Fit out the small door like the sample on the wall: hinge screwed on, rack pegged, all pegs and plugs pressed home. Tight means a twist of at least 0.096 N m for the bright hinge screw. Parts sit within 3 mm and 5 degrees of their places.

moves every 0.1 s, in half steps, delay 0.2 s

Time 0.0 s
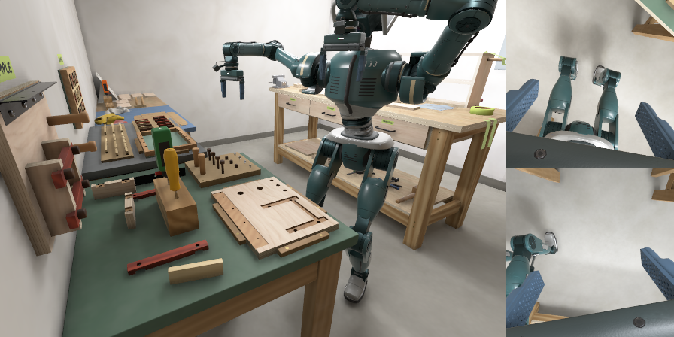C524 R474552585500600499423500564110e528498639 L567521473500600500424500565110e635477439

hold
B502502498
B506505494
B512511489
B518517483
B524522477
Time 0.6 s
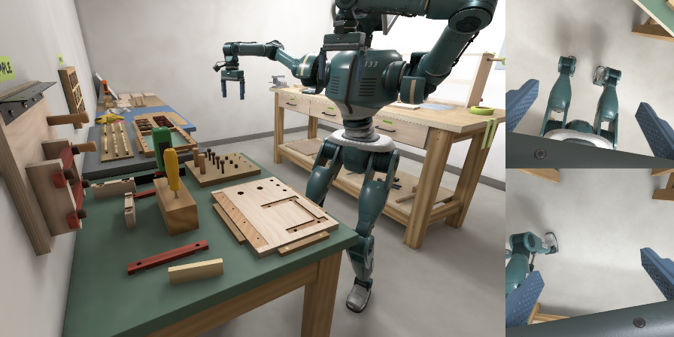C524 R474552585500600499424500565110e529498638 L566521471500600500424500566110e634477438

B529526472
B534529468
B537532465
B539533463
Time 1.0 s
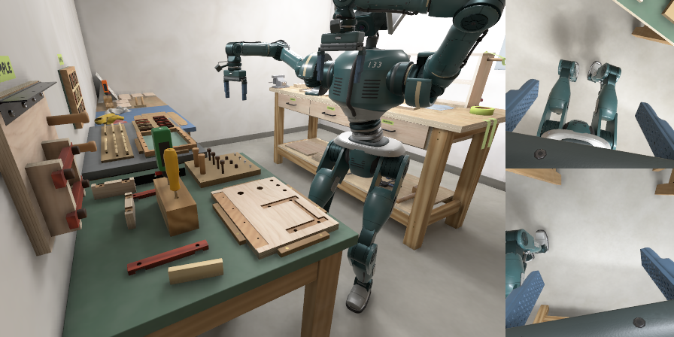C524 R478552581500600499429500570110e536498630 L561521460500600500429500571110e627477424

B540535462
B541535462
B540535463
B538533464
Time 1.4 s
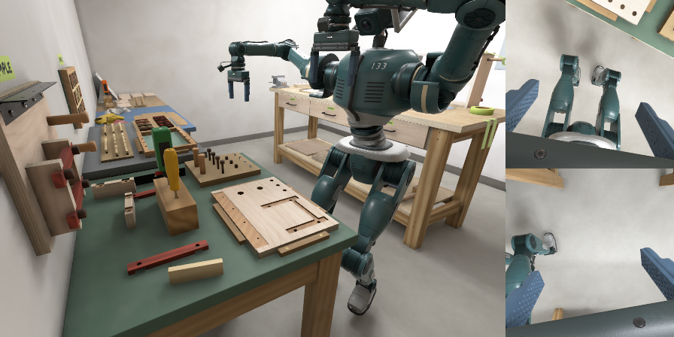C524 R482552573500600499437500578110e545498617 L552521444500600500438500578110e614477402

B535531466
B532527470
B528524474
B522520478
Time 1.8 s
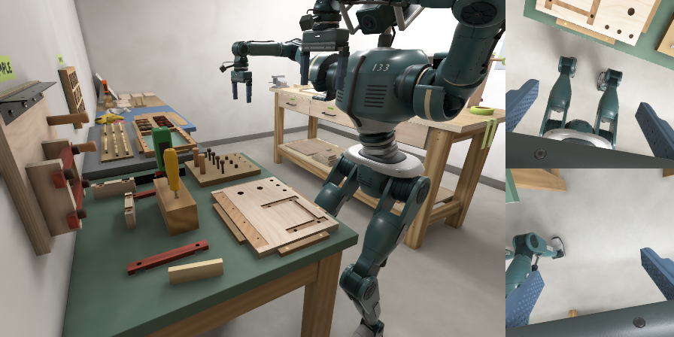C524 R485552566499600499445500583110e553498602 L543521432500600500445500584110e598477381

B516515484
B511509490
B505504496
hold
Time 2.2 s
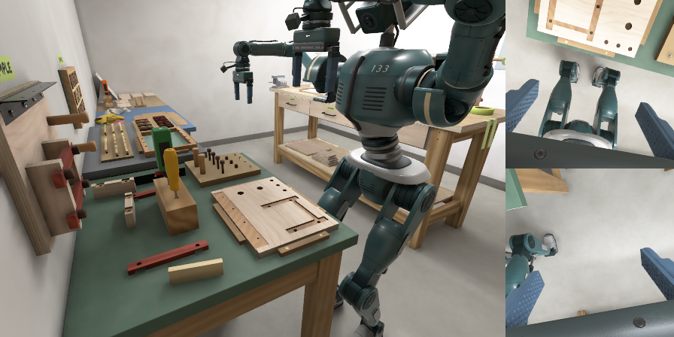C524 R487552561499600499451500587110e557498593 L535521423500600500451500587110e587477369

hold
hold
hold
hold
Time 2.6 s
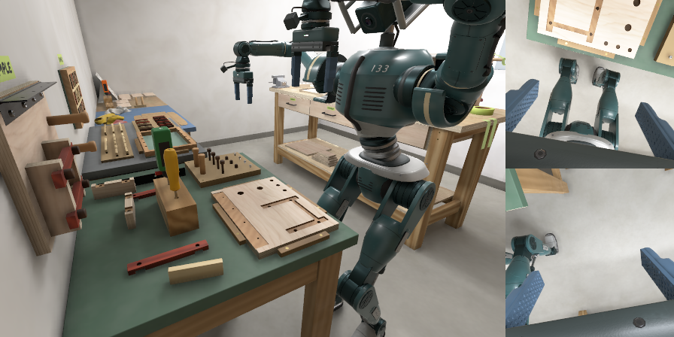C524 R487552561499600499451500587110e557498591 L534521423500600500452500588110e586477368

B501504500
B504512500
B506521500
B508527500
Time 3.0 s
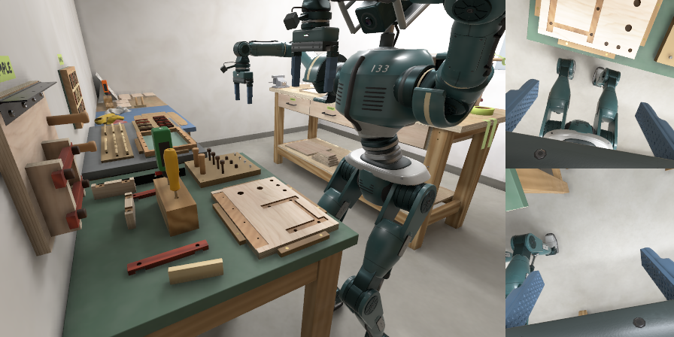C524 R487552561500600499451500587110e557498591 L535521422500600500452500588110e586477367

B508528500
B508524500
B506517501
B503508501
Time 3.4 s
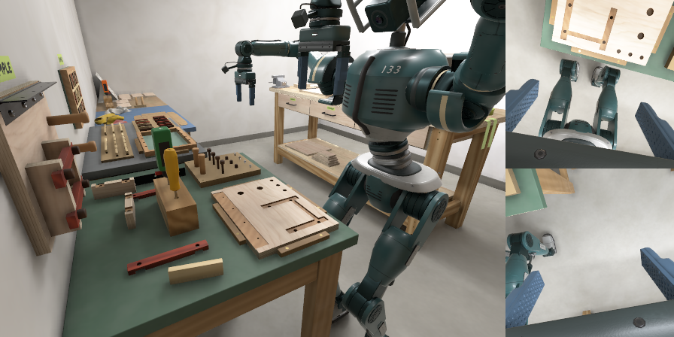C524 R490552549499600499451500587110e560498581 L537521410500600500452500588110e588477357

hold
hold
hold
hold
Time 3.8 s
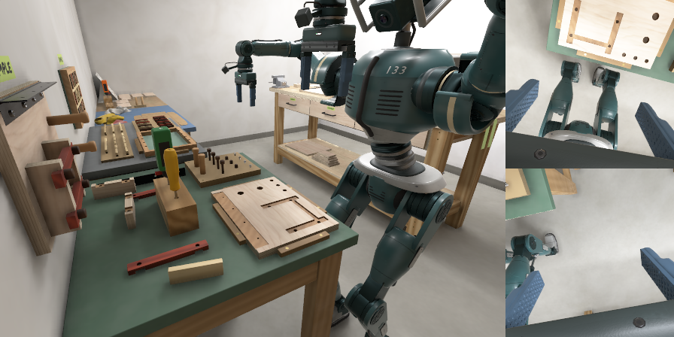C524 R490552545499600499451500587110e560498575 L538521407500600500452500587110e589477352

hold
hold
R487496482
R471492462499500502500
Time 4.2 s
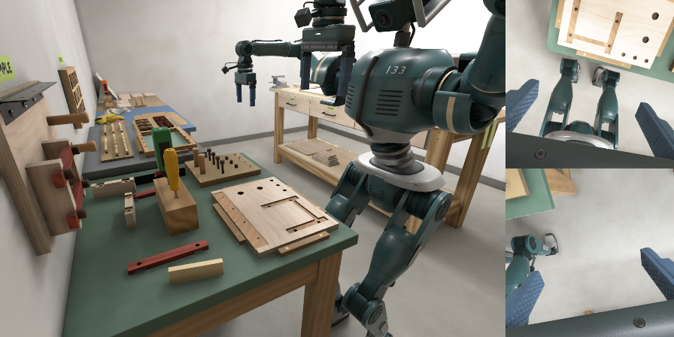C524 R490552546499600499451500587110e560498576 L538521407500600500452500587110e589477352

R452500441498500504500
R442510426497500505460
R436516416497500505460
R436516416499500506460
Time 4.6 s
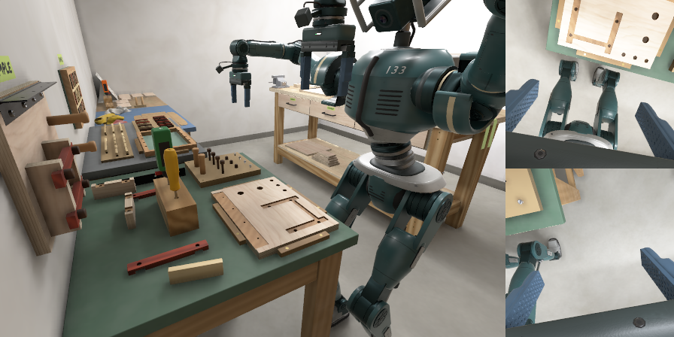C524 R483552536498600498451500587110e552501575 L538521407500600500452500587110e589477352

R436516416499500506460
R435516418497500505460e392620442
R433516417495500504460e400604424
R435516413497500505460e415568421
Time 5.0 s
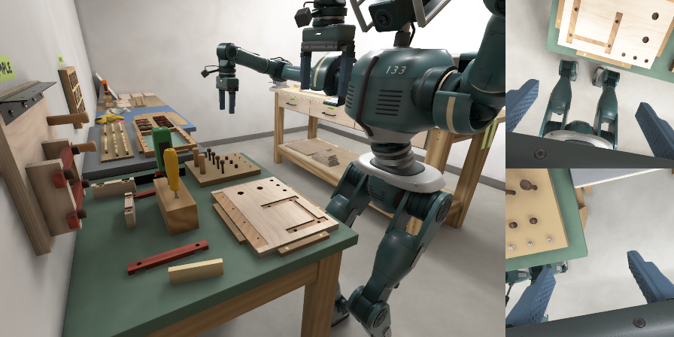C524 R470555517494600497451500587078e530519569 L538521407500600500452500587110e589477352

R438518412497500505460e432534427
R437516414496500507465e444504436
R434516415496500507500e447496433
R434516415497500505500e451506426
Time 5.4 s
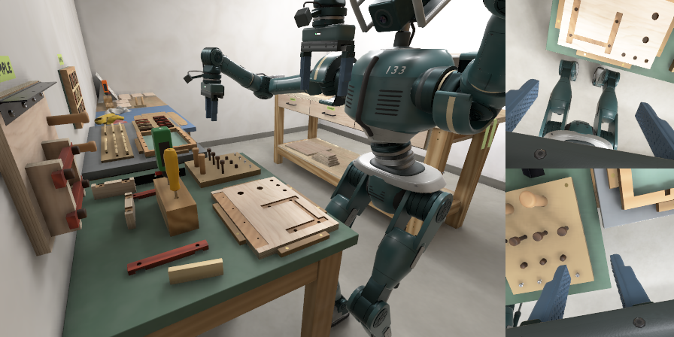C524 R457558498491599494451501587042e512535552 L538521407500600500452500587110e589477352

R434516415497500505500e453508418
R434516415496500507500
R434516415496500507500
R436518416497500505500
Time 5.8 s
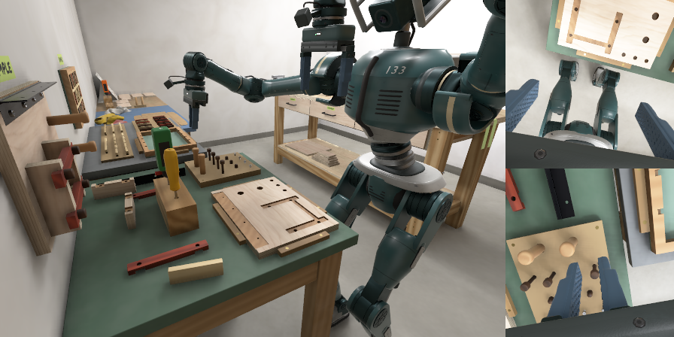C524 R444561479487599493451500587020e501536536 L538521407500600500452500587110e589477352

R436518416497500505500
R439518420496500507500
R454524441
R472528467
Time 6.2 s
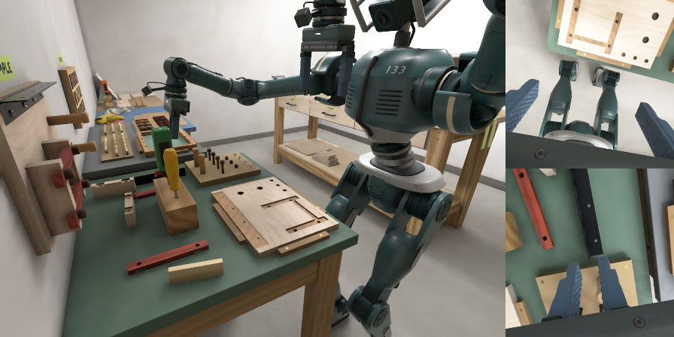C524 R431565461484598491452500587020e495535515 L538521407500600500452500587110e589477352

R486522488
hold
hold
hold
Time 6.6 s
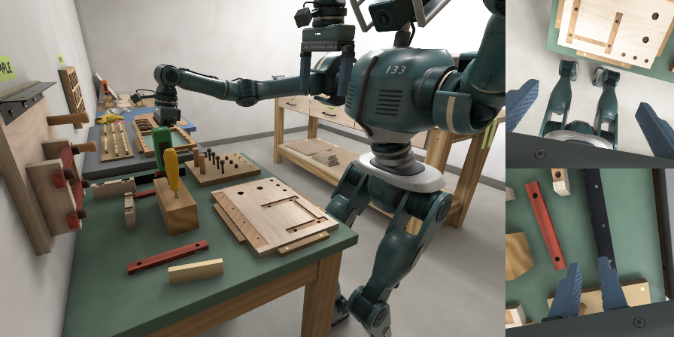C524 R426569454482598491451500587020e493534504 L538521407500600500452500587110e589477352

hold
R500514500
R500532500
R500558500
R500574500
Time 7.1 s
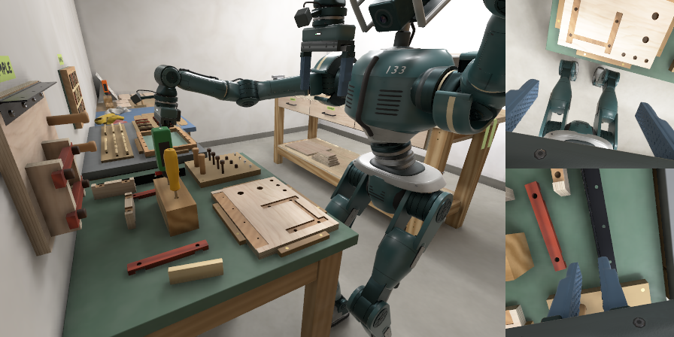C524 R426570454482598490451500587020e494535505 L538521407500600500452500587110e589477352

R500568500
R500548500
R500524500
hold
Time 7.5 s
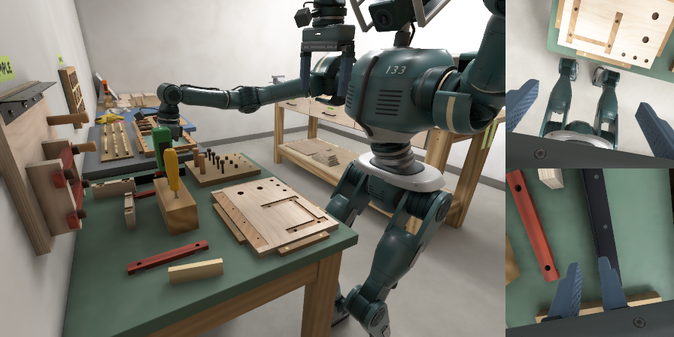C524 R426584454482598490451500587020e495541505 L538521407500600500452500587110e589477352

hold
B501500500
B510500498
B525500496
B539501493
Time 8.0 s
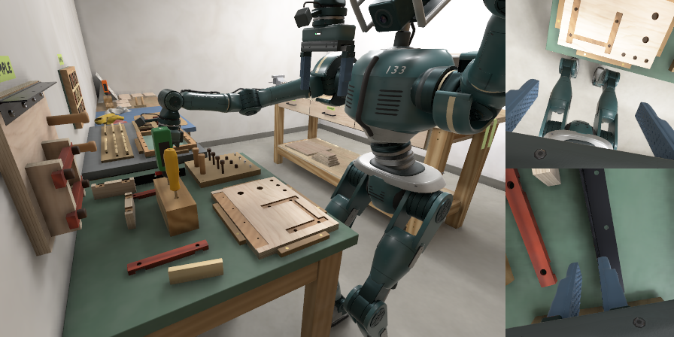C524 R426587454482598490451500587020e495542505 L538521407500600500452500587110e589477352

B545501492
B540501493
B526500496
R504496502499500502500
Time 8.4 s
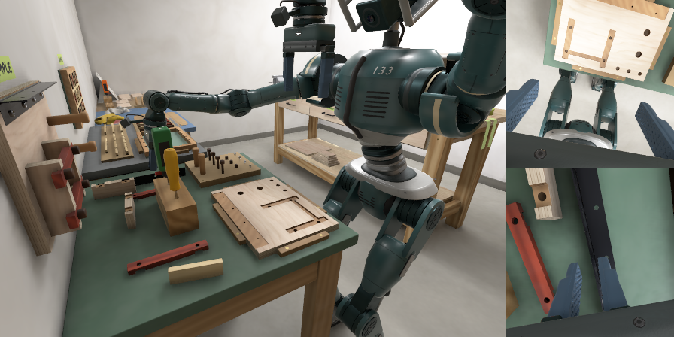C524 R414587450482598491453500588020e484542500 L524521401500600500453500588110e575477345

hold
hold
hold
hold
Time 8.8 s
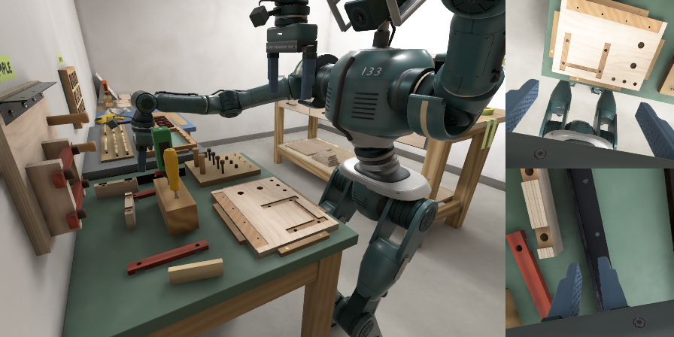C524 R408587448482598490453500589020e478543498 L518521398500600500454500589110e568477342

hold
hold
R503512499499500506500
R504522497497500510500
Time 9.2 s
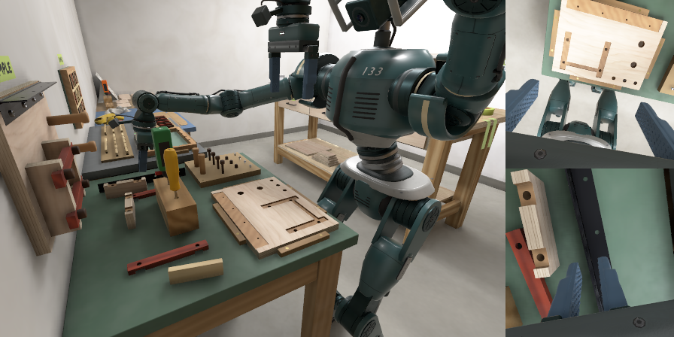C524 R408587448481598490453500589020e478543498 L518521398500600500454500589110e568477342

R505530498
R503530499498500504500
R501532498
R500526500
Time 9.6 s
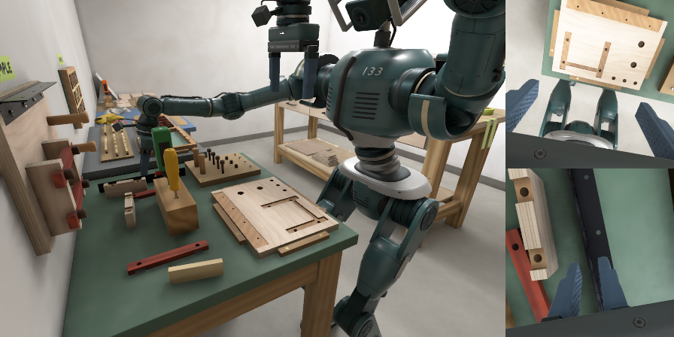C524 R409590448477597489454499589020e480546501 L518521399500600500454500589110e568477342

R500516500
R500506500
hold
R500500500500500500480
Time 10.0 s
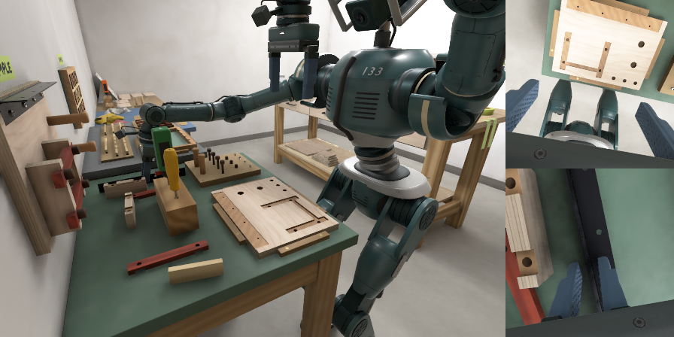C524 R409596448476596488453499589020e481548502 L518521398500600500454500589110e568477342

hold
hold
hold
hold
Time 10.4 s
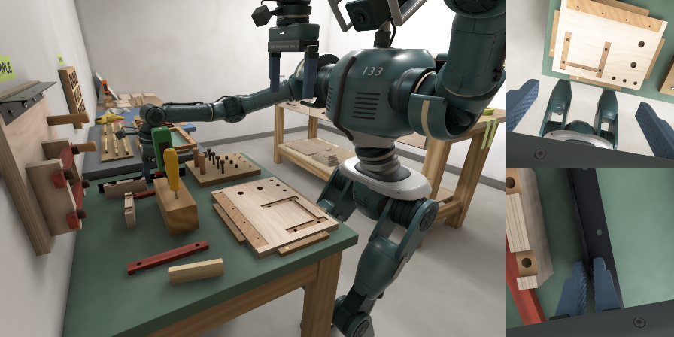C524 R409596448476596488453499588006e481548502 L518521398500600500454500589110e568477342

hold
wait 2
R500470500
R500438500
R501406498
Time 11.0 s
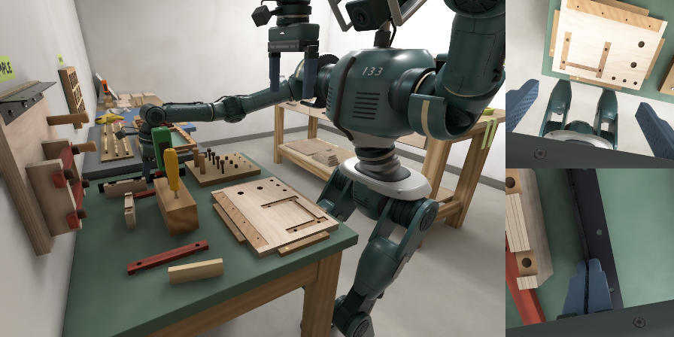C524 R409596448477597489453499588002e481548502 L518521398500600500454500589110e568477342

R510396498500504500500
R532400495500512500500
R559416491501524498500
R585448489501534498500e506500528
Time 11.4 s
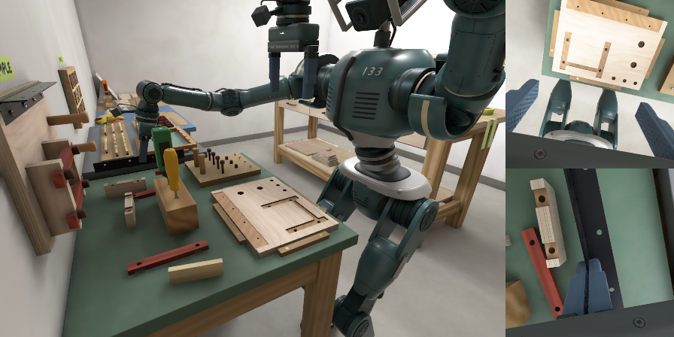C524 R410576448476596489456499590002e479542502 L518521398500600500454500589110e568477342

R601476486502542501500e509512530
R610496486503544499500e509512525
R610502482501546498500e505498521
R609506474501548498500e499484511
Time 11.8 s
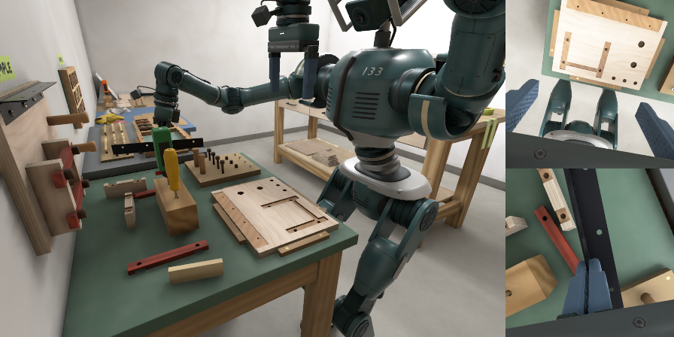C524 R429566446474596496480499598002e479541508 L518521398500600500454500589110e568477342

R607510464501548498500e492474494
R602516453499550497500e487470473
R595522442498552499500e484468453
R582528428500552500500e484470432
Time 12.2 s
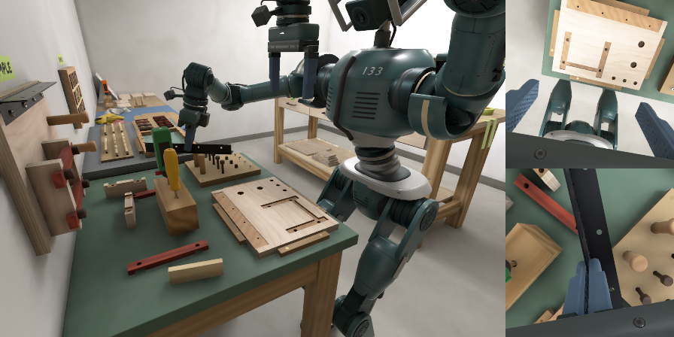C524 R449567441474597504511499599002e479539509 L518521398500600500454500589110e568477342

R570532420501550498500e486468416
R559534411501548498500e492466405
R549536408500548500500e499464400
R544538405500546500500e509476394
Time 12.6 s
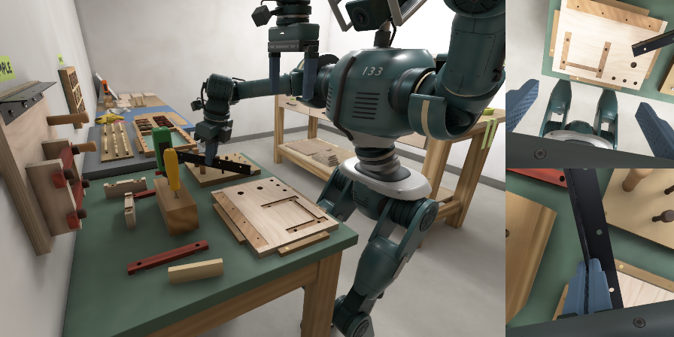C524 R469574425479597514551499586002e476532495 L518521398500600500454500589110e568477342

R540538404498544499500
R538538403497544501500
R537540409500542500500
R528538431500532500500
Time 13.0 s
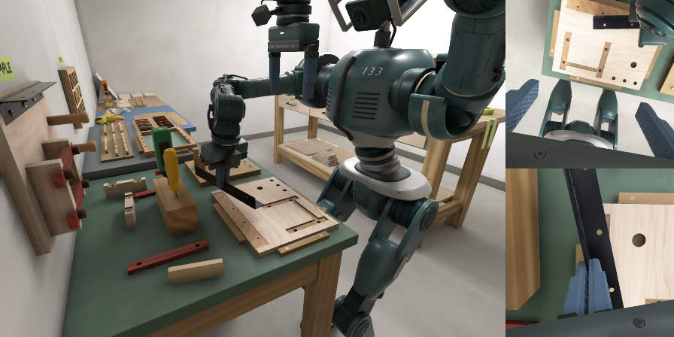C524 R479582405485597520577499564002e479528473 L518521398500600500454500589110e568477342

R517534459499518502500
R507522483499508502500
hold
R498500499498500499500
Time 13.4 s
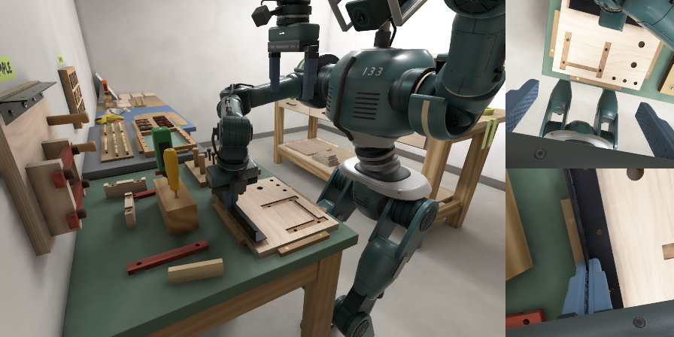C524 R485589393489597523588499548002e486534456 L518521398500600500454500589110e568477342

hold
hold
R501498498499498502500
R502498496
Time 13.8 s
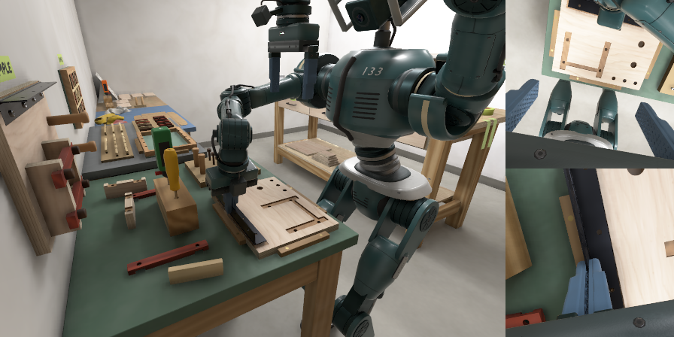C524 R485590393489597523589499547002e486534456 L518521398500600500454500589110e568477342

R500502496501500503500
R499506497
R500508500
R502508501
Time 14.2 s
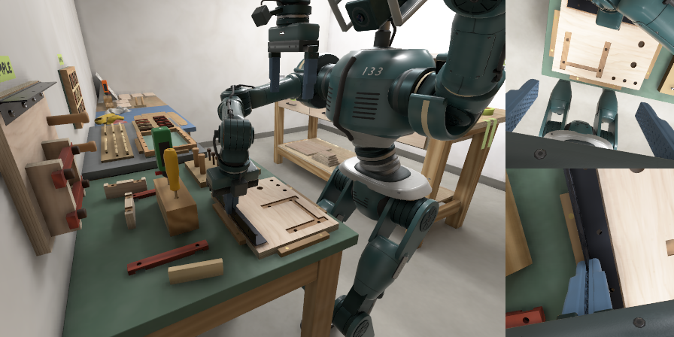C524 R485591392488597522588500547002e487534455 L518521398500600500454500589110e568477342

R504504497
R506504494498500499500
R506504497
R505502503
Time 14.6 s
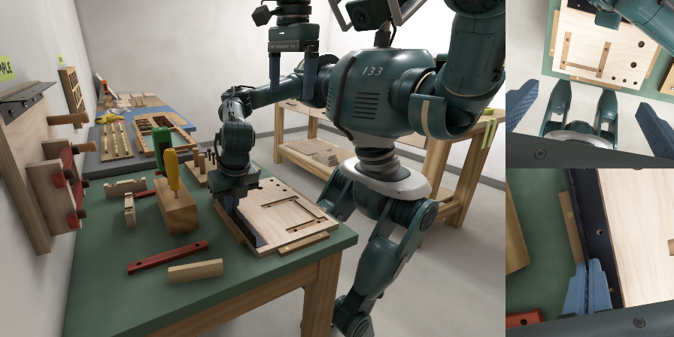C524 R485592392487597523588501547002e487535455 L518521398500600500454500589110e568477342

hold
R501502503
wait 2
R501502503500500500519
hold
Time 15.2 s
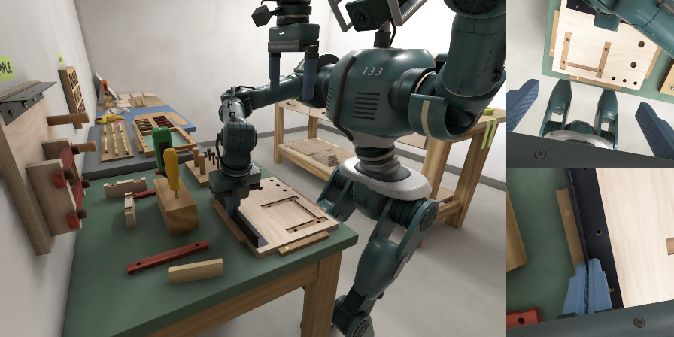C524 R486592392487597522588501547002e487535455 L518521398500600500454500589110e568477342

hold
hold
L506496489500496500500
L514488469500490500500
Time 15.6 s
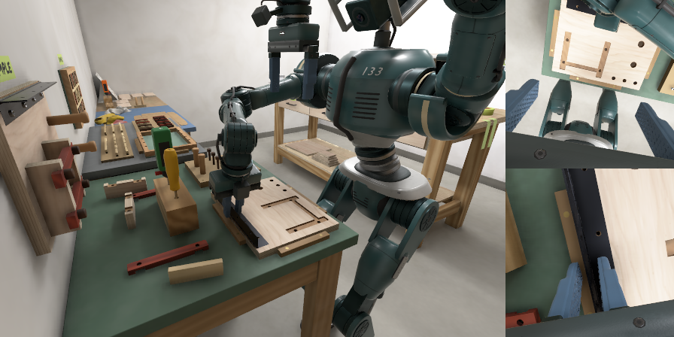C524 R486592392487597522588501547021e487535455 L518521398500600500454500589110e568477342

L526488443500482500500
L538494421500476500500
R500486500e498486499 L544500405500472500500e578518444
R500458500e496472500 L545502399500468500500e582522449
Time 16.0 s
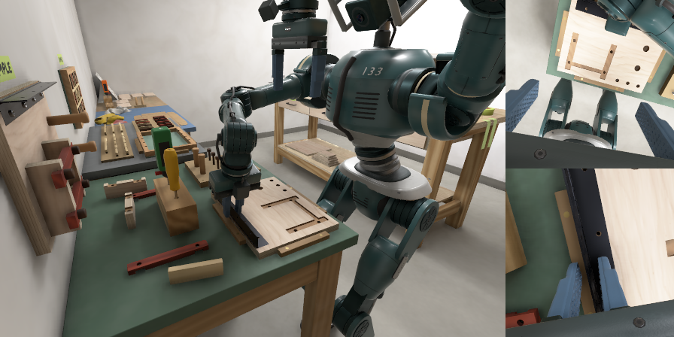C524 R486592392487597522588501547021e487535455 L521519392500600500447500585110e573478338

R502434513498492499500e487466516 L541508402500468500500e577530453
R503426536497478496500e475452543 L538518403500468500500e573538457
R506440565496464495500e465450574 L533532404498468499500e568544462
R512470588495450493500e464470601 L528542406499466497500e563548468
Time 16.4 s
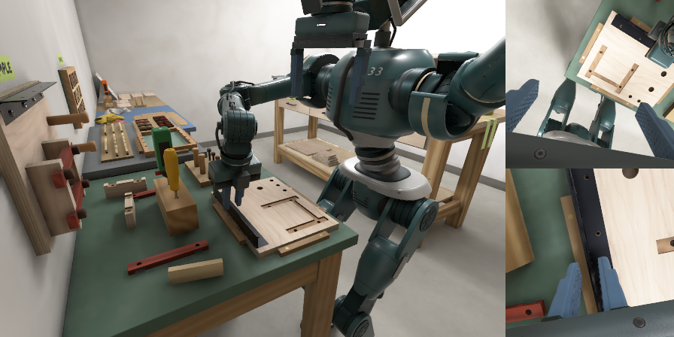C524 R486584393487597521587501549021e485531457 L531519371499600500430499571110e591483327

R516492602495442493500 L520554411501466498500e555548473
R516502606496438491500 L513564416500468500500
R516506606496438491500 L510570422497470501500
R519512605497438489500 L507574424498470499500
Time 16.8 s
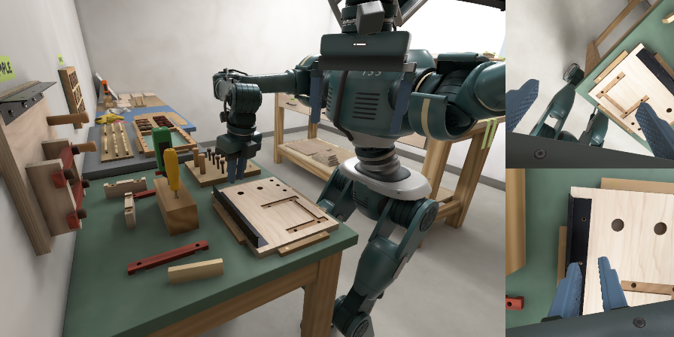C524 R487576407485598514570500572021e478524477 L537526353500600500416500554110e605494320

R519516605497438489500 L507576424500468500500
R519518605497436489500 L507576424500468500500
R519522605499436488500 L506576426500470500500
R519524605501438489500 L504576425500470500500
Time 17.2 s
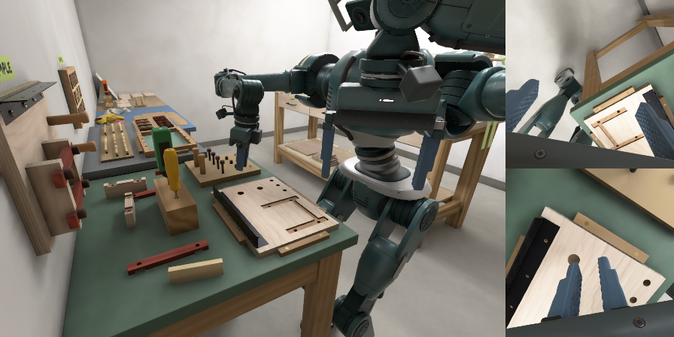C524 R491578432488599503525500597021e476526504 L540544334500600500405500530110e613504317

R520528603502440488500 L504568437499474502500
R520528603502440488500 L505556457497482501500
R515528587502448492500 L502536476498490499500e504504500
R510532558501466494500
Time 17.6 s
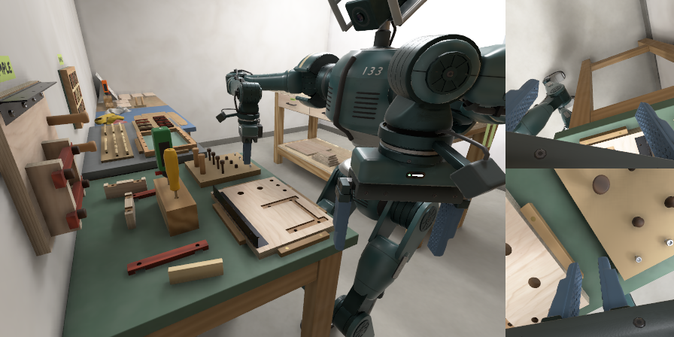C524 R494583455495600499479500598021e485528531 L542560319500600501400500509110e618511316

R506526528502482496500
R502512510
hold
hold
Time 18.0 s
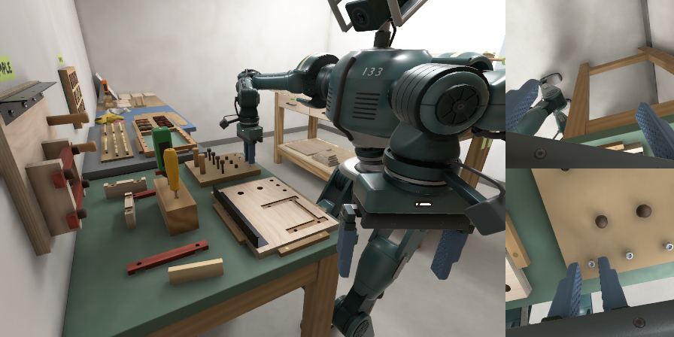C524 R496589468500600499454501589021e495528545 L542565315500600500400500504110e618512316

R500514500
R500526500e498502499
R502520501e499502497
R501506498e498498499 L500502500
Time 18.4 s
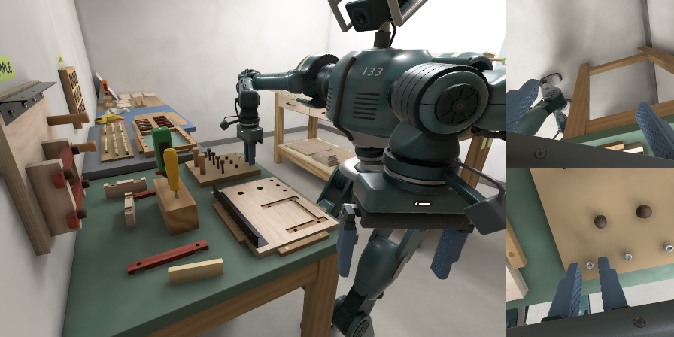C524 R496591469500600499453501588021e495529545 L542565316500600500400500505110e618512316

R501502498500498500500
hold
hold
R500500500500500500480
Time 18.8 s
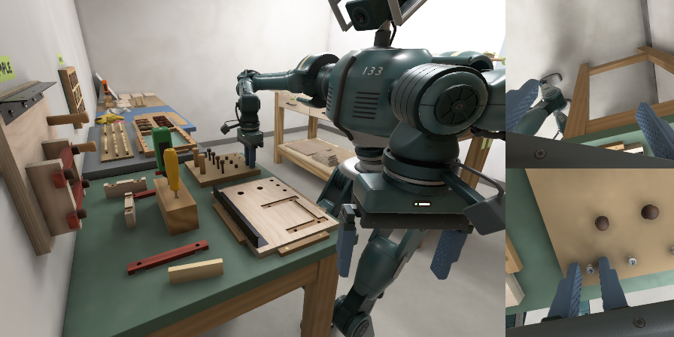C524 R496593469500600499453500588021e495528544 L542565316500600500400500505110e618511316

hold
hold
hold
R500494500
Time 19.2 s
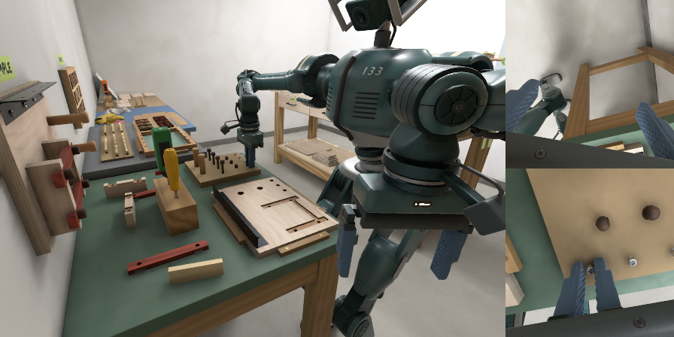C524 R496593469500600499452500588013e495528544 L542565316500600500400500505110e618511316

R500472496
R500452484
R502460449
R501478414
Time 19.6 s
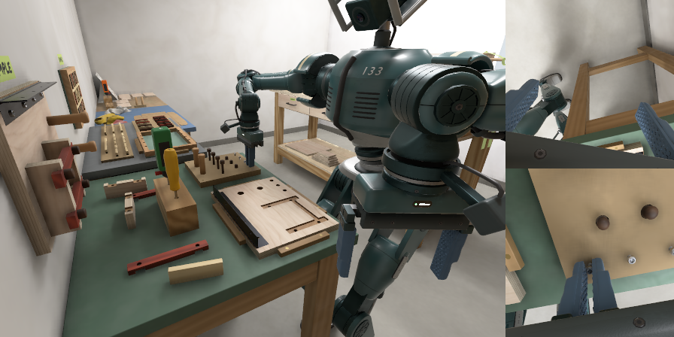C524 R496591468500600499452501588008e495528544 L542565316500600500400500505110e618512316

R502492394
R502496390e441504382
R504500391e453500384
R503500393
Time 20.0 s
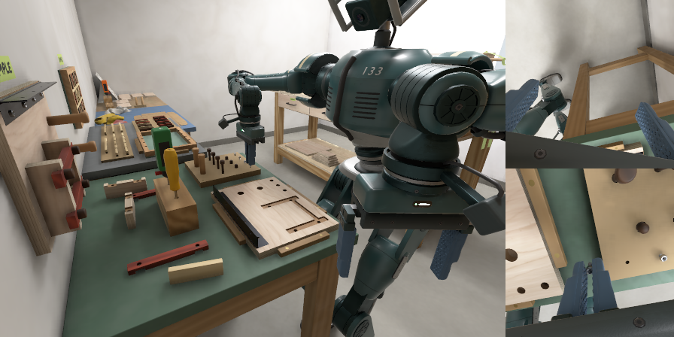C524 R497585452500600500452500588008e484529527 L542565316500600500400500505110e618511316

R501502392
R502502390
R504504391
R503504393
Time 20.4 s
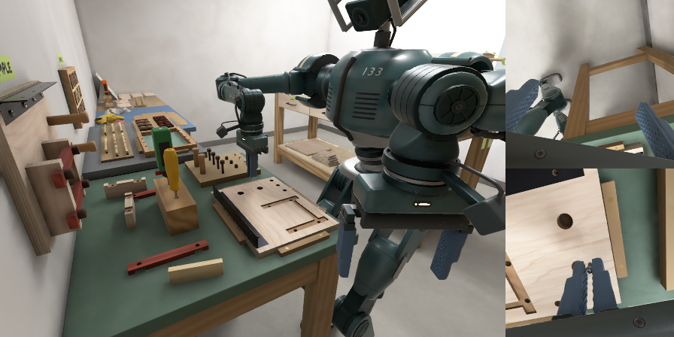C524 R498585429500600500452500588008e476529502 L542565316500600500400500505110e618512316

R501504392
R501504392
R501506392e525498402
R501508392e533494400
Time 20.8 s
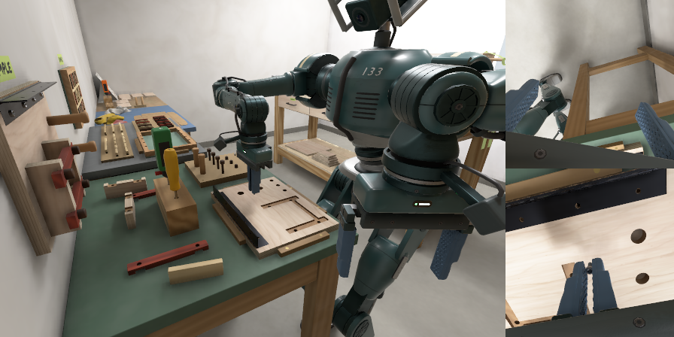C524 R500586406500600500453500588008e478531478 L542565316500600500400500505110e618512316

R501508392
R503508397
R500516423
R498522453
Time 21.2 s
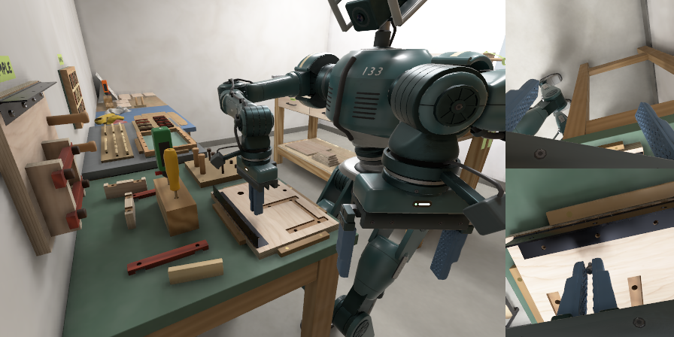C524 R501587382500600500453500588008e485530457 L542565316500600500400500505110e618512316

R497516480
R498506495498502499500
hold
hold
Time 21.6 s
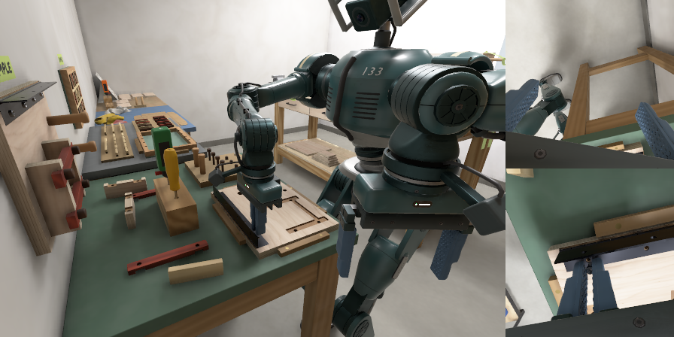C524 R502590371500600500452500588008e492532446 L542565316500600500400500505110e618512316

R498504499497500501500
R498506499496500500500
R500508500
R500506500
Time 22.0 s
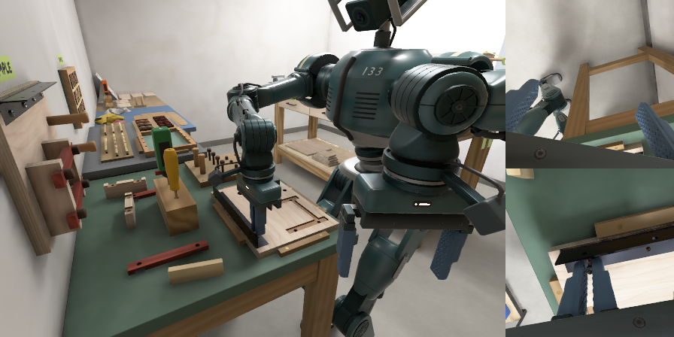C524 R502591371500600498453501588008e492532447 L542565316500600500400500505110e618512316

R500508500
R500510500
hold
hold
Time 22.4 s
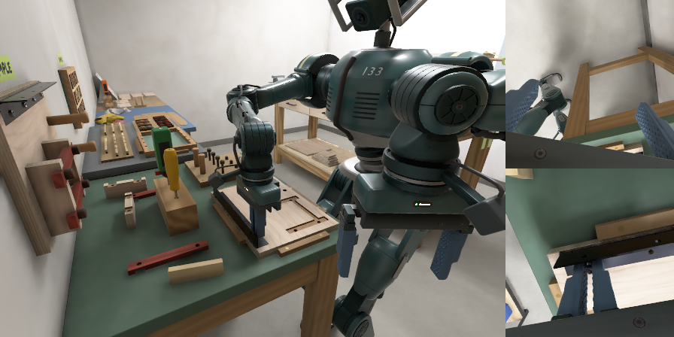C524 R502592371500600497453503588008e492533447 L542565316500600500400500505110e618512316

R500502500
hold
R500502500500500500511
hold
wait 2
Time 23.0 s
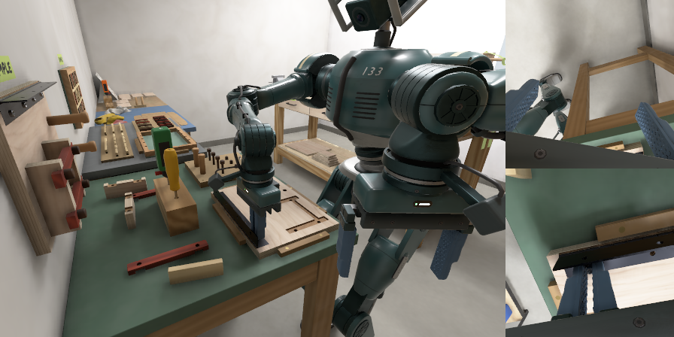C524 R502593371500600497453503588011e492534447 L542565316500600500400500505110e618512316

R501484503
R500460509
R496450532
R494460567e460476562
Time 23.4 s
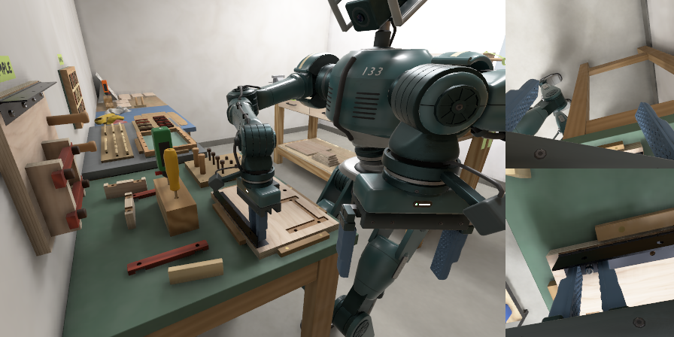C524 R502592371500600497453503588019e492534447 L542565316500600500400500505110e618512316

R493476594
R493490607
R493500610
R493502610503500499500
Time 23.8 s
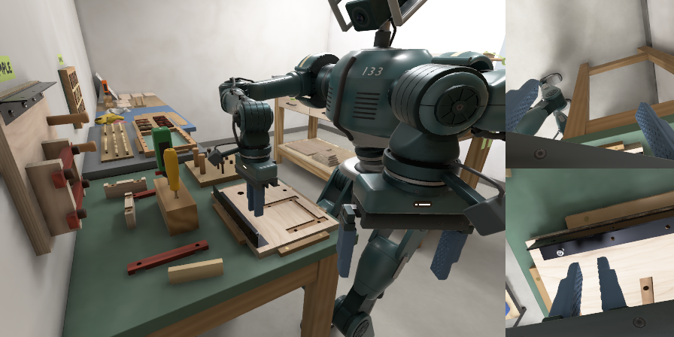C524 R501584383500600497453503588019e484529459 L542565316500600500400500505110e618512316

R493502610
R493502610e487496604
R493502610e494492608
R492504609502498501500
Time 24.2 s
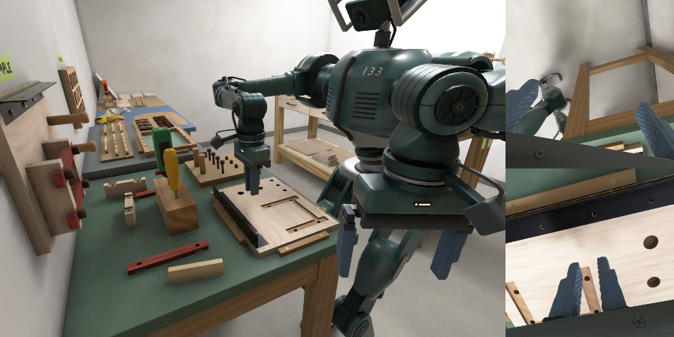C524 R498584406500600497453503588019e477530481 L542565316500600500400500505110e618512316

R492504609
R494504608503500499500
R494506608
R494506608
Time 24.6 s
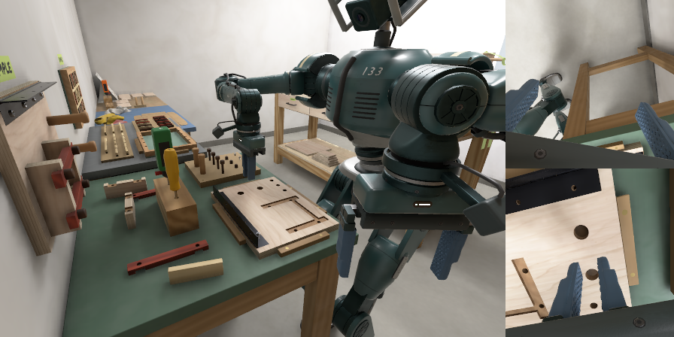C524 R496584430500600497452502588019e477529505 L542565316500600500400500505110e618512316

R493506607
R493506607502500501500
R493506607
R493506607503500499500
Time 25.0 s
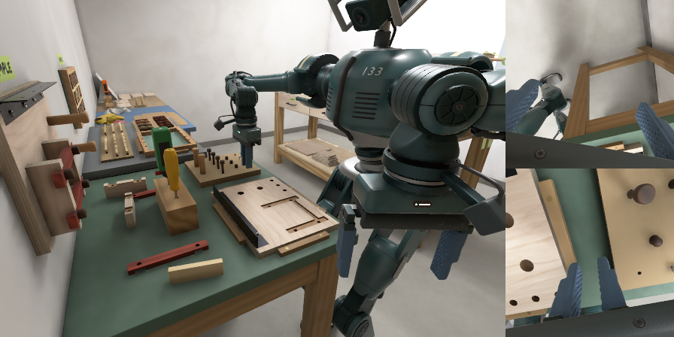C524 R494585450500600498453502588019e485529529 L542565316500600500400500505110e618512316

R495512590
R496522559
R497522530
R499510511
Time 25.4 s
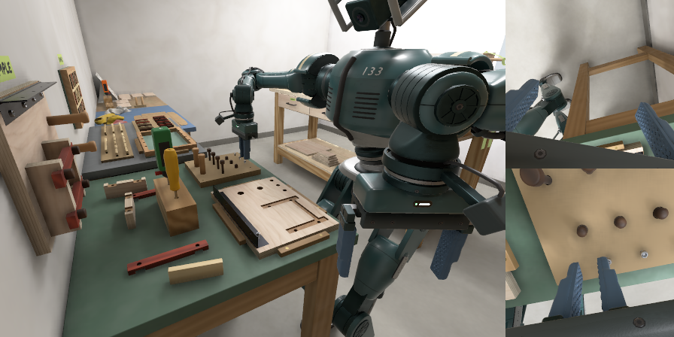C524 R491587475500600499453501588019e501526550 L542565316500600500400500505110e618512316

hold
hold
hold
R500514500
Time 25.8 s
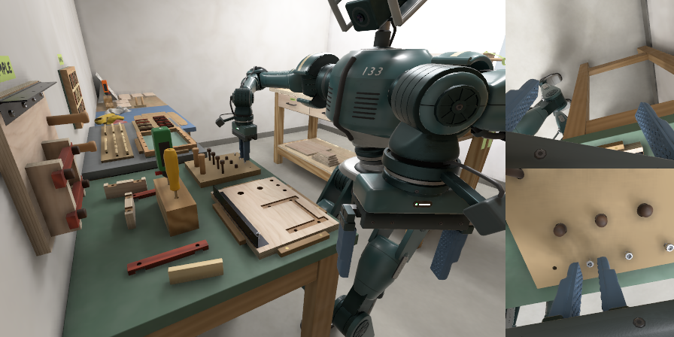C524 R491590479500600499453501588019e504526553 L542565316500600500400500505110e618512316

R500524500
R500520500
hold
hold
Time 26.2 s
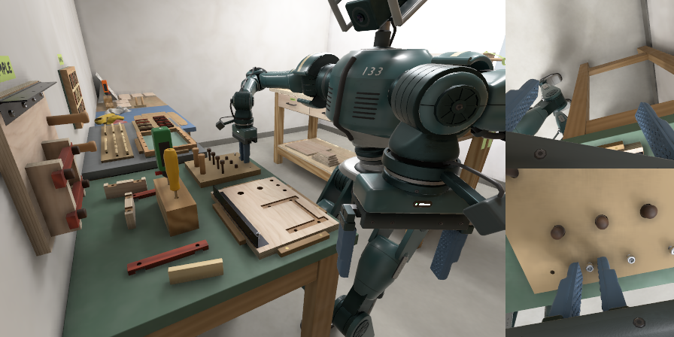C524 R491593479500600499453501588019e504527553 L542565316500600500400500505110e618512316

R498498499500500500481
hold
R500500500
hold
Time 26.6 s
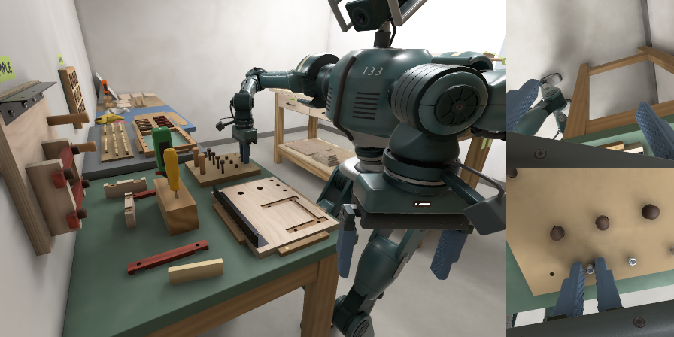C524 R491593479500600499453501588010e504527553 L542565316500600500400500505110e618512316

R500498500
R500480491
R499462477
R501460444e449494455
R500466416e426496426
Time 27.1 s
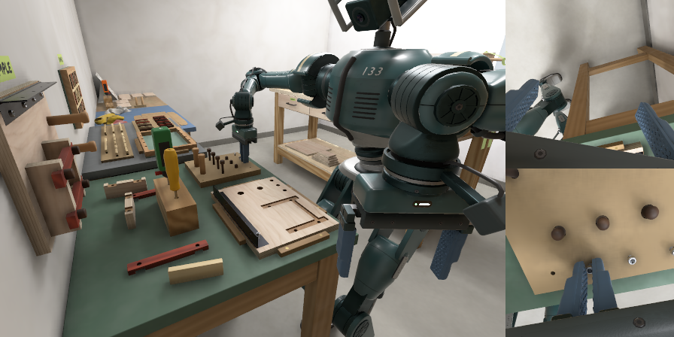C524 R491592478500600499453500588008e503527553 L542565316500600500400500505110e618512316

R498472402e419502405
R500474398
R500476398
R499480400499500502500
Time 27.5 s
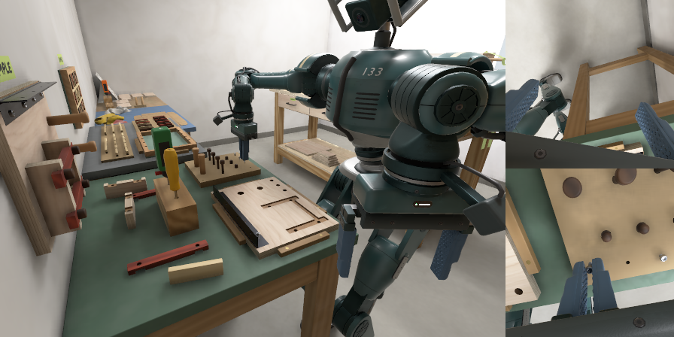C524 R491584462500600500453500588008e490526538 L542565315500600500400500505110e618512316

R500484398
R498490397
R498498397e475496398
R498504397e484496394
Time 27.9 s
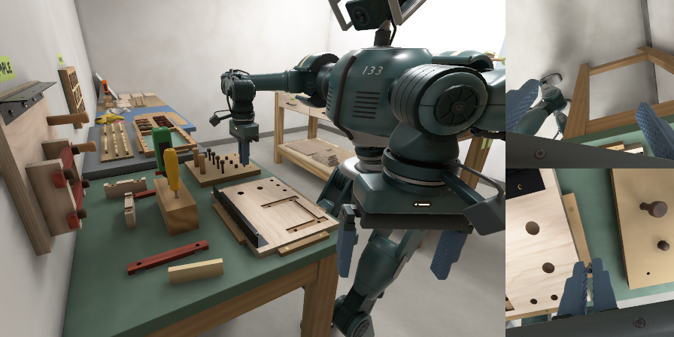C524 R492580443500600500453500588008e479527515 L542565316500600500400500505110e618511316

R498510397e492502396
R500516398
R500522398498500499500
R499526400
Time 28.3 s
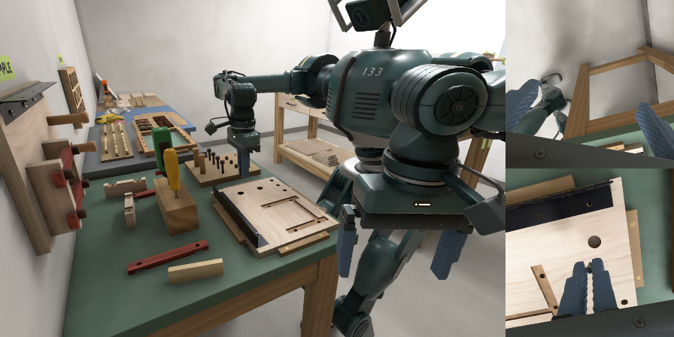C524 R493580418500600500453500588008e476527492 L542565316500600500400500505110e618512316

R499526400 L500500500
R500528407
R500530432
R498530461
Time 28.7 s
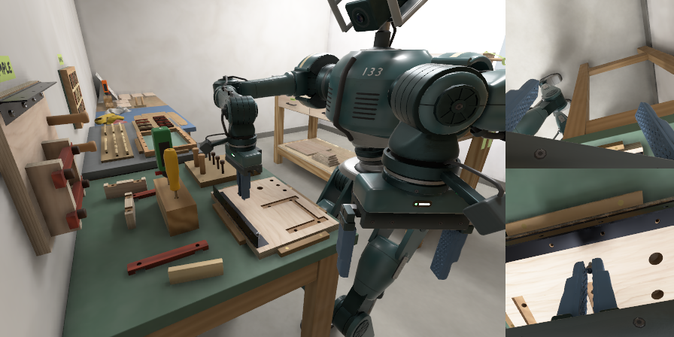C524 R493585396500600500453500588008e479530471 L542565316500600500400500505110e618512316

R497520485
R497508496
hold
R500500500
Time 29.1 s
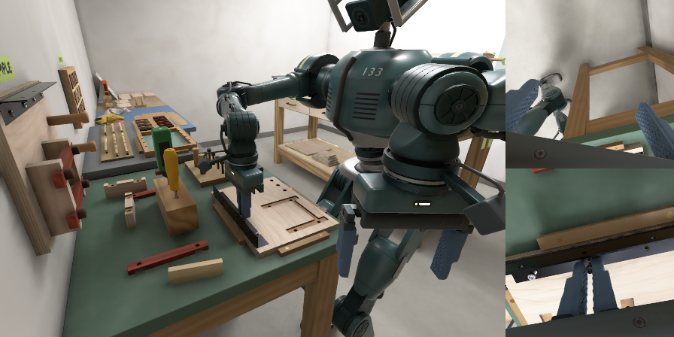C524 R494590386500600500453500588008e483533462 L542565316500600500400500505110e618512316

R500500500498500499500
R500504500493500501500
R500506500488500501500
R499506502e494498515
R498506499
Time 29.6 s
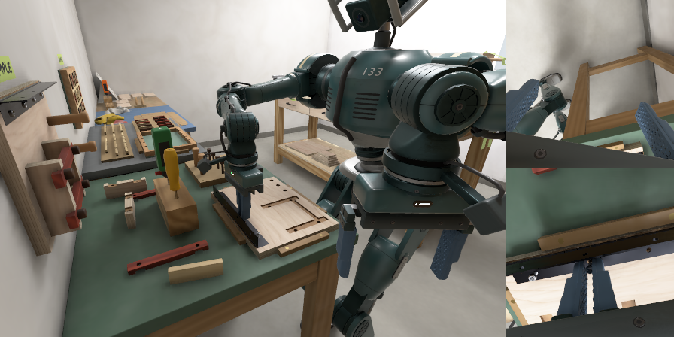C524 R494591386500600497453502588008e483533463 L542565316500600500400500505110e618512316

R500508500
R500510500
R500506500
hold
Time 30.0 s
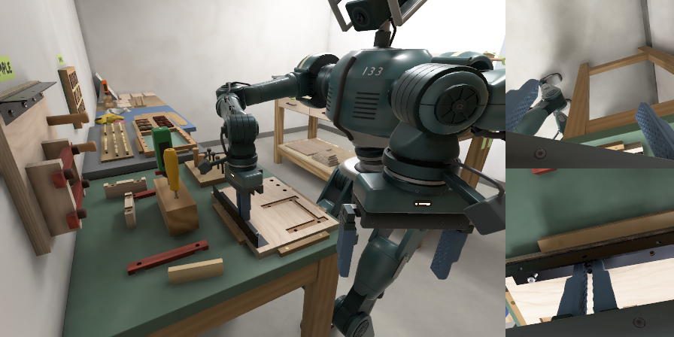C524 R494592386500600494453505588008e482533464 L542565316500600500400500505110e618512316

hold
R500504500500500500511
hold
hold
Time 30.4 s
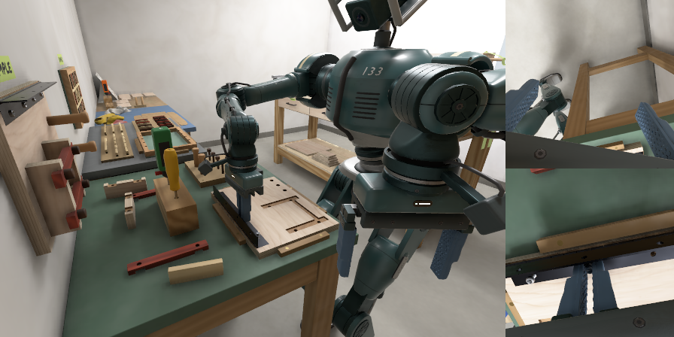C524 R494593386500600494453505588008e482534464 L542565316500600500400500505110e618512316

hold
R499486502
R499462506
R498450529
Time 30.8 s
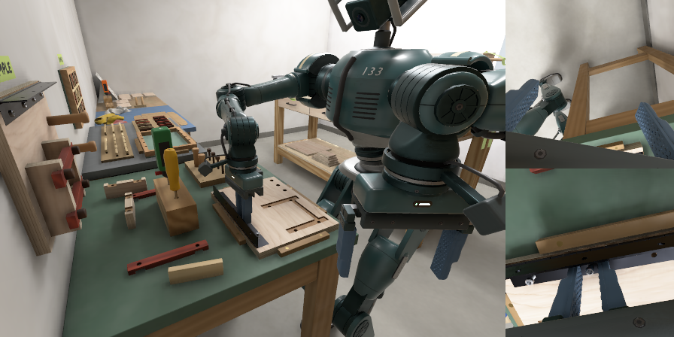C524 R494593386500600494453505588019e482534464 L542565316500600500400500505110e618512316

R497458562
R496476588
R495490602502500501500
R496498605e487492600
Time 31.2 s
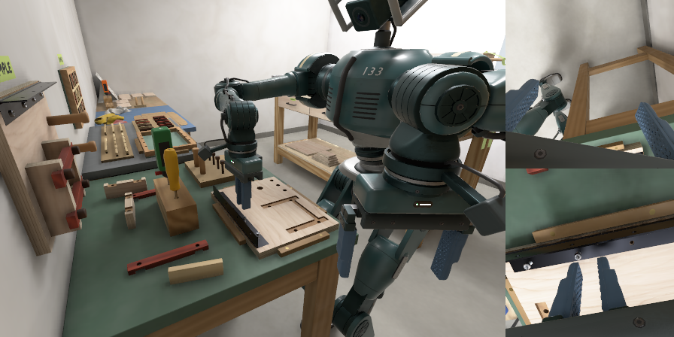C524 R493586390500600494453505588019e479530471 L542565315500600500400500505110e618512316

R495500602503500499500
R495502602
R496504605503500499500
R496502605503500499500
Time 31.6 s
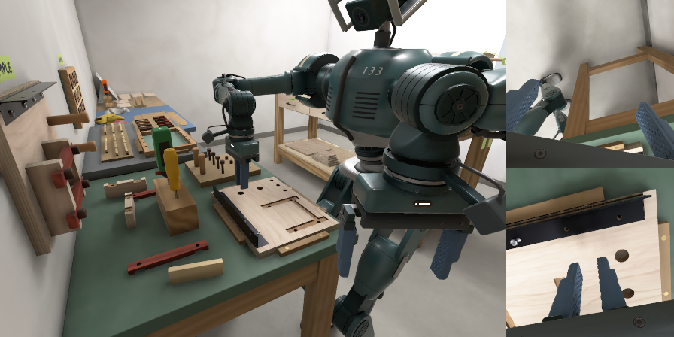C524 R491583414499600494453505588019e476529492 L542565316500600500400500505110e618511316

R496502605504500500500
R497504603
R495504602
R494504604503500499500e549486599
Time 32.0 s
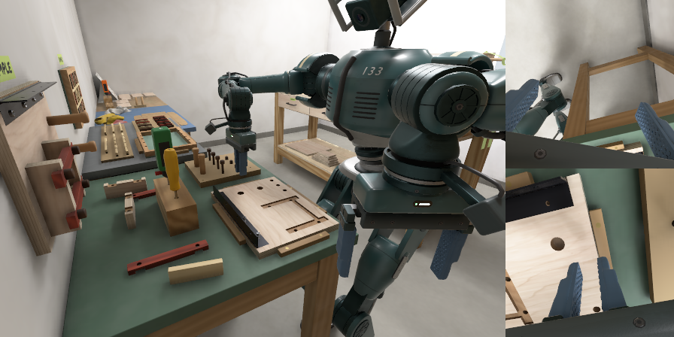C524 R490584437499600496453503588019e479529514 L542565316500600500400500505110e618512316

R494506604
R497506603503498499500
R497506603
R495506602503500499500
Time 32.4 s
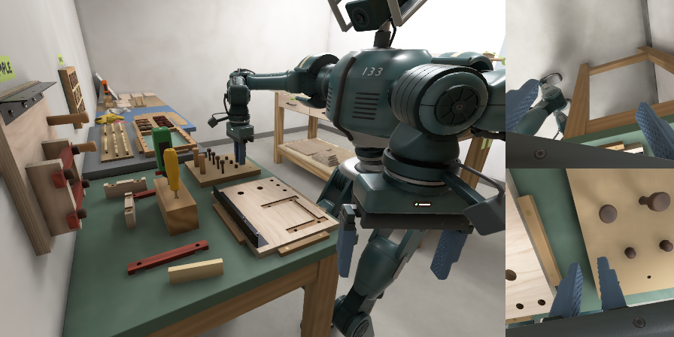C524 R488585459499600497453502588019e489527537 L542565316500600500400500505110e618512316

R496506600
R496512584504500500500
R498520555
R498520526
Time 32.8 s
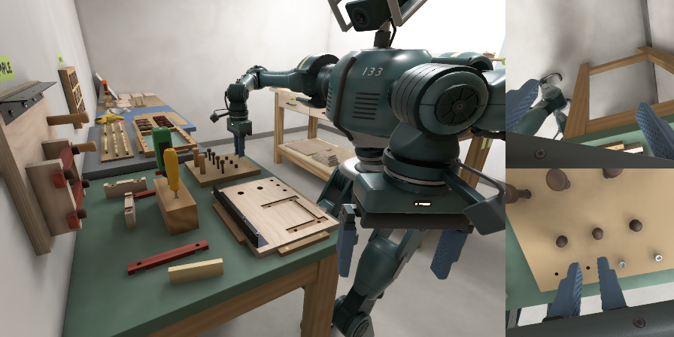C524 R486586481499600498452501588019e506525555 L542565316500600500400500505110e618512316

R500512509
hold
hold
hold
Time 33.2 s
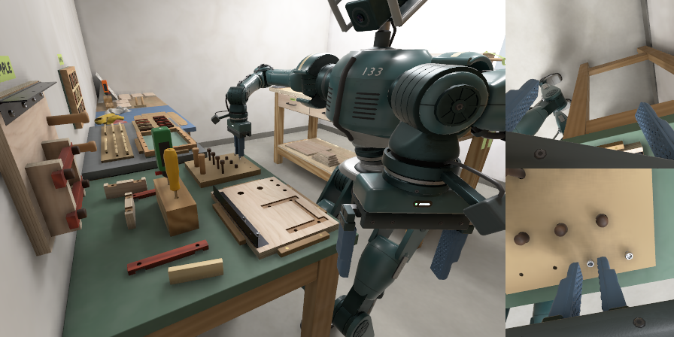C524 R485590489499600499452500588019e512524559 L542565316500600500400500505110e618512316

R498512499
R497524501
R499520502
hold
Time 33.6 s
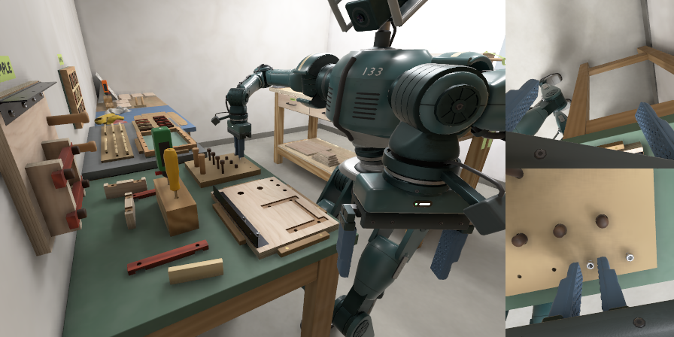C524 R485591489499600500452500588019e512524559 L542565316500600500400500505110e618512316

hold
R500498500500500500481
hold
R500500500
hold
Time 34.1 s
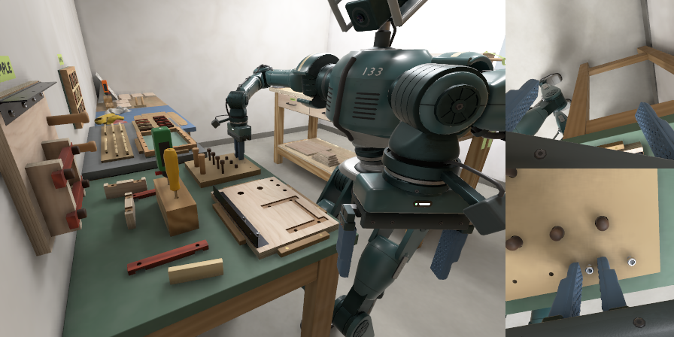C524 R485593489499600500452500588019e512524559 L542565316500600500400500505110e618512316

R501496498
R501474494
R498452483
R499458447
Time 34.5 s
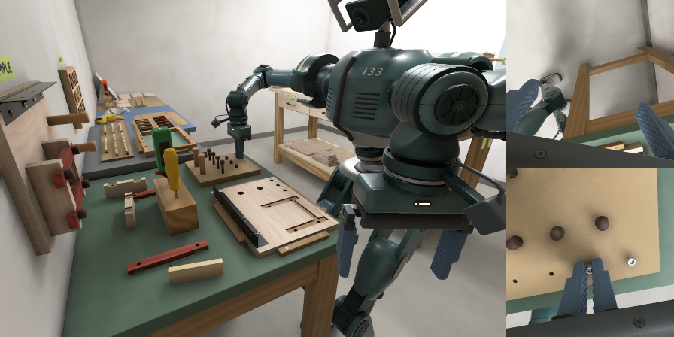C524 R485593489499600500452500588008e512524559 L542565316500600500400500505110e618512316

R497478412
R495492395e405512420
R495498391e409504411
R496500389
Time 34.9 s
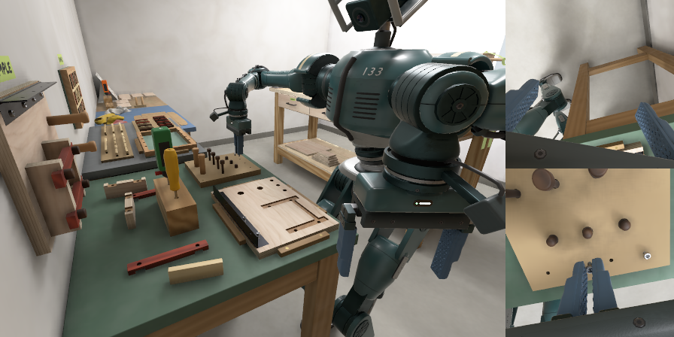C524 R485585478499600500452500588008e502526552 L542565316500600500400500505110e618512316

R496502389
R495502391
R497504392
R497504392
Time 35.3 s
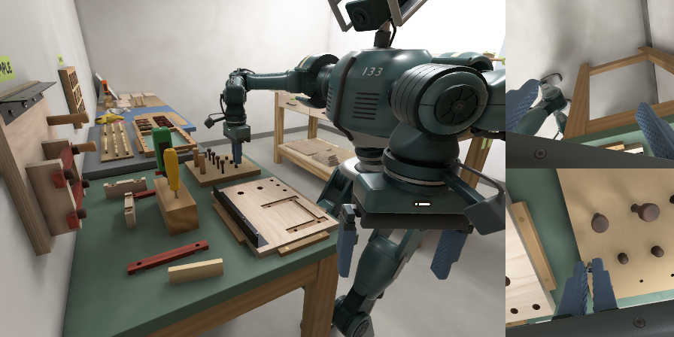C524 R485585458500600500452500588008e485527530 L542565316500600500400500505110e618512316

R497504392
R497506392
R498508390497502501500e489504394
R495508391e497502396
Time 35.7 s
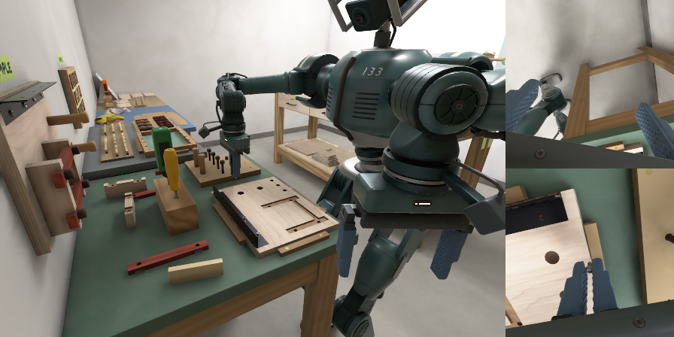C524 R485586431500600500452500588008e477530506 L542565316500600500400500505110e618512316

R494508397498500499500e504502400
R496516423
R498522453
R499516481
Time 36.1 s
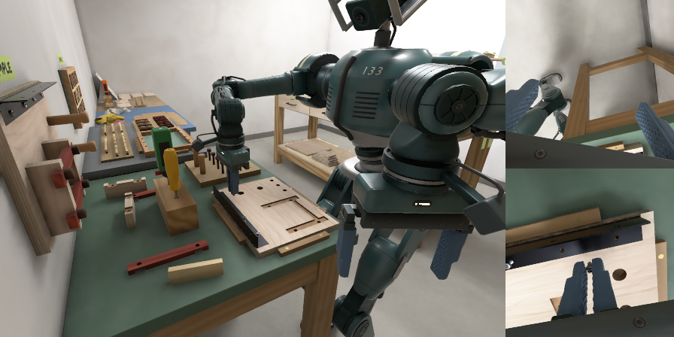C524 R486588408500600500453500588008e477531484 L542565316500600500400500505110e618512316

R498506495
hold
R500500500
hold
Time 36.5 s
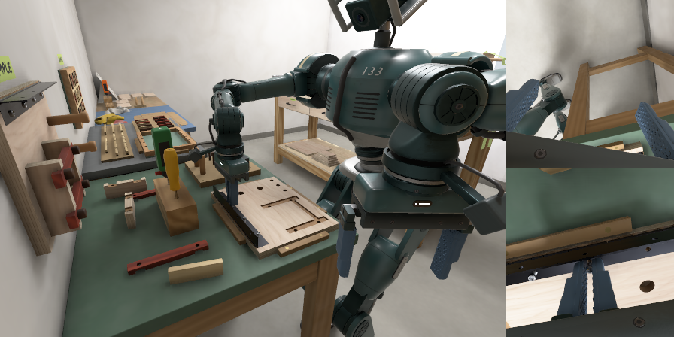C524 R486591402500600499453501588008e478532478 L542565316500600500400500505110e618512316

R500502500503500504500
R500504500504500505500
R500506500
R499508502
R499510502
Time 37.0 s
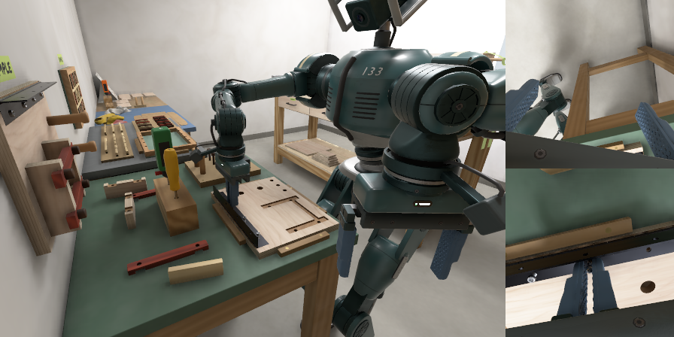C524 R486591401498600501453498588008e478532476 L542565316500600500400500505110e618512316

R500510500
hold
hold
R500504500500500500511
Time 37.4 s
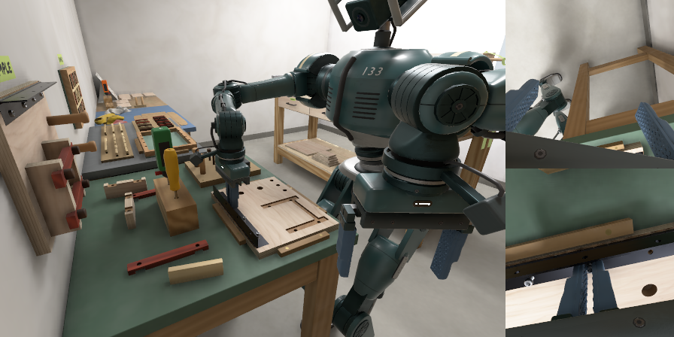C524 R486593402498600501453498588008e478533476 L542565316500600500400500505110e618512316

hold
hold
hold
R499484502
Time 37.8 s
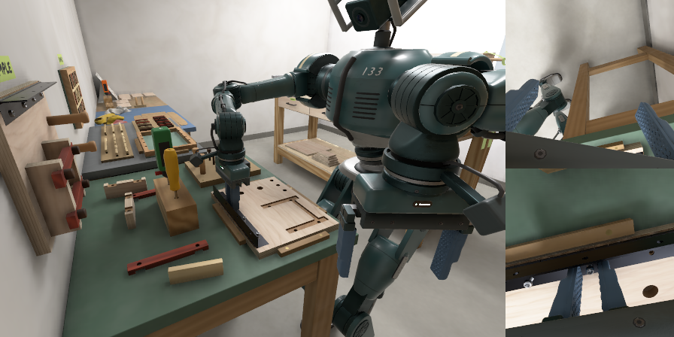C524 R486593402498600501453498588019e478533476 L542565316500600500400500505110e618512316

R501458507
R504448531
R510460571
R512478597
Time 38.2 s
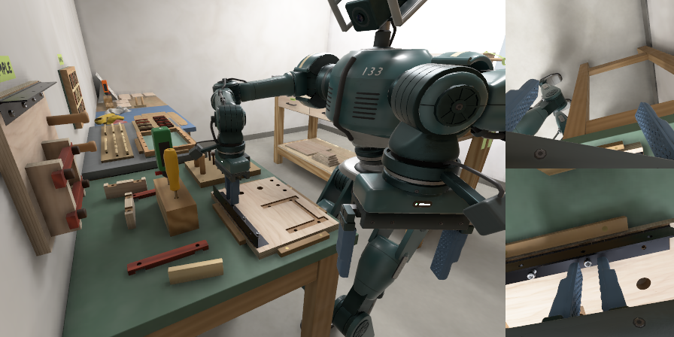C524 R486588403498600501453498588019e478531477 L542565315500600500400500505110e618512316

R513492607e498490606
R515500608e506492608
R514502610e515498612
R511504610501500498500e525500611
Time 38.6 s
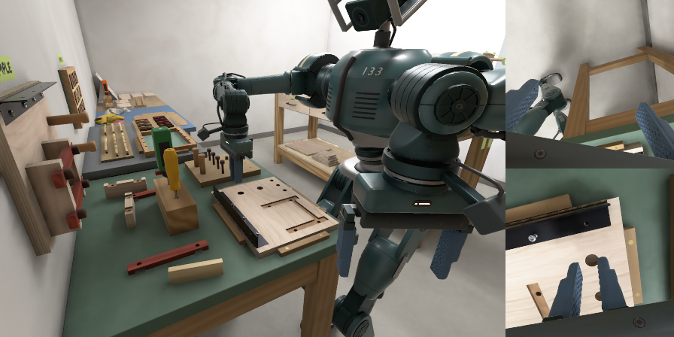C524 R487583420498600500453498588019e476528495 L542565316500600500400500505110e618512316

R507504610e534496611
R502504610e544494612
R499504608e554492611
R494504608499498497500
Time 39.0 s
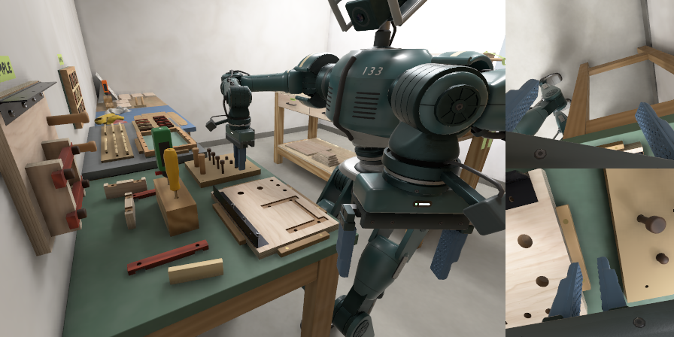C524 R488584447498600500453499588019e480528519 L542565316500600500400500505110e618512316

R490506608
R487506609
R485506608
R482506606
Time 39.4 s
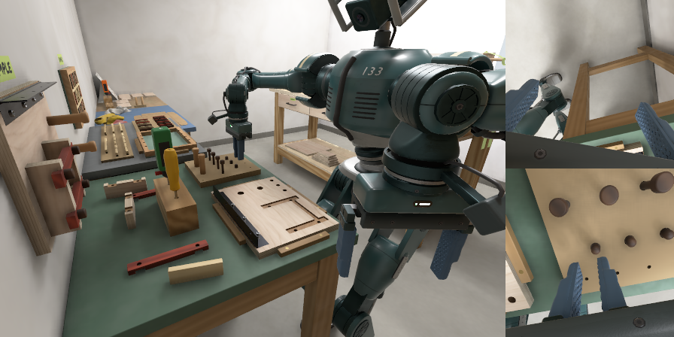C524 R486585470499600499452500588019e494526543 L542565316500600500400500505110e618512316

R480506605
R484512589
R490522561500500500500
R495522531
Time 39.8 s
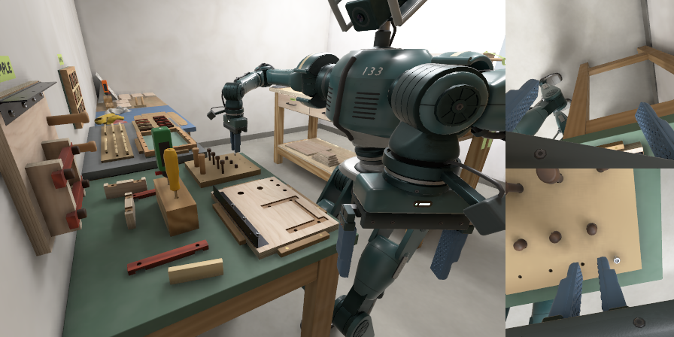C524 R481586493499600500452500588019e513523560 L542565316500600500400500505110e618512316

hold
R499502502
hold
hold
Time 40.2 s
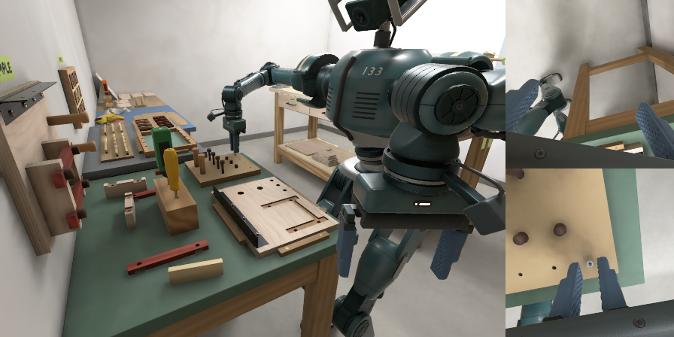C524 R480590499499600500452500588019e519522563 L542565316500600500400500505110e618512316

R498512499
R499524497
R501520498
hold
hold
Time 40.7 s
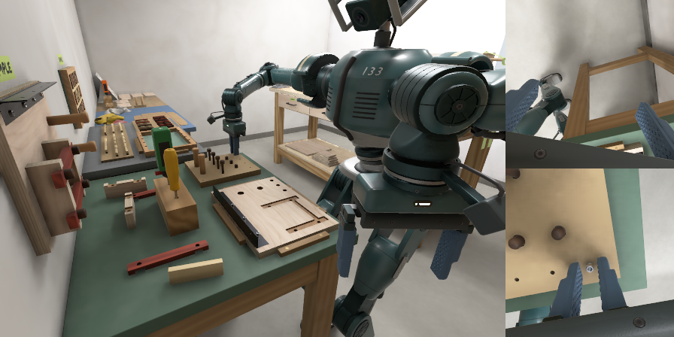C524 R480593499499600500452500588019e518522563 L542565316500600500400500505110e618512316

R499500502500502500481
hold
hold
hold
R501496498
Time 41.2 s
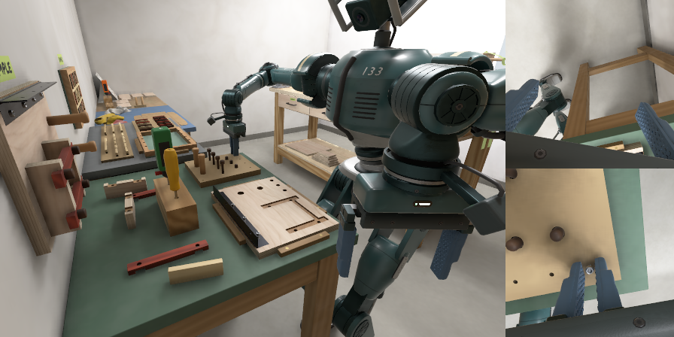C524 R480593499499600500453500588009e518522563 L542565316500600500400500505110e618512316

R500474496
R501454485
R507458454
R509476419
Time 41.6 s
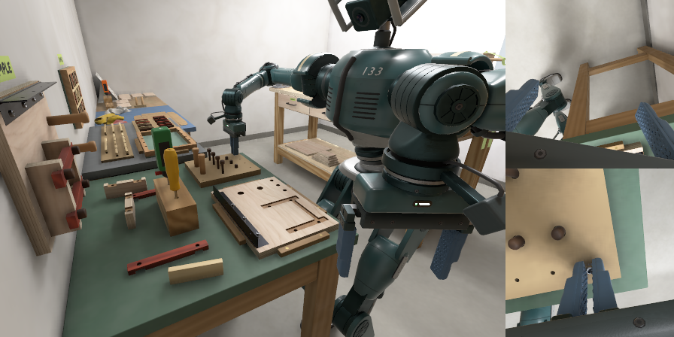C524 R480591499499600500453500588008e518522563 L542565316500600500400500505110e618512316

R510490401
R510498396e409514433
R508502396e413510426
R504500395e417510417
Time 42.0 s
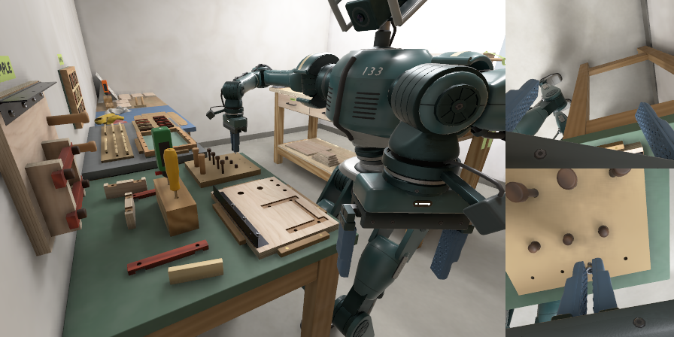C524 R482585484499600500453500588008e507525556 L542565316500600500400500505110e618512316

R499502395e425510412
R497504396
R490504395
R486504395
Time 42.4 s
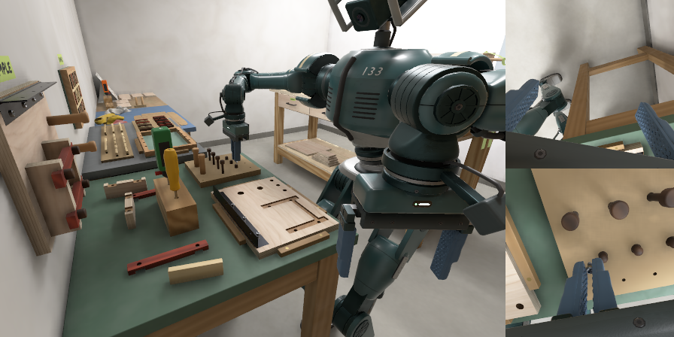C524 R484585464499600500453500588008e489527537 L542565316500600500400500505110e618512316

R480506397
R477508399
R474508400
R476508405e485500408
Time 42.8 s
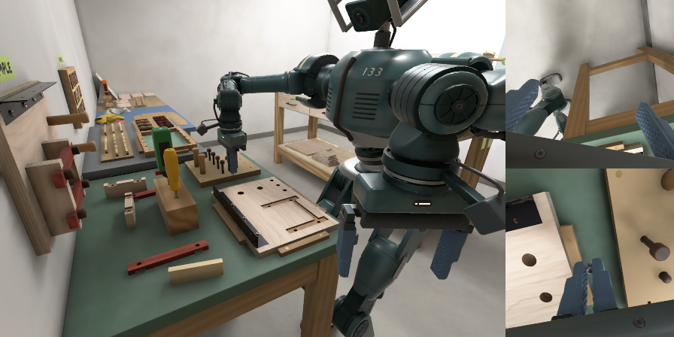C524 R482586439500600500453500588008e479529514 L542565316500600500400500505110e618512316

R480516431
R488522459
R493516483
R498506495
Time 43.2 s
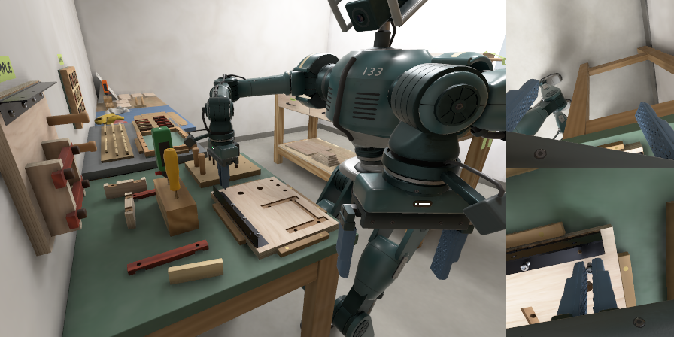C524 R478588419500600500453500588008e476530495 L542565315500600500400500505110e618512316

hold
hold
R499500502
hold
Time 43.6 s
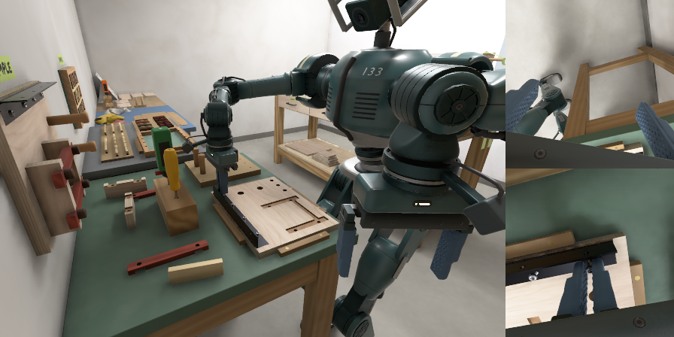C524 R478591417499600499453500588008e476531493 L542565316500600500400500505110e618512316

hold
R499500502
hold
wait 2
R500502500502500501500
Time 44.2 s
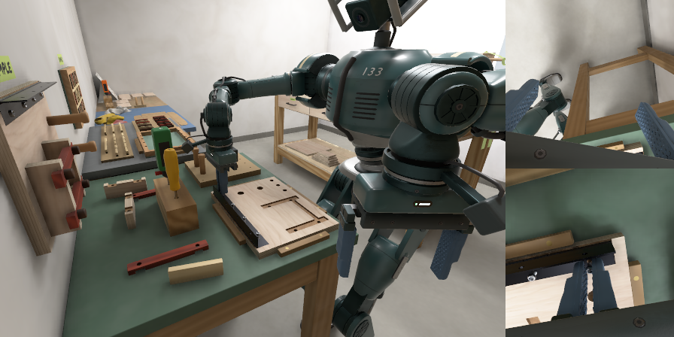C524 R477591417499600499453500588008e476531493 L542565316500600500400500505110e618512316

R500504500504500505500
R500506500
R500506500
R500510500
R500510500
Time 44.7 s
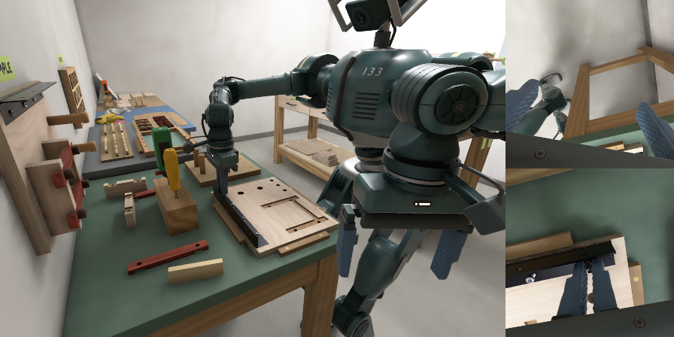C524 R477591417497600501453497588008e476531492 L542565316500600500400500505110e618512316

R500508500
hold
hold
R500502500500500500511
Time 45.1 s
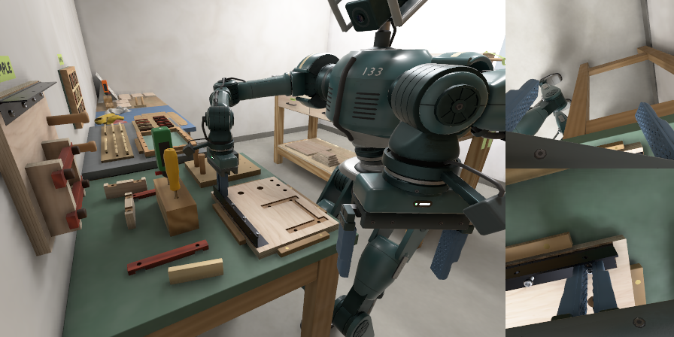C524 R477593417497600501453498588008e476532492 L542565316500600500400500505110e618512316

hold
hold
hold
R497484501
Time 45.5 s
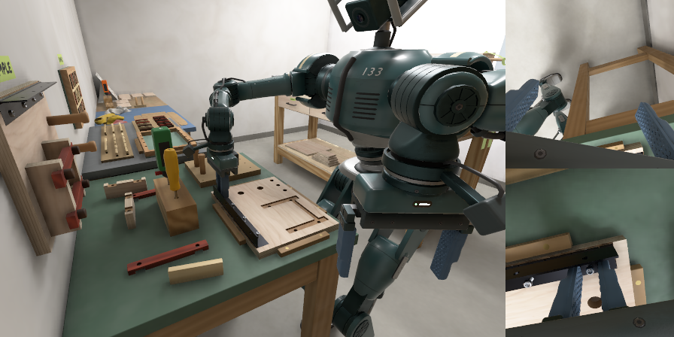C524 R477593417497600501453498588019e476532492 L542565316500600500400500505110e618512316

R493460501
R485432503
R476412507
R469402511499500497537
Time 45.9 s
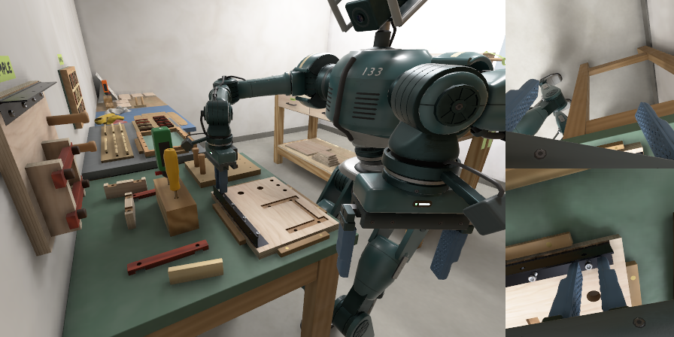C524 R476588417497600501453498588019e476531493 L542565316500600500400500505110e618512316

R467398512e500450504
R467398512e502446505
R468398510
R468400510
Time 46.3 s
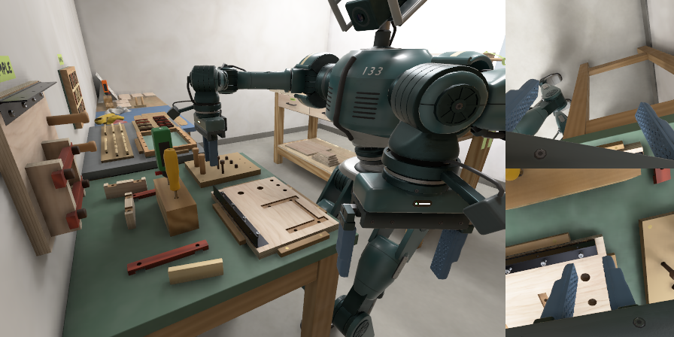C524 R469566419498600501453498588034e476522494 L542565316500600500400500505110e618511316

R466400509500500500500e508440493
R460406503498500499500e511434488
R446416494e515432472
R430444478e514452448
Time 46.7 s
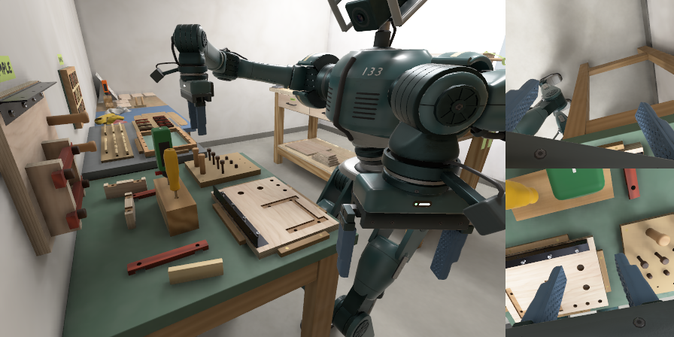C524 R463547421498600501453499588056e477510493 L542565316500600500400500505110e618512316

R415480464500502500500e511480424
R423510461e508502421
R447528472500500500500e508512447
R474528486
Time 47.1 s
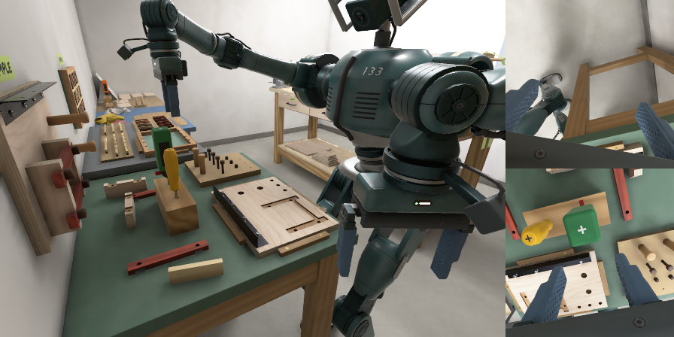C524 R447535416499600500454499589056e480500483 L542565316500600500400500505110e618512316

R489516494
hold
hold
hold
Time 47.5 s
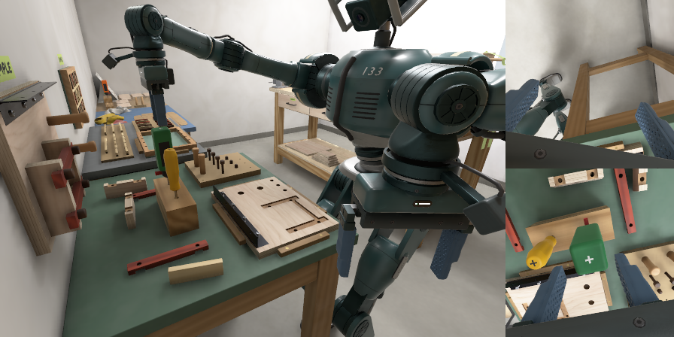C524 R442539413499600500454499589056e481502475 L542565316500600500400500505110e618512316

hold
hold
R501502498
hold
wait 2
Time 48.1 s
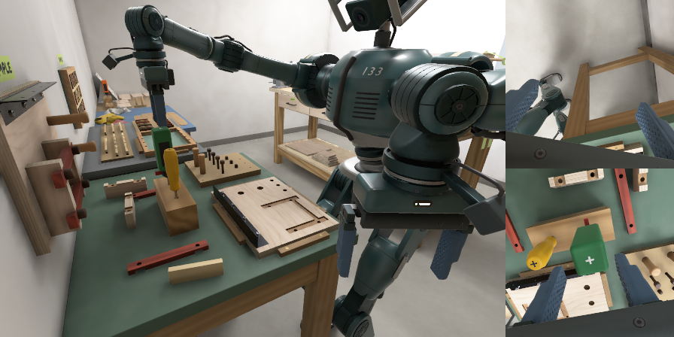C524 R442539413499600500454499589056e481502475 L542565316500600500400500505110e618512316

R500516500
R500534500
R497542501
R497542501
R498542499
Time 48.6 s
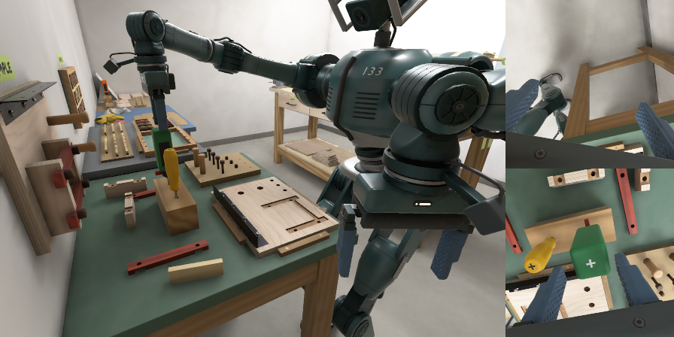C524 R442543412499600500453499589056e480504476 L542565316500600500400500505110e618512316

R500544500
R499544502498502499500
R497542501
R498538499
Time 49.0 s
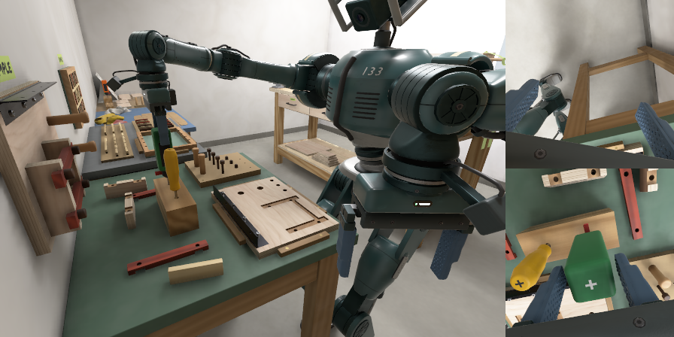C524 R441552412499600500453499589056e479508477 L542565316500600500400500505110e618512316

R499536497
R500522500
hold
hold
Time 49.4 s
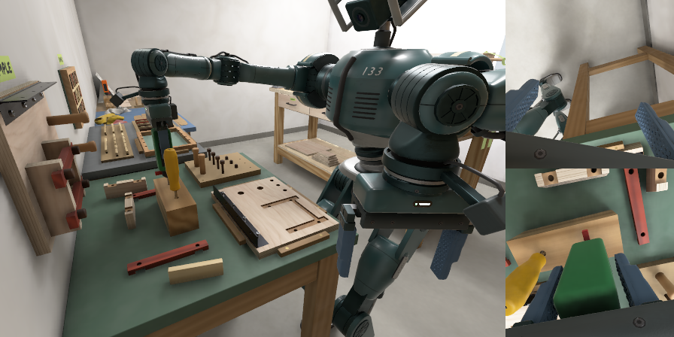C524 R441560412500600500454500589056e478513479 L542565316500600500400500505110e618512316

R500500500500500500460
R500500500500500500460
R500500500500500500460
R500500500500500500460
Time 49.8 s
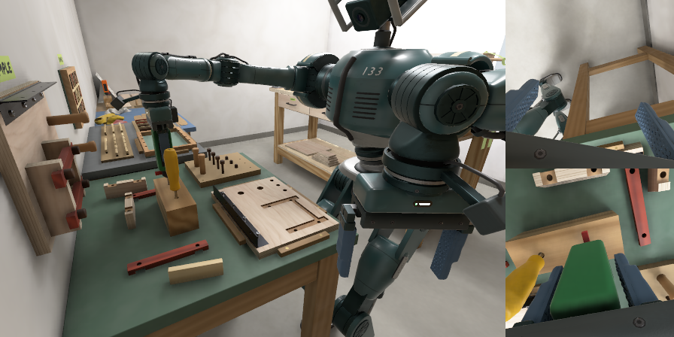C524 R441561412499600499454500589055e478514479 L542565316500600500400500505110e618512316

R500500500500500500490
R500500500500500500490
R500500500500500500490
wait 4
R500472500
R500444500e506464492
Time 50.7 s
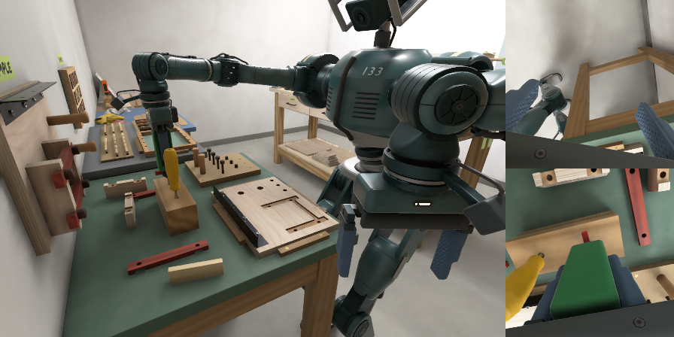C524 R441561412499600500454500589042e478514479 L542565316500600500400500505110e618512316

R500414500
R505402498
R534416491
R567444486
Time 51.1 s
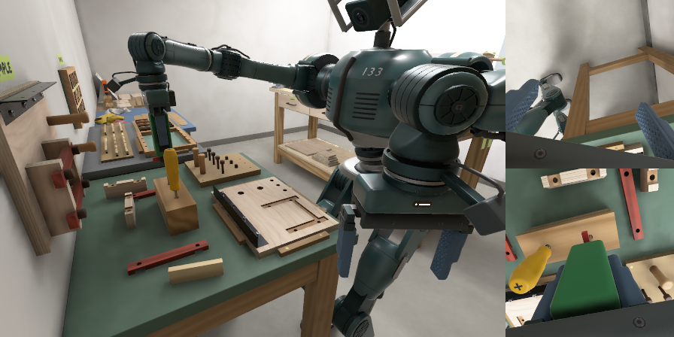C524 R441549412500600500454500589042e479508477 L542565316500600500400500505110e618512316

R589474482
R597490479
R601500472e501492507
R599504467e504490493
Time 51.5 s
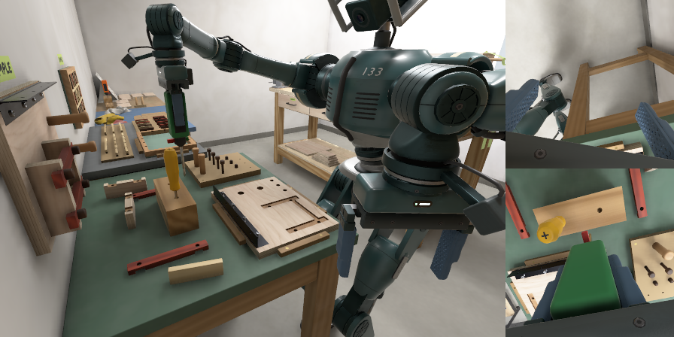C524 R456539410499600499454500589042e480502479 L542565316500600500400500505110e618512316

R595508458500498500500
R589512448
R581516434
R572520425
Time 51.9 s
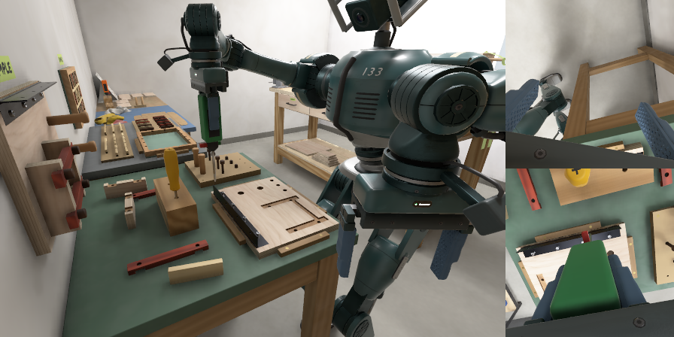C524 R477540402499600499453500588042e480501478 L542565316500600500400500505110e618512316

R561524419
R554526416e532504419
R551526414e538504421
R548526419e541508422
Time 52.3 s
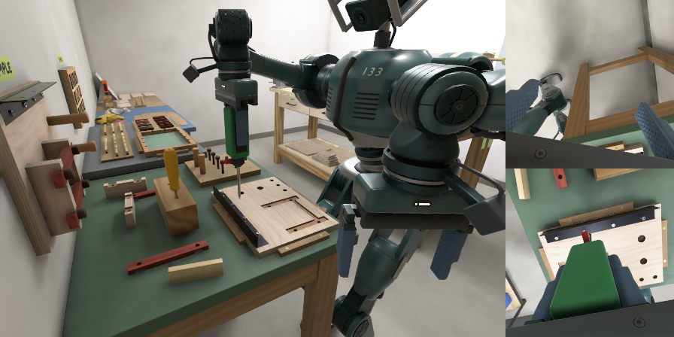C524 R492545387500600500453500588042e485502464 L542565316500600500400500505110e618512316

R535528439
R519528465
R508518486
hold
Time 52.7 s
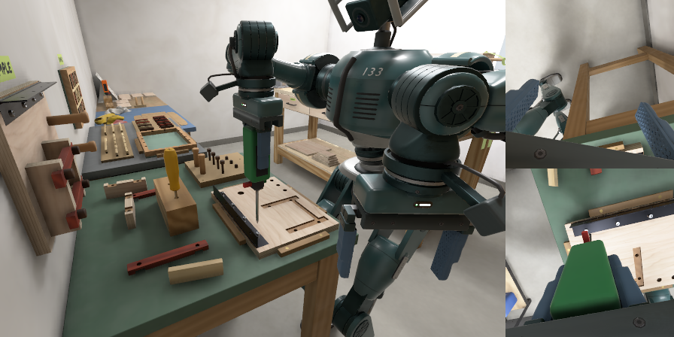C524 R502551372499600499453500588042e493504448 L542565315500600500400500505110e618512316

hold
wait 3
R497506501
R496514500
R497518501
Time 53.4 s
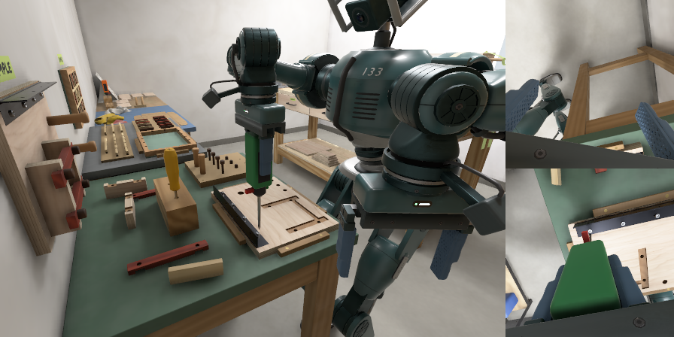C524 R502553371499600499453501588042e494505447 L542565316500600500400500505110e618512316

R500516500
R500514500
R500518500
hold
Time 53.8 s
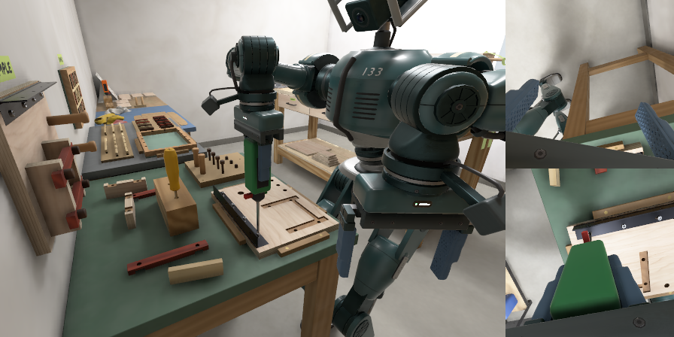C524 R502556371499600499453501588042e493507447 L542565316500600500400500505110e618512316

R500520500
hold
R500520500
R498520499
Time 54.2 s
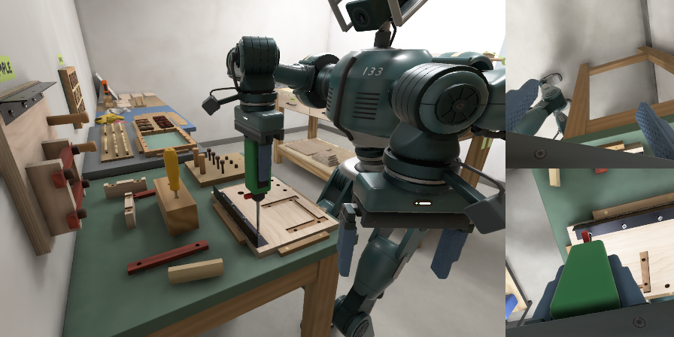C524 R502556371499600498453501588042e493507447 L542565316500600500400500505110e618512316

R499522497
hold
R500522500
hold
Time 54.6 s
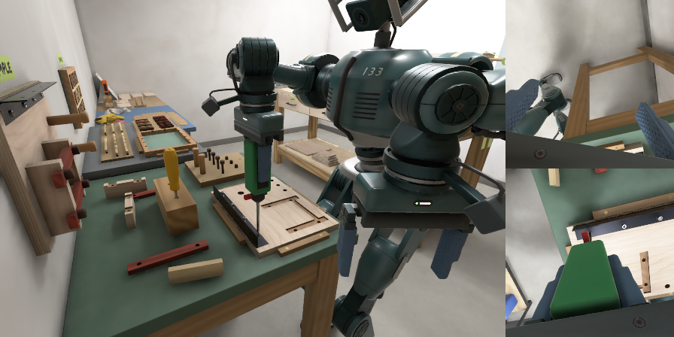C524 R502557371499600499453501588042e493508447 L542565316500600500400500505110e618512316

hold
R499520497
R498520499
R500520500
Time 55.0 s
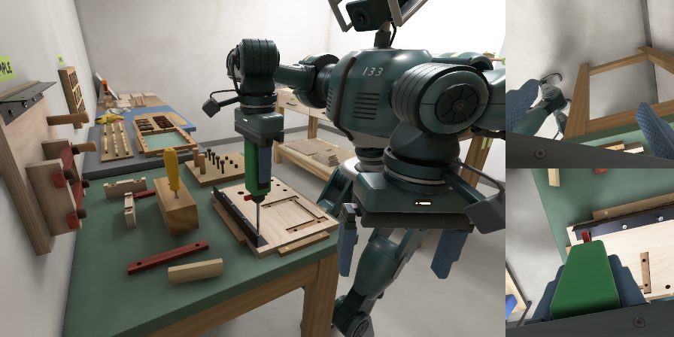C524 R502557371499600499453501588042e493508447 L542565316500600500400500505110e618512316

R500520500
hold
R498520499
hold
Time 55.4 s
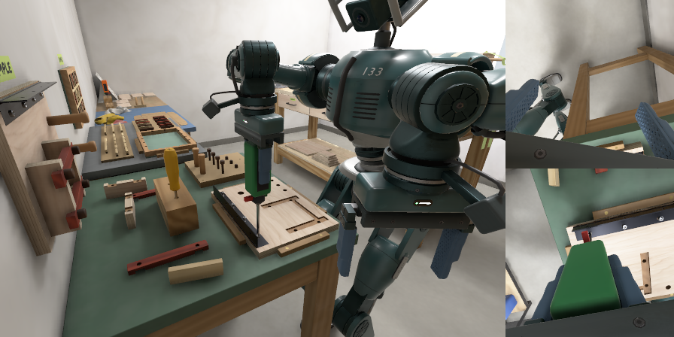C524 R502558371499600499453501588042e493508447 L542565316500600500400500505110e618512316

hold
hold
hold
hold
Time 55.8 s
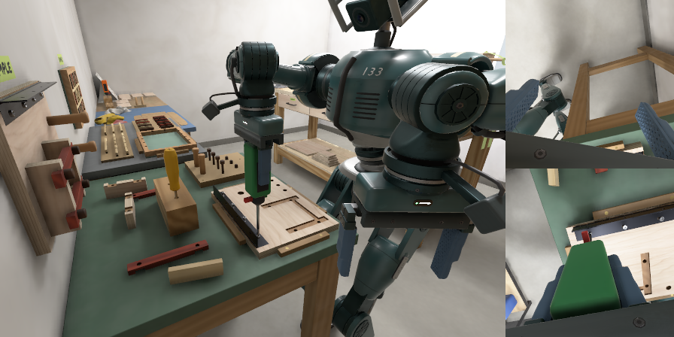C524 R502558371499600499453501588042e493508447 L542565316500600500400500505110e618512316

hold
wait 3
R500506500
R500498500
R500496500501498498500
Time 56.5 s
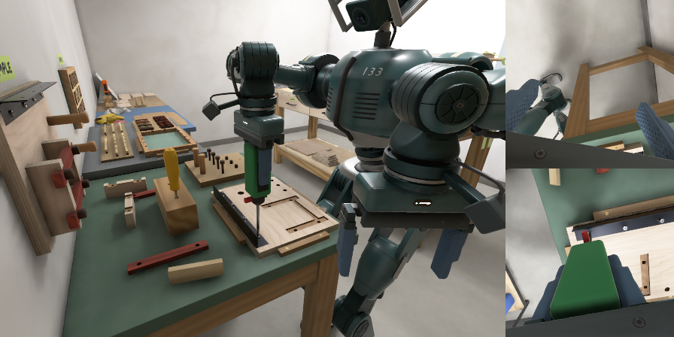C524 R502558371499600499451501587042e493508447 L542565316500600500400500505110e618512316

R500496500500490500500
R500492500
R500486500500496500500
R500470500
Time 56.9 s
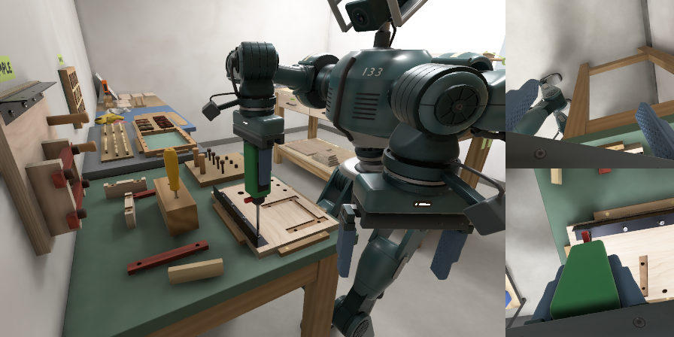C524 R502558371499600499448501585042e493509447 L542565316500600500400500505110e618512316

R502456501e508472498
R502452501
R500460500
R500476500
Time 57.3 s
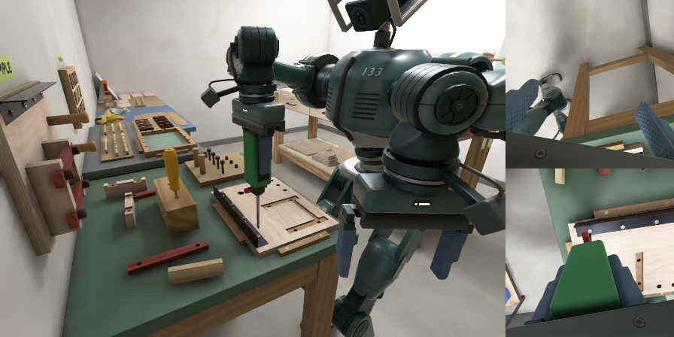C524 R502551371499600499447501585042e494505447 L542565316500600500400500505110e618512316

hold
hold
R500498500500498500500
hold
hold
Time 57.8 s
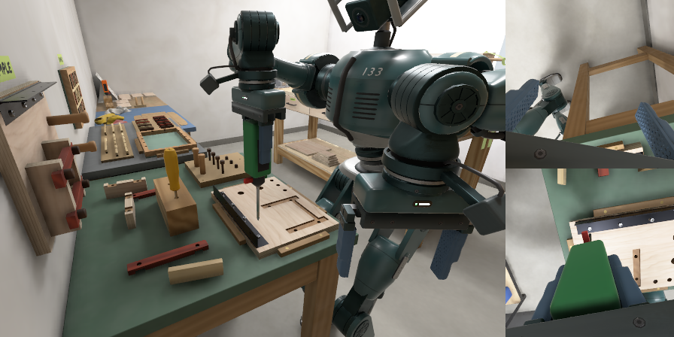C524 R502547371499600499447500585042e495503446 L542565316500600500400500505110e618512316

hold
B500496500
B502488499
B504480498
B505474498
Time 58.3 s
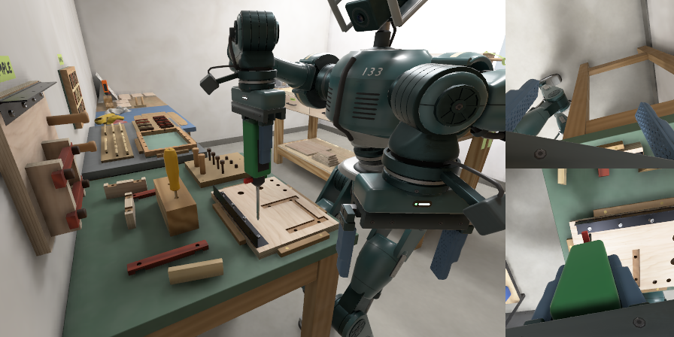C524 R501547371499600499446500584042e495503447 L542565316500600500400500505110e618512317

B505470498
B506468498
B506469497
B505473498
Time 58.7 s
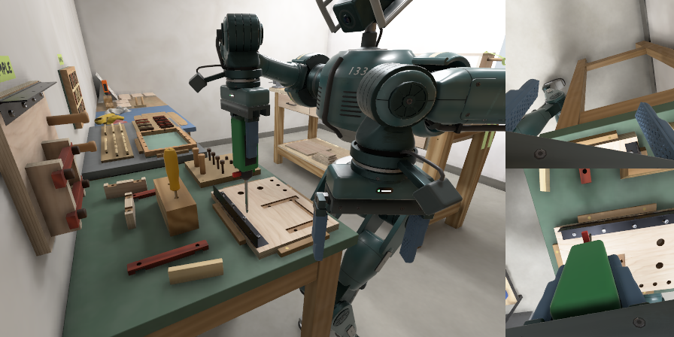C524 R494547380499600499447500585042e488503456 L535565324500600500400500505110e611512325

B504479498
B502486499
B502494499
B509499500
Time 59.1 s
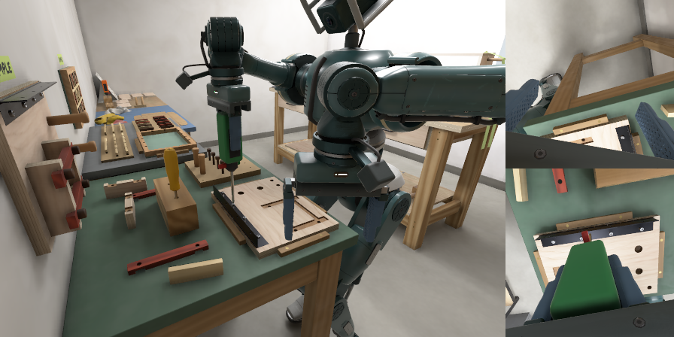C524 R486547390499600499448501585042e481503466 L526565335500600500400500506110e602512334

B522501500
B532500501
B532500500
B521500500
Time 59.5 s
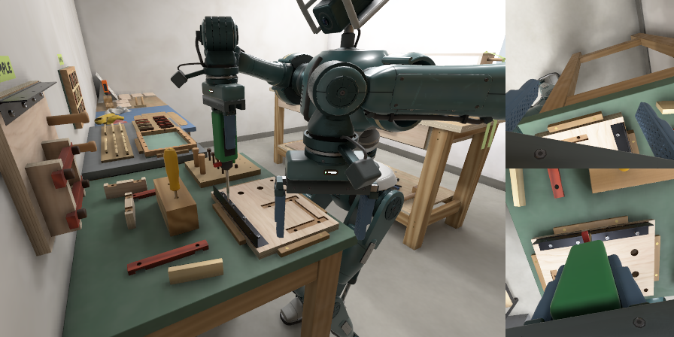C524 R483547390499600499448500585042e476503465 L522564334500600500400500506110e598512333

hold
hold
hold
hold
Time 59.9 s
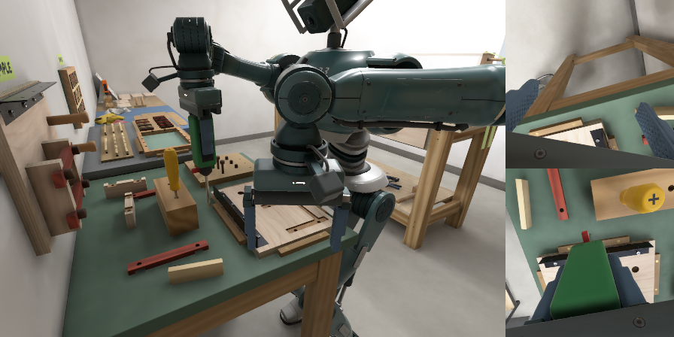C524 R473548385500600499448500585042e468503461 L513565329500600500400500506110e589512329

R498500499
hold
hold
hold
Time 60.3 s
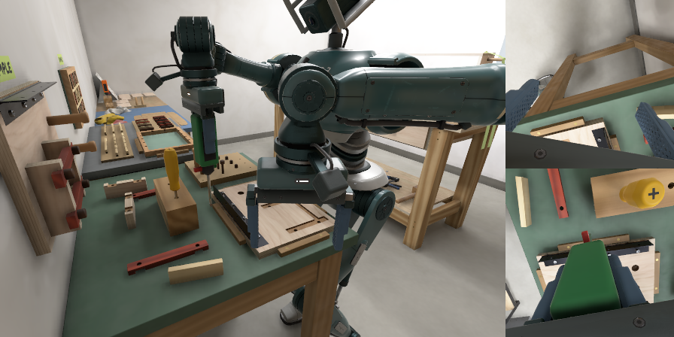C524 R474547386499600499448500585042e468503461 L514565330500600500400500506110e590512329

R522484501500502500500
R549474501500504500500
R576492502500506500500
R588522501500508500500
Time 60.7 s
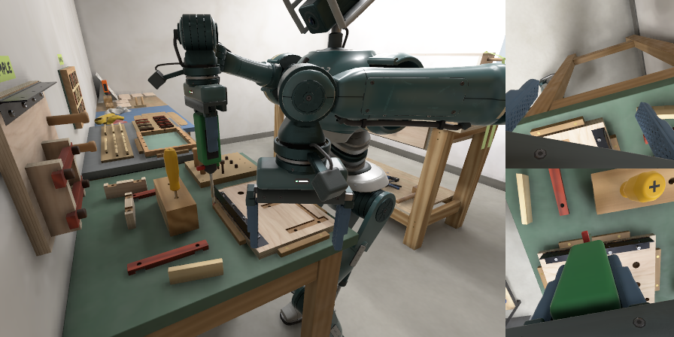C524 R477546386500600499448501586042e469502461 L514565330500600500400500506110e590512329

R570542501500506500500
R540542501500504500500
R515526501
hold
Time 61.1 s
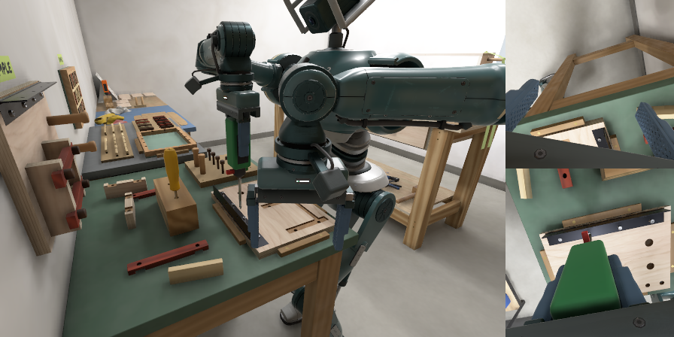C524 R493551386499600499452501588042e470503459 L514565330500600500400500506110e590512329

R500498500
hold
R500500500
R500506500e501498498
R501512498e501500498
R501516498e500502500
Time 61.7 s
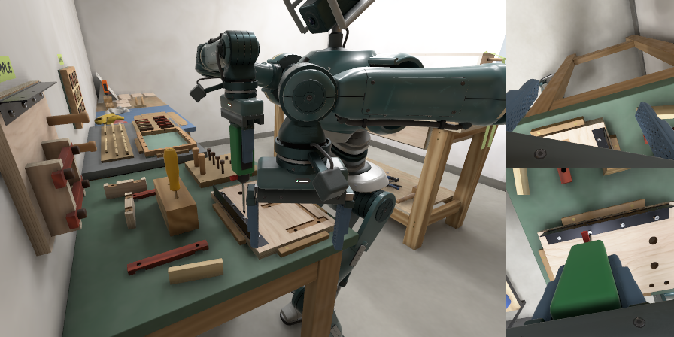C524 R494553387499600499453501588042e469505459 L514565330500600500400500506110e590512329

R500516500
R500514500
R500518500
R498520499
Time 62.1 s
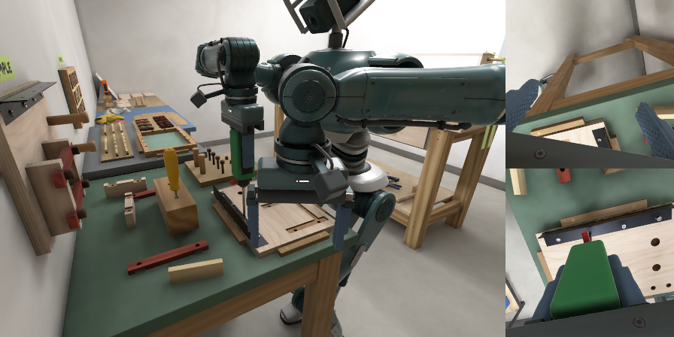C524 R494556386499600499453500588042e470505459 L514565330500600500400500506110e590512329

R498522499
hold
R499522497
R499522497
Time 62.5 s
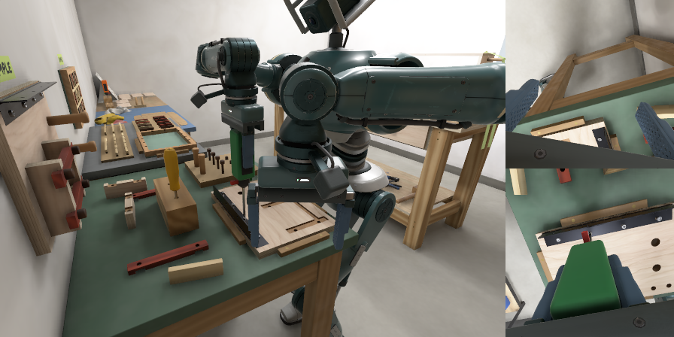C524 R494556387499600499453501588042e469505459 L514565330500600500400500506110e590512329

R498522499
R498522499
R498522499
R498522499
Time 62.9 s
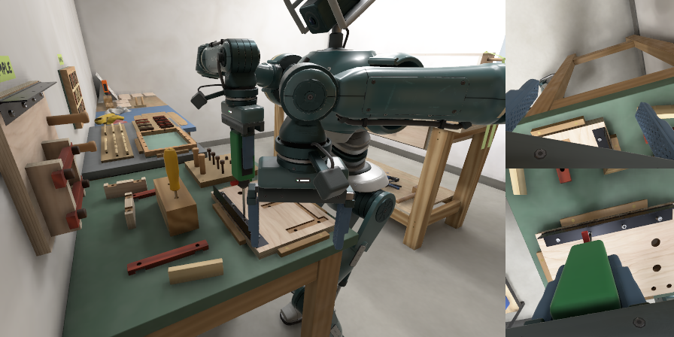C524 R494557386499600499453500588042e469505459 L514565330500600500400500506110e590512329

R498522499
R499522497
R499522497
R498522499
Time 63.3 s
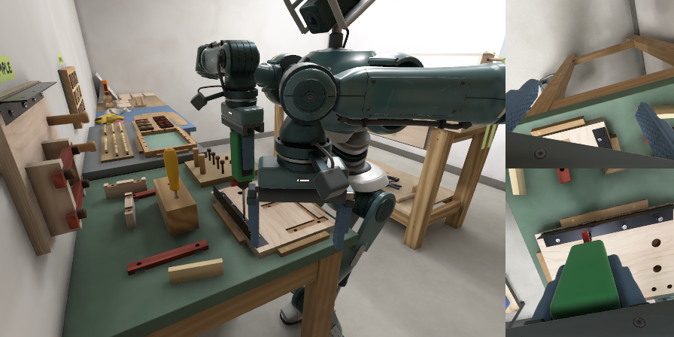C524 R494557387499600499453501588042e469506459 L514565330500600500400500506110e590512329

R498522499
hold
hold
hold
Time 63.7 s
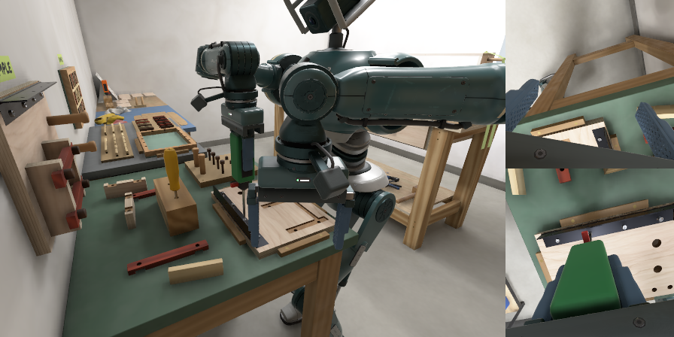C524 R494558386499600499453501588042e469506459 L514565330500600500400500506110e590512329

hold
R501518498
hold
hold
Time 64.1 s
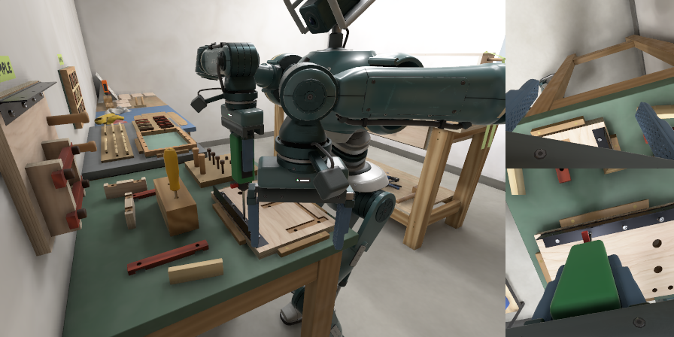C524 R494558386499600499453501588042e469506459 L514565330500600500400500506110e590512329

hold
hold
hold
R498516499
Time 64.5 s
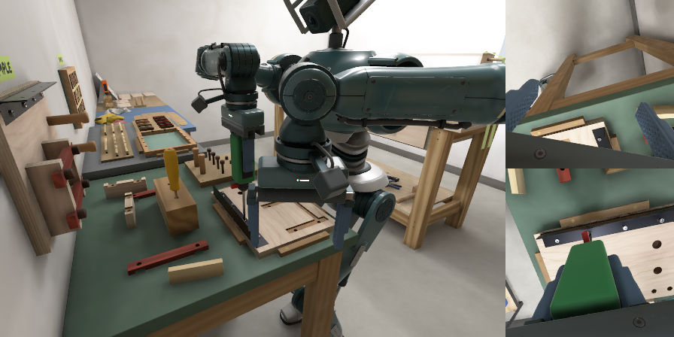C524 R494558386499600499451500587042e469506458 L514565330500600500400500506110e590512329

hold
hold
R498506499
R498498499
R498496499500498500500
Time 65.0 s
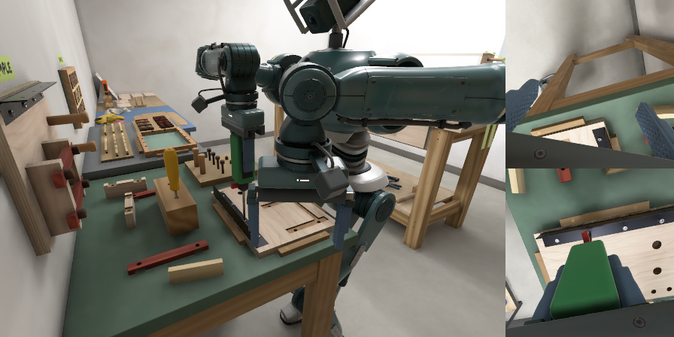C524 R494558386499600499451500587042e469506458 L514565330500600500400500506110e590512329

R500496500500490500500
R500492500500490500500
R499486502
R493478512
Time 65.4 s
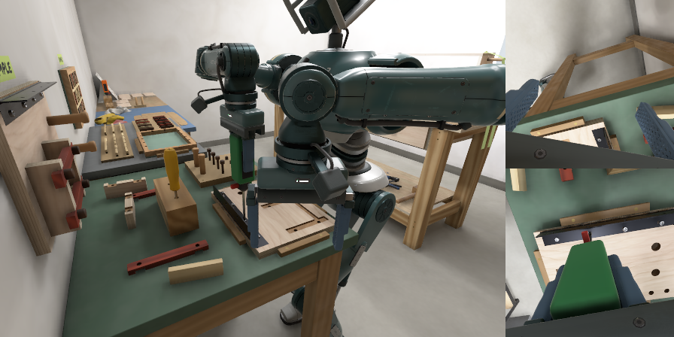C524 R494558386499600499447500585042e469507459 L514565330500600500400500506110e590512329

R486470531500504500500
R474470557500508500500
R466476572500510500500
R470494561500510500500e468492560
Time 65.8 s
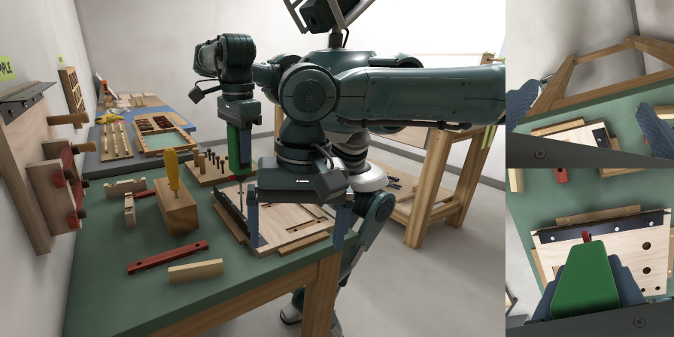C524 R491553391499600499448501586042e467505461 L514565330500600500400500506110e590512329

R482508538
R493510517
hold
hold
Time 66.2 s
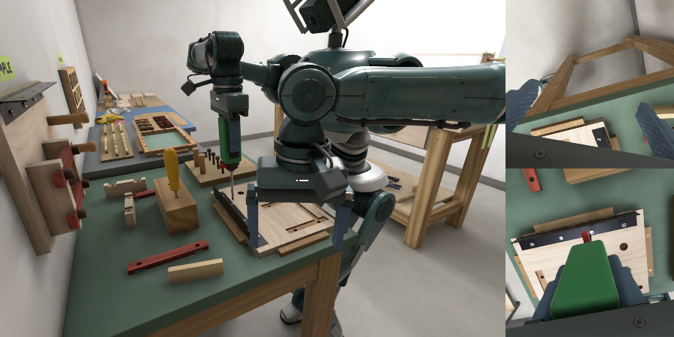C524 R486553402499600499453501588042e460503473 L514565330500600500400500506110e590512329

hold
R500506500
R500514500
R499518502
R500516500
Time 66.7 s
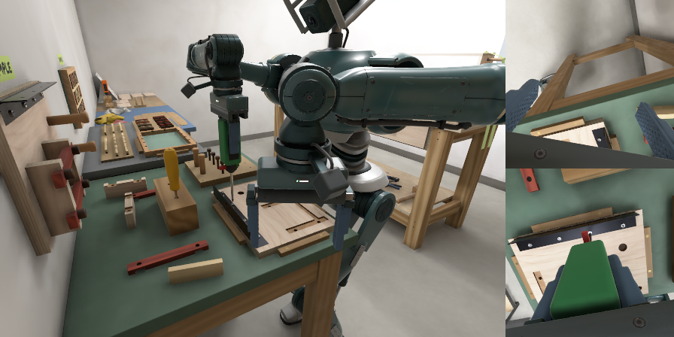C524 R486554402499600499453501588042e460504474 L514565330500600500400500506110e590512329

R500516500
R500520500
hold
R498522499
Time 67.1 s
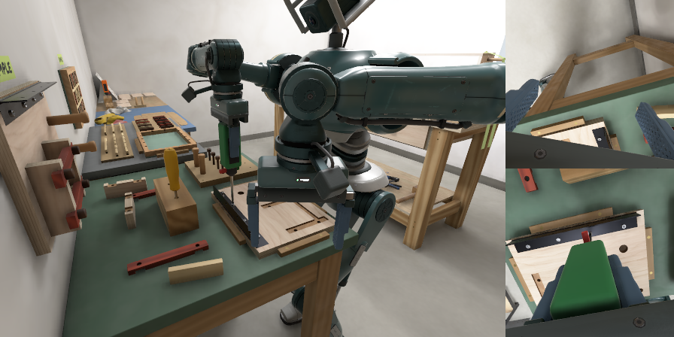C524 R486556402499600499453501588042e460505473 L514564330500600500400500506110e590512329

R498522499501500498500
hold
R500524500
hold
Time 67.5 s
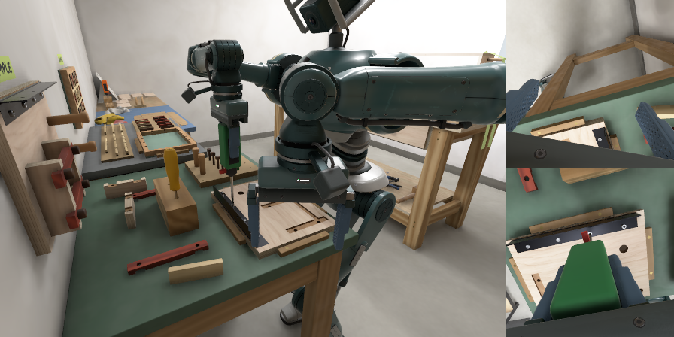C524 R486556402500600499453501588042e460506473 L514565330500600500400500506110e590512329

R500524500
hold
R500524500
hold
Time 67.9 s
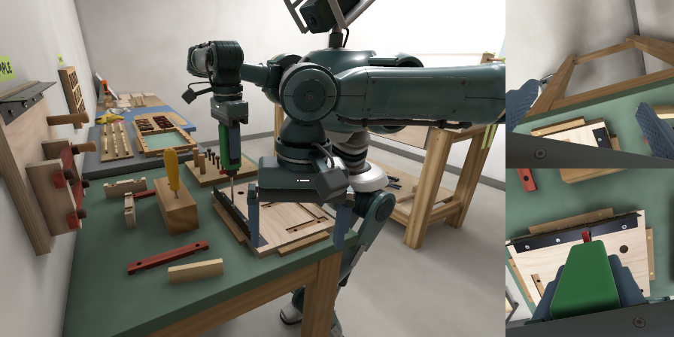C524 R486557402499600499453501588042e459506473 L514565330500600500400500506110e590512329

R500524500
hold
hold
R500522500
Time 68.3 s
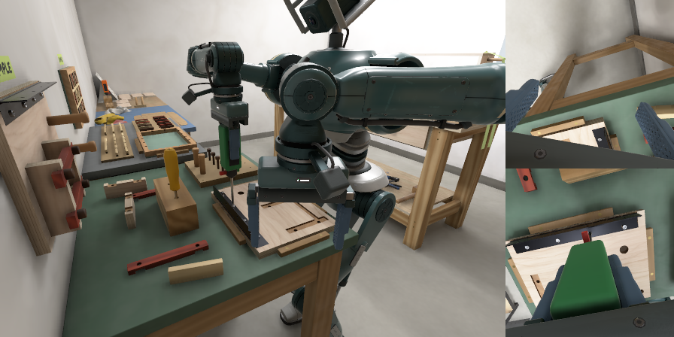C524 R486557402499600499453501588042e459506473 L514565330500600500400500506110e590512329

R500522500
hold
hold
hold
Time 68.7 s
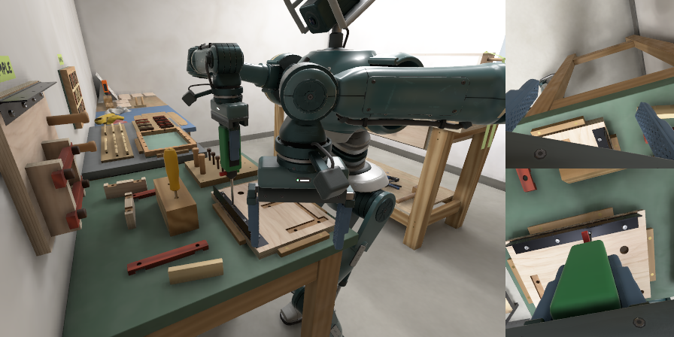C524 R486558402499600499453501588042e459506473 L514565330500600500400500506110e590512329

hold
R500518500
hold
hold
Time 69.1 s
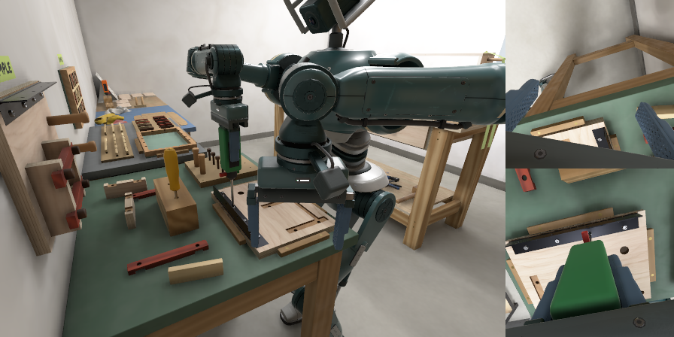C524 R486558402500600499452500588042e459507473 L514565330500600500400500506110e590512329

hold
hold
hold
hold
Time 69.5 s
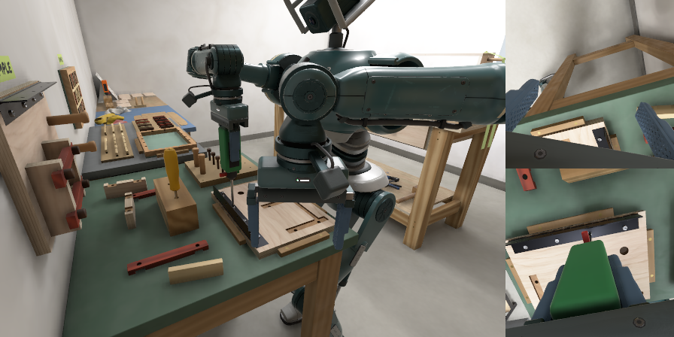C524 R486558402499600499451500587042e459507473 L514565330500600500400500506110e590512329

R500506500
R500500500
R500498500498496499500
R500496500498490499500
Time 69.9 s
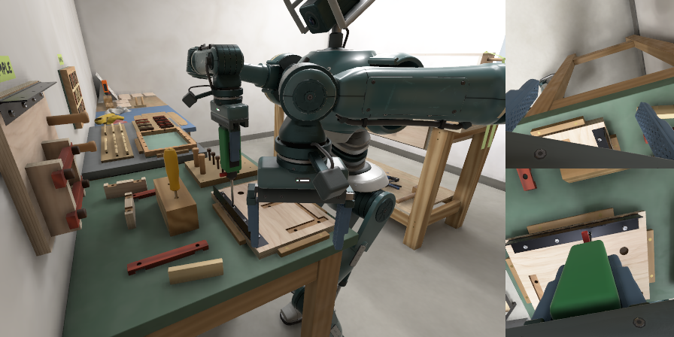C524 R486558402499600499451500587042e459507473 L514565330500600500400500506110e590512329

R500492500500490500500
R499488502
R493478512500500500500
R484468530500504500500
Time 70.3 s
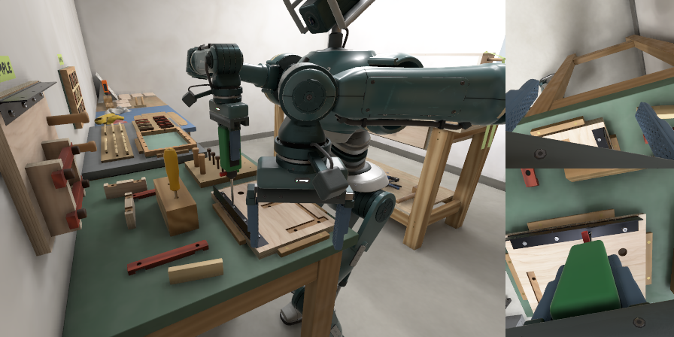C524 R486558402500600499446501584042e459507474 L514565330500600500400500506110e590512329

R473468556500508500500e483480557
R468478573500510500500e478486575
R471494562500510500500e482498563
R482508538501506498500e488508539
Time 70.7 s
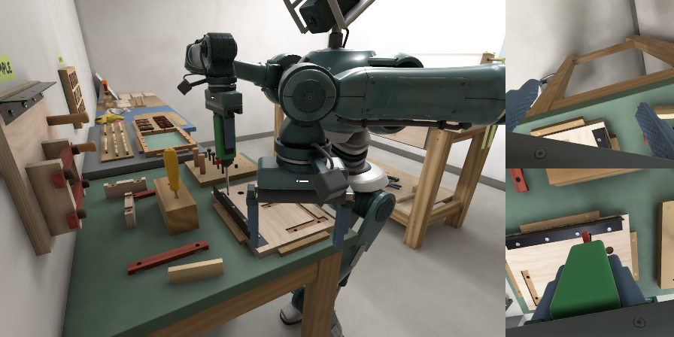C524 R481552410499600499450501587042e457504480 L514565330500600500400500506110e590512329

R493510517e495504518
hold
hold
hold
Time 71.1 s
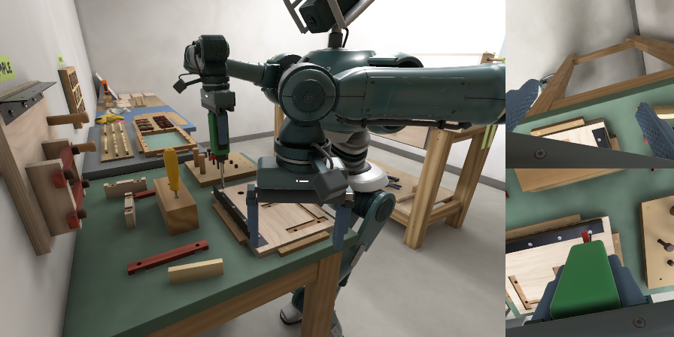C524 R477553418500600499453501588042e454505490 L514565330500600500400500506110e590512329

R501508498
R501516498499500502500
R500518500
R500516500
R500516500
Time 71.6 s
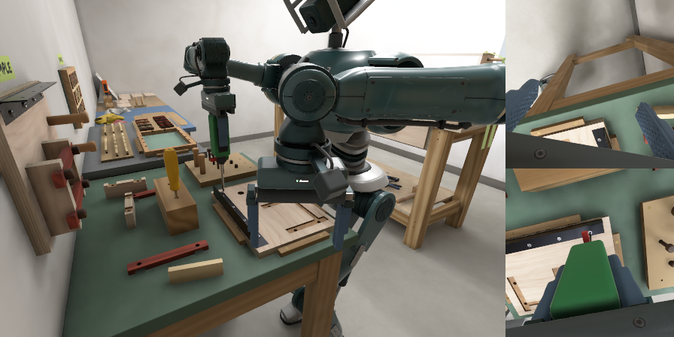C524 R478555417500600499453501588042e454505490 L514565330500600500400500506110e590512329

R501520498
R498522499
R498522499
R498522499
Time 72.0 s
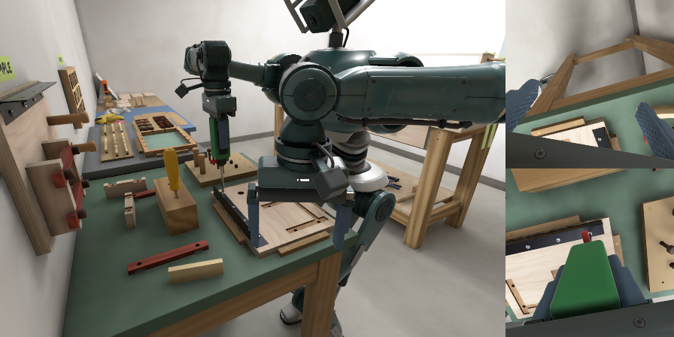C524 R478556418499600499453501588042e454506490 L514564330500600500400500506110e590512329

R498524499
hold
R498524499
hold
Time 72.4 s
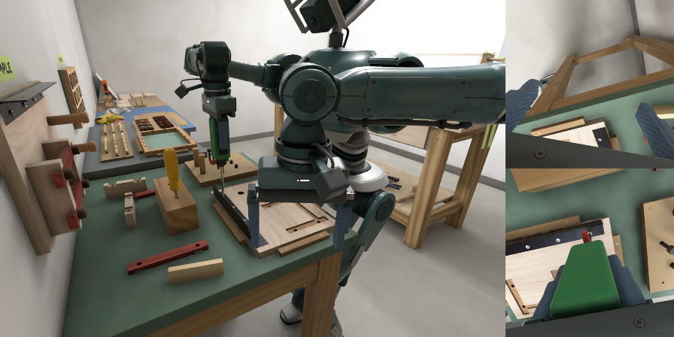C524 R478556417499600499453500588042e453506490 L514565330500600500400500506110e590512329

R498524499
hold
R500524500
hold
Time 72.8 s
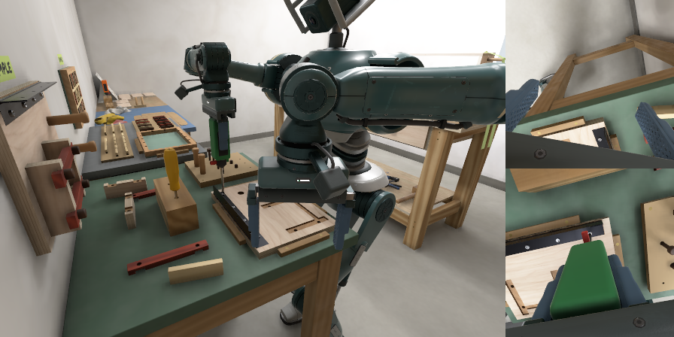C524 R478557417499600499453500588042e453506490 L514565330500600500400500506110e590512329

R498524499
hold
R498524499
hold
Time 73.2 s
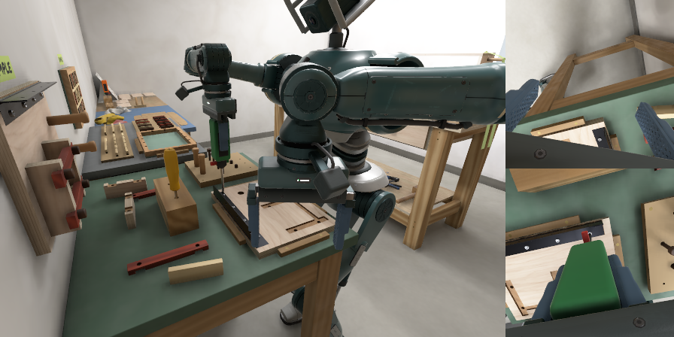C524 R478557418499600499453500588042e453507490 L514565330500600500400500506110e590512329

hold
hold
hold
hold
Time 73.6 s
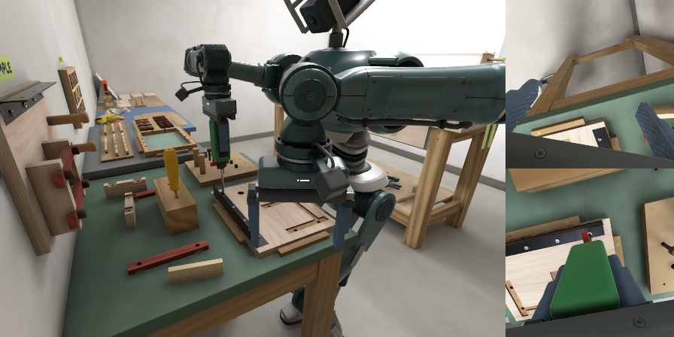C524 R478558417499600499453500588042e453507490 L514565330500600500400500506110e590512329

hold
hold
hold
hold
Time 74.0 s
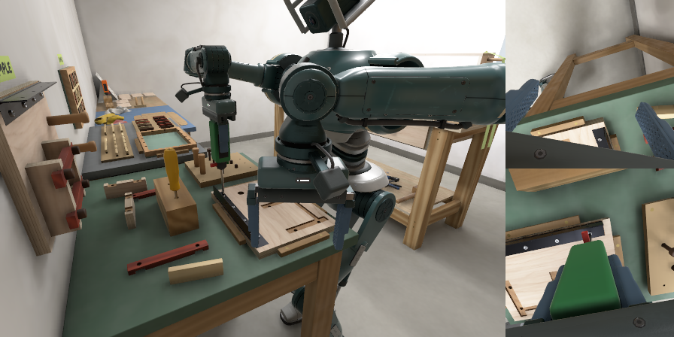C524 R478558417499600499452500588042e453507490 L514565330500600500400500506110e590512329

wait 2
R498508499
R498500499
R498498499498498499500
R498496499498490499500
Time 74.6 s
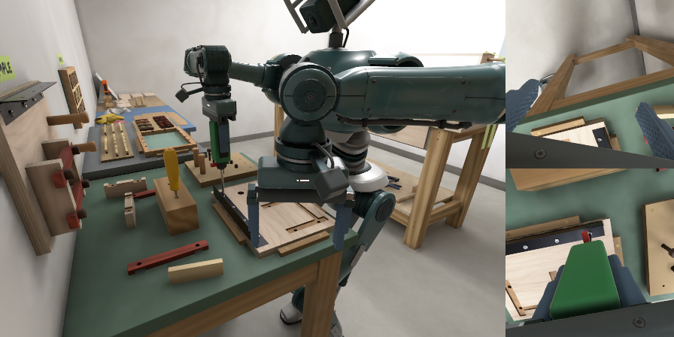C524 R478558417499600499451500587042e453507490 L514565330500600500400500506110e590512329

R500492500500490500500
R501484498
R501462498500498500500
R496438500
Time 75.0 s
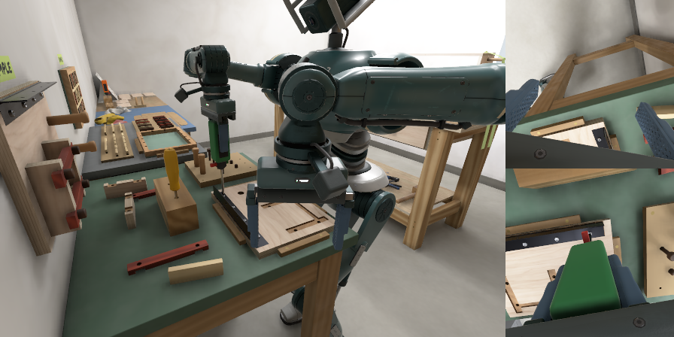C524 R477558417500600499447501585042e453507490 L514565330500600500400500506110e590512329

R473426499500502500500
R444428495500504500500
R414454491500506500500
R397482488500506500500e502496496
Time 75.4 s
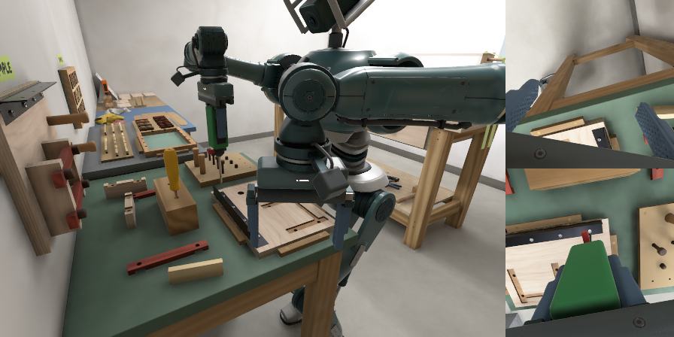C524 R475547417500600499447501585042e454503490 L514565330500600500400500506110e590512329

R388498488500506500500e502502492
R392502490499506502500e502504483
R418512492501506503500e501510485
R448520495e500508487
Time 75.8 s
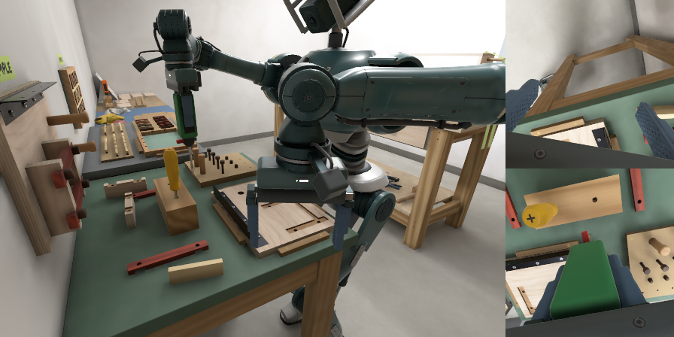C524 R454541414500600499451501587042e455501489 L514565330500600500400500506110e590512329

R475516496e500508496
hold
hold
hold
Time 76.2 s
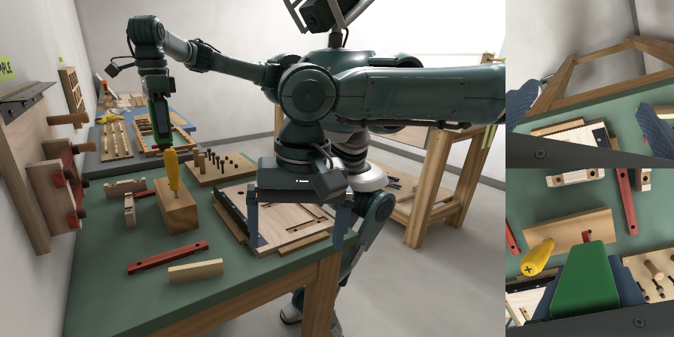C524 R442544413499600500453500588042e455503486 L514565330500600500400500506110e590512329

hold
R500508500
R500518500
R500528500
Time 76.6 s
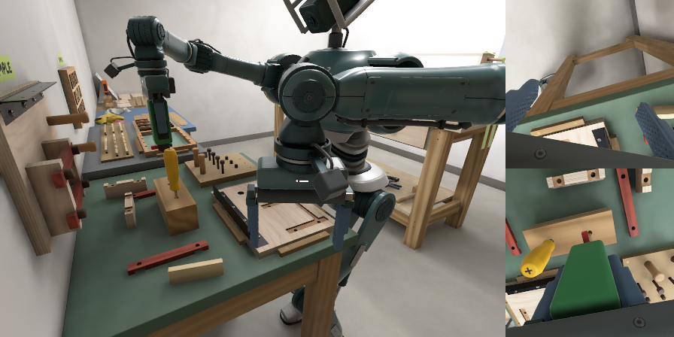C524 R442544412499600499453500588042e455503486 L514565330500600500400500506110e590512329

R500536500
R500548500
R500556500
R498552499
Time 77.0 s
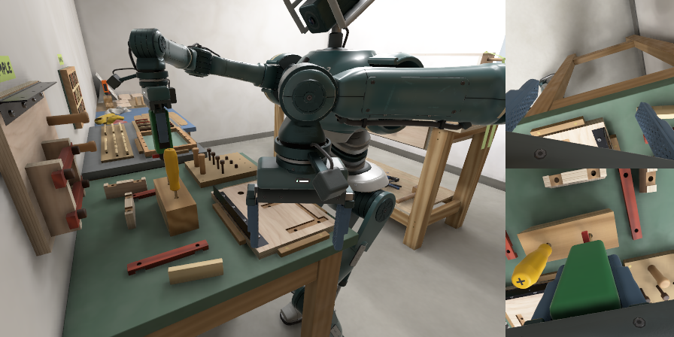C524 R442551412499600499453500588042e454506487 L514565330500600500400500506110e590512329

R500540500
R500522500
hold
hold
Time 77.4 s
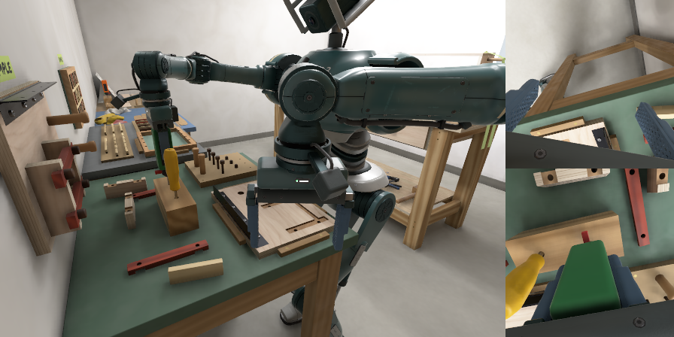C524 R442562412499600500453500588042e453512487 L514565330500600500400500506110e590512329

R500502500500500500514
hold
hold
R500500500
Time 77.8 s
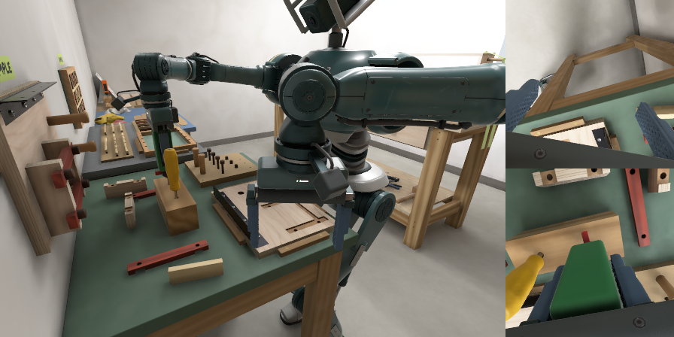C524 R441562412499600499453500588052e453513488 L514565330500600500400500506110e590512329

R500494500e502490501
R500470500e504476500
R500442500
R500414500
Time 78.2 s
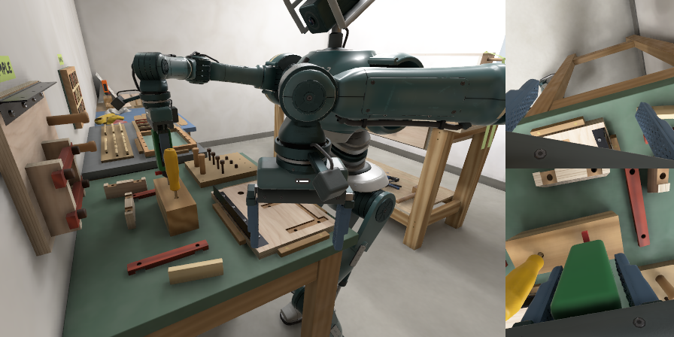C524 R441561412499600500453500588056e453512488 L514565330500600500400500506110e590512329

R496402500
R469414504500502500500
R441440509
R413476515500504500500
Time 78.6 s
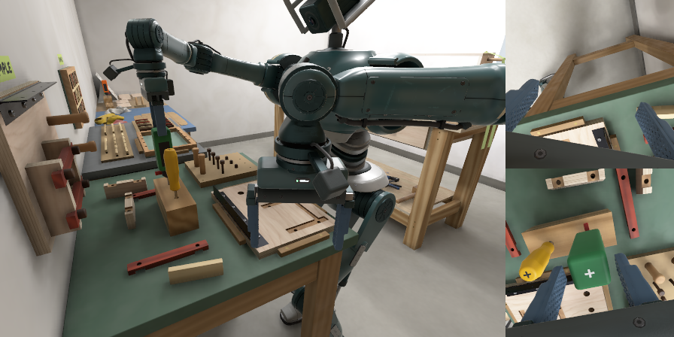C524 R440543412499600499453500588056e455504486 L514565330500600500400500506110e590512329

R403508516500504500476
R412544525500504500500
R427570531499504502500
R444588536501504503500e482536520
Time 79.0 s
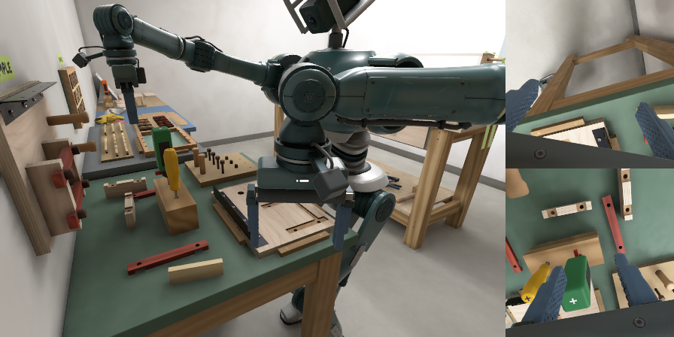C524 R422539415500600500456500590051e458502480 L514565330500600500400500506110e590512329

R456596535502504501500
R463598535500504500500
R465600536499504502500
R465598536499504502500
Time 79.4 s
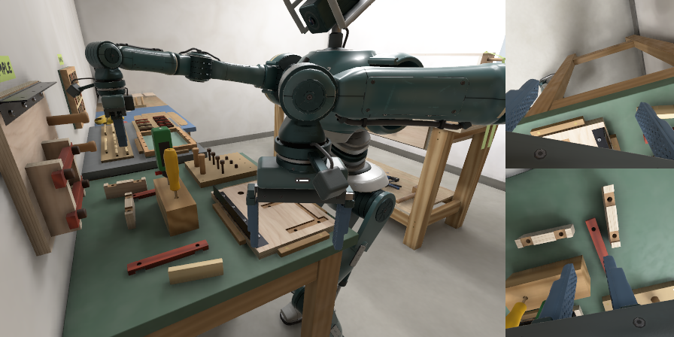C524 R410558422499600500458500591032e455510483 L514565330500600500400500506110e590512329

R466594534500504500500
R475578525
R486558513500502500500
R495530504
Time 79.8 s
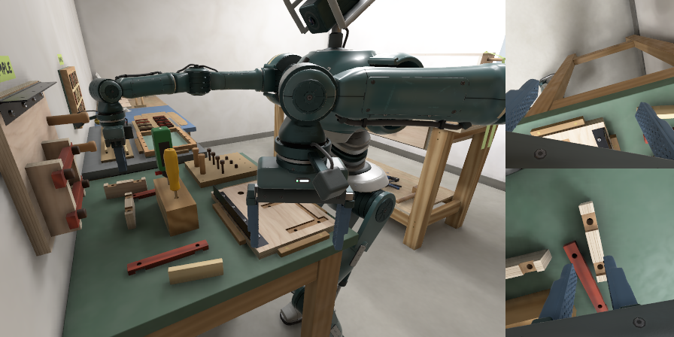C524 R403579429499600500461500592032e452521487 L514565330500600500400500506110e590512329

R500510500
hold
hold
R500514500
R500528500
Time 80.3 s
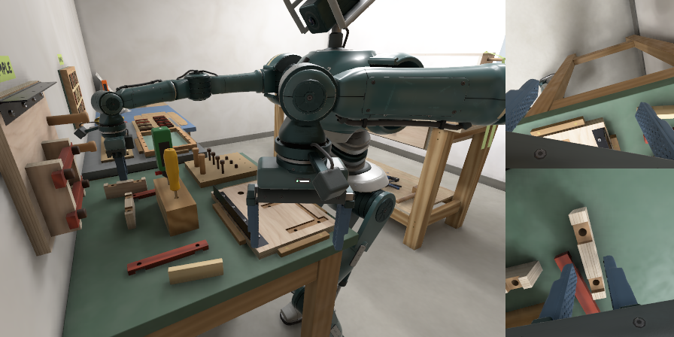C524 R402584430499600500461500592032e452525487 L514565330500600500400500506110e590512329

R498536499e502510492
R498534499
R498532499
R500528500
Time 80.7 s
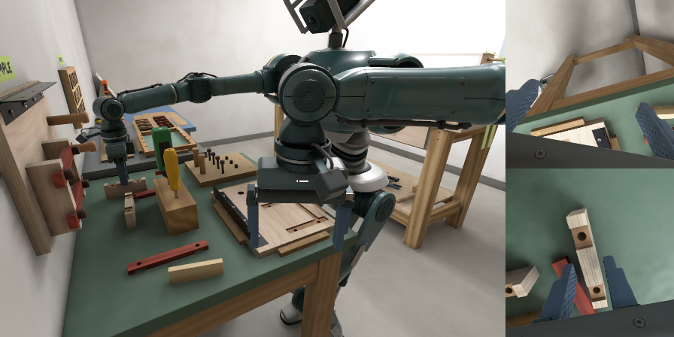C524 R402589430499600500461500592032e453527486 L514565330500600500400500506110e590512329

R500518500
hold
R500500500
R500498500500498500468
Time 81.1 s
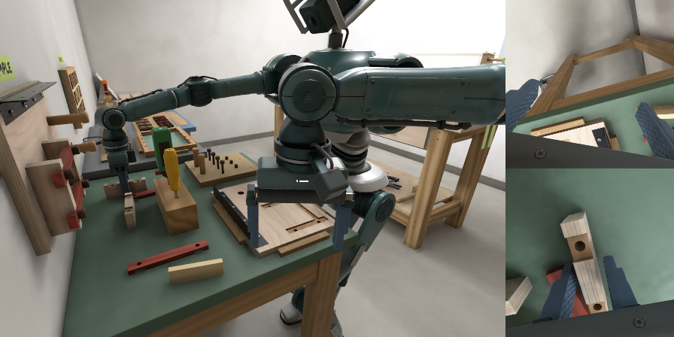C524 R402595430499600500461500592032e453530485 L514565330500600500400500506110e590512329

hold
R500500500
hold
hold
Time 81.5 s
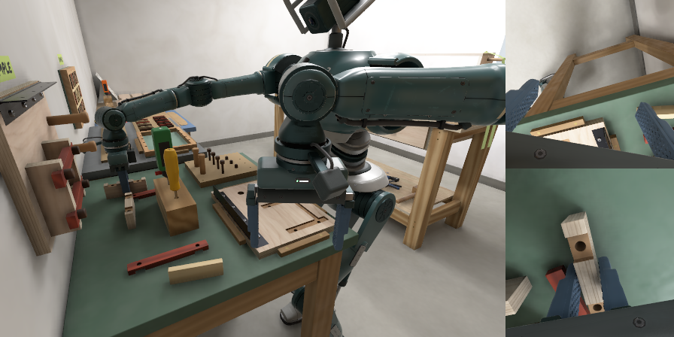C524 R402595430499600500461500592018e453530485 L514565330500600500400500506110e590512329

hold
R504474502
R512448502
R536438508
R565448514498500499500
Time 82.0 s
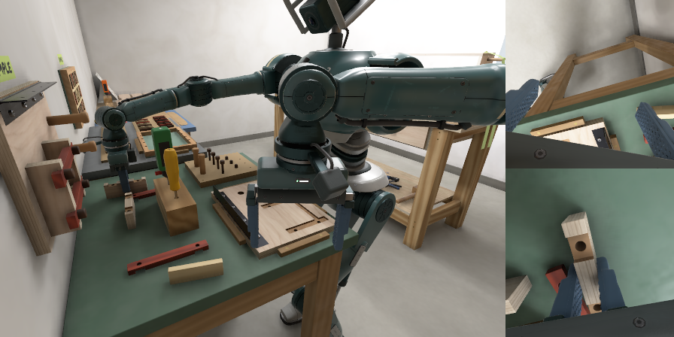C524 R402593431499600500460500592018e453529486 L514565330500600500400500506110e590512329

R586468521496498498500e489478589
R598488525497498496500e498488585
R604500526497498496500e502494573
R605502524497498496500e504498565
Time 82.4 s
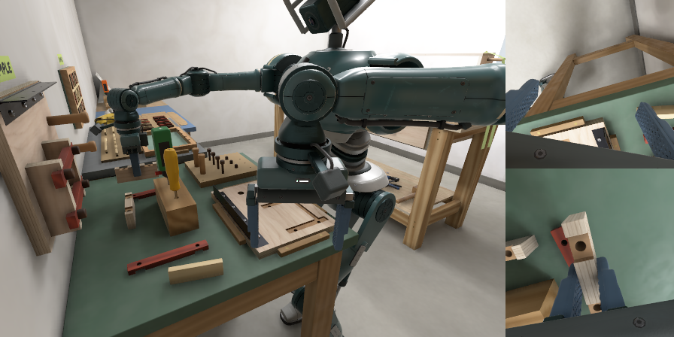C524 R414583433499600498460501592018e450523501 L514565330500600500400500506110e590512329

R607500521497498496500e506500553
R606500518497498496500e506498540
R607502512497498496500
R606502505497498496500
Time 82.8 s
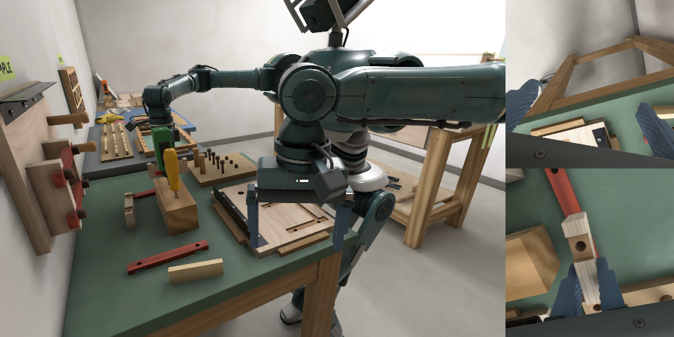C524 R436582439500600496459504591018e450522516 L514565330500600500400500506110e590511329

R605502495497498496500
R603504485497498496500
R603504473497498496500
R600504465497498496500e492500448
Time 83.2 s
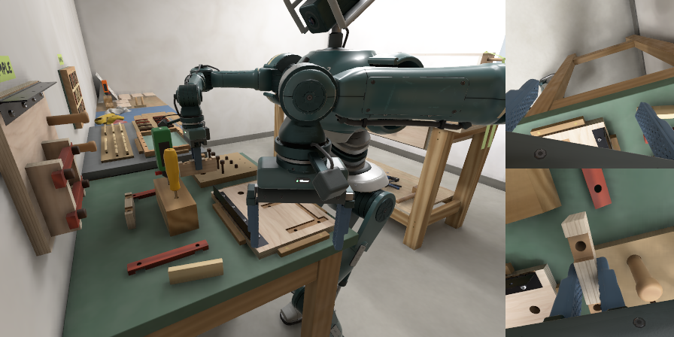C524 R458583441502600494457507590018e451522520 L514565330500600500400500506110e590512329

R596504456497498496500e494500435
R593504450497498496500e497502421
R589504443497498496500
R587504440496498498500
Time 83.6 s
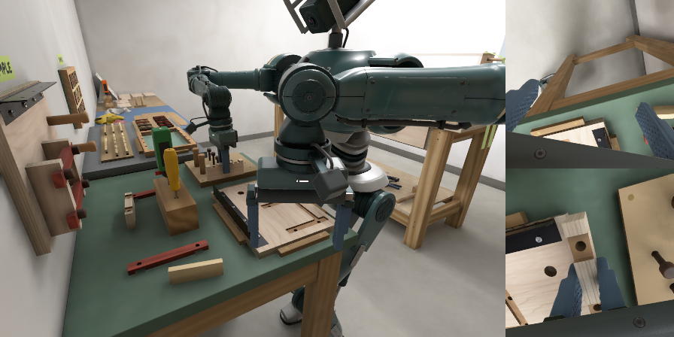C524 R480583435505600492456509589018e450523509 L514565330500600500400500506110e590512329

R584504436496498498500
R584504436495496497500
R583504438
R579506440497498496500
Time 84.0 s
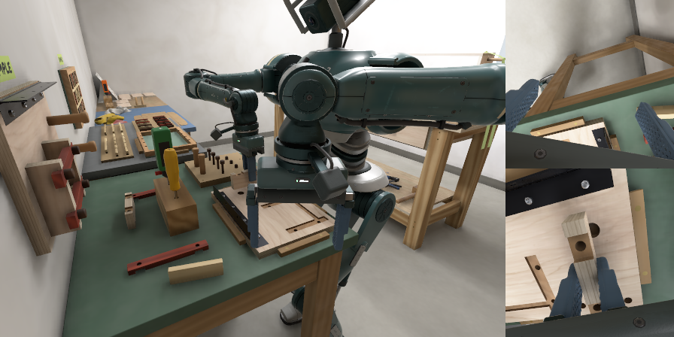C524 R500584423507599490455512589018e452525489 L514565330500600500400500506110e590512329

R561514453
R538520471
R517516489498500499500
hold
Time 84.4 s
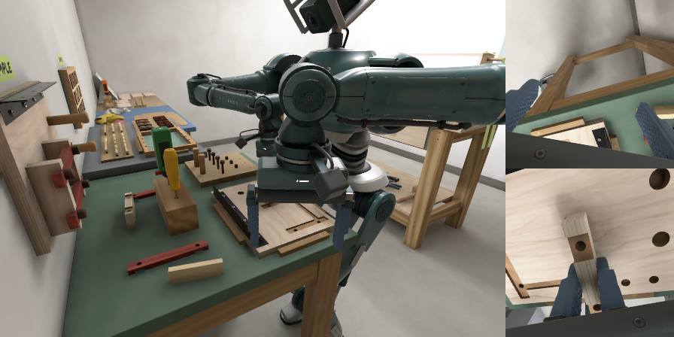C524 R517586411509599489454514588018e459528471 L514565330500600500400500506110e590512329

R500500500
hold
hold
R497506501
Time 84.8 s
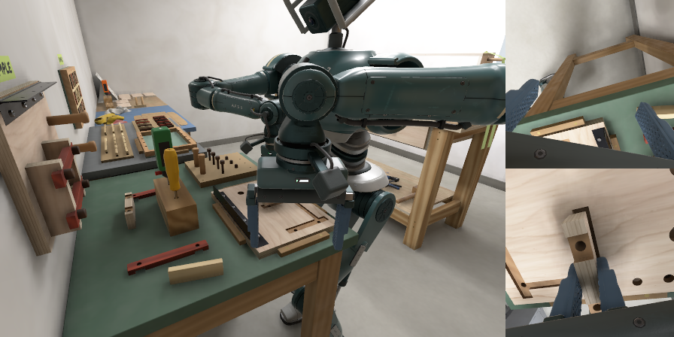C524 R519588410509599488454515588018e460529469 L514565330500600500400500506110e590512329

R497512501e499500502
R495510502e498498504
R494504503
R492500502
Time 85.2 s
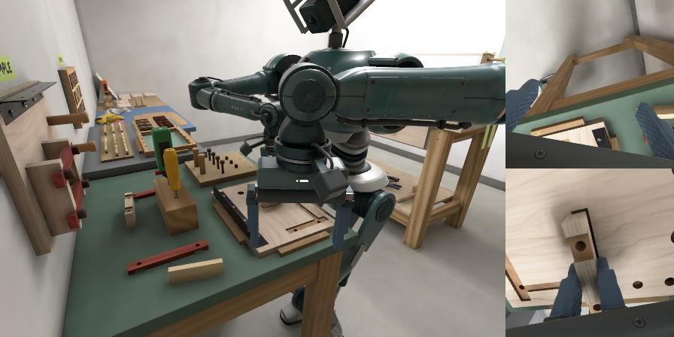C524 R519590410509599488454515588018e460529469 L514565330500600500400500506110e590512329

R492500502
R495502502503500504500
R496506500508502511500
R496506498513502514500
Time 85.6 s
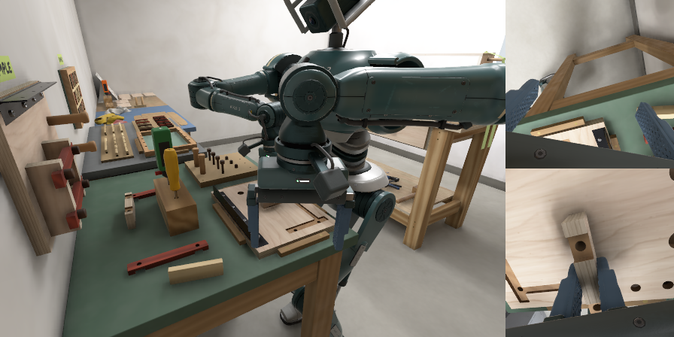C524 R518590410510599488453515587018e459529471 L514565330500600500400500506110e590512329

R498506499515500510500
R499506497512500507500
R501508498509500505500
hold
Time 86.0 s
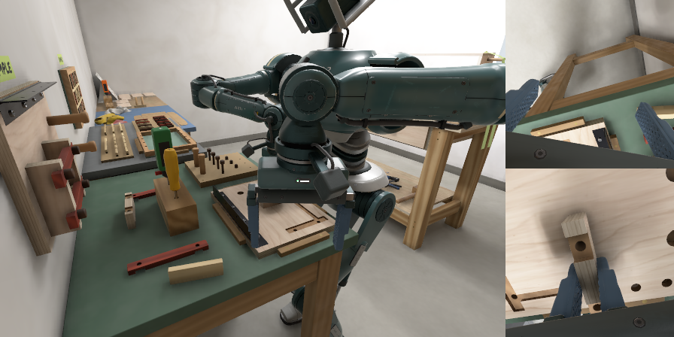C524 R518591410503600496453504588018e462528465 L514565330500600500400500506110e590512329

hold
hold
R500502500500500500515
hold
hold
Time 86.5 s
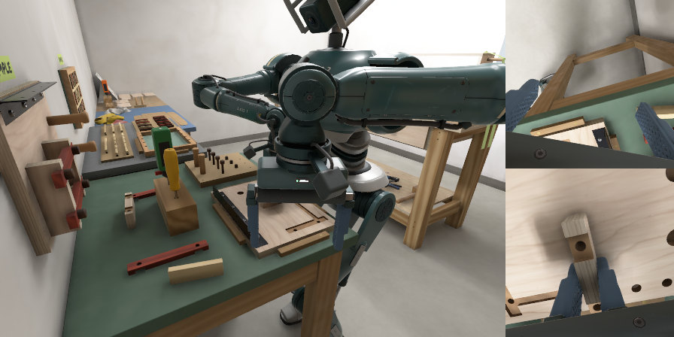C524 R518592410501600499453501588018e464527463 L514565330500600500400500506110e590512329

hold
R501486498
R501460498
R488438496499494502500
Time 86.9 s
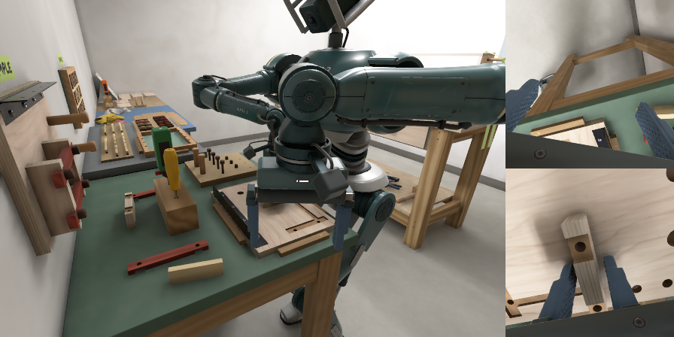C524 R518592410500600499453501588033e464528463 L514565330500600500400500506110e590512329

R461428488496482503500
R436428479495472504500
R423432475493466505500
R419434473492462507500
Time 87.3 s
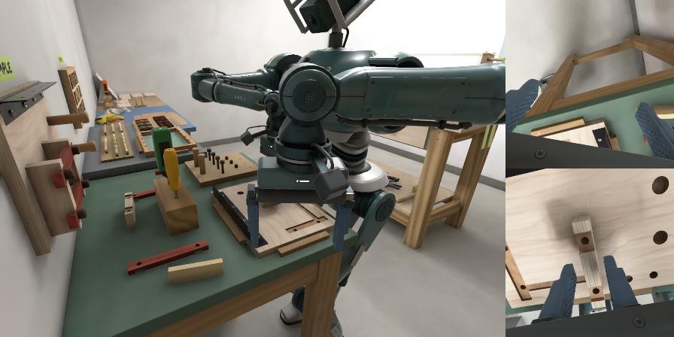C524 R514581408500600498448502585033e462522465 L514565330500600500400500506110e590512329

R418434472492462507500e489462528
R415436473494462508500
R415436473494460508500
R416438475492460507500
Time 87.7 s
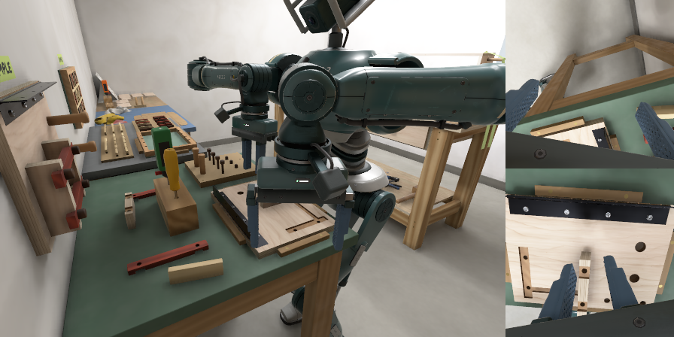C524 R497566402497600492427503568033e459514471 L514565330500600500400500506110e590512329

R412442478490460506500
R409448483490460506500
R406454489490458506500
R403460496490458506500e492490528
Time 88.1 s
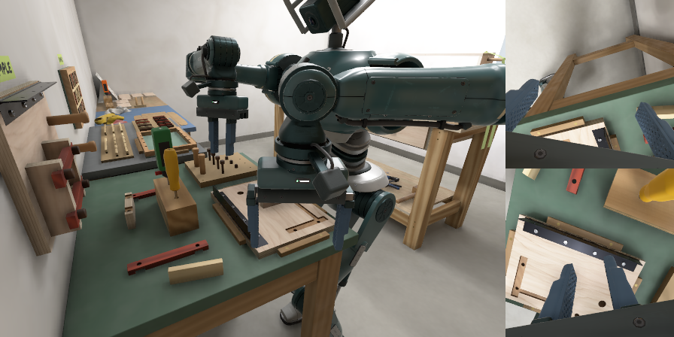C524 R479553396495599484410503544033e458510476 L514565330500600500400500506110e590512329

R401468504490458506500
R399476512489458503500
R399486519490458502500
R399494523490460502500
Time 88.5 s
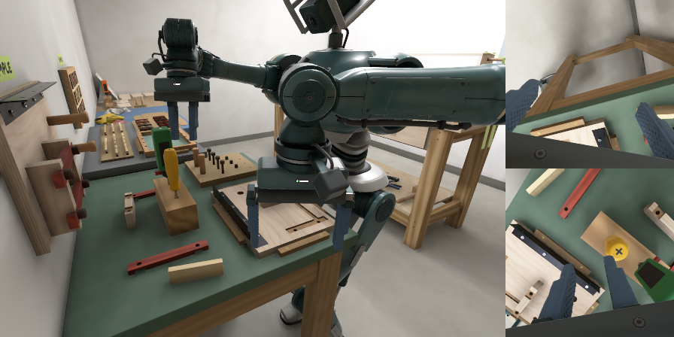C524 R458544394497597476401501515033e456508481 L514565330500600500400500506110e590512329

R401498529490460502500
R403504530488460501500
R404514531488462501500
R416536525490468502500
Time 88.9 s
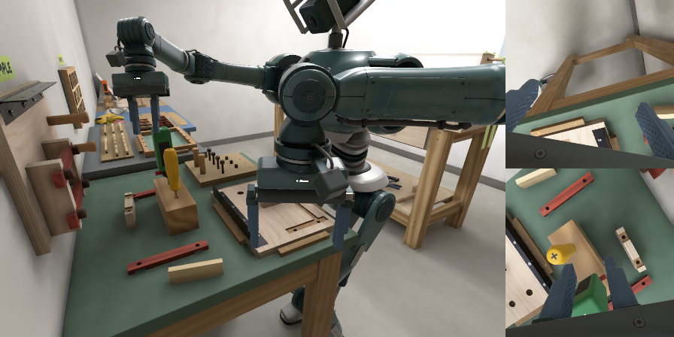C524 R436542398505595470401501485033e454512484 L514565330500600500400500506110e590512329

R439566517495476502500
R463592510496484503500
R482604504e494550511
R495606502e494550515
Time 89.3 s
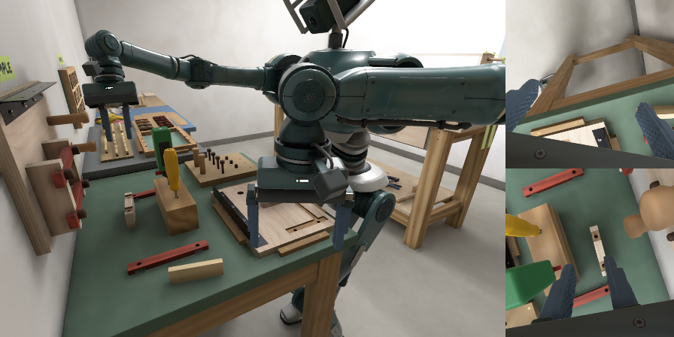C524 R418549403514593466407500463033e454516481 L514565330500600500400500506110e590512329

R500606500500500500500e498550508
R500596500
R500576500
R501548498
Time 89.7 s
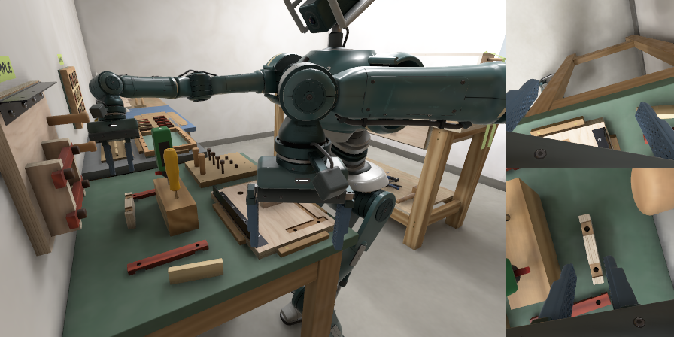C524 R416569404514593465409499460033e454527483 L514565330500600500400500506110e590512329

R501520498
R500504500
hold
hold
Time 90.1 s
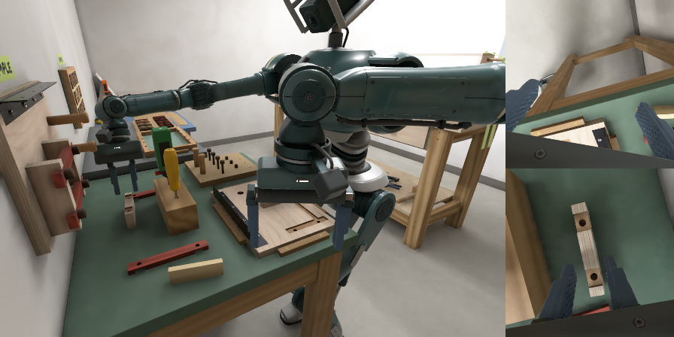C524 R416583404514593465409499459033e454533483 L514565330500600500400500506110e590512329

R500514500
R500528500
R500536500
R497534501
R500532500
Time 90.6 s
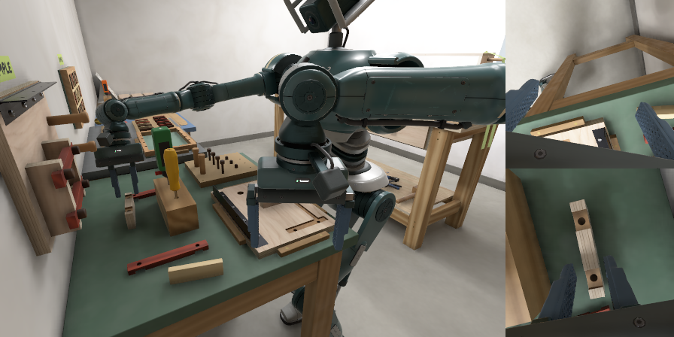C524 R416586404514593466409499459033e455534483 L514565330500600500400500506110e590512329

R500530500
R498518499
R500506500
hold
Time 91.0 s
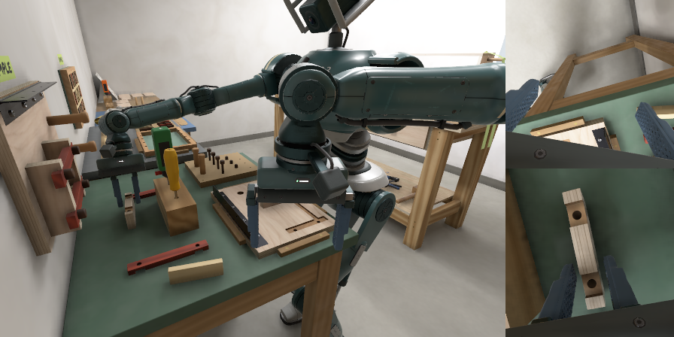C524 R416593404514593465409499459033e456538482 L514565330500600500400500506110e590512329

hold
hold
R500500500500500500468
hold
hold
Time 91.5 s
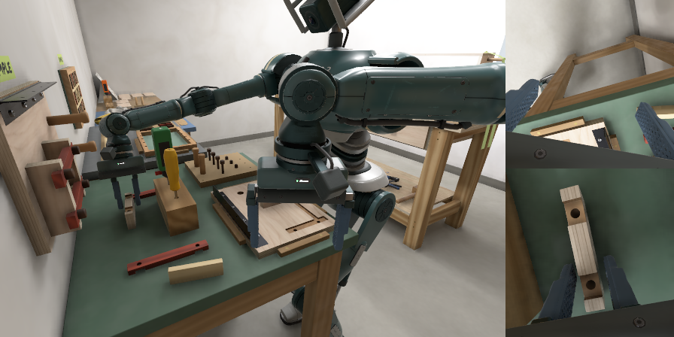C524 R416594404514593465409499459033e456538481 L514565330500600500400500506110e590512329

hold
hold
hold
hold
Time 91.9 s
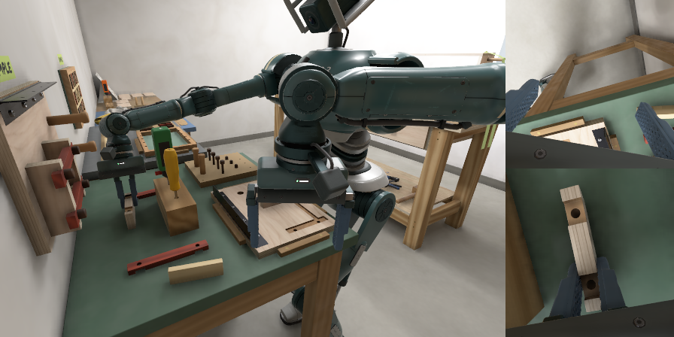C524 R416594404514593465409499459018e456538481 L514565330500600500400500506110e590512329

hold
R500478513502500501500
R499456531504500502500
R498440558508500502500e480470567
R500438581510500503500e477464581
R501438591510500503500
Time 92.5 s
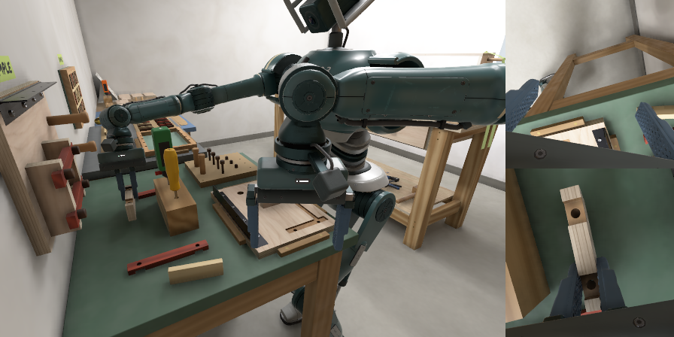C524 R416588408513594467409498459018e454536486 L514565330500600500400500506110e590512329

R500438593510500503500
R500438593512500504500
R502440594512500504500
R505444596512500504500
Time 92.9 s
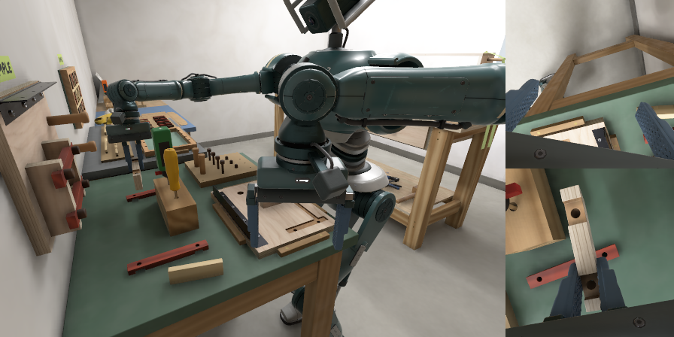C524 R415575428510596474409498460018e450530504 L514565330500600500400500506110e590512329

R508450600512500504500
R513458602512500502500e513476577
R517466604512498502500e523474580
R523476605512498504500e526484579
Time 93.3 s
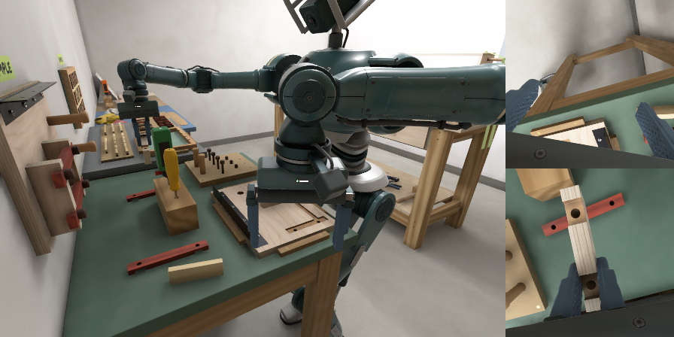C524 R415564448506598482408498460018e451524520 L514565330500600500400500506110e590512329

R528484605512500504500e533498583
R529490606512500504500e537498579
R532496606512500504500e543498580
R535500605510500503500e548502576
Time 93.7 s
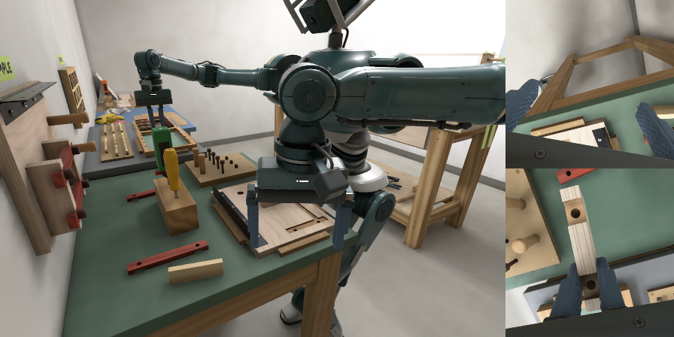C524 R420559471503600490409498459018e456521538 L514564330500600500400500506110e590512329

R533500599510500503500e553496571
R525508577508500502500e541502551
R515512549506500501500
R507510524
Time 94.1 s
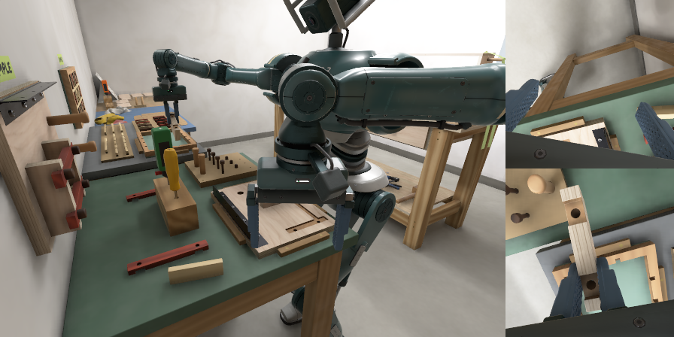C524 R426559493499600498409498459018e466521555 L514565330500600500400500506110e590512329

hold
hold
hold
hold
B499500500
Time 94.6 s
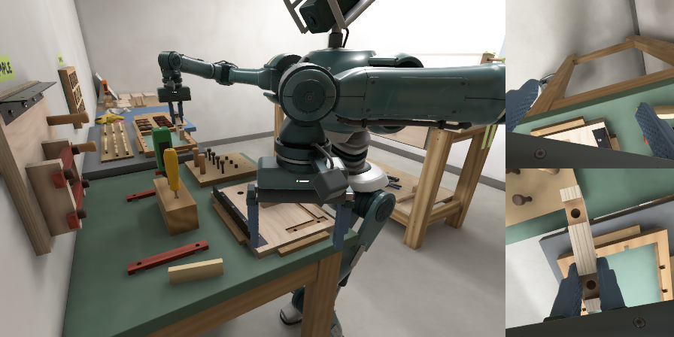C524 R427561498499600500409499459018e470521559 L514565330500600500400500506110e590512329

B490500501
B477500502
B468500503
B470500503
B483500502
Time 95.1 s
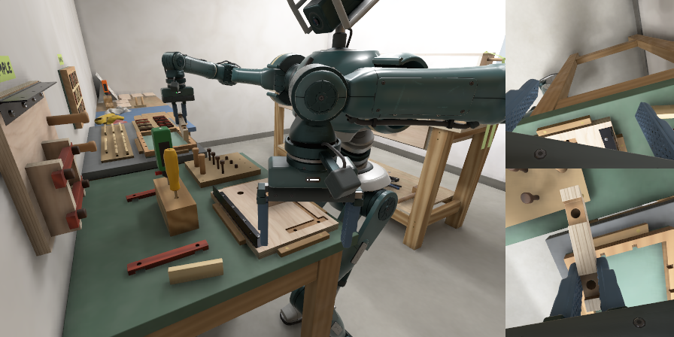C524 R430561499500600500409500459018e473521561 L517565331501600500400501506110e594512331

B495504501
R495504497 B500511500
B499520500
B496526500
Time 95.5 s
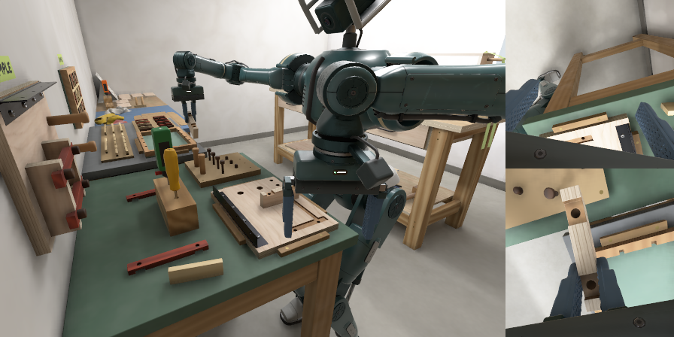C524 R438561502499600499409499458018e480521564 L527565334500600500400500505110e603512335

B495528500
B496524500
B497517500
B498508500
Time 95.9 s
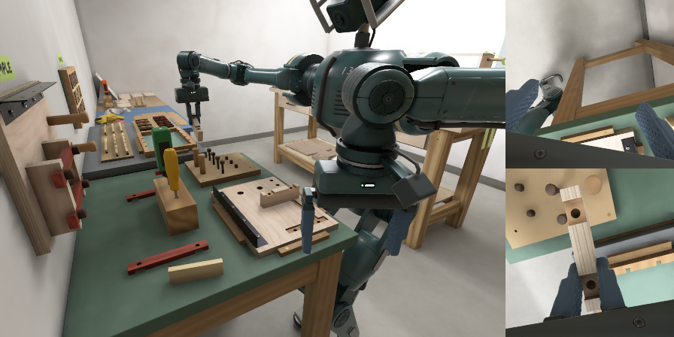C524 R445561492499600500409499458018e486521556 L533565325500600500400500505110e608512327

hold
hold
hold
hold
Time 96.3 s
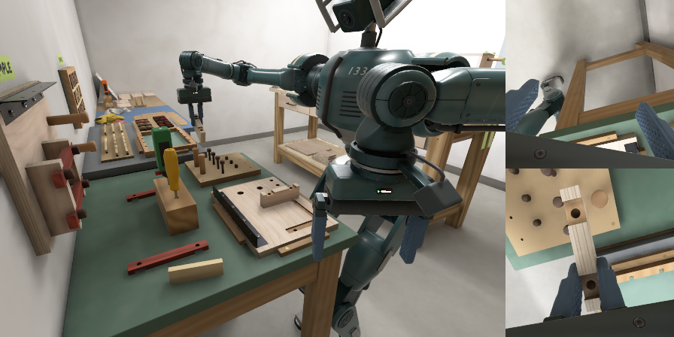C524 R447561490499600500409499458018e489521552 L535565323500600500400500505110e611512323

hold
hold
R518492483498508499500
R538486463496516498500
R558488443495524497500
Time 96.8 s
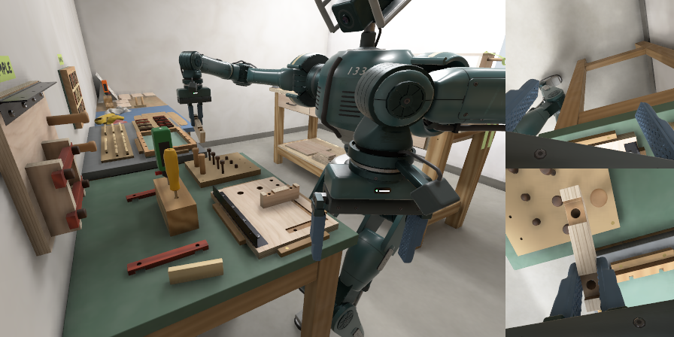C524 R447561490499600499409499459018e489521552 L535565323500600500400500505110e611512323

R573494428493530496500
R581498421491534495500
R581500421491534495500
R579502420491534495500e475492466
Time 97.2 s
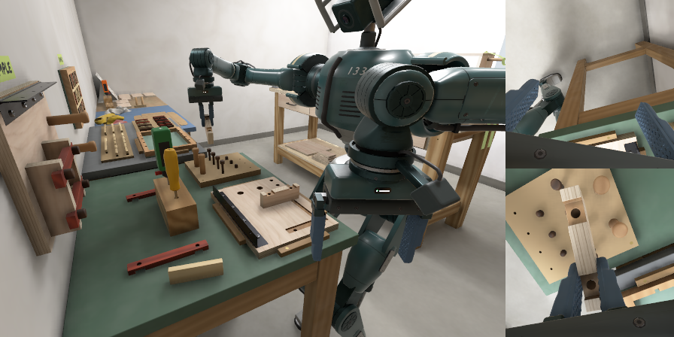C524 R461559477501600495403500477018e487521550 L535565323500600500400500505110e611512323

R580502418491534495500
R580502418490536497500
R577504419490536497500
R574508417490536497500
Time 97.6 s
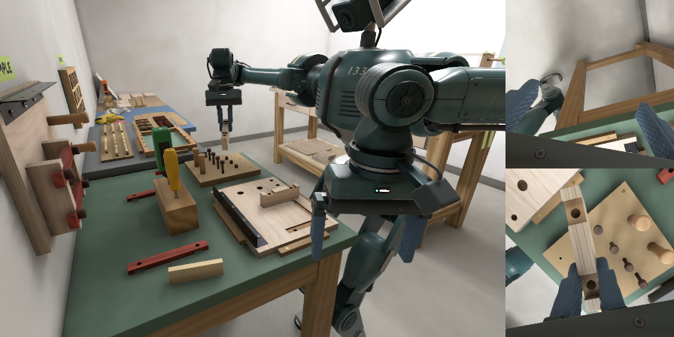C524 R479559460502599488400502502018e481520542 L535565323500600500400500505110e611512323

R573512414490536497500
R571518413490536497500
R567522413491536500500e470494395
R564526414490536502500e477492390
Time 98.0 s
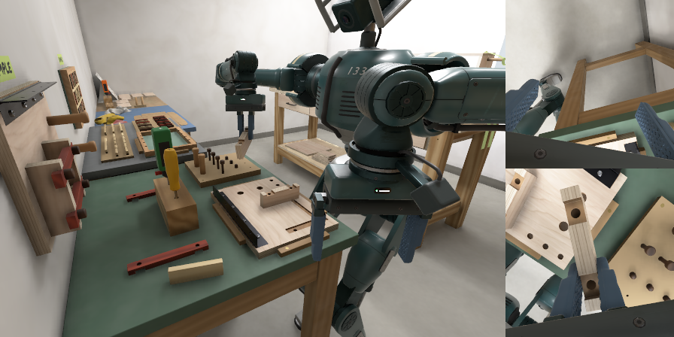C524 R496561443500598482404505528017e474520527 L535565323500600500400500505110e611512323

R561528412490536502500e484498385
R559532411490536502500e494512376
R556534412490536502500e507512372
R554536411490534502500
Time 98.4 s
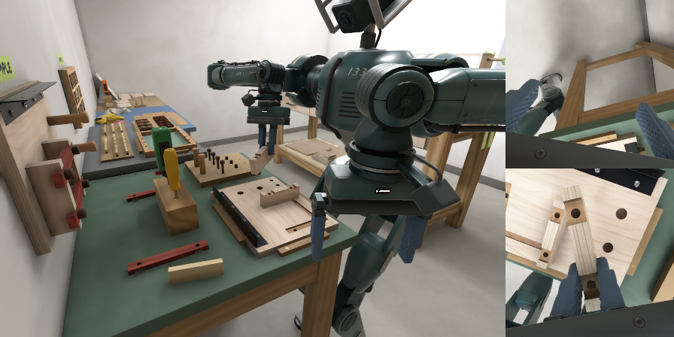C524 R511567425494597476414507551018e469519502 L535565323500600500400500505110e611512323

R553538410489534503500
R554538411491536504500
R553540413492536502500
R552538415490536502500
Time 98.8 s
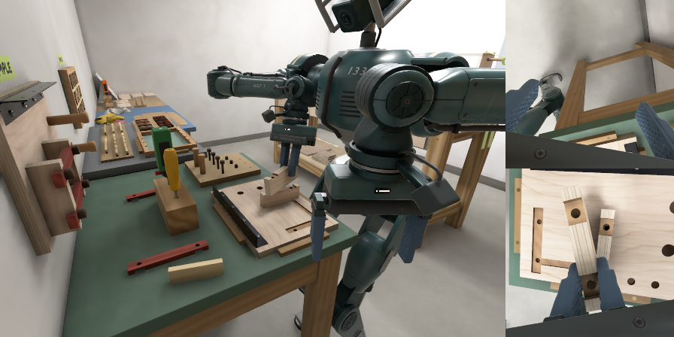C524 R524575406486595472430510571018e474522475 L535565323500600500400500505110e611512323

R549538417490534502500
R536538437494524503500
R521536461496514503500
R507522483497508501500
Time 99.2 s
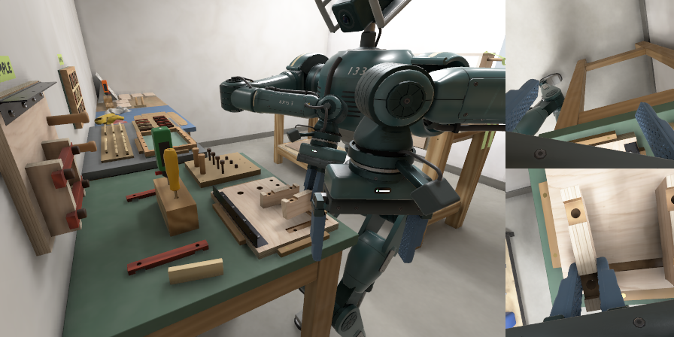C524 R536583389478593472449514585018e486528453 L535565323500600500400500505110e611512323

hold
hold
hold
hold
hold
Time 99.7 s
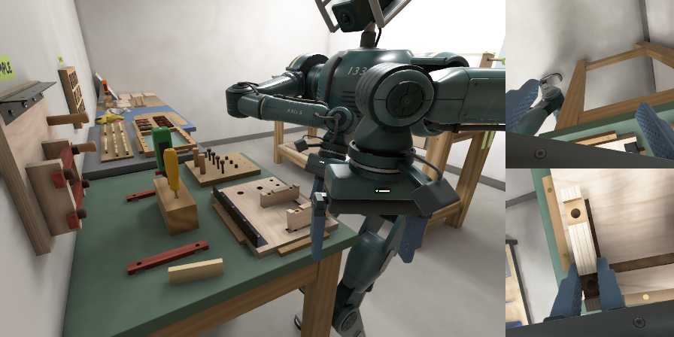C524 R538587386476593471453515587017e491531448 L535565323500600500400500505110e611512323

hold
R497500501
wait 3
R500506500
R500514500
R497512501
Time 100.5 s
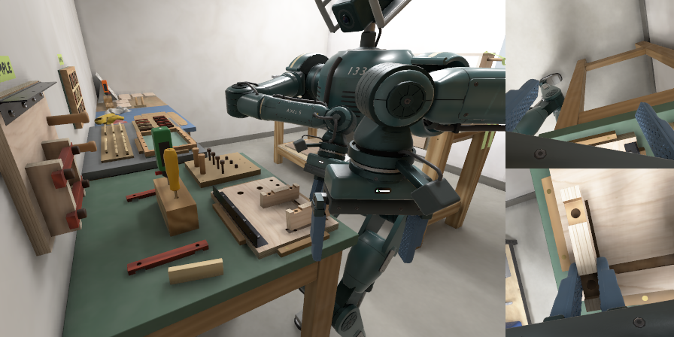C524 R537587386476593471453515587017e491531448 L535565323500600500400500505110e611512323

R492504502499500502500
R491500504
R492500502
R495502502503500506500e504486493
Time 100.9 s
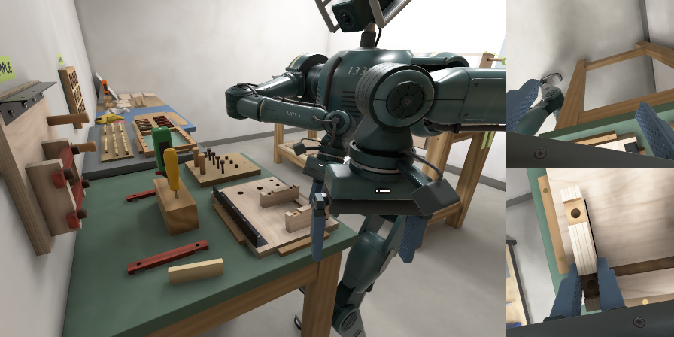C524 R536589386475593471453515587017e490532449 L535565323500600500400500505110e611512323

R496506500510502512500e516484479
R496508498513502514500
R496508498517502511500
R498510499511500508500
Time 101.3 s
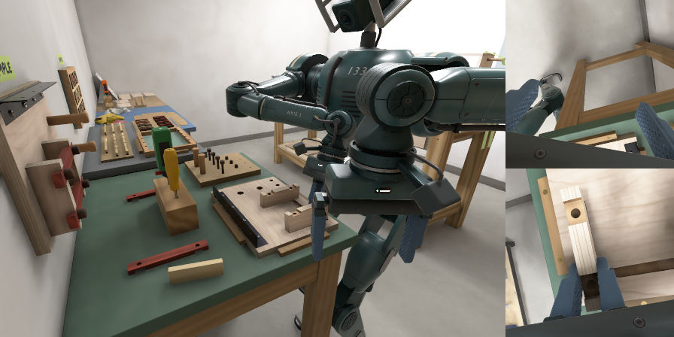C524 R536589386473592473453512587018e491531447 L535565323500600500400500505110e611512323

R500512500508500506500
R500512500
hold
hold
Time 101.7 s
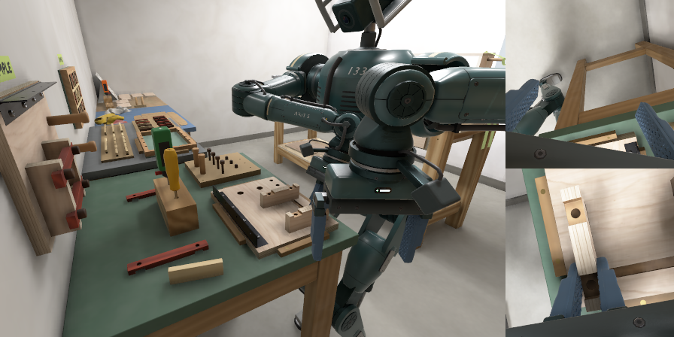C524 R537589386467592481453502588018e495530443 L535565323500600500400500505110e611512323

R500504500
R500496500498500499500
R500492500492500494500
R502488501488500489500
R504490502486500488500
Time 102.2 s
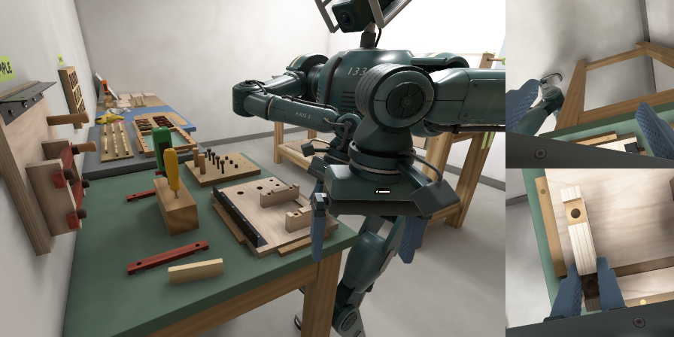C524 R537589385467592480453502588018e496530443 L535565323500600500400500505110e611512323

R504492502487500491500
R502496501492500494500
hold
hold
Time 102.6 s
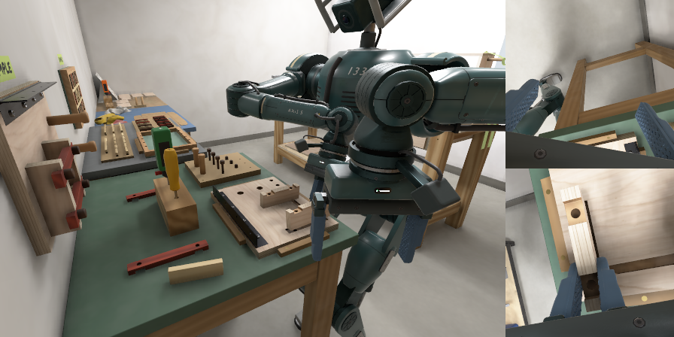C524 R537587386474593473453513587018e491531447 L535565323500600500400500505110e611512323

hold
hold
R500506500499500502500
R500514500
R496512503499500502500
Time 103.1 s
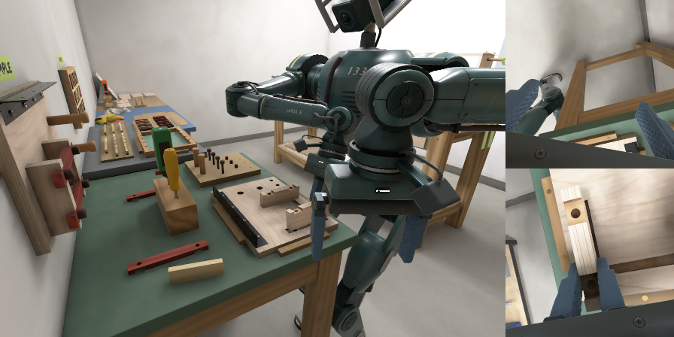C524 R537587386476593471453515587018e491531448 L535565323500600500400500505110e611512323

R492504502
R489500503
R492500502
R495504502503502506500
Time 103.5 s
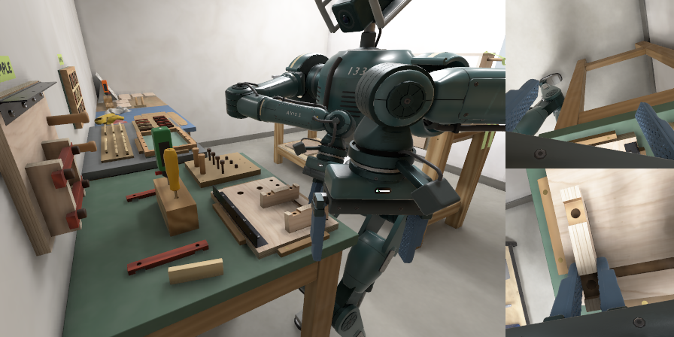C524 R536589386475592471453515587018e490532448 L535565323500600500400500505110e611512323

R496506500509502514500
R496506500513502514500
R496508498517500511500
R498510499513500509500
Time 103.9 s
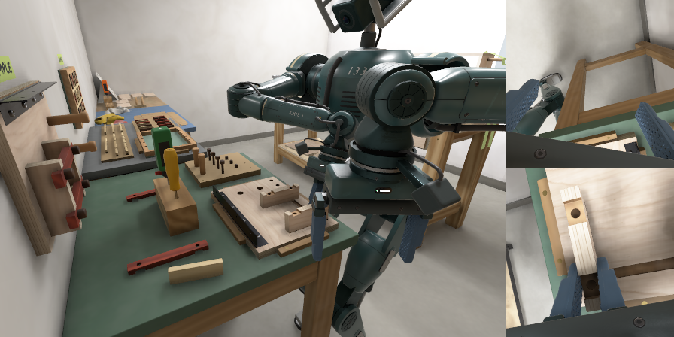C524 R536589386471592474453510588018e492531447 L535565323500600500400500505110e611512323

R498512499508500506500
R500512500
hold
hold
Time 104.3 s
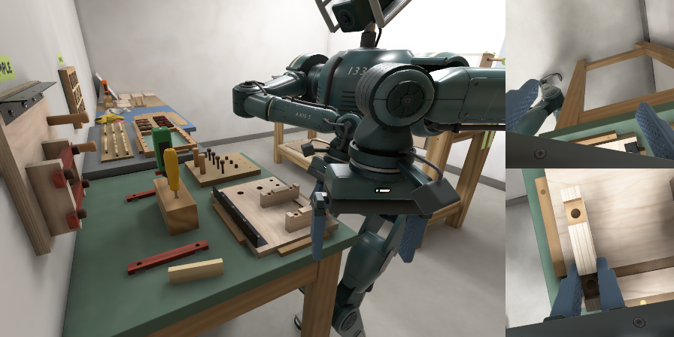C524 R537589385466592481453501588018e496530443 L535565323500600500400500505110e611512323

R499504502
R499496502498500499500
R500492500494500494500
R502490501487500491500e481498519
R504492502485500490500e480500521
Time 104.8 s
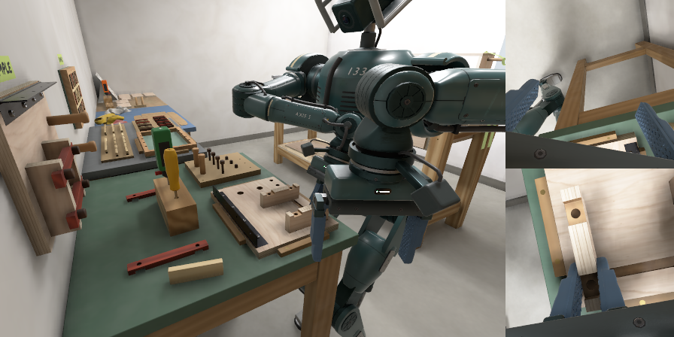C524 R536589386467592480453502588018e496530443 L535565323500600500400500505110e611512323

R504492502487500491500e480498521
R503494499492500494500e489502512
hold
hold
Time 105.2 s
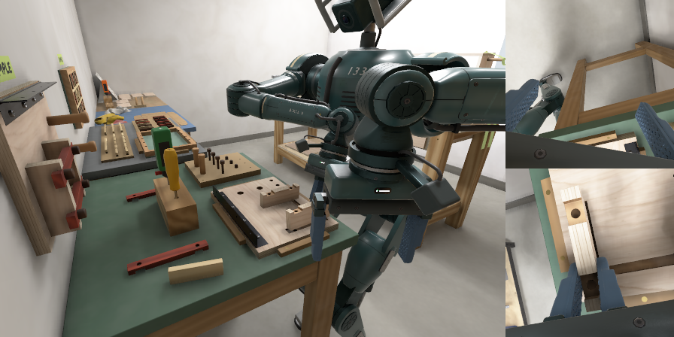C524 R537587386474592471453514587018e491530447 L535565323500600500400500505110e611512323

hold
hold
R500508500
R499514502
R496512503
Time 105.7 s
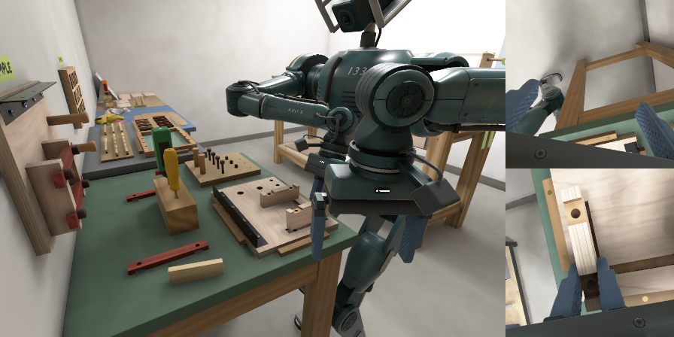C524 R537587386474592471453514587018e491531447 L535565323500600500400500505110e611512323

R492504502
R490500502
R492500502
R495504502503502506500
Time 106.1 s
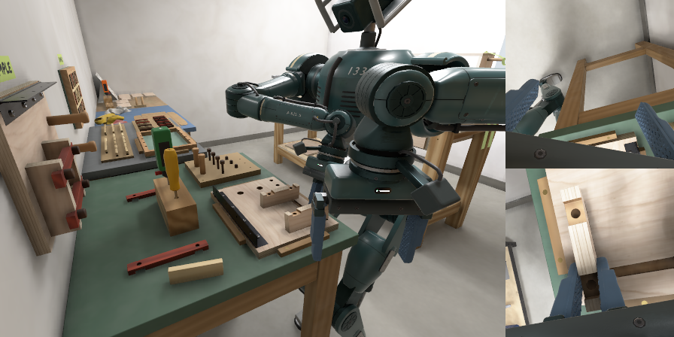C524 R536589386474592471453514587018e491532448 L535565323500600500400500505110e611512323

R495506502507502513500
R496508500513502514500
R496508498517500511500
R498510499513500509500
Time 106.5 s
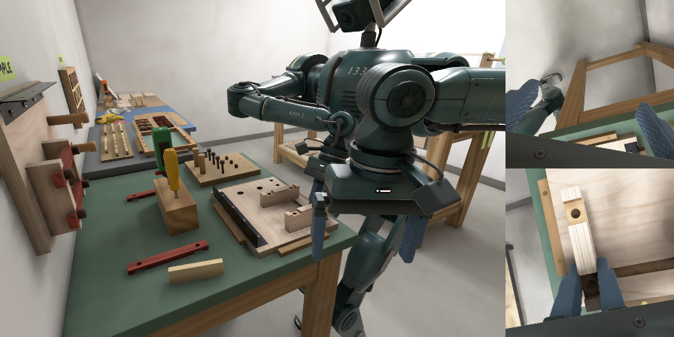C524 R536589386471592473453511588018e492531447 L535565323500600500400500505110e611512323

R498512499508500506500
hold
hold
R497512501
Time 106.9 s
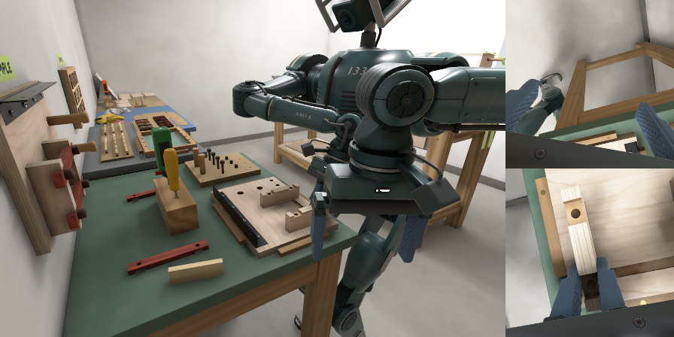C524 R537589385466592481453501588018e496530443 L535565323500600500400500505110e611512323

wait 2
R499504502
R499496502498500499500
R500492500494500494500
R502490501487500491500
R504492502485500490500
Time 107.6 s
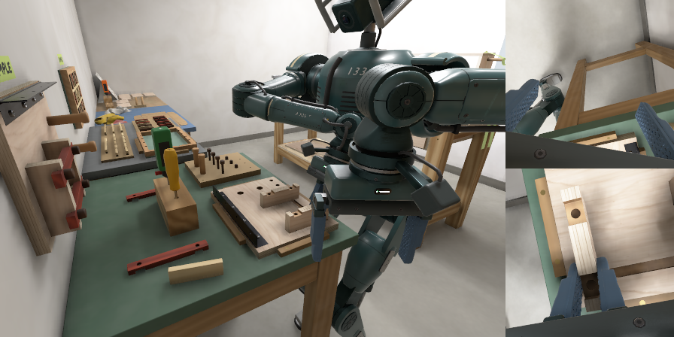C524 R536589386467592480453502588018e496530443 L535565323500600500400500505110e611512323

R504492502487500491500
R503494499492500494500
hold
R500500500
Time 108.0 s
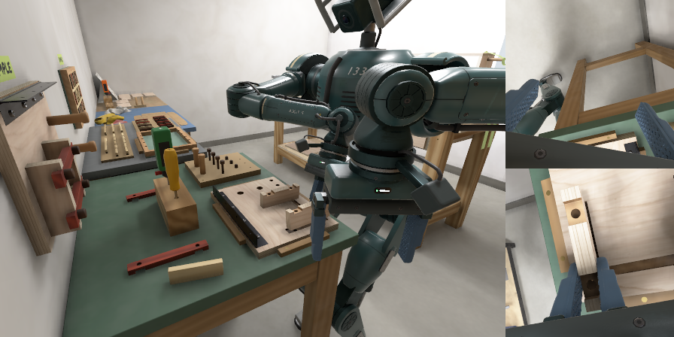C524 R537587386474592471453514587018e491531447 L535565323500600500400500505110e611512323

hold
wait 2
R500508500e501496498
R498514499
R496512500
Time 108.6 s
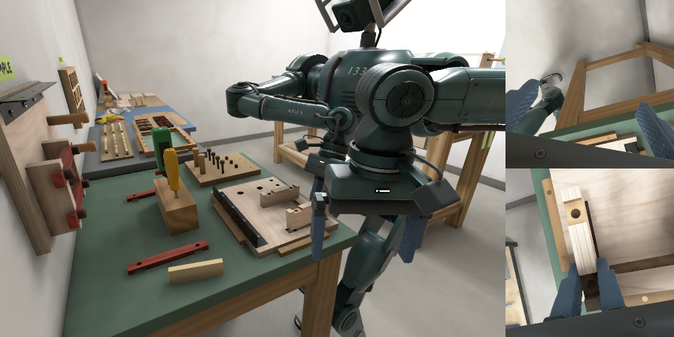C524 R537587386474592471453514587018e491531448 L535565323500600500400500505110e611512323

R492504502
R491500504
R492500502
R493504501503502506500
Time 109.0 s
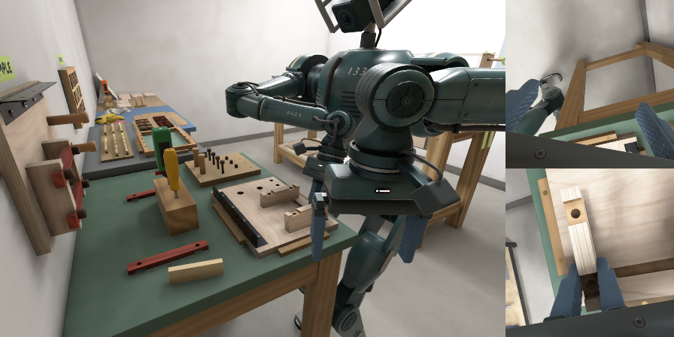C524 R536589386474592471453515587018e490531448 L535565323500600500400500505110e611512323

R496506500510502512500
R496508500513502514500
R496508498516500513500
R498512499513500509500
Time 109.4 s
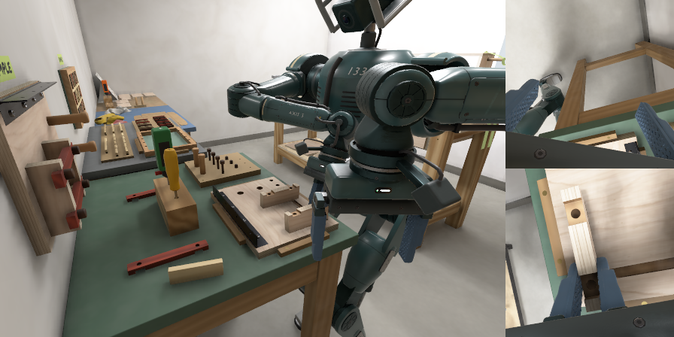C524 R536589386471592474453510588018e492531447 L535565323500600500400500505110e611512323

R498512499508500506500
hold
R497514501
hold
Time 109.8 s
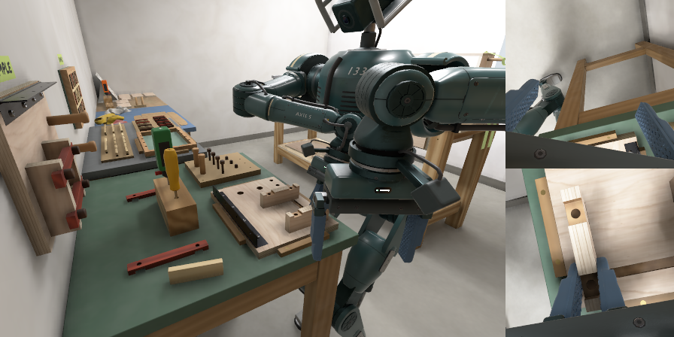C524 R536589385466592481453501588018e496530443 L535565323500600500400500505110e611512323

hold
R497504501
R499498502498500499500
R499492502493500496500
R502490501489500492500
R504490500486500488500
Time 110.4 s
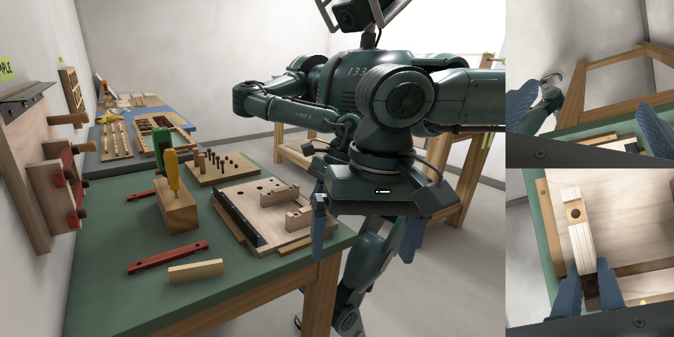C524 R536589386466592480453502588018e496530443 L535565323500600500400500505110e611512323

R504492502488500489500
R502496501492500494500
R502498501496500498500
hold
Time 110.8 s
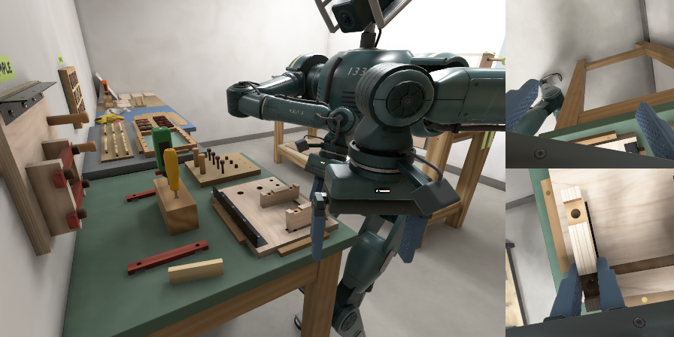C524 R537587386474592472453513587018e491531447 L535565323500600500400500505110e611512323

hold
R498508499
R498514499
R496512500
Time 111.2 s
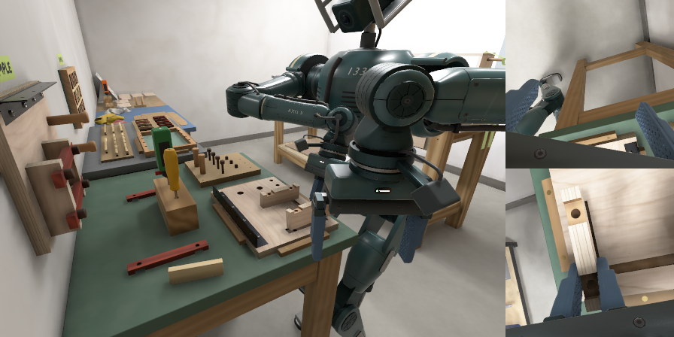C524 R537587386474592471453514587018e491531448 L535565323500600500400500505110e611512323

R493504501
R492502502
R492500502
R493504501503502506500e507488490
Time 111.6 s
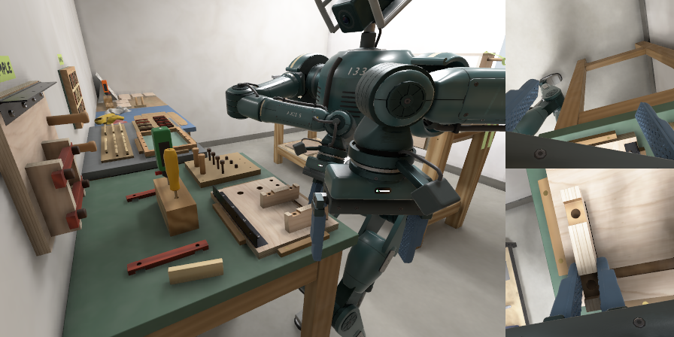C524 R536589386474592471453514587018e491532448 L535565323500600500400500505110e611512323

R496506500507502513500
R496508500513502514500
R496508498516500513500
R498512499513500509500
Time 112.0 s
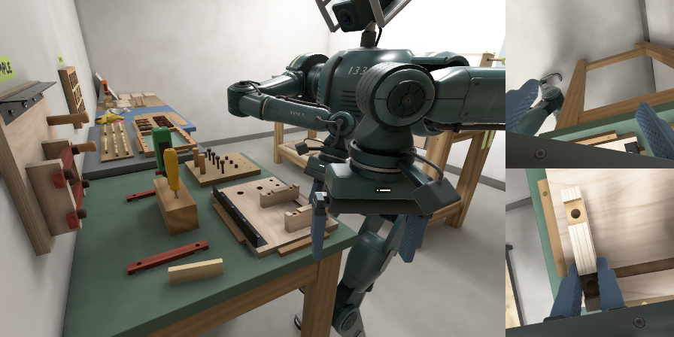C524 R536589386470592474453510588018e492531447 L535565323500600500400500505110e611512323

R500512500508500506500
hold
hold
hold
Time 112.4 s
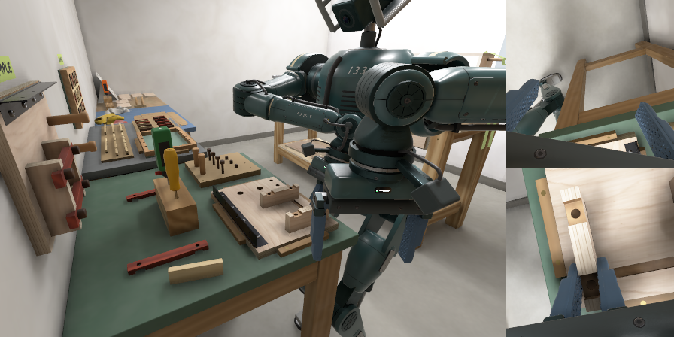C524 R536589385465592481453501588018e496530443 L535565323500600500400500505110e611512323

R499504502
R499498502498500499500
R500492500494500494500
R502490501487500491500
R504492502485500490500
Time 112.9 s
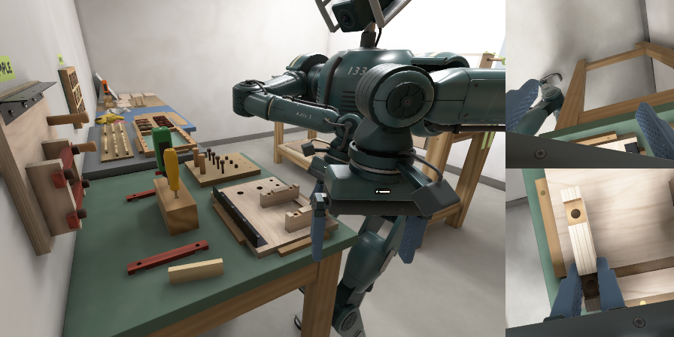C524 R536589386466592480453502588018e496530443 L535565323500600500400500505110e611512323

R504492502487500491500
R503494499492500494500
hold
hold
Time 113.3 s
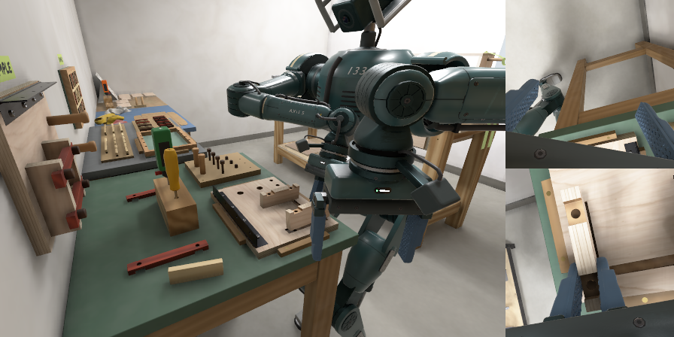C524 R537587386473592471453514587018e492531447 L535565323500600500400500505110e611512323

hold
hold
R496504498497500505500
R493508496494502511500
R495510497495502509500
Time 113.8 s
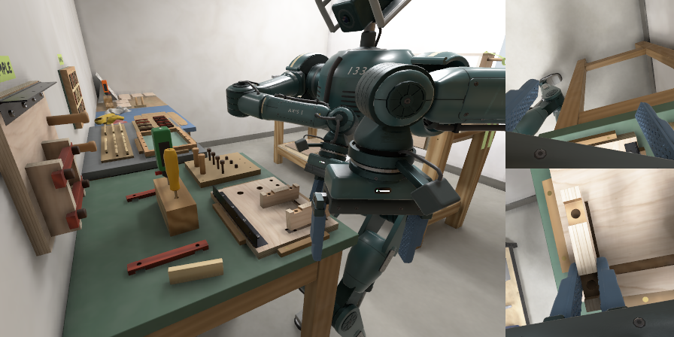C524 R537587386473592471453514587018e491531447 L535565323500600500400500505110e611512323

R498510499
R500508504
R502504508
R503502511
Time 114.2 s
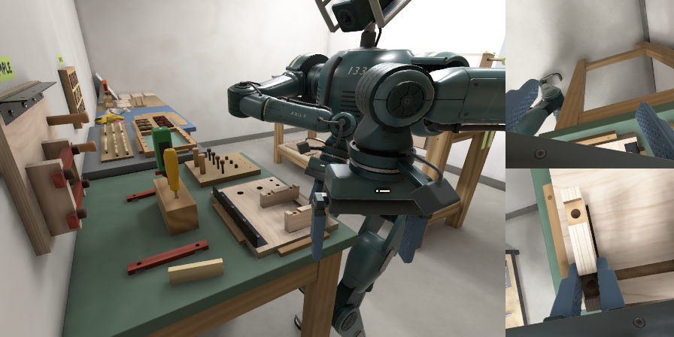C524 R536589385469590469453514587018e492531446 L535565323500600500400500505110e611512323

R502502508502500501500
R502504505509500500500
R501506503514498499500
R501506503517498502500
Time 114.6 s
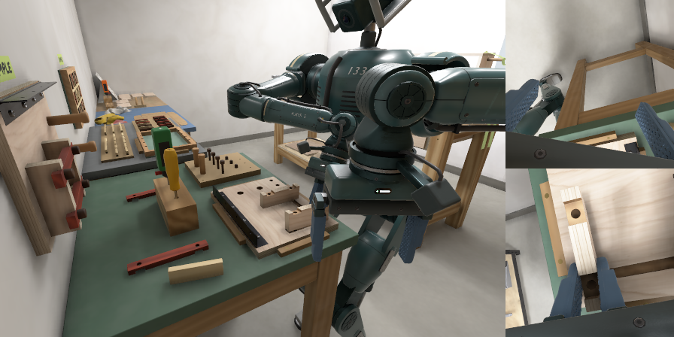C524 R536589386469590468454515587018e492531447 L535565323500600500400500505110e611512323

R502506501518500505500
R502506501515500506500
R500508500510500503500
R500506500505500503500
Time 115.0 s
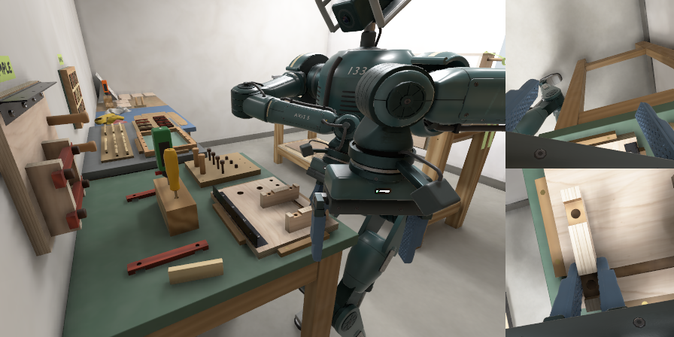C524 R537590386466592478453504588018e495531444 L535565323500600500400500505110e611512323

hold
hold
R499504502500500500515
hold
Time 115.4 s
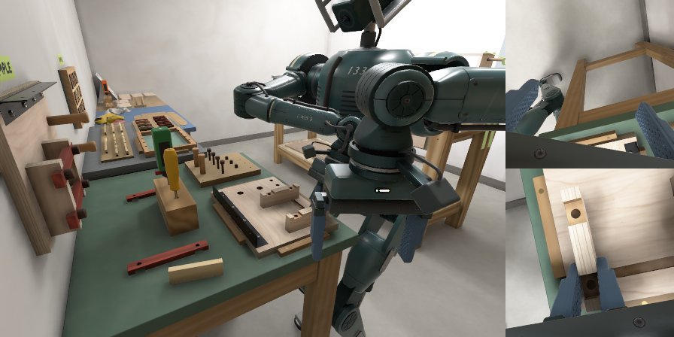C524 R537591386465592481453500588018e496531442 L535565323500600500400500505110e611512323

hold
hold
R500496500 L497500501500498500500
R500472500e498480499 L485498508500486500500
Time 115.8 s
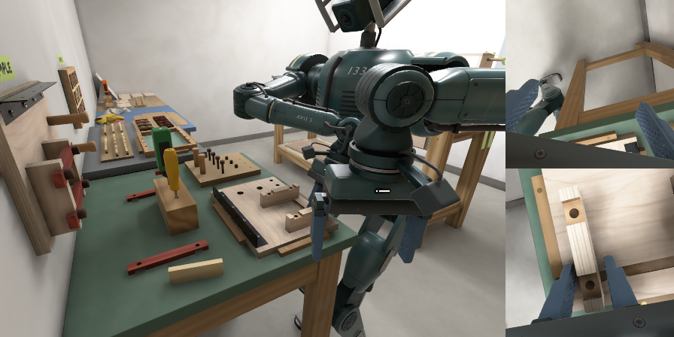C524 R537591386465592481453500588033e496531442 L535565323500600500400500505110e611512323

R500444500e496464500 L467498514500472500500
R499418502 L448506522500456500500
R494404506 L431518527500444500460
R482406522501498498500e478430524 L422524531500438500460
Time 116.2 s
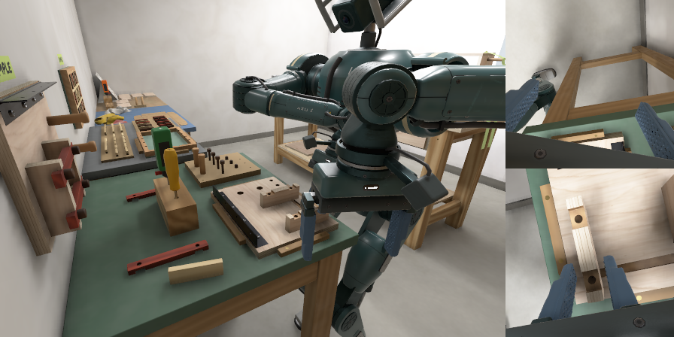C524 R537583386465592481453500588033e496527442 L530565325500600500400500491110e608510323

R466420543503498495500e463414548 L423526534500436500460
R451448562504498493500e452430569 L424526532500436500460
R440476574504498493500e440472586 L424526532500436500460
R434492581504498493500e441496593 L422524531500436500460
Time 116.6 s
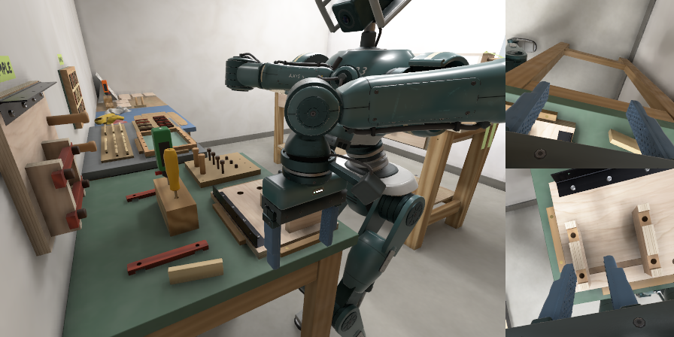C524 R531565392467593482452501588033e491513448 L514570331500600500415500447083e591507324

R432500584505500491500 L424526532499436502460
R434502585505500491500 L424526532499436502465
R435502583506498492500 L424524532500436500500
R433502582506498492500 L424524532500436500500
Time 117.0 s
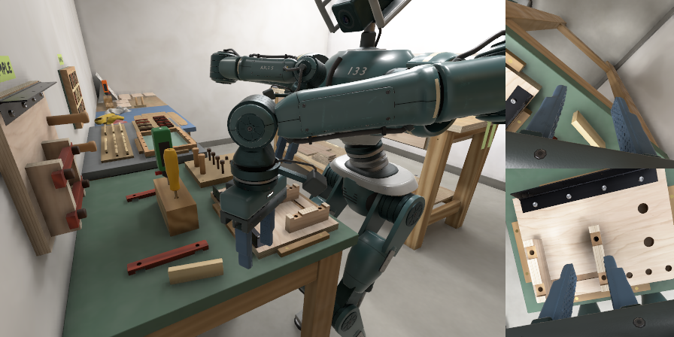C524 R516563409473595484451501587033e478510467 L497576338500600500449500414047e574507328

R433502582505498491500 L425526530499436502500
R435502583504498493500 L423526529499438502500
R435500583506498494500e501506621 L428524529500442500500
R435500583506498492500 L448528522500456500500
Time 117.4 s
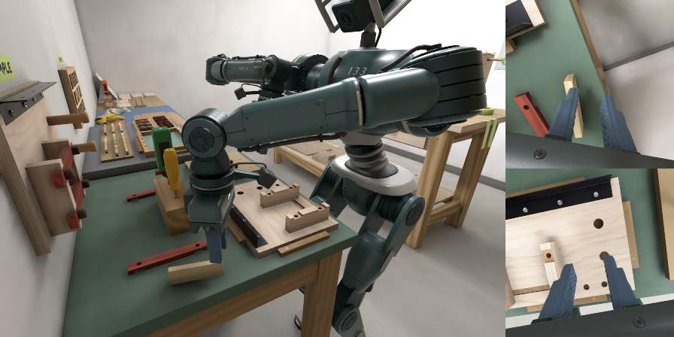C524 R502563426479597487450501586033e470514493 L481581344500600500494500400026e557510336

R435500583505500491500 L471530512499474502500
R435502583505500491500 L489520503499488502500
R433500582506498494500
R433500582506498494500 L500500500
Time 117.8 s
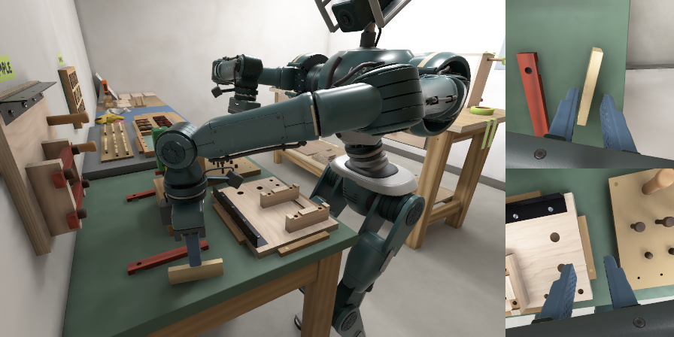C524 R487563444485598490449501586033e472516518 L471587348500600500521500402026e545515345

R435500583506498494500 L500500500
R435500583506498492500
R435500583505498491500
R433500582504498493500
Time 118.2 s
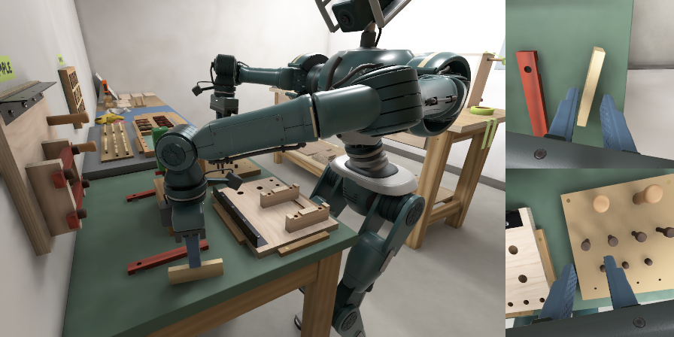C524 R472563461490599493448500585033e479519538 L471587348500600500522500402026e545516345

R433502582506498494500e533496540
R434502581506498492500
R439500576504498493500
R452508560503498495500
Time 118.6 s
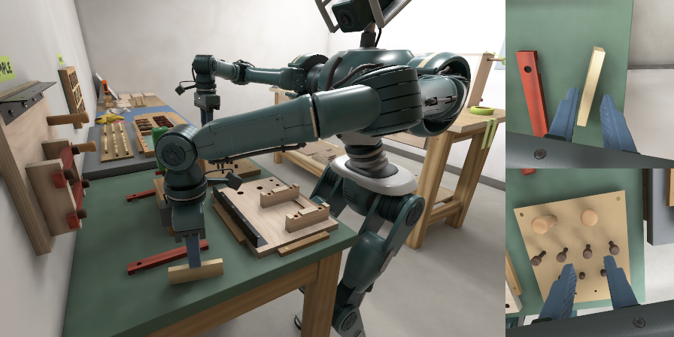C524 R457564479496600497447500585033e486520549 L471587348500600500522500402026e545516345

R469514540
R485510519503500499500
hold
hold
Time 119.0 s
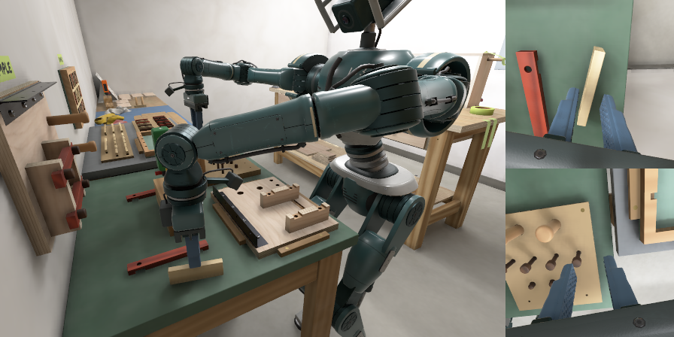C524 R447565490499600499446501584033e490521553 L471587348500600500522500402026e545516345

hold
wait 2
R501500498
hold
R501500498
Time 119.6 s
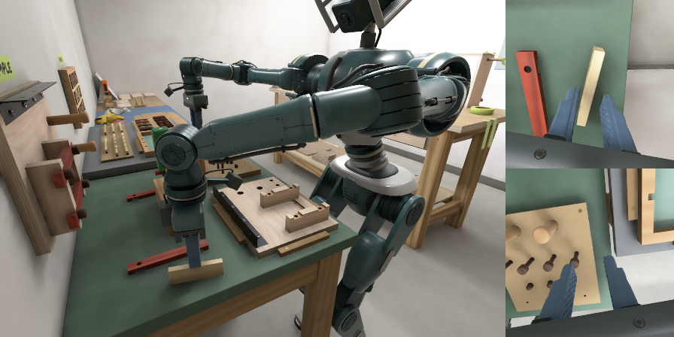C524 R447565490500600499446500584033e489521553 L471587348500600500522500402026e545516345

hold
hold
hold
L500518500e495500504
L500536500498500499500e492512507
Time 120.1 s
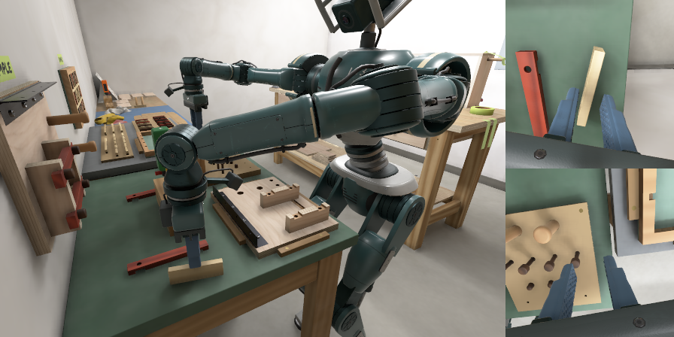C524 R447565490499600499446500584033e489521553 L471587348500600500522500402026e545516345

L499542502
L499536502
L500522500
hold
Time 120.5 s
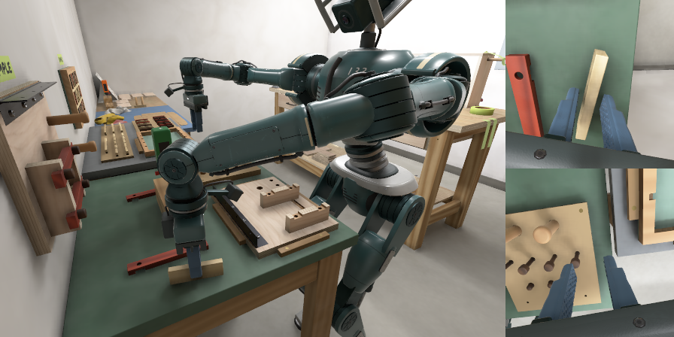C524 R447565490500600499446500584033e489521553 L471594348500600499522499402026e544518346

L500500500
L500500500500500500474
hold
hold
hold
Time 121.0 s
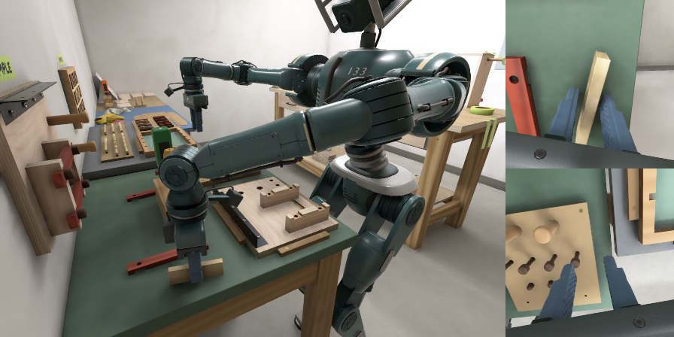C524 R447565490499600499446500584033e489521553 L471596348500600499522499402026e543520346

hold
hold
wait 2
L512480507500504500500
L528460515500510500500
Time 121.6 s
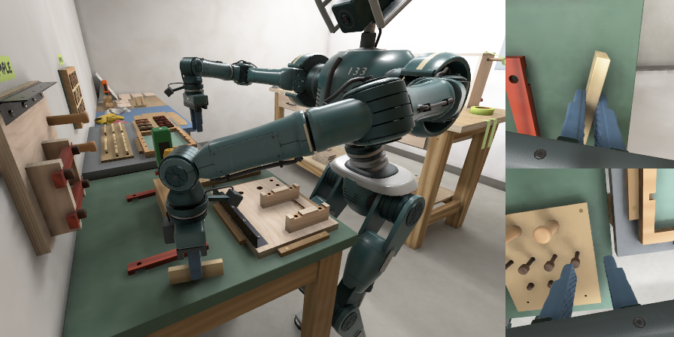C524 R447565490499600499446500584033e489521553 L471596348500600499522499402011e543520346

L551448527500520500500
L570448539500528500500
L580448545501532498500
L582450546501532498500
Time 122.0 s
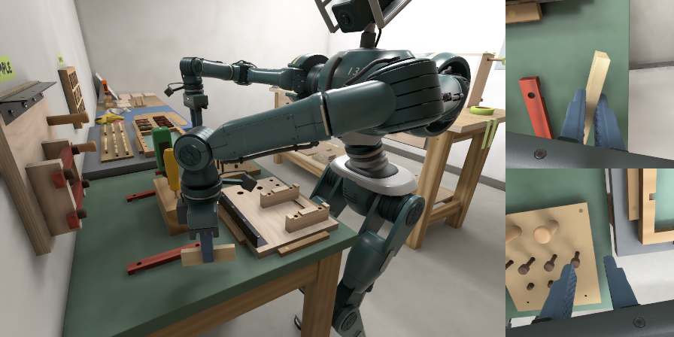C524 R447565490500600499446500584033e489521553 L478588353499600499511499401011e549514342

L582454551501532498500e553460474
L583458553501534498500e550464479
L583468558501534498500e542472484
L581476564501534498500e533480488
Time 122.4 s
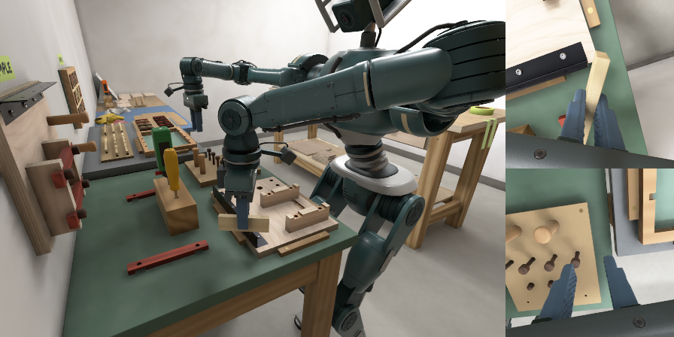C524 R447565490500600499446500584033e489521553 L495577363499600499488499401011e562504334

L578488571501534498500e522486493
L574498574501536498500e510490498
L570508576501534498500e498490504
L569514580501532498500
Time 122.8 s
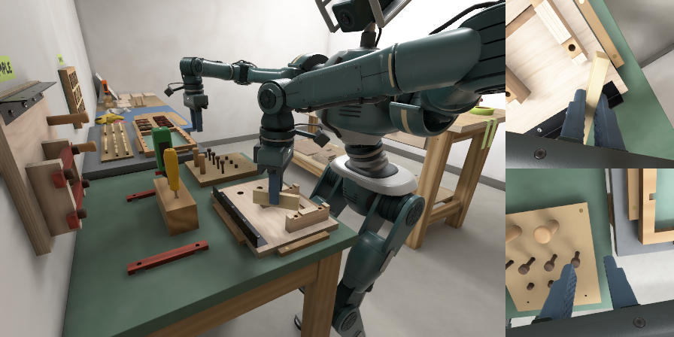C524 R447565490499600499446500584033e489521553 L510573376499600499466499406011e569499332

L567518579501532498500
L562520574501530498500
L546524554501522498500
L528526533503514499500
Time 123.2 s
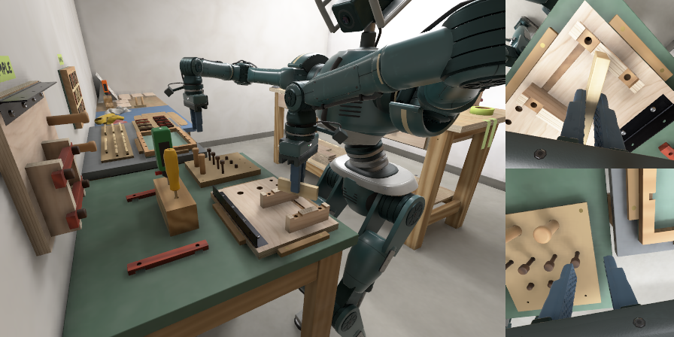C524 R447565490499600499446500584033e489521553 L526576395500600499441499419011e566498334

L510518515
hold
L500500500
hold
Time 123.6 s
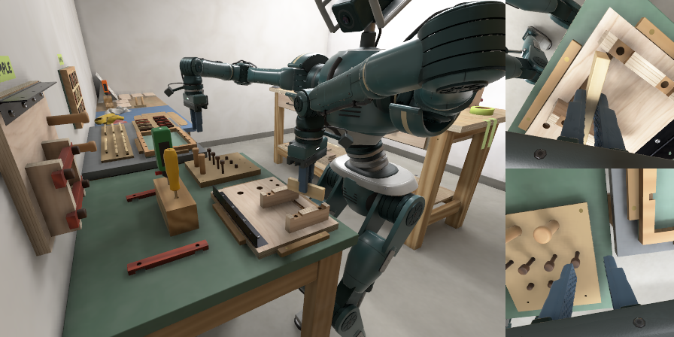C524 R447565490499600499446500584033e489521553 L531581401500600500434500425011e561499336

L500500500
L499510502500506500500
L499520502500512500500
L500524500505522496500
L500526500506530492500e496518495
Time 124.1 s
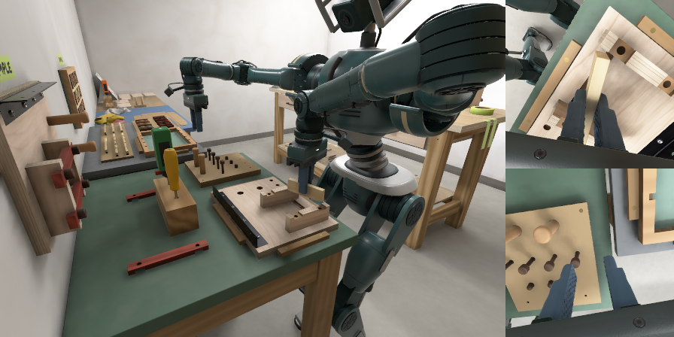C524 R447565490499600499446500584033e489521553 L531582402500600500432500426011e560500336

L502528501508534489500e493524496
L500530500509534487500e492526498
L500528500508528489500
L500522500504520493500
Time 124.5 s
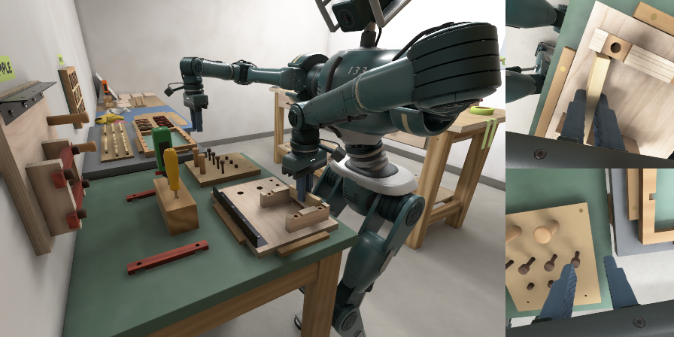C524 R447565490499600499446500584033e489521553 L531588402507600505418509443011e559504336

L498512499501512498500
L496504498
L493502496
hold
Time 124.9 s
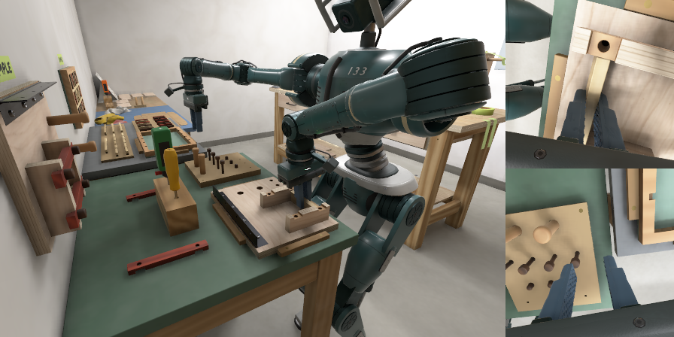C524 R447565490499600499446500584033e489521553 L531592402512599506412514455011e557508336

L495500497497500505500
L496502498494500511500
L498502499492498516500
L498504499493498517500
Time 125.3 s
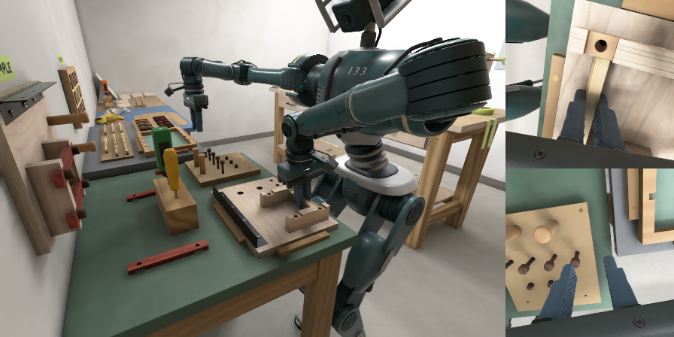C524 R447565490499600499446500584033e489521553 L531592401511599505411512455011e557508336

L500504500495500513500
L500504500496500507500
L500504500
hold
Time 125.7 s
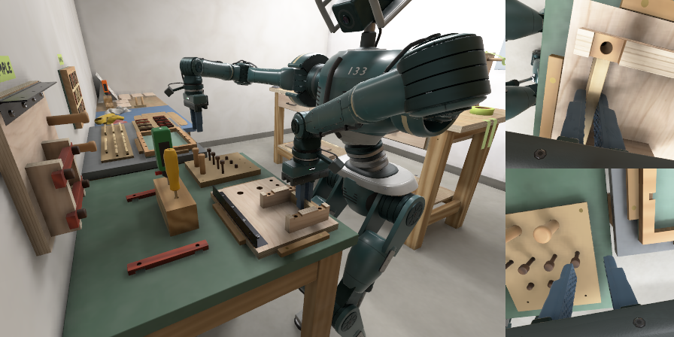C524 R447565490499600499446500584033e489521553 L531593401501600501411501455011e557507337

hold
L500502500500500500515
hold
hold
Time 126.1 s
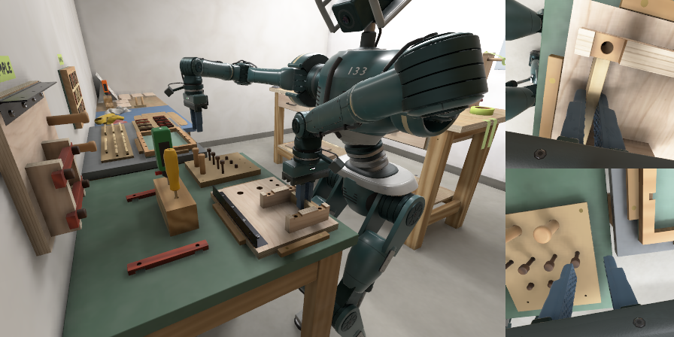C524 R447565490499600499446500584033e489521553 L531593402500600500411500455011e556507337

hold
L500486500
L500460500
L496432498500512500500e522456498
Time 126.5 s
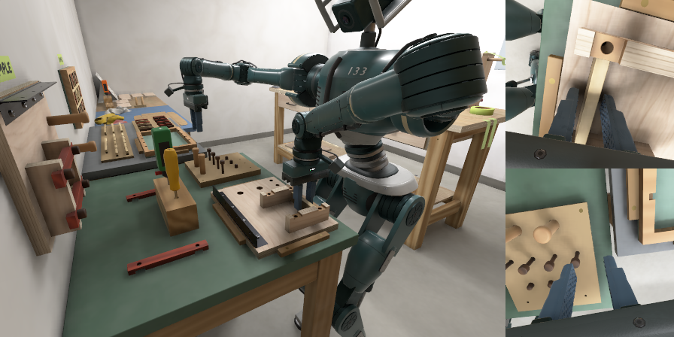C524 R447565490499600499446500584033e489521553 L531593402500600500411500455026e556507337

L493412496500532500500e529450497
L471422487500548500500e527462496
L439454470500554500500
L413480458500554500500
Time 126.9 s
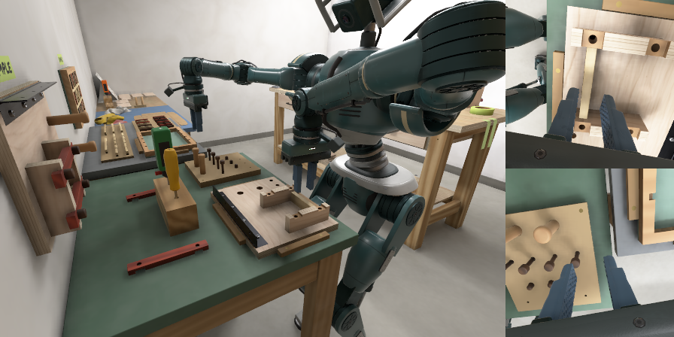C524 R447565490499600499446500584033e489521553 L529578401500600500405500469026e561499336

L405496454500552500500
L405502454500552500510
L405506454499552502500
L405512454499552502500e469520515
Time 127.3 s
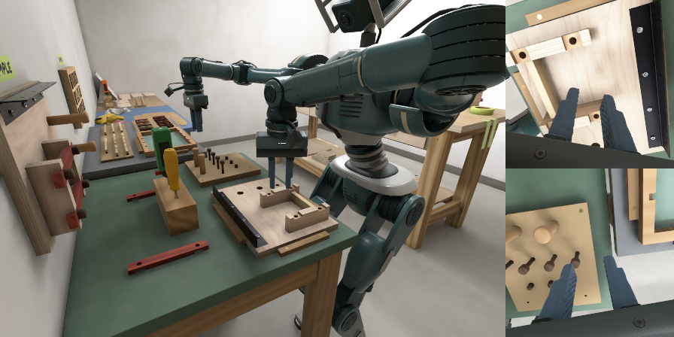C524 R447565490499600499446500584033e489521553 L512574391500600500400500507027e561500336

L405518454499552502500e465522520
L405524454499552502500e460528524
L406530455499552502500e458536527
L408534455499552502500e454536535
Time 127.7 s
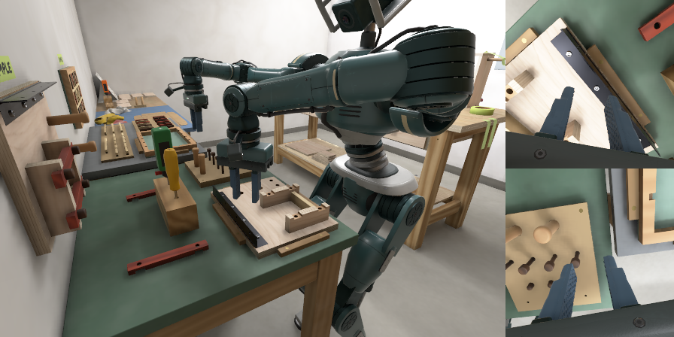C524 R447565490499600499446500584033e489521553 L492576381500600500410500544036e555505339

L408536455499552502500
L410538456499552502500
L412538457499550502500
L426538465499542502500
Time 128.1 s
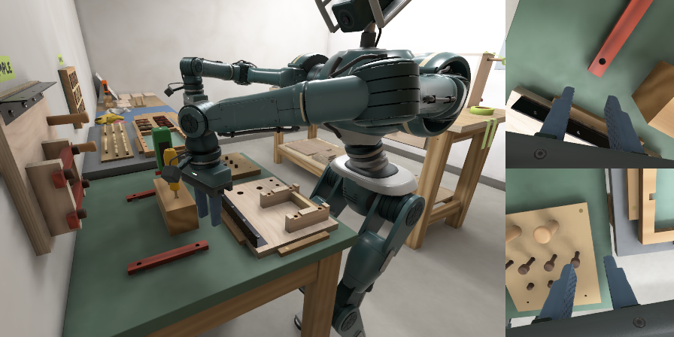C524 R447565490499600499446500584033e489521553 L472583371500600500433500574036e545513346

L451540476499528502500
L474532489499516502500
L488516496
hold
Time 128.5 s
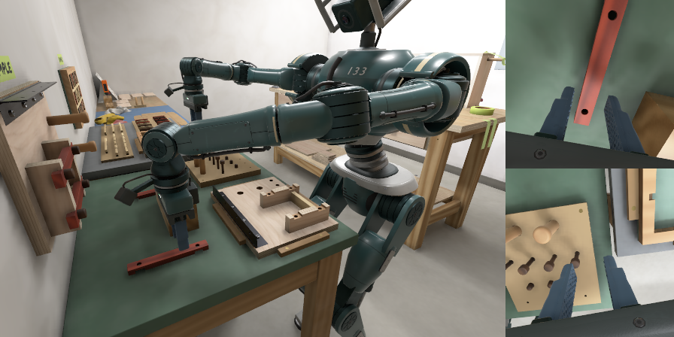C524 R447565490499600499446500584033e489521553 L460591364501600501454500589036e534523358

L498500499
hold
hold
L500512500
L500524500
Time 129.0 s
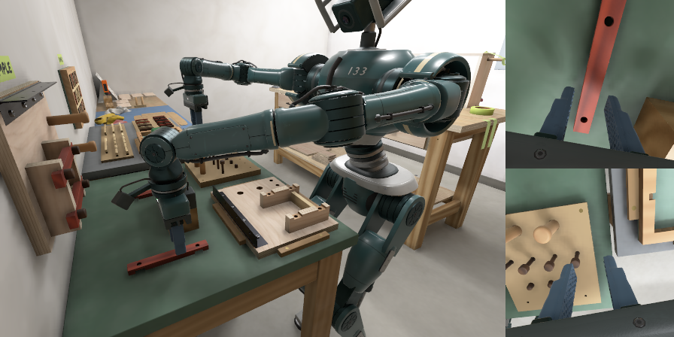C524 R447565490499600499446500584033e489521553 L459592364500600500456500590036e533525360

L499530502
L499526502500498500500
L501516503
hold
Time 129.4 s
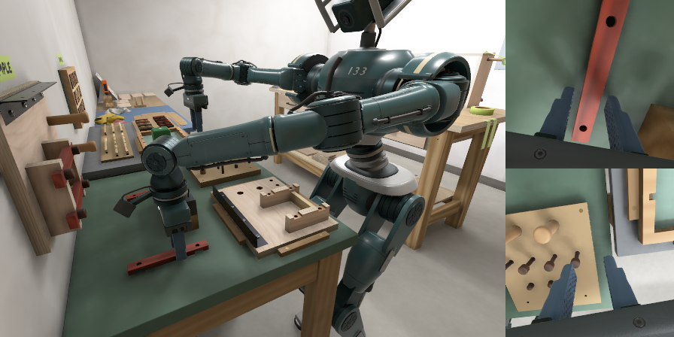C524 R447565490499600499446500584033e489521553 L459597364500600500456500590036e533527360

hold
hold
L500500500500500500464
hold
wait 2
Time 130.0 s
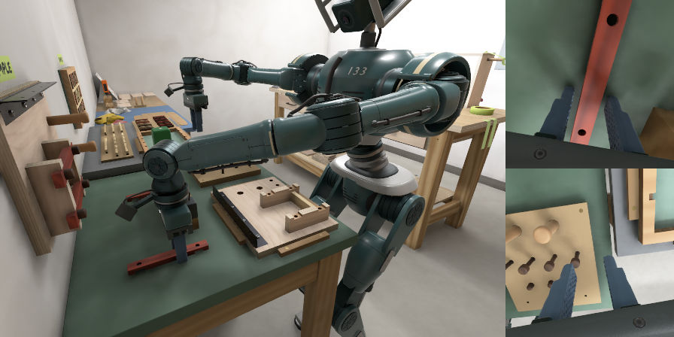C524 R447565490499600499446500584033e489521553 L459598364500600500455500589034e533528361

hold
hold
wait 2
L511478506500492500500
L522456514502480501500
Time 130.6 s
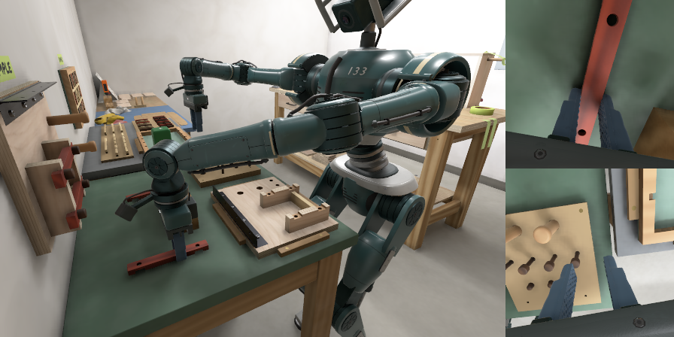C524 R447565490499600499446500584033e489521553 L459598364500600500455500589021e533528361

L543442525503460504500
L563442538503444504500
L572442543504438502500
L572442543505436503500e547444455
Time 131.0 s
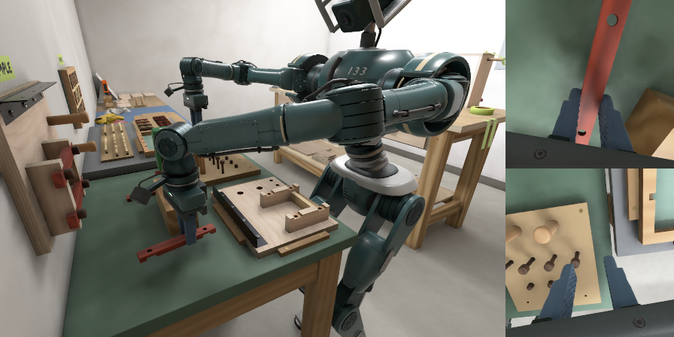C524 R447565490500600499446500584033e489521553 L465589368498600501437498578021e538521353

L574448544505434503500
L576458545504434502500
L577472546503436504500
L579484547503436504500
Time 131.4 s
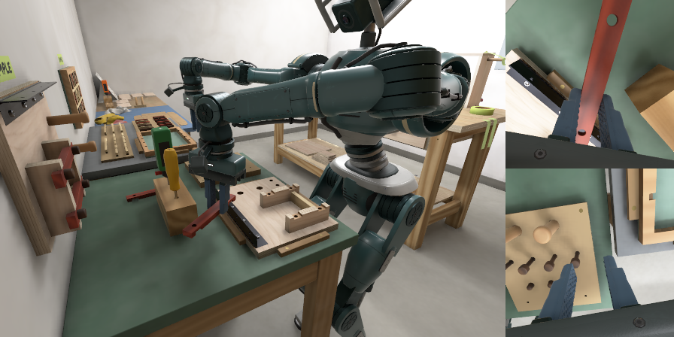C524 R447565490500600499446500584033e489521553 L481578378494600501409494540021e549510343

L581500548501434503500
L583512549501434503500e515474497
L583518549500436504500
L580522545500440504500
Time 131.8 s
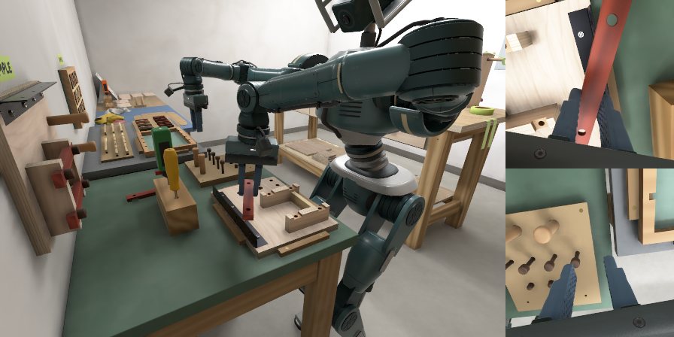C524 R447565490500600499446500584033e489521553 L497575388491600498401491494021e556503339

L559526534501454503500
L535528519500472500500
L516518508
L505508503500496500500
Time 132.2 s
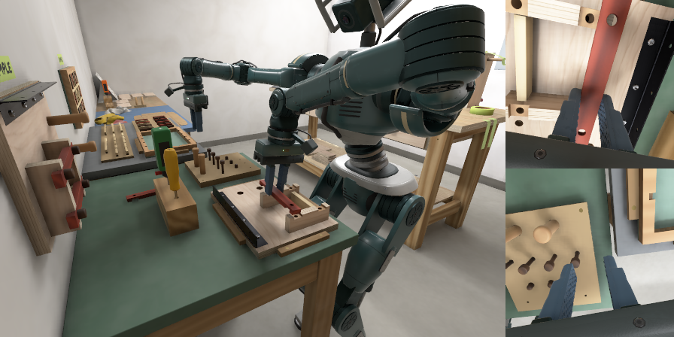C524 R447565490499600499446500584033e489521553 L512580397489599494410487458021e556500339

hold
hold
L498502499
L497504501
L497506501
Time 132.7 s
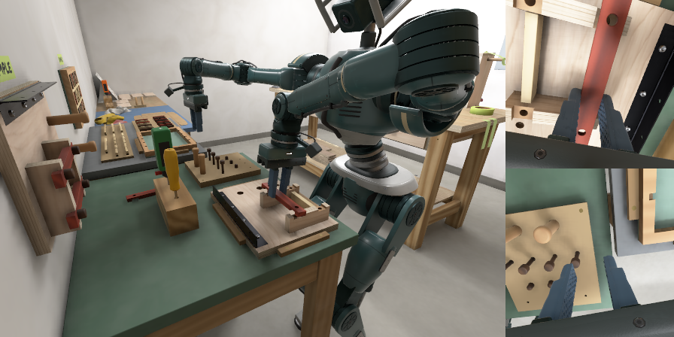C524 R447565490499600499446500584033e489521553 L513582398489599494412487455021e555501340

L500504500
hold
L500500500
hold
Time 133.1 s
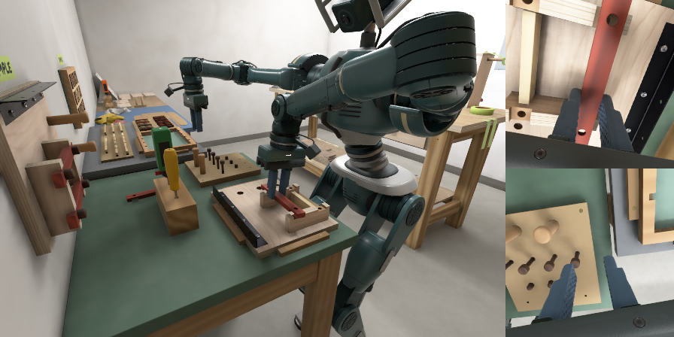C524 R447565490499600499446500584033e489521553 L513583398489599494412487455021e555501340

hold
L500506500
L500510500
L500510500
L500508500
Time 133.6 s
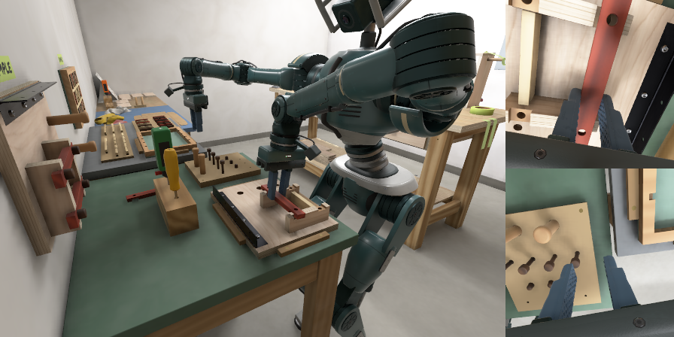C524 R447565490499600499446500584033e489521553 L513584398489599494412487455021e555502340

hold
L500502500
hold
hold
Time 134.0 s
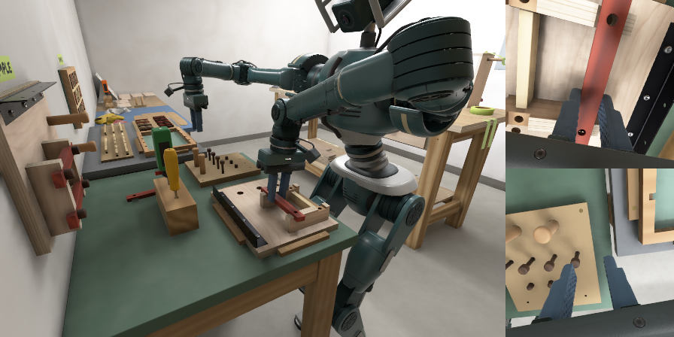C524 R447565490499600499446500584033e489521553 L512585398489599494412487455021e554503340

L504500500
L508500502
L505502503502500496500
L504504502504500493500
L504506502506500489500
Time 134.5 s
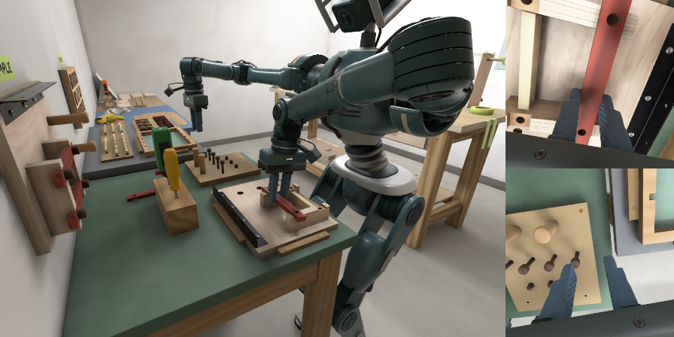C524 R447565490499600499446500584033e489521553 L513585398489599494412487455021e554503340

L504506502507500488500
L502506501507500488500
L500508500506500489500
hold
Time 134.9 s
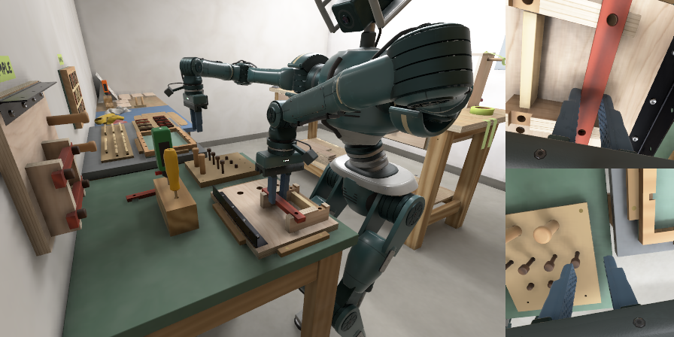C524 R447565490499600499446500584033e489521553 L513586398496600498411495455021e554504340

hold
hold
L500504500500500500515
hold
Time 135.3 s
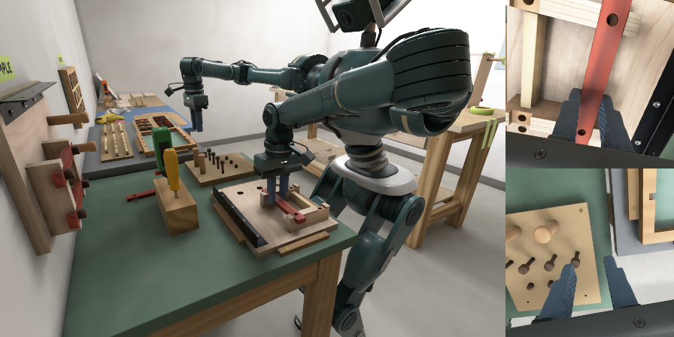C524 R447565490499600499446500584033e489521553 L513587398499600500411499455021e554506339

hold
hold
hold
hold
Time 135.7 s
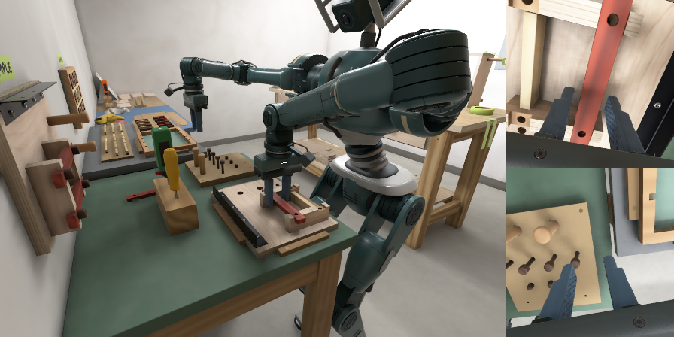C524 R447565490499600499446500584033e489521553 L513587398499600500411499455036e554506339

R497500489 L500486496
R488502471 L503466490e516476495
R478512448 L513452471
R471528428 L528452443
R467538414500500500504 L537454422
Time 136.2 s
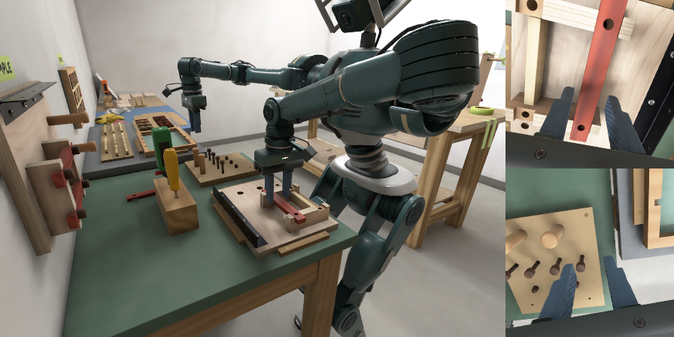C524 R446566486500600499446500584033e487521551 L514583397499600500411499455036e555504339

R465542409 L540456417
R464542410 L538458416
R464544410 L536460415e597500468
R464542410 L534464411e592504477
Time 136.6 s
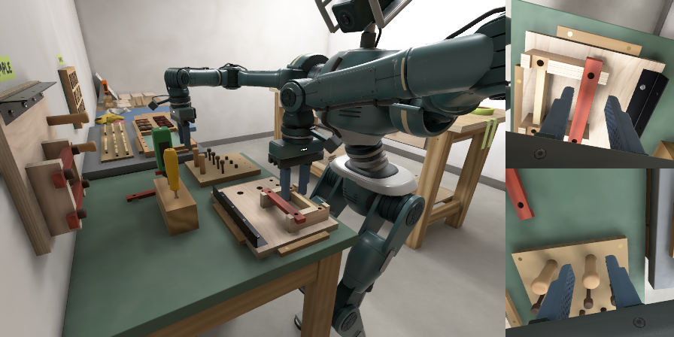C524 R439574467500600500446500584037e478523536 L522573380499600500411499455036e573501330

R464542410 L530468410e587512481
R464542410 L526476405
R466542411 L521482402
R471540428501500503500 L515488399
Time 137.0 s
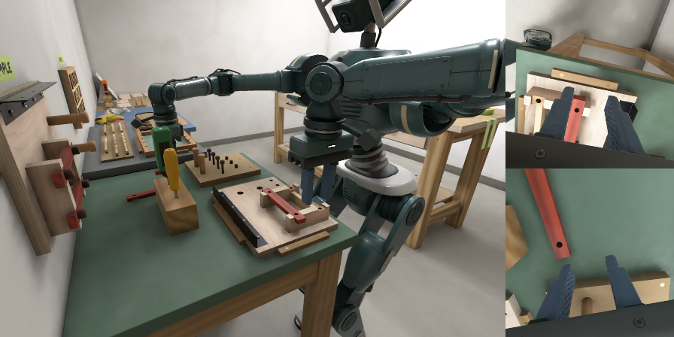C524 R432583448500600500446500584037e471526516 L529565361499600500411499455036e594502325

R480540453 L509494398
R489530478 L506498399
R495514493 L505500401498502499500e525510500
L507504415e518504500
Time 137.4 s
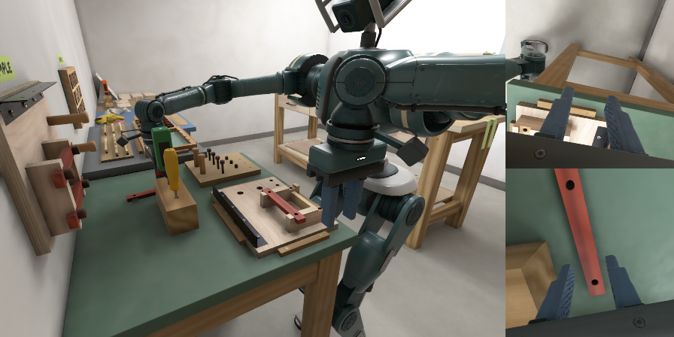C524 R428592434499600500446499584037e470531498 L533563339500600500411500454036e607508323

L504510441
L502514467
L500508487
hold
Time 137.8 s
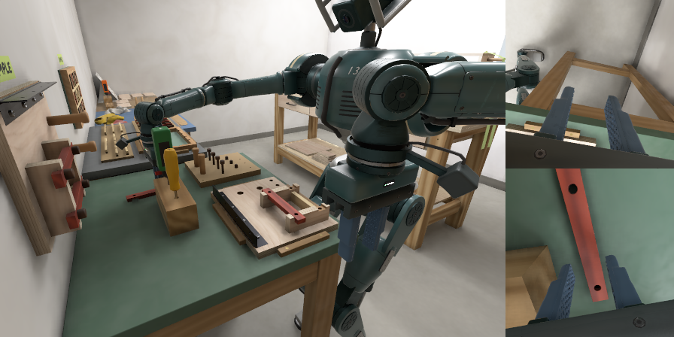C524 R427592434499600500446499584037e470531496 L535564324500600500411500455036e611510323

hold
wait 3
L497500501
hold
hold
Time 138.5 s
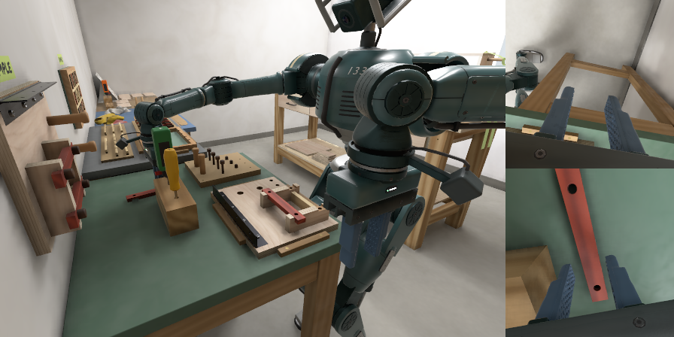C524 R427592434499600500446499584037e470531497 L535565323500600499411500455036e611510323

hold
R500512500
R500524500
R500530500e500506496
R500526500
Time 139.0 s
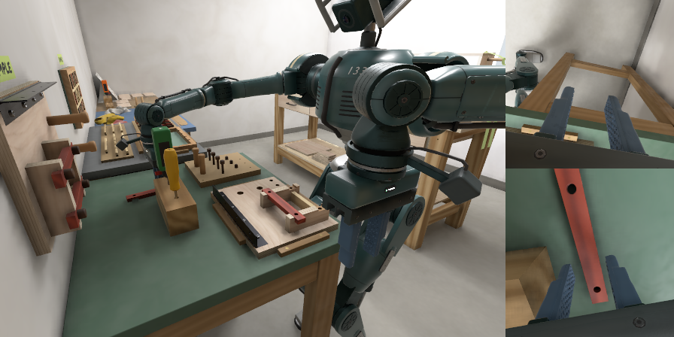C524 R427594434499600500446499584037e470532497 L535565323500600499411500455036e611510323

R499514502500502500500
hold
hold
R500500500500500500464
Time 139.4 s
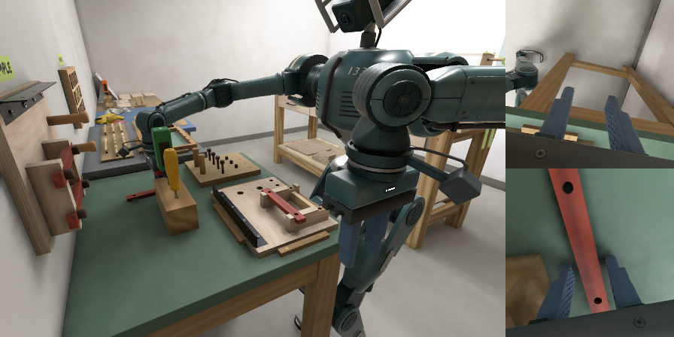C524 R427598434499600500446499584037e470533496 L535565323500600499411500455036e611510323

hold
hold
hold
hold
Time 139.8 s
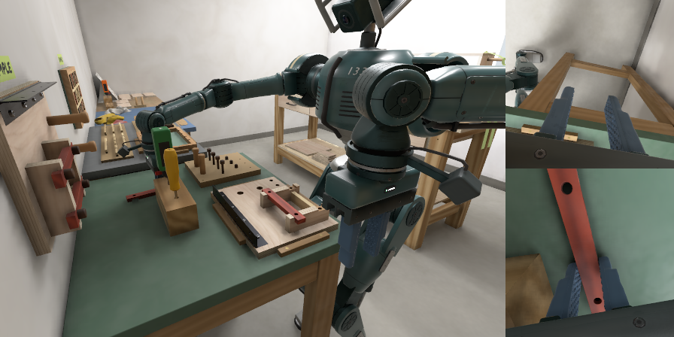C524 R427598434499600500446500584022e470533496 L535565323500600499411500455036e611510323

hold
R500474500
R501444498
R504414500500498500500
R512404504498496499500
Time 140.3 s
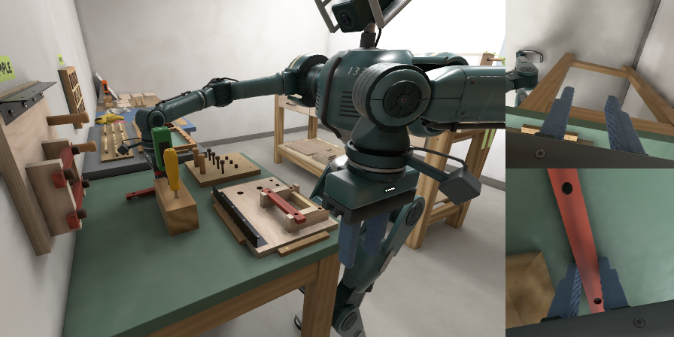C524 R427595434499600500446499584021e470532496 L535565323500600499411500455036e611510323

R534408513498488499500
R560428523498480499500e503464558 Le500500500
R583456531499472497500
R596482537499468497500
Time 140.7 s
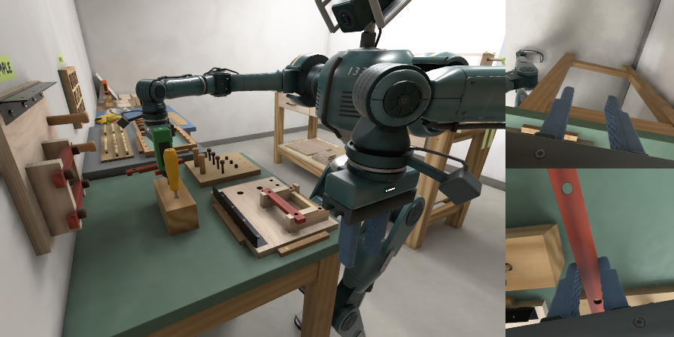C524 R432576436499600499441500581021e469525501 L535565323500600499411500455036e611510323

R602496539500466496500
R604502540500466496500
R603502537499466497500
R605504533497466496500e516500551
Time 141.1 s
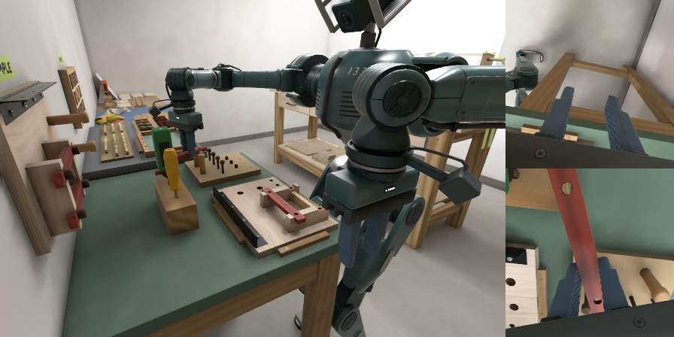C524 R452571444501600498424502565021e471522517 L535565323500600499411500455036e611510323

R607504525498462495500e514498537
R608504515498460495500e508500520
R607508498500460496500e499504497
R605508481500458496500e488504471
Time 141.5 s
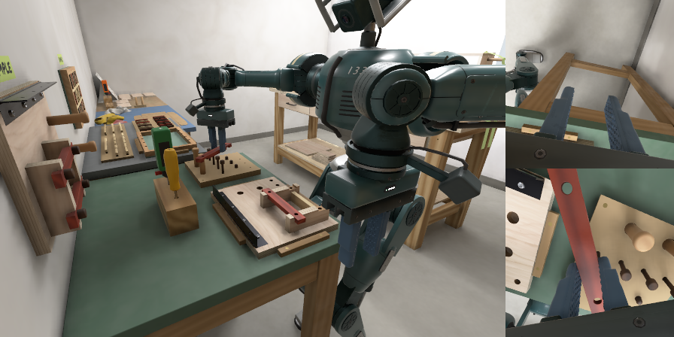C524 R474572451503600497410504543021e474523528 L535565323500600499411500455036e610510323

R598510461500458496500e479502441
R590510446500458496500
R580510431500460496500
R574512421498462495500
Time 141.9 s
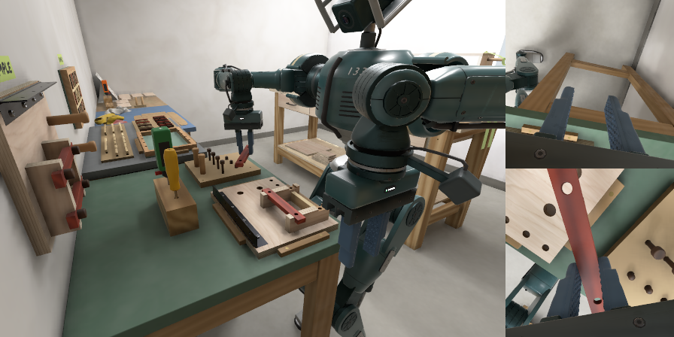C524 R496574447506600499401506514021e472523522 L535565323500600499411500455036e611510323

R566512415498466495500
R561512412499466497500
R558510413499466497500
R558510413499468497500
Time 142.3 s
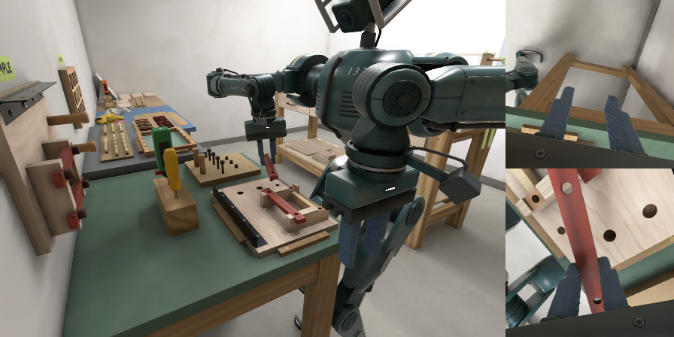C524 R512576430509600501401509486021e469525499 L535565323500600499411500455036e611510323

R558512413499468497500
R556514417499468497500
R542518439499476497500e529504429
R524522463498486499500
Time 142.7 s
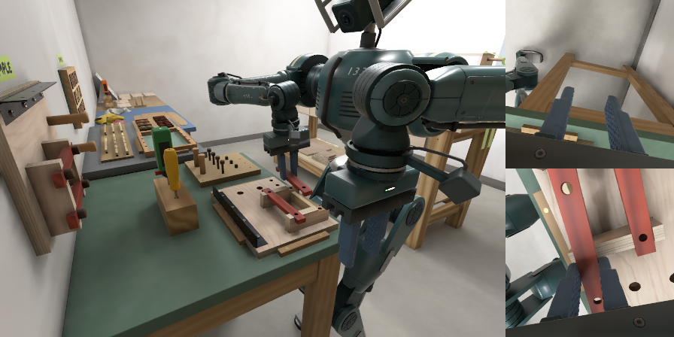C524 R526579412510599504408511462021e474527474 L535565323500600499411500455036e610510323

R508516484498494499500
hold
hold
hold
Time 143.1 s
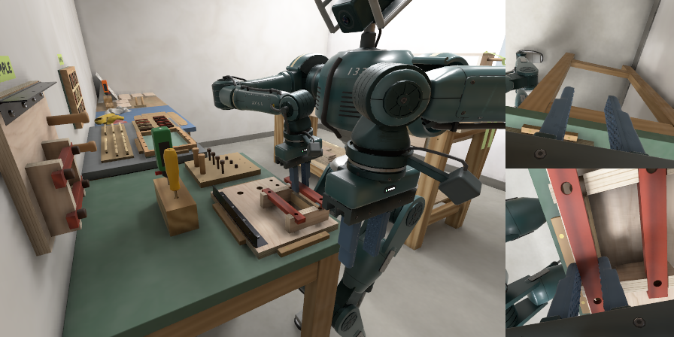C524 R531582405511599505412512453021e479529463 L535565323500600499411500455036e611510323

hold
hold
R499500502
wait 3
R500502500
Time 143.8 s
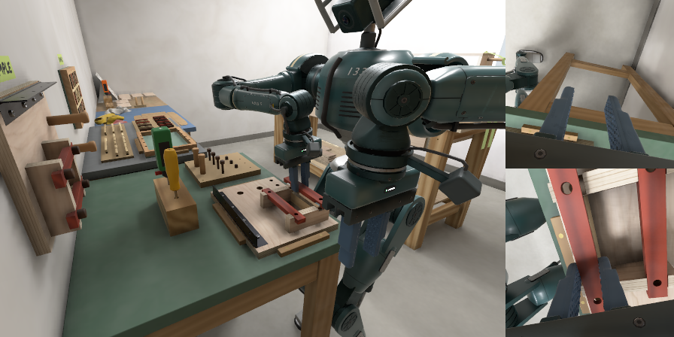C524 R530582405511599505412512454021e479529463 L535565323500600499411500455036e611510323

R500504500
R500506500
R500506500
hold
hold
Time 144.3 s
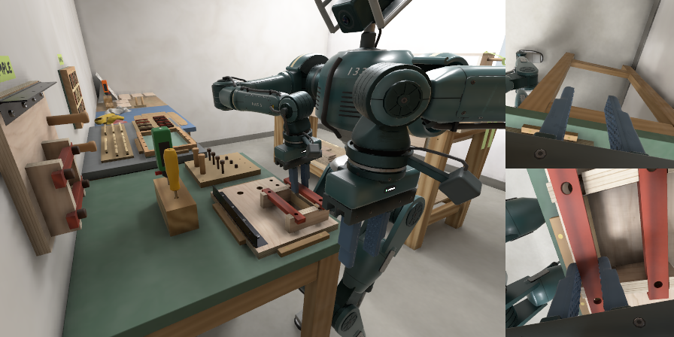C524 R530583405511599505412512454021e479529464 L535565323500600499411500455036e611510323

hold
R502500496
R503498495
R501500498
R498500504
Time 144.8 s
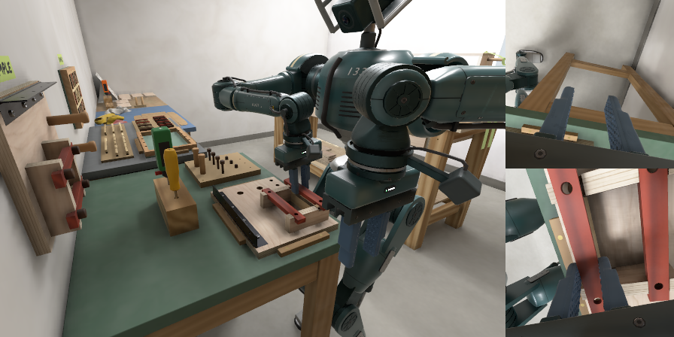C524 R531583405511599505412512454021e479529463 L535565323500600499411500455036e611510323

hold
hold
hold
R500504500
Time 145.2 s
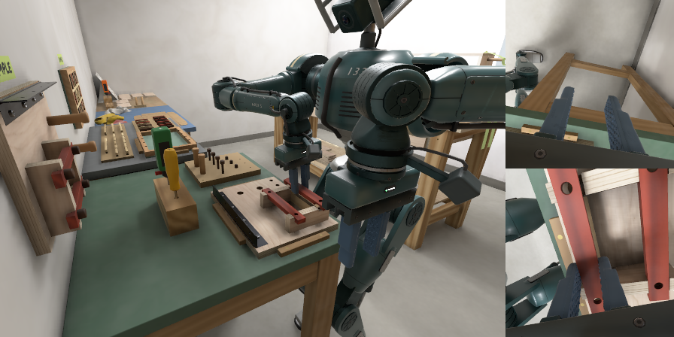C524 R530583405511599505412512454021e479529463 L535565323500600499411500455036e611510323

R500510500
R500512500
R500510500
hold
hold
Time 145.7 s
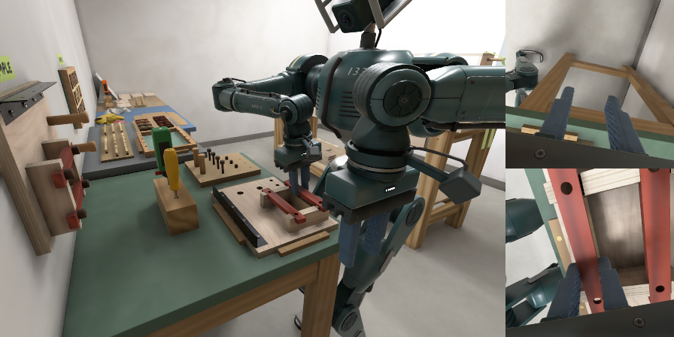C524 R531585405511599504412512453021e479530464 L535565323500600499411500455036e611510323

R499496502 L500500500
R499486502
R499486502
R498494504
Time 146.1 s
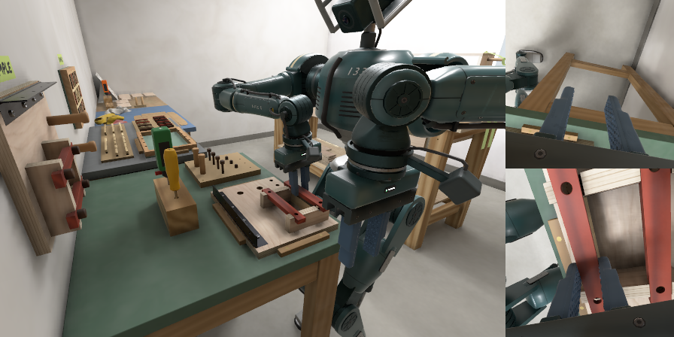C524 R530585405511599504412512453021e479530464 L535565323500600499411500455036e611510323

R499500502
R502502496
hold
R501502498
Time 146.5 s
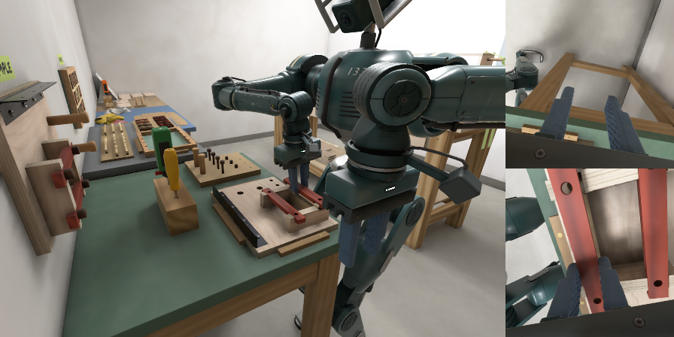C524 R530583406511599505412512454021e479529464 L535564323500600499411500455036e611510323

hold
hold
R500504500
R500510500503500499500
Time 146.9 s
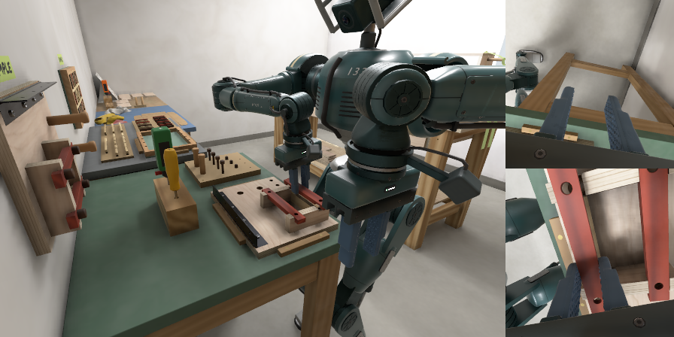C524 R531583405511599505412512454021e479530463 L535564323500600499411500455036e611510323

R500512500
R500508500
R500504500
hold
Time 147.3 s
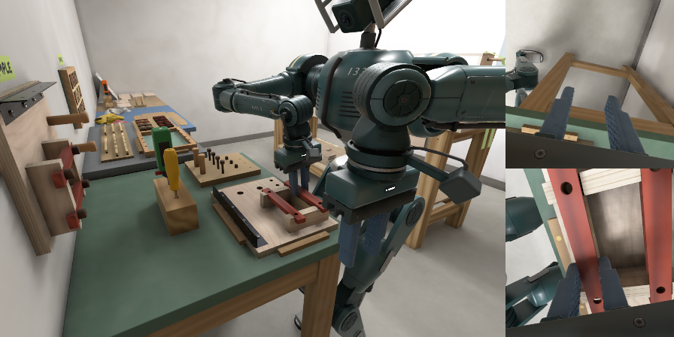C524 R531585405511599506412513454021e479530463 L535565323500600499411500455036e611510323

hold
hold
R496500498
R492502498
R494502499499500502500
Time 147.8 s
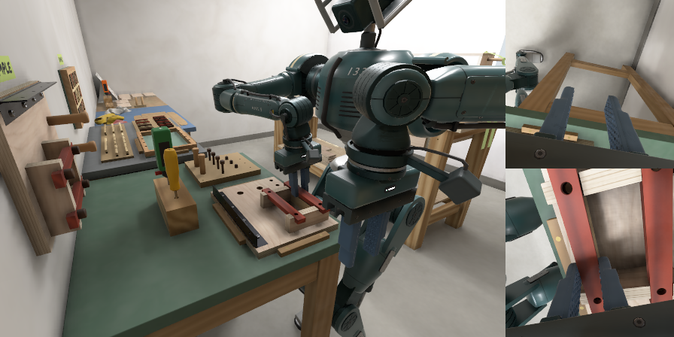C524 R530586405511599506412512454021e479531463 L535565323500600499411500455036e611510323

R495504497497500505500
R496506498494500511500
R496506498492500514500
R498506499493500512500
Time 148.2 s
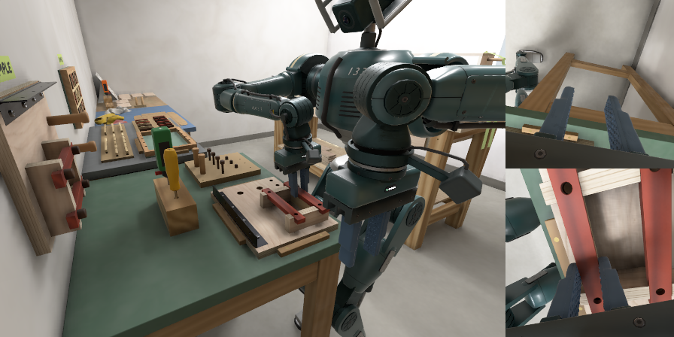C524 R530586405509599505412510454021e479531463 L535564323500600499411500455036e611510323

R500508500494500511500
hold
hold
hold
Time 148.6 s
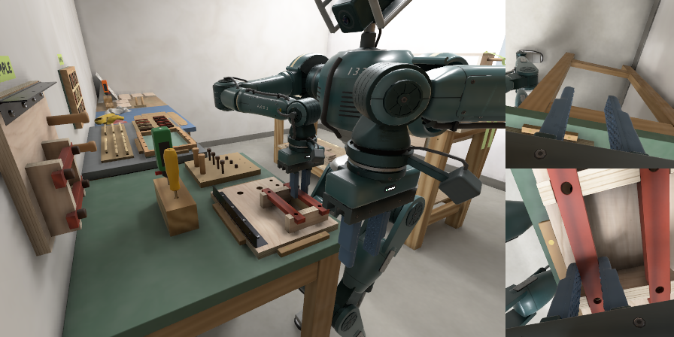C524 R530587405500600500412500453021e480529462 L535564323500600499411500455036e611510323

R500504500498500499515
hold
hold
hold
hold
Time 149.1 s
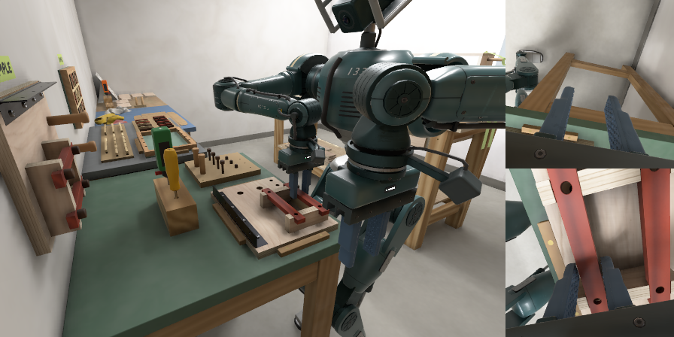C524 R530587405500600500412500453031e480529462 L535565323500600499411500455036e611510323

hold
R499484502500502500500
R495456504500504500500
R477446522500518500500
R449460548500540500500
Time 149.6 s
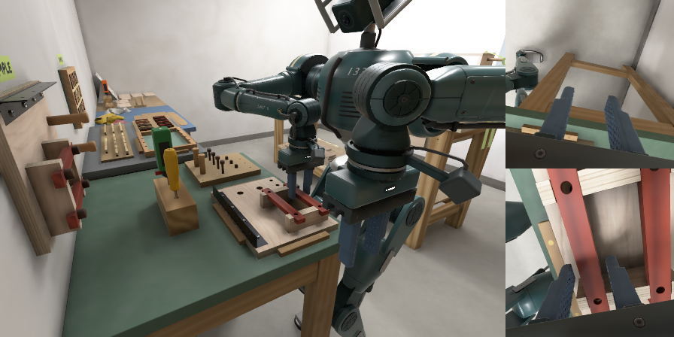C524 R530586405501600500411500454036e480529462 L535565323500600499411500455036e611510323

R428478571500558500500
R422490578500564500500e466488606
R421498580502566501490
R419500579502566501500
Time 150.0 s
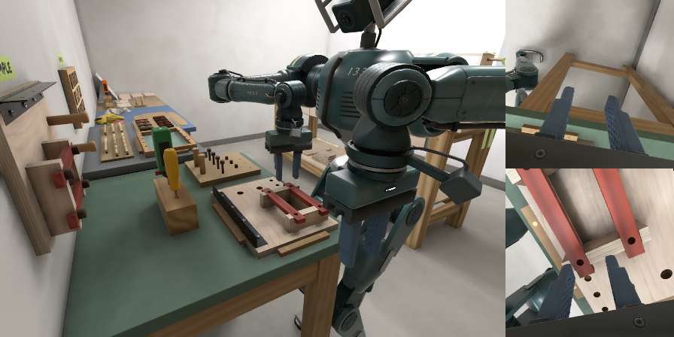C524 R520578414501600499402500478036e474525475 L535565323500600499411500455036e611510323

R419500579500566500500
R420502577500566500500
R420502577502566501500
R420500577502564501500
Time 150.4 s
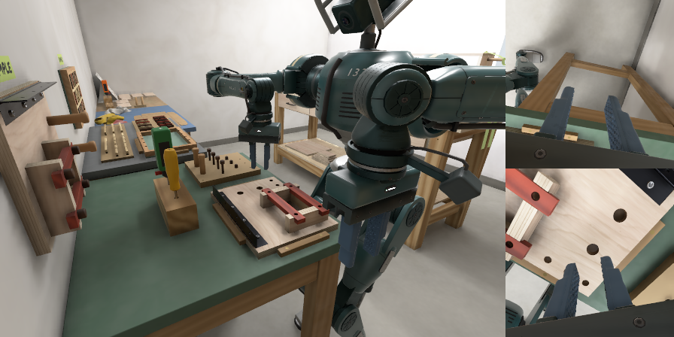C524 R504577428500600499402500521026e469524499 L535564323500600499411500455036e611511323

R422500578500564500500e525496597
R422500578500566500500e529492590
R433506566502556501500
R453518545502536501500
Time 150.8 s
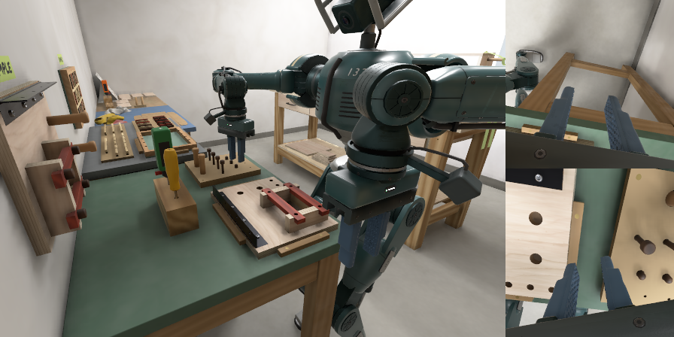C524 R484577446500600499428501569026e472524522 L535564323500600499411500455036e611510323

R476518524500520500500
R491510509
R497502501
hold
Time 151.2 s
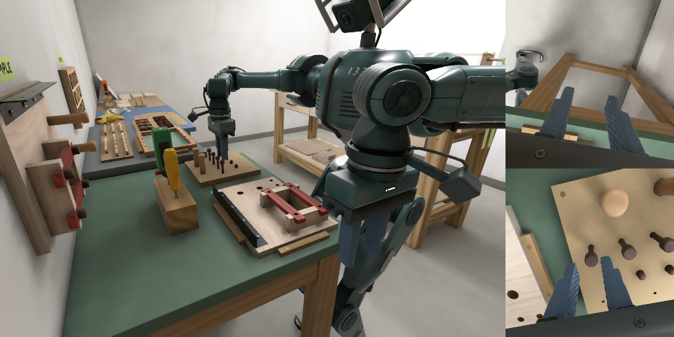C524 R473580457500600499453501588026e476525533 L535565323500600499411500455036e611510323

hold
hold
hold
R501500498
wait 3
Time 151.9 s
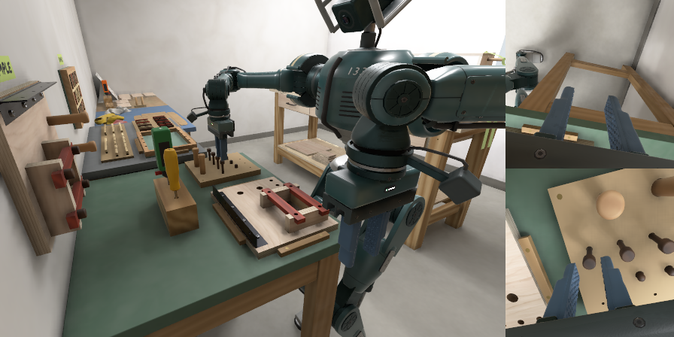C524 R473580457500600499453501588026e476525533 L535564323500600499411500455036e611510323

R502518501
R501532498
R500524500
R500508500
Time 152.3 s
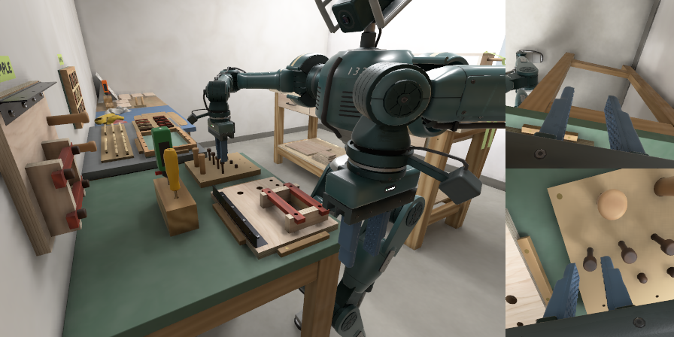C524 R473583457500600499453501588026e476525533 L535564323500600499411500455036e611510323

hold
hold
R500500500500500500474
hold
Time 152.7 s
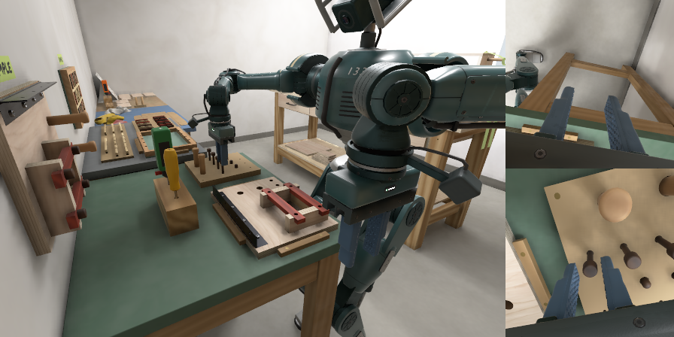C524 R473585457500600499453501588026e476527533 L535564323500600499411500455036e611510323

hold
hold
R500494500
R502472496
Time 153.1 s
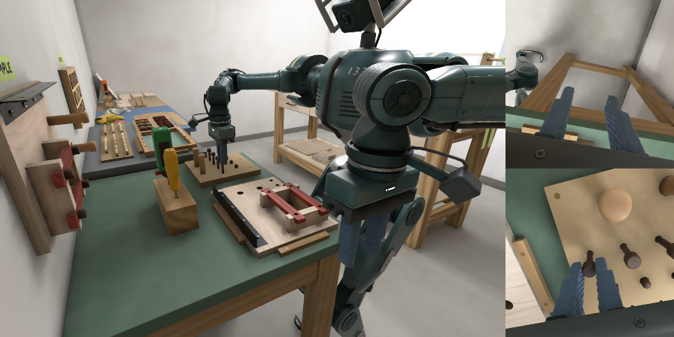C524 R473585457500600499453501588015e476527533 L535564323500600499411500455036e611510323

R508448489
R531442464
R554446438
R565452426e472470417
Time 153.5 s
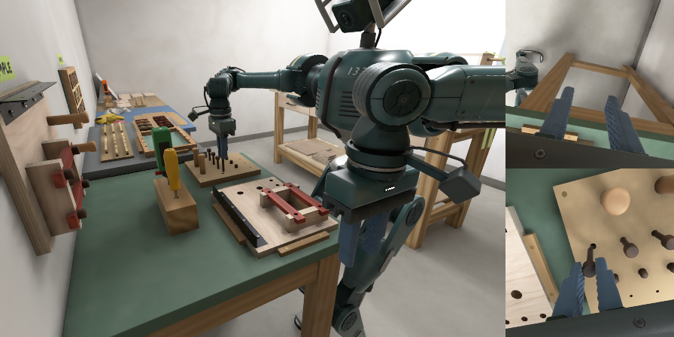C524 R475577455500600499453501588015e476525532 L535564323500600499411500455036e611510323

R567454425
R568456423500500500500
R568458423
R569466421
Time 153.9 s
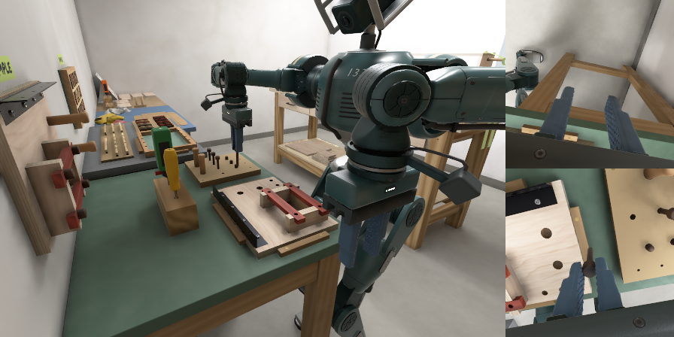C524 R489567440500600499453500588015e471519516 L535565323500600499411500455036e611511323

R570474420
R573482419
R574492417
R574502417
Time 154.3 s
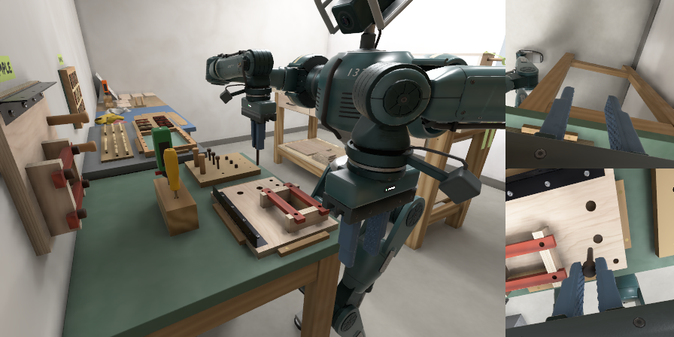C524 R505560423499600500453500588015e470514493 L535564323500600499411500455036e611511323

R572512416
R571518418
R572524421e545500406
R572526421
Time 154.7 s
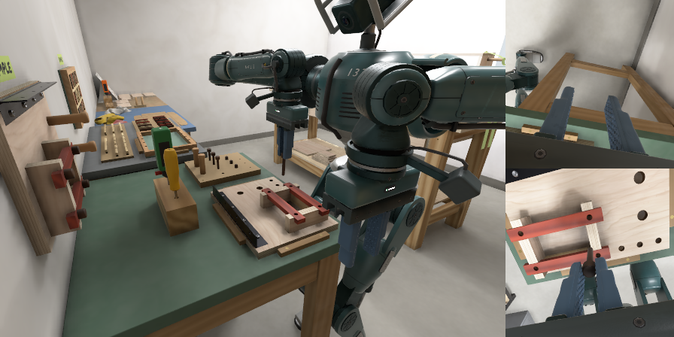C524 R522561406500600500453500588015e477512470 L535564323500600499411500455036e611511323

R568528423
R550532441
R531532464
R512520486
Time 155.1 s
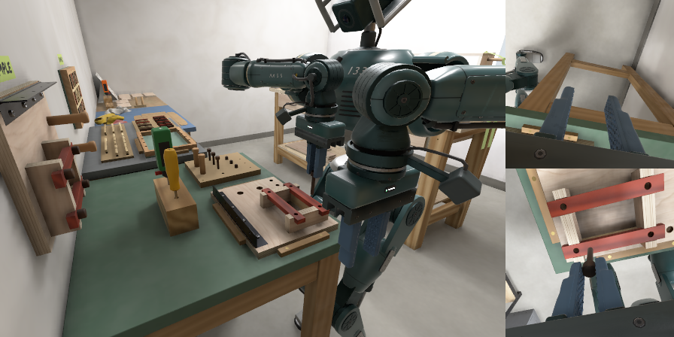C524 R537567390500600500453500588015e488513451 L535565323500600499411500455036e611510323

R502506496
hold
hold
R500500500
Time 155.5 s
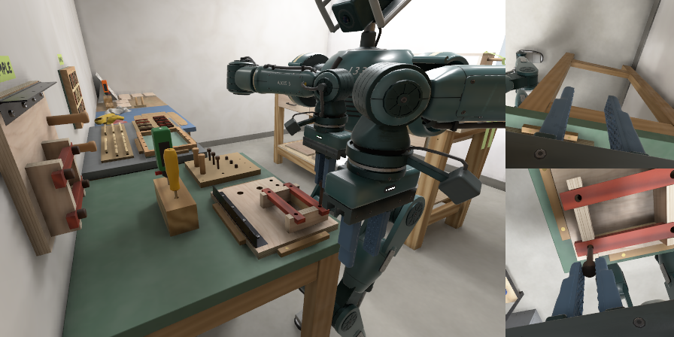C524 R540570387500600499453501588015e492515446 L535565323500600499411500455036e611510323

hold
R500506500
R500516500498502499500
R500528500496502498500
R500536500
R500542500
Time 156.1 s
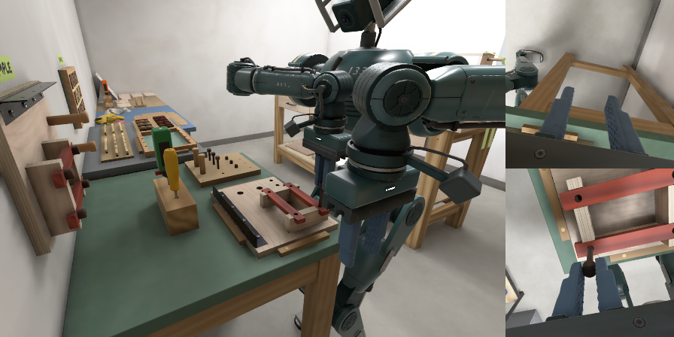C524 R540572387500600499453501588015e492516446 L535564323500600499411500455036e611510323

R500546500
R500544500
R501546498
R501540498
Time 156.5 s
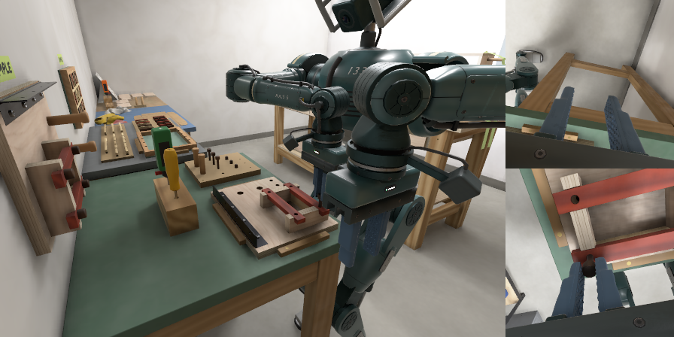C524 R540580387501600498454502589015e491521447 L535564323500600499411500455036e611510323

hold
hold
hold
R501510498
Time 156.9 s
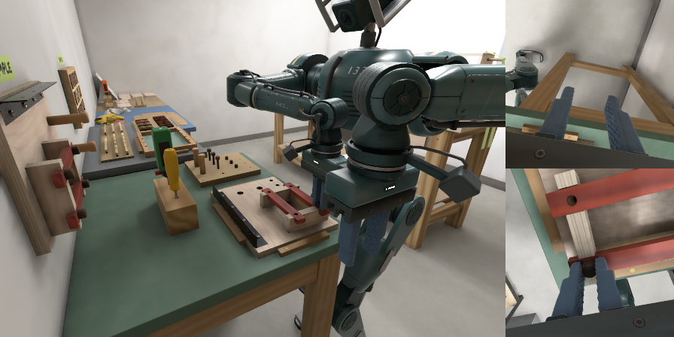C524 R540584387500600498454502589015e492523446 L535564323500600499411500455036e611510323

R501502498499500497511e497496501
hold
hold
R499502502
R498498504
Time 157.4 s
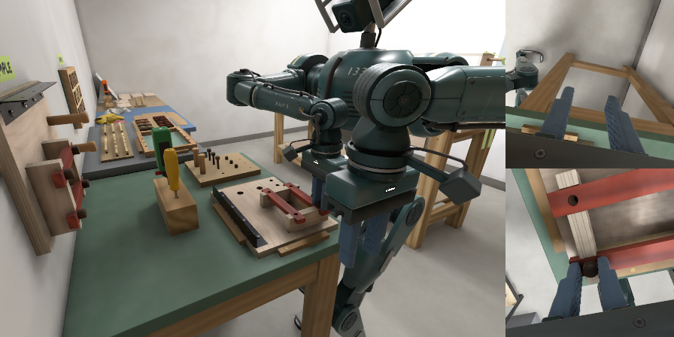C524 R540584387501600498454502589020e492523446 L535565323500600499411500455036e611510323

R496476507
R488456514
R466462538
R444482567
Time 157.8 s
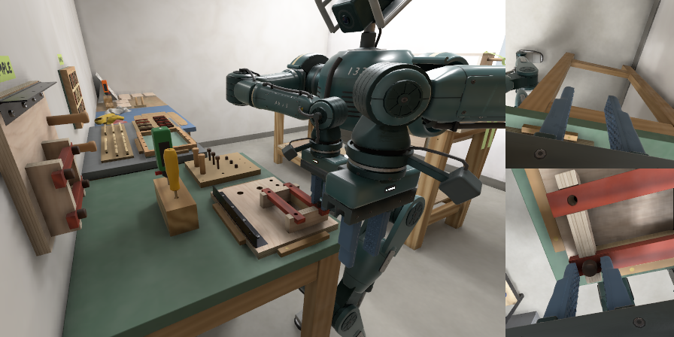C524 R540583387501600498454502589026e491522447 L535565323500600499411500455036e611510323

R433494580
R432498581e449492591
R433500582502498501500
R433502582
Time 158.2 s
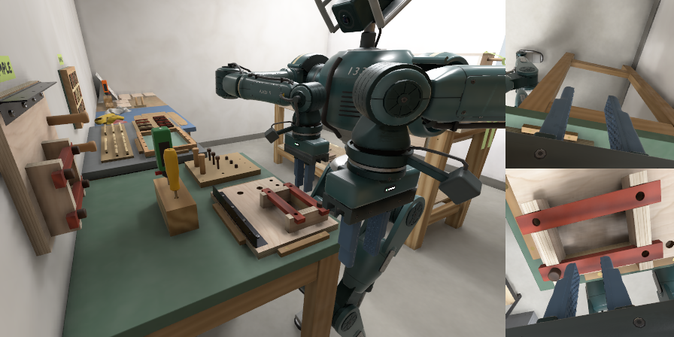C524 R529577399501600498454503589026e481520460 L535564323500600499411500455036e611510323

R432502581
R432500581
R432500581502500501500
R432500581e494496605
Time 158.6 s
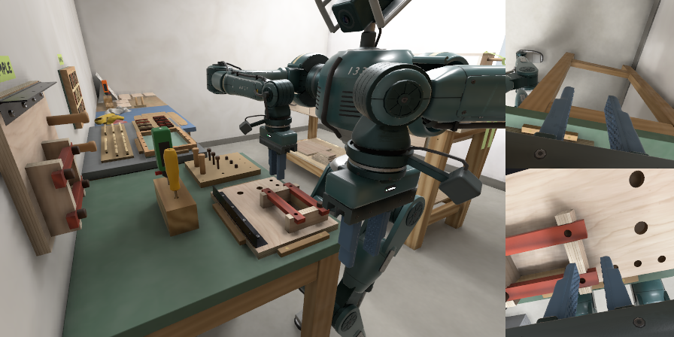C524 R514577416501600498453502588026e472519481 L535564323500600499411500455036e611510323

R433500582e502494607
R433500582e510500605
R433500580502500501500e516500602
R433500580
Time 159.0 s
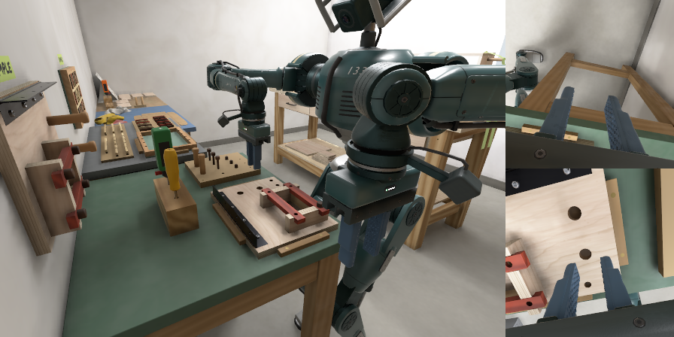C524 R498577433500600498453502588026e470519504 L535565323500600499411500455036e611510323

R433500580
R432500581
R432502581
R437504575
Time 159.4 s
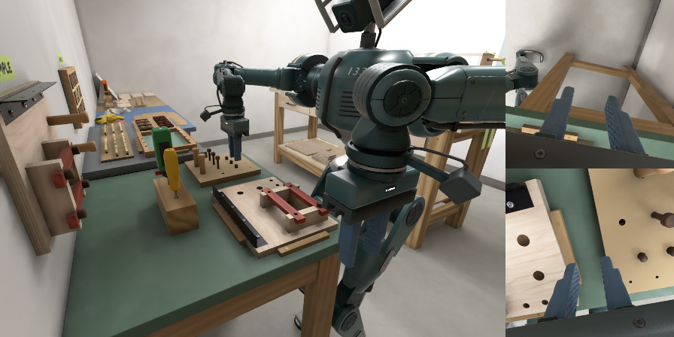C524 R483577450500600499453501588026e474519526 L535565323500600499411500455036e611510323

R455512555502500501500
R473520533
R488516514
hold
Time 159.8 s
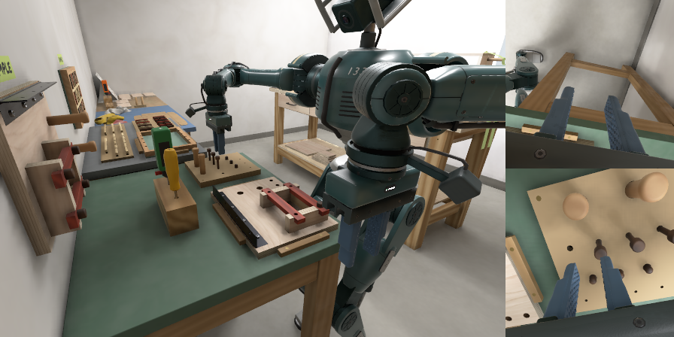C524 R470578465500600499453501588026e480521541 L535564323500600499411500455036e611510323

R500500500
hold
R500502500
R499516497
R499530497
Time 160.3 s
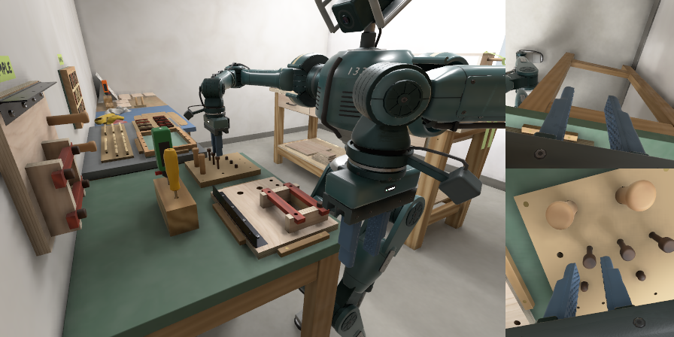C524 R468580467499600499453500588026e481522542 L535564323500600499411500455036e611510323

R498522499
R500508500
hold
R500500500
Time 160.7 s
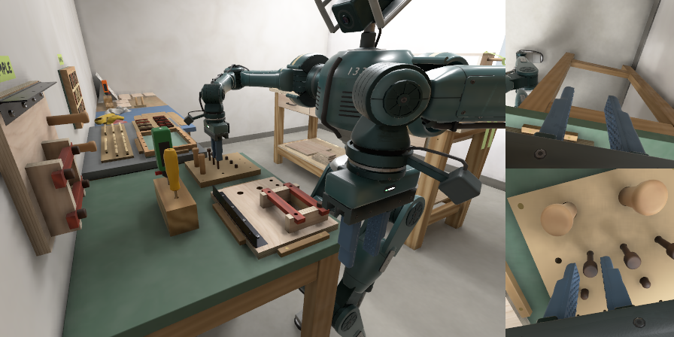C524 R468585467500600500453500588026e481523541 L535564323500600499411500455036e611510323

R500500500500500500474
hold
hold
hold
R500494500e499492502
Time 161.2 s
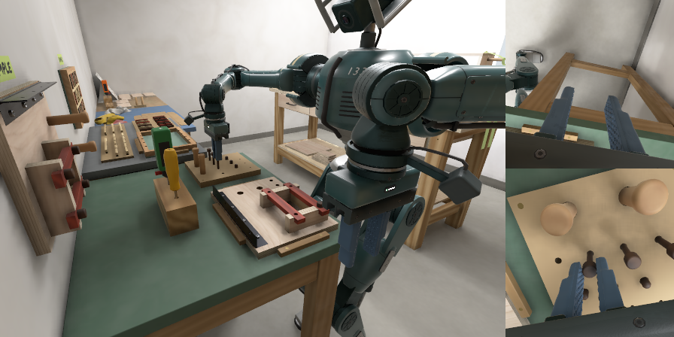C524 R468585467500600499453500588016e481523541 L535564323500600499411500455036e611510323

R501472498e501482498
R506448489
R523442460
R539444432
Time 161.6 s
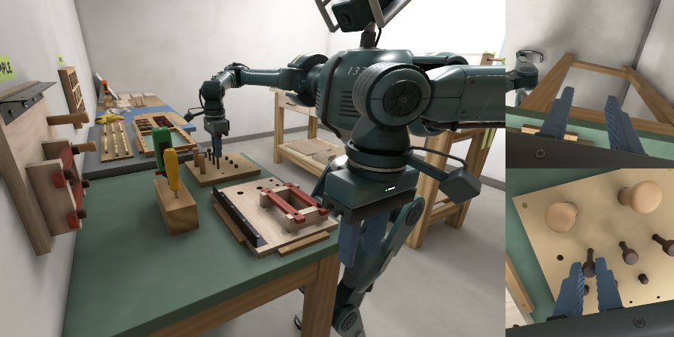C524 R468582466499600499453500588015e481522541 L535565323500600499411500455036e611510323

R546450418
R550450415
R550452415
R550452415e477466411
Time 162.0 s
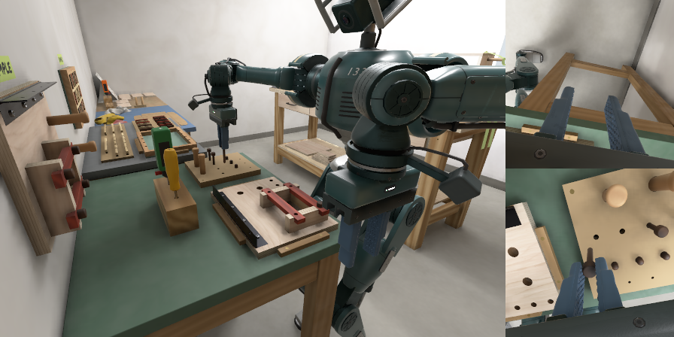C524 R477569452499600500453500588015e476517530 L535564323500600499411500455036e611511323

R551458414e484464407
R553464410e490468400
R553474408e497476396
R554482407e504480395
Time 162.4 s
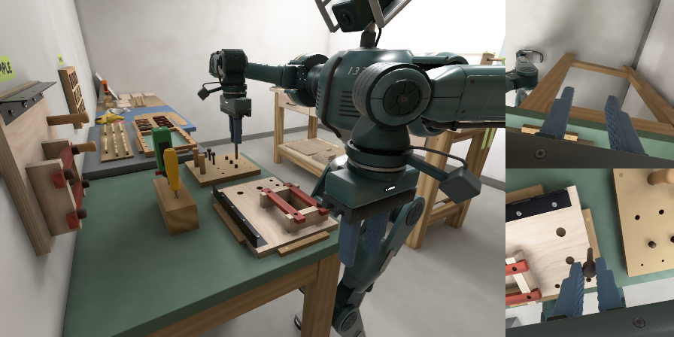C524 R488559434500600500453500588015e471510511 L535564323500600499411500455036e611510323

R554494407
R554504407
R554514407
R553522408
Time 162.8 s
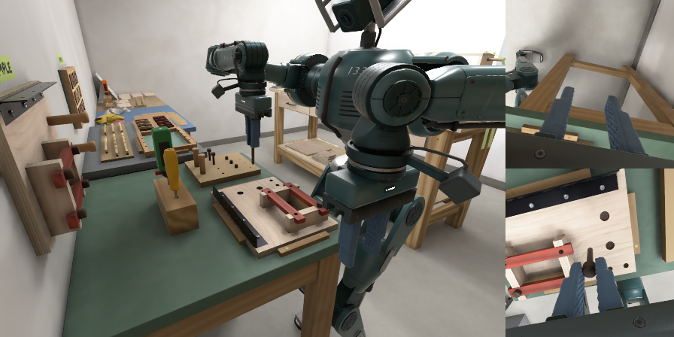C524 R501556414500600500453500588015e472506488 L535565323500600499411500455036e611510323

R553528408
R553532410e542510409
R553534410e549510413
R550534415
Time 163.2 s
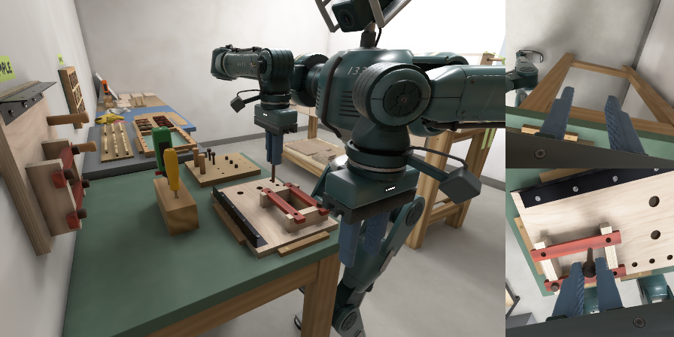C524 R513561395500600500453500588015e479507466 L535565323500600499411500455036e611510323

R536534437
R521532461
R508520484
R502508496
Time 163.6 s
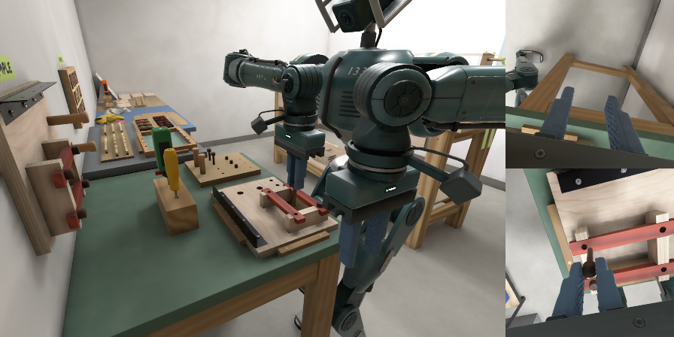C524 R523568381500600500453500588015e490511449 L535565323500600499411500455036e611510323

hold
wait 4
R499500502
hold
hold
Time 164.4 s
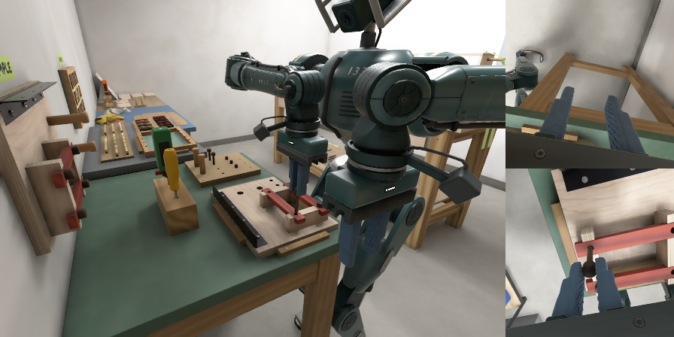C524 R524570379500600499453501588015e491512447 L535564323500600499411500455036e611510323

hold
R500510500498500499500
R500522500
R500534500
R498540499
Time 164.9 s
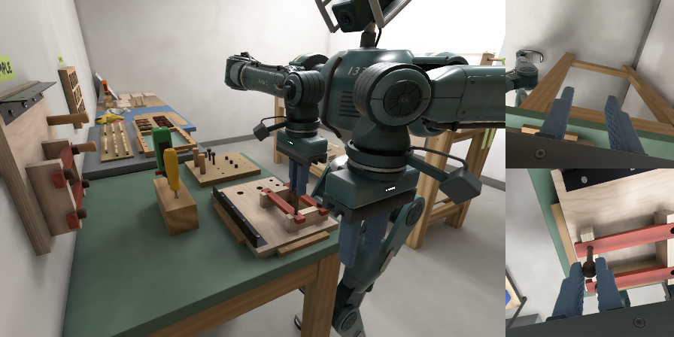C524 R524571379500600499453501588015e491513448 L535564323500600499411500455036e611510323

R500544500
R500544500
R500546500
R498548499e501516498
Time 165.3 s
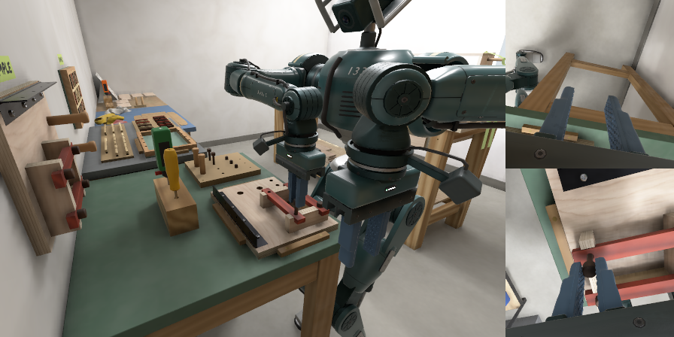C524 R524579379500600498453501588015e491517448 L535564323500600499411500455036e611510323

R498534499e502514496
R498518499e500508500
hold
hold
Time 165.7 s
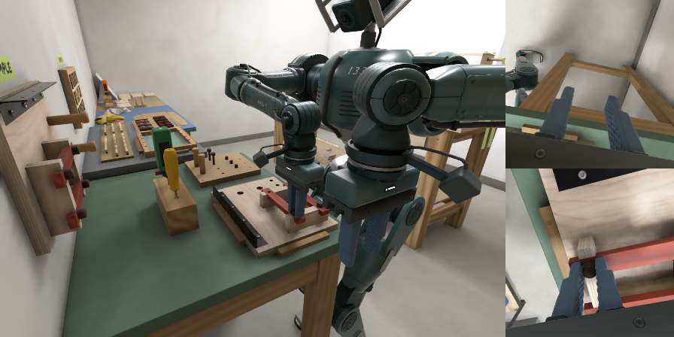C524 R524584379500600499453501588015e491520447 L535564323500600499411500455036e611510323

R500508500
R500502500498500499511
hold
hold
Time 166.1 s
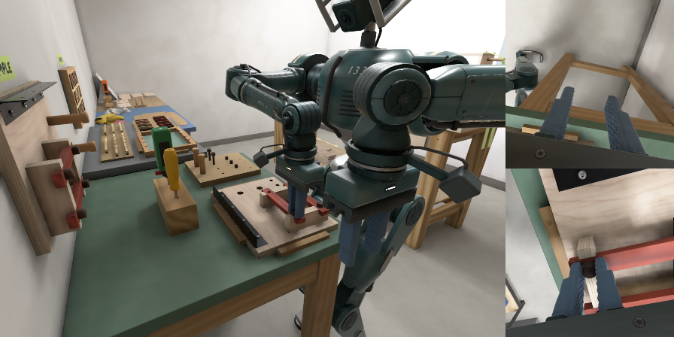C524 R524584379500600499453501588015e491520447 L535565323500600499411500455036e611510323

hold
R497498501
R494476506
R488456514
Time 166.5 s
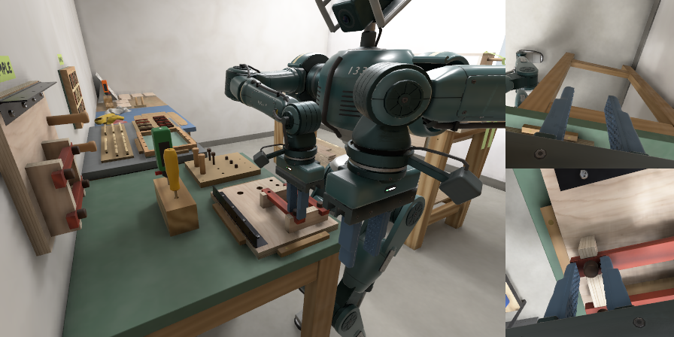C524 R524584379500600498453502588025e491520447 L535564323500600499411500455036e611510323

R469462540
R451482567
R439494581e449484584
R437498584e454486586
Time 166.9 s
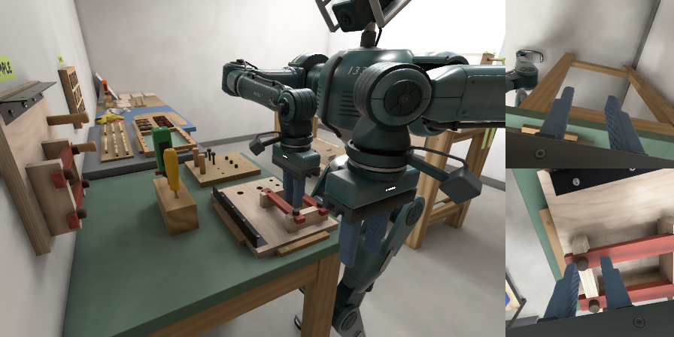C524 R521578383500600498453502588026e487516452 L535564323500600499411500455036e611510323

R438500582502500501500
R438500582
R439502585
R440500586
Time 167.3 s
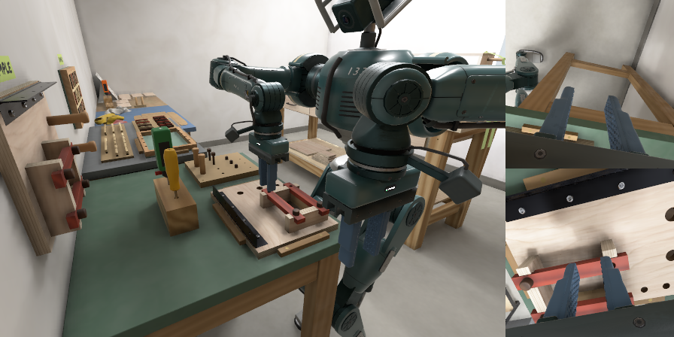C524 R507577400500600498453502588026e476514470 L535564323500600499411500455036e611510323

R442500587
R445500586e492496596
R447500590e500492593
R449500591502500501500
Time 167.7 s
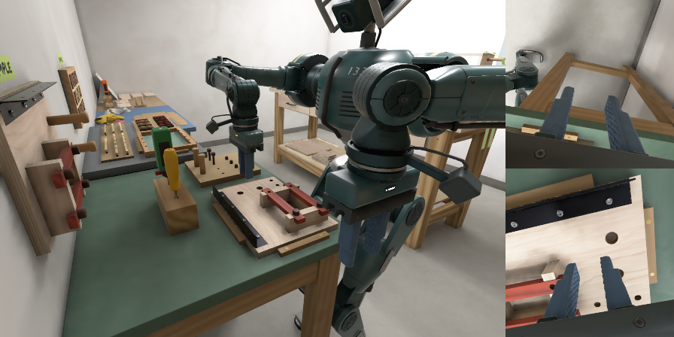C524 R493577418500600498453502588026e470515491 L535564323500600499411500455036e611510323

R453500593
R453500593
R456500595
R459500594
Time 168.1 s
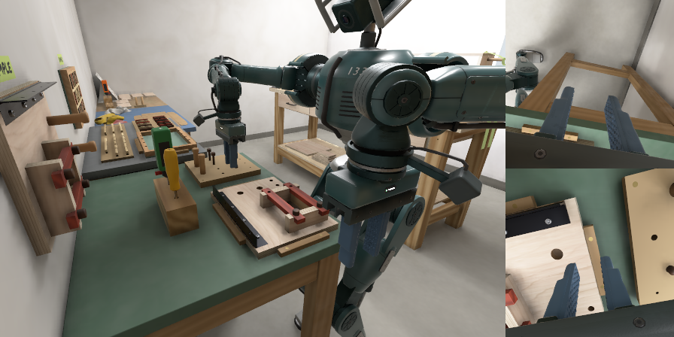C524 R481577437500600498453501588026e471515513 L535565323500600499411500455036e611510323

R461500595
R461500595e543500582
R461500595
R464502589502500501500
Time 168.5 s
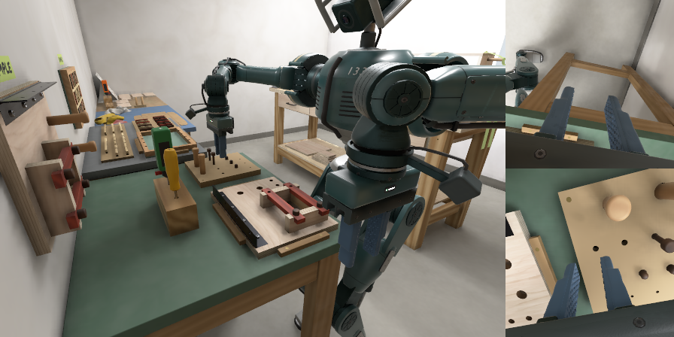C524 R471577457500600498453501588026e477517533 L535564323500600499411500455036e611510323

R473512567
R484520539
R492516514
hold
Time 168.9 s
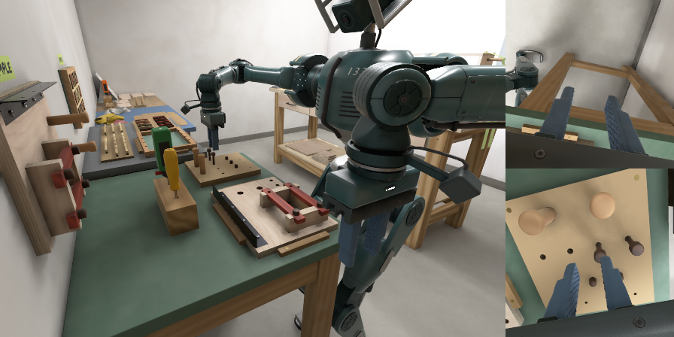C524 R463578475499600499453501588026e486518548 L535564323500600499411500455036e611510323

hold
R500500500
R500504500
R500518500
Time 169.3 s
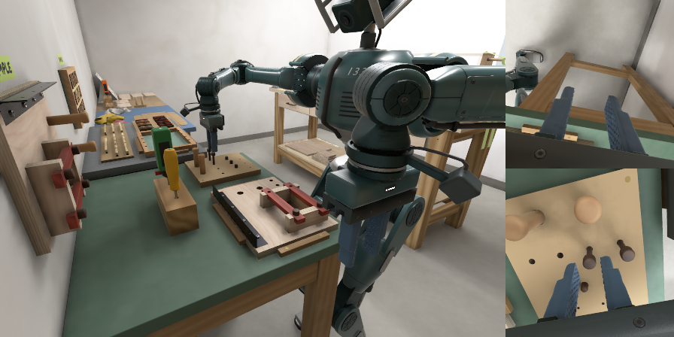C524 R462580477499600499453500588026e486519549 L535564323500600499411500455036e611510323

R498530499
R498522499
hold
hold
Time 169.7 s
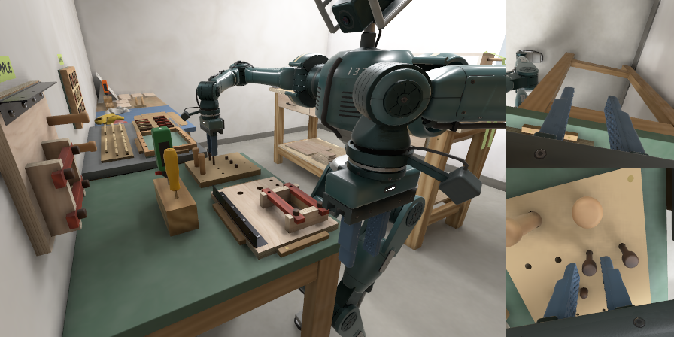C524 R462584477499600500453500588026e486520549 L535564323500600499411500455036e611510323

R500500500500500500474
hold
hold
hold
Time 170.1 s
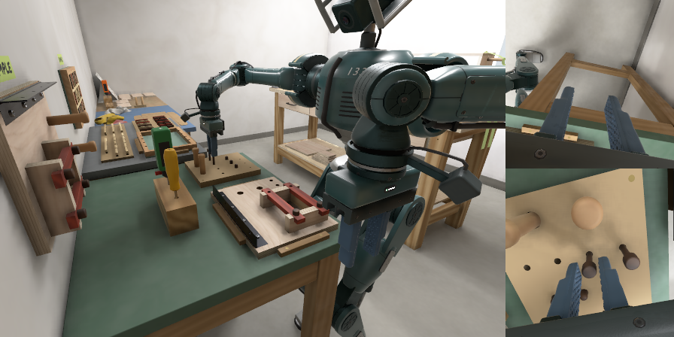C524 R462585477499600500453500588017e486521549 L535564323500600499411500455036e611510323

R501496498
R501474498
R506450492
R528442469
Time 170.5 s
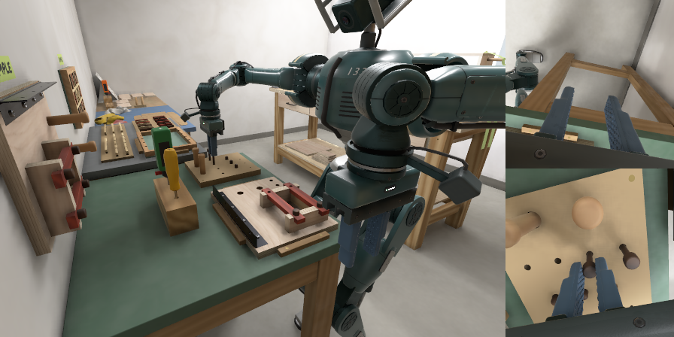C524 R462584477499600500453500588015e486520549 L535564323500600499411500455036e611510323

R552446446e477474467
R563452434e469468452
R564454432
R565456430
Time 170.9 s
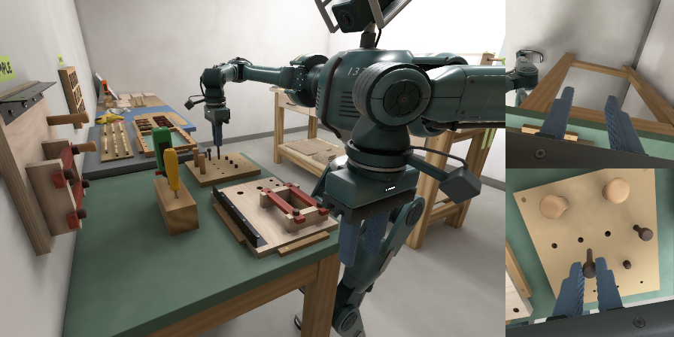C524 R470572469499600500453500588015e484517545 L535564323500600499411500455036e611510323

R565458430
R568464428
R569472426
R570482424
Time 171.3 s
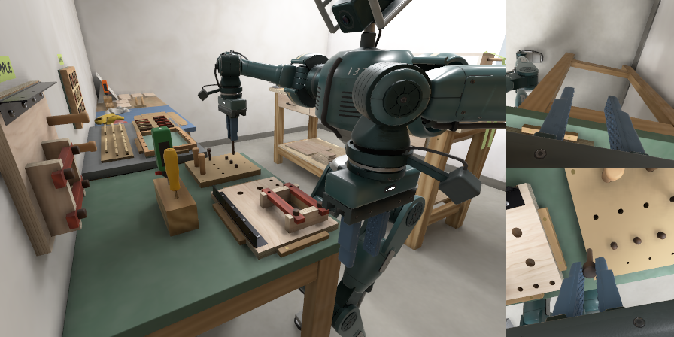C524 R484563454499600500453500588015e477510532 L535565323500600499411500455036e611510323

R570492424e482472402
R570502424e488474399
R570512424e495482395
R570520424
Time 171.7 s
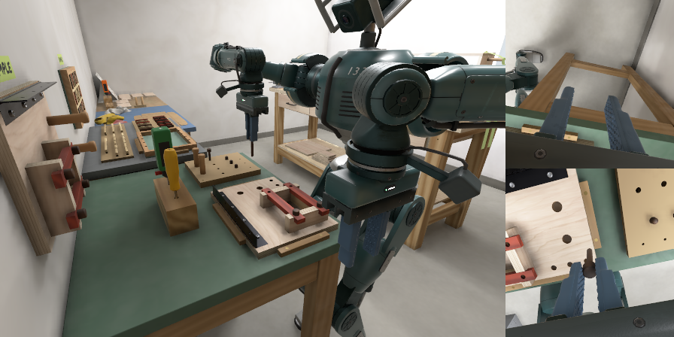C524 R500559439499600500453500588015e472504512 L535564323500600499411500455036e611510323

R567524425
R566526427
R565528430
R548530449
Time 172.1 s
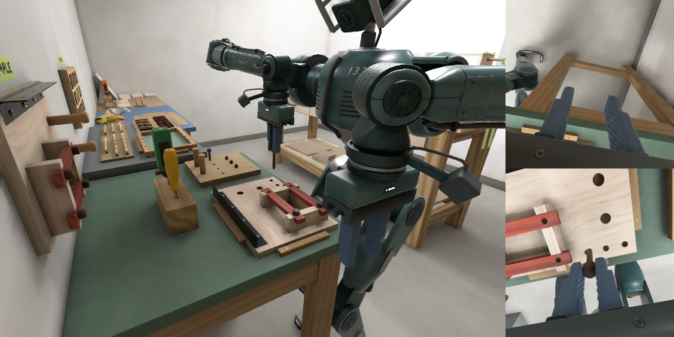C524 R516564423499600500453500588015e473502488 L535565323500600499411500455036e611510323

R528528469
R513518489
hold
R500500500
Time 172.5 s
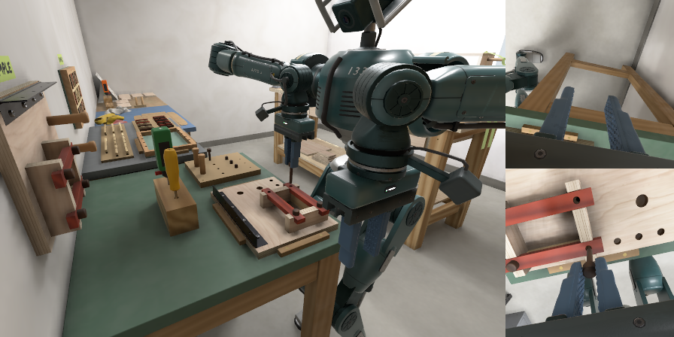C524 R525570414500600500453500588015e477504472 L535565323500600499411500455036e611510323

hold
R498502499
R498510499
R500522500
R500532500
R500540500
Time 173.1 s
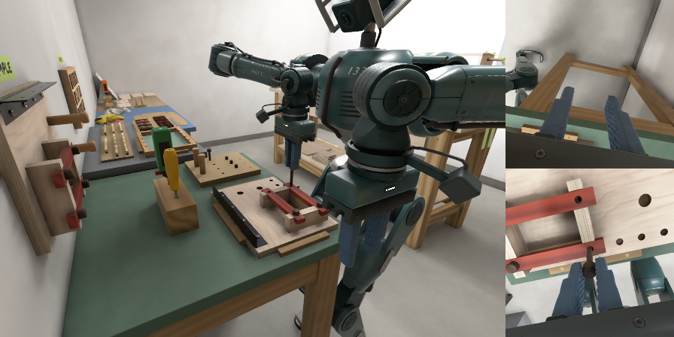C524 R525571413500600499453501588015e477505471 L535564323500600499411500455036e611510323

R500544500e499518493
R500544500e499518493
R498544499e499522493
R498544499e499524493
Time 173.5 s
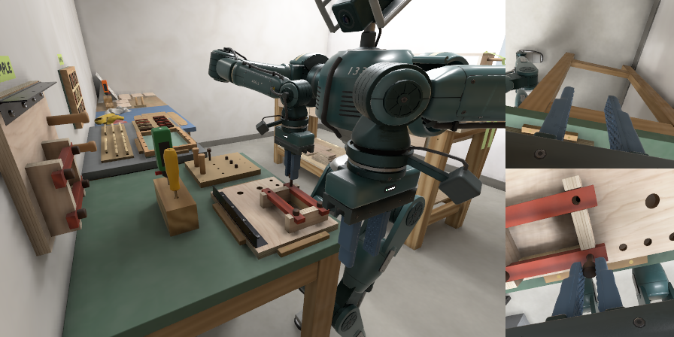C524 R525579413500600499453500588015e477509470 L535564323500600499411500455036e611510323

R500532500e501514494
R500516500502502501500
hold
hold
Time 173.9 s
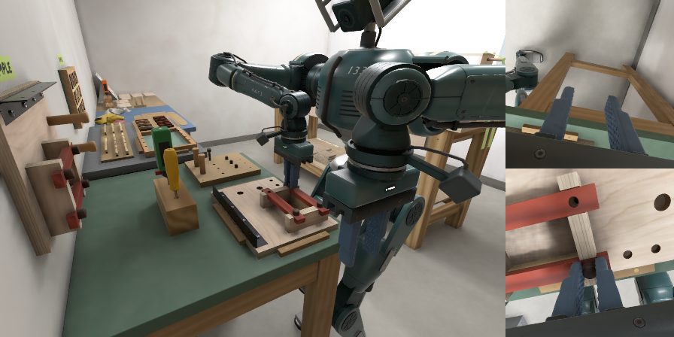C524 R525585413500600499453501588015e477512469 L535564323500600499411500455036e611510323

R500508500
R500502500500500500511
R500500500
hold
hold
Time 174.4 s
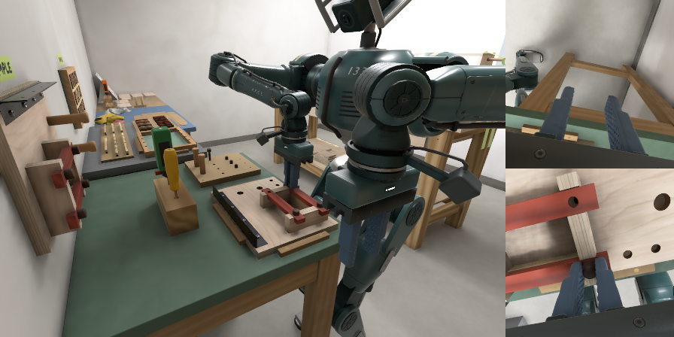C524 R525585413500600499453501588015e477511469 L535565323500600499411500455036e611510323

R499496502
R494474506
R485454515
R462462541
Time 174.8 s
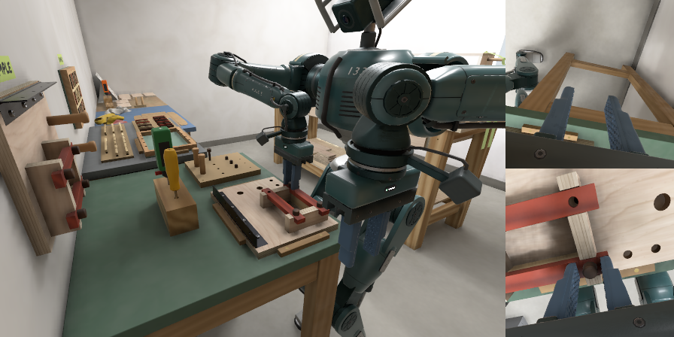C524 R525584414500600499453500588026e477511469 L535564323500600499411500455036e611510323

R441484568
R428498584
R428500584e485500617
R429500582e496498618
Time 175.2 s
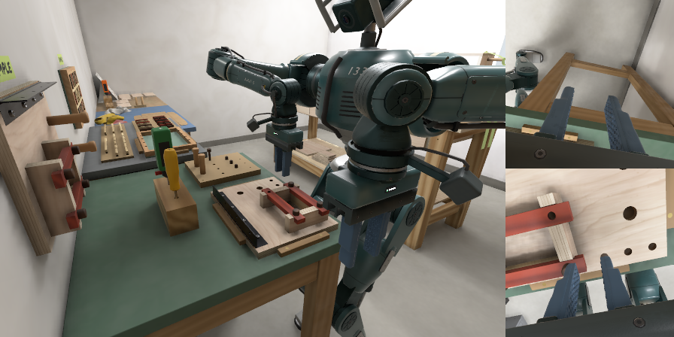C524 R517577422500600499453501588026e473508482 L535565323500600499411500455036e611510323

R429500582
R430500585
R428500584
R429500582
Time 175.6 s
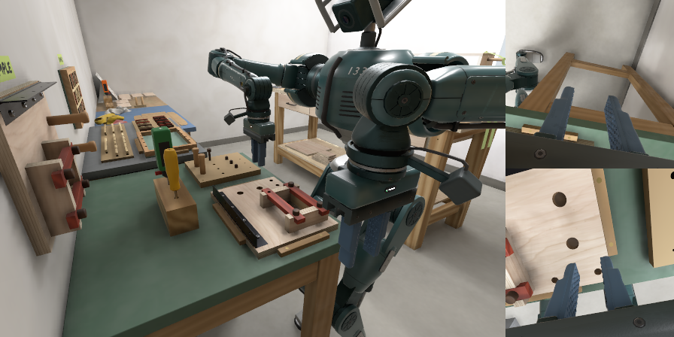C524 R501577439500600499453501588026e471509508 L535565323500600499411500455036e611510323

R429500582
R429500582e542510591
R428500584e545508581
R429500582
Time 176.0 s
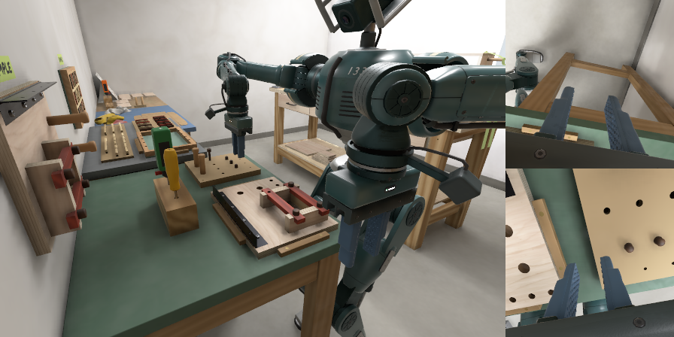C524 R485577456500600499453501588026e477512532 L535564323500600499411500455036e611510323

R429500582
R429500582
R432502577
R449512557
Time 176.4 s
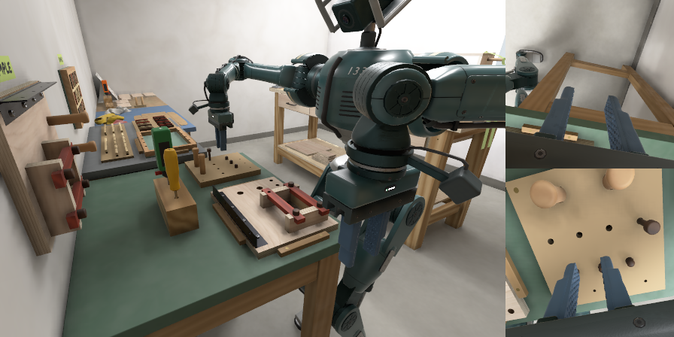C524 R469577474499600499453500588026e486515548 L535564323500600499411500455036e611510323

R469520536
R487516516
hold
hold
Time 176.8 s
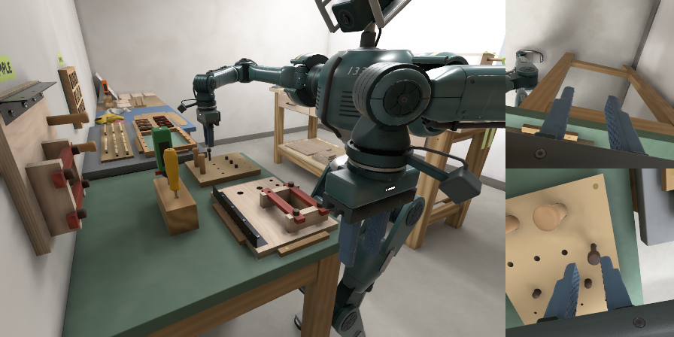C524 R457579486499600500453500588026e491518554 L535564323500600499411500455036e611510323

R500500500
R498504499
R499518497
R501530498
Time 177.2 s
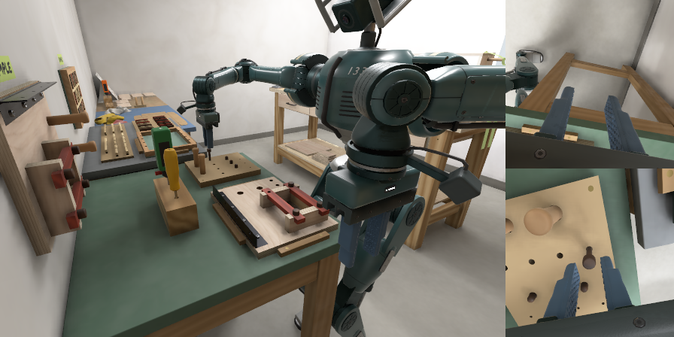C524 R457580487499600500453500588026e491518555 L535565323500600499411500455036e611510323

R500522500
R500508500
hold
R500500500500498500475
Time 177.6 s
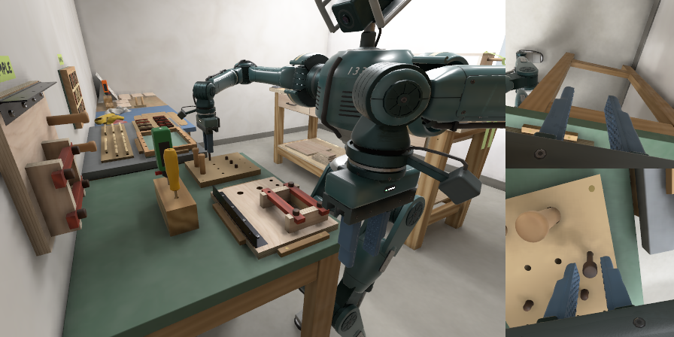C524 R457585487499600500453500588026e491519554 L535564323500600499411500455036e611510323

hold
R500500500
hold
R500496500
R502472496
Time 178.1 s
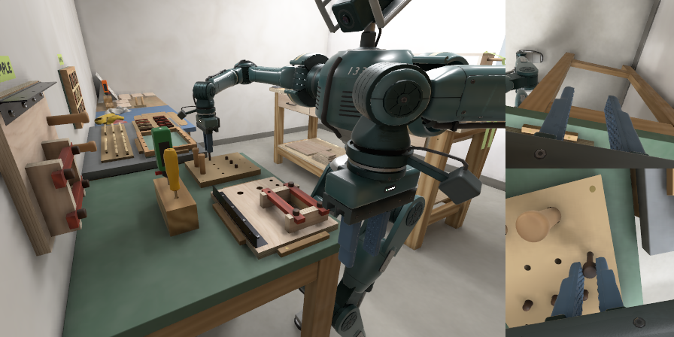C524 R457585487499600500452500588015e491519554 L535564323500600499411500455036e611510323

R507446488
R524440459e484476480
R542448430e470466463
R551452414
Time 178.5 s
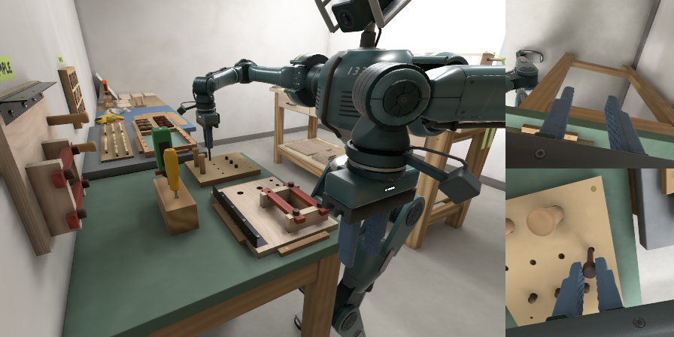C524 R457579486499600500453500588015e491518554 L535564323500600499411500455036e611510323

R553454413
R553456413
R552460412
R553466408
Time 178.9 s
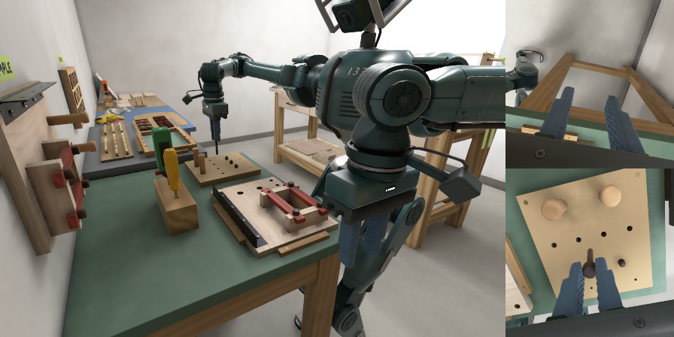C524 R468568469499600500453499588015e483511544 L535565323500600499411500455036e611510323

R554472407e468462411
R557482406e474462404
R557492406498502499500
R555502405
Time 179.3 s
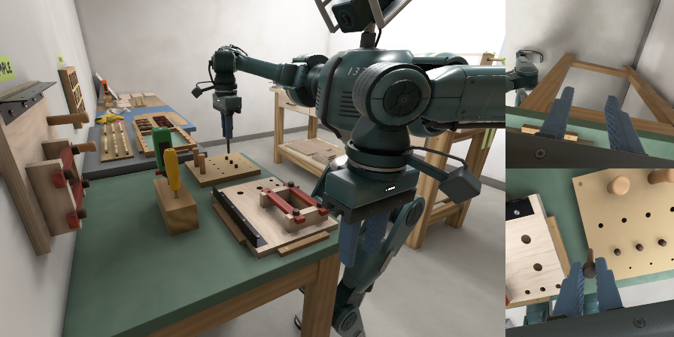C524 R480561450499600500453499588015e476504526 L535564323500600499411500455036e611510323

R556512403
R557520406
R556524408e504498391
R554526407e512500393
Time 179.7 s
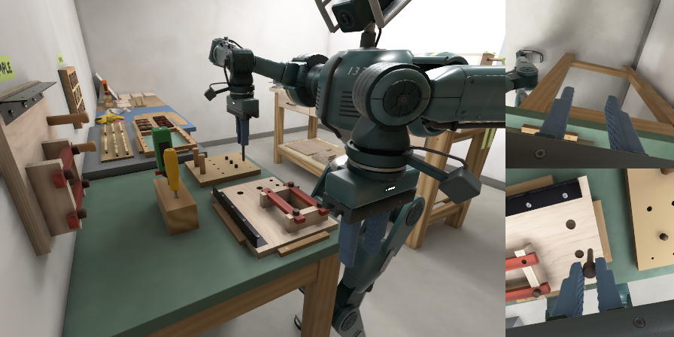C524 R493561430499600500453500589015e473500503 L535564323500600499411500455036e611510323

R552526412e518506398
R539530435e515514424
R523530460e509518453
R509520482e504510480
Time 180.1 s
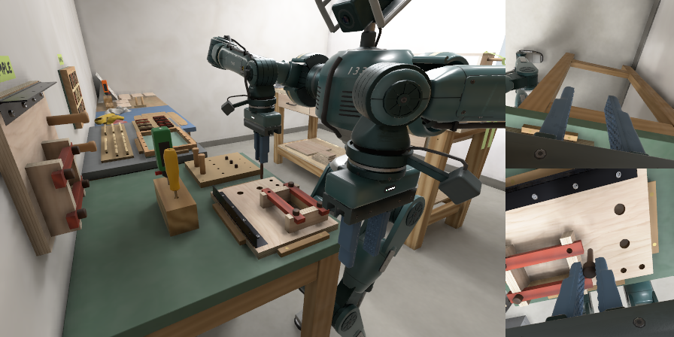C524 R505565413499600500453500588015e476500479 L535565323500600499411500455036e611510323

hold
hold
hold
R498510499498500499500
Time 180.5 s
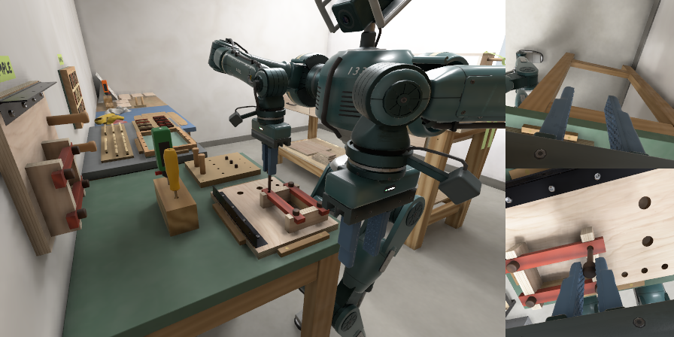C524 R510570405499600499453500588015e477502473 L535565323500600499411500455036e611510323

R498522499
R499534502
R500540500
R500544500
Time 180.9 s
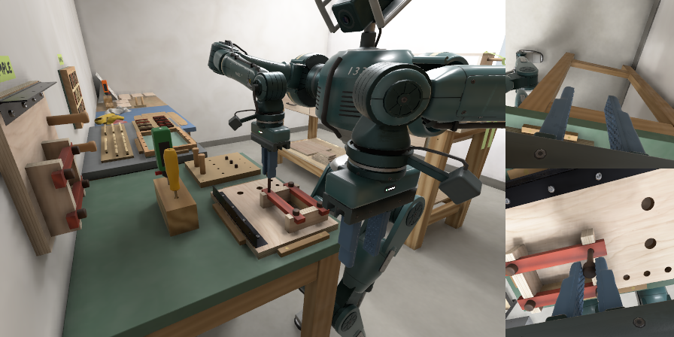C524 R509573405500600498453501588015e477504473 L535564323500600499411500455036e611510323

R500544500
R500546500
R500546500
R500532500
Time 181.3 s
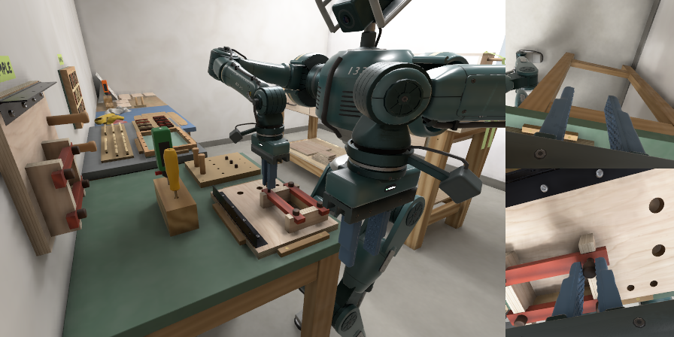C524 R510581405500600498453501588015e476508472 L535564323500600499411500455036e611510323

hold
hold
hold
R500508500
R500502500498500499511
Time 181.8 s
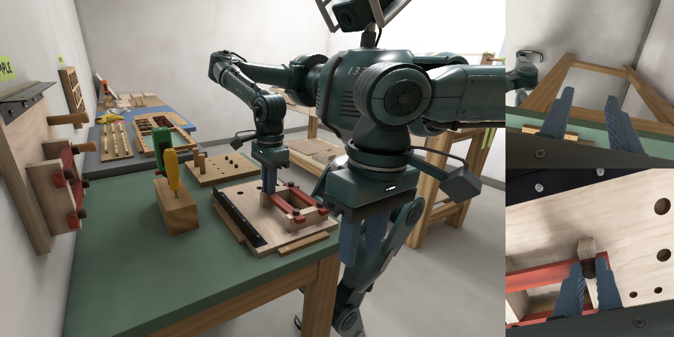C524 R510585405500600499453501588015e476510471 L535564323500600499411500455036e611510323

hold
R500500500
hold
R496498503
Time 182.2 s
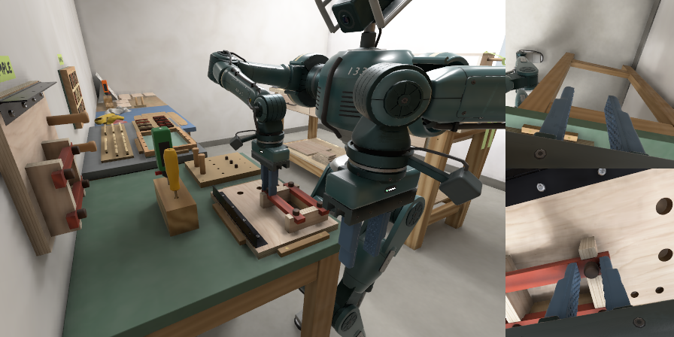C524 R510584405500600498453502588025e476510472 L535565323500600499411500455036e611510323

R492480507e500484509
R483460518e498470526
R462456541
R439464563500500500509
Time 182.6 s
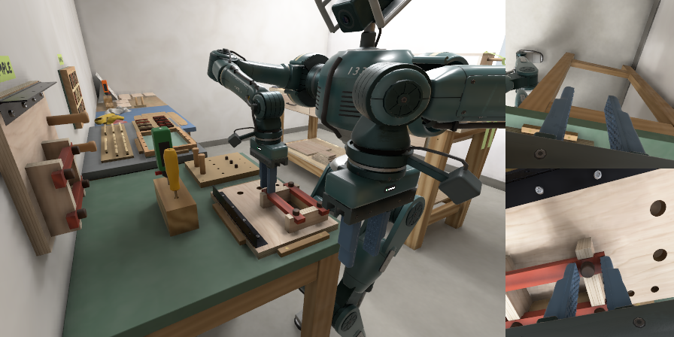C524 R508582406500600498453502588026e476509473 L535564323500600499411500455036e611510323

R426470574
R425472576
R428476575503500499500e497492591
R428480575e503492588
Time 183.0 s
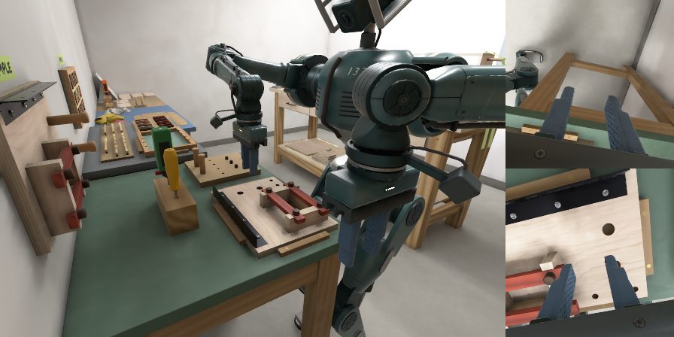C524 R495574419500600498453502588035e472505489 L535564323500600499411500455036e611510323

R425488576e507500585
R425494578
R425500578502500501500
R425504576
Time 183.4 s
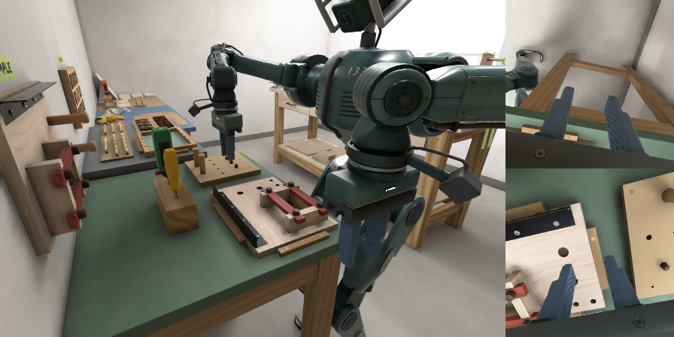C524 R478570435500600499453501588035e472504508 L535564323500600499411500455036e611510323

R427508577
R430510571e518508555
R448518554e512508536
R470524531
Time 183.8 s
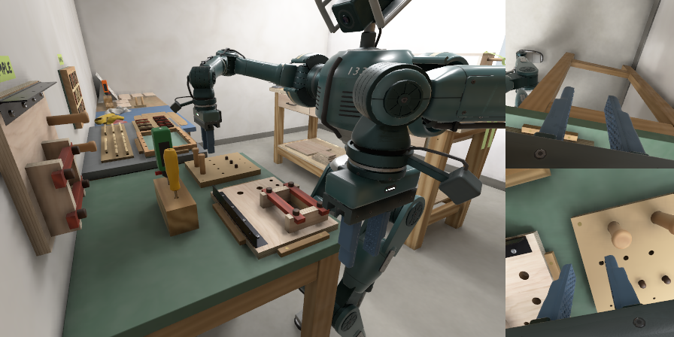C524 R462571451500600499453501588035e475508524 L535565323500600499411500455036e611510323

R486518513
hold
hold
hold
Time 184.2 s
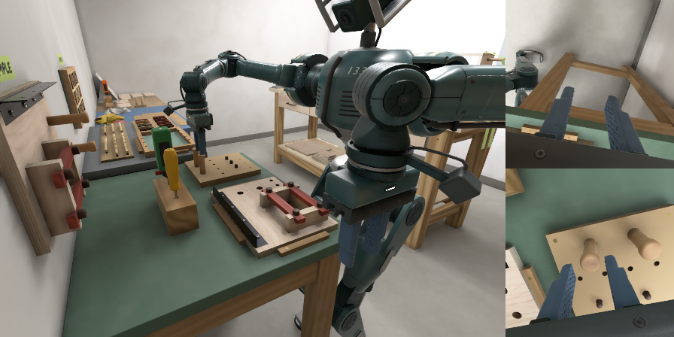C524 R455575457500600499453500588035e476510530 L535565323500600499411500455036e611510323

hold
hold
R501500498
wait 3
R500520500
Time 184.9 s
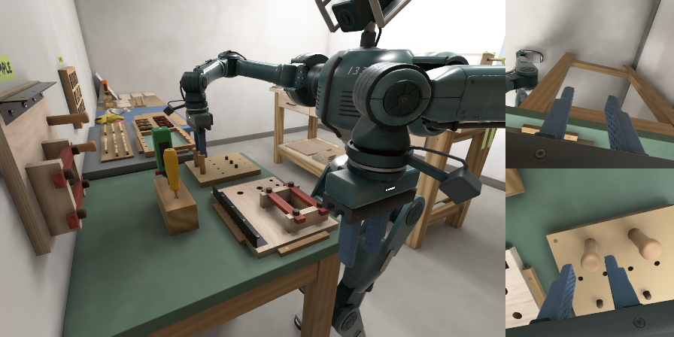C524 R456575457500600500453500588035e476510530 L535565323500600499411500455036e611510323

R500538500
R500546500
R500540500
R500524500
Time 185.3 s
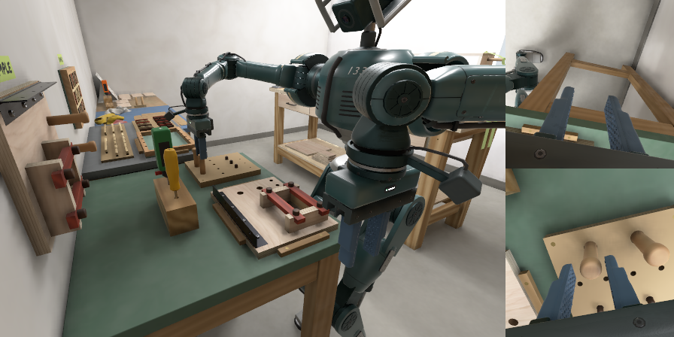C524 R456580457500600500453500588035e476512529 L535564323500600499411500455036e611510323

hold
hold
R500500500500500500466
hold
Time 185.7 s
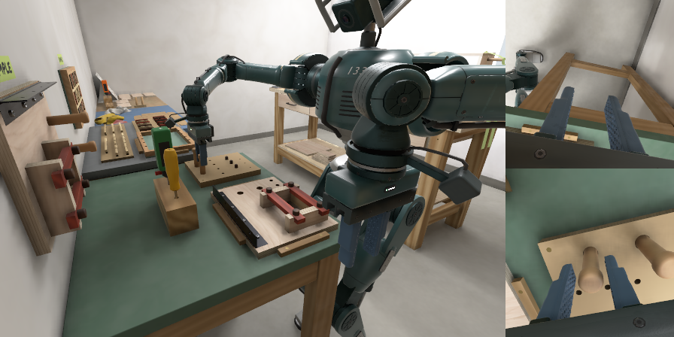C524 R456584457500600500453500588035e475514529 L535564323500600499411500455036e611510323

hold
hold
R500496500
R500472500
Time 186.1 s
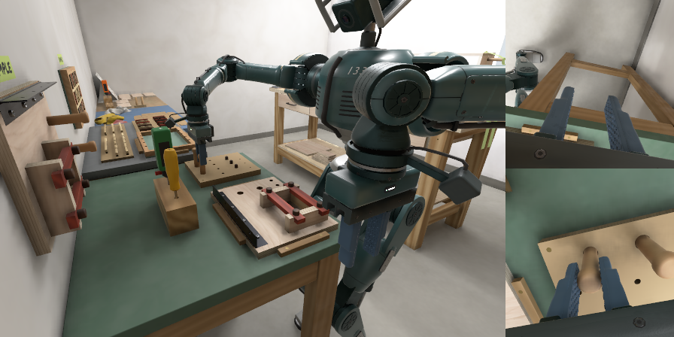C524 R456584457500600500453500588022e475514529 L535564323500600499411500455036e611510323

R504446497
R524432485e503470495
R547436471e500466487
R570458458e494474472
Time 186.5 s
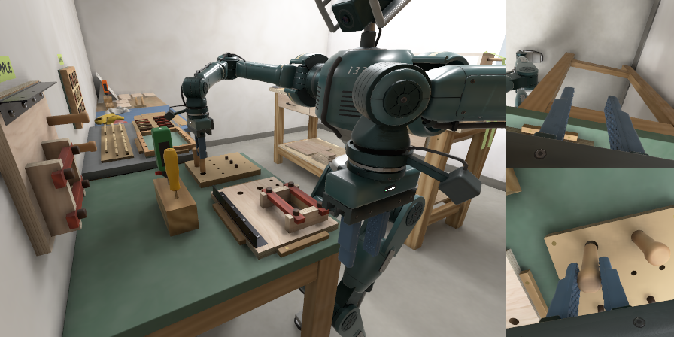C524 R456579457500600499453500588022e476512529 L535564323500600499411500455036e611510323

R584486449e490482463
R590504446e487486452
R591510444500500500500
R588516445
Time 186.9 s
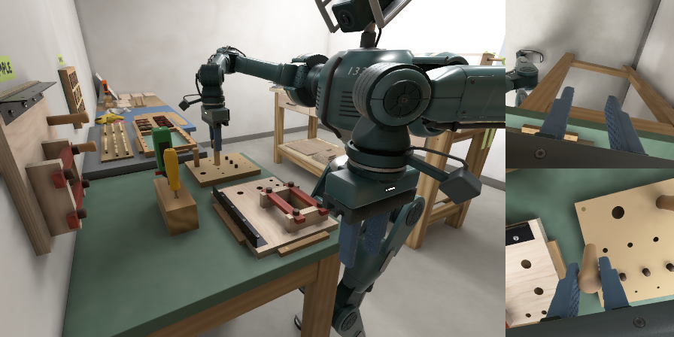C524 R472570447499600500453500588022e475506524 L535565323500600499411500455036e611510323

R587522447
R587524447
R581526450
R560530464e496504435
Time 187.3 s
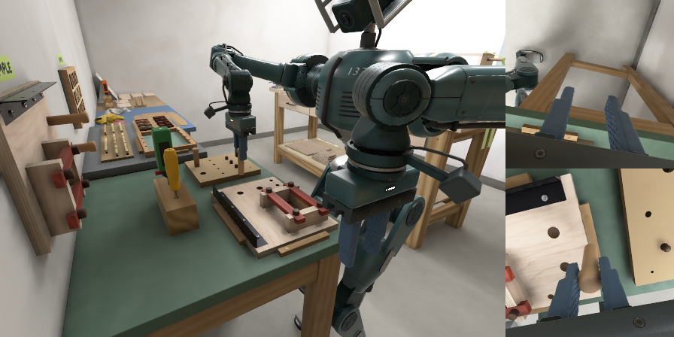C524 R492574436499600500453500588022e472505510 L535564323500600499411500455036e611510323

R536530479e497504462
R516520491
hold
hold
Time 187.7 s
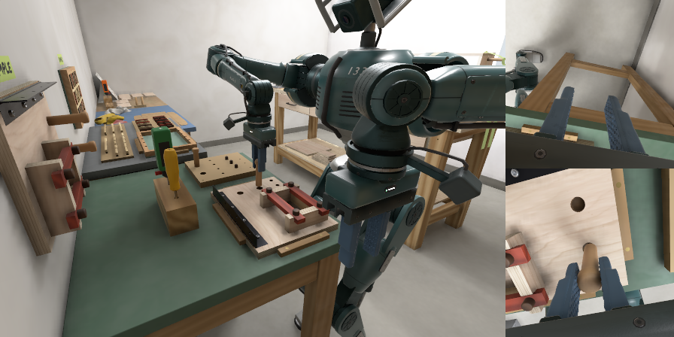C524 R503579430499600500453500588022e471506497 L535565323500600499411500455036e611510323

hold
hold
hold
R497500501
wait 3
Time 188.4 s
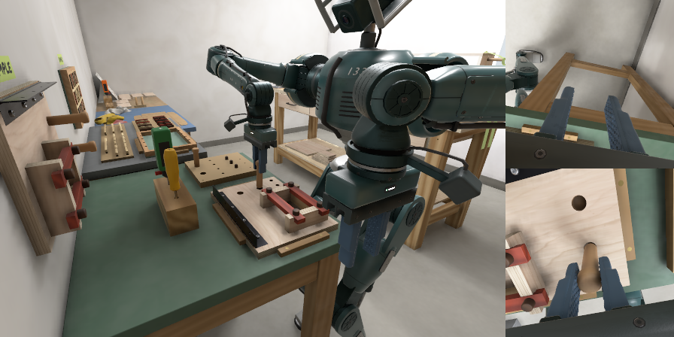C524 R504580430500600499453500588022e471506496 L535564323500600499411500455036e611510323

R500504500498500499500
R500510500
R500516500498500499500
R502520501
R502528501
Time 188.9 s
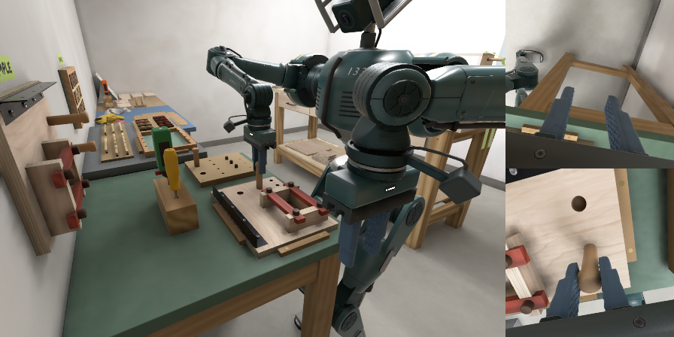C524 R504581430500600499453501588022e471507497 L535564323500600499411500455036e611510323

R500534500
R500530500
hold
hold
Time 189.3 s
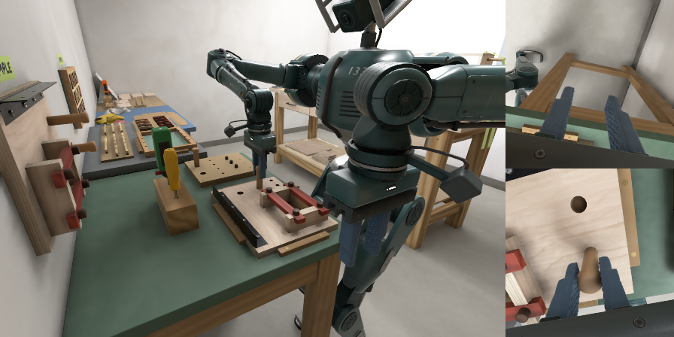C524 R504584430500600498453502588022e471509496 L535564323500600499411500455036e611510323

R499512502
R501502503501500498513
hold
R500500500500500500500
R500498500
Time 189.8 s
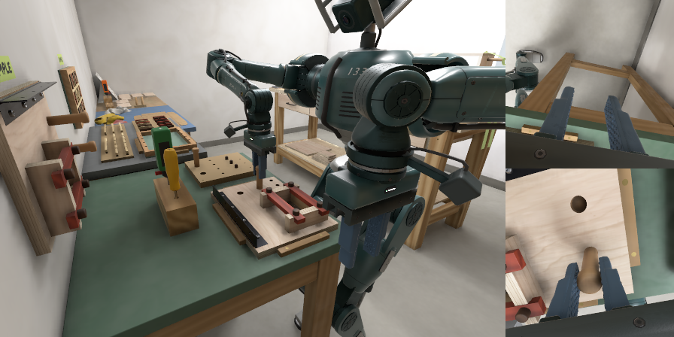C524 R504584430501600498453502588027e471509496 L535565323500600499411500455036e611511323

R500494500
R500474500
R497448501
R492426507
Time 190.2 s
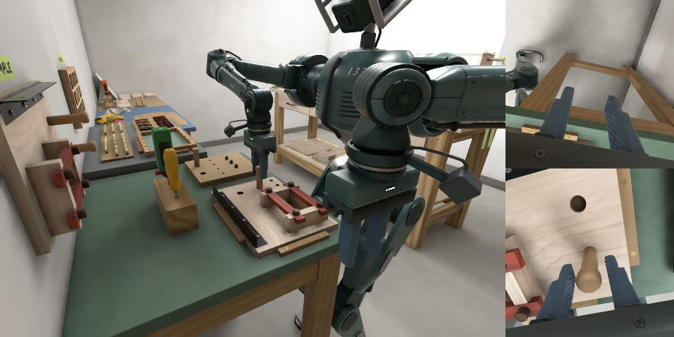C524 R504584430500600498453502588035e471509497 L535564323500600499411500455036e611510323

R480416516e511456538
R456432535
R436458552
R424484561
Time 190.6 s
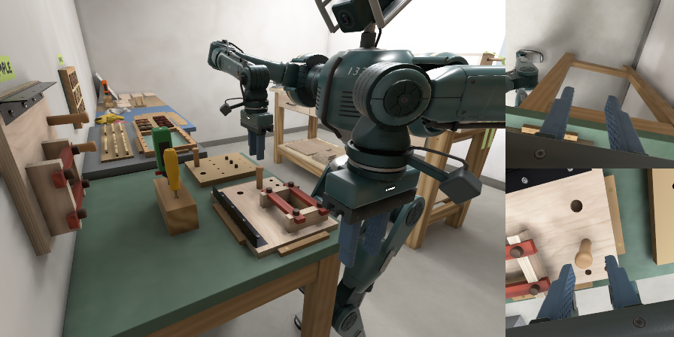C524 R500568432500600497453502588035e472502502 L535564323500600499411500455036e611510323

R420498564502500501500
R420506564
R422508565e520514565
R420510564
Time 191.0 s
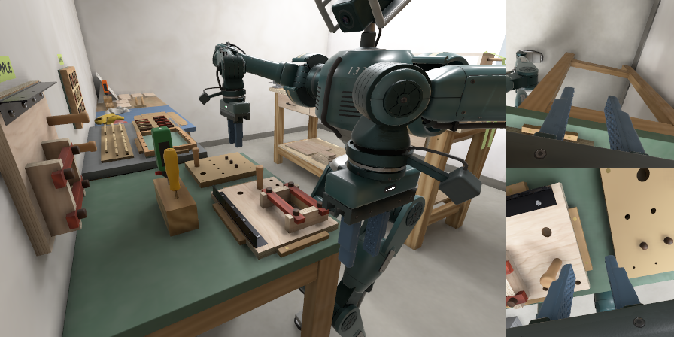C524 R484564445500600498453502588035e474503519 L535564323500600499411500455036e611510323

R420514564502500501500
R422518565
R423520563
R424520561
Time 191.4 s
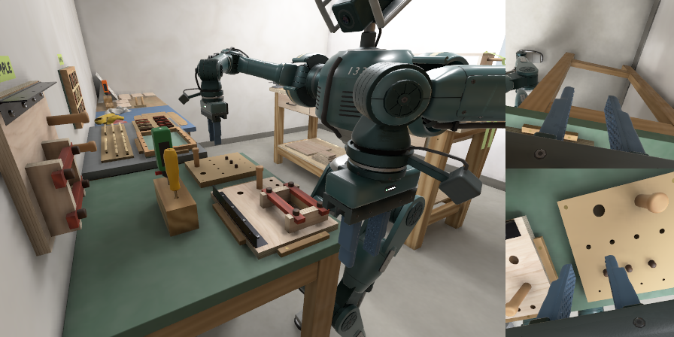C524 R466567458500600499453501588035e478508533 L535564323500600499411500455036e611510323

R428522559502500501500
R448526542e507508513
R469528524e503504506
R486518509
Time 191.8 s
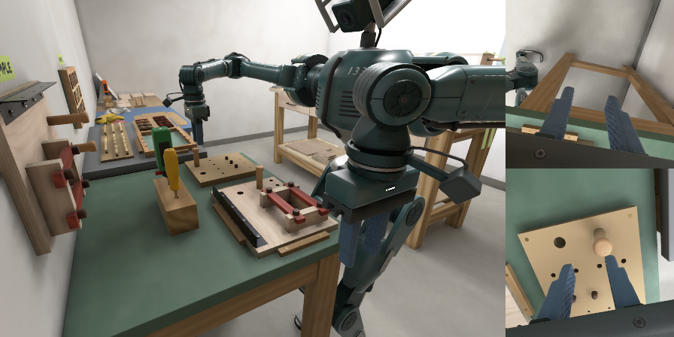C524 R450572471500600500453500588035e481512540 L535564323500600499411500455036e611510323

hold
hold
hold
hold
hold
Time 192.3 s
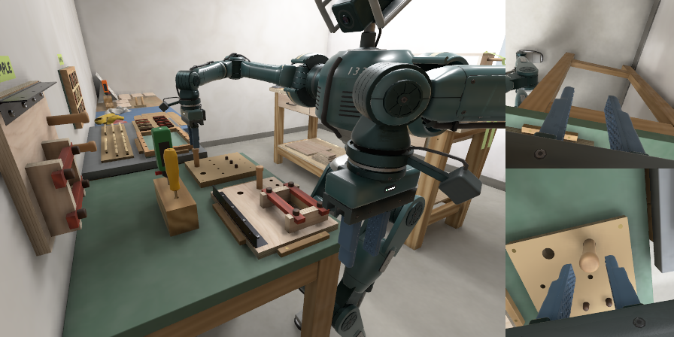C524 R447575473499600500453500588035e481513541 L535564323500600499411500455036e611510323

R501500498
hold
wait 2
R502520501
R502540501
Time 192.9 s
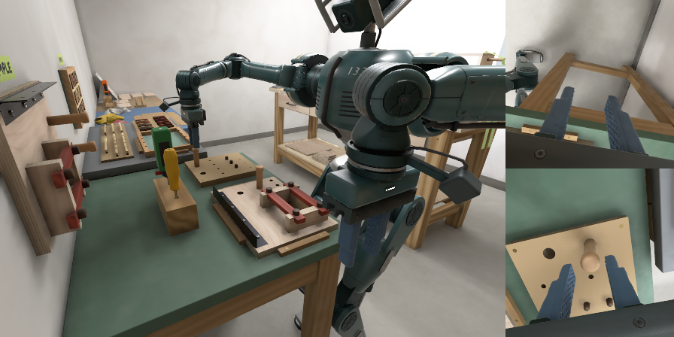C524 R447575472499600500453500588035e481513540 L535564323500600499411500455036e611510323

R500546500
R498540499
R500524500
hold
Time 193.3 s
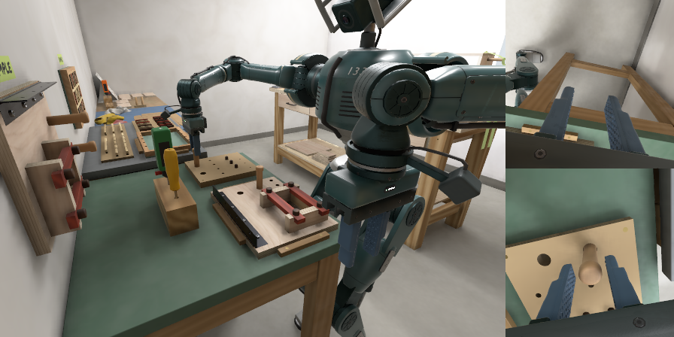C524 R447582472499600500453500588035e481515540 L535564323500600499411500455036e611510323

hold
R500498500500500500465
hold
hold
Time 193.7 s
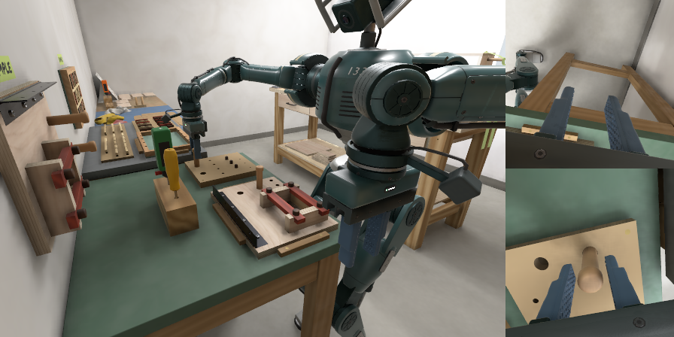C524 R447584473499600500453500588034e480516540 L535564323500600499411500455036e611510323

hold
R500496500
R501474498
R505450491
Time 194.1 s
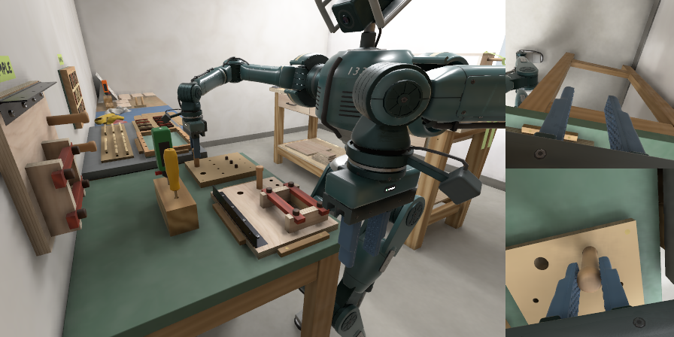C524 R447584473499600500453500588022e480516540 L535564323500600499411500455036e611510323

R524442468
R545448442e486470470
R556452430e483464459
R557454426
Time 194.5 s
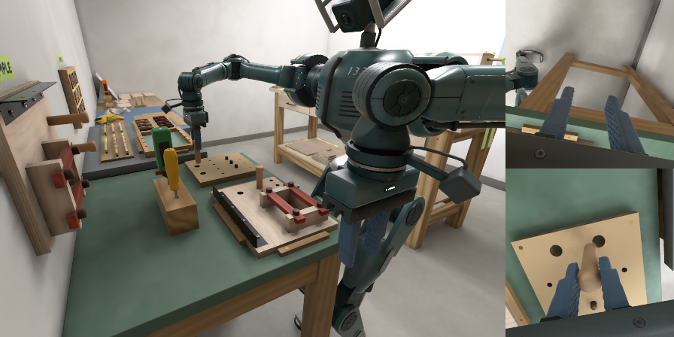C524 R451574468499600500453500588022e480514539 L535564323500600499411500455036e611510323

R559464423
R560476421
R563492420
R563508420
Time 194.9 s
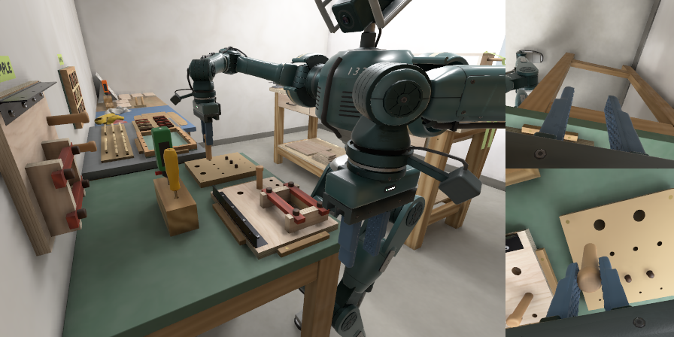C524 R464566452499600500453500588022e476507529 L535564323500600499411500455036e611510323

R560526421e482492423
R559538423
R557544426
R553544431
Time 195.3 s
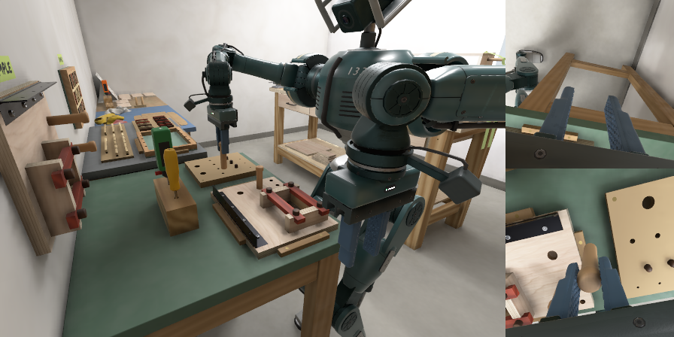C524 R478569436499600500453500588022e473505513 L535564323500600499411500455036e611510323

R538542450
R522536471
R508522489
hold
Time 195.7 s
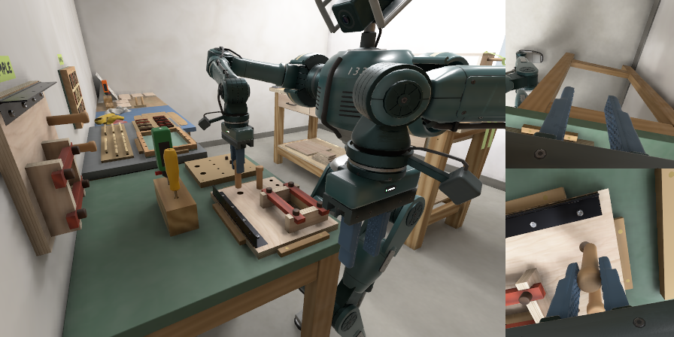C524 R488577424499600500453500588022e471508496 L535565323500600499411500455036e611510323

R500500500
hold
R500500500
R500504500
R500510500498500499500
R502516501497500501500
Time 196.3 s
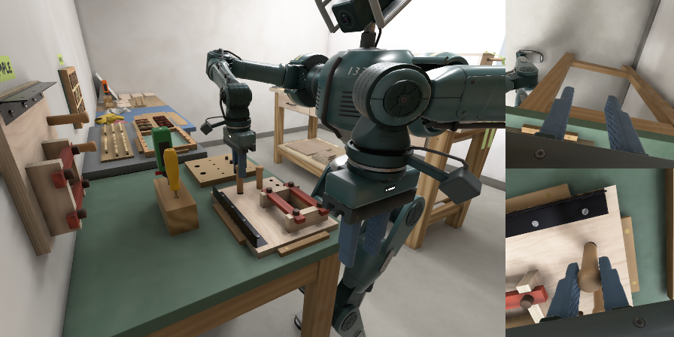C524 R489580422500600499453500588022e471509494 L535565323500600499411500455036e611510323

R501520503
R500528500
R500534500
R500528500
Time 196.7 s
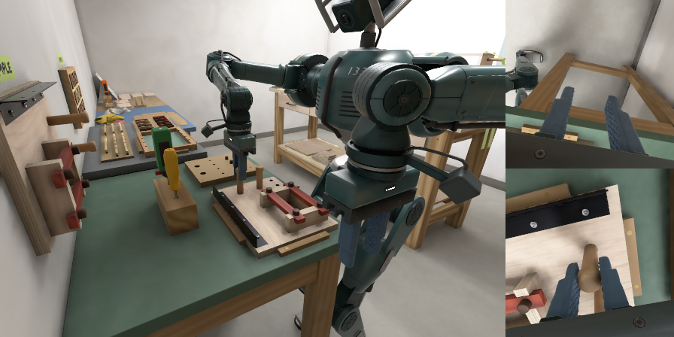C524 R490582422499600498453501588022e471510495 L535564323500600499411500455036e611510323

R501522503
hold
hold
R501512503e500496500
R501504503501500498513
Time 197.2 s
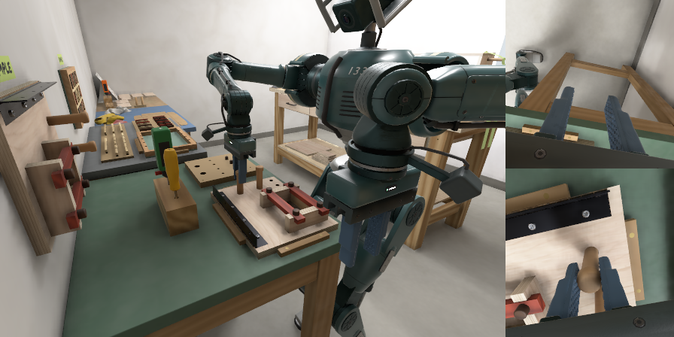C524 R490584422499600497453502588022e470512495 L535564323500600499411500455036e611510323

R501502503
hold
hold
hold
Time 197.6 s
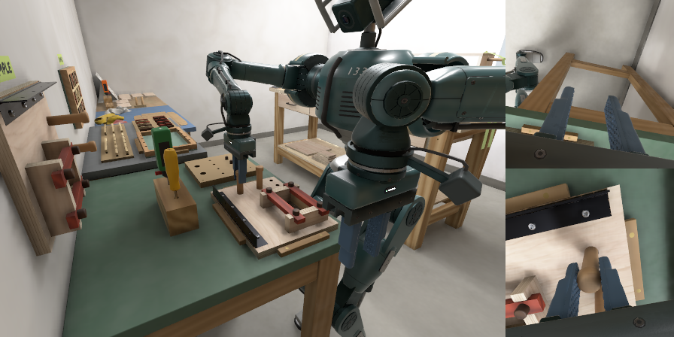C524 R489584422499600497453502588022e471511495 L535565323500600499411500455036e611510323

hold
R500494500
R500472500
R501446503
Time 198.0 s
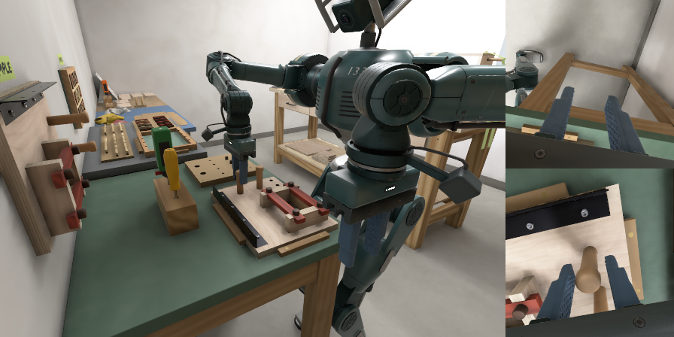C524 R490585423499600498453502588035e471511495 L535564323500600499411500455036e611510323

R504424518
R509420539
R515446569
R519482592503500499500e512488588
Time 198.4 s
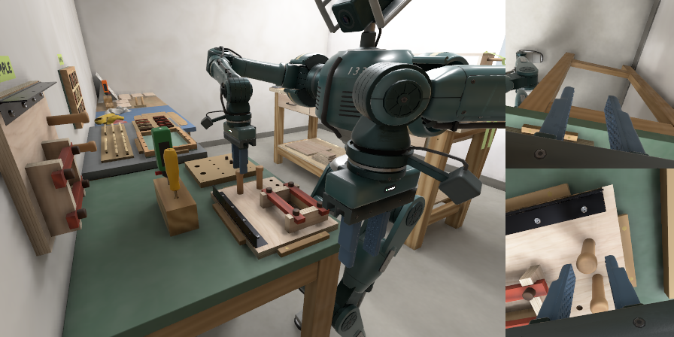C524 R490574424499600498453502588035e471506498 L535565323500600499411500455036e611510323

R512510601e515502599
R503528601503500499487
R488544595
R476556587
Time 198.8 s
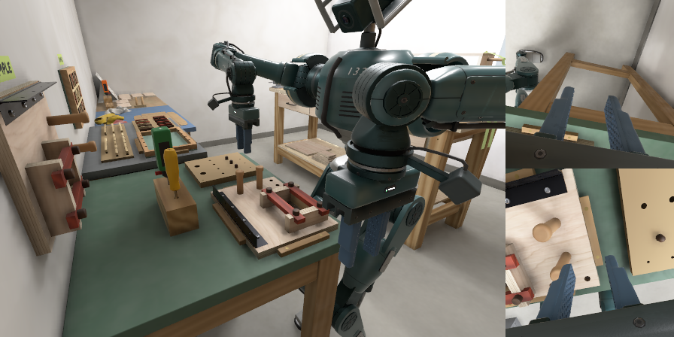C524 R492568442499600498453501588035e473503515 L535564323500600499411500455036e611510323

R470562582
R469564574
R478556554
R487546529
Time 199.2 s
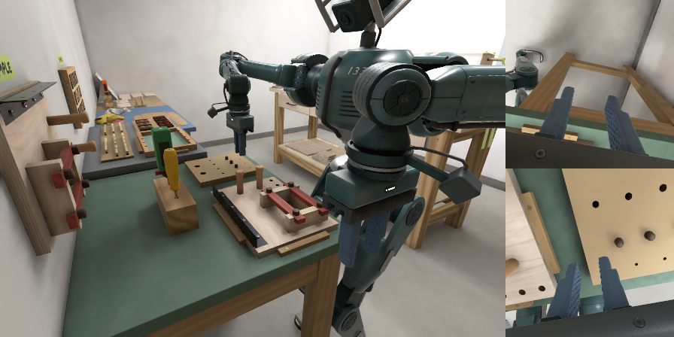C524 R487579461500600499453501588022e479512536 L535565323500600499411500455036e611510323

R494526511
hold
R500500500
hold
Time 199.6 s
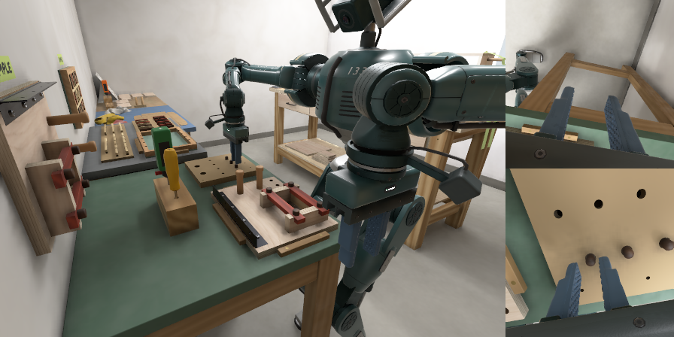C524 R484589469500600499453501588022e482517543 L535565323500600499411500455036e611510323

R500502500
R500516500e497498496
R500528500
R498522499
hold
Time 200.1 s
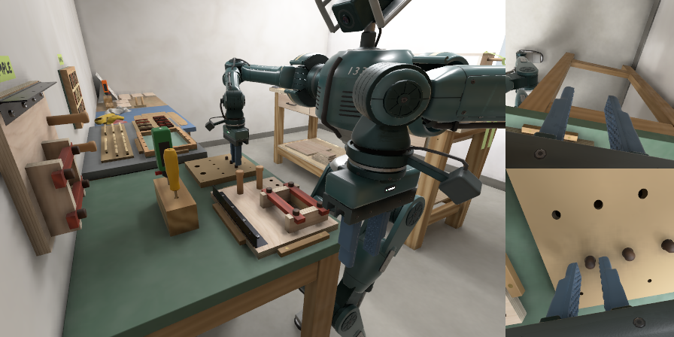C524 R484591469499600499453500588022e482517543 L535565323500600499411500455036e611510323

hold
R500498500500500500478
hold
hold
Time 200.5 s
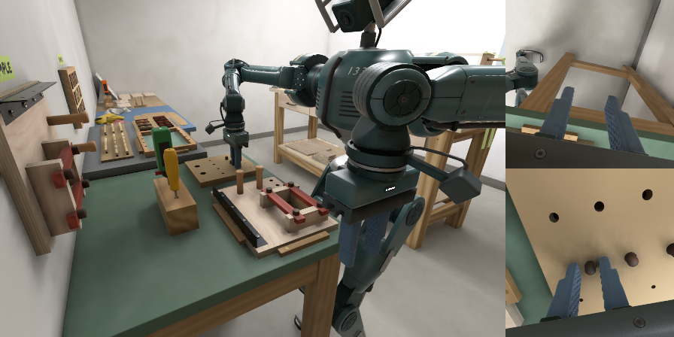C524 R483593469500600499453500588022e481518542 L535564323500600499411500455036e611510323

hold
R500498500
R506482494
R516464483
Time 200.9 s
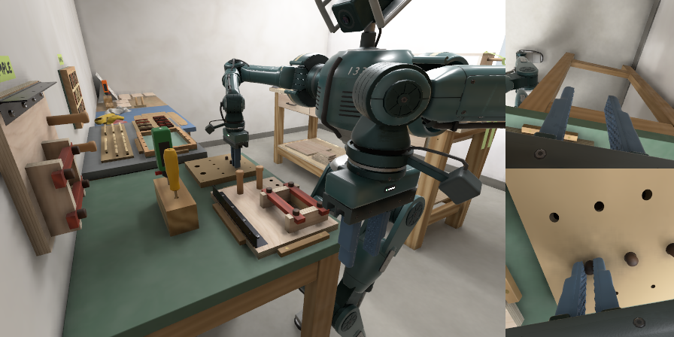C524 R483593469500600499453500588010e482518542 L535564323500600499411500455036e611510323

R534460457
R552468437
R562476427e459472408
R565482426e462476401
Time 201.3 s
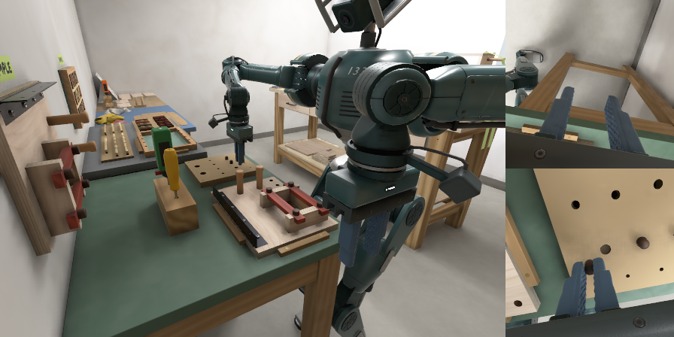C524 R489586463499600499453500588010e480515539 L535564323500600499411500455036e611510323

R565490426e469484393
R564498423
R564508423
R563514425
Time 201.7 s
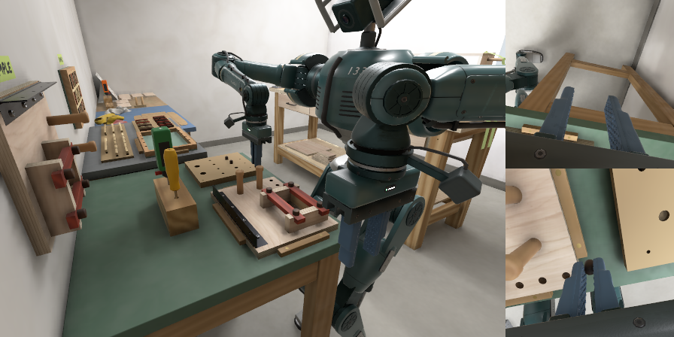C524 R503583447499600500453500588010e472511517 L535564323500600499411500455036e611510323

R562520427
R559524432
R543528450
R525528470
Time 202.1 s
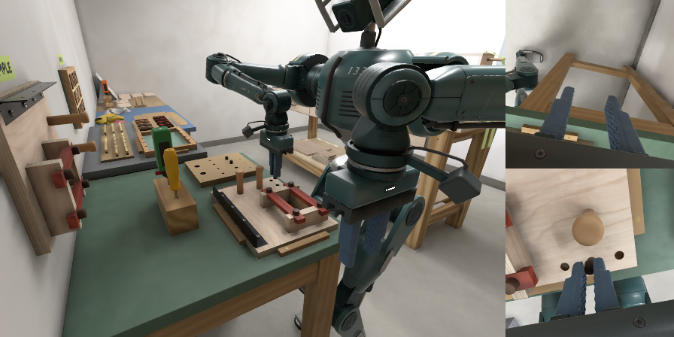C524 R518586432500600500453500588010e471512491 L535565323500600499411500455036e611510323

R511518488e504506480
R502506496
hold
hold
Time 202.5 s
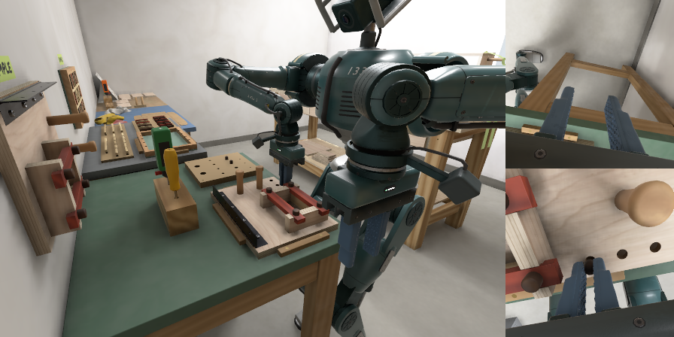C524 R523591426500600499453501588010e473516480 L535565323500600499411500455036e611510323

hold
hold
R499500502
hold
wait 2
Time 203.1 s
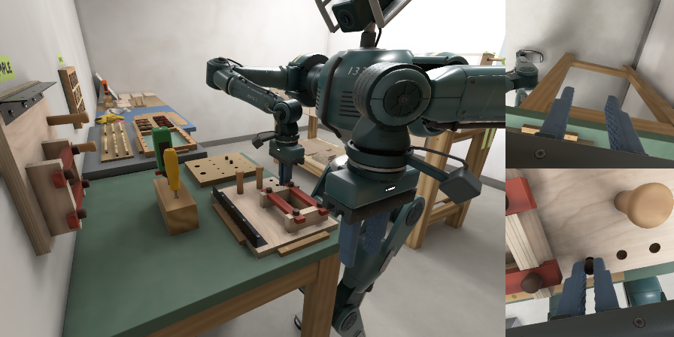C524 R523591426500600499453501588010e473515480 L535564323500600499411500455036e611510323

R500506500502500501500
R498512499
R498514499502500501500
R499514502
hold
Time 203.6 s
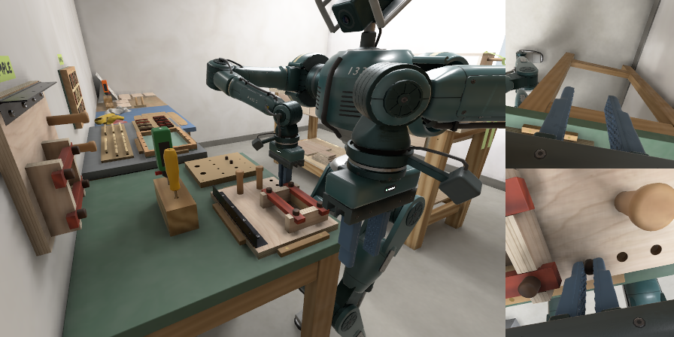C524 R522592426500600500453500588010e473516479 L535564323500600499411500455036e611510323

hold
hold
R499506502502500501512
L500500500
hold
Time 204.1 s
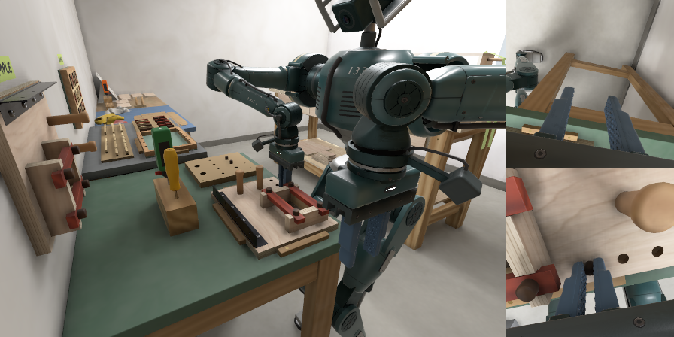C524 R522593426499600500453500588010e473517479 L535565323500600499411500455036e611510323

hold
R500496500
R494480506
R487462516
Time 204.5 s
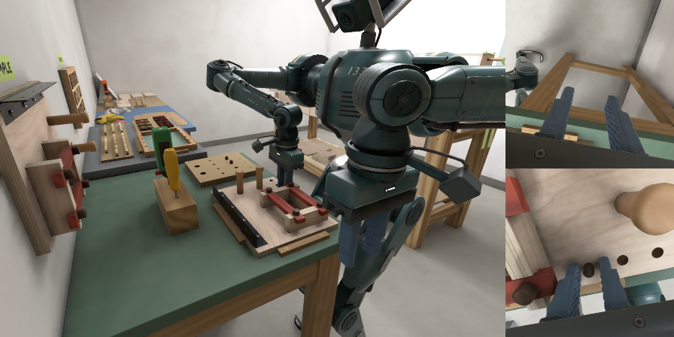C524 R522594426499600501453499588022e473517479 L535565323500600499411500455036e611510323

R469458540
R450464564
R441470577498500499500e496478618
R440472579e506480625
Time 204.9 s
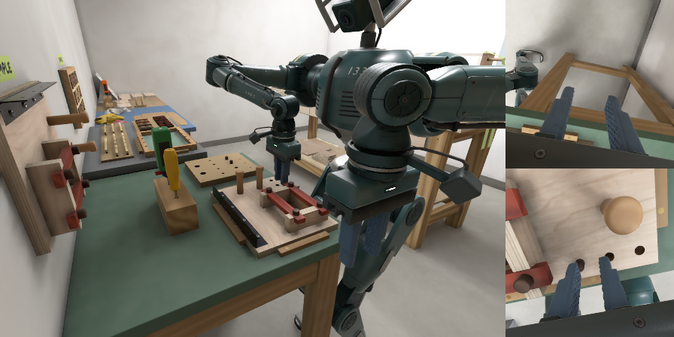C524 R519588430499600501453499588022e471513486 L535565323500600499411500455036e611510323

R441478577e515490621
R440484579e524500621
R439492581e533506617
R440502579
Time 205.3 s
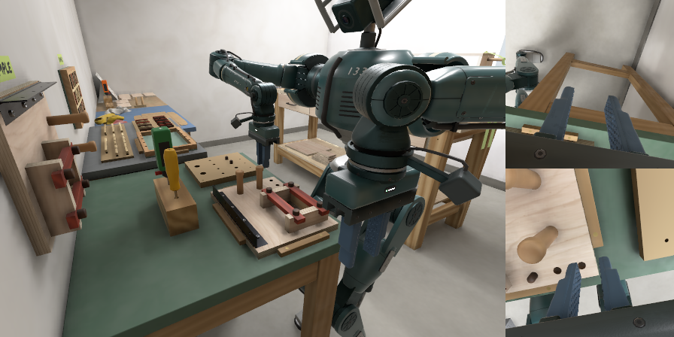C524 R505582446499600499453500588022e471510512 L535565323500600499411500455036e611510323

R438510578
R438516578500500500500
R441520577
R445522573
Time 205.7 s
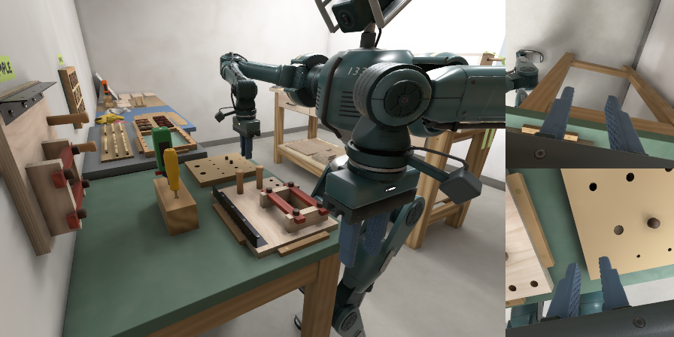C524 R491581463499600500453500588022e479513537 L535565323500600499411500455036e611510323

R458526553
R477528531
R489518512
hold
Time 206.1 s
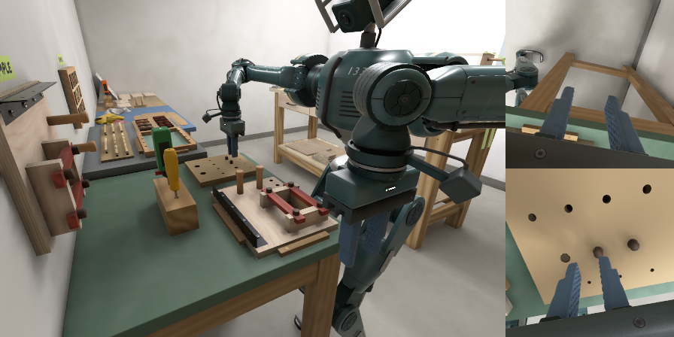C524 R479586477500600499453500588022e489518552 L535564323500600499411500455036e611510323

hold
R501500498
R501504498
R501518498
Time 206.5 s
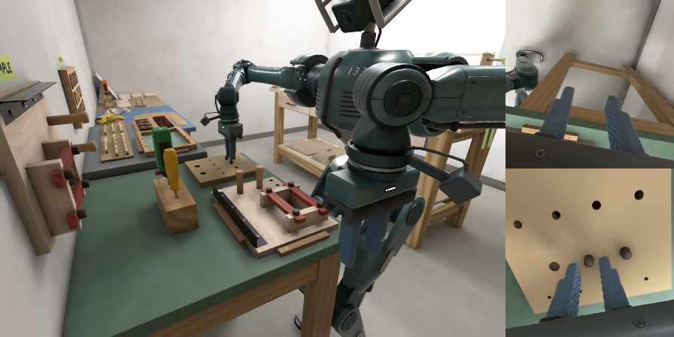C524 R478589479499600500453500588022e490519553 L535565323500600499411500455036e611510323

R498528499e493498492
R498522499e494496494
Re498498499
hold
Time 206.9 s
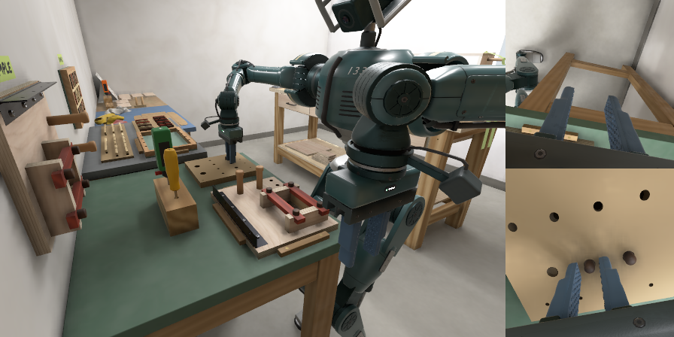C524 R478592479499600500453500588022e489519552 L535564323500600499411500455036e611510323

hold
hold
R500500500500500500478
hold
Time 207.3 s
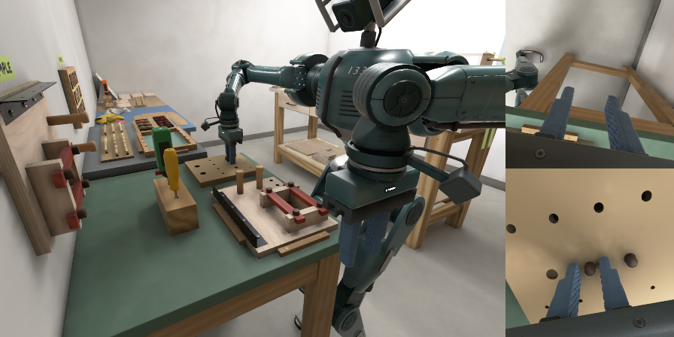C524 R478593479499600500453500588022e488519552 L535565323500600499411500455036e611510323

hold
hold
R503496499
R506480492
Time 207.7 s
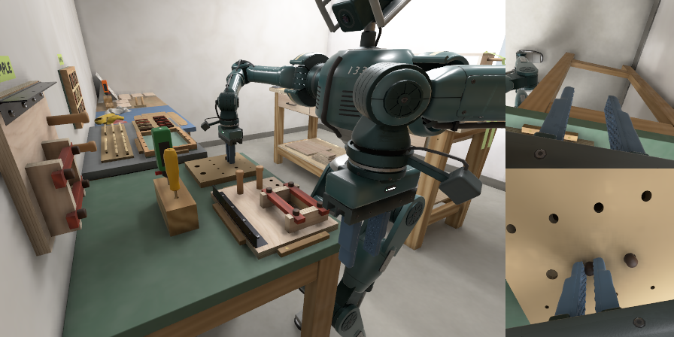C524 R478593479499600500453500588010e489519552 L535565323500600499411500455036e611510323

R515462481
R535460455
R555470436
R563478425
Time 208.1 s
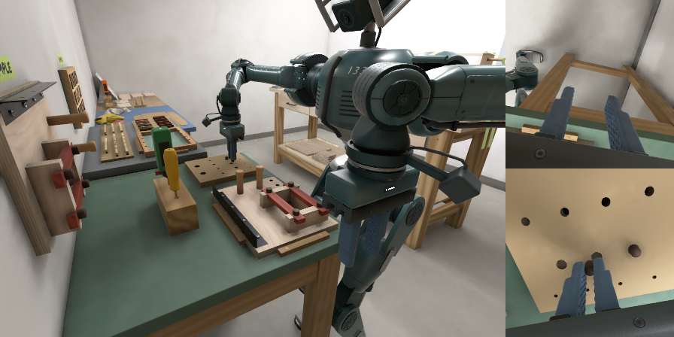C524 R480588476499600499453500588010e488518551 L535564323500600499411500455036e611510323

R564482423e449472409
R564488423
R566496424
R567508422
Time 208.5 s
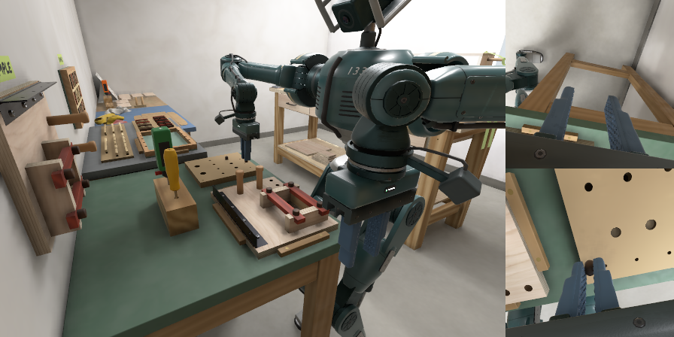C524 R494583460499600500453500588010e478513535 L535565323500600499411500455036e611510323

R565516421
R564520423
R558522429e492508387
R543528448
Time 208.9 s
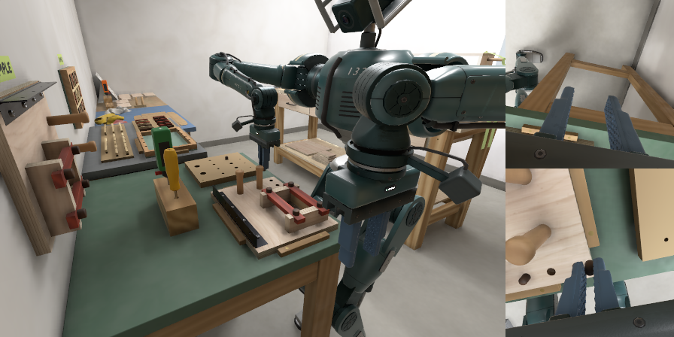C524 R507585446499600500453500588010e471512510 L535564323500600499411500455036e611510323

R525530470
R511518488
R502506496
hold
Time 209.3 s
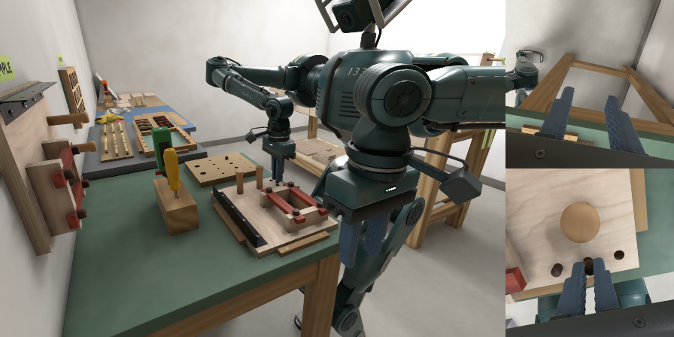C524 R518591435500600500453500588010e470515491 L535565323500600499411500455036e611511323

hold
R500506500
R500510500503500499500
R498514499
R498512499
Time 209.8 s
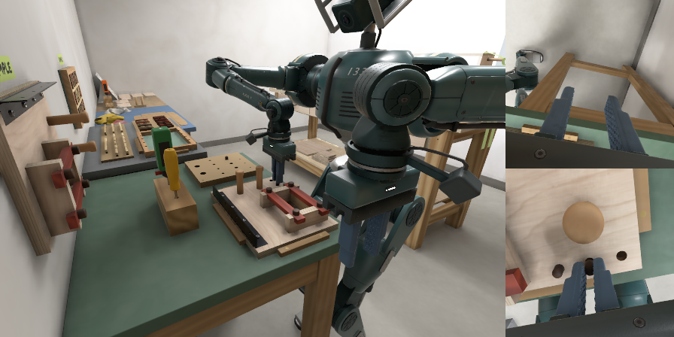C524 R518591435500600499453500588010e470516490 L535565323500600499411500455036e611511323

R498510499
hold
hold
hold
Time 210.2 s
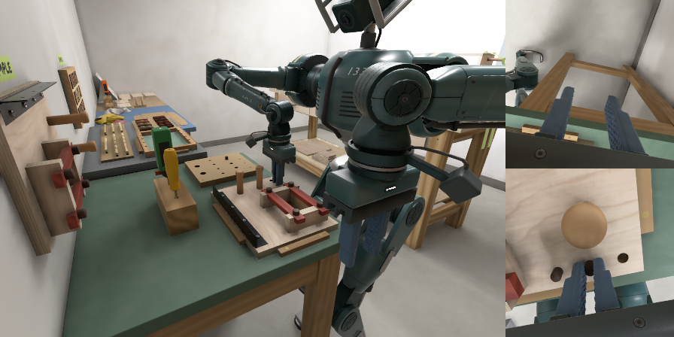C524 R518593435500600501453499588010e470517489 L535564323500600499411500455036e611510323

R498506499499500502512
hold
hold
hold
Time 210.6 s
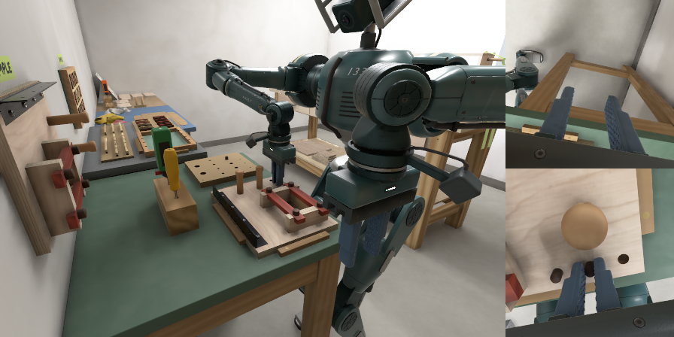C524 R518594434499600501453499588016e470517489 L535565323500600499411500455036e611511323

R501494503
R497474505
R492454511
R471460537
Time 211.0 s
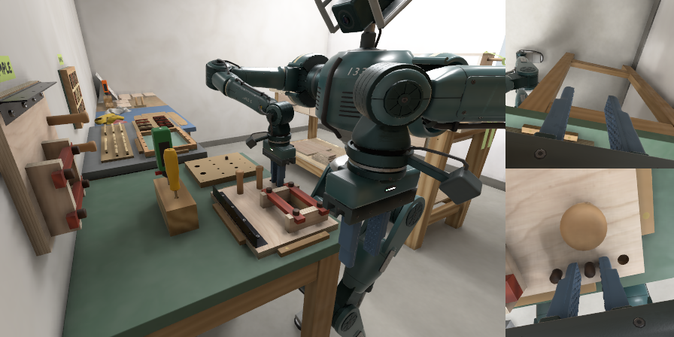C524 R518593435499600500453499588022e470517489 L535565323500600499411500455036e611511323

R450476564
R440490579e508490620
R438498582e519496626
R438500582500500500500e532504623
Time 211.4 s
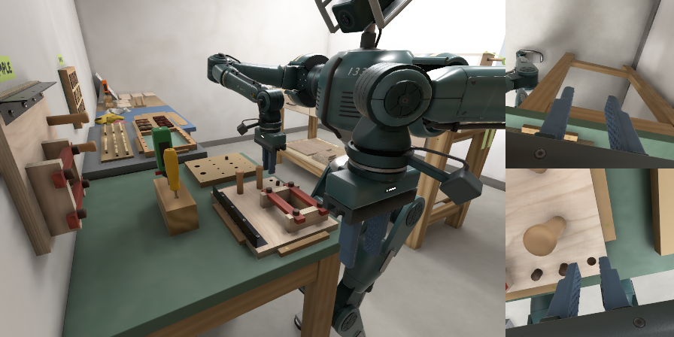C524 R510586444499600500453500588022e470513502 L535565323500600499411500455036e611511323

R438502582e540510624
R438500582500500500500e551512613
R438500582e557516605
R438500582e562518592
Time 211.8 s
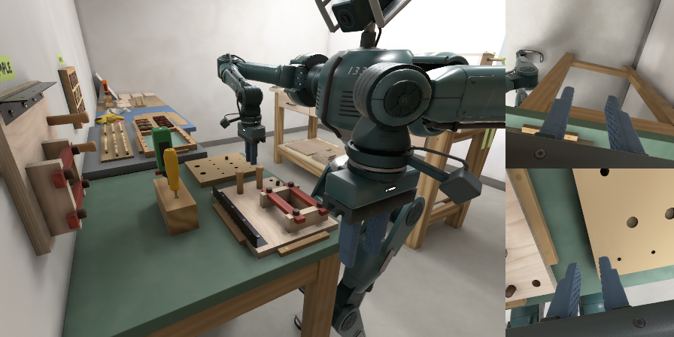C524 R496586461500600500453500588022e476513530 L535564323500600499411500455036e611510323

R438500582e563518581
R439500581
R442502575
R456514556
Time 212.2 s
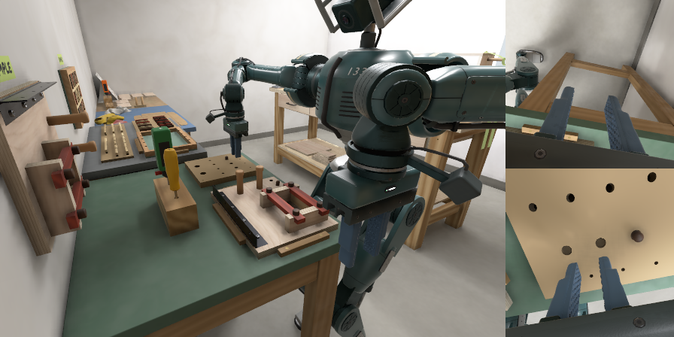C524 R481585479499600499453500588022e488517551 L535564323500600499411500455036e611510323

R474520532500500500500
R489516512
hold
R500500500
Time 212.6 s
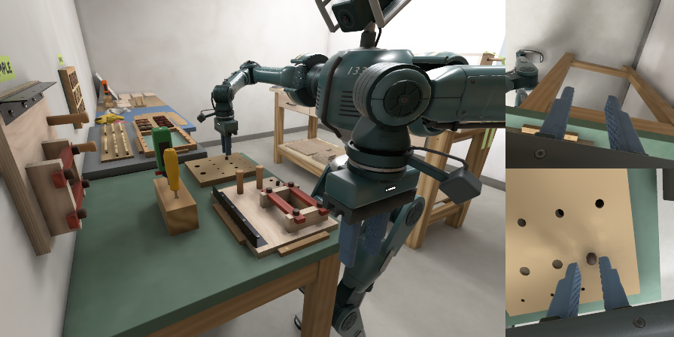C524 R473588489500600499453500588022e497520560 L535565323500600499411500455036e611510323

hold
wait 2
R500516500
R498530499
R498524499
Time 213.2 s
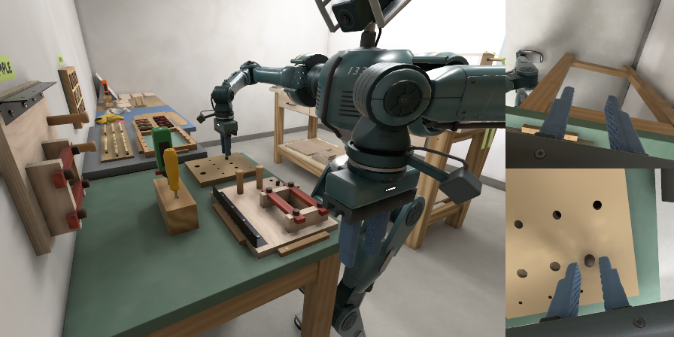C524 R473589489499600500453500588022e497520560 L535565323500600499411500455036e611510323

hold
hold
R502500501500500500478
hold
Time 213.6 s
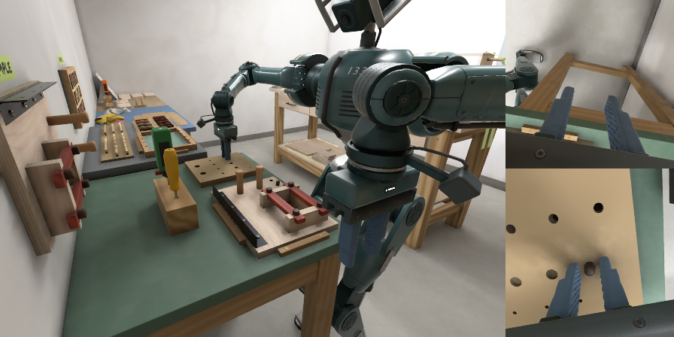C524 R472593489499600500453500588022e496521559 L535565323500600499411500455036e611510323

R500500500
hold
R501496498
R506480492
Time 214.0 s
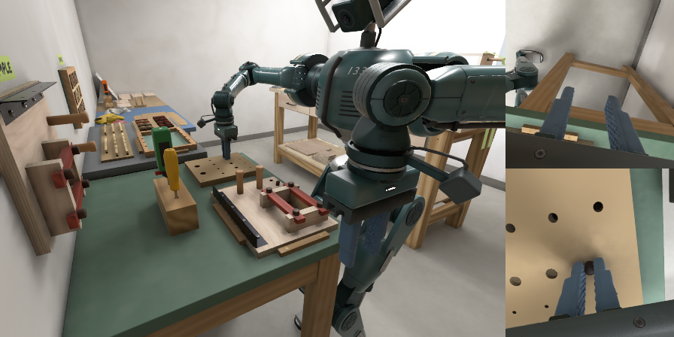C524 R473593489499600500453500588011e496521559 L535565323500600499411500455036e611510323

R516462479
R536460454
R555470434e456474456
R564478423
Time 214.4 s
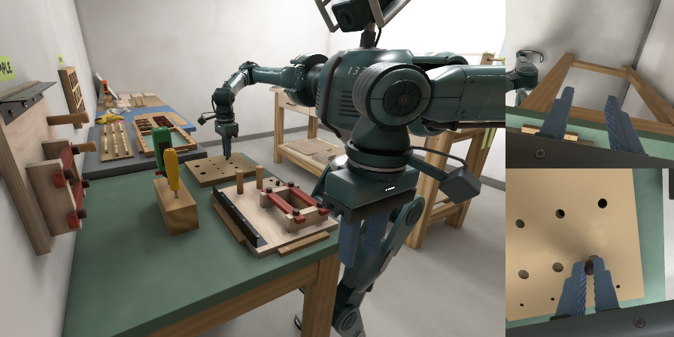C524 R474589487499600500453500588010e495520559 L535564323500600499411500455036e611510323

R566482419
R566490419
R566496419e442474401
R567506420
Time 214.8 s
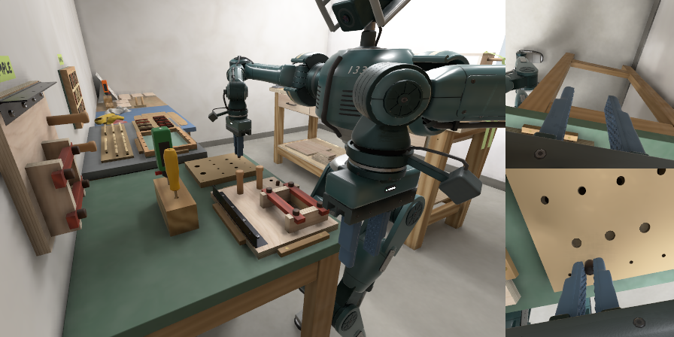C524 R488583472499600500453500588010e485515546 L535565323500600499411500455036e611510323

R565514421
R565520421
R560524426
R545528445
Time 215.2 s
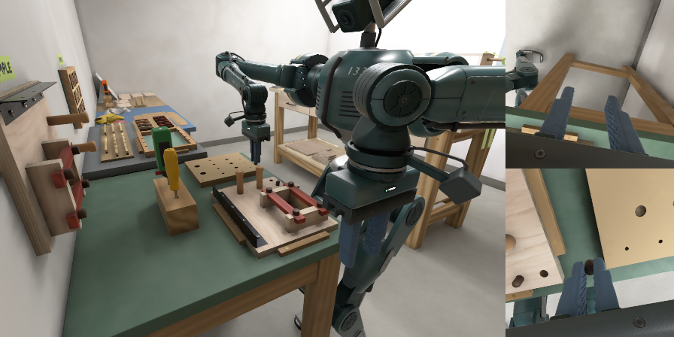C524 R503584455500600500453500588010e473511522 L535565323500600499411500455036e611510323

R526530468
R509520487
R502506496
hold
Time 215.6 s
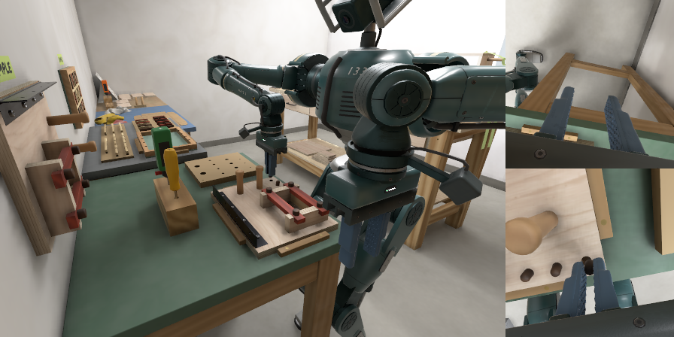C524 R513590443500600500453500588010e470515502 L535565323500600499411500455036e611510323

hold
R500506500
R500512500501500503500
R500514500
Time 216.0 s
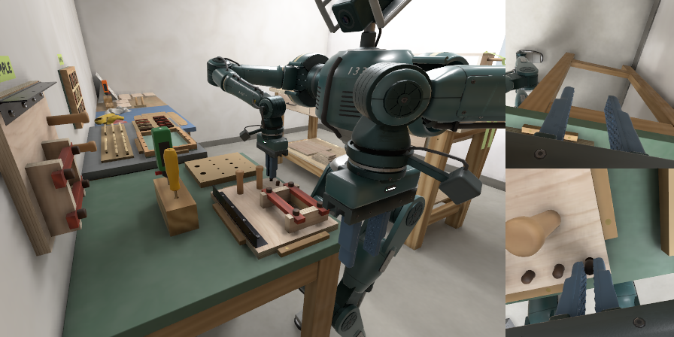C524 R513591443500600499453501588010e470515502 L535565323500600499411500455036e611510323

R500512500502500501500
R500510500
hold
hold
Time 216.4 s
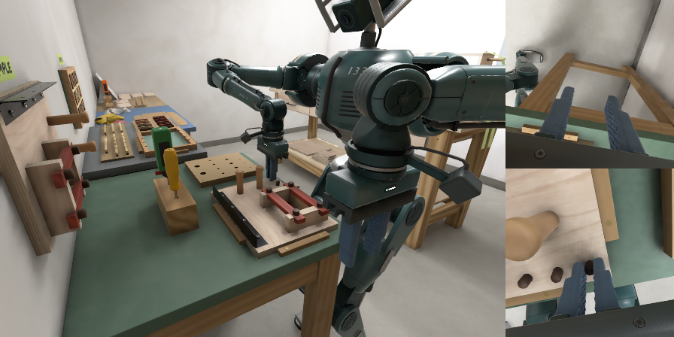C524 R514593443499600500453499588010e470516500 L535564323500600499411500455036e611510323

hold
R500506500500500500512
hold
hold
hold
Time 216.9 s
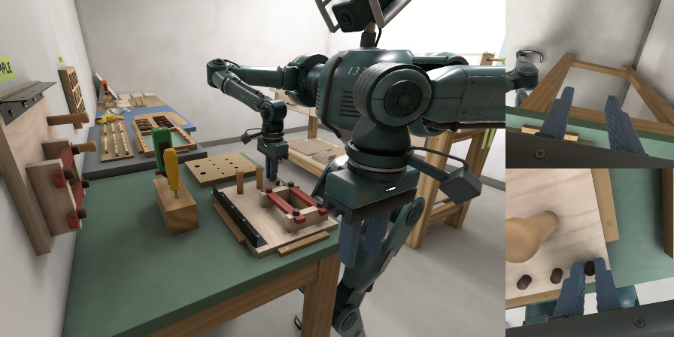C524 R514594443499600500453499588017e470517500 L535565323500600499411500455036e611510323

R500490500
R500474500498498499500e502478510
R500472500496498498478
R502484501
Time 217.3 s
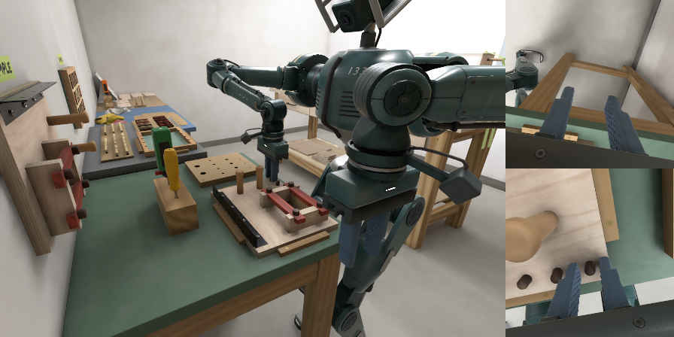C524 R514592443499600500453499588022e470517500 L535565323500600499411500455036e611510323

hold
hold
hold
hold
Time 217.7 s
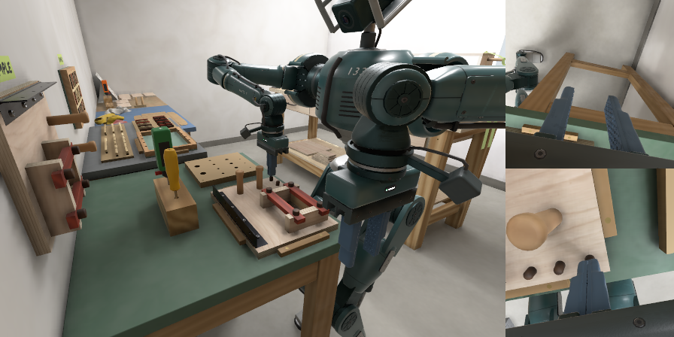C524 R514589443500600499452501588000e470514502 L535565323500600499411500455036e611510323

R500508500
R500518500
R500524500
R499528502
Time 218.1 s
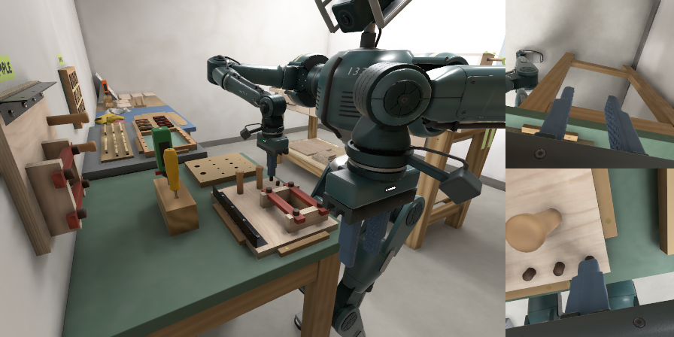C524 R514591443500600499452501588000e470514502 L535564323500600499411500455036e611510323

R499528502
hold
hold
hold
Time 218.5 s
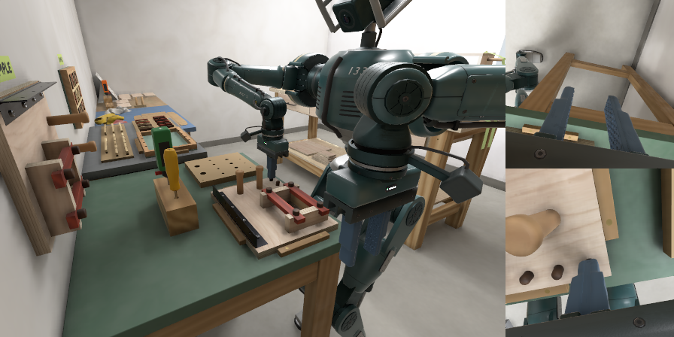C524 R514592443499600498452501588000e470515501 L535564323500600499411500455036e611510323

hold
R501500498501500498500
R504478493
R515468467500498500500
R526476448
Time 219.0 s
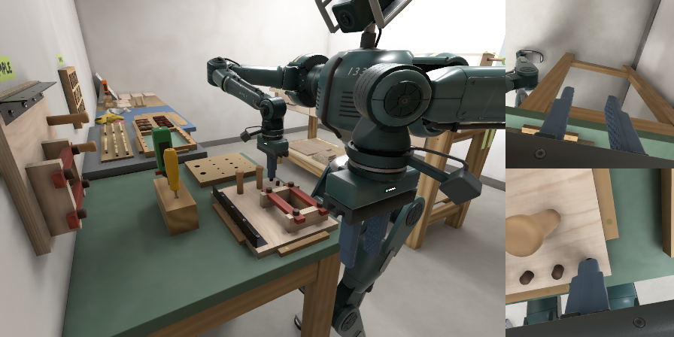C524 R514591443500600499452501588000e470515501 L535565323500600499411500455036e611511323

R521506457e501500444
R508532481e500510470
R502538496e500522487
R500532500e498520495
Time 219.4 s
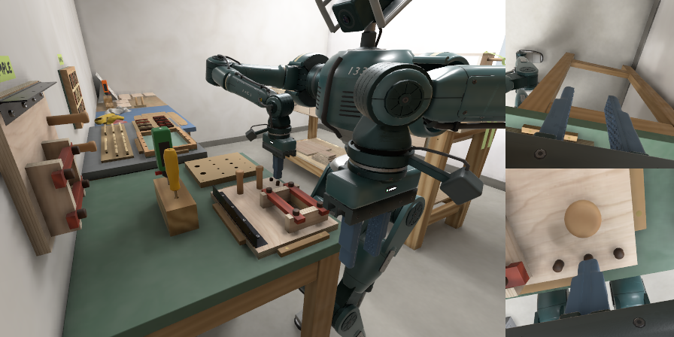C524 R518589435500600499451500587000e470514491 L535564322500600499411500455036e611510323

R501528503
hold
hold
hold
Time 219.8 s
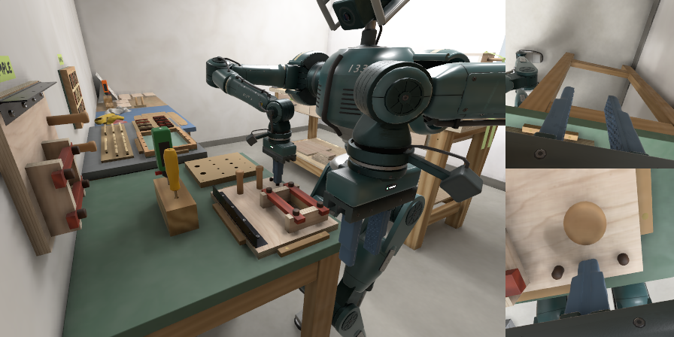C524 R518592434499600498451501587000e470515490 L535564323500600499411500455036e611509323

hold
R504500500502498496500
R506478492
R515468467
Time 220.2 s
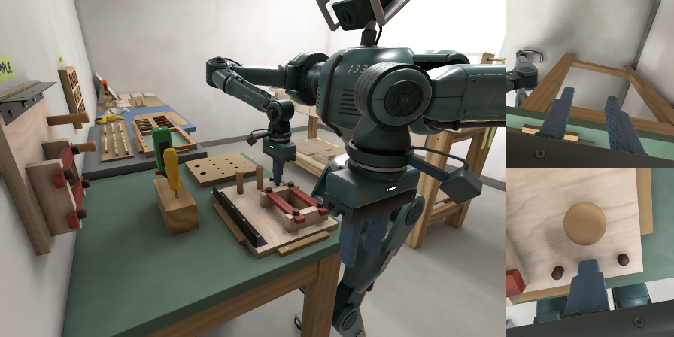C524 R518592434499600499451501587000e470515490 L535565323500600499411500455036e611509323

R526478448500498500500
R522508459
R509530482
R501536498
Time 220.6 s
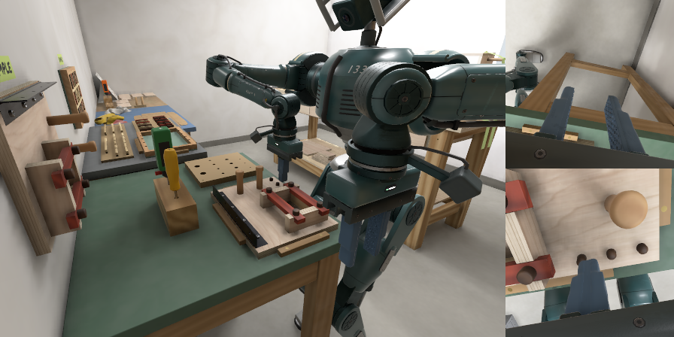C524 R522588427500600500450500586000e472514483 L535564323500600499411500455036e611510323

R500532500
R499528502
hold
hold
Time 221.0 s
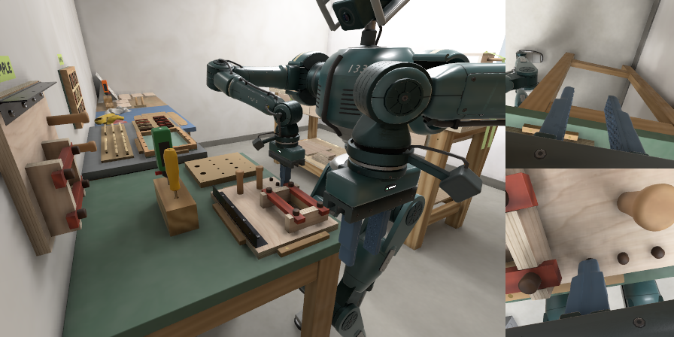C524 R523592426500600499450501586000e472517480 L535564323500600499411500455036e611509323

hold
R499498502
R499470502e503476504
R498430499e503450511
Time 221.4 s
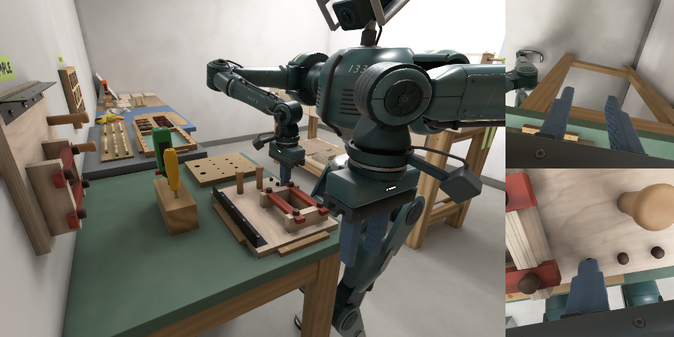C524 R523592426500600499450500586000e472517480 L535565323500600499411500455036e611509323

R500402500
R502394501
R499400506
R487424529
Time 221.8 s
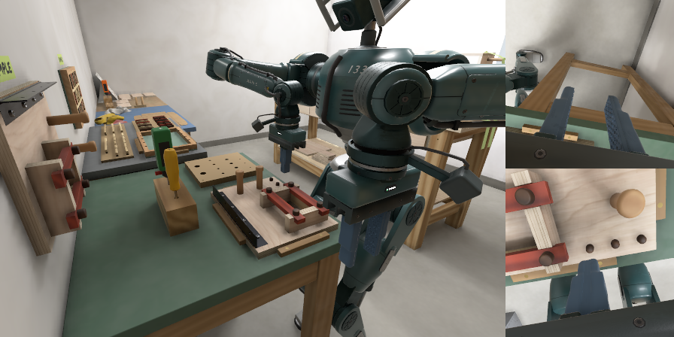C524 R523576426500600499450501587000e473508482 L535564323500600499411500455036e611510323

R473454554
R473486556
R480508542500500500540
R490512519500500500540
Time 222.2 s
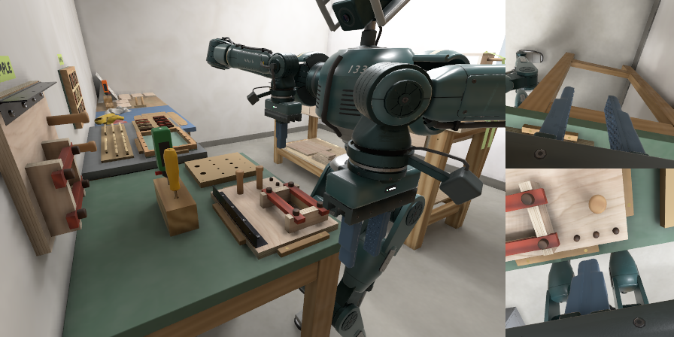C524 R519562433500600499450501587000e473501492 L535564323500600499411500455036e611510323

R497506505500500500540
R500502500502500501540
R500500500502500501540
R500500500500500500540
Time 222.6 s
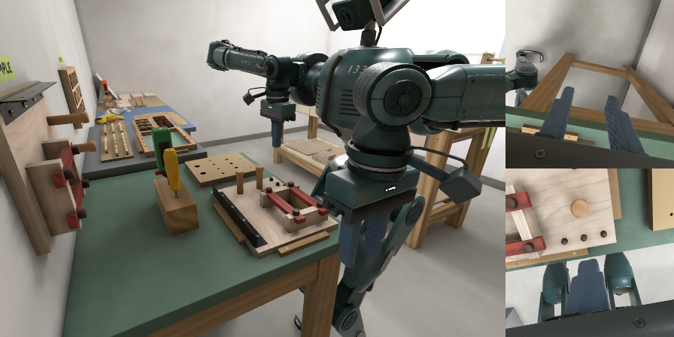C524 R517564437500600499450501587000e472502499 L535564323500600499411500455036e611510323

R500500500500500500540
R500500500500500500536
hold
hold
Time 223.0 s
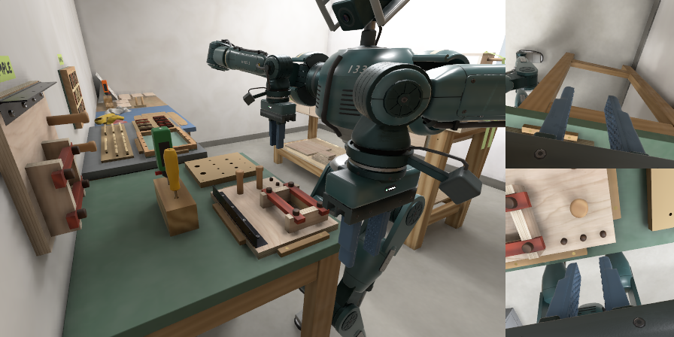C524 R517564437500600499450500587027e472502498 L535564323500600499411500455036e611510323

hold
hold
hold
hold
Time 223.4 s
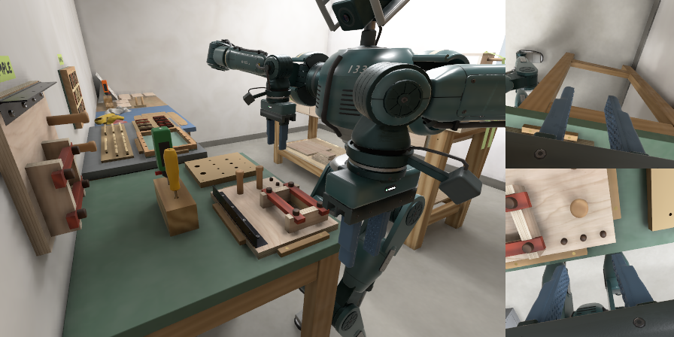C524 R517564437500600499450501587050e472502498 L535564323500600499411500455036e611510323

hold
hold
hold
hold
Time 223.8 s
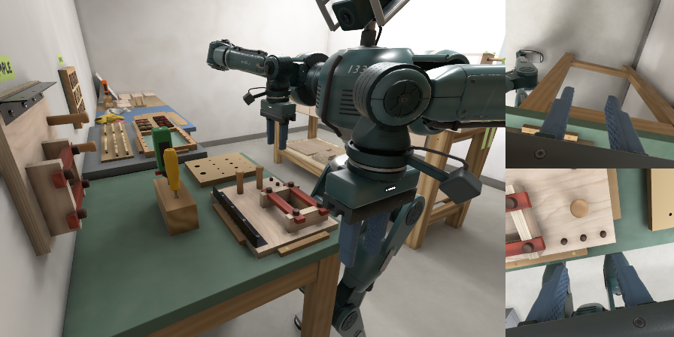C524 R517564437500600499450501587050e472502498 L535565323500600499411500455036e611510323

hold
hold
hold
hold
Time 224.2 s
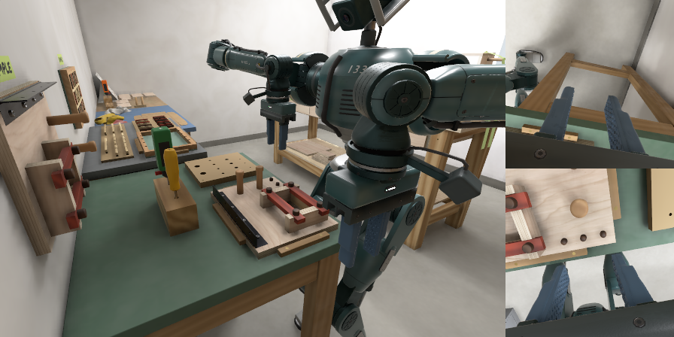C524 R517564437500600499450501587050e472502498 L535565323500600499411500455036e611510323

done
